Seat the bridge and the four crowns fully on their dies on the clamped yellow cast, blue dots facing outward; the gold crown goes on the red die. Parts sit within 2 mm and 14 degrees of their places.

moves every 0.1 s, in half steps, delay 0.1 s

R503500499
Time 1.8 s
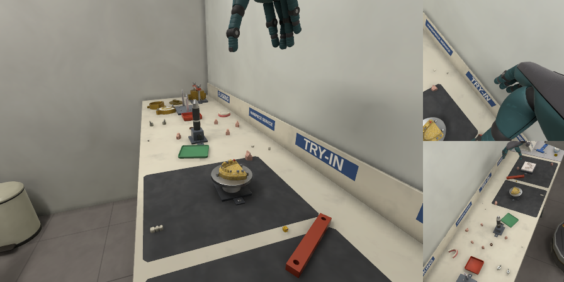C523 R521499362500600500584500555093t515490622i521603619m504605623r487605619l472601598e479456332

Rm500499500
Ri498500500m500485501r500493502l500498501
Ri496500500m500461494r500464501l501481507
Ri495500500m501442477r501441485l504457503
Rm502447465r503438464l509439482
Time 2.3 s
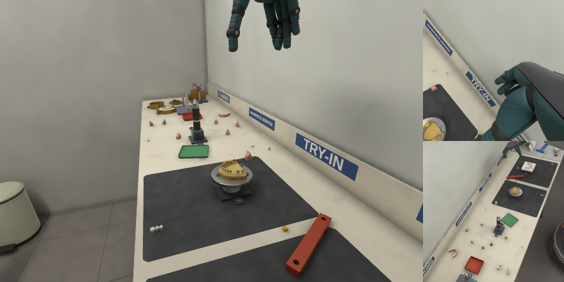C523 R521499362500600500584500555087t515490622i519603619m504580622r487585623l472592603e479456332

Rm502468470r505459461l509450468
Ri499500500r503483471
Rm501497493r501497489l503492483
Rr500499495l502498494
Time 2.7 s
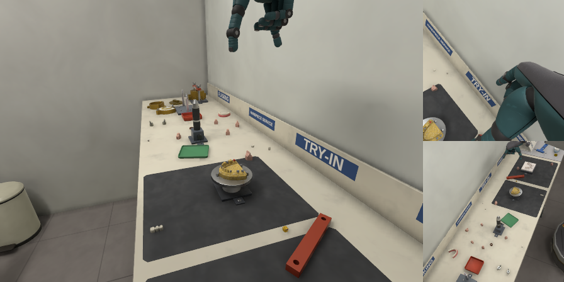C523 R521499362500600500584500555065t515490622i516603619m506537589r491532582l481534575e479456332

R502486496t500504500i500497501r500499497l501499497
R505462489t500508500i500494502r500499497
R517464462502504501500t500510500i499491503
R536490424501506503500t500511500i499490503
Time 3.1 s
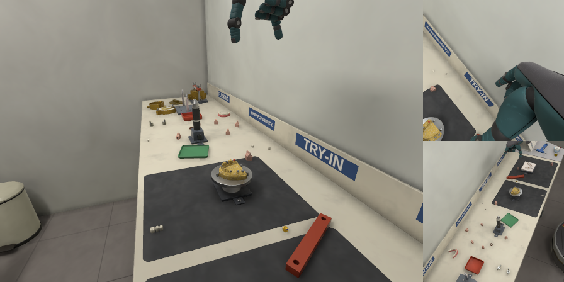C523 R521495361500600500584500555060t515494622i516601619m506537587r491532579l481532571e480453332

R546522400503508504500t500510496i499489497
R547546396503510504500t500512489i500489491
R540568406503510504500t500510487i501489485
R536586420503512504500t501509488i502490486
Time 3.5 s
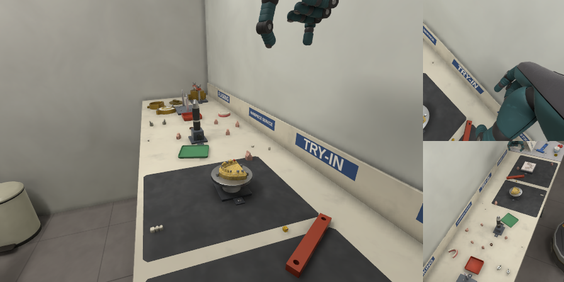C523 R531500340498600502587501549036t515510616i515585617m506537587r491532579l481532571e486456316

R530600435503512504500t501508492i502490491
R524610447503512504500t501509495i501490497
R518616460503512504500t501510497i501491499
R514620471503512504500t501511498i501490499
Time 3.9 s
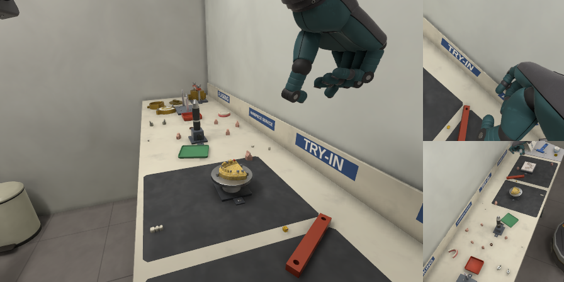C523 R536519327495600505591502542022t516519606i517574605m506537587r491532579l481532571e491473304

R511620479503512504500t501511499i501495500
R507620486503510504500i501495499
R504610491504508502500t500499500
R503594495502508501500t500505496i502488494m500498497r500499496l501500497
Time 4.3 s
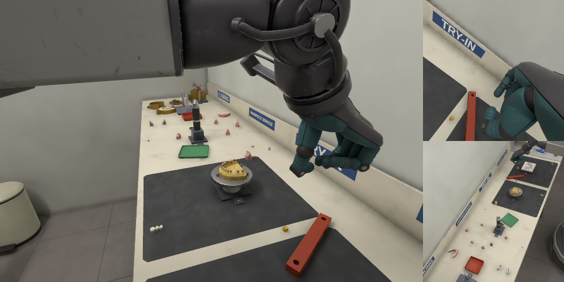C523 R538548322492599509594504534004t518532604i518565605m506537587r491532579l481532571e493495300

R501574498t500496500i500498500m499500500r500500499l501500500
R500554500500502500500t500501500m500500501
R500532500t500500502r500500501
Rt500502500
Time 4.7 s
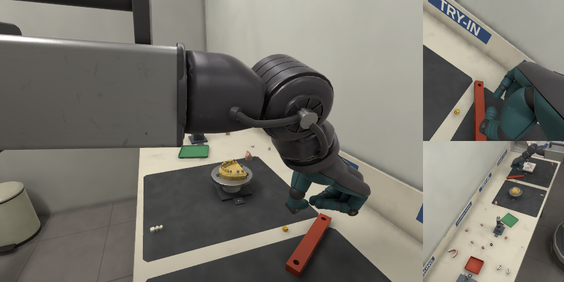C523 R538563322492599510595505531003t518531604i519561604m506536587r491532578l482532570e493509299

Rt500501500
hold
R502500501
R503500508500492500500
R504502518500480500500
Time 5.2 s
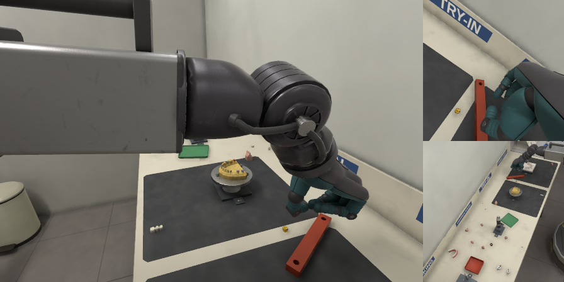C523 R538564322492599510595504531002t518532604i518562604m507536587r491531578l482532570e493511299

R507504526500464500500
R507506530500450500500
R507508530500442500500
R508512529500436500500
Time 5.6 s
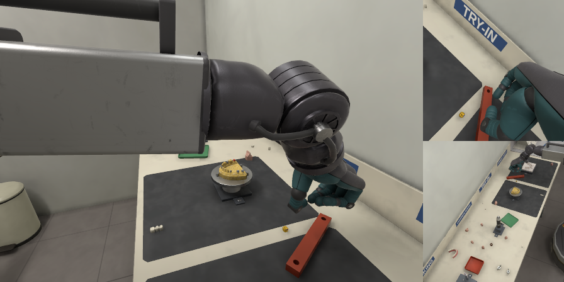C523 R539564327490599508584504554002t518532604i518562604m507536587r491531578l482532570e499511300

R507518526501436503500
R504522522501438503500
R503524517502442501500
R504526511500450500500
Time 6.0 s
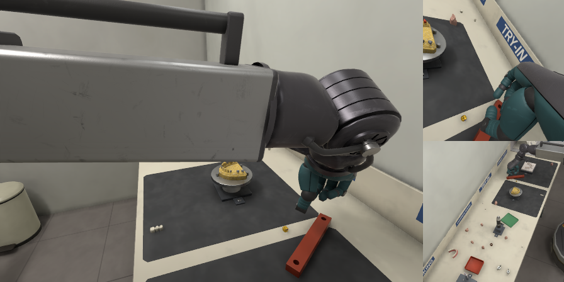C523 R540568332487599502551505586002t518532604i518562604m507536587r491531578l482532570e511514301

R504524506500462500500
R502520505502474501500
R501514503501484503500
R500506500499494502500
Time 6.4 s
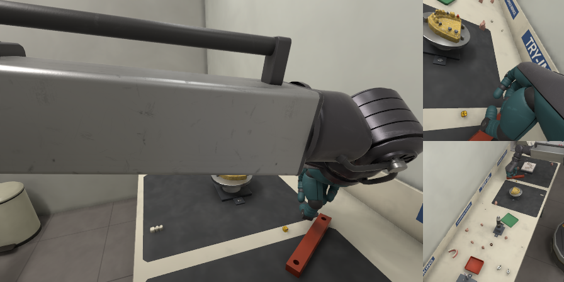C523 R540573334488599499523504597002t518532604i518562604m507536587r491531578l482532570e520519302

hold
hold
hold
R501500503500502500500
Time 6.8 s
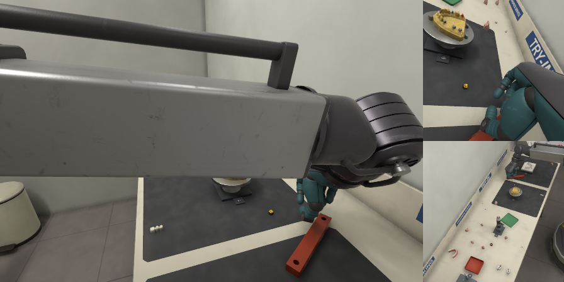C523 R540574334487599498520504598002t518532604i518562604m507536587r491531578l482532570e521519302

R496500512500510500500
R491500522500520500500
R488500528500526500500
R490500529500528500500
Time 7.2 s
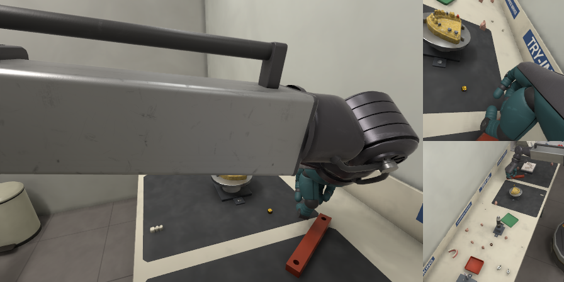C523 R540574336487599499525504597002t518532604i518562604m507536587r491531578l482532570e518519304

R492500525500524500500
R492500521501518498500
hold
R498500504500502500500
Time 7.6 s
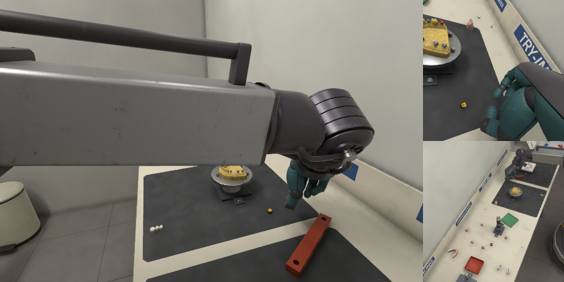C523 R537574342487599501544504590002t518532604i518562604m507536587r491531578l482532570e511519308

hold
hold
R490502502500514500500
R481504502500530500500
R474506503500546500500
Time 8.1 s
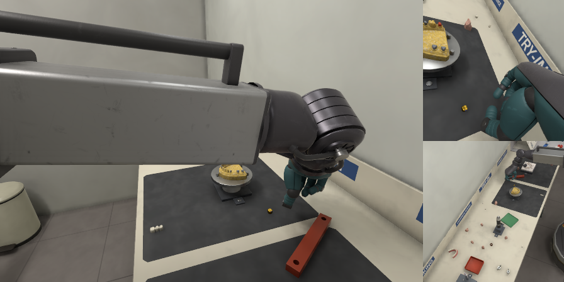C523 R536574342487599502549504587002t518532604i518562604m507536587r491531578l482532570e509519309

R472508502500558500500
R475514501500566500500
R479518503500566500500
R484522501498558499500
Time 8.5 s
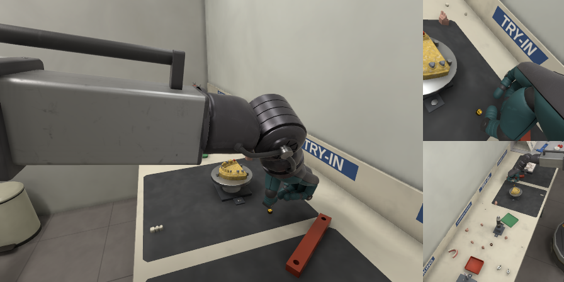C523 R531576343489599507579505561002t518532604i518562605m507536587r491531578l482532570e493521312

R490524502498548499500
R497528501501532498500
R500528500500516500500
R500518500
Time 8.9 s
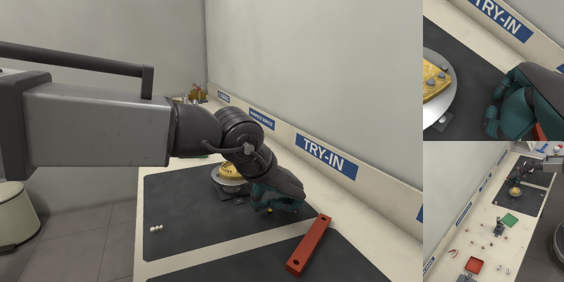C523 R528580343492599510595504531002t518532604i518562605m507536587r491531578l482532570e484525317

R500506500500502500500
hold
hold
R501502498
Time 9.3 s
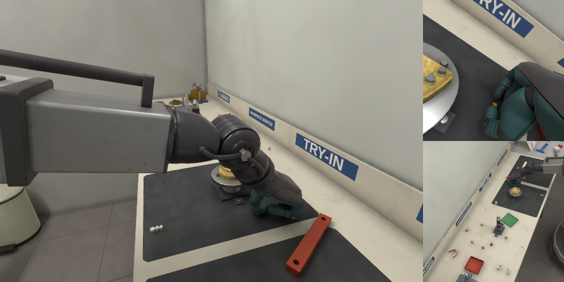C523 R528583343493599511596504526002t518532604i518562605m507536587r491531578l482532570e484527318

R500502496
R499506497
R501510498
R500510500
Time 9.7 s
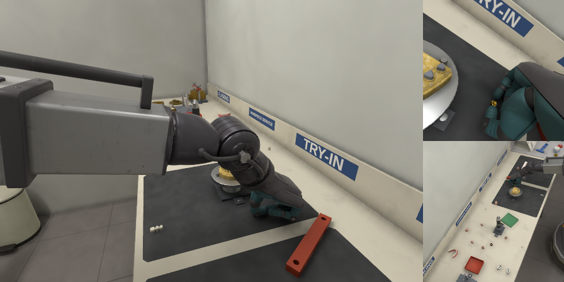C523 R528584342493599511596504526002t518532604i518562604m507536587r491531578l482532570e484527317

Ri499502501
Ri499502502
hold
Rt500500501i499502503
R500506500
R500504500i499503503
Ri499503503
hold
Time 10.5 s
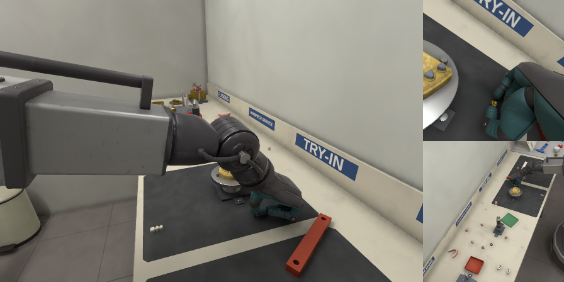C523 R528584342493599511596504526002t517533604i518562604m507536587r491531578l482532570e484527317

Ri499503503
hold
Rt500502500i500500502
Rt500505500i501496500
hold
Ri500495499
Rt500502500i500495499
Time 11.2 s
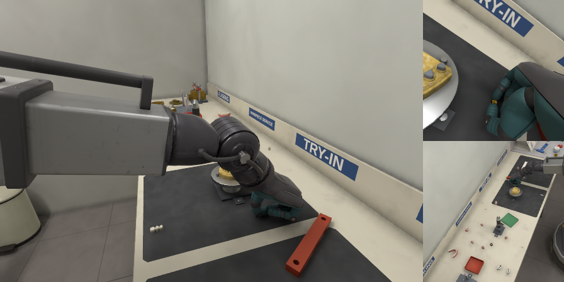C523 R528584342493599511596504526000t517536604i519559604m507536587r491531578l482532570e484527317

Rt500499500i500499500
Rt500499499i500499499m500499497r500499497l501500498
Rm500498496r500499496l501499497
Rt500502499i500498499m500498496r500499496l501499496
Rm500498496r500499496l501499497
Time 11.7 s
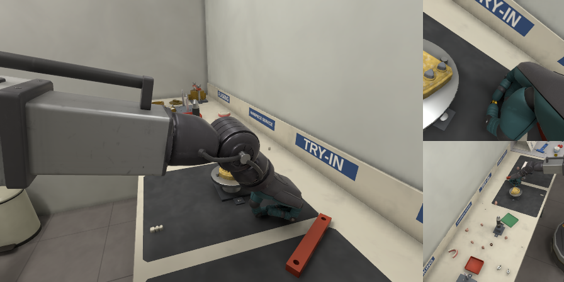C523 R528584342493599511596504526000t517536603i519557603m507535584r492531576l482531568e484527317

Rm500499496r500499496l501500497
hold
hold
R502502501m500500498r500500498
R502498501t501500500m500500499
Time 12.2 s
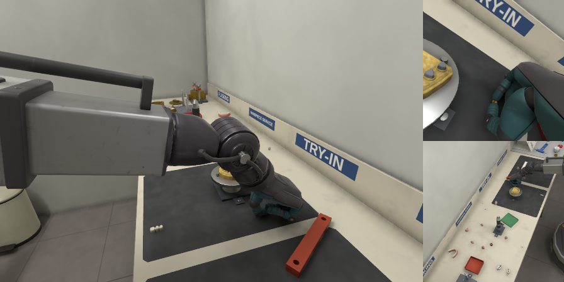C523 R528584342493599511596504526000t517538603i519557603m507534580r492530572l483531564e484527317

R503496499m500500501r500500499l501500501
R501494498r499500500
R500494500t499500500i500499500r500500501l500500502
R502494501m500501502l500501502
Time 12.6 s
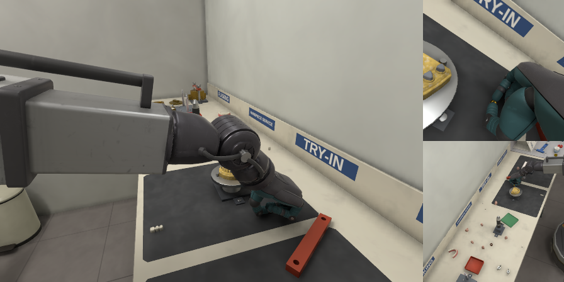C523 R528583342492599511596504526000t518537604i519556603m507534580r492530572l483531564e484527317

R502496501l500501502
Rr500500501
Rt500501500i500498499l501500502
Rm500500501
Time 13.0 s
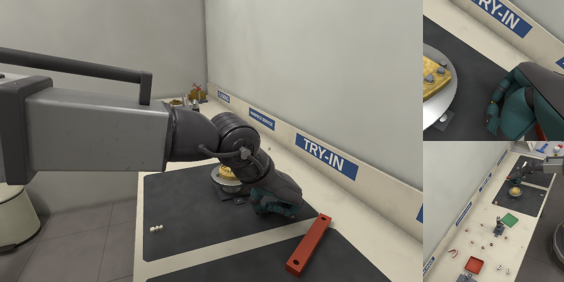C523 R528582342492599511596504526000t517537604i519555603m507535582r492530574l482531567e484526317

Rt500503500i500497499m499502505r499501504l500501504
R502498501t500505500
R502494501l500501503
Ri500499500
Rt500502500
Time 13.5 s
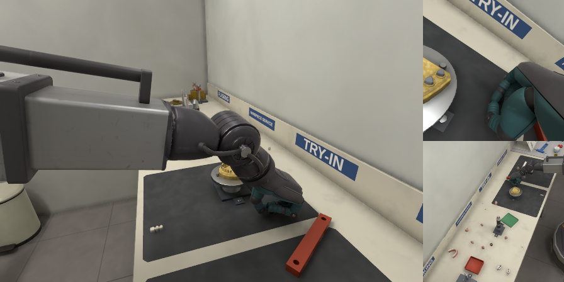C523 R528582343492599511596504526000t517541604i520553603m506536586r491531578l482532570e484525318

Rt500502500
hold
Rt500499499m500500499r500500498
Rl501500500
Rt501496499i500502500
Rt501494500i499507501m500500501r500500499l500500501
Rt500493500i498509501r500500501
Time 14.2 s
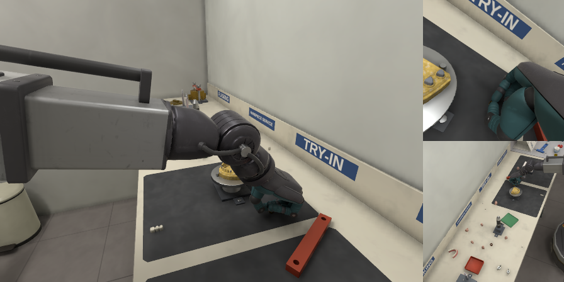C523 R528581343492599511596504526000t517540604i520554603m506536586r491531578l482532570e484525318

Rr500500501
Rt500497500r501500500
Ri500502501r500500499
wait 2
R500500496
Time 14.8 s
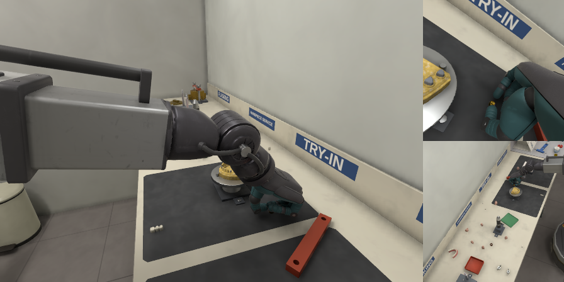C523 R528581343492599511596504526002t518533604i518563605m506536587r491531578l482532571e484525318

R499500493
hold
hold
R504504502500502500500
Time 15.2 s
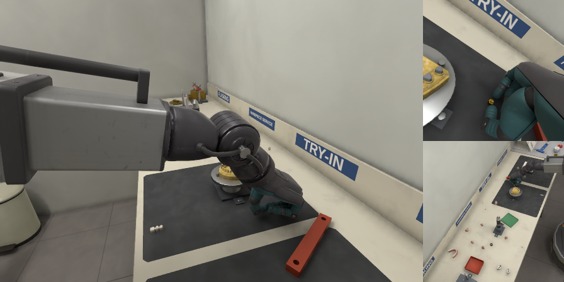C523 R528581342493599511596504526002t518533604i519563605m506536587r491531578l482532571e483525317

R504506504500506500500
R504506506500506500500
R504506506500506500500
hold
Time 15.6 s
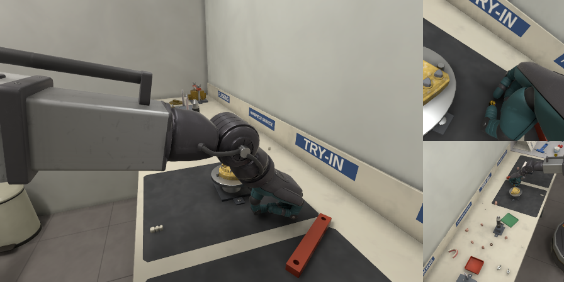C523 R528582343493599511597504523002t518533604i519563605m506536587r491531578l482532571e483526318

hold
hold
R500502500t500503500i500496499
R501502498497500501500t500505500i501495499
hold
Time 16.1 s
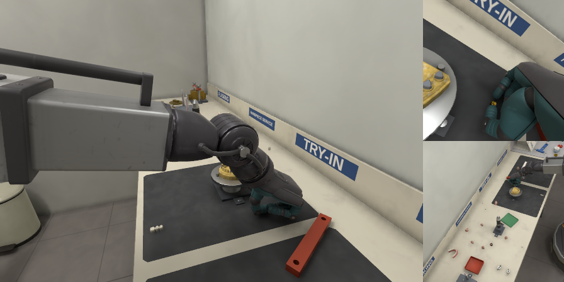C523 R528583343493599511597504522000t518534604i519562605m506536587r491531578l482532571e483526319

Ri501495499
Ri500495499
Rt500501500
Rt500499500i500499500
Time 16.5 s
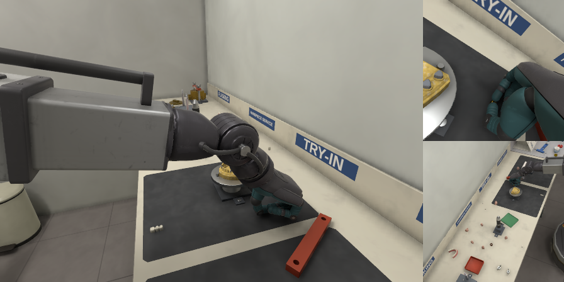C523 R528583343493599510597505522000t518538604i519556604m506536587r491531578l482532571e484526319

Rt500498499m500500499r500500498l501500499
Rt500500499i500499499m500499498l501500498
Ri500498499r500499497
Rm500499498
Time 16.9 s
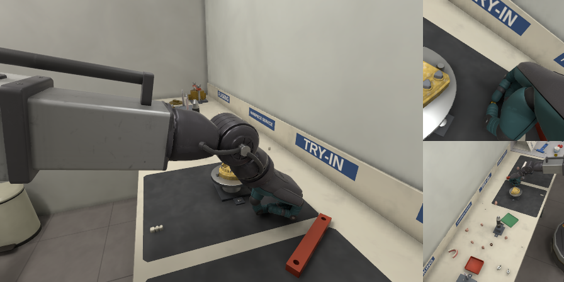C523 R528583343493599510597505522000t518537603i519555603m506536585r491531577l482532569e484526319

hold
R500498500
R500496500l501500500
hold
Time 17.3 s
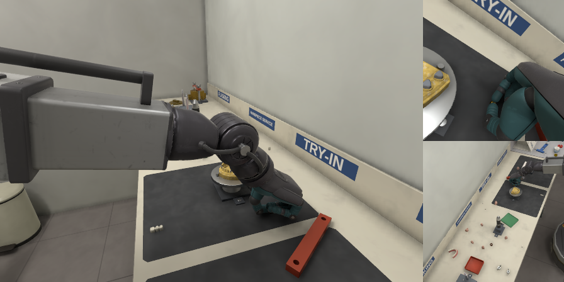C523 R528583343493599510597505522000t518537604i519555603m506535584r491531576l482532568e483526319

R502498501
hold
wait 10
R502498501
hold
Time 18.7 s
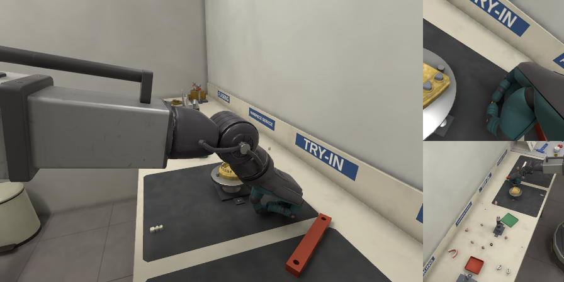C523 R528582343493599510597505522000t518537604i519555603m506535584r491530576l482531568e483526319

hold
hold
R497502496500484500500
R495502493502466501500
R496500491502450501500
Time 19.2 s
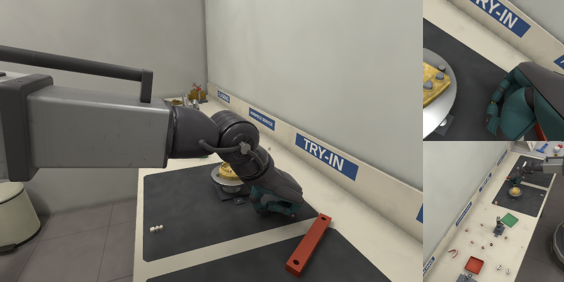C523 R528582343493599510597505523000t518537604i519555603m506535584r491530576l482531568e484526318

R496500491500438500500
R495500493500432500500
R495500493501430503500
R495500493501428503500
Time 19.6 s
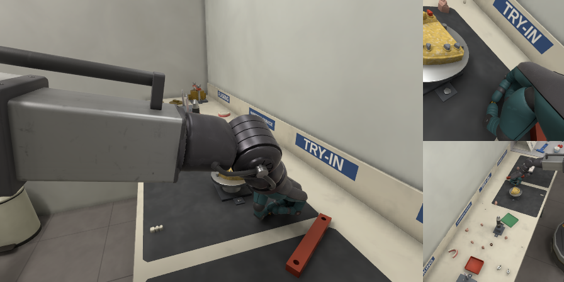C523 R527582341490599506581505559000t518537604i519555603m506535584r491530576l482531568e490526310

R496500494502428501500
R495500493501430503500
R494502495499430502500
R494502495499428502500
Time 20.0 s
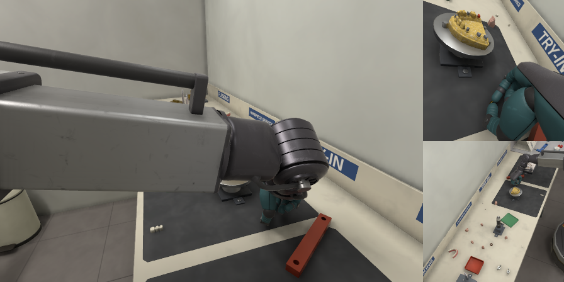C523 R525582339488599500534505594000t518537604i519555603m506535584r491530576l482531568e502526306

R494500495499428502500
R494500495499430502500
R492500494499430502500
R492500494498436504500
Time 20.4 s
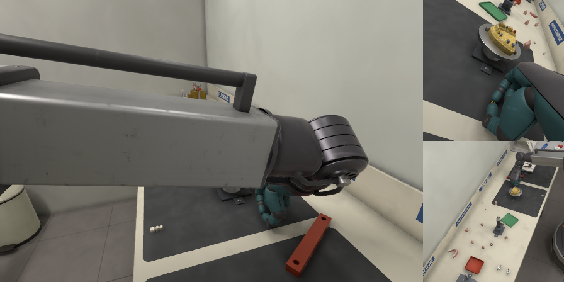C523 R524582338490599493482505598000t518537604i519555603m506535584r491530576l482531568e514526309

R492500494498446504500
R494502495499458502500
R496502496499470502500
R497500496499484502500
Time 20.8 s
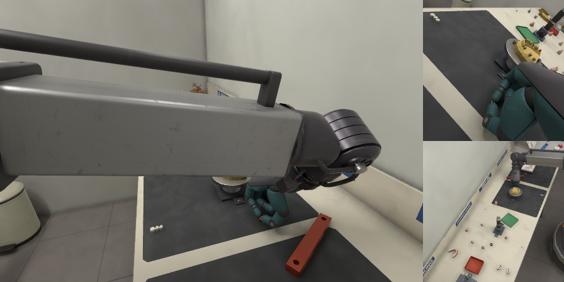C523 R522582336493599490444505583000t518537604i519555603m506535584r491530576l482531568e521527314

hold
hold
hold
R502504501
R502508501
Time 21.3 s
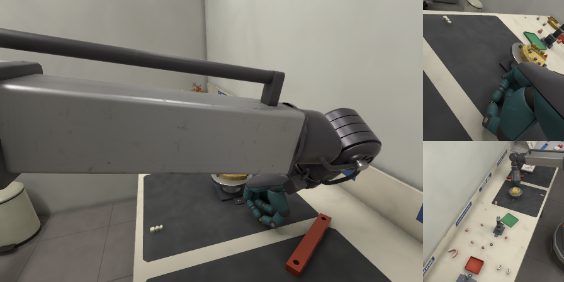C523 R522582336493599489438505578000t518537604i519555603m506535584r491530576l482531568e522527315

hold
hold
hold
Ri500499500
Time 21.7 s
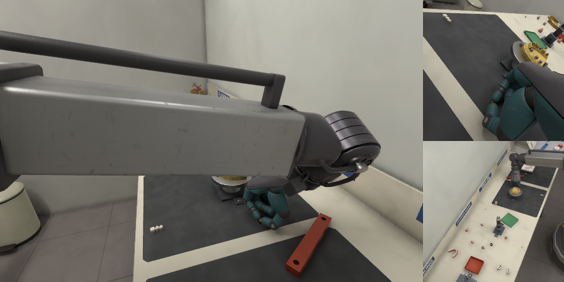C523 R522583336493599489438505579000t518537604i519555603m506535584r491530576l482531568e522528315

Ri500500499r500500499l499500500
Rt500499500i500501500r500501500l500501500
Rr500500501l501500500
Rt500498500i500502501r500500501l501500500
Rt500498500r500499500
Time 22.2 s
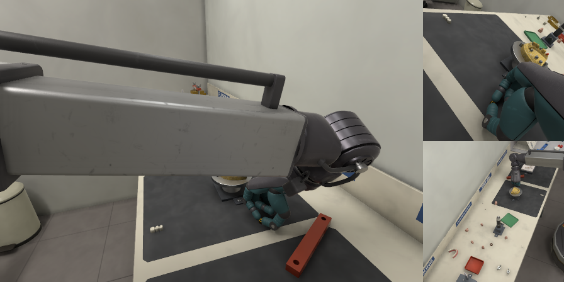C523 R522583336493599489438505579000t518536604i519556603m506535584r491531577l482532568e522528315

Rt500495501i499506502m500500501l500500501
Ri499507501m500501502r500500501l500501502
Rt500498500r500501501
Rl500501502
hold
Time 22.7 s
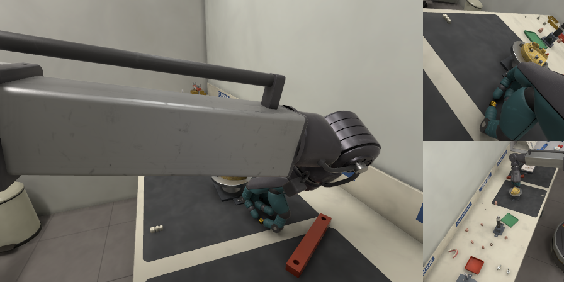C523 R522583336493599489438505579003t518531604i519562605m506536586r491531577l482532569e522528315

Rt500501500m500500501
R500498500
R500494500
hold
hold
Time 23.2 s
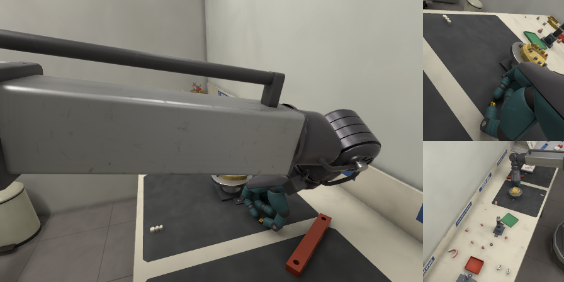C523 R522582336493599489438505579002t518532604i519563605m506536587r491531578l482532570e522527315

hold
R502492501500512500500
R503486499500526500500
R501488498500544500500
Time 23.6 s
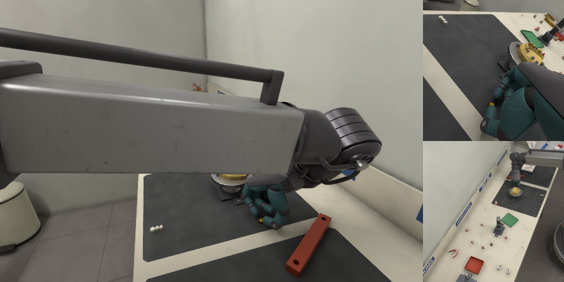C523 R522582336493599489441505581002t518532604i519563605m506536587r491531578l482532570e521526315

R501496498500558500500
R501498498500564500500
R501500498500568500500
R501500498500570500500
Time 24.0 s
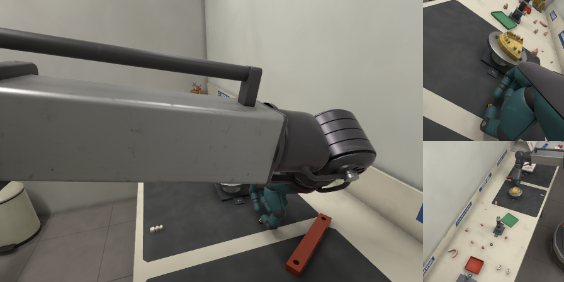C523 R522580336488599493483505598002t518532604i519563605m506536587r491531578l482532570e514525308

R501500498501570498500
R501498498499570497500
R501498498499570497500
R501500498499570497500
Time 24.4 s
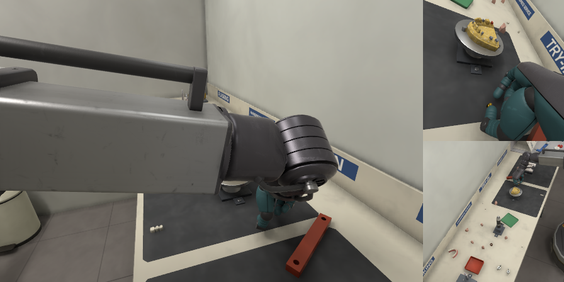C523 R522580336486599499535505594002t518533604i519563605m506536587r491531578l482532570e501524303

R499500497501570498500
R499500497501568498500
R500500500498568499500
R499502502498570499500
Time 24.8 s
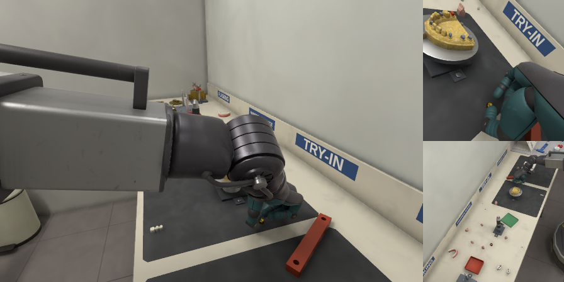C523 R522580335488599507577505564002t518533604i519563605m506536587r491531578l482532570e487524304

R500502500498570499500
R500500500498570499500
R499500502499570497500
R499500502498570499500
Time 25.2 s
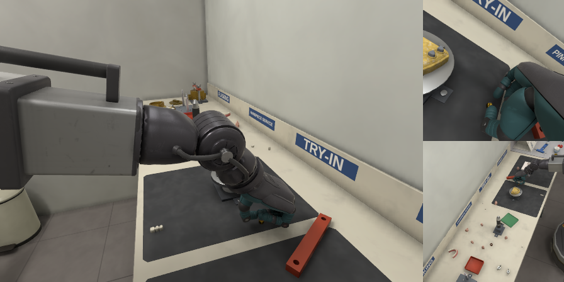C523 R522580335493599512598505517002t518533604i519563605m506536587r491531578l482532570e477523312

R500500500498570499500
R502502501496570498500
R501502503496570498500
R501502503497568501500
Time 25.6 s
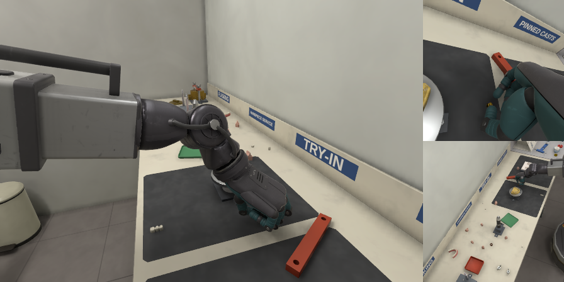C523 R521580335500599513594505465002t518533604i519563605m506536587r491531578l482532570e473524323

R499500502497566501500
R500500500497560501500
R502502501498550499500
R502510501497534501500
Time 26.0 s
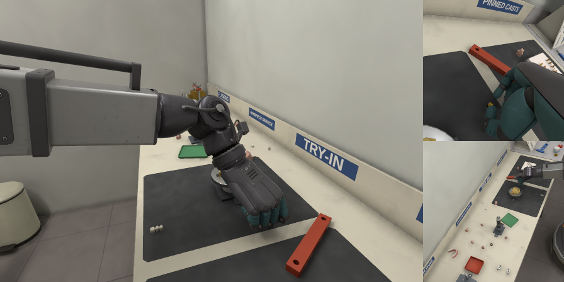C523 R521580335505599512571505430002t518533604i519563605m506536587r491531578l482532570e475524334

R502516501497518501500
R502512501499508502500
hold
R502500501500500500500
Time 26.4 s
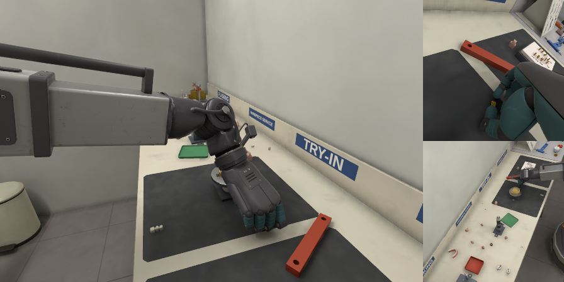C523 R521582336507599510558504419002t518533604i519563605m506536587r491531578l482532570e478526338

hold
hold
R501502498
R504504497
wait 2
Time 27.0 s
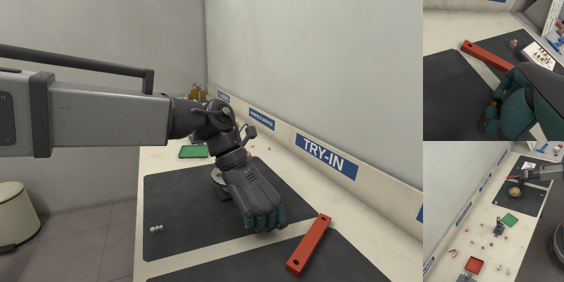C523 R522583335507599510558504419002t518533604i519563605m506536587r491531578l482532570e478527338

hold
R501500498
R499500497
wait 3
Rt500503500i500497500
Rt500505500i500495499
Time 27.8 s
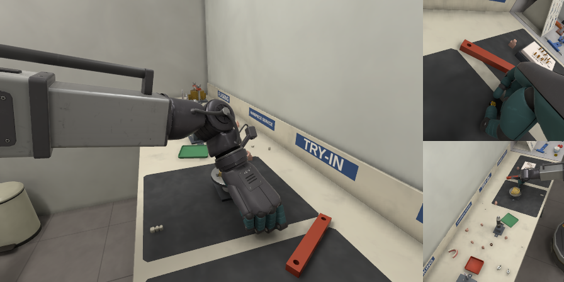C523 R522583335507599510558504419002t518533604i519563605m506536587r491531578l482532570e478527338

hold
Ri501495499
Ri501495499
Rt500501500
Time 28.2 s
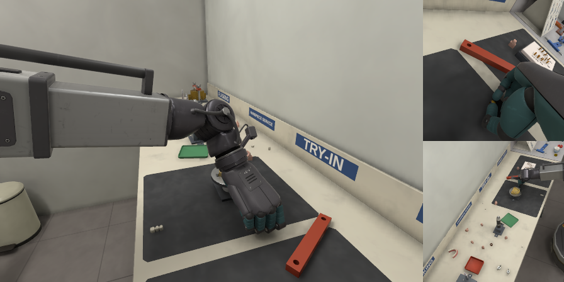C523 R522583335507599510558504419000t518537604i519557604m506536587r491531578l482532570e478527338

Rt500502500i501496499
Rt500499499i500499499m500500499
Rm500500498r500499498l501500500
Rl501500499
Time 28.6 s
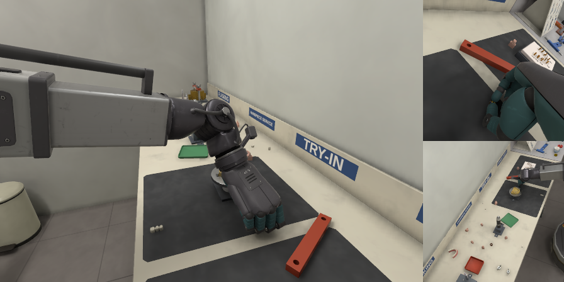C523 R522583335507599510558504419000t518537604i520555603m506536586r491531578l482532570e478527338

Rt500501500i500499500m500499498r500499497
Ri500499500
hold
Rm500500499l501500500
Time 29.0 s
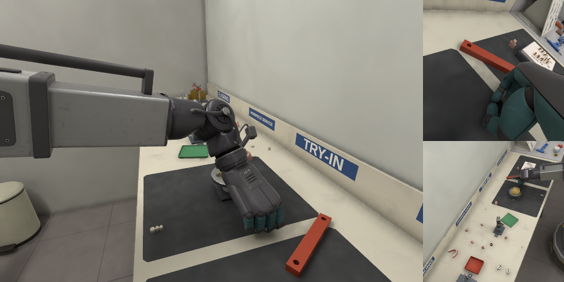C523 R522583335507599510558504419000t518537604i519555603m506535584r492531576l482532568e478527338

hold
hold
hold
R503502499
hold
R502502501
R502502501
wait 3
R502500501
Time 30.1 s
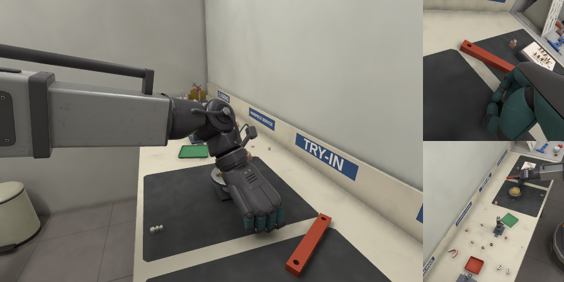C523 R522583335507599510558504419000t518537604i519555603m506535583r492530576l482532568e478527338

R502498501
hold
R501496498
Rt500501499
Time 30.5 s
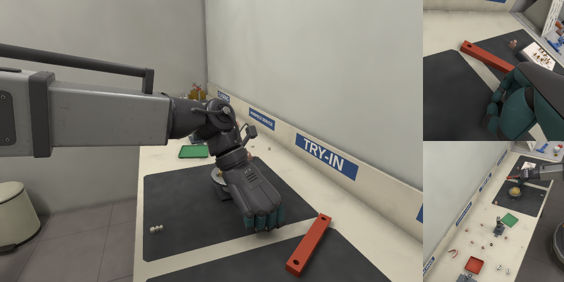C523 R522583335507599510558504419000t518537604i519555603m506535583r492530576l482532568e479526338

R502498501
R502500501
hold
hold
R502476501500486500500
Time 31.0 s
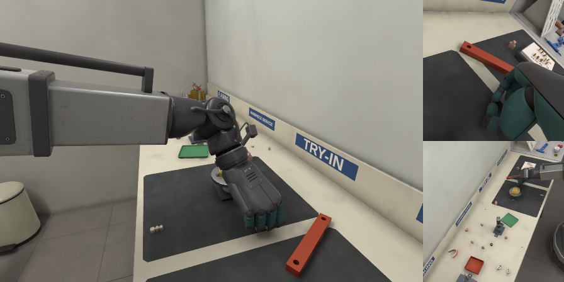C523 R522582335507599510558504419000t518537604i519555603m506535583r492530576l482532568e478526338

R502452501500470500500
R498442504500454500500
R498440508500440500500
R499444511502432501500
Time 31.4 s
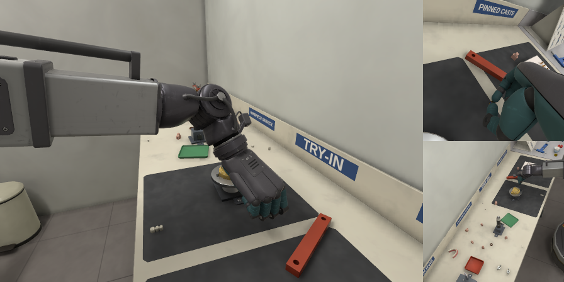C523 R522574336505599511573504432000t518537604i519555603m506535583r492530576l482532568e475519334

R499448515502430501500
R495454524500432500500
R492458530500434500500
R489466539502436501500
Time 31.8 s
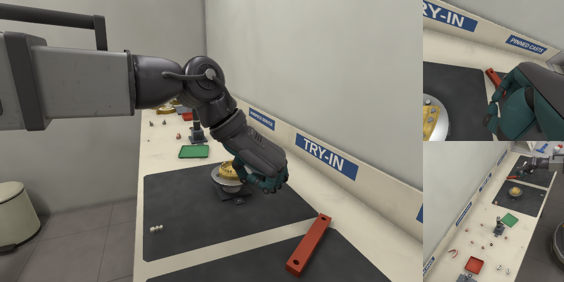C523 R520562339498599512597505477000t518537604i519555603m506535583r492530576l482532568e472509325

R489476544502442501500
R490486542502456501500
R491494536502470501500
R494500521502484501500
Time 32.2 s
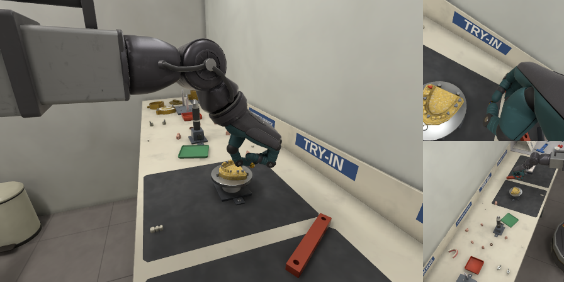C523 R518556348494599510598505518000t518537604i519555603m506535583r492530576l482532568e472504323

hold
hold
hold
R495500529
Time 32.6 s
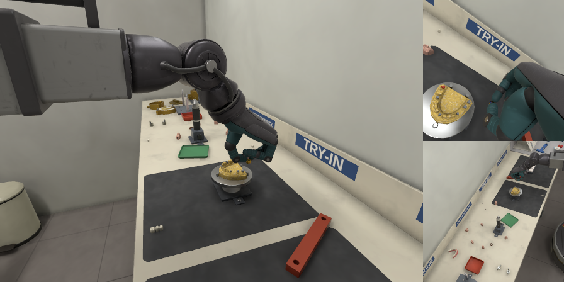C523 R517556351493599510597505525000t518537604i519555603m506535583r492530576l482532568e472504324

R487502556
R482510576
R482518576
R487528554
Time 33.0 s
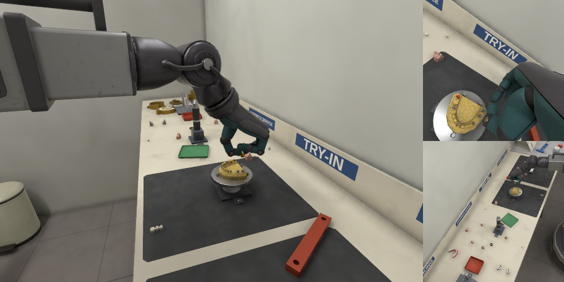C523 R514557361493599510597505525000t518537604i519555603m506535583r492530576l482532568e471505333

R493532528
R498522508
R502508501
R503500499500498500500
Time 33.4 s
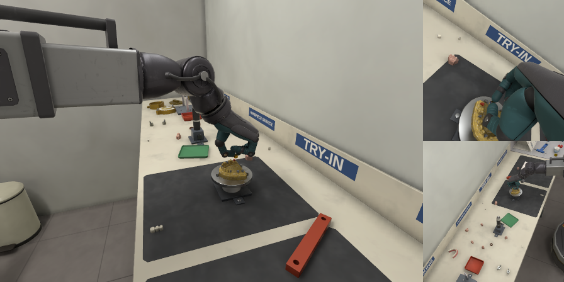C523 R512563369492599510597505525000t518537604i519555603m506535583r492530576l482532568e469509339

hold
hold
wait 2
R499504506501500503500
R498506513500500504500
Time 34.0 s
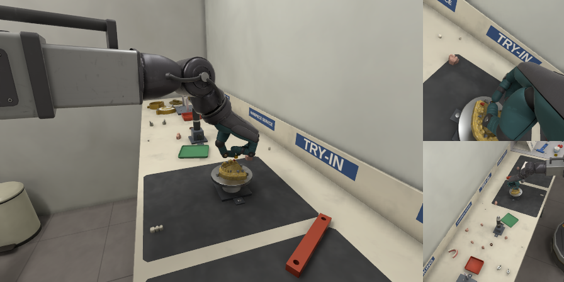C523 R512563369492599510597505526000t518537604i519555603m506535583r492530576l482532568e470509339

R497506514498500504500
R499506511498500504500
R500506504
R502506501
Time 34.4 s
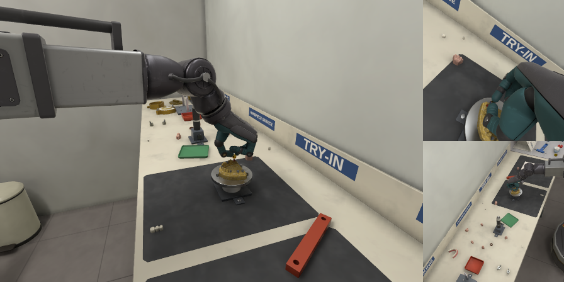C523 R511564371490599509596508526000t518537604i519555603m506535583r492530576l482532568e470510342

hold
hold
hold
R500502500
hold
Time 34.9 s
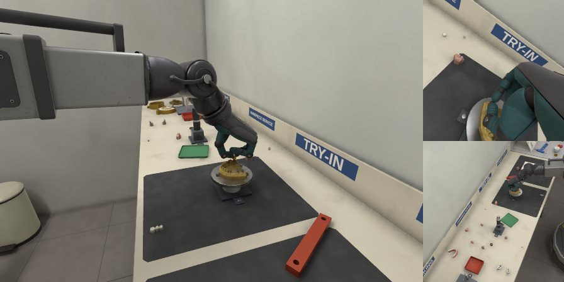C523 R511565371489599509596508526000t518537604i519555603m506535583r492530576l482532568e471510342

R500502500
R500504500
R503504499
hold
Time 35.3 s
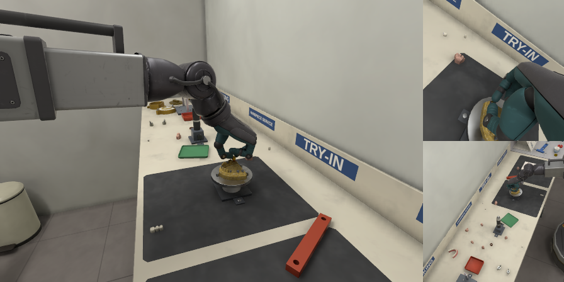C523 R511565372490599509596508526000t518537604i519555603m506535583r492530576l482532568e470511342

R503504499
R503504499
R502504501
hold
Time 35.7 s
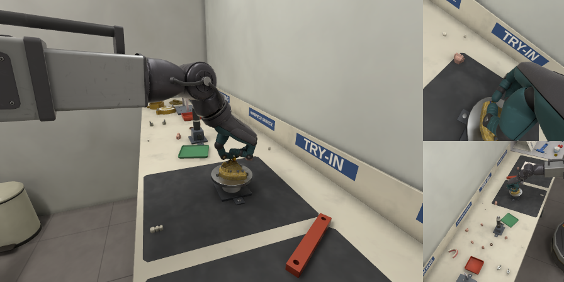C523 R511566371490599509596508526000t518538604i519555603m506535583r492530576l482532568e470511342

hold
R500502500
R499502497
R501502498
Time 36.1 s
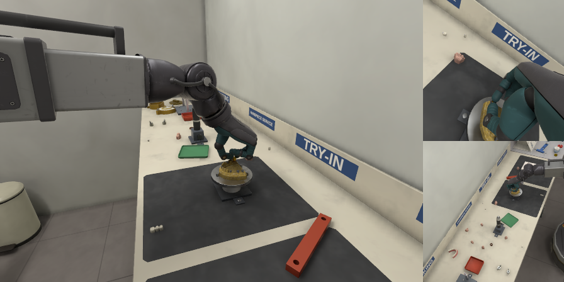C523 R511566371490599509596508526000t518538604i519555603m506535583r492530576l482532568e470511342

R503502499
R504502500
R502502501
hold
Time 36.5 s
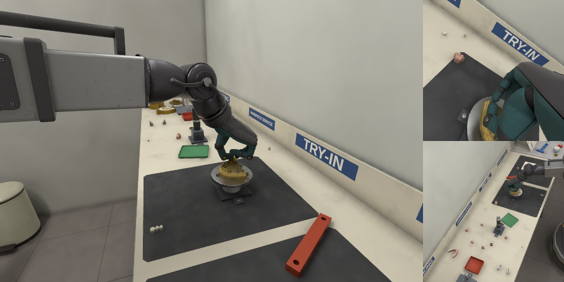C523 R511566371489599509596508526000t518538604i519555603m506535583r492530576l482532568e471512342

hold
R500502500
R499502502
hold
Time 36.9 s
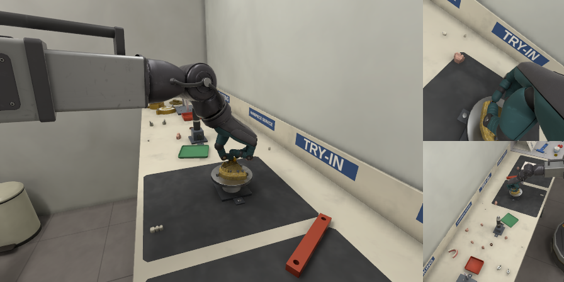C523 R511566371490599509596508526000t518538604i519555603m506535583r492530576l482532568e470512342

R500502500
hold
hold
Ri500499499
Ri500499500r500500499l500500499
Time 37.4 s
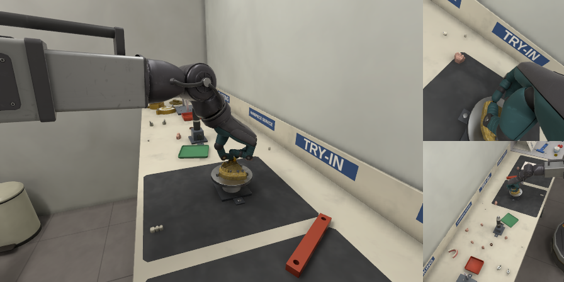C523 R511566372489599509596508526000t518538604i519555603m506535583r492530576l482532568e470512342

Rt500499500i500501500r500499500l501500500
Rr500500501l500500501
Rt500498500i500502500r500500501l500500501
Rt500498501i500502501r500501500
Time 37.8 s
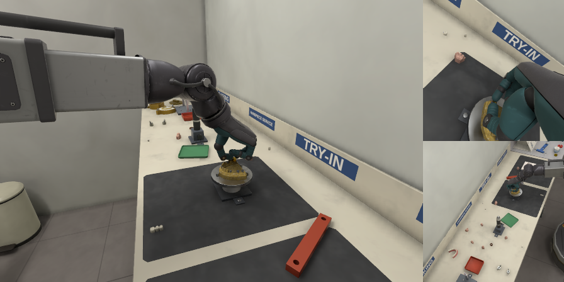C523 R511566372489599509596508526000t518537603i519556603m506535583r492530576l482532568e470512342

Rt500494502i499506502r500500499
Rt500493501i499507502m500500502r500501500l500500501
Rt500493501i499505501m500501502r500500501l500501502
Rt500494501m500501503
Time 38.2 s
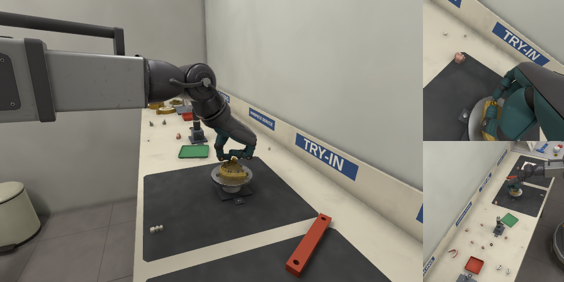C523 R511566371489599509596508526002t518532604i519562605m506535584r492531577l482532568e470512342

Rt500497500r500500501
R502496501
R503490499501500498500
R502486496t500503500
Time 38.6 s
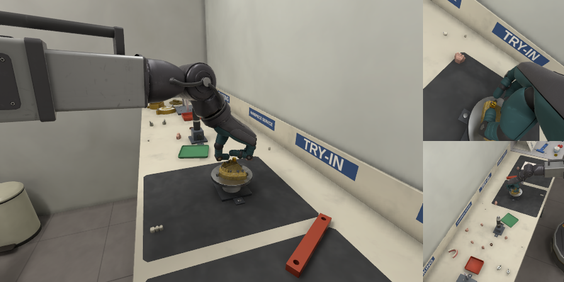C523 R511566372489599509596508526007t518528604i518563605m506536586r492531578l482532570e470512342

R503484490502500496500t500504499
R506486483502500496500l500500501
R505490485t500502500
R504496493
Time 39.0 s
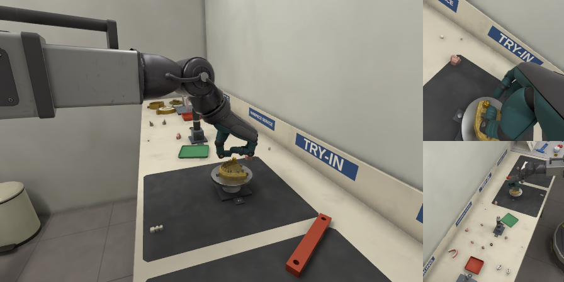C523 R512563369492599510596505526003t518532603i518563605m506536586r492531578l482532570e469509340

hold
hold
R503498499
R503490499e499490502
R500476500e497476501
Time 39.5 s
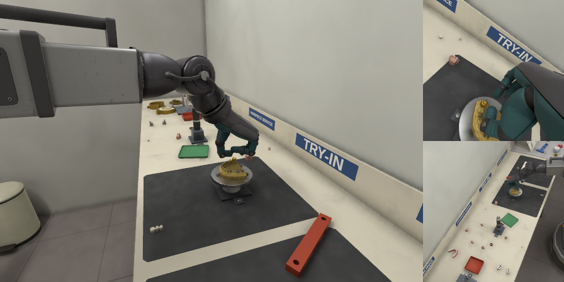C523 R512562369492599510597505526003t518532604i518563605m506536587r492531578l481532570e470509339

R500466500e497466501
R503466499e499466502
R503478499
hold
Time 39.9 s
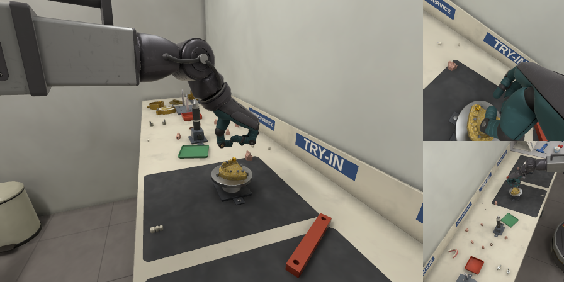C523 R512556369492599510597505526003t518532604i518563605m506536587r492531578l481532570e469502339

hold
hold
hold
R510486516
R521476538
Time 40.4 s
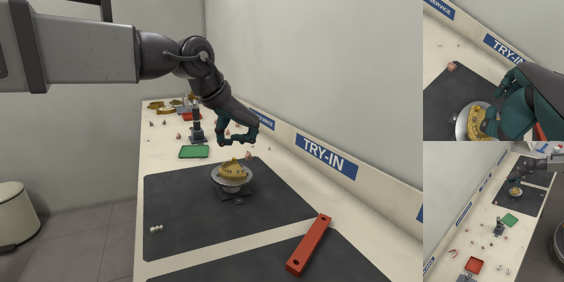C523 R512555369492599510597505526003t518532604i518563605m506536587r492531578l481532570e470502339

R539482569501498498500
R552494593
R560500604500498500500
R562504609500496500500
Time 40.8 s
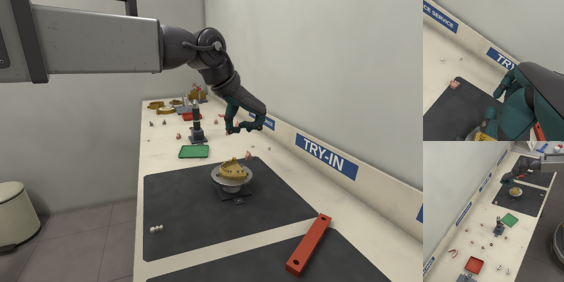C523 R519551382492599510596505527003t518532604i518563605m506536587r492531578l481532570e477499351

R563512610501496498500
R560522608501496498500
R555542599
R548562587503498499500
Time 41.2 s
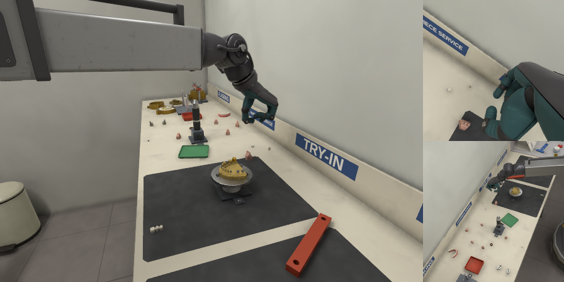C523 R531553403492599510596505529003t518532604i518563605m506536587r492531578l481532570e492501373

R537574561503498499500
R522576536501498498500
R510564516
R503546504
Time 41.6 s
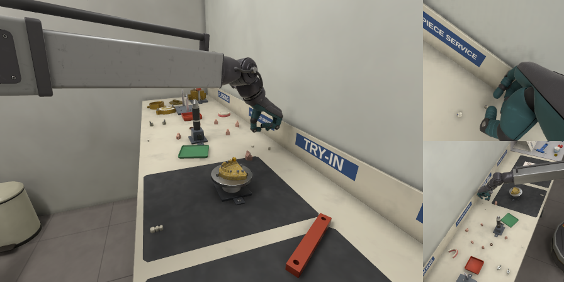C523 R540568420492599510595505531003t518532604i518563605m506536587r492531578l481532570e501514387

R501524498
hold
hold
hold
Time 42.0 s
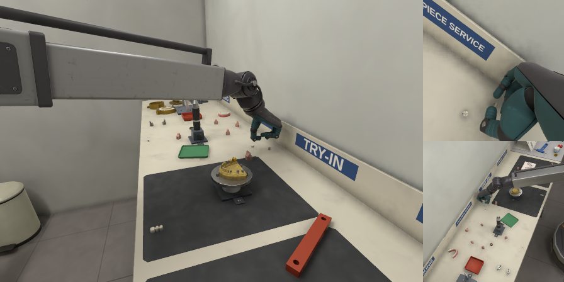C523 R540575421493599510595504531003t518532604i518563605m506536587r492531578l481532570e501520387

hold
hold
R501498498
hold
R501498498
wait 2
R490500506500488500500
R479502514500476500500
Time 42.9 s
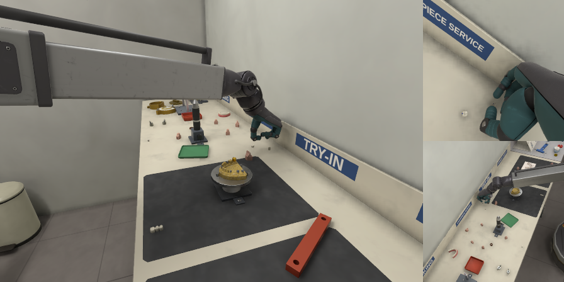C523 R540574421493599510595504532003t518532604i518563605m506536587r492531578l481532570e501520387

R474506516500466500500
R474510516502458501500
R479516514502458501500
R486524511499466502500
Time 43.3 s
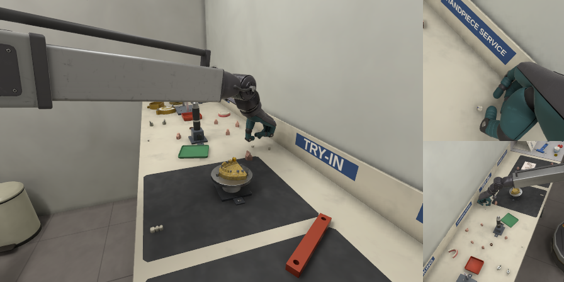C523 R534576425490599508583504556003t518532604i518563605m506536587r492531578l481532570e500521386

R490528506499478502500
R495528502
R500516500502496501500
hold
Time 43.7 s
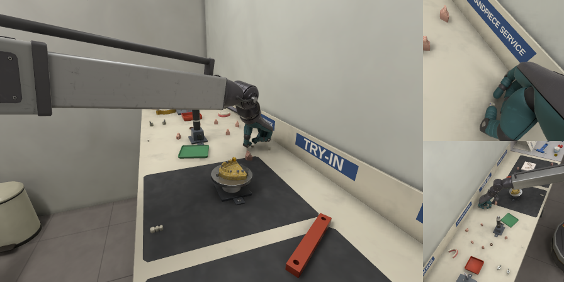C523 R532582426489599506574505567003t518532604i518563605m506536587r492531578l481532570e502526385

hold
R501500498
hold
R501504498
R502506496
R502508496
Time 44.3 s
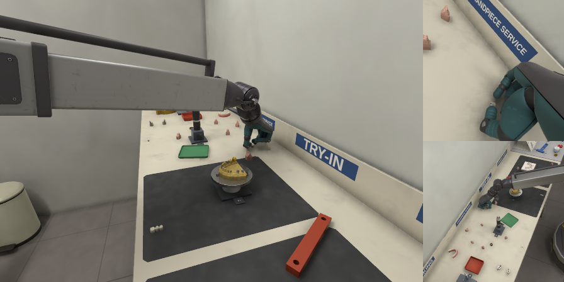C523 R532582426489599506574504567003t518532604i518563605m506536587r492531578l481532570e502527385

R501510498
hold
hold
R501498498
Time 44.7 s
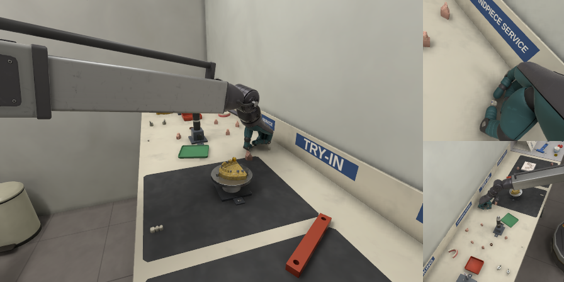C523 R533583426489599506574504567003t518532604i518563604m506536587r492531578l481532570e502528385

R501494498t500501500i500499500
R500494500t500504500i501495499
Rt500504500
Rt500504500i501495499
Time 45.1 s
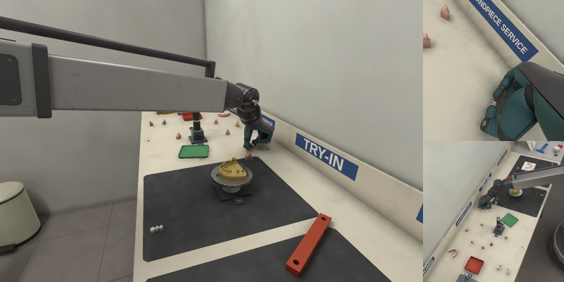C523 R532583426489599506574504567000t518534604i519561604m506536587r492531578l481532570e502527385

Ri500495499
Rt500502500i500496499
Rt500502500i500496499
Rt500503499
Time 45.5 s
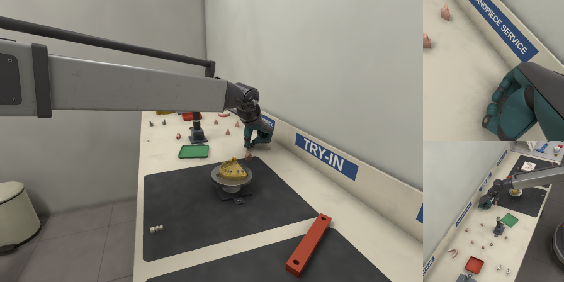C523 R532583426489599506574504567000t518537604i519556603m506536587r492531578l481532570e502527385

Rt500499499i500499499m500500499r500500499l501500500
R501500498m500499498r500500498l501500499
Rr500500497l501500498
Rt500501500i500499500m500499498
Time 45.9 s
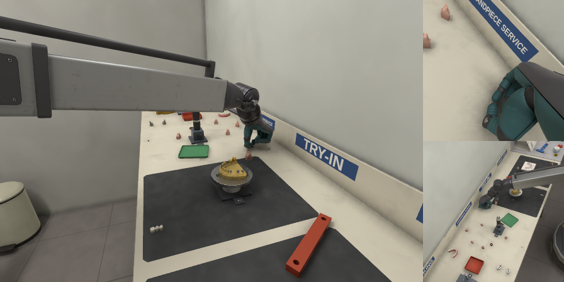C523 R532583426489599506574504567000t517537604i520554603m506536585r492531577l482532570e502527385

Rt500501500i500499500
Rr500499499
hold
hold
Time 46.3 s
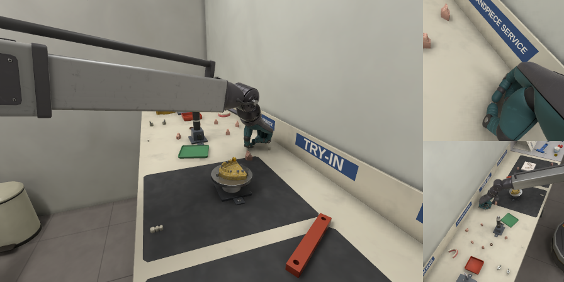C523 R532583426489599506574504567000t517537604i519554603m507535584r492530576l482532568e502527385

hold
hold
R501498498
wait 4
R501496498
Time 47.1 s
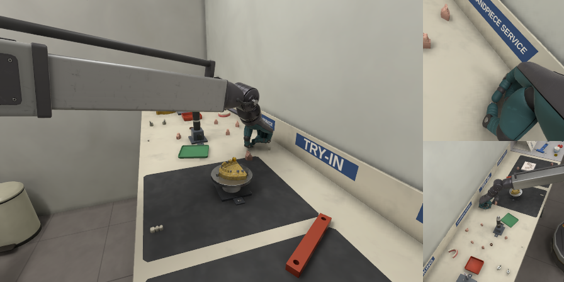C523 R532582426489599506574504567000t517537604i519554603m507535584r492530576l482532568e502527385

R501494498
R502494501
hold
R501498498
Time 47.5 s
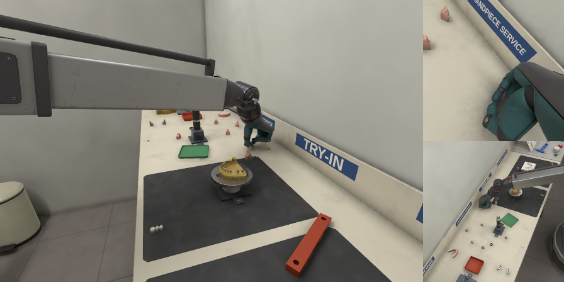C523 R532582426489599506574504567000t517537604i519554603m507535584r492530576l482532568e502526385

hold
hold
R496474496500488500500
R490448488497472501500
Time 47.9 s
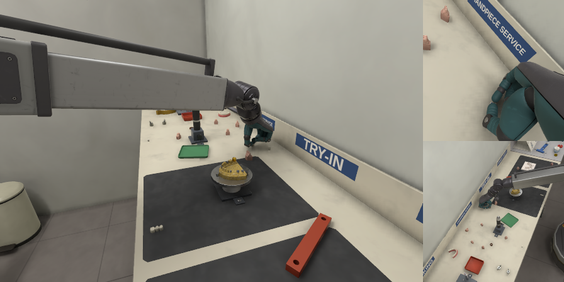C523 R532581426489599506573504568000t517537604i519554603m507535584r492530576l482532568e502526385

R481434475497454501500
R472432462497440501500
R468436453499432502500
R466448447498430499500
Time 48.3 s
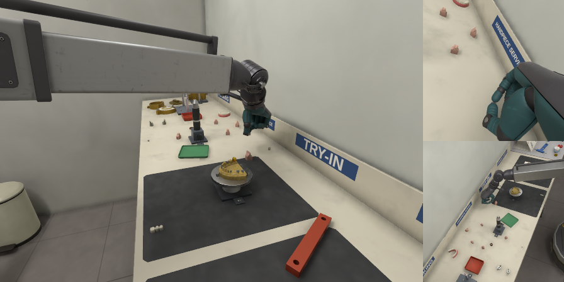C523 R527567419488599499544506590000t518537604i519554603m507535584r492530576l482532568e505514379

R467458445498430495500
R469466446500430491500
R473474446499430488500
R477480448498432486500
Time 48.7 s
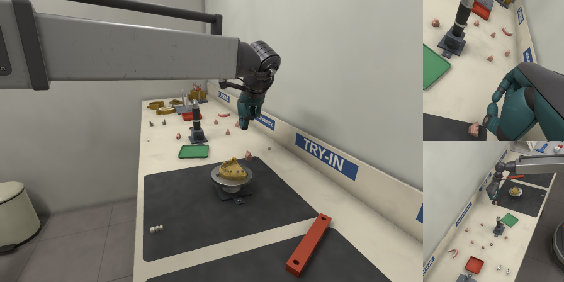C523 R520558408496600495494505600000t518537604i519554603m507535584r492530576l482532568e508505369

R480484450496432487500
R481486453493432487500
R485488454489430490500
R487492453486430493500
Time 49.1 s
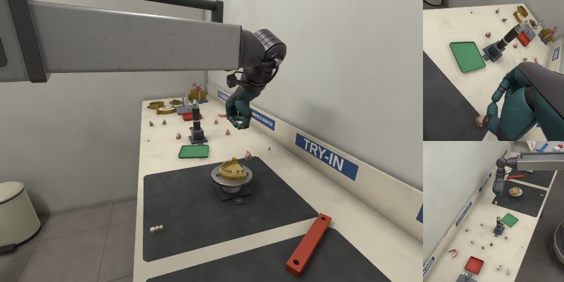C523 R516555397511599493447512584000t518537604i519554603m507535584r492530576l482532568e509501365

R491494455484432496500
R496496455483432503500
R496498453481432506500
R496498453481434511500
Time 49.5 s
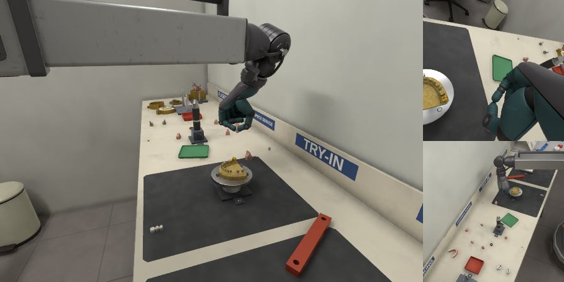C523 R515554387517598490413520546000t518537604i519554603m507535584r492530576l482532568e511498368

R497500452484438510500
R497504452487446507500
R496514462494458504500
R499522475496470503500
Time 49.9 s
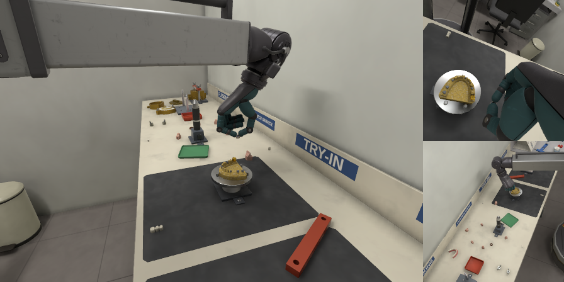C523 R514554378516598489402517503000t518537604i519554603m507535584r492530576l482532568e513499372

R502516487497484501500
R503506495
hold
hold
R502494479501500498500
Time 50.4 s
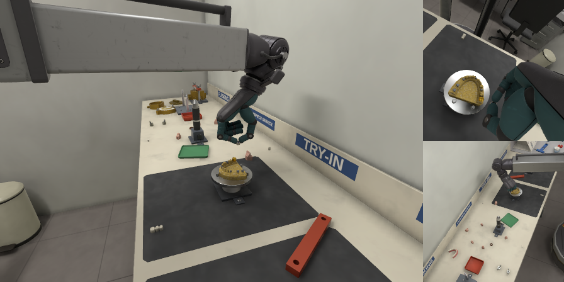C523 R514557375517598489402516493000t518537604i519554603m507535584r492530576l482532568e512502372

R504492457
R504504439502502501500
R504522437501502503500
R504532455497502505500
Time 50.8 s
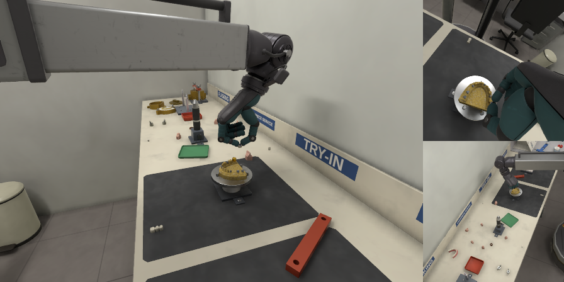C523 R514556369518598490402517493000t518537604i519554603m507535584r492530576l482532568e512501364

R504532479497502505500
R504520493498500504500
hold
R500500500
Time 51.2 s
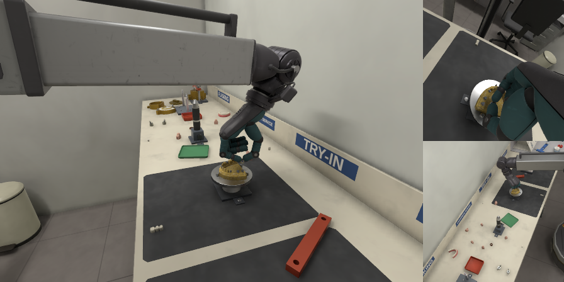C523 R515562361514598489401514494000t518537604i519554603m507535584r492530576l482532568e514507359

hold
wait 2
R502502492499502502500
R503502486500502504500
R503502486
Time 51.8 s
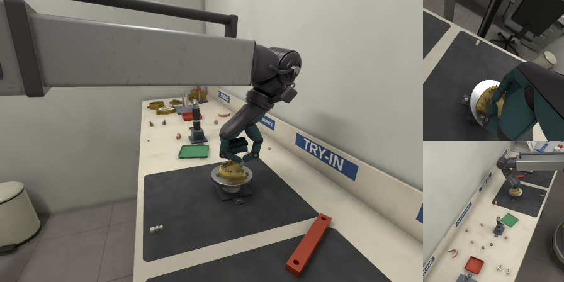C523 R515563361514598489401513495000t518537604i519554603m507535584r492530576l482532568e514507359

R504504488499500502500
R501506494499500502500
R501508498
R500508500
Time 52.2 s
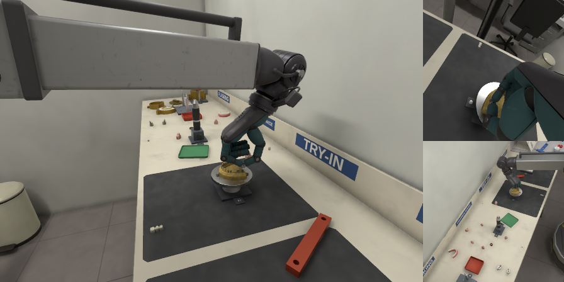C523 R515563358512599488401511495000t518537604i519554603m507535584r492530576l482532568e515509357

R501508498
R500506500
hold
R500502500
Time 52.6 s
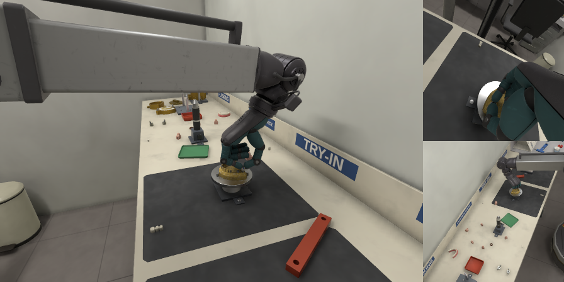C523 R515565358512599488401511495000t518537604i519554603m507535584r492530576l482532568e515510357

R500502500
R501502498
R501502498
hold
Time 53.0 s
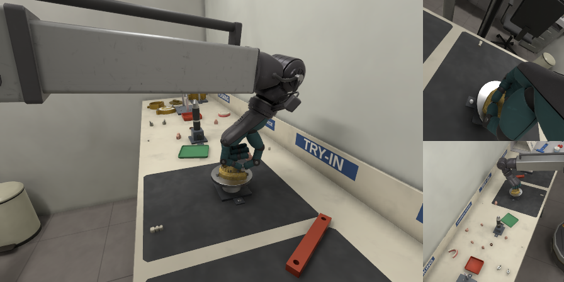C523 R515565358512599488401511495000t518537604i519554603m507535584r492530576l482532568e515510357

R503502499
R504502502
hold
R499500502
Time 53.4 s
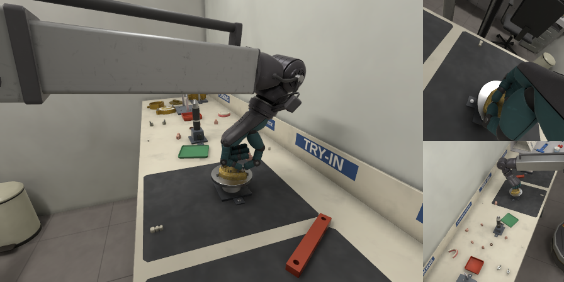C523 R515566358512599488401511495000t518537604i519554603m507535584r492530576l482532568e516511357

R498500499
Ri500499499
R501502498
hold
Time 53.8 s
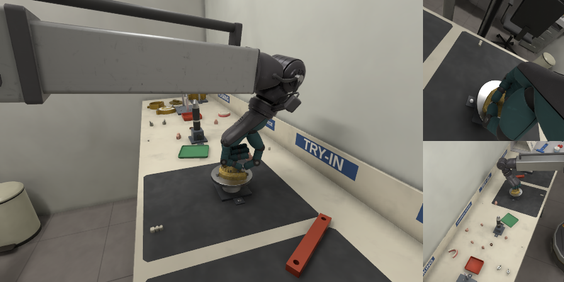C523 R515566359512599488401511495000t517537604i520554603m507535584r492530576l482532568e515511357

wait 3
Rt500499500i500501500
hold
Rt500498500
Rt500498500i500502501
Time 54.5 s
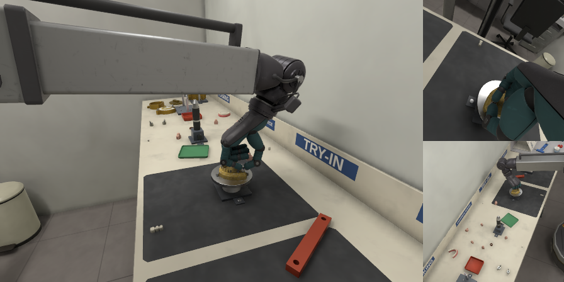C523 R515566359512599488401511495000t517536604i520555602m507535584r492530576l482532568e515511357

Rt500496500i499503501
Rt500495501i498508502m500500501r500500501l500500501
Rt500497500i499507502m500501502l500500502
Rt500500499r500501502
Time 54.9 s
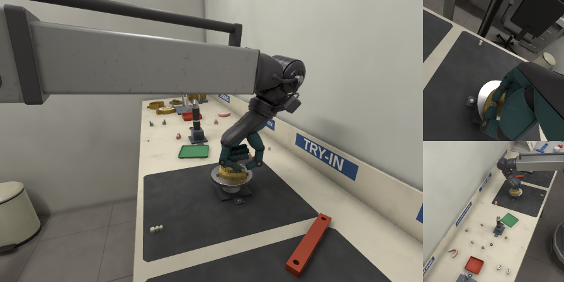C523 R515566359512599488401511495001t517531605i519560604m507535584r492530576l482532568e515511357

Rt500502499m500501502
R501496498
R501492498
R501486503l500500501
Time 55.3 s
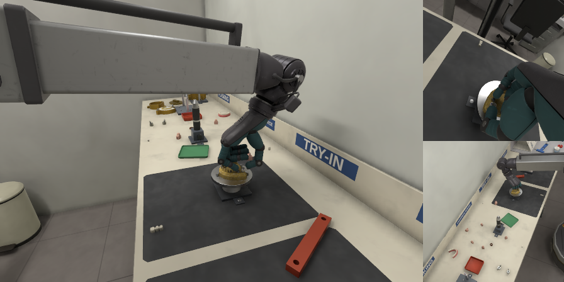C523 R515565358512599488401511495002t517533604i519563605m507536586r492531578l482532570e515510357

R502484505501500498500
R501484512
R500488518499500497500
R500494513
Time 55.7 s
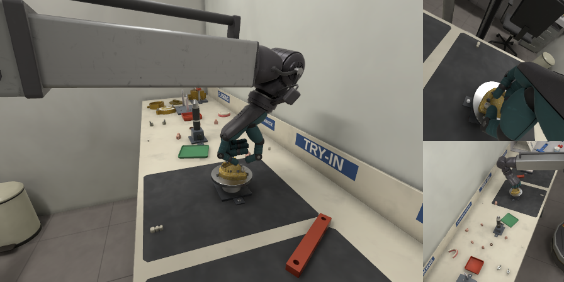C523 R515562360513599489401512495002t517533604i519563605m507536587r492531578l482532571e515508358

hold
hold
R491482491503506499500
R478466482504518497500
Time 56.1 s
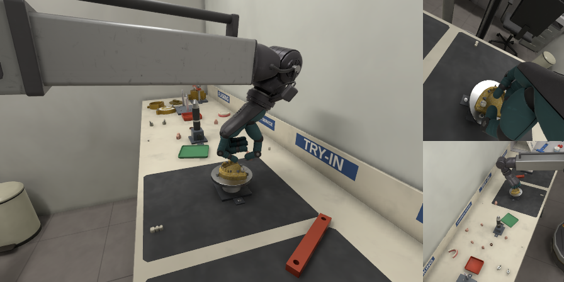C523 R514561361513598488401513495002t517533604i519563605m507536587r492531578l482532571e515507360

R454472468503536499500
R436488454501550503500
R429498449499560506500
R433502451501564507500
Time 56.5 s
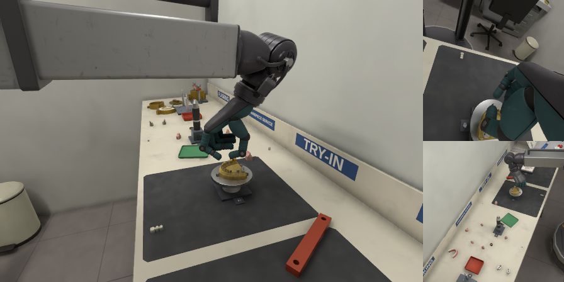C523 R503557354510599486404513525002t517533604i519563605m507536587r492531578l482532571e506502348

R437504455504566506500
R439508456504566504500
R439514456504566502500
R441520457504566500500
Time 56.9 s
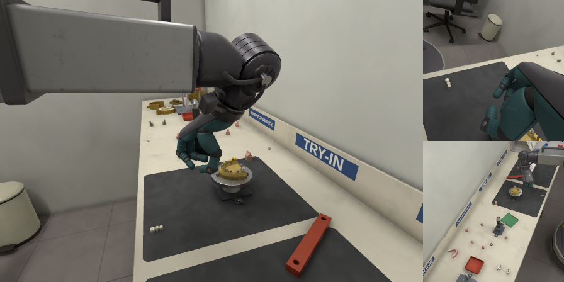C523 R491558345500599486423509563002t517533604i519563605m507536587r492531578l482532571e492503327

R443532458504564502500
R447546462504560504500
R461556471503552504500
R474562480501542503500
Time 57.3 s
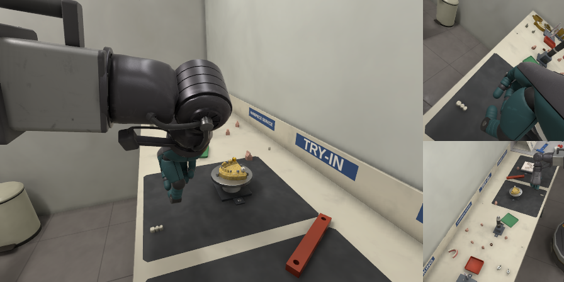C523 R478565336492599490461506592002t517533604i519563605m507536587r492531578l482532571e473509309

R487554489502526501500
R497540496502512501500
R503522499
hold
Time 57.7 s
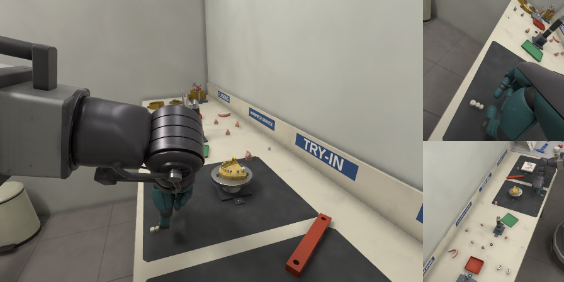C523 R474577334489599494482504598002t517533604i519563605m507536587r492531578l482532571e465518303

hold
hold
R484508496500502500500
R472518493500506500500
R479524494
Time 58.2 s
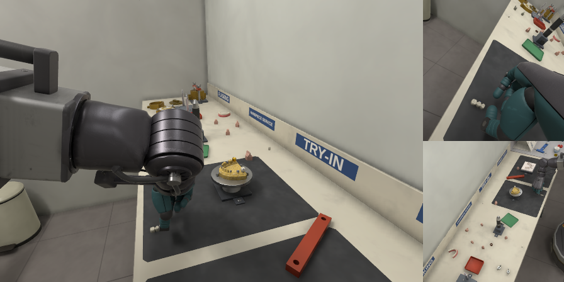C523 R474577334489599494482504598002t517533604i519563605m507536587r492531578l482532571e464520303

R493528496500502500500
R500518500
hold
hold
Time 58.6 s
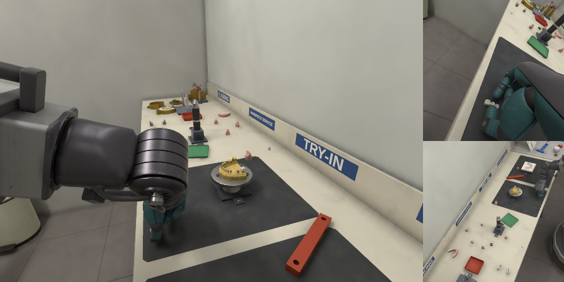C523 R470582332489599494485504599002t517533604i519563605m507536587r492531578l482532571e461523302

hold
R503504499
R503508499
R502510501
R502510501
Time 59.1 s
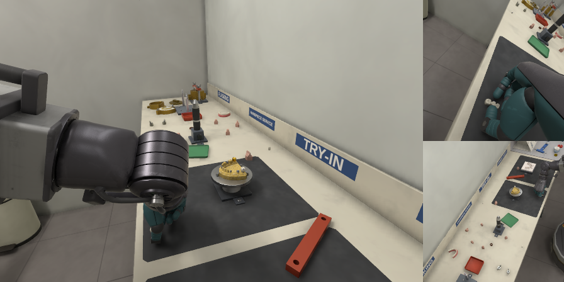C523 R470583332489599494485504599002t517533604i519563605m507536587r492531578l482532571e461524302

hold
Ri499501501
Ri499502502
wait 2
R504500497
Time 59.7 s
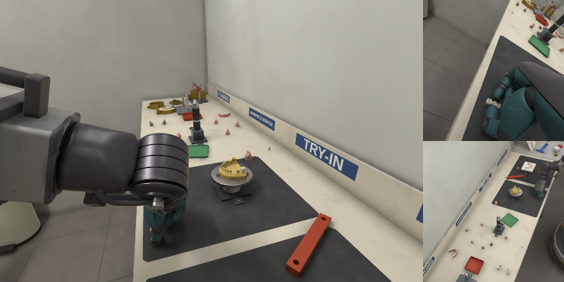C523 R469584333489599494485504599001t517533604i519562603m507536587r492531578l482532571e461525302

R504496497t500501500i499500502
R503496499t500505500i500496500
Ri501495499
Ri501495498
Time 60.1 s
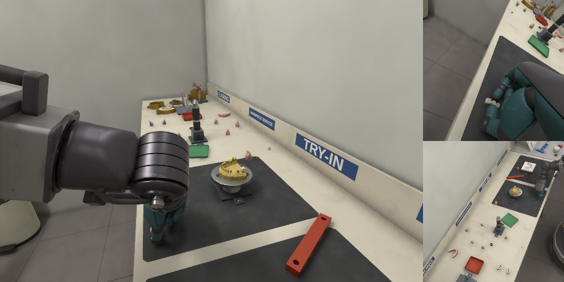C523 R470583332489599494485504599000t517535604i518561605m507536587r492531578l482532571e461524302

Rt500502500i501495498
Ri501495499
Rt500499500i500498500
Rt500498499i499501500m500500499r499500499l501500499
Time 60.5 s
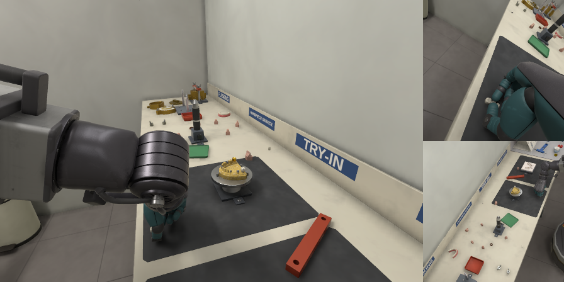C523 R470583332489599494485504599000t517538604i520555603m507536587r492531578l482532571e461524302

Rm500499498r500499498
Rt500501500i500499499r500499497l501500498
Rm500499498
hold
Ri500500501m500501502r500501502l500501502
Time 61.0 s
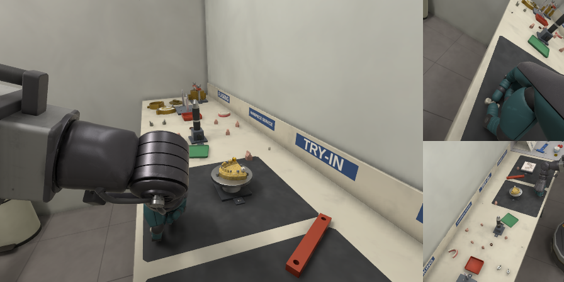C523 R470583332489599494485504599000t517537604i519555603m507535584r492531576l482532568e461524302

Ri500499500m500501501r500500501l500501501
Rr499500500
Rt500501500m500499499r500499498l501500499
hold
Rm500499499
Rm500500499
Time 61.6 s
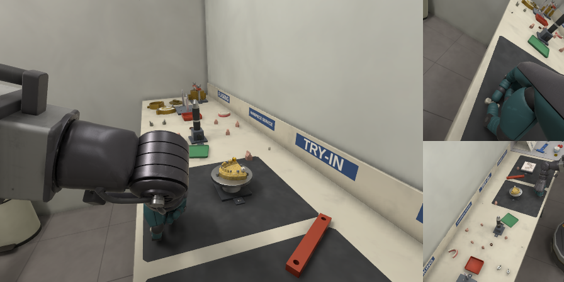C523 R470583332489599494485504599000t517538604i519555603m507535585r492531576l482532568e461524302

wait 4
R502502501
hold
R502502501
hold
hold
R502500501
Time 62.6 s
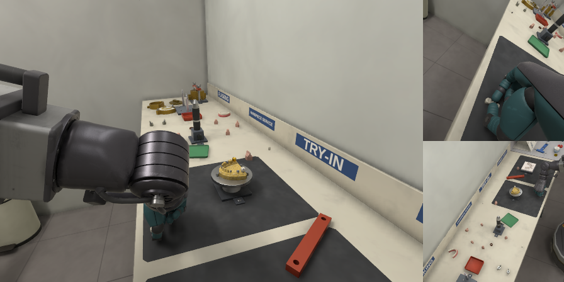C523 R470583332489599494485504599000t517538604i519555603m507535584r492530576l482532568e461524302

R502498501
R502498501
R502496501r500500499
hold
hold
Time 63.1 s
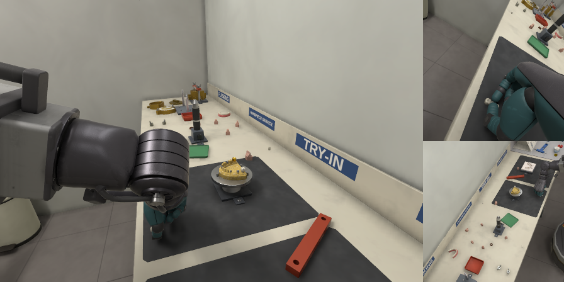C523 R470582333489599494485504599000t517538604i519555603m507535584r492530576l482532568e461523302

Rt500501500i500499500
hold
hold
R501500498
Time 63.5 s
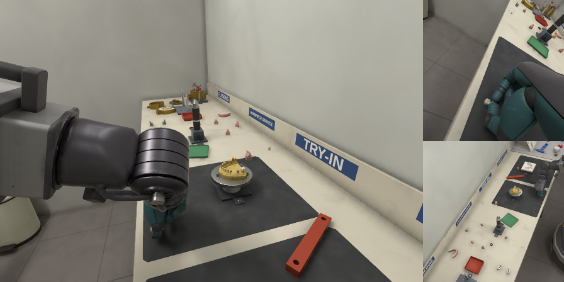C523 R470582333489599494485504599000t517538604i519554603m507535584r492530576l482532568e461523302

R501498498i500499499
hold
R502498501t500501499
hold
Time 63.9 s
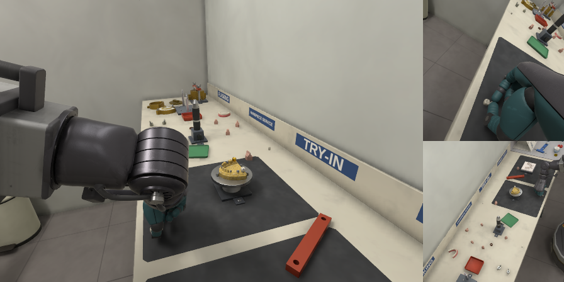C523 R470582332489599494485504599000t517539604i520554602m507535584r492530576l482532568e461523302

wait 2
Ri500501500
Rt500497500i499504501m500500501r499500500l500500501
Rt500494501i499508502m499501502r499501502l500500502
Rt500493502i498508502m499501503
Rt500495501i499506501
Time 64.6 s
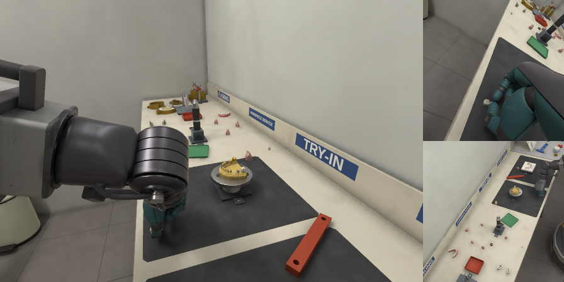C523 R470582332489599494485504599000t517537603i519557603m507536585r491531576l482532569e461523302

Rl500501501
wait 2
Rl501500501
hold
R502502501
R502508501
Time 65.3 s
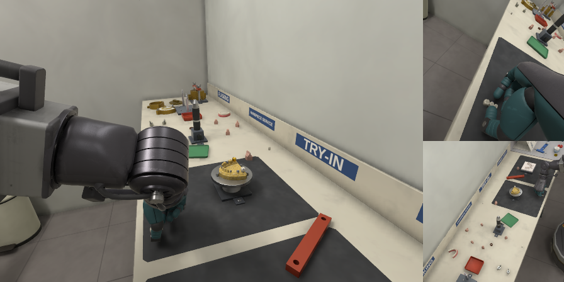C523 R470582332489599494485504599002t517532604i518563604m506536587r491532578l482532570e461523302

R500508500
R500504500
hold
hold
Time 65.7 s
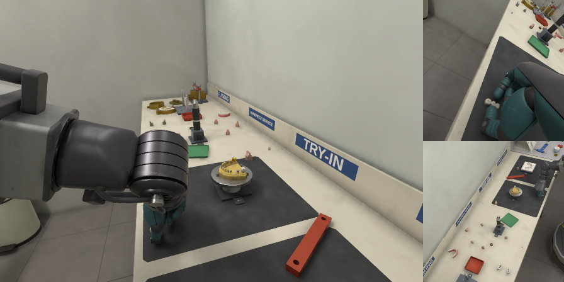C523 R470583332489599494485504599002t517532604i518563604m506536587r491532578l482532570e461524302

R503502499500506500500
R501504498500510500500
R500508500
R502510501
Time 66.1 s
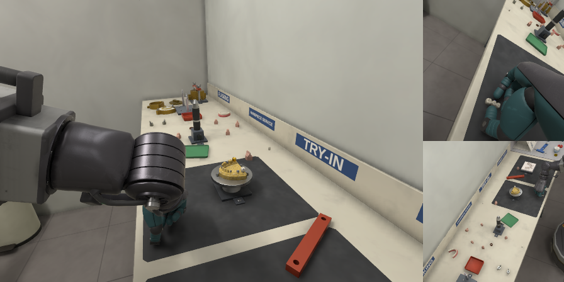C523 R469583332489599495490504599002t517532604i518563604m506536587r491532578l482532570e460524301

Ri500501501
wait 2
Rt500503500i500498501
Rt500505500i500497501
Ri500497501
Ri500496500
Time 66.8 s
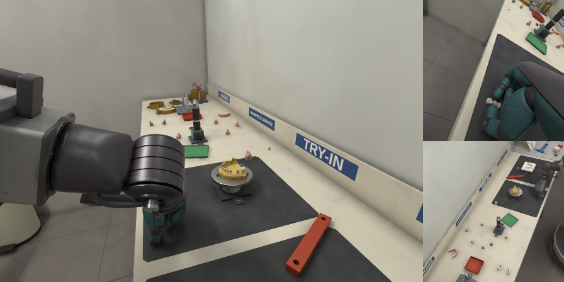C523 R469584332489599495490504599000t518534604i519560603m506536587r491532578l482532570e460525301

Rt500502501i500496500
Rt500502501
Rt500499500i500499500m500500499l501500500
Rt500499499m501499496r500499496l501500497
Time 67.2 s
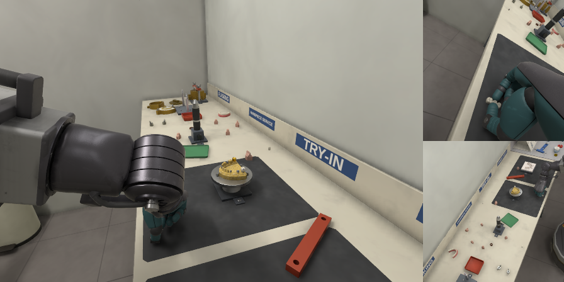C523 R469584332489599495490504599000t518537604i519557603m506536587r491532578l482532570e460525301

Rt500501499i500498499m501498496l501499496
Rm500498496r500499496
Rm500498496r500499496l501499497
hold
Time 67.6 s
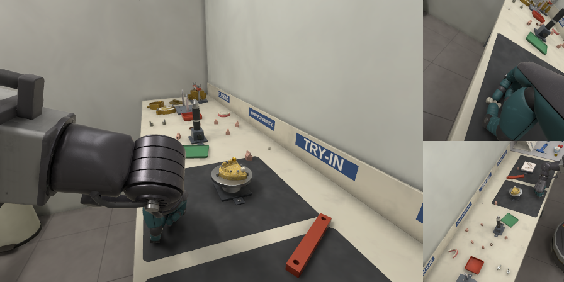C523 R469584332489599495490504599000t518537603i519556603m507535583r491531575l482531567e460525301

Rm500499497r500499496l501500498
hold
hold
R502502501
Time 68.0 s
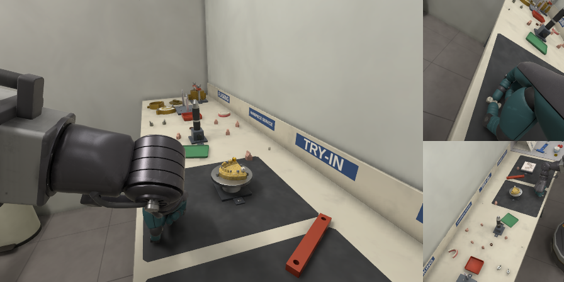C523 R469584332489599495490504599000t518538603i519556603m507533579r491530572l482531564e460525301

R502500501i500499500m500501500
R502496501m500501501r500501500l501501502
R503494499t500499500m500501502
R501492498r500500501
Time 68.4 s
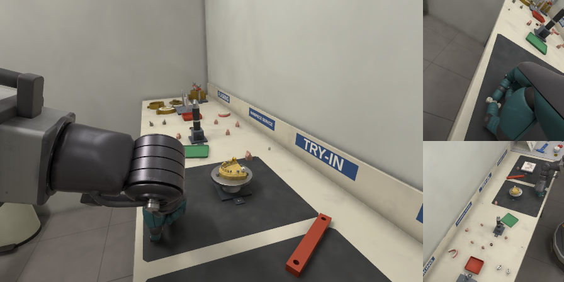C523 R469584332489599495490504599000t518538603i519557603m507534579r491530572l482531564e460524301

R500492500m500500502r500500501l500500502
R502494501
Rm500501502l500500502
hold
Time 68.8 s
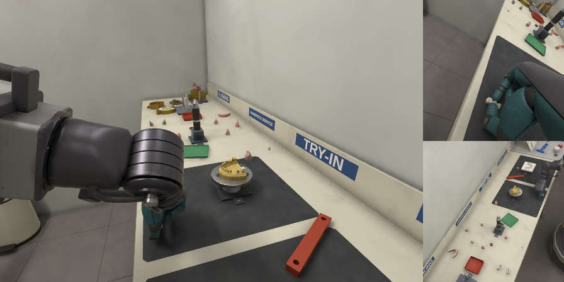C523 R469582332489599495490504599000t518537603i519557603m507534581r492530574l482531566e460523301

hold
R502496501
R502490501r500500501
R504488502
R507486504l501501501
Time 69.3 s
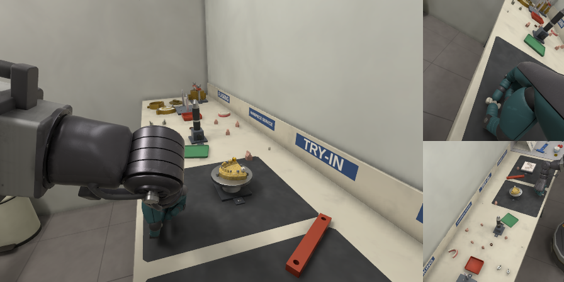C523 R470581332489599495490504599000t518537603i519557603m507535583r492530574l482531566e460522301

hold
hold
Rr500500499l500500501
R502500501m500500501
R504496502500504500500
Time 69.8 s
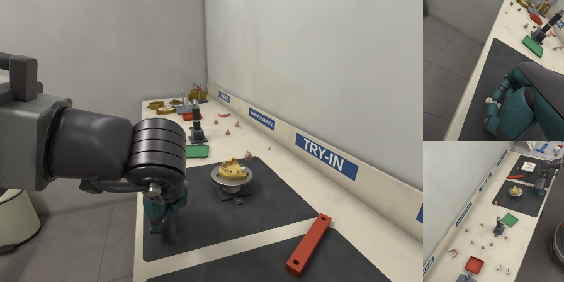C523 R470579333489599495489504599000t518537603i519557603m507535583r492531575l482532567e460521302

R515482505500514500500
R530466511500526500500
R549456518500544500500
R563452525500560500500
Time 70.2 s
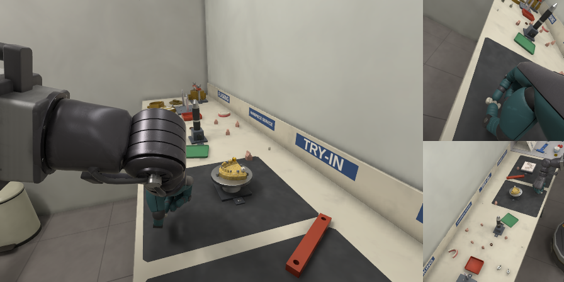C523 R473575334488599496500504600000t518537603i519557603m507535583r492531575l482532567e460517302

R568452530500568500500
R570456530501572498500
R567460531501572498500
R563462531501572498500
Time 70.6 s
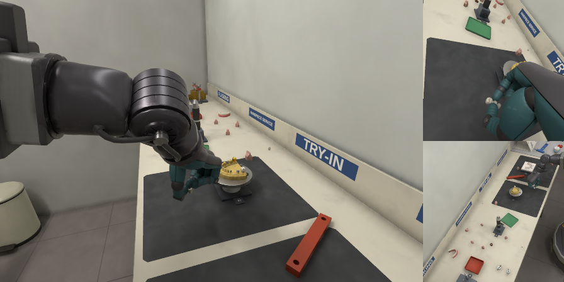C523 R485566339487599500540505592000t518537603i519557603m507535583r492531575l482532567e461509305

R558466531501572498500
R552468530501572498500
R543470530499572497500
R537472530499572497500
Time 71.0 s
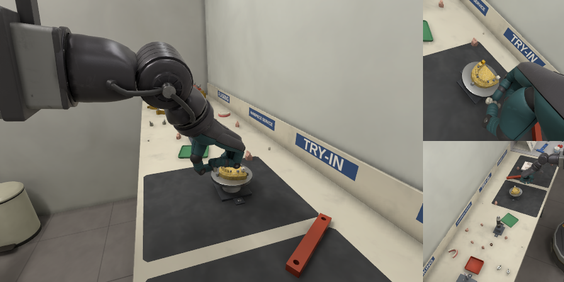C523 R499557347489599508585505553000t518537603i519557603m507535583r492531575l482532567e461503315

R530476529501572498500
R522478527501572498500
R513480524498572499500
R507484521498574499500
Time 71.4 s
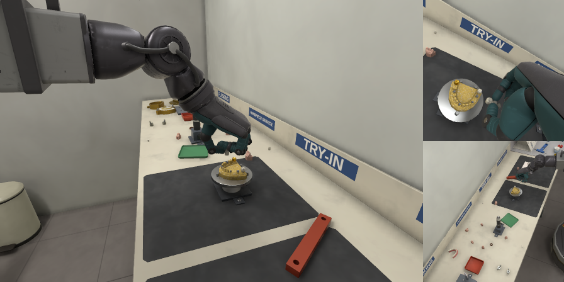C523 R506552353495599513600505502000t518537603i519557603m507535583r492531575l482532567e460499329

R499486520498574499500
R490490520498572499500
R482494518498572499500
R477496515499572502500
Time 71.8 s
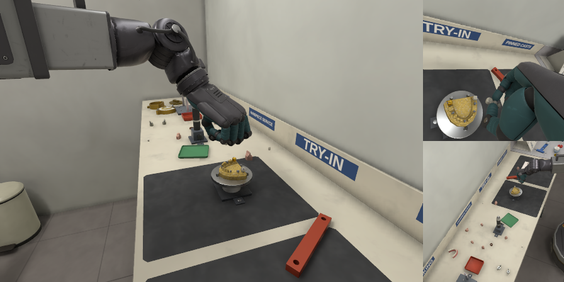C523 R506548357503599513587504450000t518537603i519557603m507535583r492531575l482532567e459496346

R470498514499572502500
R464502513499572502500
R461510512499570502500
R458520508499568502500
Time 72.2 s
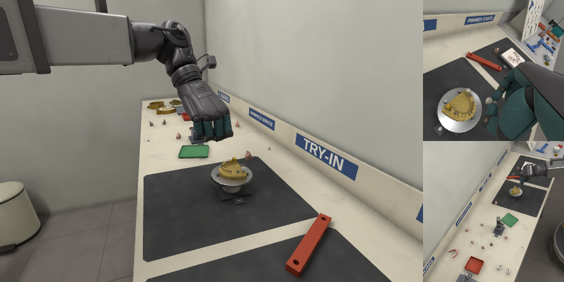C523 R499548360509599511549505413000t518537603i519557603m507535583r492531575l482532567e460496360

R456530503499562502500
R460536496498554504500
R466534492498540504500
R474528494499528502500
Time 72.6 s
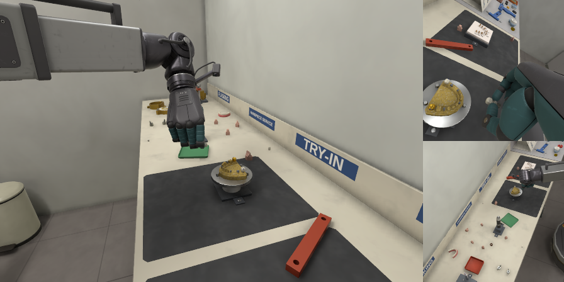C523 R490553361513599505505505400000t518537603i519557603m507535583r492531575l482532567e462501368

R487518496501514503500
R496506498501504503500
R501500498
hold
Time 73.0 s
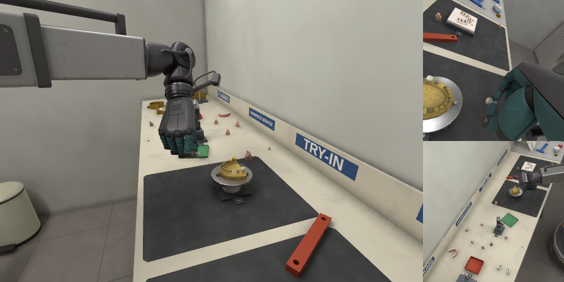C523 R487557360513599504492505400000t518537603i519557603m507535583r492531575l482532567e462504368

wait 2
R530500497
R561502495
R582510492
R582518492
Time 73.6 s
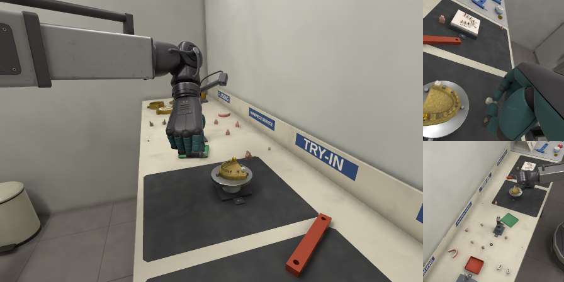C523 R493557360512599504492505400000t518537603i519557603m507535583r492531575l482532567e468504368

R559528494
R529534496
R510524498
hold
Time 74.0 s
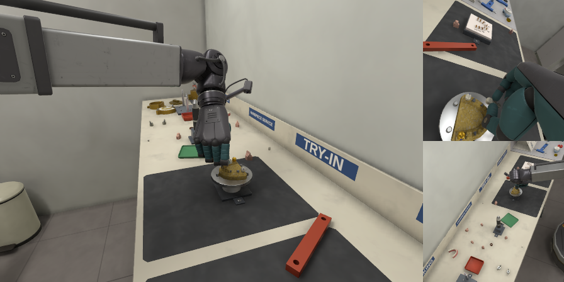C523 R505563358512599504492505400000t518537603i519557603m507535583r492531575l482532567e479509368

hold
hold
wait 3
R503498499
hold
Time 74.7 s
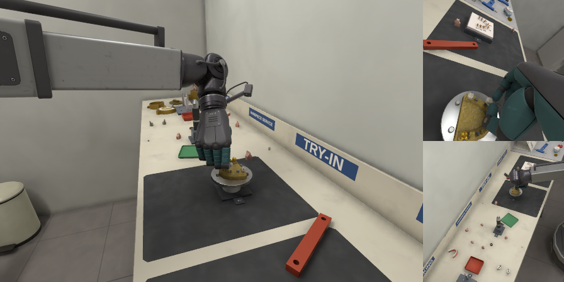C523 R506564358513599504492505400000t518537603i519557603m507535583r492531575l482532567e479510368

hold
hold
R510502498
R519504498
R521504499
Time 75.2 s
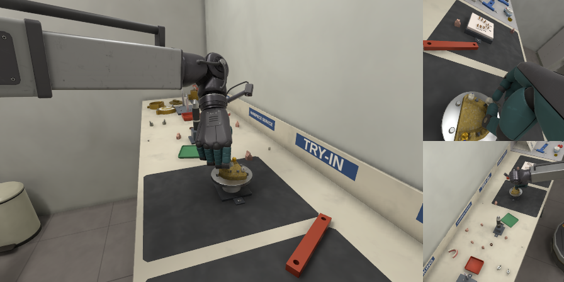C523 R506564358513599504492505400000t518537603i519557603m507535583r492531575l482532567e480510368

R516504499500498500500
R510506498
R505508498
R503510499
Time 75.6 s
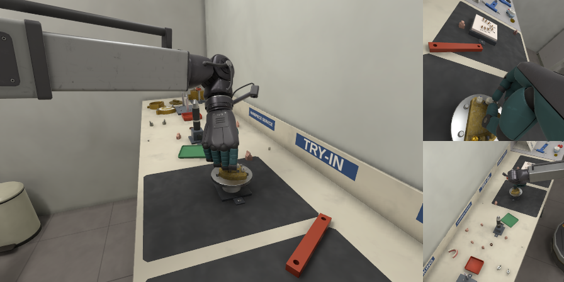C523 R509565358512599504493505400000t518537603i519557603m507535583r492531575l482532567e483511368

R502508501
R500506500
hold
R501502498
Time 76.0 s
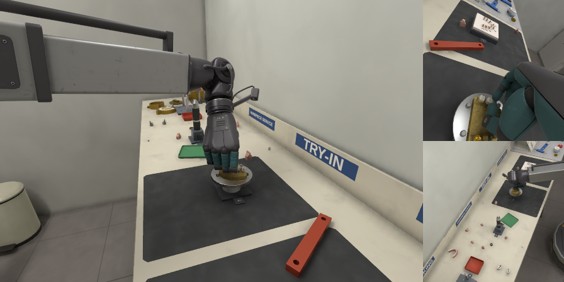C523 R510566358513599504493505400000t518537603i519557603m507535583r492531575l482532567e483512368

hold
R504502497
hold
R502502501
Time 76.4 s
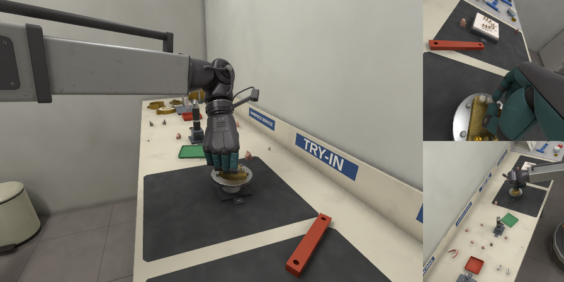C523 R510567358513599504493505400000t518536603i519557603m507535583r492531575l482532567e483512368

hold
R500502500
R498502499
Rt499500501
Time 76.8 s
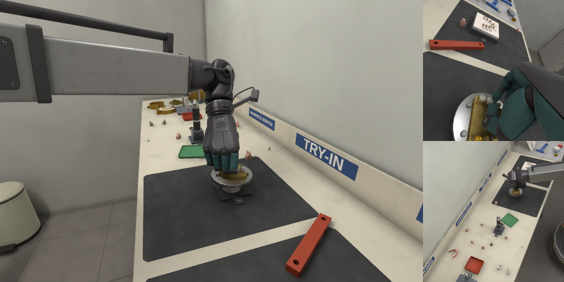C523 R510567358513599504493505400000t518537603i519556603m507535583r492531575l482532567e483512368

R501502498
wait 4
Ri500501500r500500499
Rt500499500r500500499
Rr500500501
Rt500498500i500501500r500500501
Rt500498500i500502500r500499500
Rt500495500i499504501r500500499
Rt500497500i499505501m500500501r500501500
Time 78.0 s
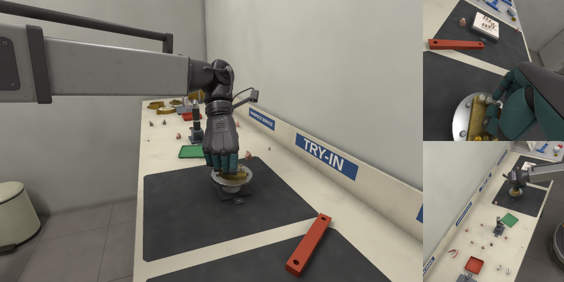C523 R509567358512599504493505400000t517535604i519557603m507535584r492531576l482532568e483513368

Rt500499500i499504501m500501502r500501501l500501502
hold
R502498501i500501501m500501502r500500501
R502494501r500500501l500500502
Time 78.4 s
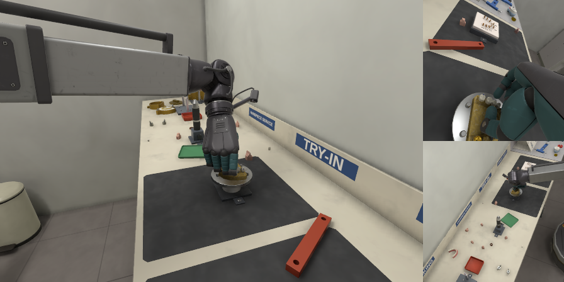C523 R509567358513599504493505400002t517532604i518563604m507536585r492531577l482532569e483513368

R501490498
R498486499
R496484500
R491486500
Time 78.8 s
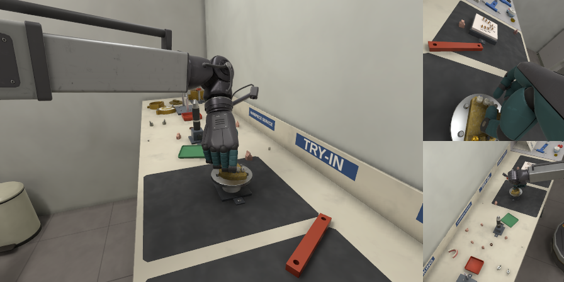C523 R509565358512599504493505400003t517532604i518563605m507536586r492531578l482532570e483511368

R491490500
hold
hold
R500500500
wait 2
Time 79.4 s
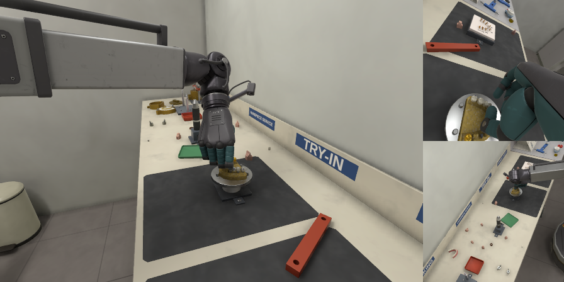C523 R507563358513599504493505400003t517532604i518563605m507536586r492531578l482532570e481509368

R493480510500492500500
R482462527500478500500
R460470554500458500500
R444488577500442500500
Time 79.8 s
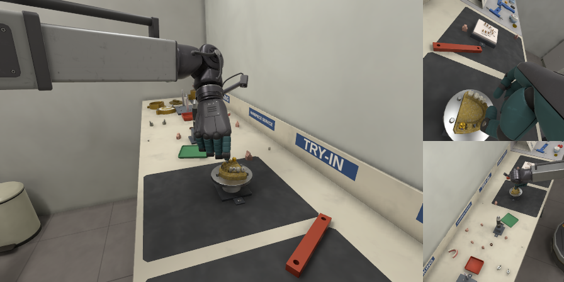C523 R504558363512599505505505400003t517532604i518563605m507536586r492531578l482532570e477506370

R437496585500434500500
R442498580500430500500
R447500574500428500500
R450500569502426501500
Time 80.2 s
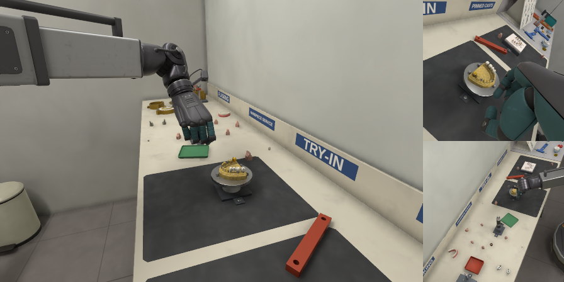C523 R492557378509599509546504411003t517532604i518563605m507536586r492531578l482532570e456504377

R453500566502426501500
R454500564502428501500
R458500562502428501500
R459500560502428501500
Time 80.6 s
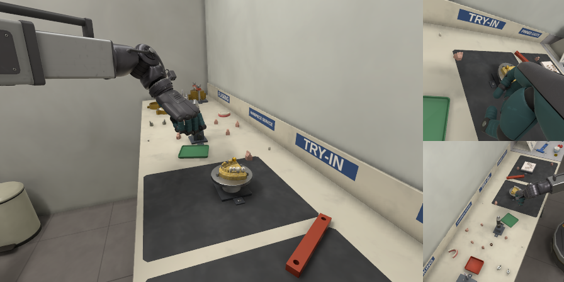C523 R480557395502599512589504454003t517532604i518563605m507536586r492531578l482532570e441504378

R459500560502428501500
R459502560502426501500
R461502561502426501500
R461500561502428501500
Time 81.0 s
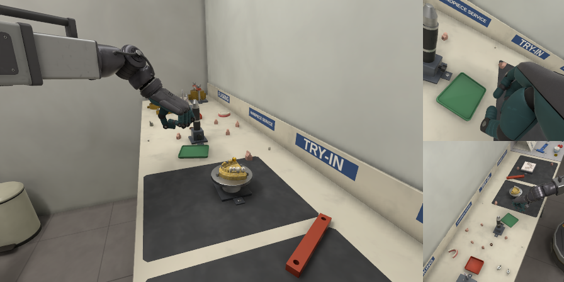C523 R470557408495599510600504507003t517532604i518563605m507536586r492531578l482532570e433504376

R458500562502428501500
R457500563504428502500
R458500566503428504500
R458500566501428503500
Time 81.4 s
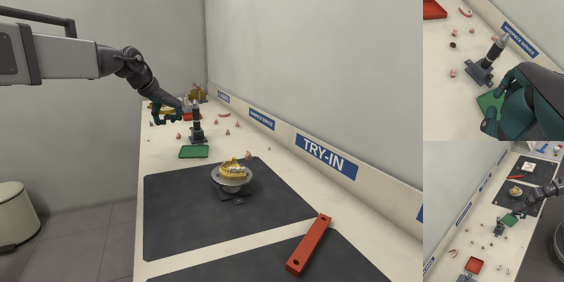C523 R461557420491599507585504552003t517532604i518563605m507536586r492531578l482532570e432504378

R456502570501428503500
R452506574503426504500
R450518578503428504500
R448532577502430501500
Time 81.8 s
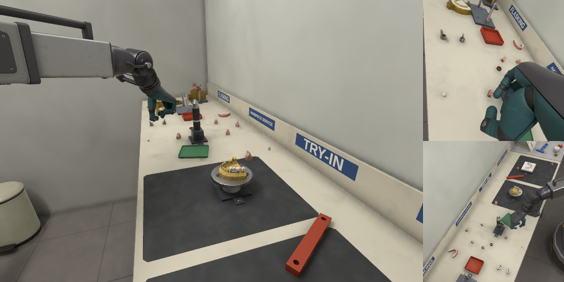C523 R451558435488599501546505589003t517532604i518563605m507536586r492531578l482532570e435504387

R456552565502438501500
R470566546501450503500
R487560525501468503500
R497548510501484503500
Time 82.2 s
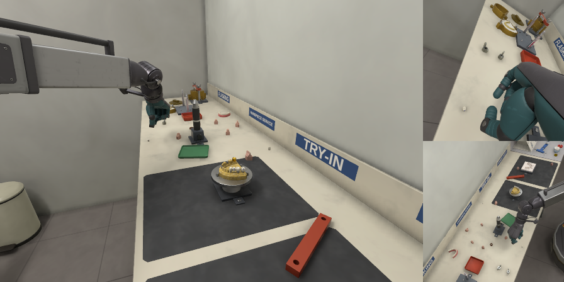C523 R441568449489599495502505600003t517532604i518563605m507536586r492531578l482532570e439513401

R501526503501494503500
hold
hold
hold
hold
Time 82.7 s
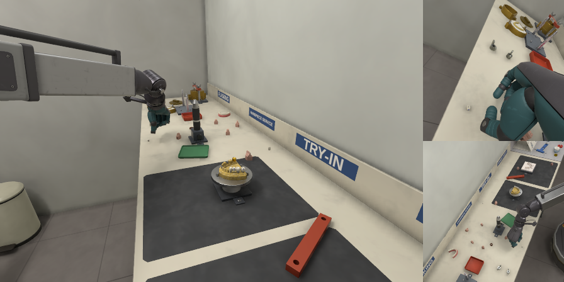C523 R440575450488599495494505600003t517532604i518563605m507536586r492531578l482532570e440519404

R492500494500490500500
R481502488500476500500
R476506486500466500500
R475512487499460502500
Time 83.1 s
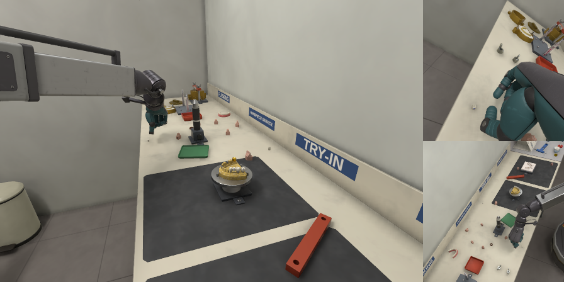C523 R438575449489599494486505599003t517532604i518563605m507536586r492531578l482532570e440519403

R480518490499460502500
R487522494502466501500
R494526495500480500500
R497526496499492502500
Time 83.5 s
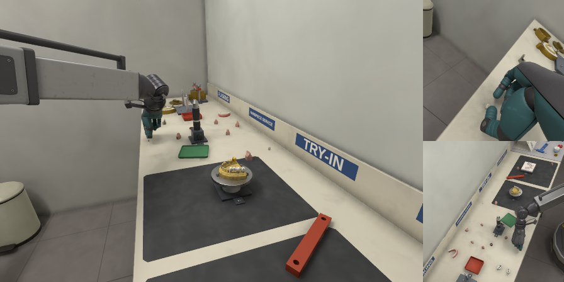C523 R433578447491599491459504591003t517532604i518563605m507536586r492531578l482532570e442522406

R501516498
hold
R503498499500500500500
hold
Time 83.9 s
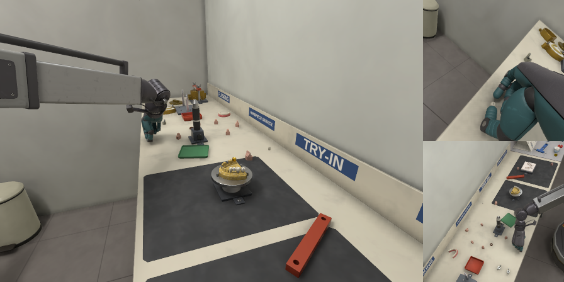C523 R433582447491599491456504590003t517532604i518563605m507536586r492531578l482532570e442526406

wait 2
R503502499
R503506499
R503510499
R501510498
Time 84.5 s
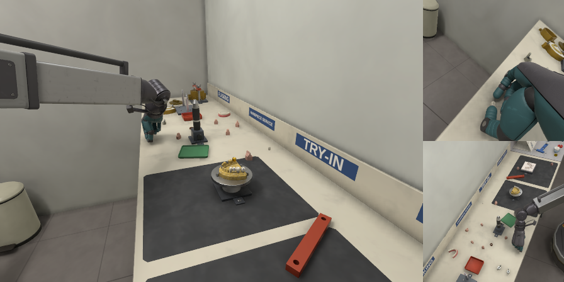C523 R433582447491599491456505590003t517532604i518563605m507536586r492531578l482532570e442526407

hold
R501504498
hold
Ri499501501
hold
hold
R503506499i499502502
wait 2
Rt500502500i500500502
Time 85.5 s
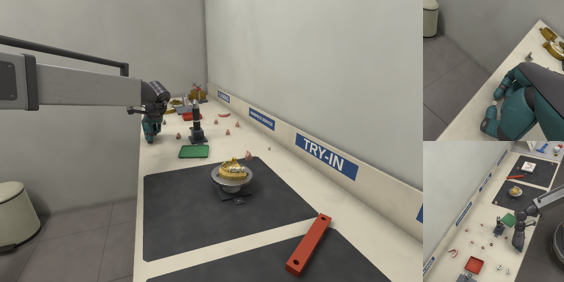C523 R433584447491599491456504590002t517532604i518562604m507536586r492531578l482532570e442527407

Rt500505500i500497501
Ri500496500
Rt500504500i500496500
Ri501496499
R501504498t500502500i501496499
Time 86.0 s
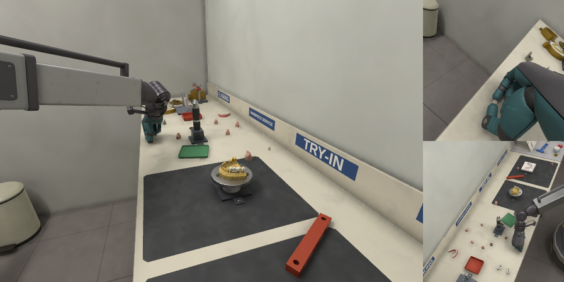C523 R433584447491599491456504590000t518537604i519558603m507536586r492531578l482532570e442527407

Rt500499500i500499500
Rt500499499i500499499m500499497r500499496l501500497
Rt500501499i500498499m500498496l502499496
Rm500498496r500499496
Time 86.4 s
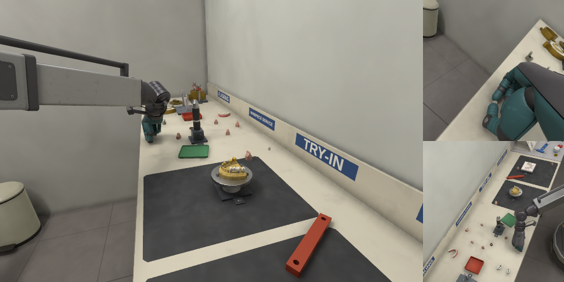C523 R433584447491599491456504590000t517537603i519556603m507536586r492531578l482532570e442527407

Rm500498496r500499496l501500497
hold
Rm500499497r500499496l501500498
hold
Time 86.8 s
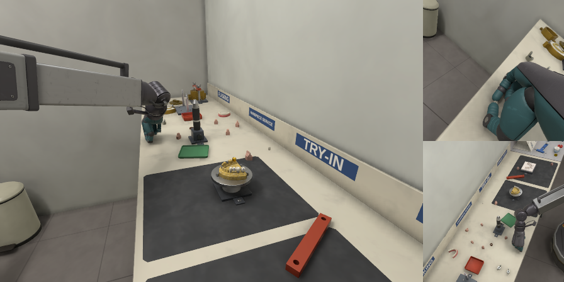C523 R433584447491599491456504590000t517538603i519556603m507534581r492530573l483531565e442527407

hold
R503500499
R503496499t500500501i500499500m500501500
R503494499m500501501r499501500l500500502
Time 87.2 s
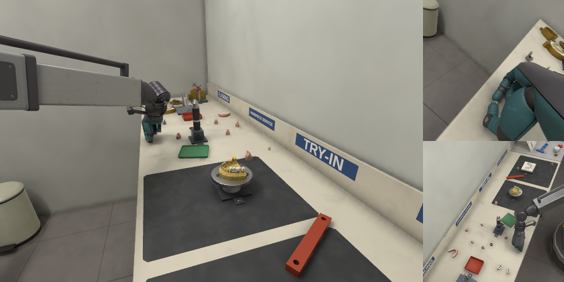C523 R433584447491599491456504590000t517538603i519556603m507533579r492529571l483531564e442527407

R501492498r499501501
R501490498m500500502
R501492498r500500501l501501502
Rt501501499m500501502
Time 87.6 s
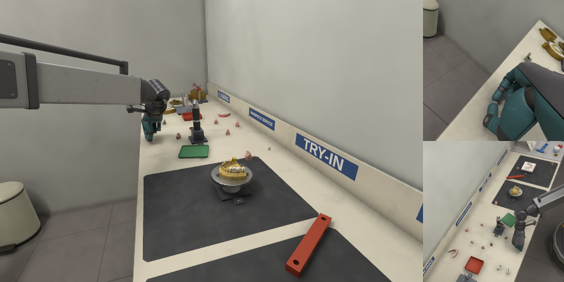C523 R433582447491599491456505590000t517537604i519556603m507534581r491530573l482531565e442526406

R502498501r500500501l501501502
hold
Ri500499500m499500501
Rt499500500
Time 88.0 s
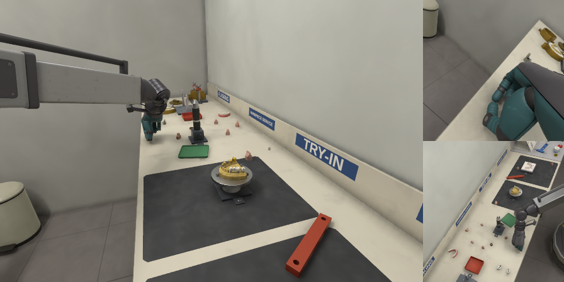C523 R433582447491599491456505590000t518538603i519555603m507535582r492530575l482531567e442526407

Ri500499500
Rl500500501
R501498498t500501500
R501496498
R503496499
Ri500499499
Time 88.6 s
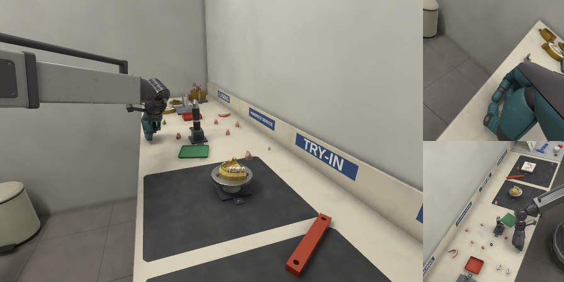C523 R433582447491599491456504590000t517539603i519554603m506535583r492530575l482531567e442525406

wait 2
Ri500501500m500501501r500500501l501501501
Rt500497501i499504502m500501502l501501502
Rt500494501i499508502m500501503r500501503l500501502
Rt500493502i499508502m500501503l500501502
Rl500501502
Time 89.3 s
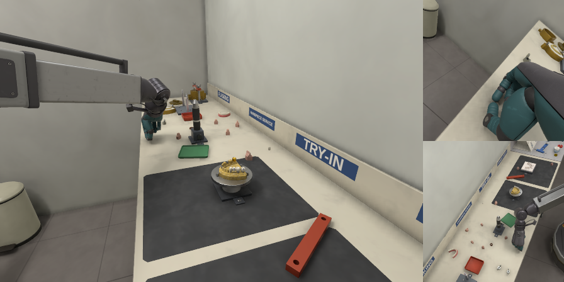C523 R433581447491599491456505590000t517537604i519557604m506536584r492531576l482532568e442525407

Rt500498500
hold
Rl500500501
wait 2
R503502499
R502508501
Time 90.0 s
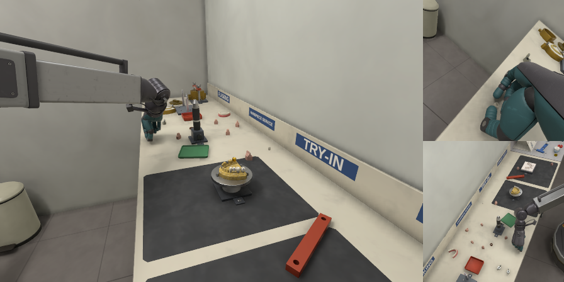C523 R433581447491599491456505590002t518532604i519563605m506536586r492531578l482532570e442525407

R502508501
hold
R501500498
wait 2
R503498499500514500500
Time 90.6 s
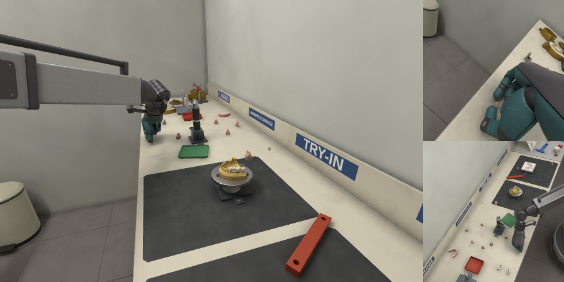C523 R433583447491599491456504590002t518532604i519563605m506536586r492531578l482532570e442526407

R504494500500530500500
R505494503500548500500
R504496504500560500500
R504498504500566500500
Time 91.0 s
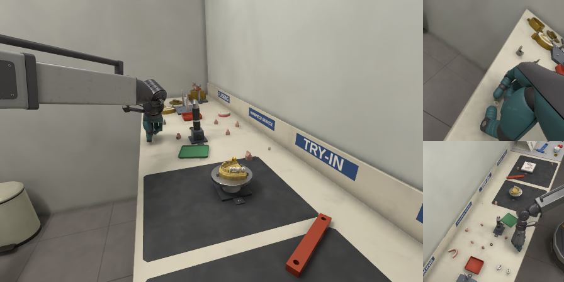C523 R434582447489599492475505597002t518532604i519563605m506536586r492531578l482532570e439525404

R505498503501566498500
R505498503503558499500
R504500504503548499500
R505500503501536498500
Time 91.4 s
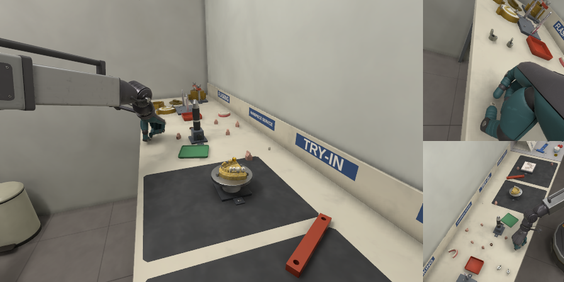C523 R434582449487599498522505598002t518532604i519563605m506536586r492531578l482532570e429525399

R503500504500524500500
R504500504500512500500
R506500505
R504500504
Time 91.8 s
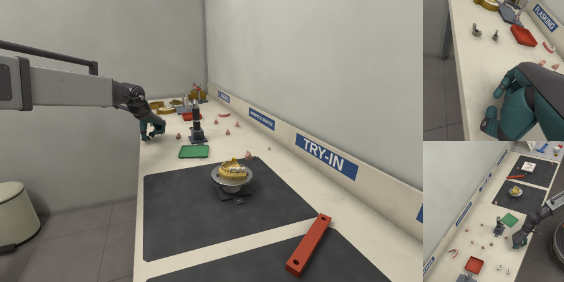C523 R435582450487599501540504591002t517532604i519563605m506536586r492531578l482532570e425525400

R504500504
R504500504
R504498504
R502496496
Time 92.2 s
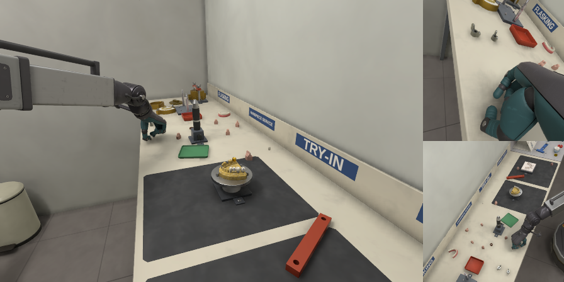C523 R436582451487599501540504591002t518532604i519563605m506536586r492531578l482532570e425525401

R497492487500502500500
R499488484500512500500
R502486483500520500500
R504492488500514500500
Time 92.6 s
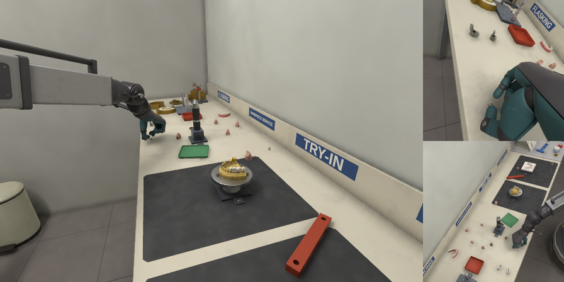C523 R435580449487599501544504590002t518532604i519563605m506536586r492531578l482532570e424524399

hold
hold
R501512507500498500500
R500522513500496500500
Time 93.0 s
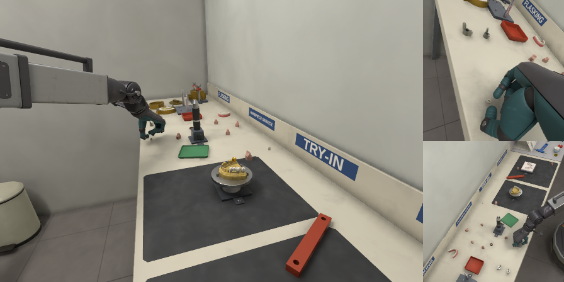C523 R435579448488599502549504587002t518532604i519563605m506536586r492531578l482532570e423523398

R499518511
hold
hold
hold
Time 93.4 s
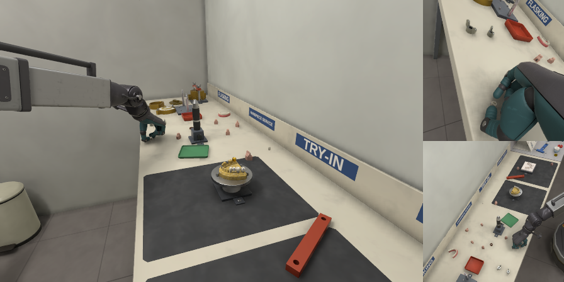C523 R435583450488599502548504588002t518532604i519563605m506536586r492531578l482532570e423526400

hold
Rt500502500i500498500
Rt500505500i500495499
hold
Ri501495499
Rt500502500i501495499
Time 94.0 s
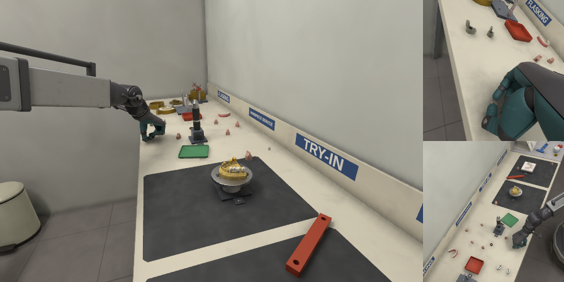C523 R435583450488599502548504588000t518537604i519559604m506536586r492531578l482532570e423526400

hold
R503500499t500502500i500496499
hold
Rt500499499i500499499m500500499r500500499l501500500
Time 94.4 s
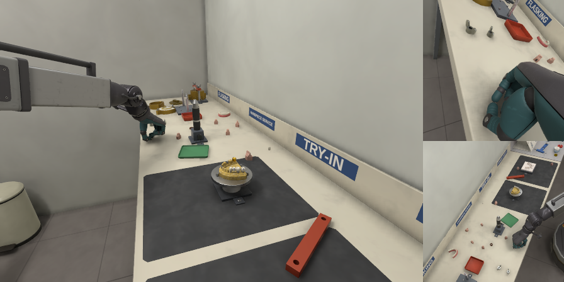C523 R435583450488599502548504588000t517538605i519554603m506536586r492531578l482532570e423526400

Rr500499498l501500499
Rm500499498r500499497
Rt500501500i500499500l501500499
Rt500501500
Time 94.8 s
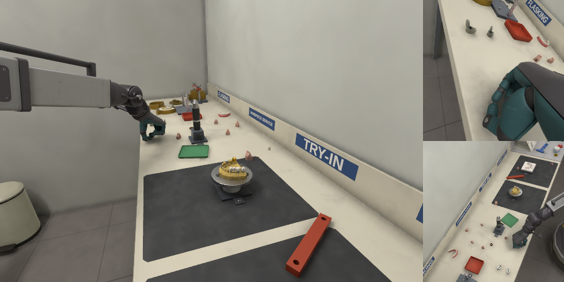C523 R435583450488599502548504588000t517537604i520554602m506536585r492531577l482532569e423526400

Rm500500499
hold
hold
R503498499
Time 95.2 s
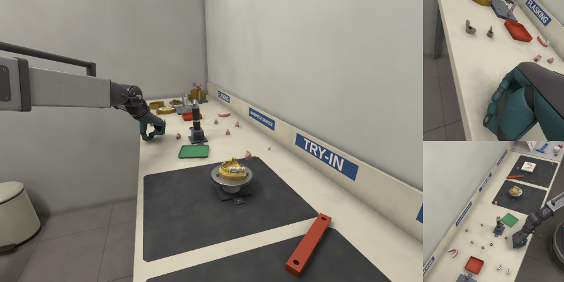C523 R435583450488599502548504588000t517538604i520554603m506535584r492531576l482532568e423526400

hold
R503496499t500501500i500499499
R500494500
hold
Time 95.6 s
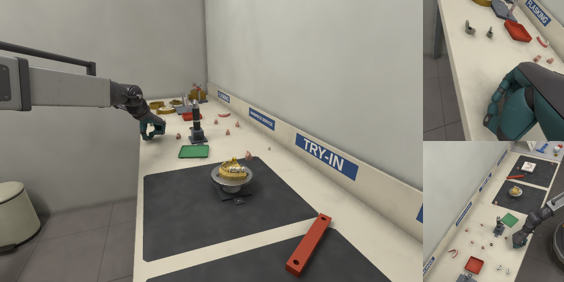C523 R435582450488599502548504588000t517538604i520553602m506535584r492531576l482532568e423525400

hold
R503500499r500500498l500500499
hold
Ri500499500
hold
R503496499l501500501
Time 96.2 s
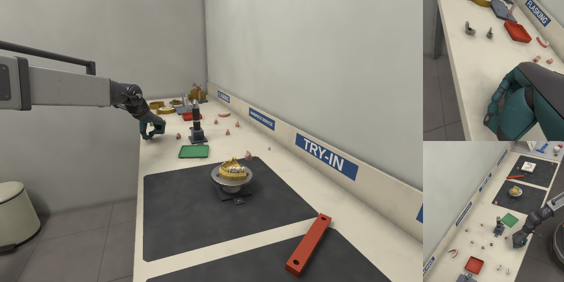C523 R435582450488599502548504588000t517539604i520553602m506535584r492531575l482532567e423525400

R503494499t500501500
R501494498
hold
hold
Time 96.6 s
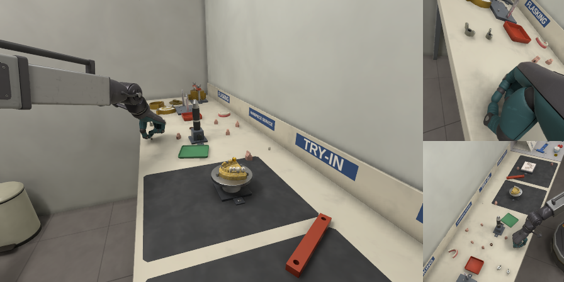C523 R435581450488599502548504588000t517539604i520552602m506535584r492531575l482532568e423524400

hold
R511500496
R517500493
R513500493
hold
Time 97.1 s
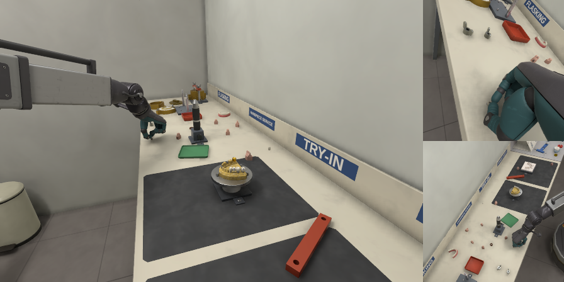C523 R437581449488599502548504588000t517539604i520552602m506535584r492531575l482532568e424524399

hold
hold
R501498503500492500500i500501500
R498498504500482500500t500497501i499504501m500500501r500500501l500500502
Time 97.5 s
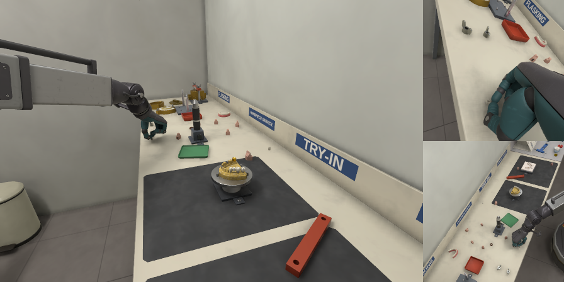C523 R437581449488599502547504588000t517539604i520552602m506535584r492531575l482532568e425524399

R497500505500478500500t500494500i499509502m500501502r500500502
R496500507499478502500t500493501i498509502m500501503r499501502l500501502
R497502505499484502500l500501502
R499502502500492500500t500498500r500500501
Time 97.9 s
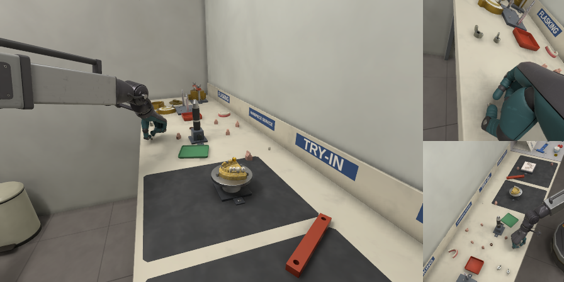C523 R436581450487599499533505594000t517533605i518561604m506536586r491531577l482532569e427524400

R500506500
R501508498t500500499i500501500
R503510499
R503508499
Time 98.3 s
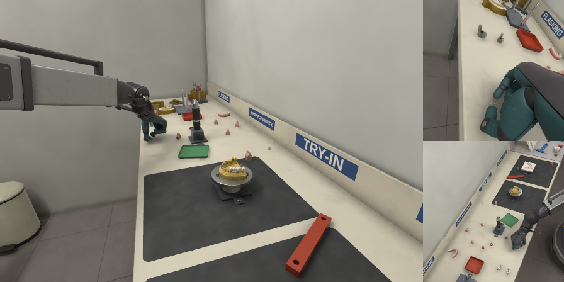C523 R436582450488599499531505595002t517532604i518563604m506536587r492531578l482532570e428525401

hold
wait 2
Rt500503500i500497500
Rt500505500i500496499
Ri501496499
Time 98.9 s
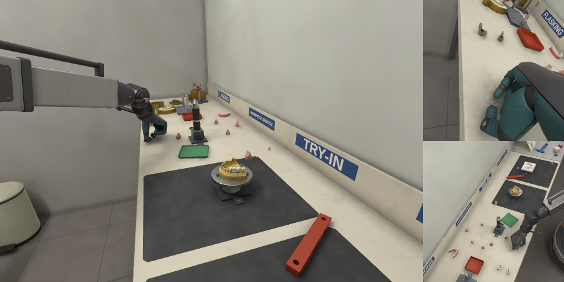C523 R436583450488599499531505595002t517533604i518563604m506536587r492531578l482532570e428526401

Ri501495499
Rt500502500i501496499
Ri500496499
Rt500502500i500496499
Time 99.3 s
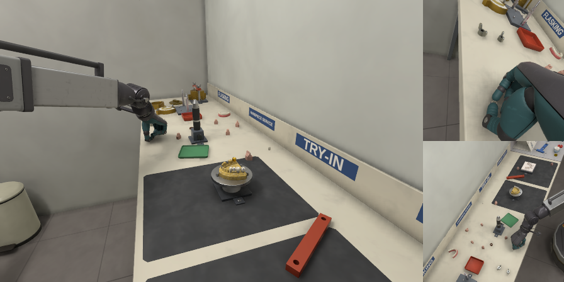C523 R436583450488599499531505595000t517538604i519557603m506536587r492531578l482532570e428526401

Rt500499499i500499500r500500499
Rm500499498r500500498l501500499
Rm500499497r500499497l501499498
Rt500502499i500499499r500499497
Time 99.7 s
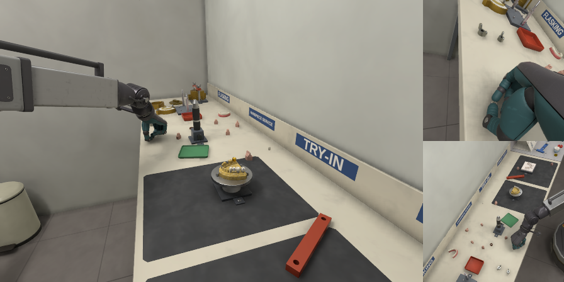C523 R436583450488599499531505595000t517537604i519555603m506536586r492531578l482532570e428526401

Rt500502500m500499498r500499497
Rl501500499
hold
Ri500499500m500500499
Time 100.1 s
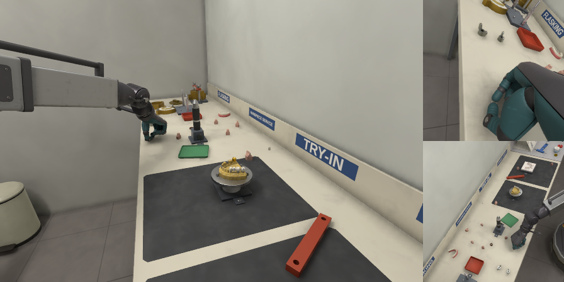C523 R436583450488599499531505595000t517538604i519555603m507535583r492530575l482531568e428526401

hold
hold
hold
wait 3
R503498499
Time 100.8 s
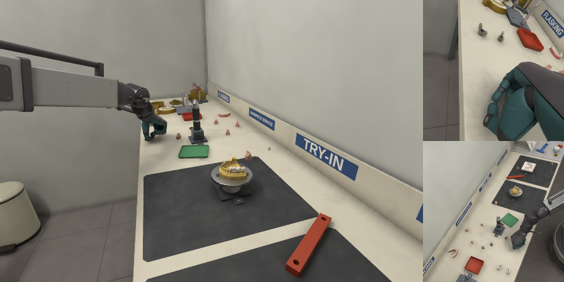C523 R436583450488599499531505595000t517538604i519555603m507535583r492530575l482531567e428526401

hold
R503496499
R500496500t500501499
Ri500499499
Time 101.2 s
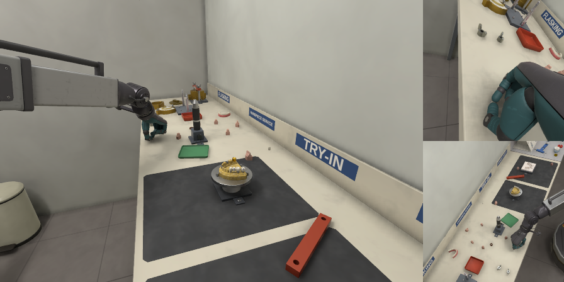C523 R436583450488599499531505595000t517538604i519554603m507535583r492530575l482531567e428526401

hold
hold
R503498499t500501500i500498500m500500499r500500498l500500499
Rm500499499r500500497
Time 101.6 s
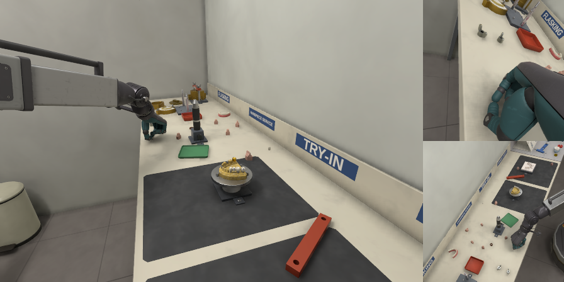C523 R436583450488599499531505595000t517539603i520554602m507535583r492530575l482531567e428526401

Ri500498499m500499498l501500499
Rt500503499l501500499
Rr500500498
Rm500500499
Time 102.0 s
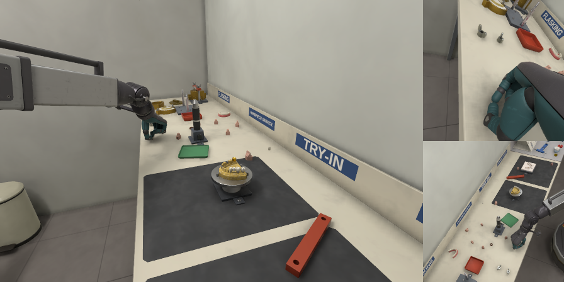C523 R436582450488599499531505595000t517539604i520553602m507534581r492530573l482531566e428525401

hold
hold
hold
hold
hold
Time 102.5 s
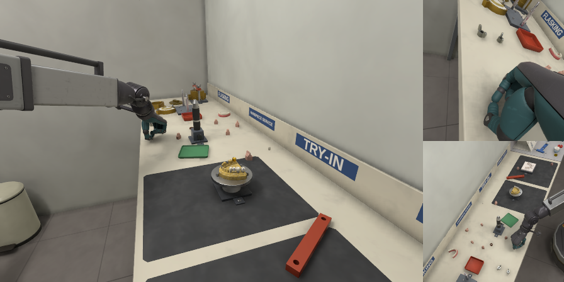C523 R436582450488599499531505595000t517539604i520553602m507534580r492530572l482531565e428525401

R503498499
R503496499
hold
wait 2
R501498494496496487500
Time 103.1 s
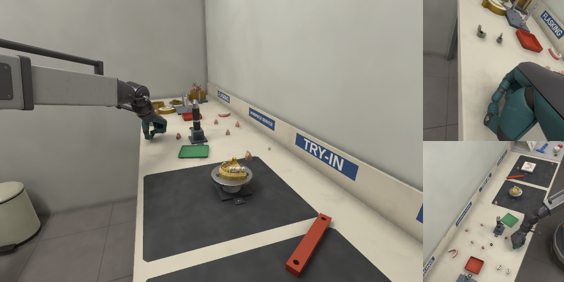C523 R436582450488599499531505595000t517539604i520553602m507534580r492530572l482531565e428525401

R501498489492494471500
R502496487487494455500
R502498483484492443500
R501498480481490435500
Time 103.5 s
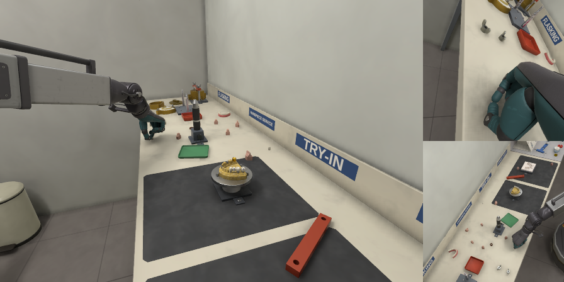C523 R437582448507600493529504596000t517539604i520553602m507534580r492530572l482531565e421524401

R502498479483490431500
R503496481484490429500
R503498481486490430500
R503500481487492433500
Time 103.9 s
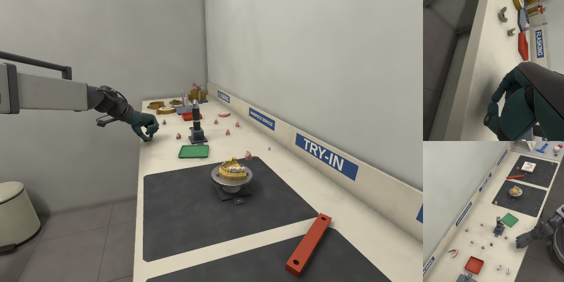C523 R439581444554583484523504597000t517539604i520553602m507534580r492530572l482531565e403529401

R501504480488492436500
R501504485490492444500
R502504487492494453500
R503506490495496466500
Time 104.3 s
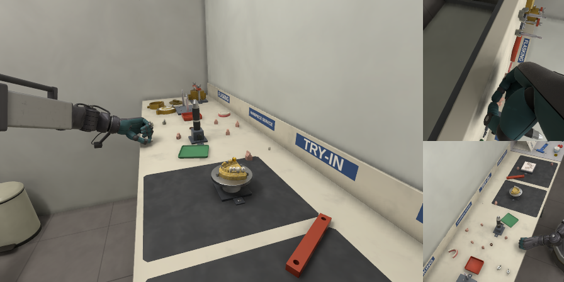C523 R440580440584552482519502598000t517539604i520553602m507534580r492530572l482531565e391542398

R501508494497496479500
R502508496
R503506499499500497500
hold
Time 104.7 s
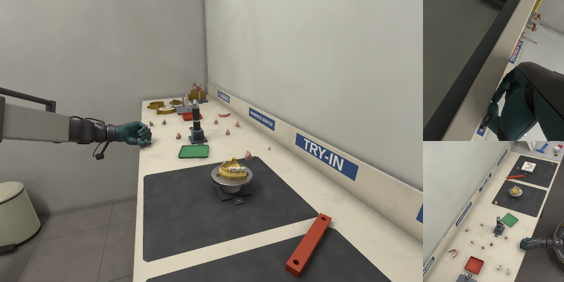C523 R440581439594532484516501599000t517539604i520553602m507534580r492530572l482531565e388550397

R503502499
hold
hold
hold
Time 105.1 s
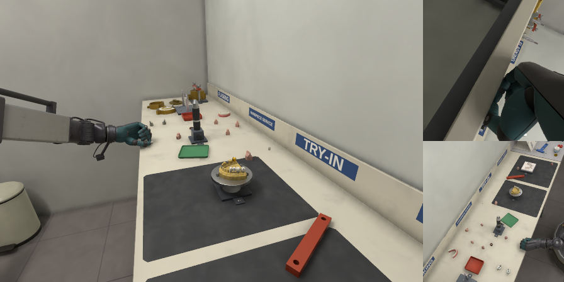C523 R440581439594531484517502599000t517539604i520553602m507534580r492530572l482531565e387550397

Ri500499500
Rt500501499i500499500
Rt500499500i500501500r500500499
Rr500500499
Rt500498500r499500500
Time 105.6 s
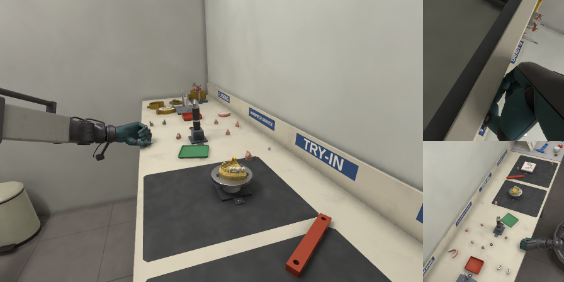C523 R440581439594531484517502599000t517539604i520553602m507534580r492530572l482531565e388550397

Ri500502501r499500500
Rt500496500i499504501r500500499
Rt500494501i498510503m500501502r500500501l500500502
Rt501495500i498512503m500501503r500501503
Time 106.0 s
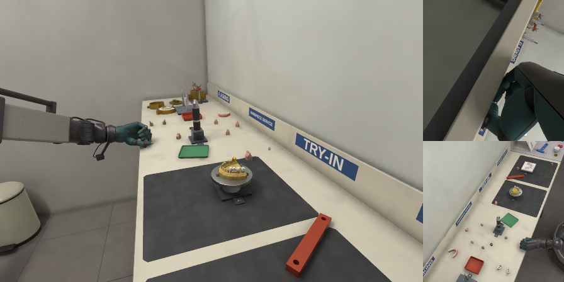C523 R440581438594531484517502599000t517537604i520555602m507534580r492530573l482531565e388550397

Ri498511503m500501505l500501502
Rm500501504r500501503l500501502
Rl500501502
R503498499501500503500i500500499m499501502r500500502l500501504
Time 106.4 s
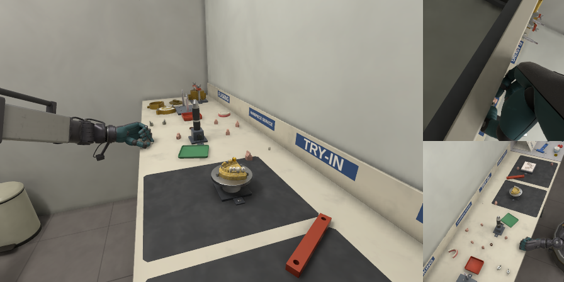C523 R440581439594531484517502599004t517532604i518567605m507535585r492531576l482532567e388550397

R504490500503500513500t501505498i501495497m499500500r500499500l501500502
R504484500503500526500t501508497i502491496m500498496r500499496l501499497
R505484498504500545500t501510496i502489496l502499496
R506490496506500559500t501509496i502491496m501498496r500499496
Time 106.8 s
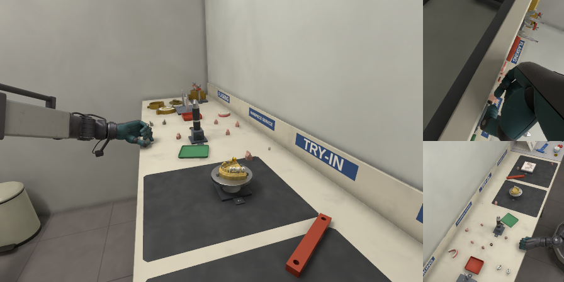C523 R440580439590540484516502599000t518535602i518563603m506535585r492531577l482532569e389545396

R508496497510500565500t499494502i499502502m500502504r499501503l500501504
R507498499510500570500t499491504i499506504m500501503r499501503l500501502
R507498499509500572500i498507504m499502505l500501502
R509498500510502570500r500500501l500501502
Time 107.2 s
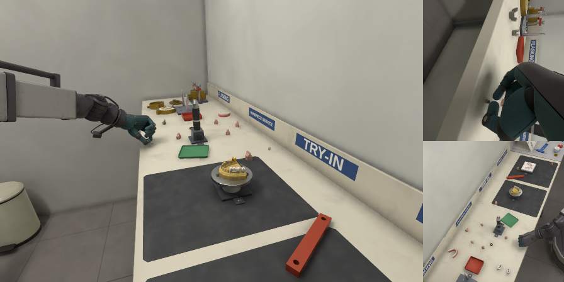C523 R440580438567573487515504599000t518539601i519558602m507535584r492531576l482531568e402530394

R509500500508502569500r500500501
R507502499509500567500
R505500498508500560500
R504500497507500548500
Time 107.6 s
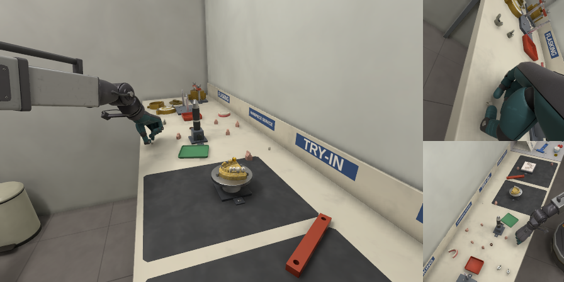C523 R440581439517598493513505599002t518533604i518563605m506536587r491531578l482532570e422523392

R503502499504500536500
R503502499503500526500
hold
R501500498500500504500
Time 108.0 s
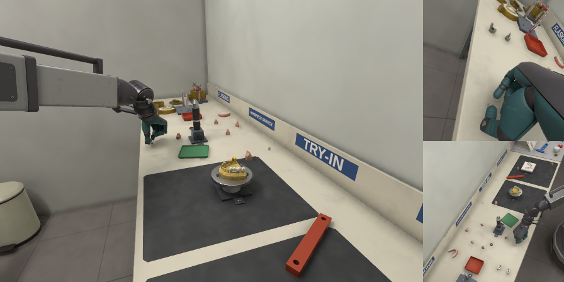C523 R439580439490599497512504599002t518533604i518563605m506536587r491531578l482532570e434523391

hold
hold
R502504496
R501508494
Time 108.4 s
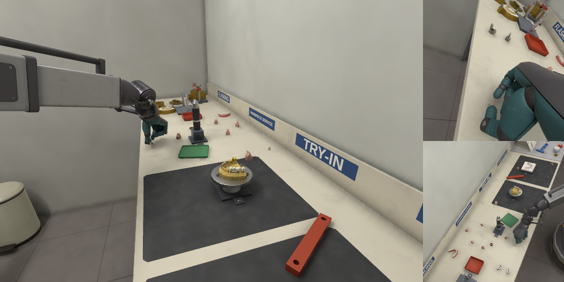C523 R439581439488599497512504599002t518533604i518563605m506536587r491531578l482532570e434524391

R503506495
hold
R503500499
hold
R502500501500496500500
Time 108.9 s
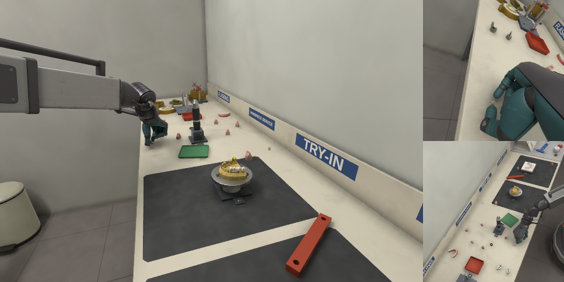C523 R439582438488599497512505599002t518533604i518563605m506536587r491531578l482532570e434525390

R503502504500478500500
R504504504500464500500
R504506504499472502500
R502506501
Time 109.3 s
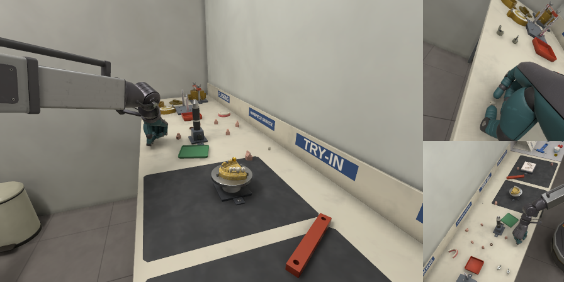C523 R439582438489599496501505600002t518533604i518563605m506536587r491531578l482532570e438525392

R501504498
R501502498
hold
hold
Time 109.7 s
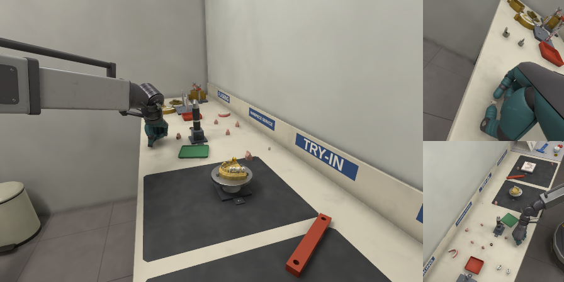C523 R439583439488599494493505600002t518533604i518563605m506536587r491531578l482532570e439526393

Rt500502500i500498500
Rt500505500i501495499
R502500501
Ri501495499
Rt500502500i501495499
hold
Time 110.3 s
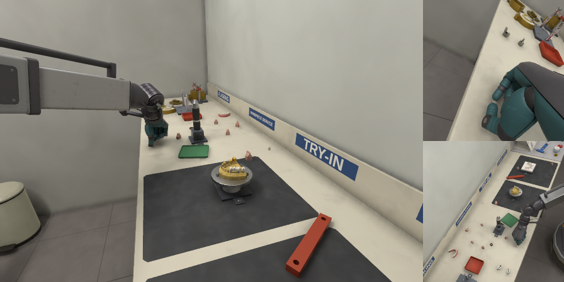C523 R439583439488599494493505600000t518537604i519558604m506536587r491531578l482532570e439526393

hold
Rt500499499i500500499m500500499r500500498l501500500
Rm500499497r500499497l501500499
Rt500501499i500499500l501499498
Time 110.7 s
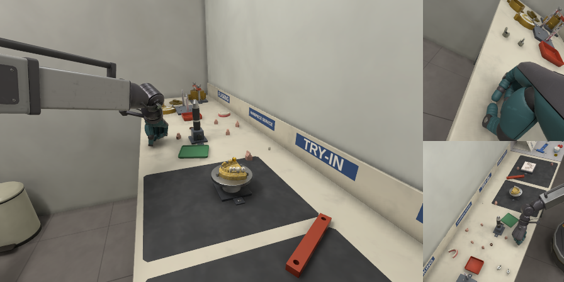C523 R439583439488599494493505600000t518537604i520556603m506536587r491531578l482532570e439526393

Ri500498500m501499497r500499497
hold
Ri500498499r500500498
Rm500500499
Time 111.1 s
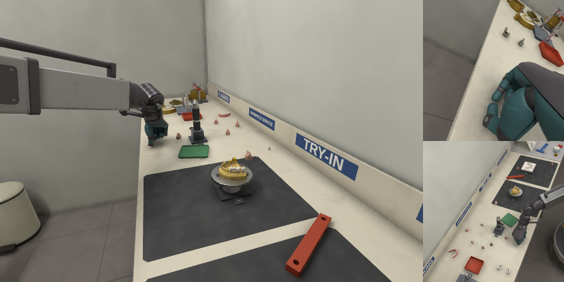C523 R439583439488599494493505600000t518537604i520555603m507535583r491531576l482531568e439526393

hold
hold
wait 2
Rt500502499m500500499r500500498l501500499
Ri500498499r500499497
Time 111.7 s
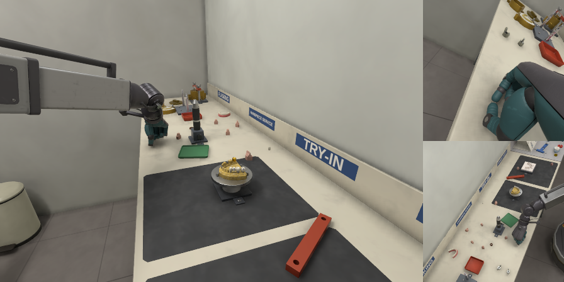C523 R439583439488599494493505600000t518538604i519555603m507535583r491531575l482531567e439526393

Rm500499498l501500498
Rr500499497
hold
Rm500500499
hold
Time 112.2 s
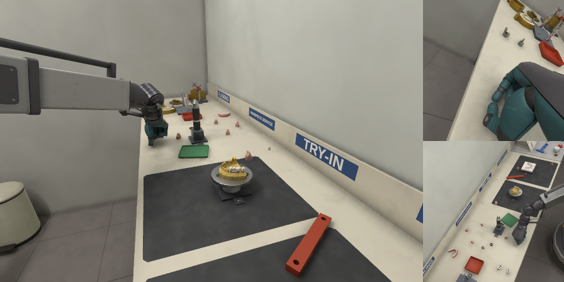C523 R439583439488599494493505600000t518538604i519554603m507534581r492530573l483531565e439526393

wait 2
R503498499
hold
R503496499
hold
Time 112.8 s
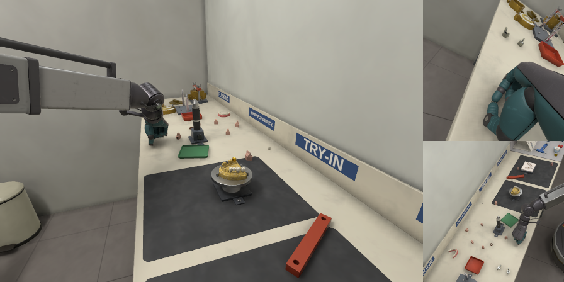C523 R439583439488599494493505600000t518538604i519554603m507534580r492530573l483531565e439526393

R500496500t500502499i501498499
hold
Ri500498499
R503498499
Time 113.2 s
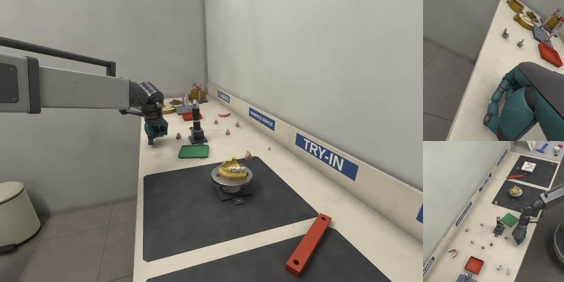C523 R439582439488599494493505600000t518539603i520553602m507534580r492530573l483531565e439525393

hold
Rt500502499
hold
Rt500501500i500499500r500500499
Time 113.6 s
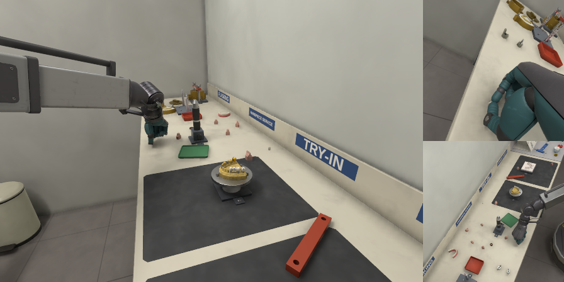C523 R439582439488599494493505600000t518539604i520553602m507534580r492530573l483531565e439525393

Rt500500499i500501500r500500499
Rt500499500r499500500
Ri500501500r499500500
Rt500497501i499503501m500500501r500500501l500500501
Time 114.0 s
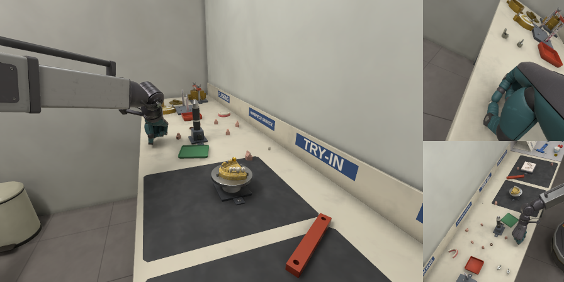C523 R439582439488599494493505600000t518539603i520554602m507534580r492530573l483531565e439525393

Rt500494501i499507502m500501503r500501503l500501502
Rt500493500i499509502
Rt500496500m500501503r500501503l500501502
Rt500499500m499501503r500501502l500501502
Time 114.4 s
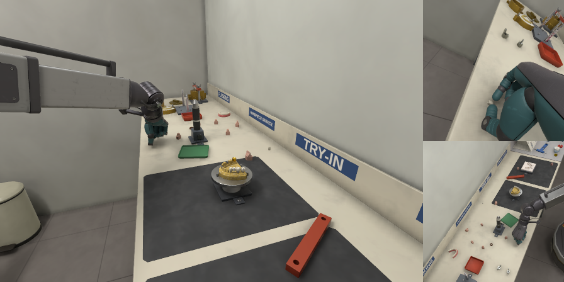C523 R439582439488599494493505600000t517533604i519560604m507535582r491530575l482532566e439525393

Rl500501502
Rm500501502l500500503
Rm500501502r500500501l500500503
R502498496l500500501
R501498494m500500501l500500501
hold
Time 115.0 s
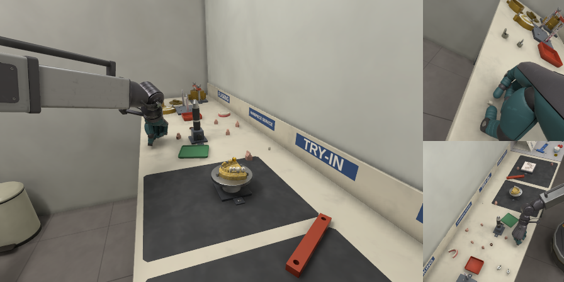C523 R439582439488599494493505600003t518532604i519563605m506537586r491531578l482532570e439525393

hold
R501500498
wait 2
R497500501500516500500
R495502502502532501500
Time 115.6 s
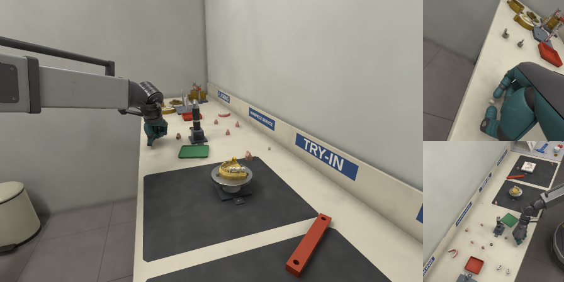C523 R439582438488599494493505600003t518532604i519563605m506536587r491531579l482532570e439525393

R495504502502524501500
R500506500
hold
R503502499
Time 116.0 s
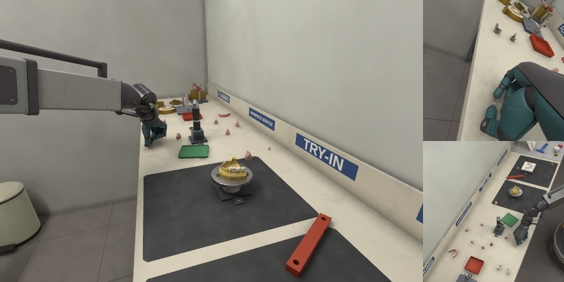C523 R438583439487599497508504600003t517532604i519563605m506536587r491531579l482532570e435526391

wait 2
Rt500502500i500499500
R500500500t500505500i500495499
hold
R502498501i500495499
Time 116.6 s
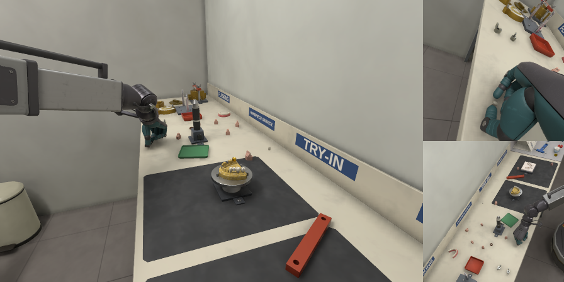C523 R438583439487599497508504600000t517534604i519562604m506536587r491531579l482532570e435526391

Rt500502500i501496499
Ri501496499
Rt500502500i501496499
Ri500499500
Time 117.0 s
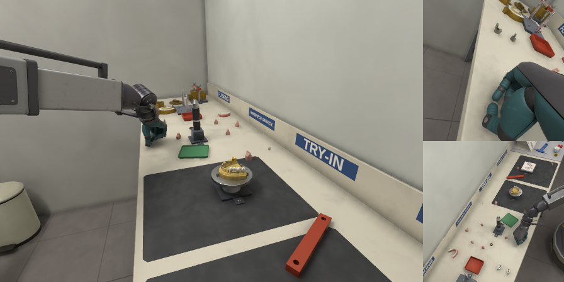C523 R438583439487599497508504600000t517538604i519556603m506536587r491531579l482532570e435526391

Rt500499499m500500499r500500498l501500500
Rm500499498r500499497l501500499
hold
Rt500501500i500499500m500499498l500500499
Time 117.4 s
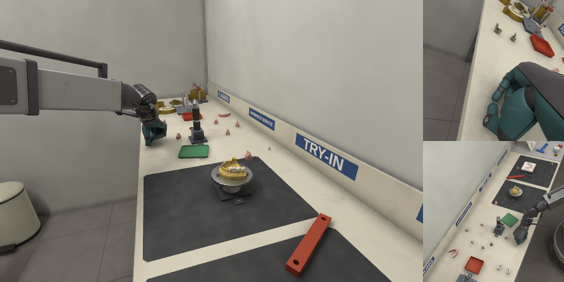C523 R438583439487599497508504600000t517537604i520555603m506536586r491531578l482532570e435526391

Rr500500498
hold
Ri500499499l501500500
hold
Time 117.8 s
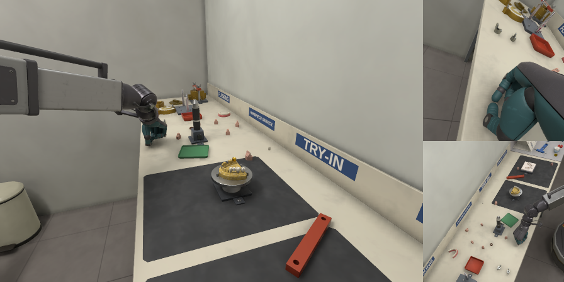C523 R438583439487599497508504600000t517538604i519555603m507535584r491531576l482532568e435526391

hold
hold
hold
R503498499
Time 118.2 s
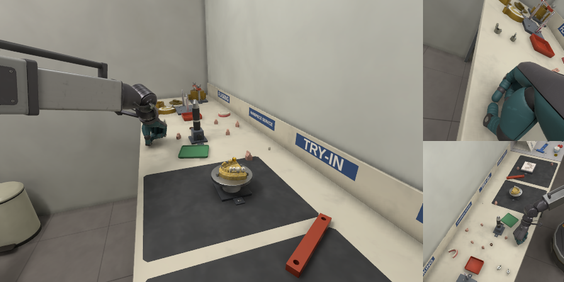C523 R438583439487599497508504600000t517538604i520554603m507535584r492531576l482532568e435526391

Rt500501499
R501496498
R501496498
R503496499
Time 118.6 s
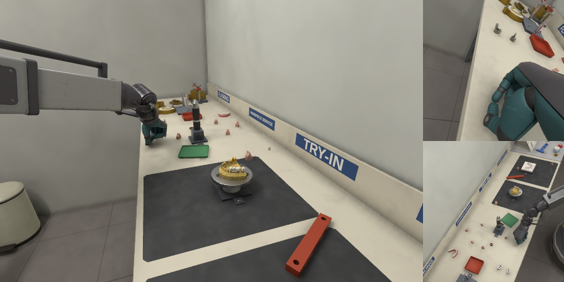C523 R438583439487599497508504600000t517538603i520554602m507535584r492531576l482532568e435526391

hold
hold
hold
R500496500
R501494498
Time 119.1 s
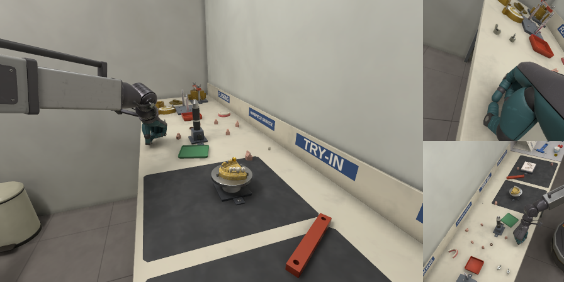C523 R438582439487599497508504600000t517539603i520554602m507535584r492531576l482532568e435525391

R504494497
R504494496
R507496490
R511498487
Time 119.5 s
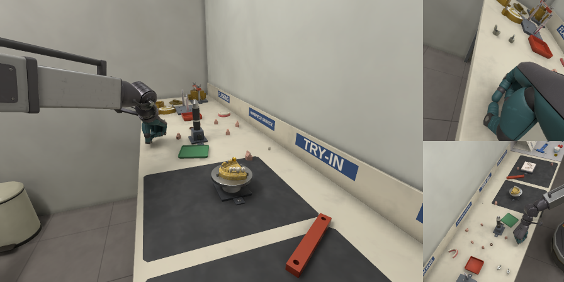C523 R438581439487599497508504600000t517539603i520554602m507535584r492531576l482532568e435524391

R509498491
R504500496
hold
hold
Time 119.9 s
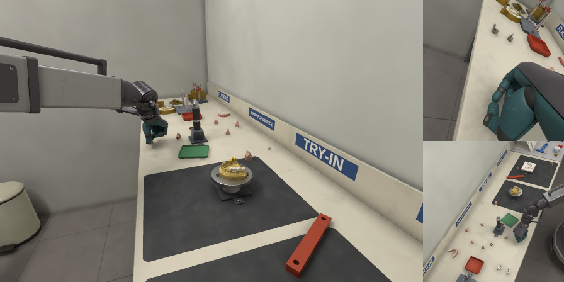C523 R439581437487599497508504600000t517539603i520554602m507535584r492531576l482532568e436524389

R501500498498500486500
R503500495497498470500
R502500492496494455500
R502500492496494445500
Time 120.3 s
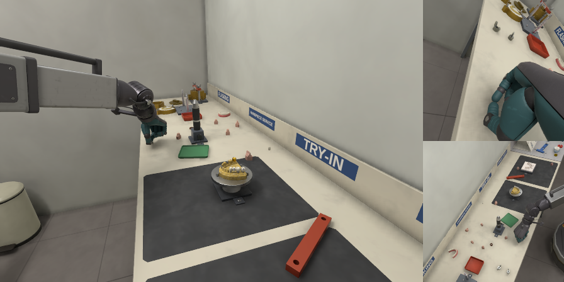C523 R440581436498600496508505600000t517539603i520554602m507535584r492531576l482532568e432523389

R502498492496494436500
R501498489498492432500
R501498489498492432500
R501498489498492432500
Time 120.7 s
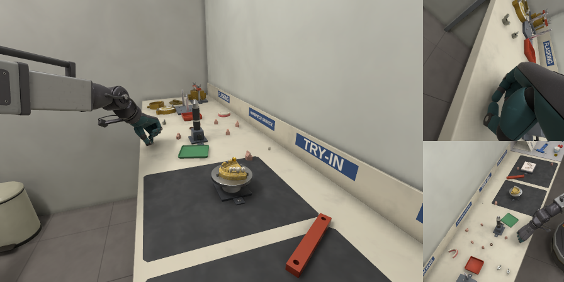C523 R441581435536593494506505600000t517539603i520554602m507535584r492531576l482532568e415525387

R502500492500492433500
R502504492502494438500
R501506494502494447500
R500506496502494456500
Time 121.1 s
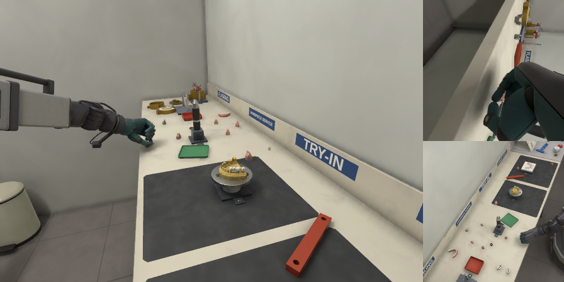C523 R443580432579561497502503600000t517539603i520554602m507535584r492531576l482532568e400536384

R502508496500496469500
R502508496501498480500
R504508497
R503508499499500497500
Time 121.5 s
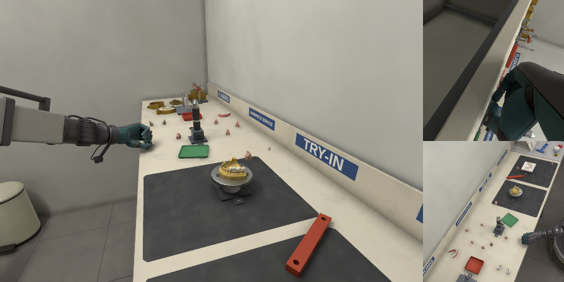C523 R443581432592540500499502600000t517539603i520554602m507535584r492531576l482532568e395545382

hold
hold
hold
Rr500500499
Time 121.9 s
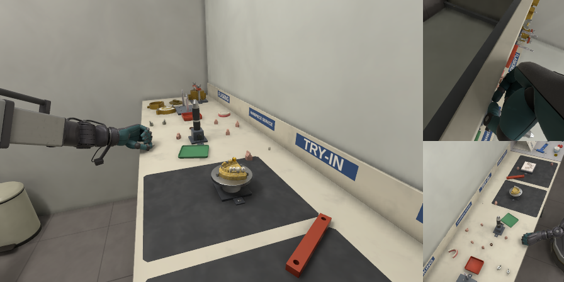C523 R443581432592539500499502600000t517539603i520554602m507535584r492531576l482532568e395546382

Rt500499500i500501500r500500499
Rr500500501
Rt500498500i500502500r500500501
Rt500498500i500502501r499500500
Rt500495501i499507502r500500499
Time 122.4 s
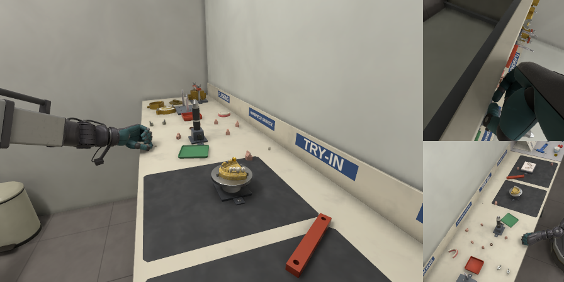C523 R443581432592539500499502600000t517538603i520554602m507535584r492531577l482532568e395546382

Rt500495500i498510503m500501501r500500501l500500501
Rt500497501i498512504m500501502l500501502
Ri498510503
Ri498508503m500500502
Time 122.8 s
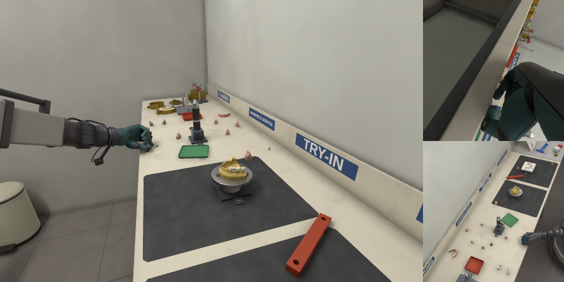C523 R443581432592539500499502600001t517533603i519562603m507536585r492531577l482532569e395546382

Ri499505502l500500501
R504496500501500507500t501502499i500498499
R504486500500500518500t501506497i501492496m500499497r500499497l501499498
R505482498497500532500t502511494i503486493m500498496r500499496l501499496
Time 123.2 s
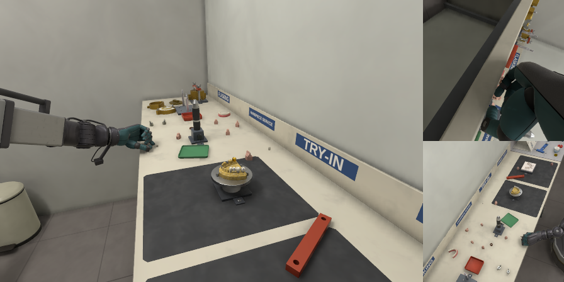C523 R443581432591540500499502600004t517533604i517567606m507536587r492531578l482532570e395546382

R506488496496500549500t502513494i503486493m500498496r500499496l502499496
R509492496497500559500t500494503i499503503m500501502r500501502l500501502
R510496498498502562500t499490505i498508505l500501502
R508498497497502564500
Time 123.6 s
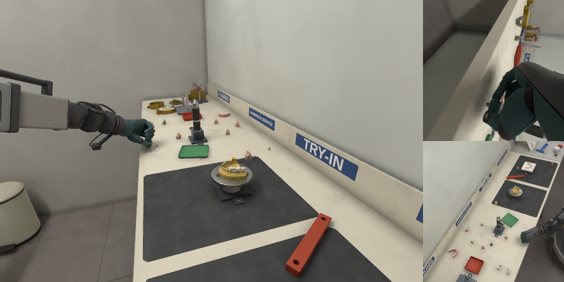C523 R443580431577563499498504600000t519543599i520555600m507534583r492530575l483531566e404533382

R508500497496500565500l500501502
R508500497498500566500
R506502496498500566500l500500502
R504502496498498562500
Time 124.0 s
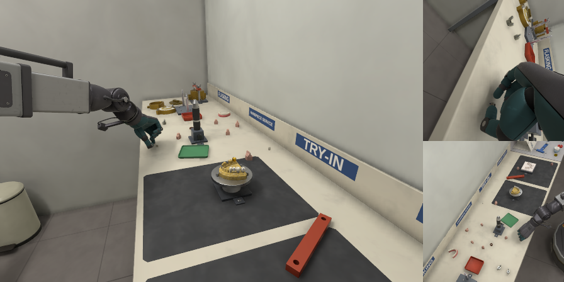C523 R444580431535593497497505600002t518533604i518563605m507536586r492531578l482532569e421524383

R506500496498498553500l500500501
R506500496498500544500
R504502497497500532500
R502502496499500520500
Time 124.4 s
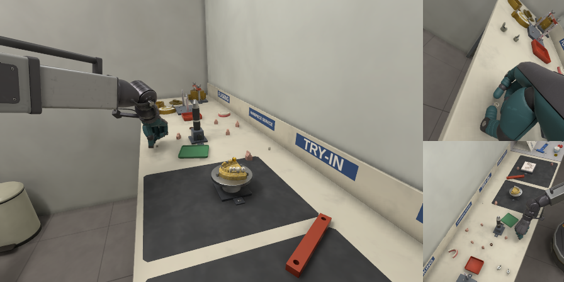C523 R443580430497600496495504600002t518532604i518563605m507536586r492531579l482532570e438523384

hold
R503500499498500504500
hold
hold
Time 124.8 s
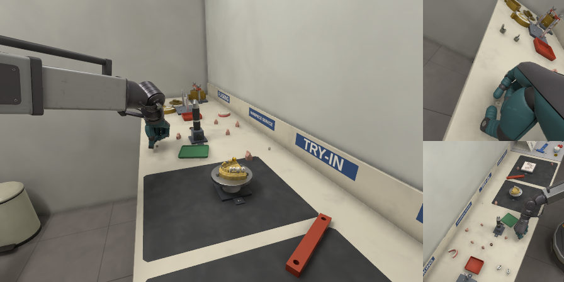C523 R443581430488599495494504600002t518532604i518563605m507536586r492531579l482532570e442524384

R511502505
R518504513
R516506513
R508508506
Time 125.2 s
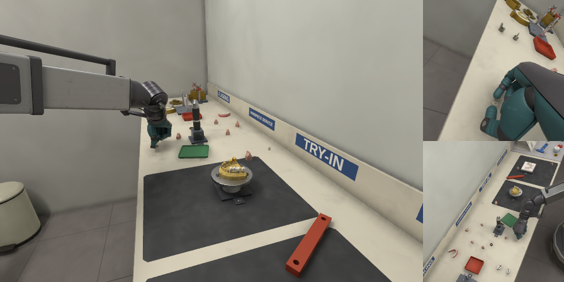C523 R445581431488599494494505600002t518532604i518563605m507536586r492531579l482532570e444524386

R504510500
R503510499
hold
hold
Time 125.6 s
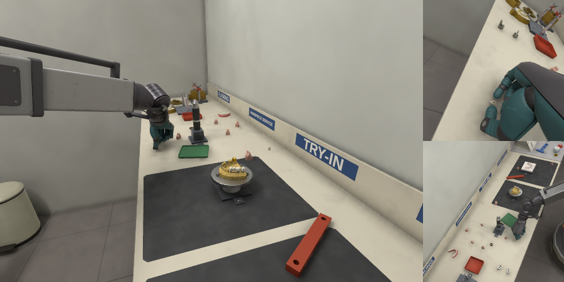C523 R446583432488599494494505600002t518532604i518563605m507536586r492531579l482532570e444526387

hold
Rt500503500i501497500
Rt500505500i501495499
hold
Ri500495499
Rt500502500i500495499
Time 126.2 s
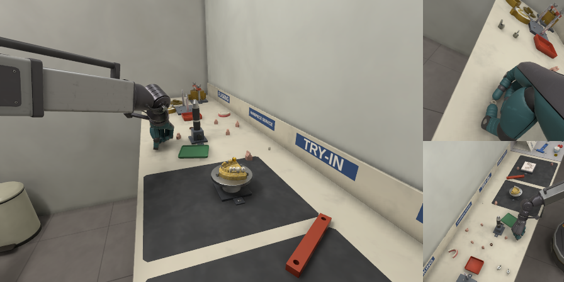C523 R446583432488599494494505600000t518536604i519559604m507536586r492531579l482532570e444526387

hold
Ri500499500
Rt500499499i500500499m500500499r500499498l500500499
Rm500499498r500499497l501500498
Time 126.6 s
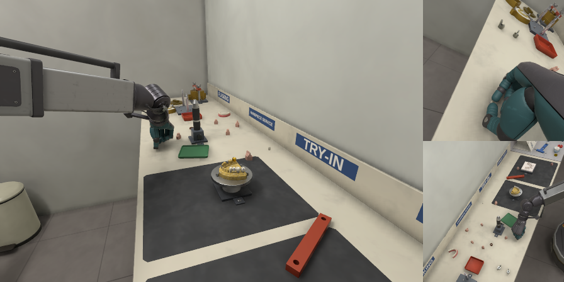C523 R446583432488599494494505600000t518537604i519555604m507536586r492531579l482532570e444526387

Rt500501499i500498499m500499497r500499496
hold
Rl500500499
hold
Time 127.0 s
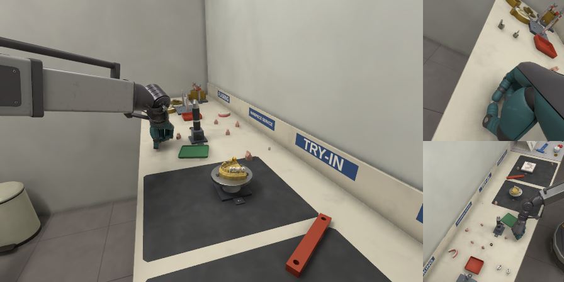C523 R446583432488599494494505600000t517537604i519555603m507535584r492531576l482532568e444526387

Rr500500498
hold
Rm500500499
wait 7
R502498501
hold
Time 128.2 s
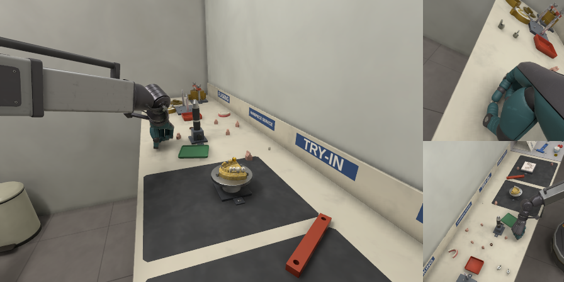C523 R446583432488599494494505600000t518538604i519555603m507535583r492531575l482532567e444526387

R501498498
R501496498
R503494499
hold
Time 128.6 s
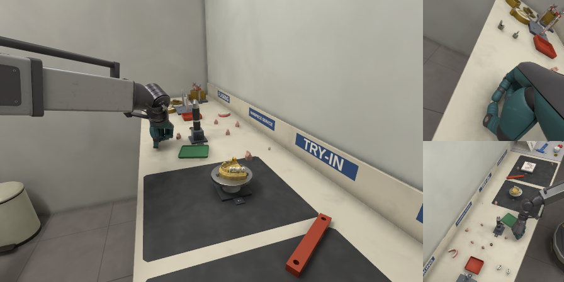C523 R446583432488599494494505600000t518538604i519555603m507535583r492531575l482532567e444526387

hold
hold
R499498497502504487500
R498498495501506471500
R496498491500510455500
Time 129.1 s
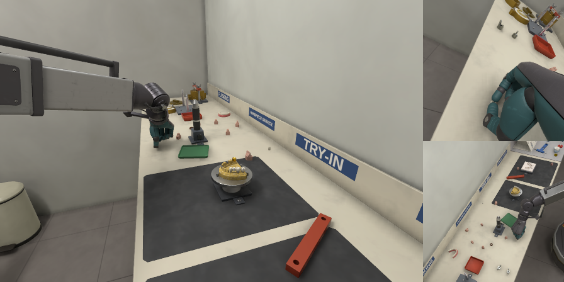C523 R446582432492600495495505600000t518538604i519555603m507535583r492531575l482532567e443525387

R496498489499512444500
R495496488498512436500
R495498488497512434500
R495498488496512433500
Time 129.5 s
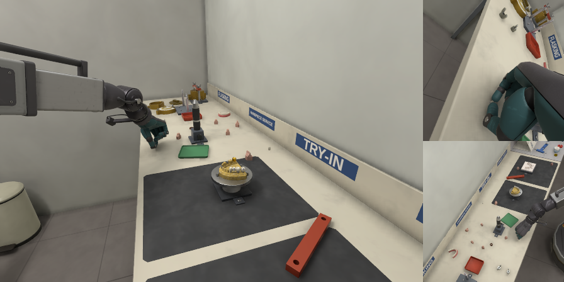C523 R446582430529595493506506600000t518538604i519555603m507535583r492531575l482532567e424524384

R494498490496512433500
R494500490495512435500
R495502493493512438500
R496502494493510447500
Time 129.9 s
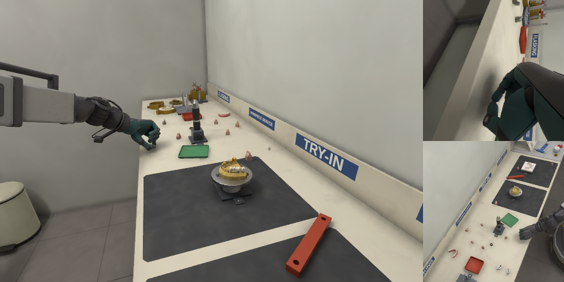C523 R446581428565575487515504599000t518538604i519555603m507535583r492531575l482532567e404533384

R498504495492508458500
R500506496495506470500
R499506497496504480500
R501506498
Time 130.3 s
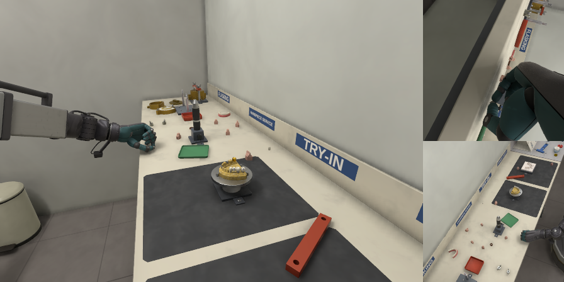C523 R446581426587545478524502597000t518538604i519555603m507535583r492531575l482532567e394544387

R503506499499502497500
hold
hold
hold
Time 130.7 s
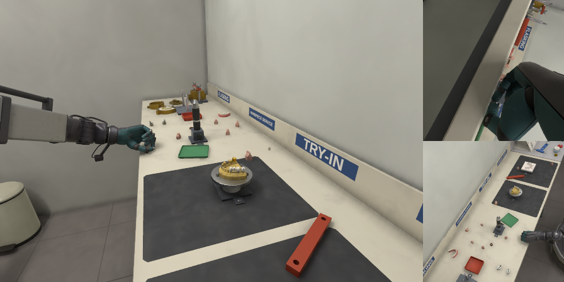C523 R446581426588541477525501597000t517538604i519555603m507535583r492531575l482532567e393546388

Ri500499500
Rt500499500i500501500r500500501
Rr500501500
Rt500498500r500500499
Ri500502501r500500499
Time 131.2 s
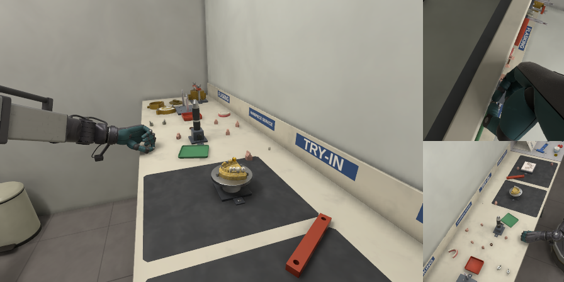C523 R446581426588541476525501597000t517537604i519555603m507535583r492531575l482532567e393546388

Rt500496501i499504501
Rt500493502i498509502m500500501r500500501l500500501
Rt500495501i498510502m500501502r500500502l500500502
Ri499509502m500501503
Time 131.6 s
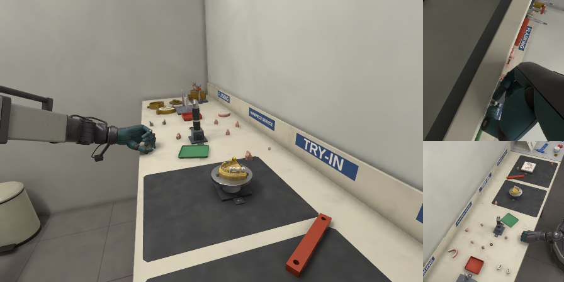C523 R446581426588541477525501597001t517532605i519560604m507535583r492531575l482532567e393546388

Rt501499499i499506501r499500502l500501502
Rt501501499i500501500m499500502l500501502
R503500499501500503500t501505498i501495498m499500500l501500501
R503490499503500513500t502511496i502488495m500499497r500499496l501499498
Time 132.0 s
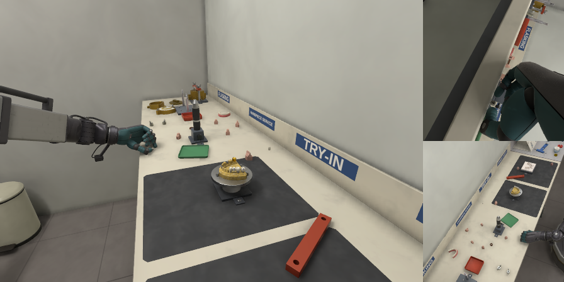C523 R446581426588541477525501597006t517531604i518567605m507536586r491531578l482532569e393546388

R503482499504500524500t502517491i503482490m500498496l502499496
R505484498507500539500t502515492i503485491m500498496
R506492496512500553500t499492503i498508504m500501503r500501502l500501502
R506496496514500561500t499490504l500501502
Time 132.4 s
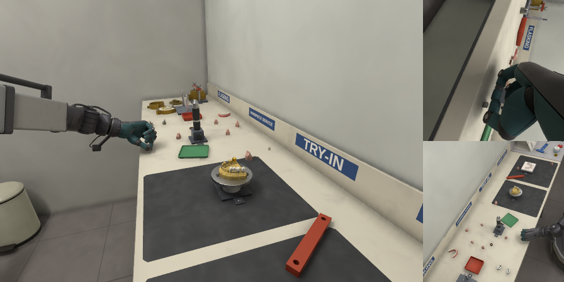C523 R446580426577560478525503597000t518543599i522553598m506534582r491530575l483531566e396538387

R506498496514500565500t499490505i497510506r500501503
R506498496514500565500m500501502l500501502
R506500496514500565500
R506502496515500564500
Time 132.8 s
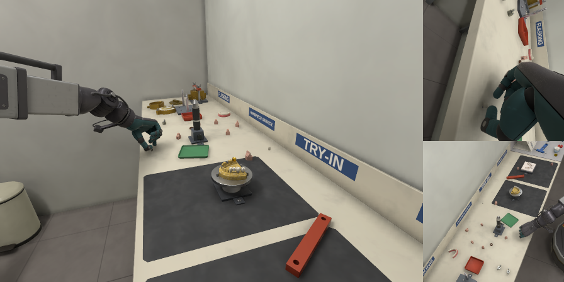C523 R445580425541590486523505597002t517533604i518563605m506536586r491531578l482532569e411526382

R506500496514500561500l500500501
R506502496512500553500l500500501
R504502497509500545500
R504504497506500532500l500500501
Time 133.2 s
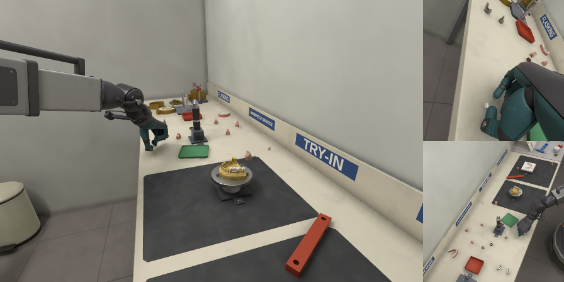C523 R445581425502600495521504598003t517532604i518563605m506536587r491531578l482533570e429523379

R504504497504500522500
R501504498503500513500
hold
hold
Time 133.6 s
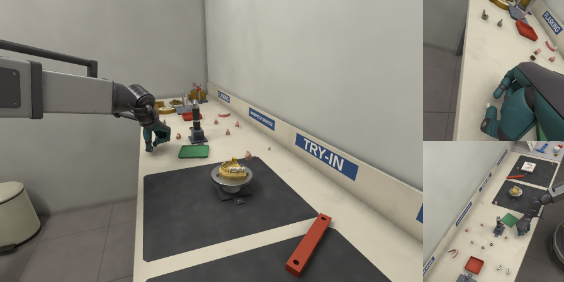C523 R444581425488599498520504598003t517532604i518563605m506536587r491531578l482532570e436524377

hold
R501498494
R501496489
R502496487
R502498487
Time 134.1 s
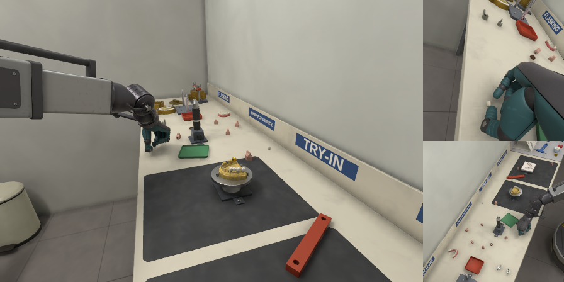C523 R444581423488599498520504598003t517532604i518563605m506536587r491531578l482532570e436524376

hold
hold
R500500500
hold
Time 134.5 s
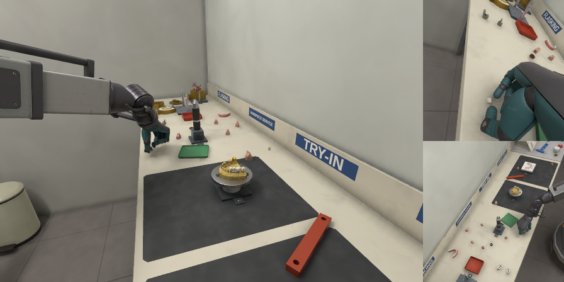C523 R444581422488599498520504598003t517532604i518563605m506536587r491531578l482532570e436523375

R501500498500502500500
R503500499500516500500
R502500501500530500500
R499500502500548500500
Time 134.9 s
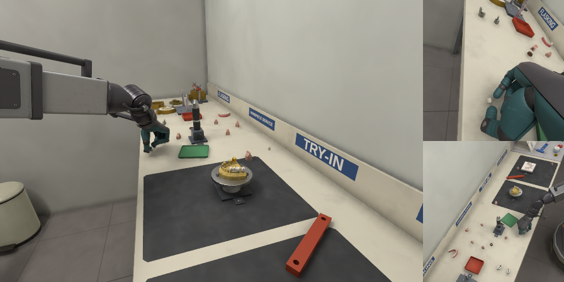C523 R444581422488599499528504596003t517532604i518563605m506536587r491531578l482532570e434523375

R497500501500560500500
R497500501500568500500
R497500501500570500500
R499500502501570498500
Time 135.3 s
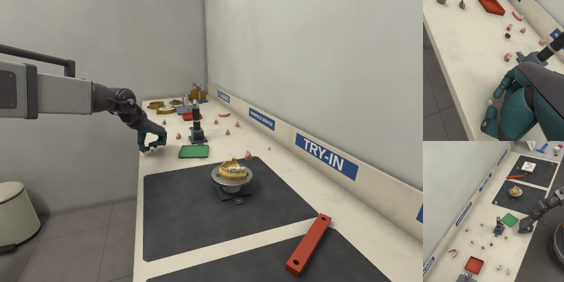C523 R443581423488599504567505574003t517532604i518563605m506536587r491531578l482532570e424523376

R499500502501570498500
R499500502500562500500
R500502500500552500500
R500506500498536499500
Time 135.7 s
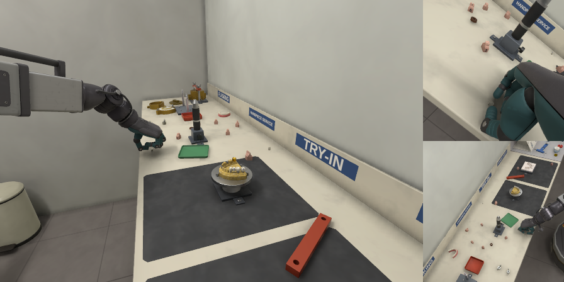C523 R442581423491599510592505539003t517532604i518563605m506536587r491531578l482532570e415524382

R502510501498522499500
R501508503
R502504501500502500500
hold
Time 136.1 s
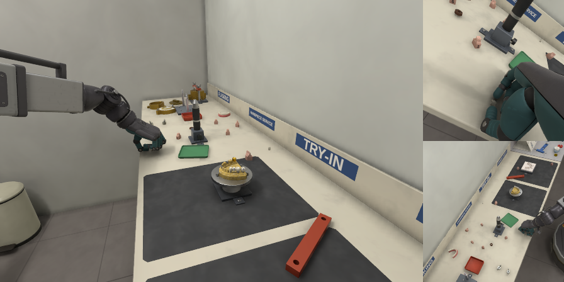C523 R442583424493599511598504521003t517532604i518563605m506536587r491531578l482532570e412525386

hold
R503500499
R504502500
R504504500
R503504499
hold
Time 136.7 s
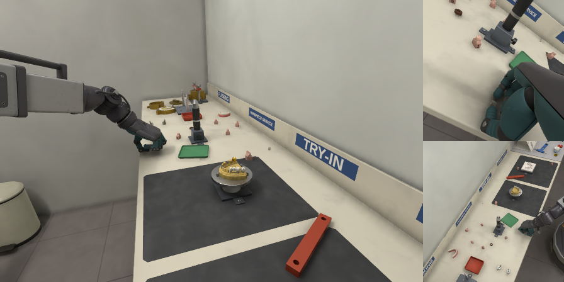C523 R443583424493599511598504521003t517532604i518563605m506536587r491531578l482532570e412526386

hold
Rt500504500i500497500
R501500498t500505499i500496499
Ri500496499
R503498499i501495499
Rt501502500
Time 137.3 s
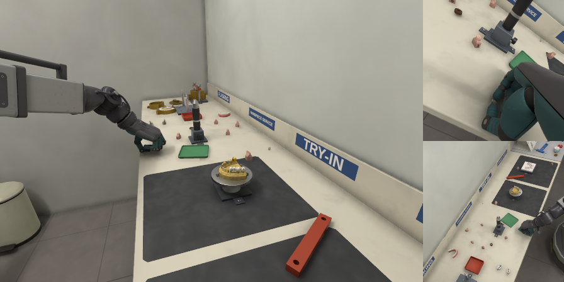C523 R443584424493599511598504521000t517536604i519560604m506536587r491531578l482532570e412526386

Ri501496499
Rt500502500i500496499
Rt500501500i500499500
Rt500500499m500499499r500499498l501500499
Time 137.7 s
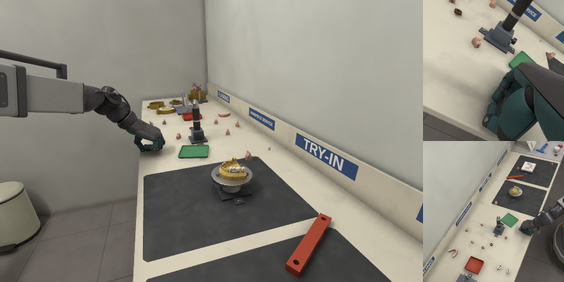C523 R443583424493599511598504521000t518538604i520555603m506536587r491531578l482532570e412525386

Rm500499497r500499497
Rt500501499i500499499r500499496l501499498
Rm500499497
hold
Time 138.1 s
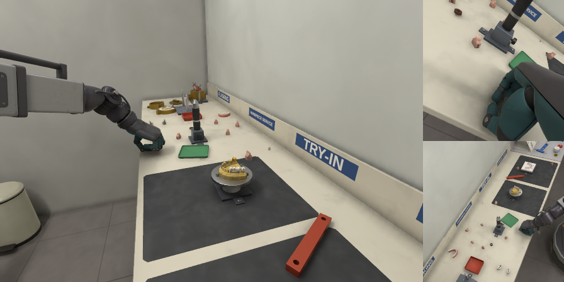C523 R443583424493599511598504521000t518538604i519555603m506536585r491531577l482532569e412525386

Ri500499500
Rl501500500
hold
hold
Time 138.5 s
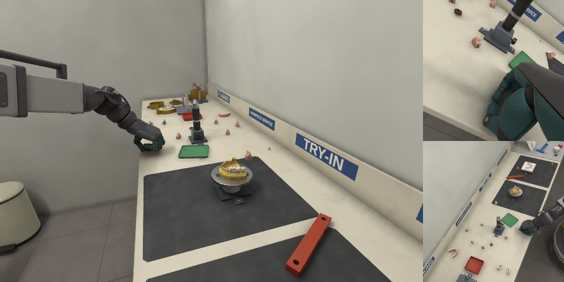C523 R443583424493599511598504521000t518538604i519555603m506535583r492530575l482531568e412525386

hold
hold
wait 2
R503498499
R503496499
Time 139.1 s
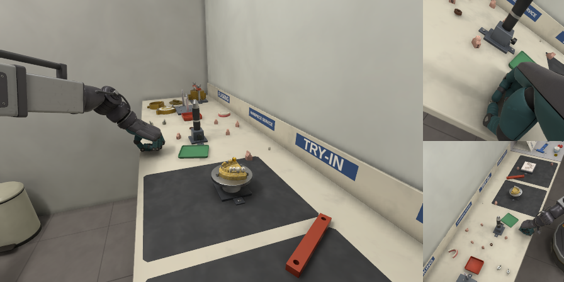C523 R443583424493599511598504521000t518538604i519555603m506535583r492530575l482531567e412525386

R501496498t500502499
R500496500i500499499
Rt500501500
hold
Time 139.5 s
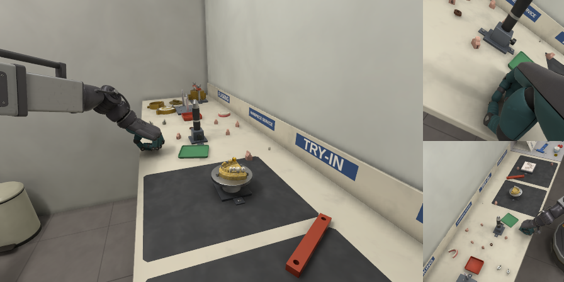C523 R443582424493599511598504521000t518539603i520554603m507535583r492530575l482531567e412525386

R503500499i500499500
hold
hold
R503496499
R503494499
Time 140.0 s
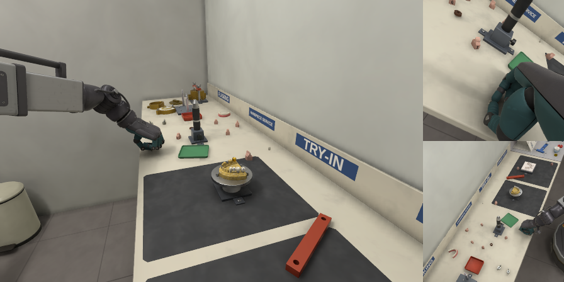C523 R443582424493599511598504521000t518540603i520553603m507535583r492530575l482531567e412525386

hold
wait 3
Rt500497500i499504501m500501502r500500501l500501501
Rt500494501i499508502m500501503r500501502l500501502
Rt500493502i499509502
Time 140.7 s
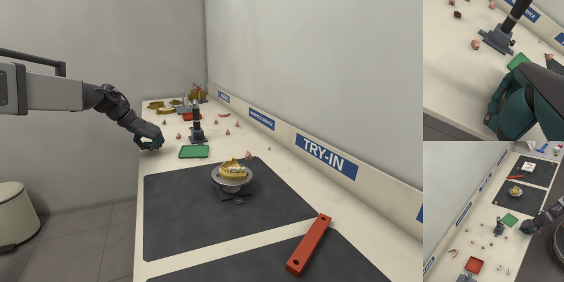C523 R443582424493599511598504521000t518540603i520553603m507535583r492530575l482531567e412524386

Rt500495501m500501502r500501502l500501502
Rt500498500l500501502
hold
Rl500500501
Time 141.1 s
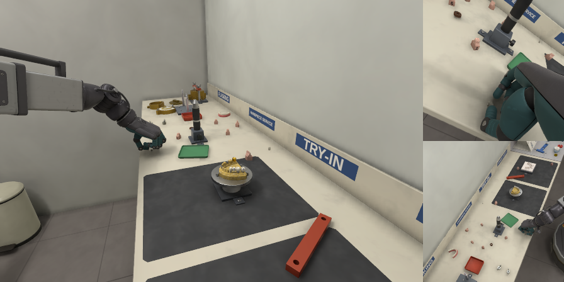C523 R443582424493599511598504521002t518533605i519563605m507536586r492532578l482532570e412524386

hold
R502500501
R501500503
R501500503
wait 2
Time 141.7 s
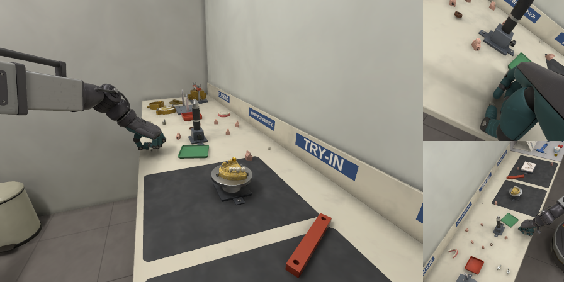C523 R442582424493599511598504521002t518533604i519563605m507536586r492532579l482532570e412524387

R503504499
R503508499
R502508501
R502506501
hold
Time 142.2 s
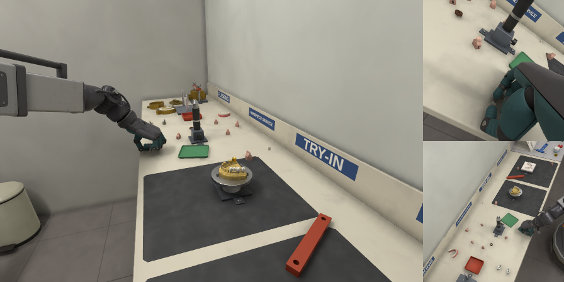C523 R443583424493599511598504521002t518533604i519563605m507536586r492532579l482532570e412525387

hold
R503500499500508500500
R500500500500514500500
R500502500500510500500
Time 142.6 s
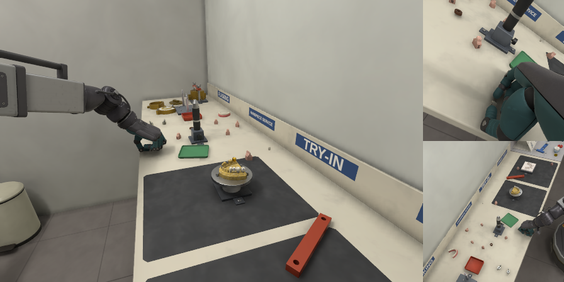C523 R443583424493599511598504520002t518533604i519563605m507536586r492532579l482532570e412526387

R503506499
R503506499i499501500
hold
Ri499502501
Ri499502502
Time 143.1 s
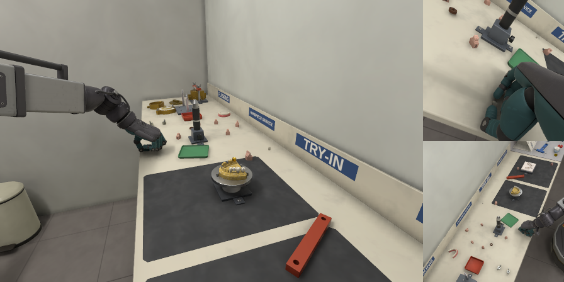C523 R442584424494599511599504515002t518533604i518562603m507536586r492532579l482532570e411526388

Rt500502500i500500501
Rt500505500i500497500
Ri500496500
hold
Ri501496500
Rt500502501i501496500
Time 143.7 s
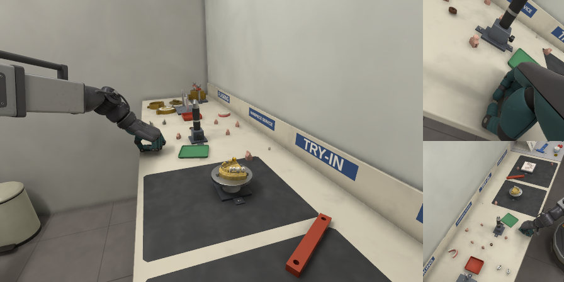C523 R442584424494599511599504515000t518537603i519559603m507536586r492532579l482532570e411526388

Rt500498500i500500501
Rt500499499i500500499m500499498r500499497l501500498
Rm500498496r500499496l501499496
Rt500503499i500498499m500498496
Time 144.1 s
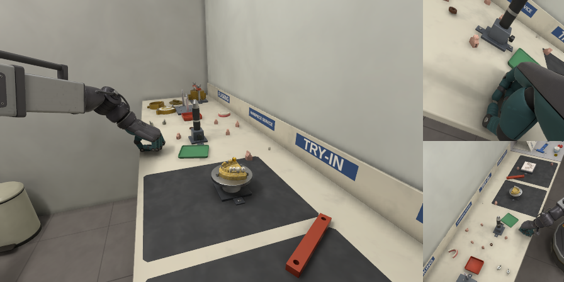C523 R442584424494599511599504515000t518537603i520556603m507536586r492532579l482532570e411526388

Rt500503500m500498496r500499496l501499496
Rm500499496r500499496
Rt500501500r500499496
Rm500500497r500499496l501500499
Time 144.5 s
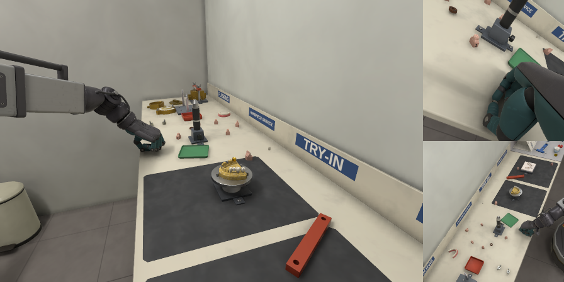C523 R442584424494599511599504515000t518538603i519556603m507534582r492530574l482531566e411526388

Rr500500497
hold
hold
R503500499i500499500
R503498499m500500501r499500500l500500501
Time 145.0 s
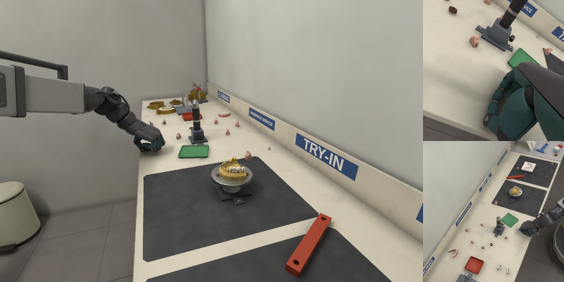C523 R442584424494599511599504515000t518538603i519556603m507534578r492530571l483531563e411526388

R503496499m500500502l500500502
R502494501r500500501
R502492501m500500502r500500501l501501503
R503490499t500500501m500500502
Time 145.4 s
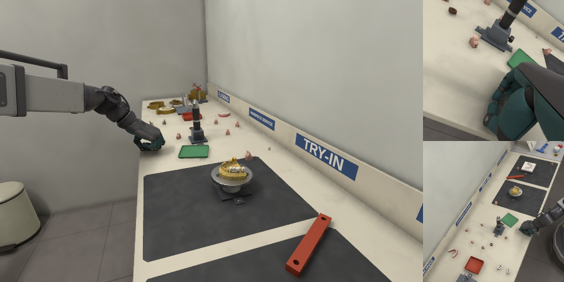C523 R442583424494599511599504515000t518538603i519556603m507534580r491530572l482531564e411526388

Rr500500501
Rm500501502l500500502
Rt500501499
hold
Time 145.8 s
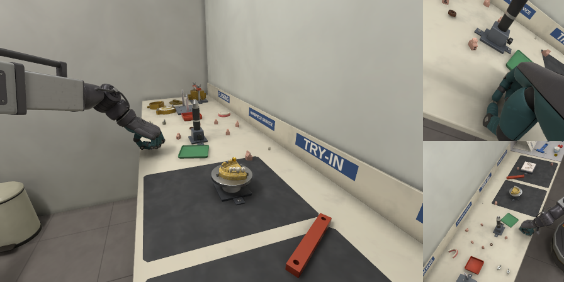C523 R442582424494599511599504515000t518538604i519556603m507534582r492530574l483531566e411524388

R501500498497500501500
R501500498487498498500
R503500499473492496500
R504498497457486492500
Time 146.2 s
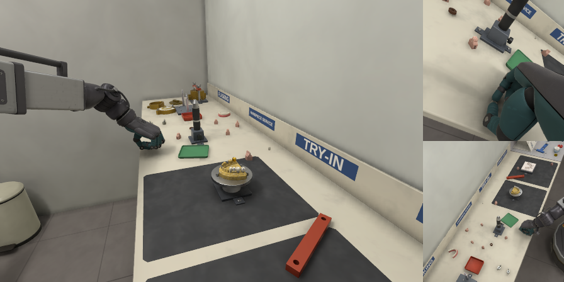C523 R442582424495600507599504515000t518538604i519556603m507535583r492530574l482531567e411524390

R504498496445484490500
R504498496438482485500
R502498496436480481500
R502500496436480481500
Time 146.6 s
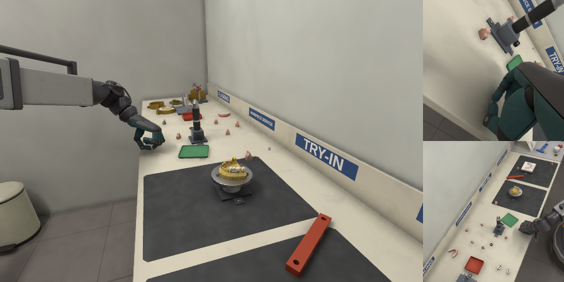C523 R443582422504595470597504525000t518538604i519556603m507535583r492530574l482531567e409525403

R503500495437482478500
R503502495438482476500
R502504496443482476500
R504504497453484479500
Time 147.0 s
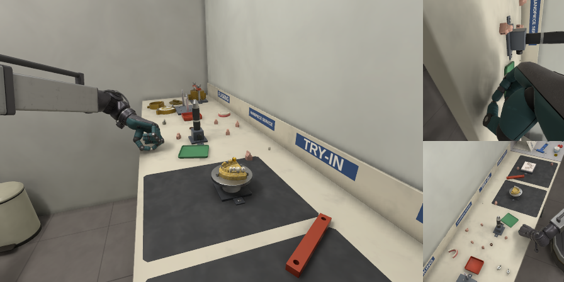C523 R444581419525569432593503537000t518538604i519556603m507535583r492530574l482531567e402535417

R502504496462488481500
R502506496474492485500r500501500
R502508496485494490500
R501506498493496496500
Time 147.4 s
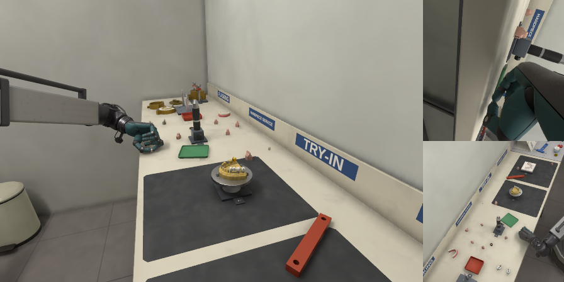C523 R445581418540542419589502545000t518538604i519556603m507535583r492530575l482531567e397546422

R503506499
R503504499
hold
hold
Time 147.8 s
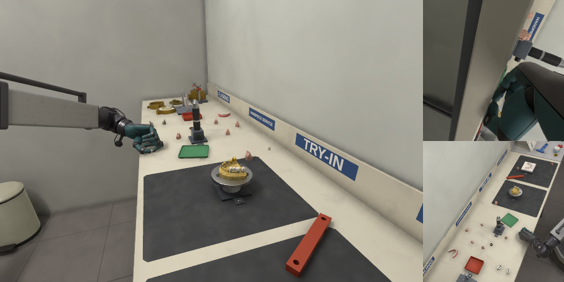C523 R445581418542539418588501547000t517538604i519556603m507535583r492531575l482531567e397549422

hold
R503502499i500499500
Rt500499500i500501500
hold
Rt500498500i500502500
Rt500498501i500502501
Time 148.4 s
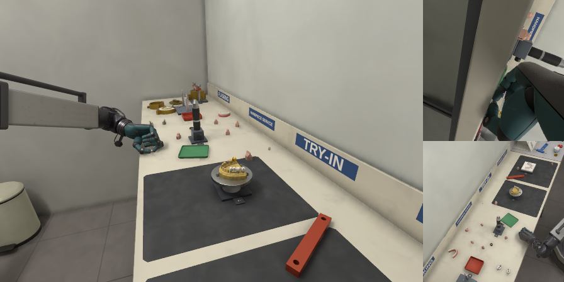C523 R445581418542539418588502547000t517537603i519556603m507535583r492531575l482531567e397549422

Rt500494502i499506502
Ri498509502m500501502r500500501l500501502
Rt500495501i498509502m500501503r500500502
Rt501497500i499507502l500501502
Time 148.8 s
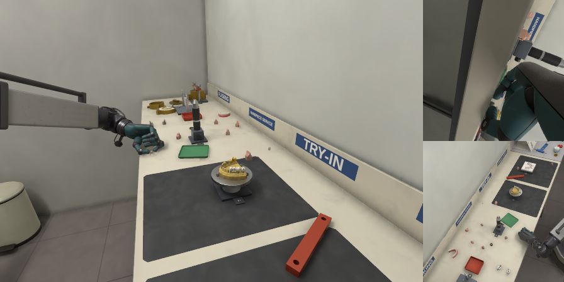C523 R445581418542539418588502547002t517532605i518562604m507536584r492531576l482531568e397549422

R503498499t501497499i499504501m499500502r499500502l500501502
R503490499508500506500t502500499i500501500l500501502
R503482499521498513500t501502499i500499499l500500501
R504482496532492521500i500498499m500500499r500500498l501500500
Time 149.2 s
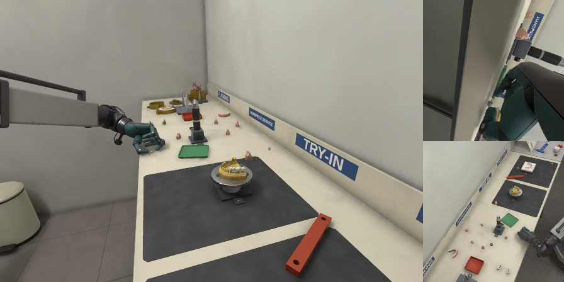C523 R445580418541544420588502547006t518530604i518567605m506536586r491531578l482532570e397547421

R505488494540484527500t500501500i500499500m500500501r500500499l500500501
R505494494546478532500t500499500
R508496493547474535500t500499500m500500499r500500499l501500500
R508498493544470538500r500500498l501500499
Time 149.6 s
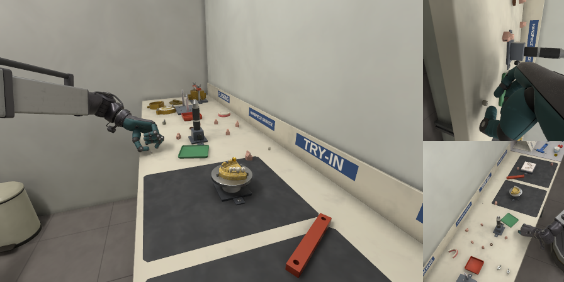C523 R445579418538573443581504559005t518531604i518566605m506536587r491531578l481532570e400533408

R508498493541468538500m500500497
R508498493540468540500t499501501i500497500m500501501r500500501l500500501
R509498491537468543500t499501500i500499500m500500501r500499500
R508498493532468543500t500501500m500500501r500499499l501500500
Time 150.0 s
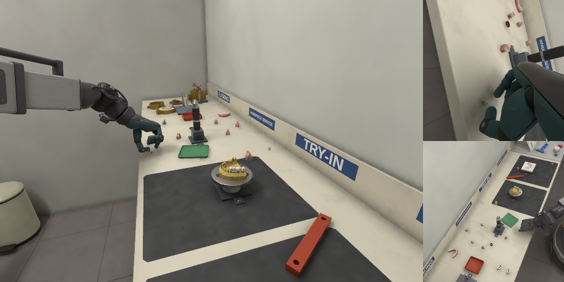C523 R446580418522594475564505577004t518531604i518564605m506536585r491531578l482532569e410524387

R510498494530468542500i500499500m500500501r501500500l500500501
R509500496524472537500m500500499r500500499l501500500
R509500496518478531500i500499499r500500498l501500500
R508502497513484524500m500500501r499500500l500501501
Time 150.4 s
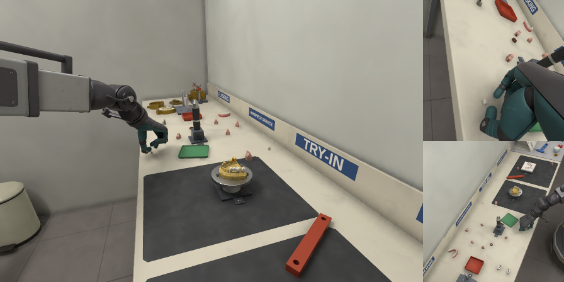C523 R446579418498600496544505590003t518532604i518563605m506536585r492531577l482532570e425521373

R505502498507488517500
hold
R503500499501498503500
hold
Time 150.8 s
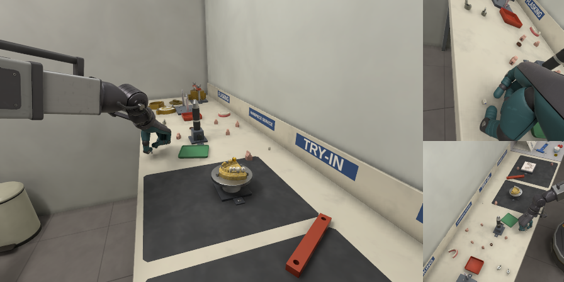C523 R446580418488599500537505593003t518532604i518563604m506536587r491531578l481532570e433522370

hold
R499500502502484501500
R496500503500466500500
R496502504499450502500
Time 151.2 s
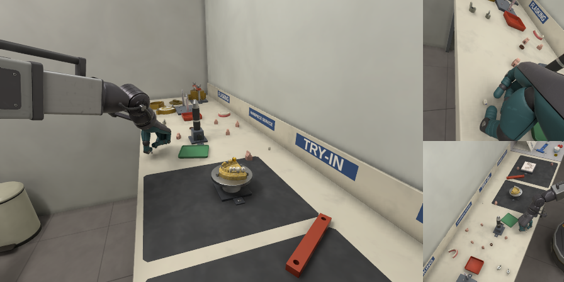C523 R446580418488599500529504596003t518532604i518563604m506536587r491531578l481532570e434522370

R495502506499440502500
R496502507500440500500
R497504505500448500500
R499510502501462503500
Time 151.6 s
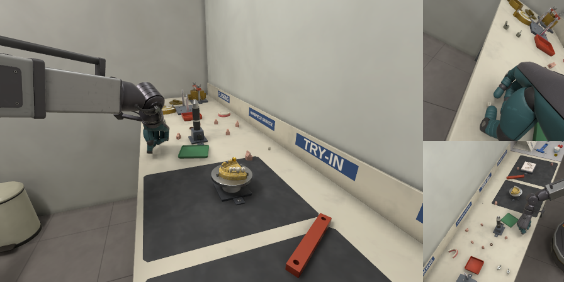C523 R444580419490599494488505599003t518532604i518563604m506536587r491531578l481532570e442523375

R500516500501478503500
R500512500
R500504500500498500500
hold
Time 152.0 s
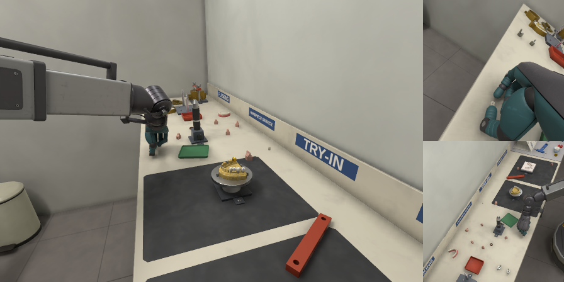C523 R444583420490599493474504596003t518532604i518563604m506536587r491531578l481532570e446525378

hold
R504500497
R504502497
R504506497
R503508499
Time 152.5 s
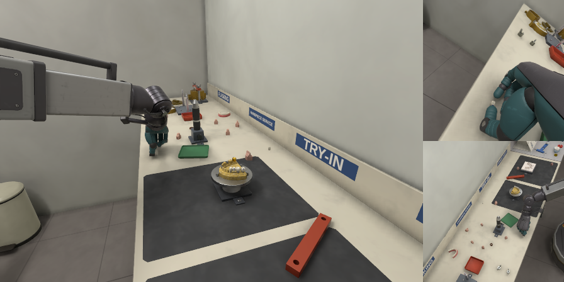C523 R444583419490599493474504596003t518532604i518563604m506536587r491531578l481532570e446526378

R503506499
Ri500500501
hold
Ri500500502
hold
R501500498
R500498496i499501502
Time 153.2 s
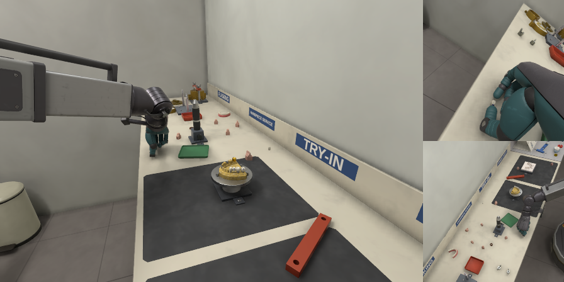C523 R444584420490599493474504596002t518532604i519562604m506536587r491531578l481532570e447526378

R499502497i499501502
R501506498
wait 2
Rt500503500i501497500
Rt500505500i501495499
hold
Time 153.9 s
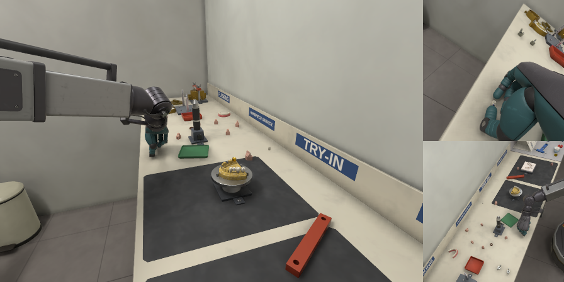C523 R444583419490599493474504596002t518532604i518562604m506536587r491531578l481532570e446526377

Ri500496499
Rt499502500i500496499
Rt500498500i500499500
Rt500499500m500500498r501500497l501500499
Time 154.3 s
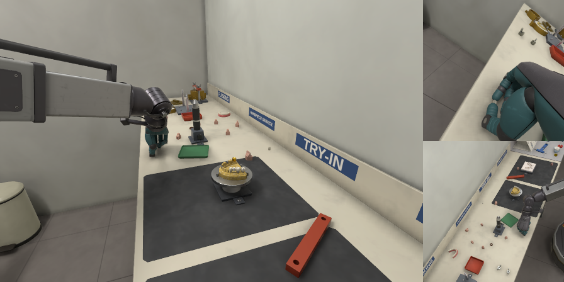C523 R444584419490599493474504596000t518537603i519557603m506536587r491531578l481532570e446526377

Rt500500499i500498499m500499496r501499496l502499497
Rt500502500
Rm500499496r500499496l501499497
hold
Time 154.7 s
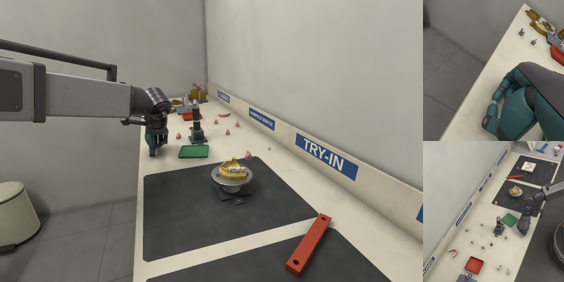C523 R444584419490599493474504596000t518536603i519556603m506535583r492531575l482532568e446527377

hold
Rm500499498r500500497l501500499
hold
hold
R502500501r500500499
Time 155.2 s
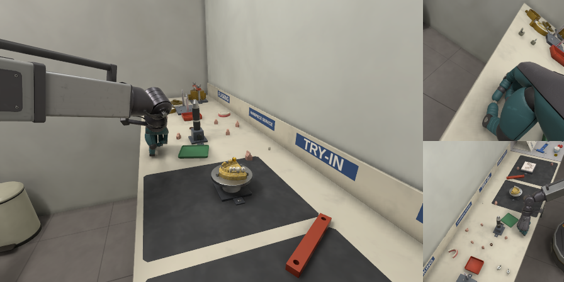C523 R444584419490599493474504596000t518537603i519556603m507534580r492530572l483531565e446526377

R502498501m500500501
R503496499i500499500r499500500l500501501
Rr499500501l500501502
R503496499t500499500m500501501
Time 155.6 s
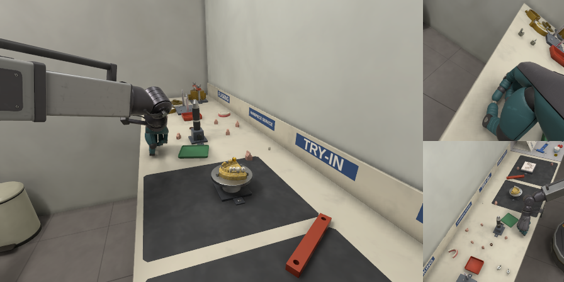C523 R444583419490599493474504596000t518537604i519556603m507534581r492530572l482531565e446526378

R503494499m500501501r500500501
Rm500501502l501500502
R501498498t500501499
hold
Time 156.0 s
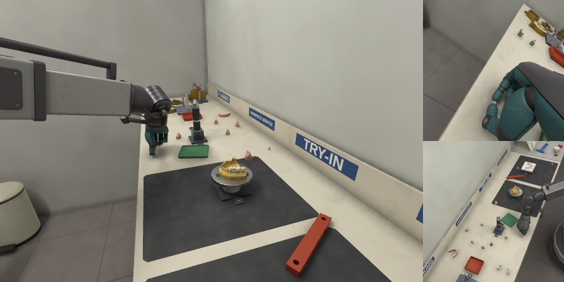C523 R444583419490599493474504596000t518536604i519556604m507535582r492530574l482532567e446525377

hold
R504474497499510502500
R508448493499524502500
R520430483500542500500
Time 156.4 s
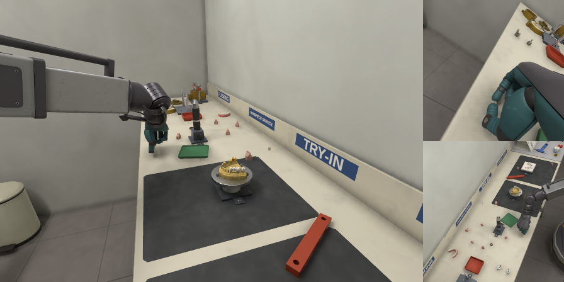C523 R444579419489599493479504598000t518537603i519556604m507535583r492530575l482531567e446524377

R531426473500556500500
R540436464500564500500
R547452459501566498500
R551466456501568498500
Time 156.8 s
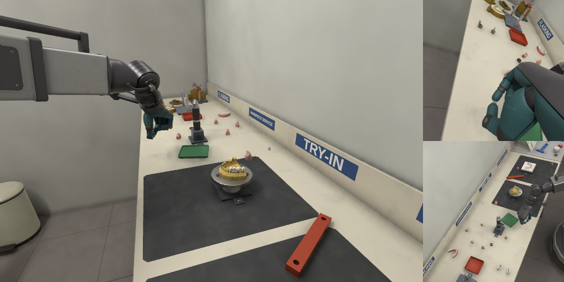C523 R450566414487599497515505599000t518537603i519556604m507535583r492530575l482531567e442511368

R552474454500570500500
R551482456498570499500
R550488458498568499500
R548494457498568499500
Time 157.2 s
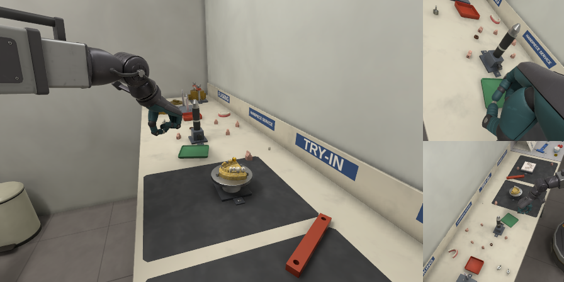C523 R461559404487599505566505575000t518537603i519556604m507535583r492530575l482531567e438506359

R548496457499568497500
R547498459499568497500
R547500459498570499500
R549500460498570499500
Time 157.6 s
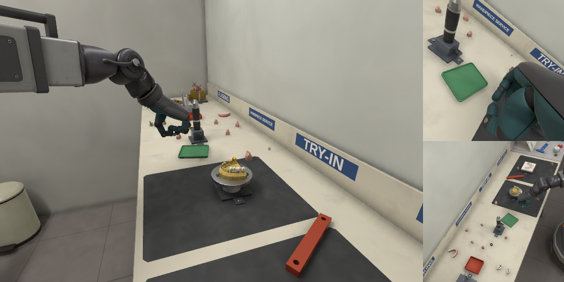C523 R471559395491599511594505533000t518537603i519556604m507535583r492530575l482531567e436505357

R550500458498570499500t500499500r499500500
R550502458498570499500
R551502456498568499500
R554502455498568499500t500501500
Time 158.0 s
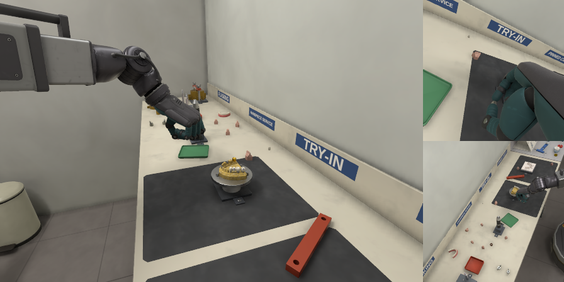C523 R481558387497599513599505488000t518536604i519556604m507535583r491530575l482531567e439504361

R556502454497570501500
R560502452497568501500r501500499
R561504450497566501500
R559508449497558501500
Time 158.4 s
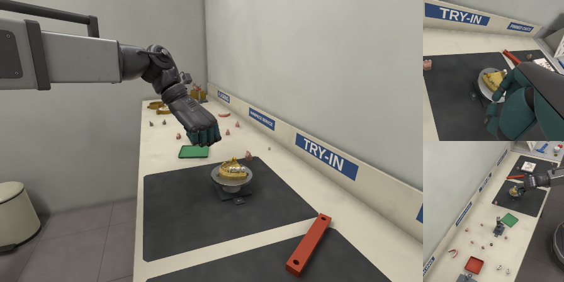C523 R494558376504599513577505437000t518536604i519556604m507535583r491531575l482531567e450505365

R554512455497548501500
R538522468498534499500
R522528482498522499500
R511520492
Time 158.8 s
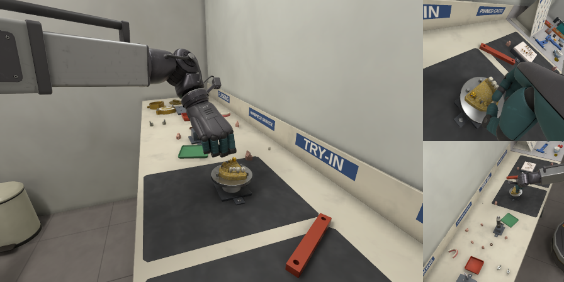C523 R503562368508599511553505416000t518536604i519556604m507535583r492531575l482531567e464507366

R505508498500504500500
hold
R500500500
R502500501
R507502504
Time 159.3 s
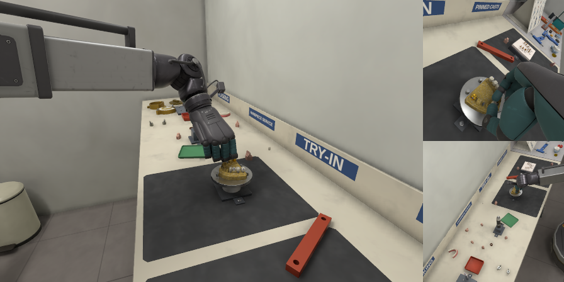C523 R504564367508599510550504414000t518536604i519556604m507535583r492531575l482531567e466509367

R512504508
R512504508499502502500
R510504507
R505506503
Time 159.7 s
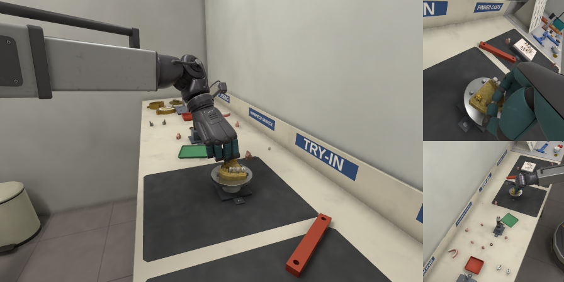C523 R506564369508599510550504413000t518536604i519556604m507535583r492531575l482531567e467510369

R503508499
R501508498
R503508499
R503506499
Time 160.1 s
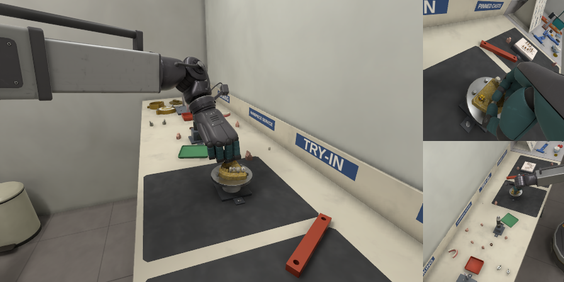C523 R506565369508599510550504413000t518536604i519556604m507535583r492531575l482531567e468511369

R501504498
R501502498
hold
R503502499
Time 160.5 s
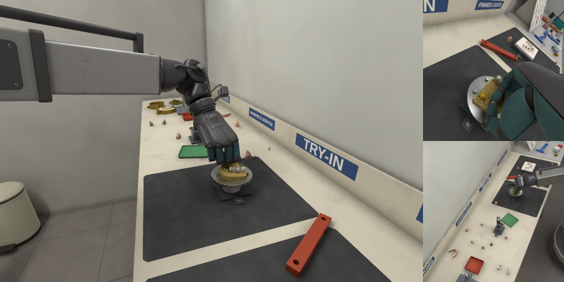C523 R506567369508599510550504413000t518536604i519556604m507535583r492531575l482531567e468512369

R504502500
R502502501
hold
R498502499
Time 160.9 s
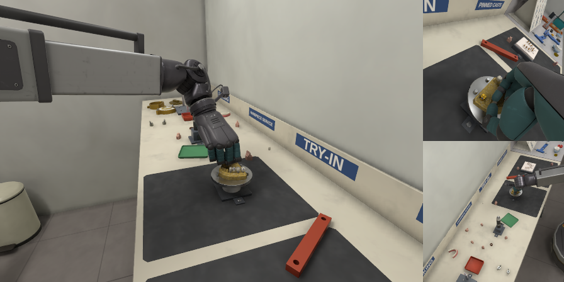C523 R507567369508599510550504413000t518536604i519556604m507535583r492531575l482531567e468512369

hold
R501502498
R502502496
R504502497
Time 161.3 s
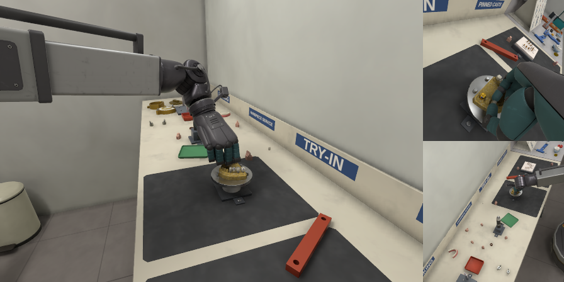C523 R506567369508599510550504413000t518536604i519556604m507535583r492531575l482531567e468512369

R502502501
hold
hold
hold
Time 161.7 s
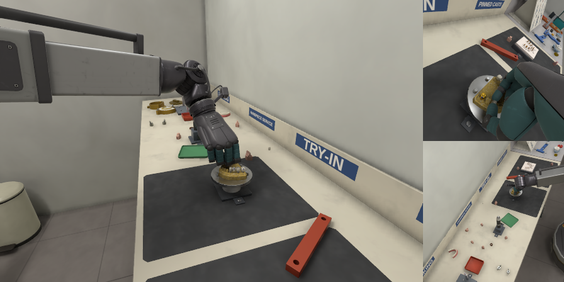C523 R506567369508599510550504413000t518536604i519556604m507535583r492531575l482531567e468513369

Ri500499500r499500500
Ri500501500r500500499
Rt500499500r501500500
Rt500498500i500501500r501500500
Ri500501500
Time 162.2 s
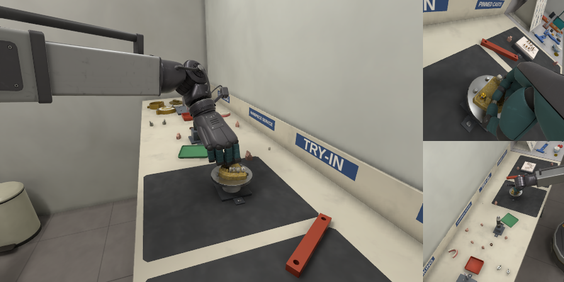C523 R506567369508599510550504413000t518536604i519557604m507535583r492531575l483531567e468513369

R503500499t500496501i499503501
Rt500496500i499505501r499500500
Rt500498500
Ri500504501m500500502r499500501l500500502
Rt500501500i500502500m500501502r500500502l500501502
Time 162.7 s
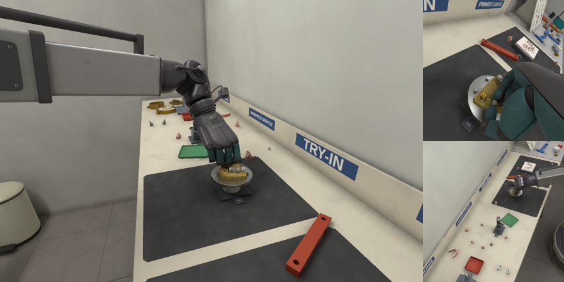C523 R506567369508599510550504413002t518532604i518561605m507535583r492531576l483531567e468513369

Rm500501503l500501502
Rl500501502
R501496498r499500500
R501492498
R501488498
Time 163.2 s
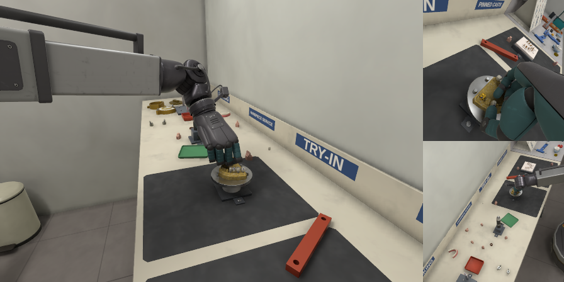C523 R506567369508599510550504413002t518532604i518563605m507536586r491531578l482532570e468512369

R497486496
R490486493
R487488491
R490494493
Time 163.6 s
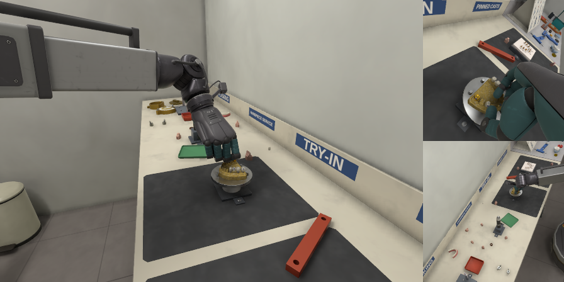C523 R505564368508599510550504413002t518532604i518563605m507536586r491531578l482532570e467510368

hold
hold
R502500501
R504496502
R508478506499492502500
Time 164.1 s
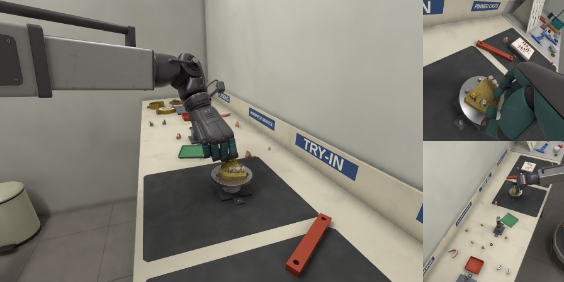C523 R504563367508599510550504413002t518532604i518563605m507536586r491531578l482532570e466509367

R516462517498480504500
R531468536495460506500
R544484551491444509500
R549494558489434508500
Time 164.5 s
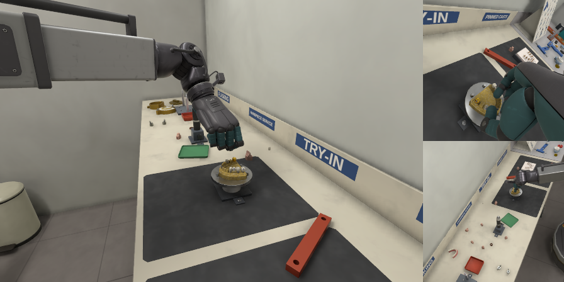C523 R507557372504600508563504422002t518532604i518563605m507536586r491531578l482532570e468504369

R546498555489430508500
R544500551488430505500
R540500549487432503500
R539500547487430503500
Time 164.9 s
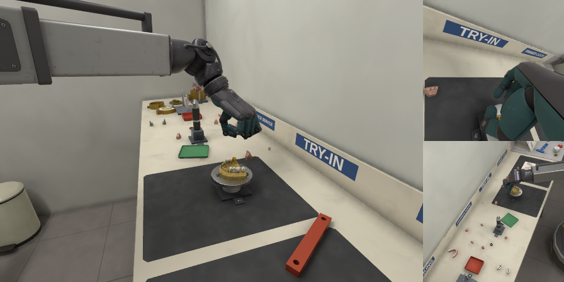C523 R516556383495600499592504462002t518532604i518563605m507536586r491531578l482532570e474503374

R538502544487430500500
R538504544487430498500
R538504546488430496500
R538506546489430495500
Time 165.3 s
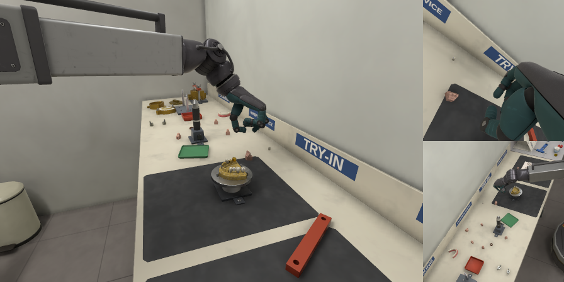C523 R524557393499599486599503512002t518532604i518563605m507536586r491531578l482532570e480503376

R538510546487430494500
R538516546488430492500
R538524546492432489500
R538534544495432488500
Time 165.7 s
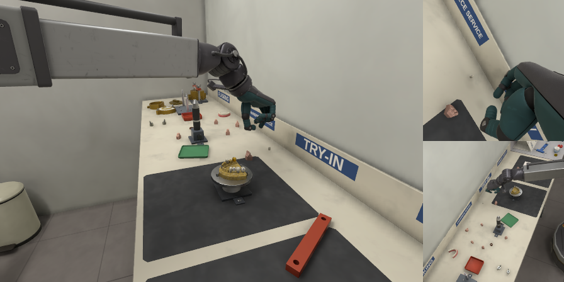C523 R532558402510597479584503555002t518532604i518563605m507536586r491531578l482532570e488505377

R535542542495434488500
R528550534496440489500
R519556521497450492500
R511552510499466493500
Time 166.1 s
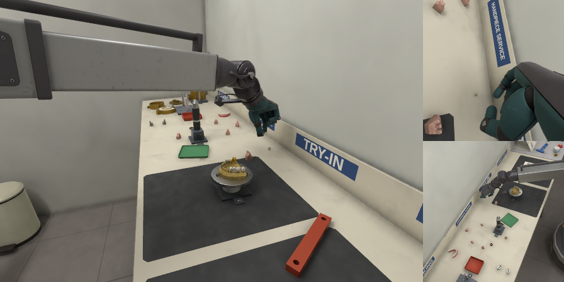C523 R540567412530594484543502590002t518533604i518563605m507536586r491531578l482532570e498514378

R504544504500480496500
R502526501501490498500
hold
hold
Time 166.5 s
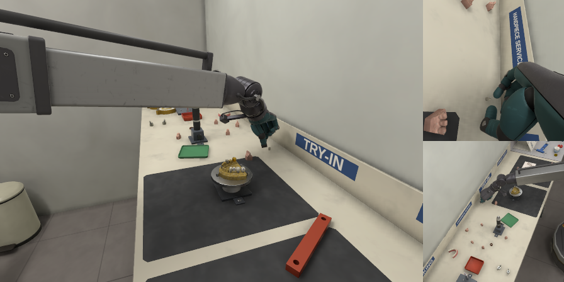C523 R542576414536593489526502596002t518532604i518563605m507536586r491531578l482532570e501522377

hold
R512500508501488498500
R521502515499474493500
R524510519501464489500
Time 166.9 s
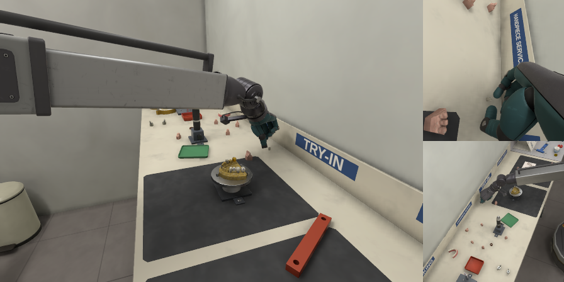C523 R543576415537593490523501597002t518532604i518563605m507536586r491531578l482532570e502523376

R522516518501462489500
R516522513502472492500
R509526504500482496500
R503518499
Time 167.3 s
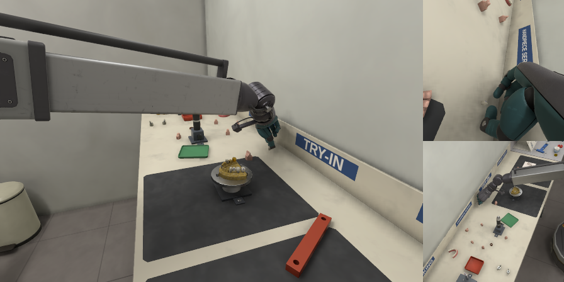C523 R547578419544590500500500600002t518532604i518563605m507536586r491531578l482532570e510527376

hold
hold
hold
R500504500502494501500
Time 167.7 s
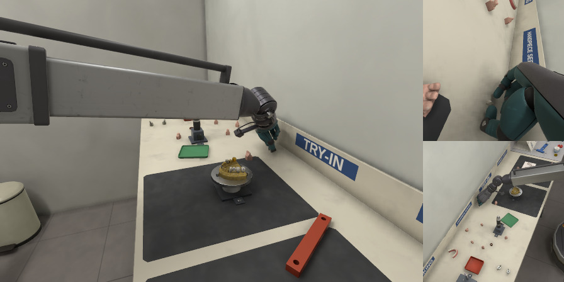C523 R548581419545589502495500600002t518533604i518563605m507536586r491531578l482532570e510529376

R500508500502488501500
R503510499500490500500
R503508499
R500506500
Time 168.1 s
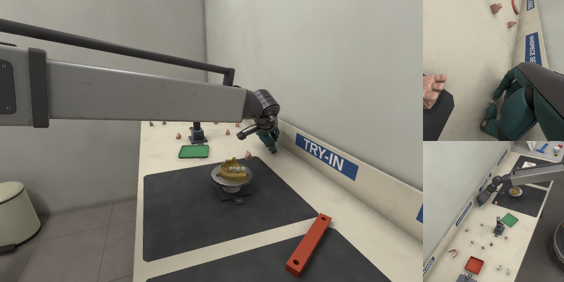C523 R548583419545589505489500599002t518533604i518563604m507536586r491531578l482532570e512530375

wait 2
R499502497
R499500497i500500501
R500502500i500500501
R500506500
hold
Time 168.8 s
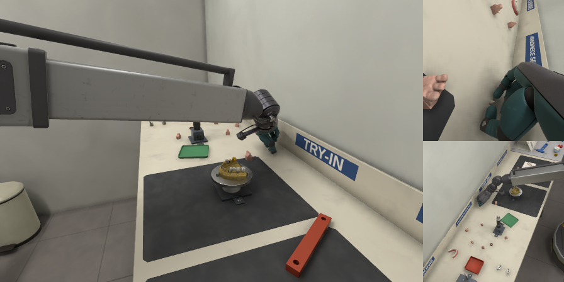C523 R547583419545589505489500599002t518533604i518563604m507536586r491531578l482532570e512531375

hold
Rt499503500i500497500
Rt500505500i501496500
hold
Ri500496500
Rt500502500i500496500
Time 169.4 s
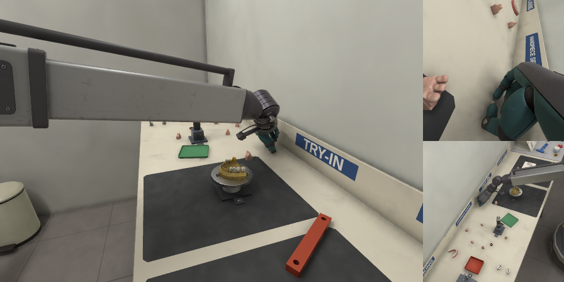C523 R547583420545589505489500599000t518536604i519560604m507536586r491531578l482532570e512531375

Ri501496500
Rt500502500i501496499
Rt500503500i501496499
Rt500499500i500499500
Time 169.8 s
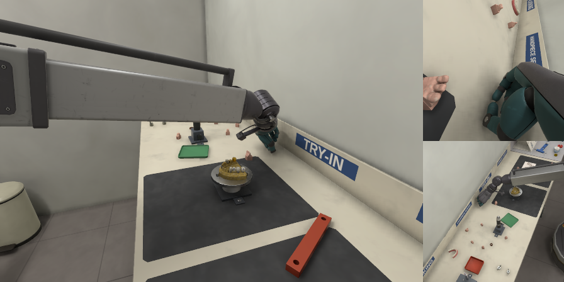C523 R547583419545589505489500599000t518538604i520556603m507536586r491531578l482532570e512531375

Rt501499499m500499498r500500497l501500499
Rm500499496r501499496l501499497
Rt501502499i500499500m500498496
Rm500499496r500499496l501499497
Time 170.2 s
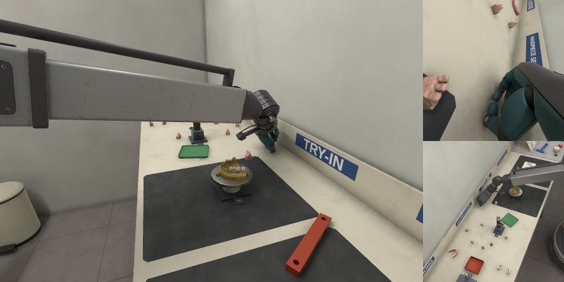C523 R547583419545589505489500599000t518538603i520555602m507536585r491531577l482532569e512531375

hold
hold
Rt500501500r500500497
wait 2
R503502499r500500499
R503500499
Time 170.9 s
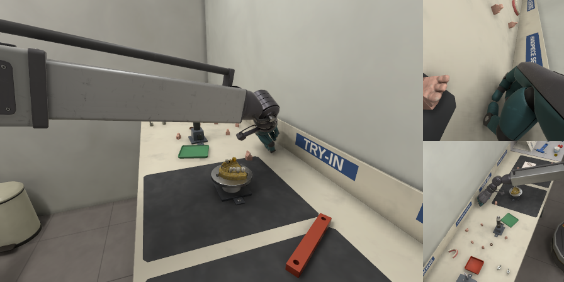C523 R547583419545589505489500599000t518539603i520555602m507535581r492530572l482531565e512531375

R501498498
Rm500500501r500500501l501501501
R500496500l501501502
hold
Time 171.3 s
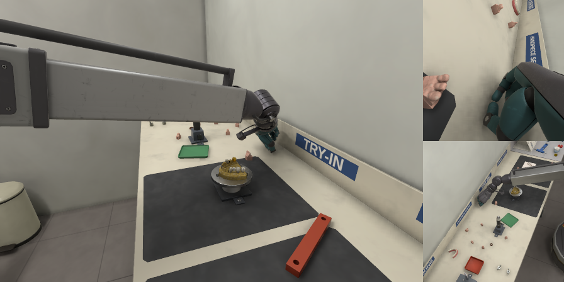C523 R547583419545589505489500599000t518539603i520555603m507535581r492530572l482531565e512531375

R500496500m500500501
hold
Rm500500501
R503500499l500500502
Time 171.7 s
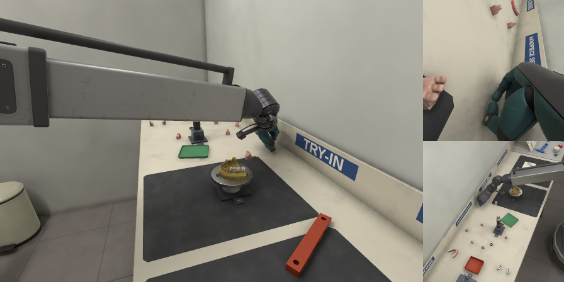C523 R547582419545589505489500599000t518539604i520555603m507535582r492530574l483531566e512530375

Rr499500500
hold
R490500497
R470498492
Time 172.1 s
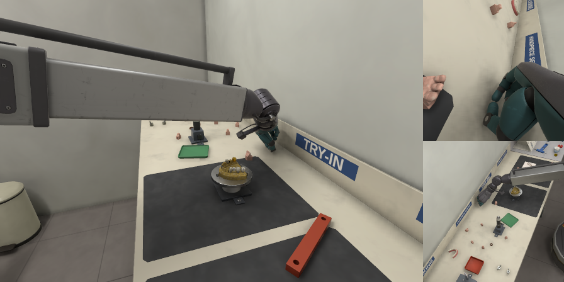C523 R547582419545589505489500599000t518539604i520555603m507534583r491530575l482531567e512530375

R461498489
R462498490
R475500492
Rm500501501
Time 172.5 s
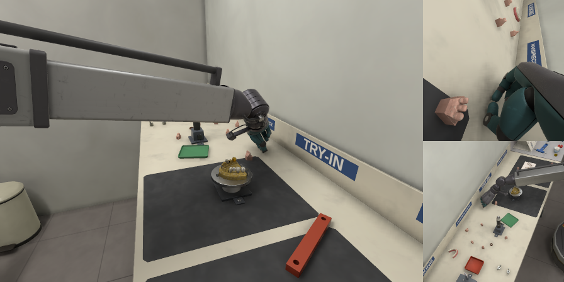C523 R540582418545589505489500599000t518539604i520555603m507534583r491530575l482531567e505530373

R500500500
hold
hold
R499472497500490500500t499500500
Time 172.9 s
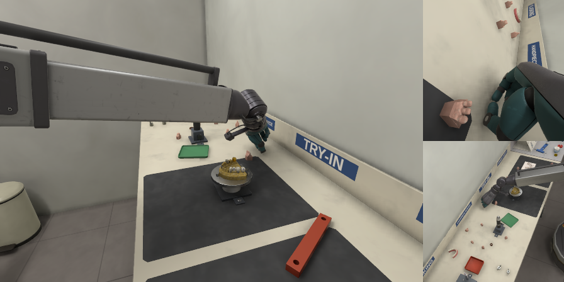C523 R539582418545589505489500599000t518539604i520555603m507535583r491530575l482531567e504530373

R495442493500480500500
R482420478500462500500
R470414462500442500500t500501500
R458426450499432502500
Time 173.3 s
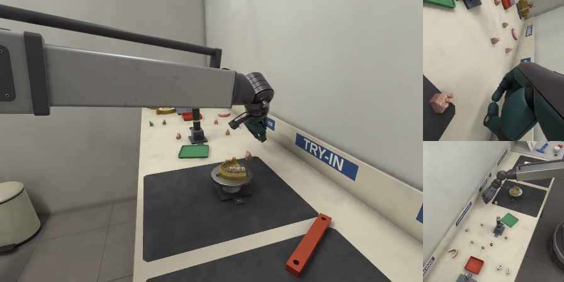C523 R537571416544589512474500596000t517538604i520555603m507535584r491530575l482531567e506520369

R451444442499430502500
R445460436501428503500
R440472432501426503500
R437482428499428502500
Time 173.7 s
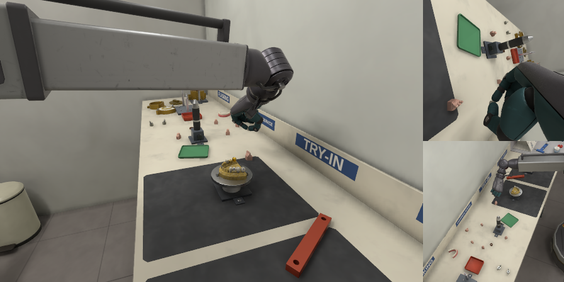C523 R524557403531589535425500566000t517538604i520555603m507535584r491530575l482531567e510509358

R437488426498430504500
R439494429498438504500
R446502437497450501500
R461514453497466501500
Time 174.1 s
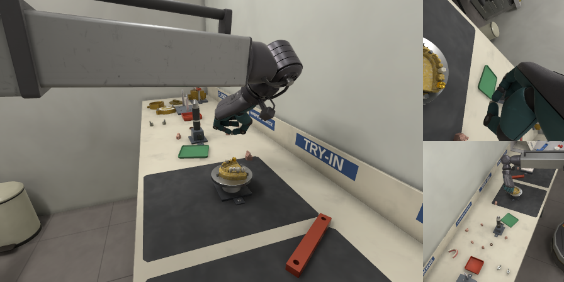C523 R510555388512589545403500524000t517538604i520555603m507535584r491530575l482531567e511506351

R474522471498478504500
R488516487498488504500t501501499
hold
R501502498
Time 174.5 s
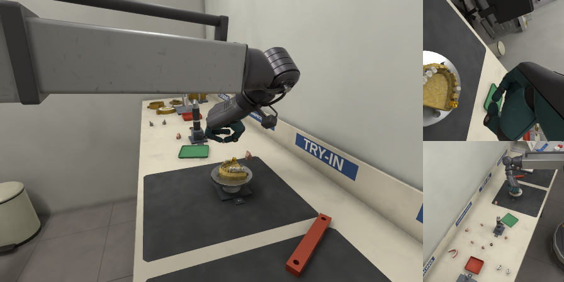C523 R505558383504589546401500510000t517538604i520555603m507535584r491530575l482531567e509509349

Rt500501500
hold
hold
R498500472
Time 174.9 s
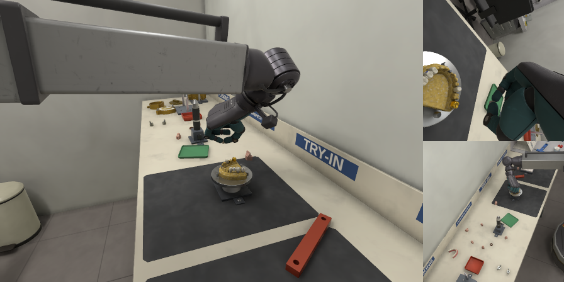C523 R505558383504589545400500510000t518539604i520555603m507535584r491530575l482531567e509509349

R495500444
R493504425
R492512422500498500500
R494524445
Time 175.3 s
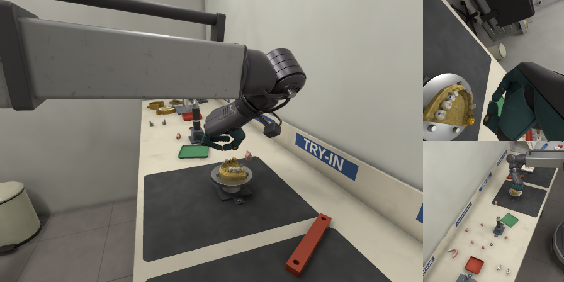C523 R503559371504589545400500510000t518539604i520555603m507535584r491530575l482531567e508509340

R497532474
R502522492
R502508496
hold
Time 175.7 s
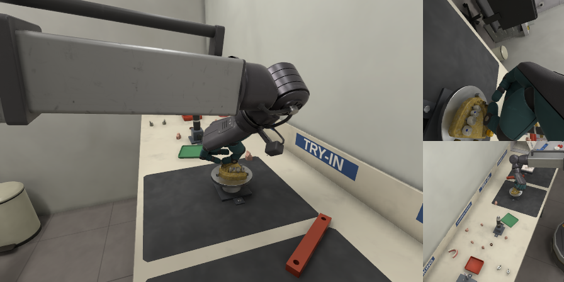C523 R503564365504589545400500509000t518539604i520555603m507535584r491530575l482531567e507513333

hold
R502502501
R502506501
R502506501
R502504501
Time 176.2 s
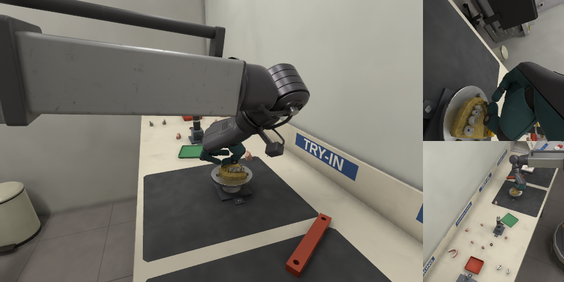C523 R503564365504589545400500509000t518539604i520555603m507535584r491530575l482531567e507514333

R503504499t500501499
R501504498
hold
R502502501
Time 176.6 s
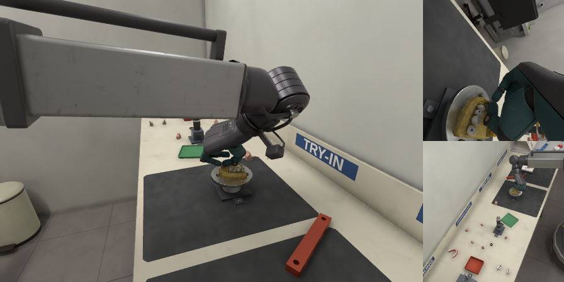C523 R503565365504589545400500509000t518539604i520555603m507535584r491530575l482531567e507515333

R501502503
R499502502
R500502500
R501504498
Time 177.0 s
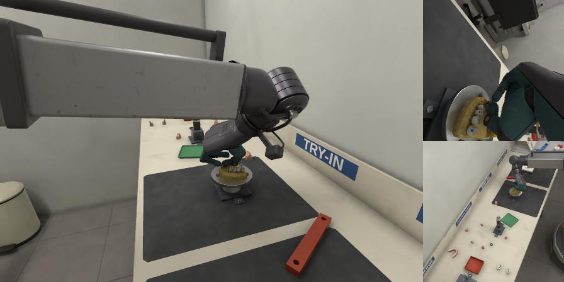C523 R503565365504589545400500509000t517538604i520555603m507535584r491530575l482531567e507515333

hold
R503502499
R502502501
R501502503
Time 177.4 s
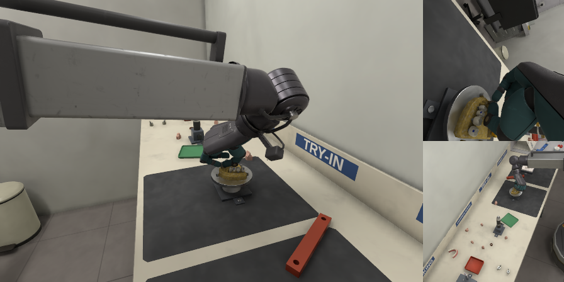C523 R503566365504589545400500509000t517539604i520555603m507535584r491530575l482531567e507515333

hold
R500502500
hold
hold
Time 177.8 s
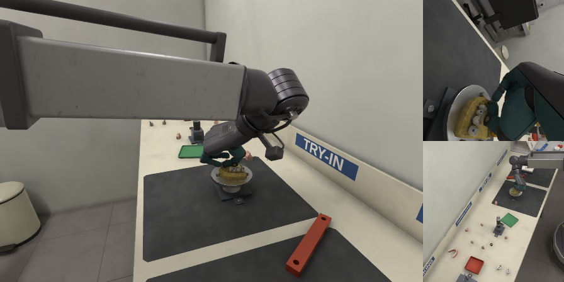C523 R503566365504589545400500509000t517538604i520555603m507535584r491530575l482531567e507515333

Rt501504498i500497498
R500500500t502508496i501493496m500499497r500500497l501500499
Rt502513492i502489493m500498496r501499496l502500497
Rt503514491m500498496l502500496
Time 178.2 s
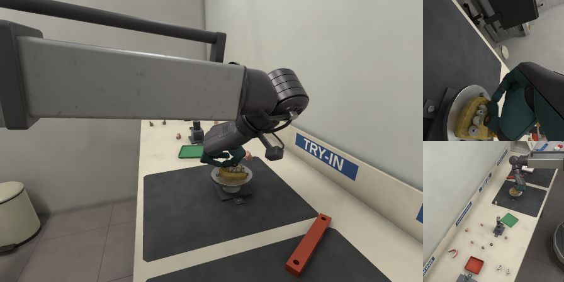C523 R503566365504589545400500509000t517538604i520553602m507535582r491530574l482531567e507515333

Rt503516491i503490493m500499496r500499496l502500496
Rt503516490i502489492m500499496r500499496l501500497
Rt503517489m500499496r500499496l501500497
R502504501t503517488i503488491m500499496r500499496l500500497
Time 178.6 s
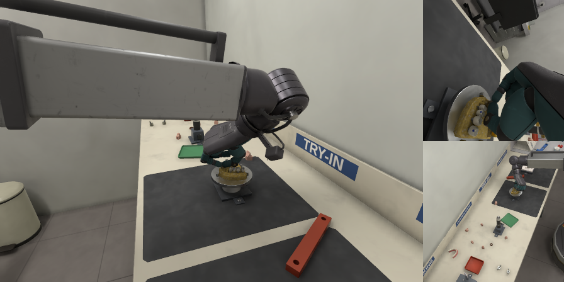C523 R503566365504589545400500509000t517539604i520553602m507533577r492529570l483531562e507515333

R502506501
R501510503t503518487i503487490m500500496r500500496l500500498
R501514503
R501514503
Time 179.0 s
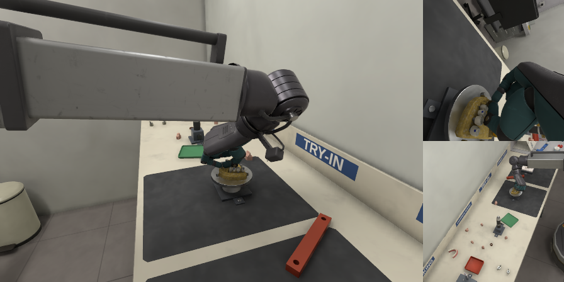C523 R503566365504589545400500509000t517539604i520553602m507533574r492528567l483531559e507516333

R500516504m500500498r500500497l501500499
R500516504
Ri503486489m500500498
hold
hold
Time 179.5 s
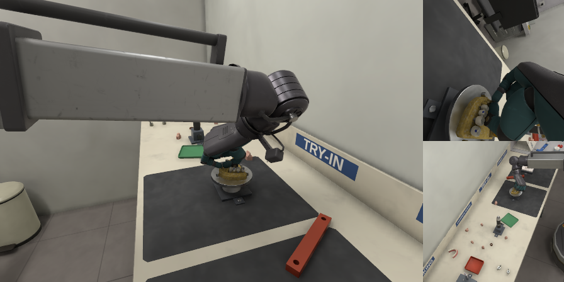C523 R503567365504589545400500509000t517539603i520553602m507533571r492528564l483531557e507516334

R501512503
R501506503t502514492i502489492
R500502500t501505498i501496498r500500499
R500500500t500499500i500501500r500500501
R500498500r499500500
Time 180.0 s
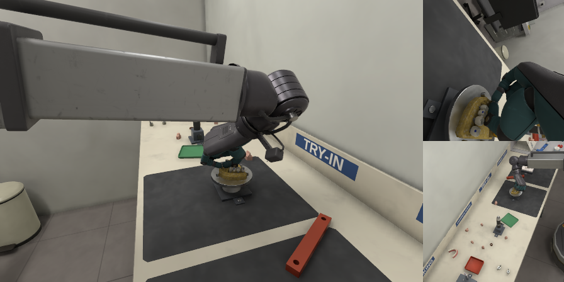C523 R503566365504589545400500509000t517539604i520553602m507533570r493528564l483531557e507516333

Rt500498500r500500499
Ri500502501r500500499
Rt500496501i499503501
Rt500494500i498508502m500500505r500500503l500500502
Rm500501510r499501506l500500505
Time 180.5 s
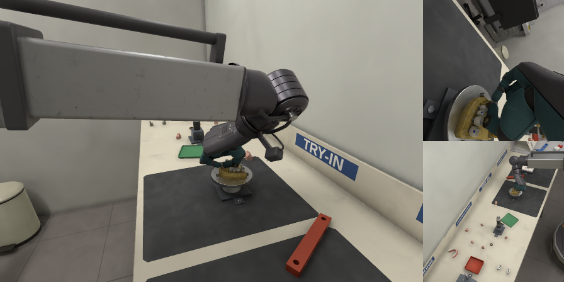C523 R503566365504589545400500509000t517536604i520555602m507533570r493528564l483531557e507516333

Rt500498500m499502509l499501510
Rt501501500i500502501m499502507r499502509l500501506
Rm499502505
R502496501m500501503r499502505l500501502
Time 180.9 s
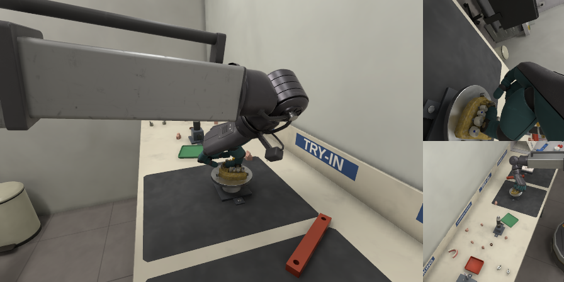C523 R503566365504589545400500509002t517532604i518562604m506534579r492529572l482531564e507516333

R502492501m500501503r500501503l500501506
R501488498m500501503r500501502
R501484498500502500500
R504478500496512504500m500501503
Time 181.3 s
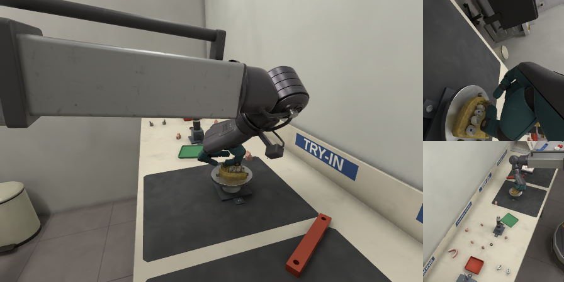C523 R503565365504589545400500509002t518533604i519563605m506535583r491531577l482532568e507514333

R505472503489524508500
R512470504484538514500
R518470504480552521500m500500501
R524476505480558526500
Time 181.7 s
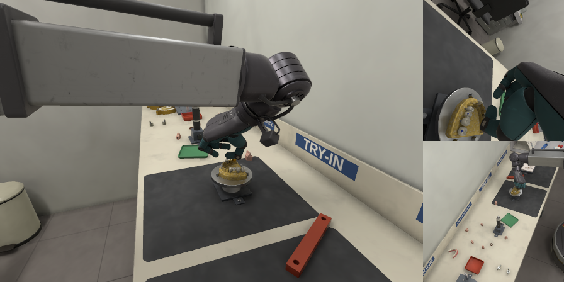C523 R504559365506593538404495526002t518533604i519563605m506536586r492531578l482532570e507509333

R524484505484560528500
R526488506489562530500
R528490507494562530500
R530494506496560530500
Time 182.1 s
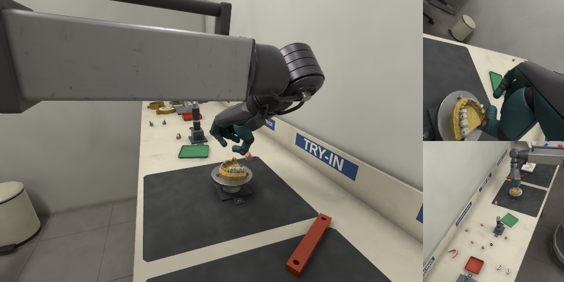C523 R509555366499597524427483566002t518533604i519563605m506536587r492531578l482532570e510508329

R529498505498558530500
R526498506503552526500
R524498505505544521500
R522500504504534515500
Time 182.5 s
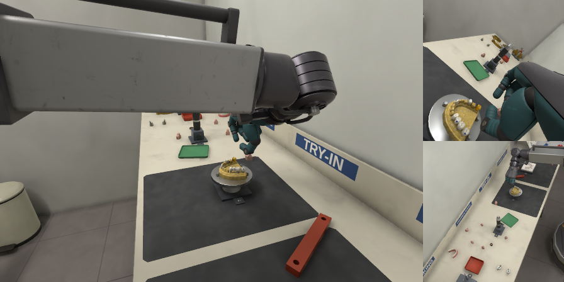C523 R515554368488596525466472590002t518533604i519563605m506536587r492531578l482532570e511510323

R518500504504524511500
R510500503502512505500
hold
hold
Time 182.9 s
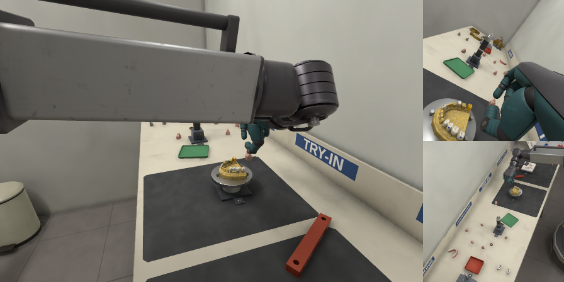C523 R518554369484594530486468594002t518533604i519563605m506536587r492531578l482532570e510512320

Ri499501500
Rt512506502i499506503m500503504r500500501
Rt534521500i497537509m498525528r499506514l499501505
Rt545538491i503560500m496572535r493546539l491519526
Rt536551477i508563488m496598514r492584531l482555530
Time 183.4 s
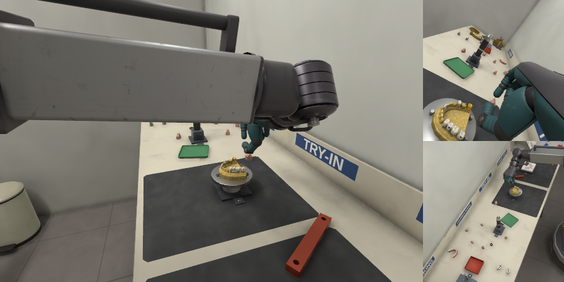C523 R518554369485594530486468594002t524535605i518566606m506538589r492531579l482532570e510512320

Rt511553469i508544480m500585489r491596504l478580509
Rt490539475i507519487m502547479r497568483l484569489
Rt488521486i503506494l493534486
Rt493503500i499492508m501502498r501509492l499511490
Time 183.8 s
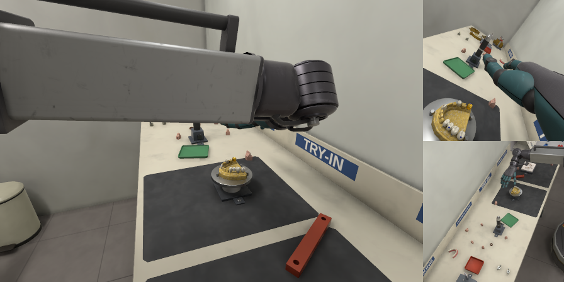C523 R518554369485594530486468594026t565597577i524636596m504640607r482628606l461606594e510512320

Rt498487509i492464524m499471517r501485510l500497502
Rt491472514i491433526m500419512r503438518l505469515
Rt479460509i495424515m501403488r506410498l515433507
Rt468454497i499449503m502423468r508416472l519425485
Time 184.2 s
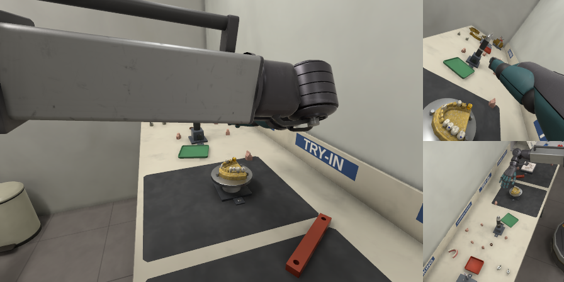C523 R518554369485594530486468594012t556597581i520618612m504629614r483628605l460614588e510512320

Rt474466493l512447475
Rt486481495m501490485r501481474l508477475
Rt493494496i500498499m501497494
R499500497t498498499i500497499r501497493l502498493
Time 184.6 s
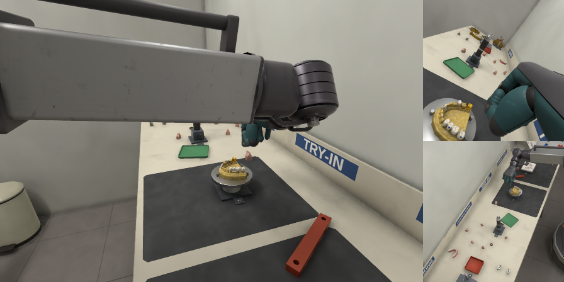C523 R518554369485594530486468594000t524547582i517555621m506537590r491534585l478534578e510512320

R489500481t498498499i500495499
R478502464
R469512455
R467522454i500499500
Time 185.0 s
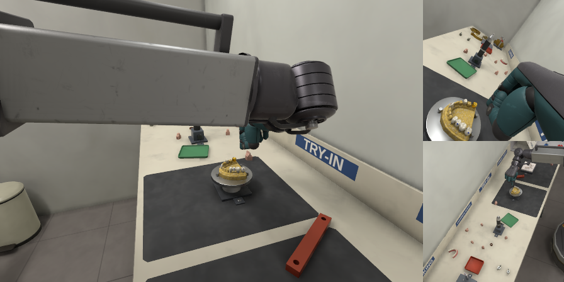C523 R516554365485594530486468594000t522545580i518550619m506536587r492531578l480532571e507512317

R478528469500500500500
R491528487
R499520497
hold
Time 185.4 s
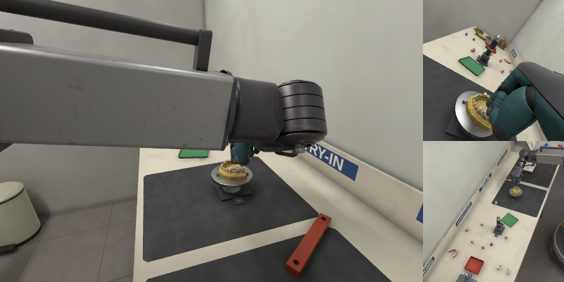C523 R510559358485594530486468594000t522545580i518550619m506536587r492531578l480532571e502517311

hold
hold
R502502501
R502504501
R502506501
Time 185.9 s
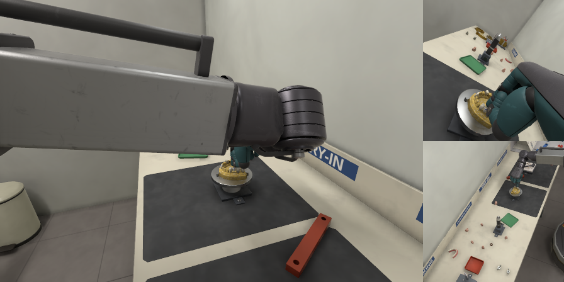C523 R511560358485594530486468594000t522545580i518550619m506536587r492531578l480532571e502518311

hold
R501502498
hold
hold
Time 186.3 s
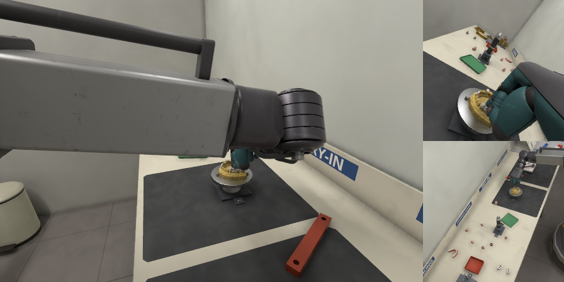C523 R511561358485594530486468594000t522545580i518550619m506536587r492531578l480532571e502518311

R500502500
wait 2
R501502498
hold
R501502498
hold
Ri500498499
hold
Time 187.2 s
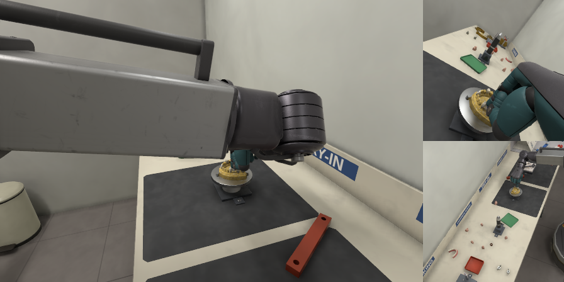C523 R510561358485594530486468594000t522545580i518551620m506536587r492531578l480532571e502518311

hold
R501502498i500499500
R503502499i500498500
Ri500499500
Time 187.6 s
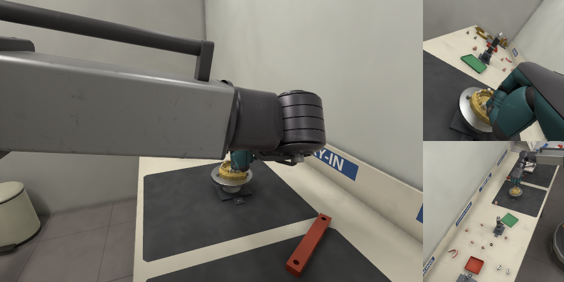C523 R510562357485594530486468594000t522545580i518550619m506536587r492531578l480532571e502519310

R504502502
hold
R501502503
R499502502
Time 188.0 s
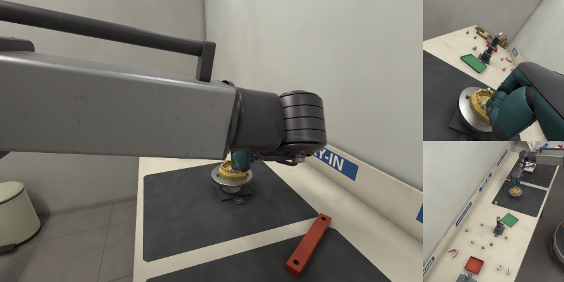C523 R511562358485594530486468594000t522545580i518549619m506536587r492531578l480532571e503519311

R498502499
R501502498i500501500
hold
hold
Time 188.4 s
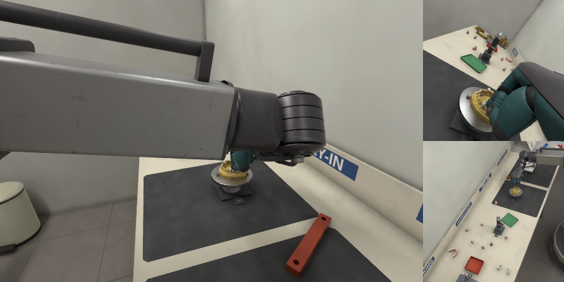C523 R510562358485594530486468594000t522545580i518549619m506536587r492531578l480532571e502519310

hold
Ri500499500
hold
R502502501
hold
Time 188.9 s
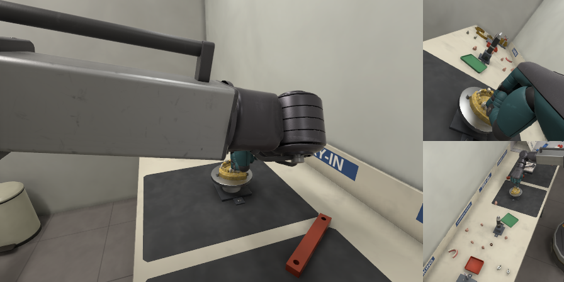C523 R510562358485594530486468594000t522545580i518549619m506536587r492531578l480532571e502519310

hold
R509496500
R519488503
R525490504i500501500
R525498504t499500500
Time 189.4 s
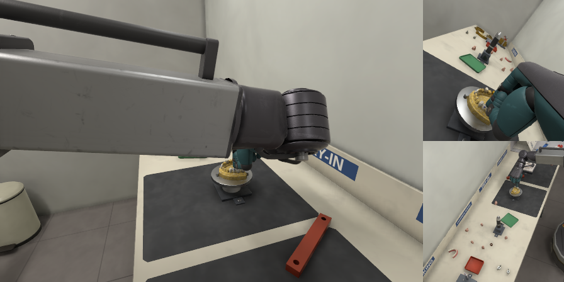C523 R512561358485594530486468594000t522545580i518549619m506536587r492531578l480532571e504518311

R515504501
R506508501i500499500
R502512501i500499500
R500514500i500499500
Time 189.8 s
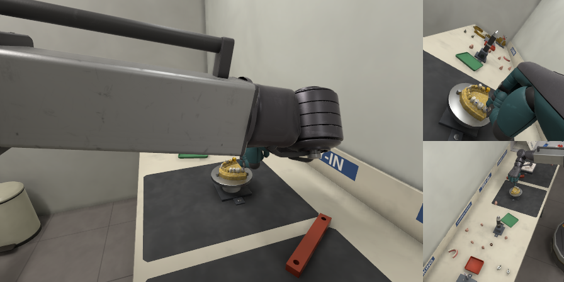C523 R516561358485594530486468594000t522545580i518550619m506536587r492531578l480532571e507518311

R501520498
R501524498
R502522501
R502522501
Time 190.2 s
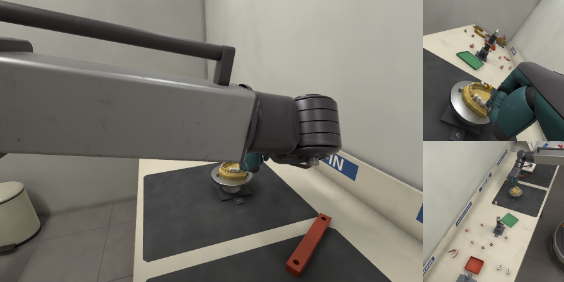C523 R515563358485594531486467593000t522545580i518550619m506536587r492531578l480532571e508520311

hold
hold
R502508501
R502494501
R501488503
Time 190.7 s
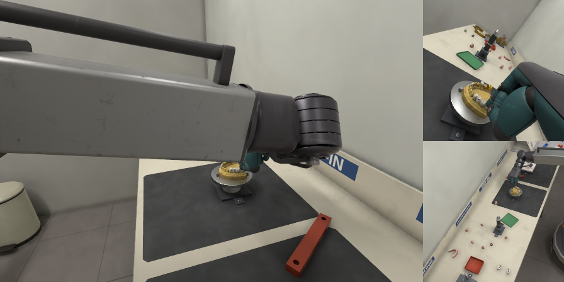C523 R516562358485594530486468594000t522545580i518550619m506536587r492531578l480532571e508520311

R497484501
R490488497
R486496497
R487504498
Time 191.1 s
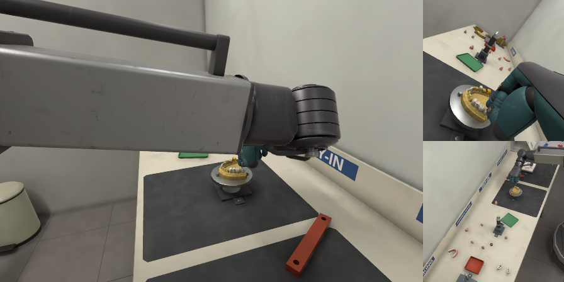C523 R515560358485594530486468594000t522545580i518549619m506536587r492531578l480532571e506517311

R496508500
R500512500
R502516501
R500520500i500501500
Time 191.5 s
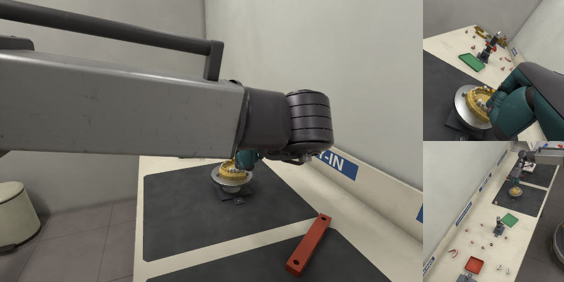C523 R513562358485594530486468594000t522545580i518549619m506536587r492531578l480532571e505519311

R500526500
R502524501
hold
hold
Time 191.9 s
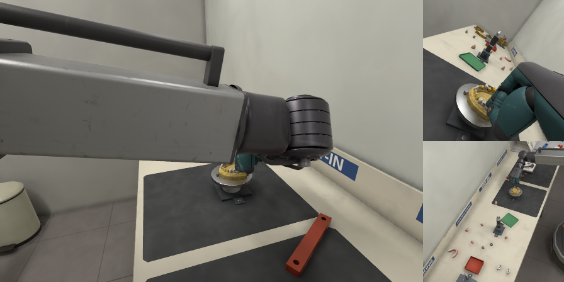C523 R513563358485594531486467593000t522545580i518550619m506536587r492531578l480532571e505520311

R502508501
R502494501
R499488502
R495484502
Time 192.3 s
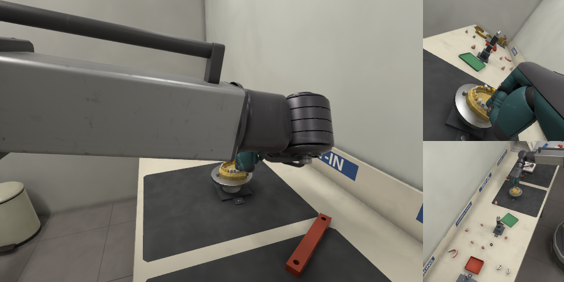C523 R513562358485594530486468594000t522545580i518550619m506536587r492531578l480532571e505519311

R484488501
R477496502
R481504502
R493508501
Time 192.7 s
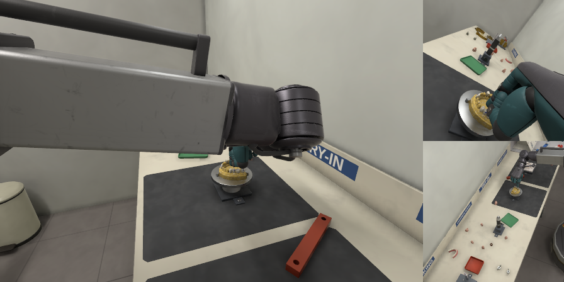C523 R509560358485594530486468594000t522545580i518550619m506536587r492531578l480532571e502517311

R500512500
R502516501
R502522501
R500524500
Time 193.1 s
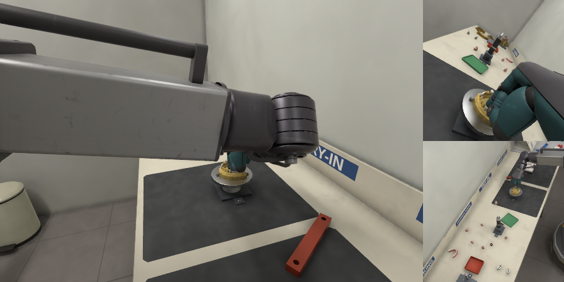C523 R509562358485594530486468594000t522545580i518550619m506536587r492531578l480532571e501519311

R501522498
R502522501i500499500
hold
Ri500498499
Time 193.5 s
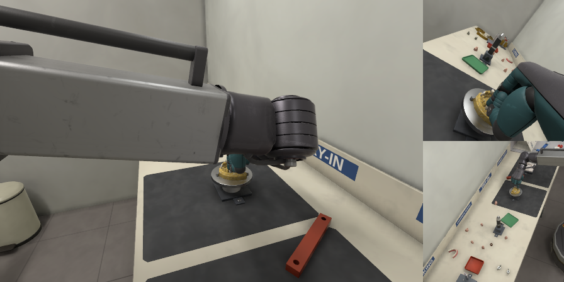C523 R508563358485594531486467593000t522545580i518551620m506536587r492531578l480532571e501520311

hold
hold
R502508501i501496499
R502494501i500498499
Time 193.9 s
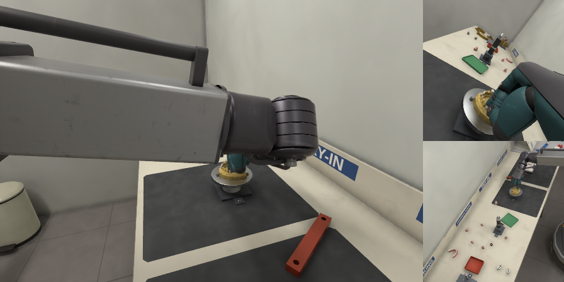C523 R509563358485594531486467593000t522545580i518550619m506536587r492531578l480532571e501520311

R499488502i500497499
R496486503
R491490509i500501500
R486496515
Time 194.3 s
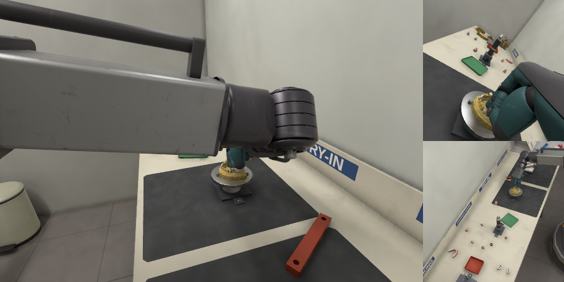C523 R508560359485594530486468594000t522545580i518547618m506536587r492531578l480532571e500518311

R481498520
R482500518
R489504513
R495508506
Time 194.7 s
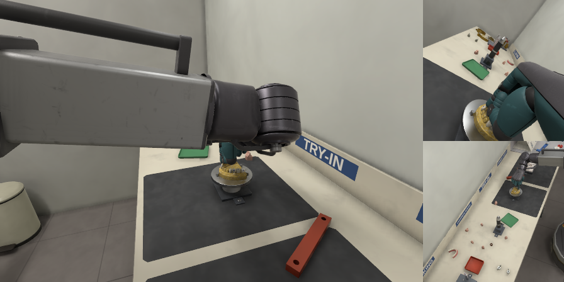C523 R504560362485594530486468594000t522545580i518549619m506536587r492531578l480532571e497517314

R499512502
R502514501
R503518499
R501522498i499504502
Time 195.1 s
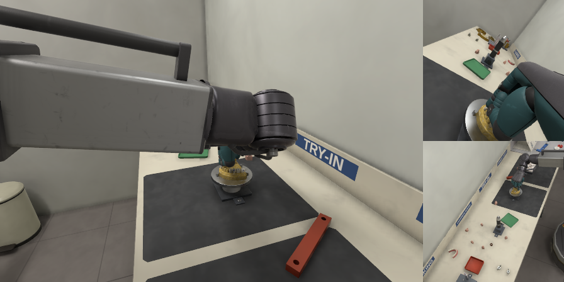C523 R504562363485594530486468594000t522545580i518549619m506536587r492531578l480532571e496519315

hold
R504520502
Ri500499500
hold
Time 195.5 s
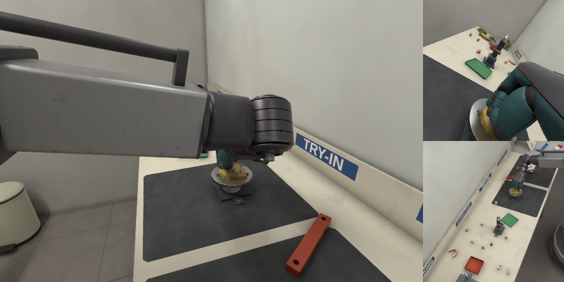C523 R503564363485594530486468594000t522545580i517554620m506536587r492531578l480532571e496520315

Ri500496499
Ri500496498
R508500497i500495498
R508492497i500495498
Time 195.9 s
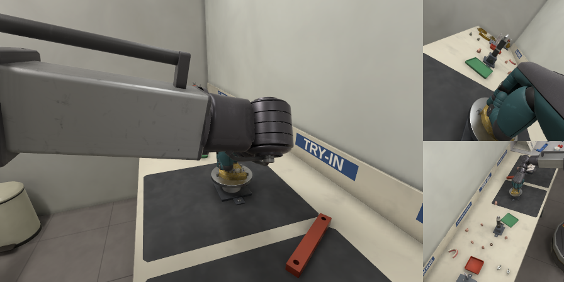C523 R503564363485594530486468594000t522545580i517554620m506536587r492531578l480532571e496521315

R508480497i501493498
R510476498i501492498
R508482502
R510492512i500497499
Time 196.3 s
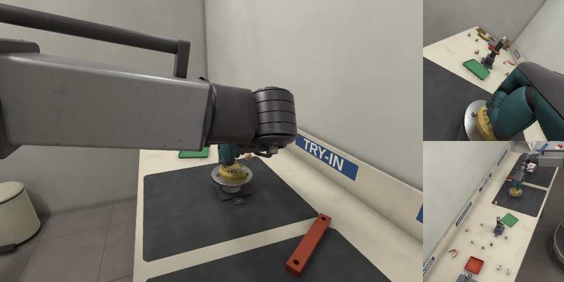C523 R504561363485594530486468594000t522545580i518548619m506536587r492531578l480532571e496518315

R514496521i500501500
R517500524i500502501
R515502523
R510504516
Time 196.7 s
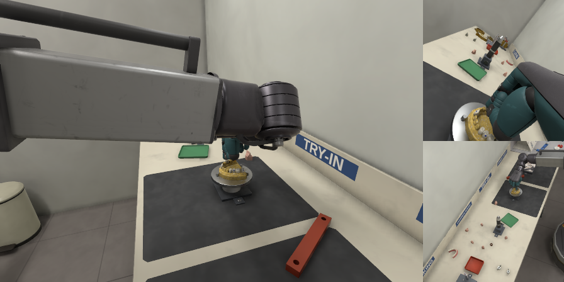C523 R507560367485594530486468594000t522545580i518549619m506536587r492531578l480532571e499517318

R504506506
R502512501
R502516501
R500520500
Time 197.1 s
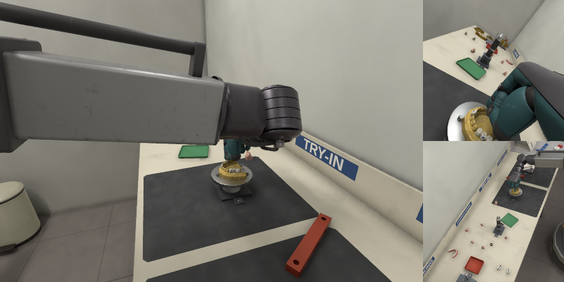C523 R507562369485594530486468594000t522545580i518549619m506536587r492531578l480532571e500519320

R500522500
R500522500
R502522501i499500500
hold
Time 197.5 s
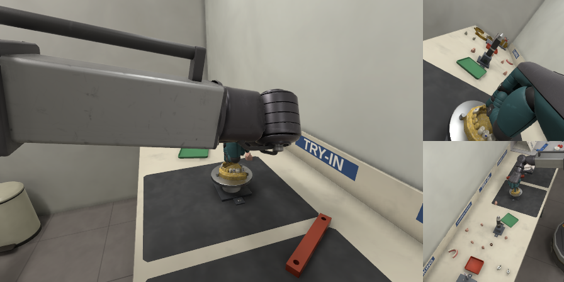C523 R507563369485594531486467593000t522545580i518550619m506536587r492531578l480532571e500520320

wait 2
R501508503
R501494503
R502488501
R505484503
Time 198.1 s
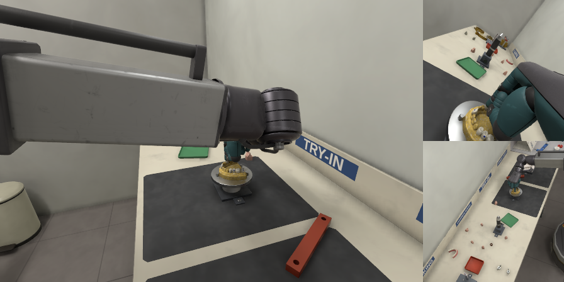C523 R507562369485594530486468594000t522545580i518549619m506536587r492531578l480532571e500519320

R516490508
R527498513
R523504512
R511510505
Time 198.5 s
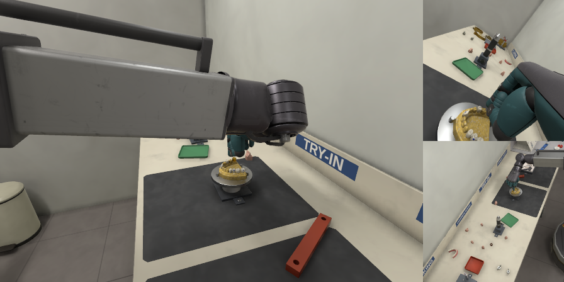C523 R510560371485594530486468594000t522545580i518550619m506536587r492531578l480532571e503517322

R502514501
R500516500
R503518499
R503524499
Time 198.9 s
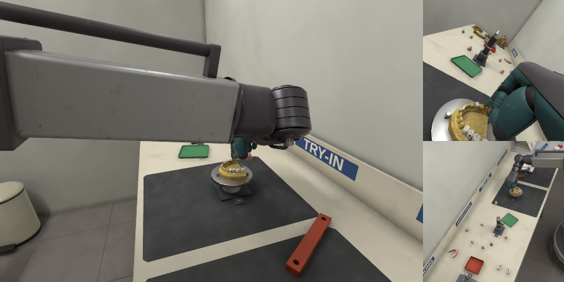C523 R512562371485594530486468594000t522545580i518550619m506536587r492531578l480532571e504520322

hold
R502522501
Ri500499500
hold
hold
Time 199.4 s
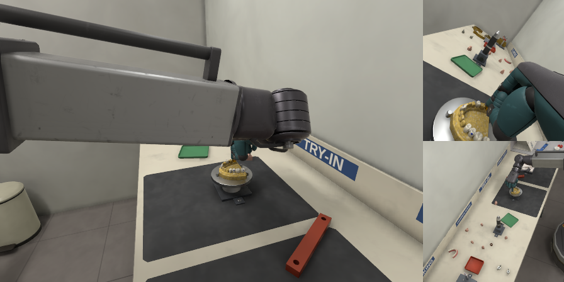C523 R512563371485594531486467593000t522545580i518550619m506536587r492531578l480532571e505520322

R502500501
R504478500
R513460497
R520450492
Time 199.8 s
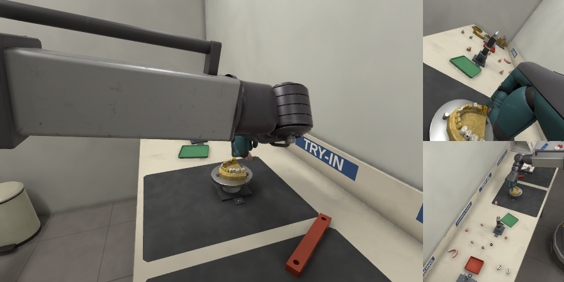C523 R512560371485594530486468594000t522545580i518550619m506536587r492531578l480532571e504518322

R526466488
R530486488
R521498493
hold
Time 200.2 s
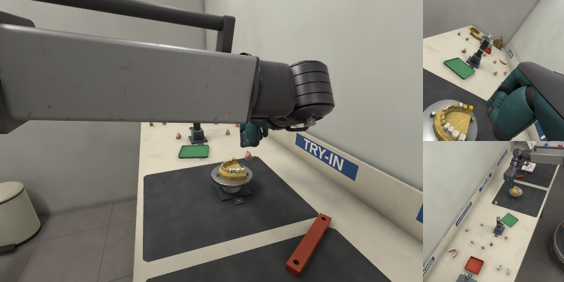C523 R518554369485594530486468594000t522545580i518550619m506536587r492531578l480532571e509512321

hold
hold
R480500490
R459502479
R444508474
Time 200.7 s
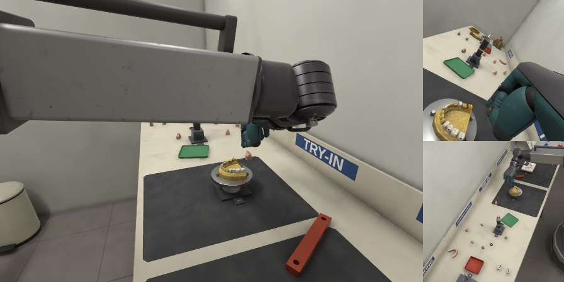C523 R516554368485594530486468594000t522545580i518550619m506536587r492531578l480532571e508512320

R442516473
R456526480
R479532489
R495528497
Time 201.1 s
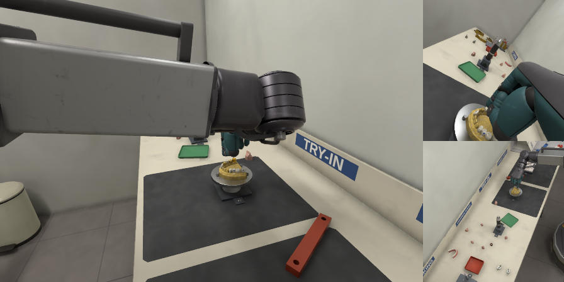C523 R505557363485594530486468594000t522545580i518550619m506536587r492531578l480532571e497515315

R500518500
R502512501
R502510501
R502508501
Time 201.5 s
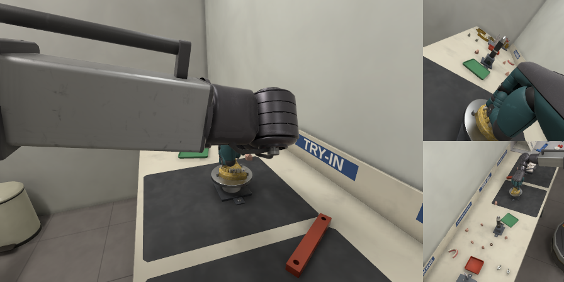C523 R504561362485594530486468594000t522545580i518550619m506536587r492531578l480532571e496518314

R500508500
R501508498
R503508499
hold
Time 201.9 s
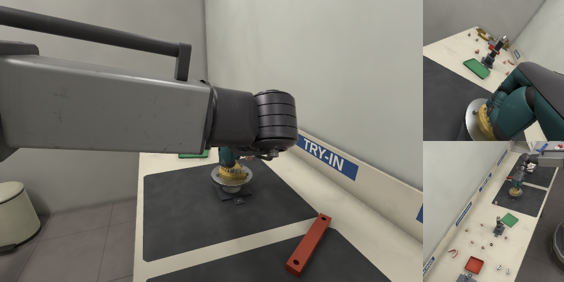C523 R504562362485594530486468594000t522545580i518550619m506536587r492531578l480532571e496519314

hold
R502512501
R502518501
R502522501
R502524501
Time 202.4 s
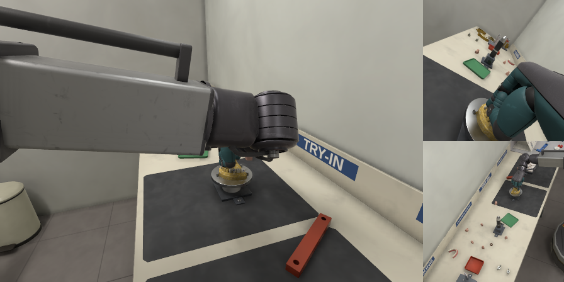C523 R504562362485594531486467593000t522545580i518550619m506536587r492531578l480532571e496519314

hold
R502524501
Ri500498499
hold
hold
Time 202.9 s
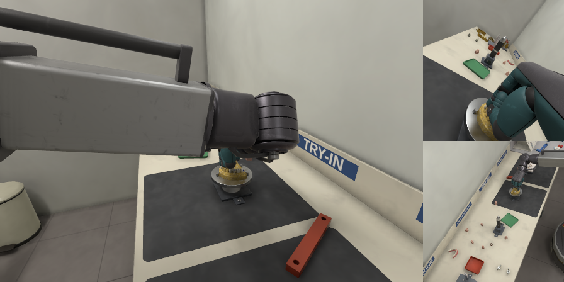C523 R504562362485594531486467593000t522545580i518551619m506536587r492531578l480532571e497520314

R502512501i500500501
R502498501i500501501
R501492503
R502488505i501497499
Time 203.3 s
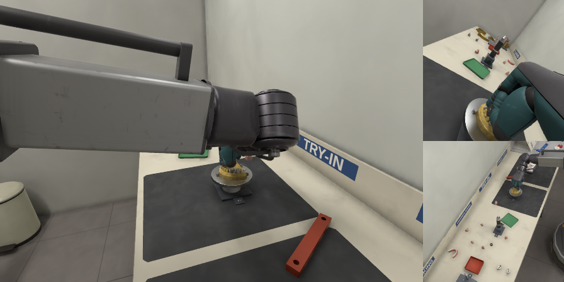C523 R504562362485594530486468594000t522545580i518551620m506536587r492531578l480532571e497519314

R507490513i500497499
R513496520i500498499
R514500525i500501500
R515502523
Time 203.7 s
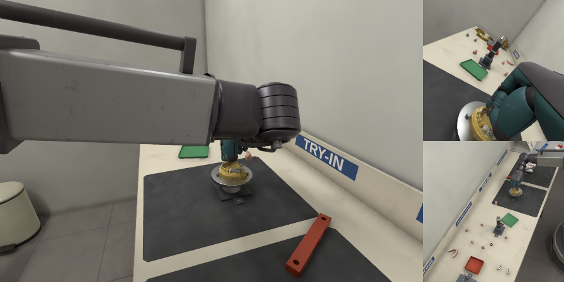C523 R506560366485594530486468594000t522545580i518548619m506536587r492531578l480532571e498517317

R511506514i500500501
R505510507i500498500
R501514503
R502518501i500501500
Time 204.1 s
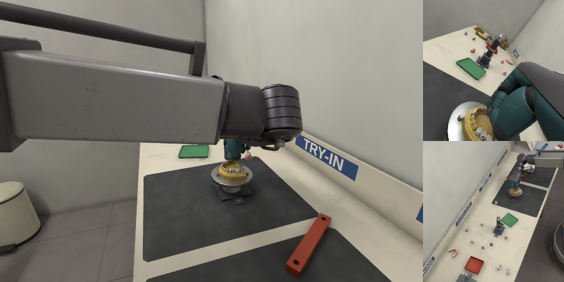C523 R507562368485594530486468594000t522545580i518549619m506536587r492531578l480532571e500518320

R500520500
R500526500
R502526501
hold
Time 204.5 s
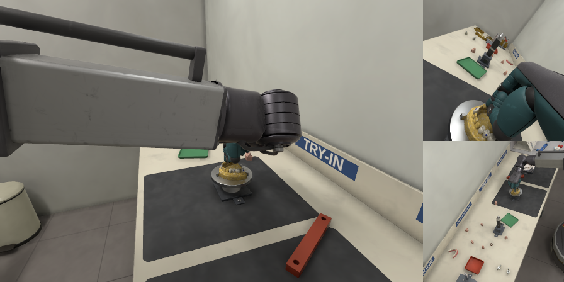C523 R507563368485594531486467593000t522545580i518550619m506536587r492531578l480532571e500520320

hold
R502502501
R504480502i499500500
R510464503
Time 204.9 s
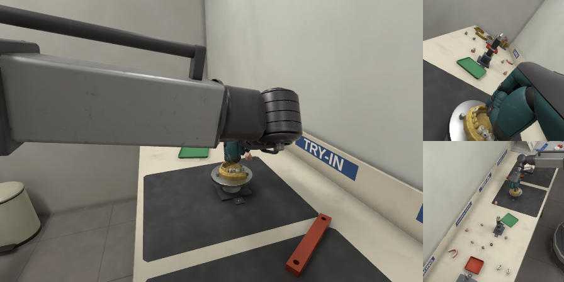C523 R507562368485594530486468594000t522545580i518550619m506536587r492531578l480532571e500520320

R518456500
R532466498
R545482500
R542494501
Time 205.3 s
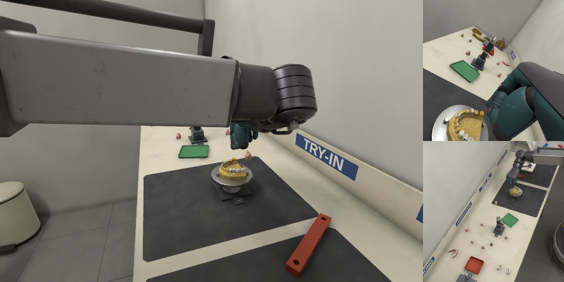C523 R513554369485594530486468594000t522545580i518550619m506536587r492531578l480532571e503513320

R531498500
R518500500
hold
hold
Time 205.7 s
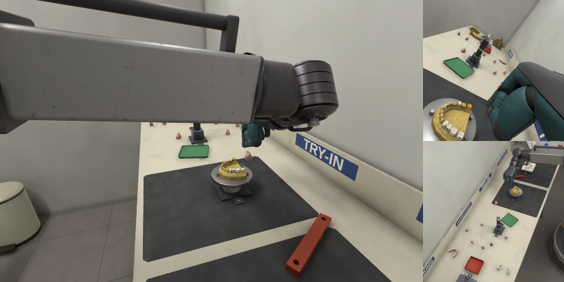C523 R518554369485594530486468594000t522545580i518550619m506536587r492531578l480532571e510512320

hold
R501466498502500496500
R503432495502500492500
R508416488501500489500
R514420480502500487500
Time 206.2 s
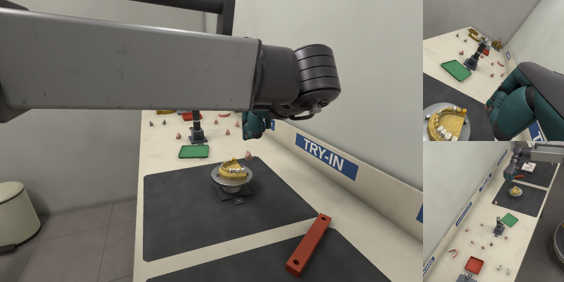C523 R518549369487594531485467593000t522545580i518550619m506536587r492531578l480532571e509506320

R518444473502500492500
R518472473502500496500
R513490484501500498500
R505498494
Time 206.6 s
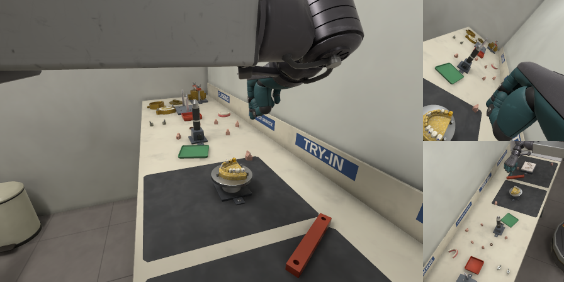C523 R522534363494595532483468593000t522545580i518550619m506536587r492531578l480532571e510495315

hold
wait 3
Rt499500502i500503501m500500501
Rt498497516i499514504m499504508r499501506l500500501
Rt496479535i500534504m498519526r498510525l499505514
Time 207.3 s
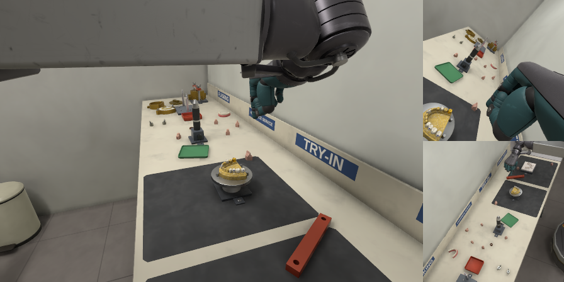C523 R522534362494595532483468593000t522545580i518550619m506536587r492531578l480532571e510495314

Rt495458539i502543501m498547535r496541542l495523531
Rt495448527i503539497m499555528r495567536l492554531
Rt497461510i504523496m500543512r497563518l493560516
Rt499482501i503511497r501538501l496547499
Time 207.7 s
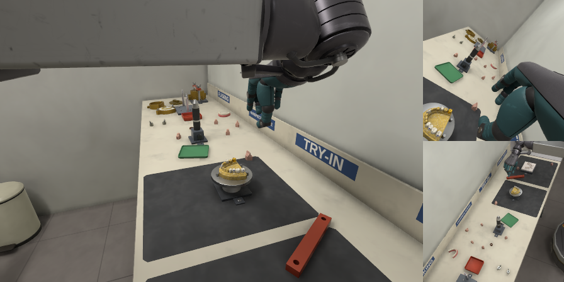C523 R522534362494595532483468593059t516510622i519592622m504575622r487565619l475552601e510495314

Rt499493499m500516499r501515497l500519495
Rr501506498l500509495
Rl500505497
Rl500504498
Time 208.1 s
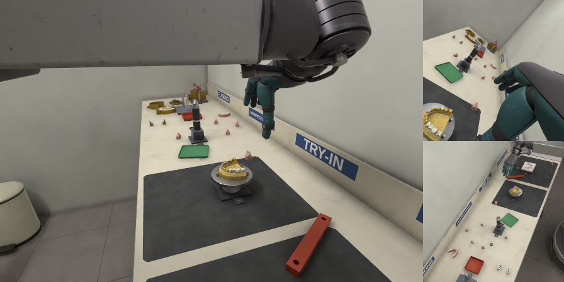C523 R522534362494595532483468593093t515491622i522603619m504603623r487604620l472597601e510495314

Rl501500500
Rl501499501
Rl500501500
hold
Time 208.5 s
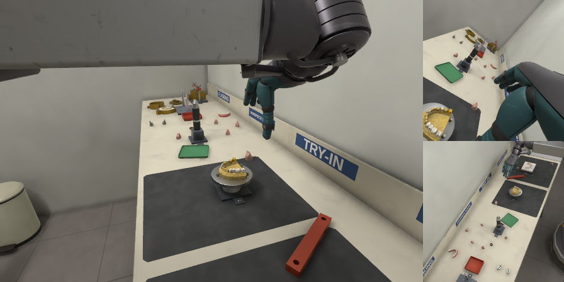C523 R522534362494595532483468593093t514489622i522603619m504605623r488606619l472600599e510495314

hold
hold
hold
hold
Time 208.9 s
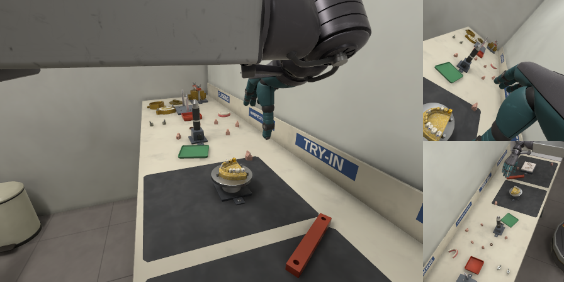C523 R522534362494595532483468593093t514489622i522603619m504605623r488606619l472602598e510495314

done
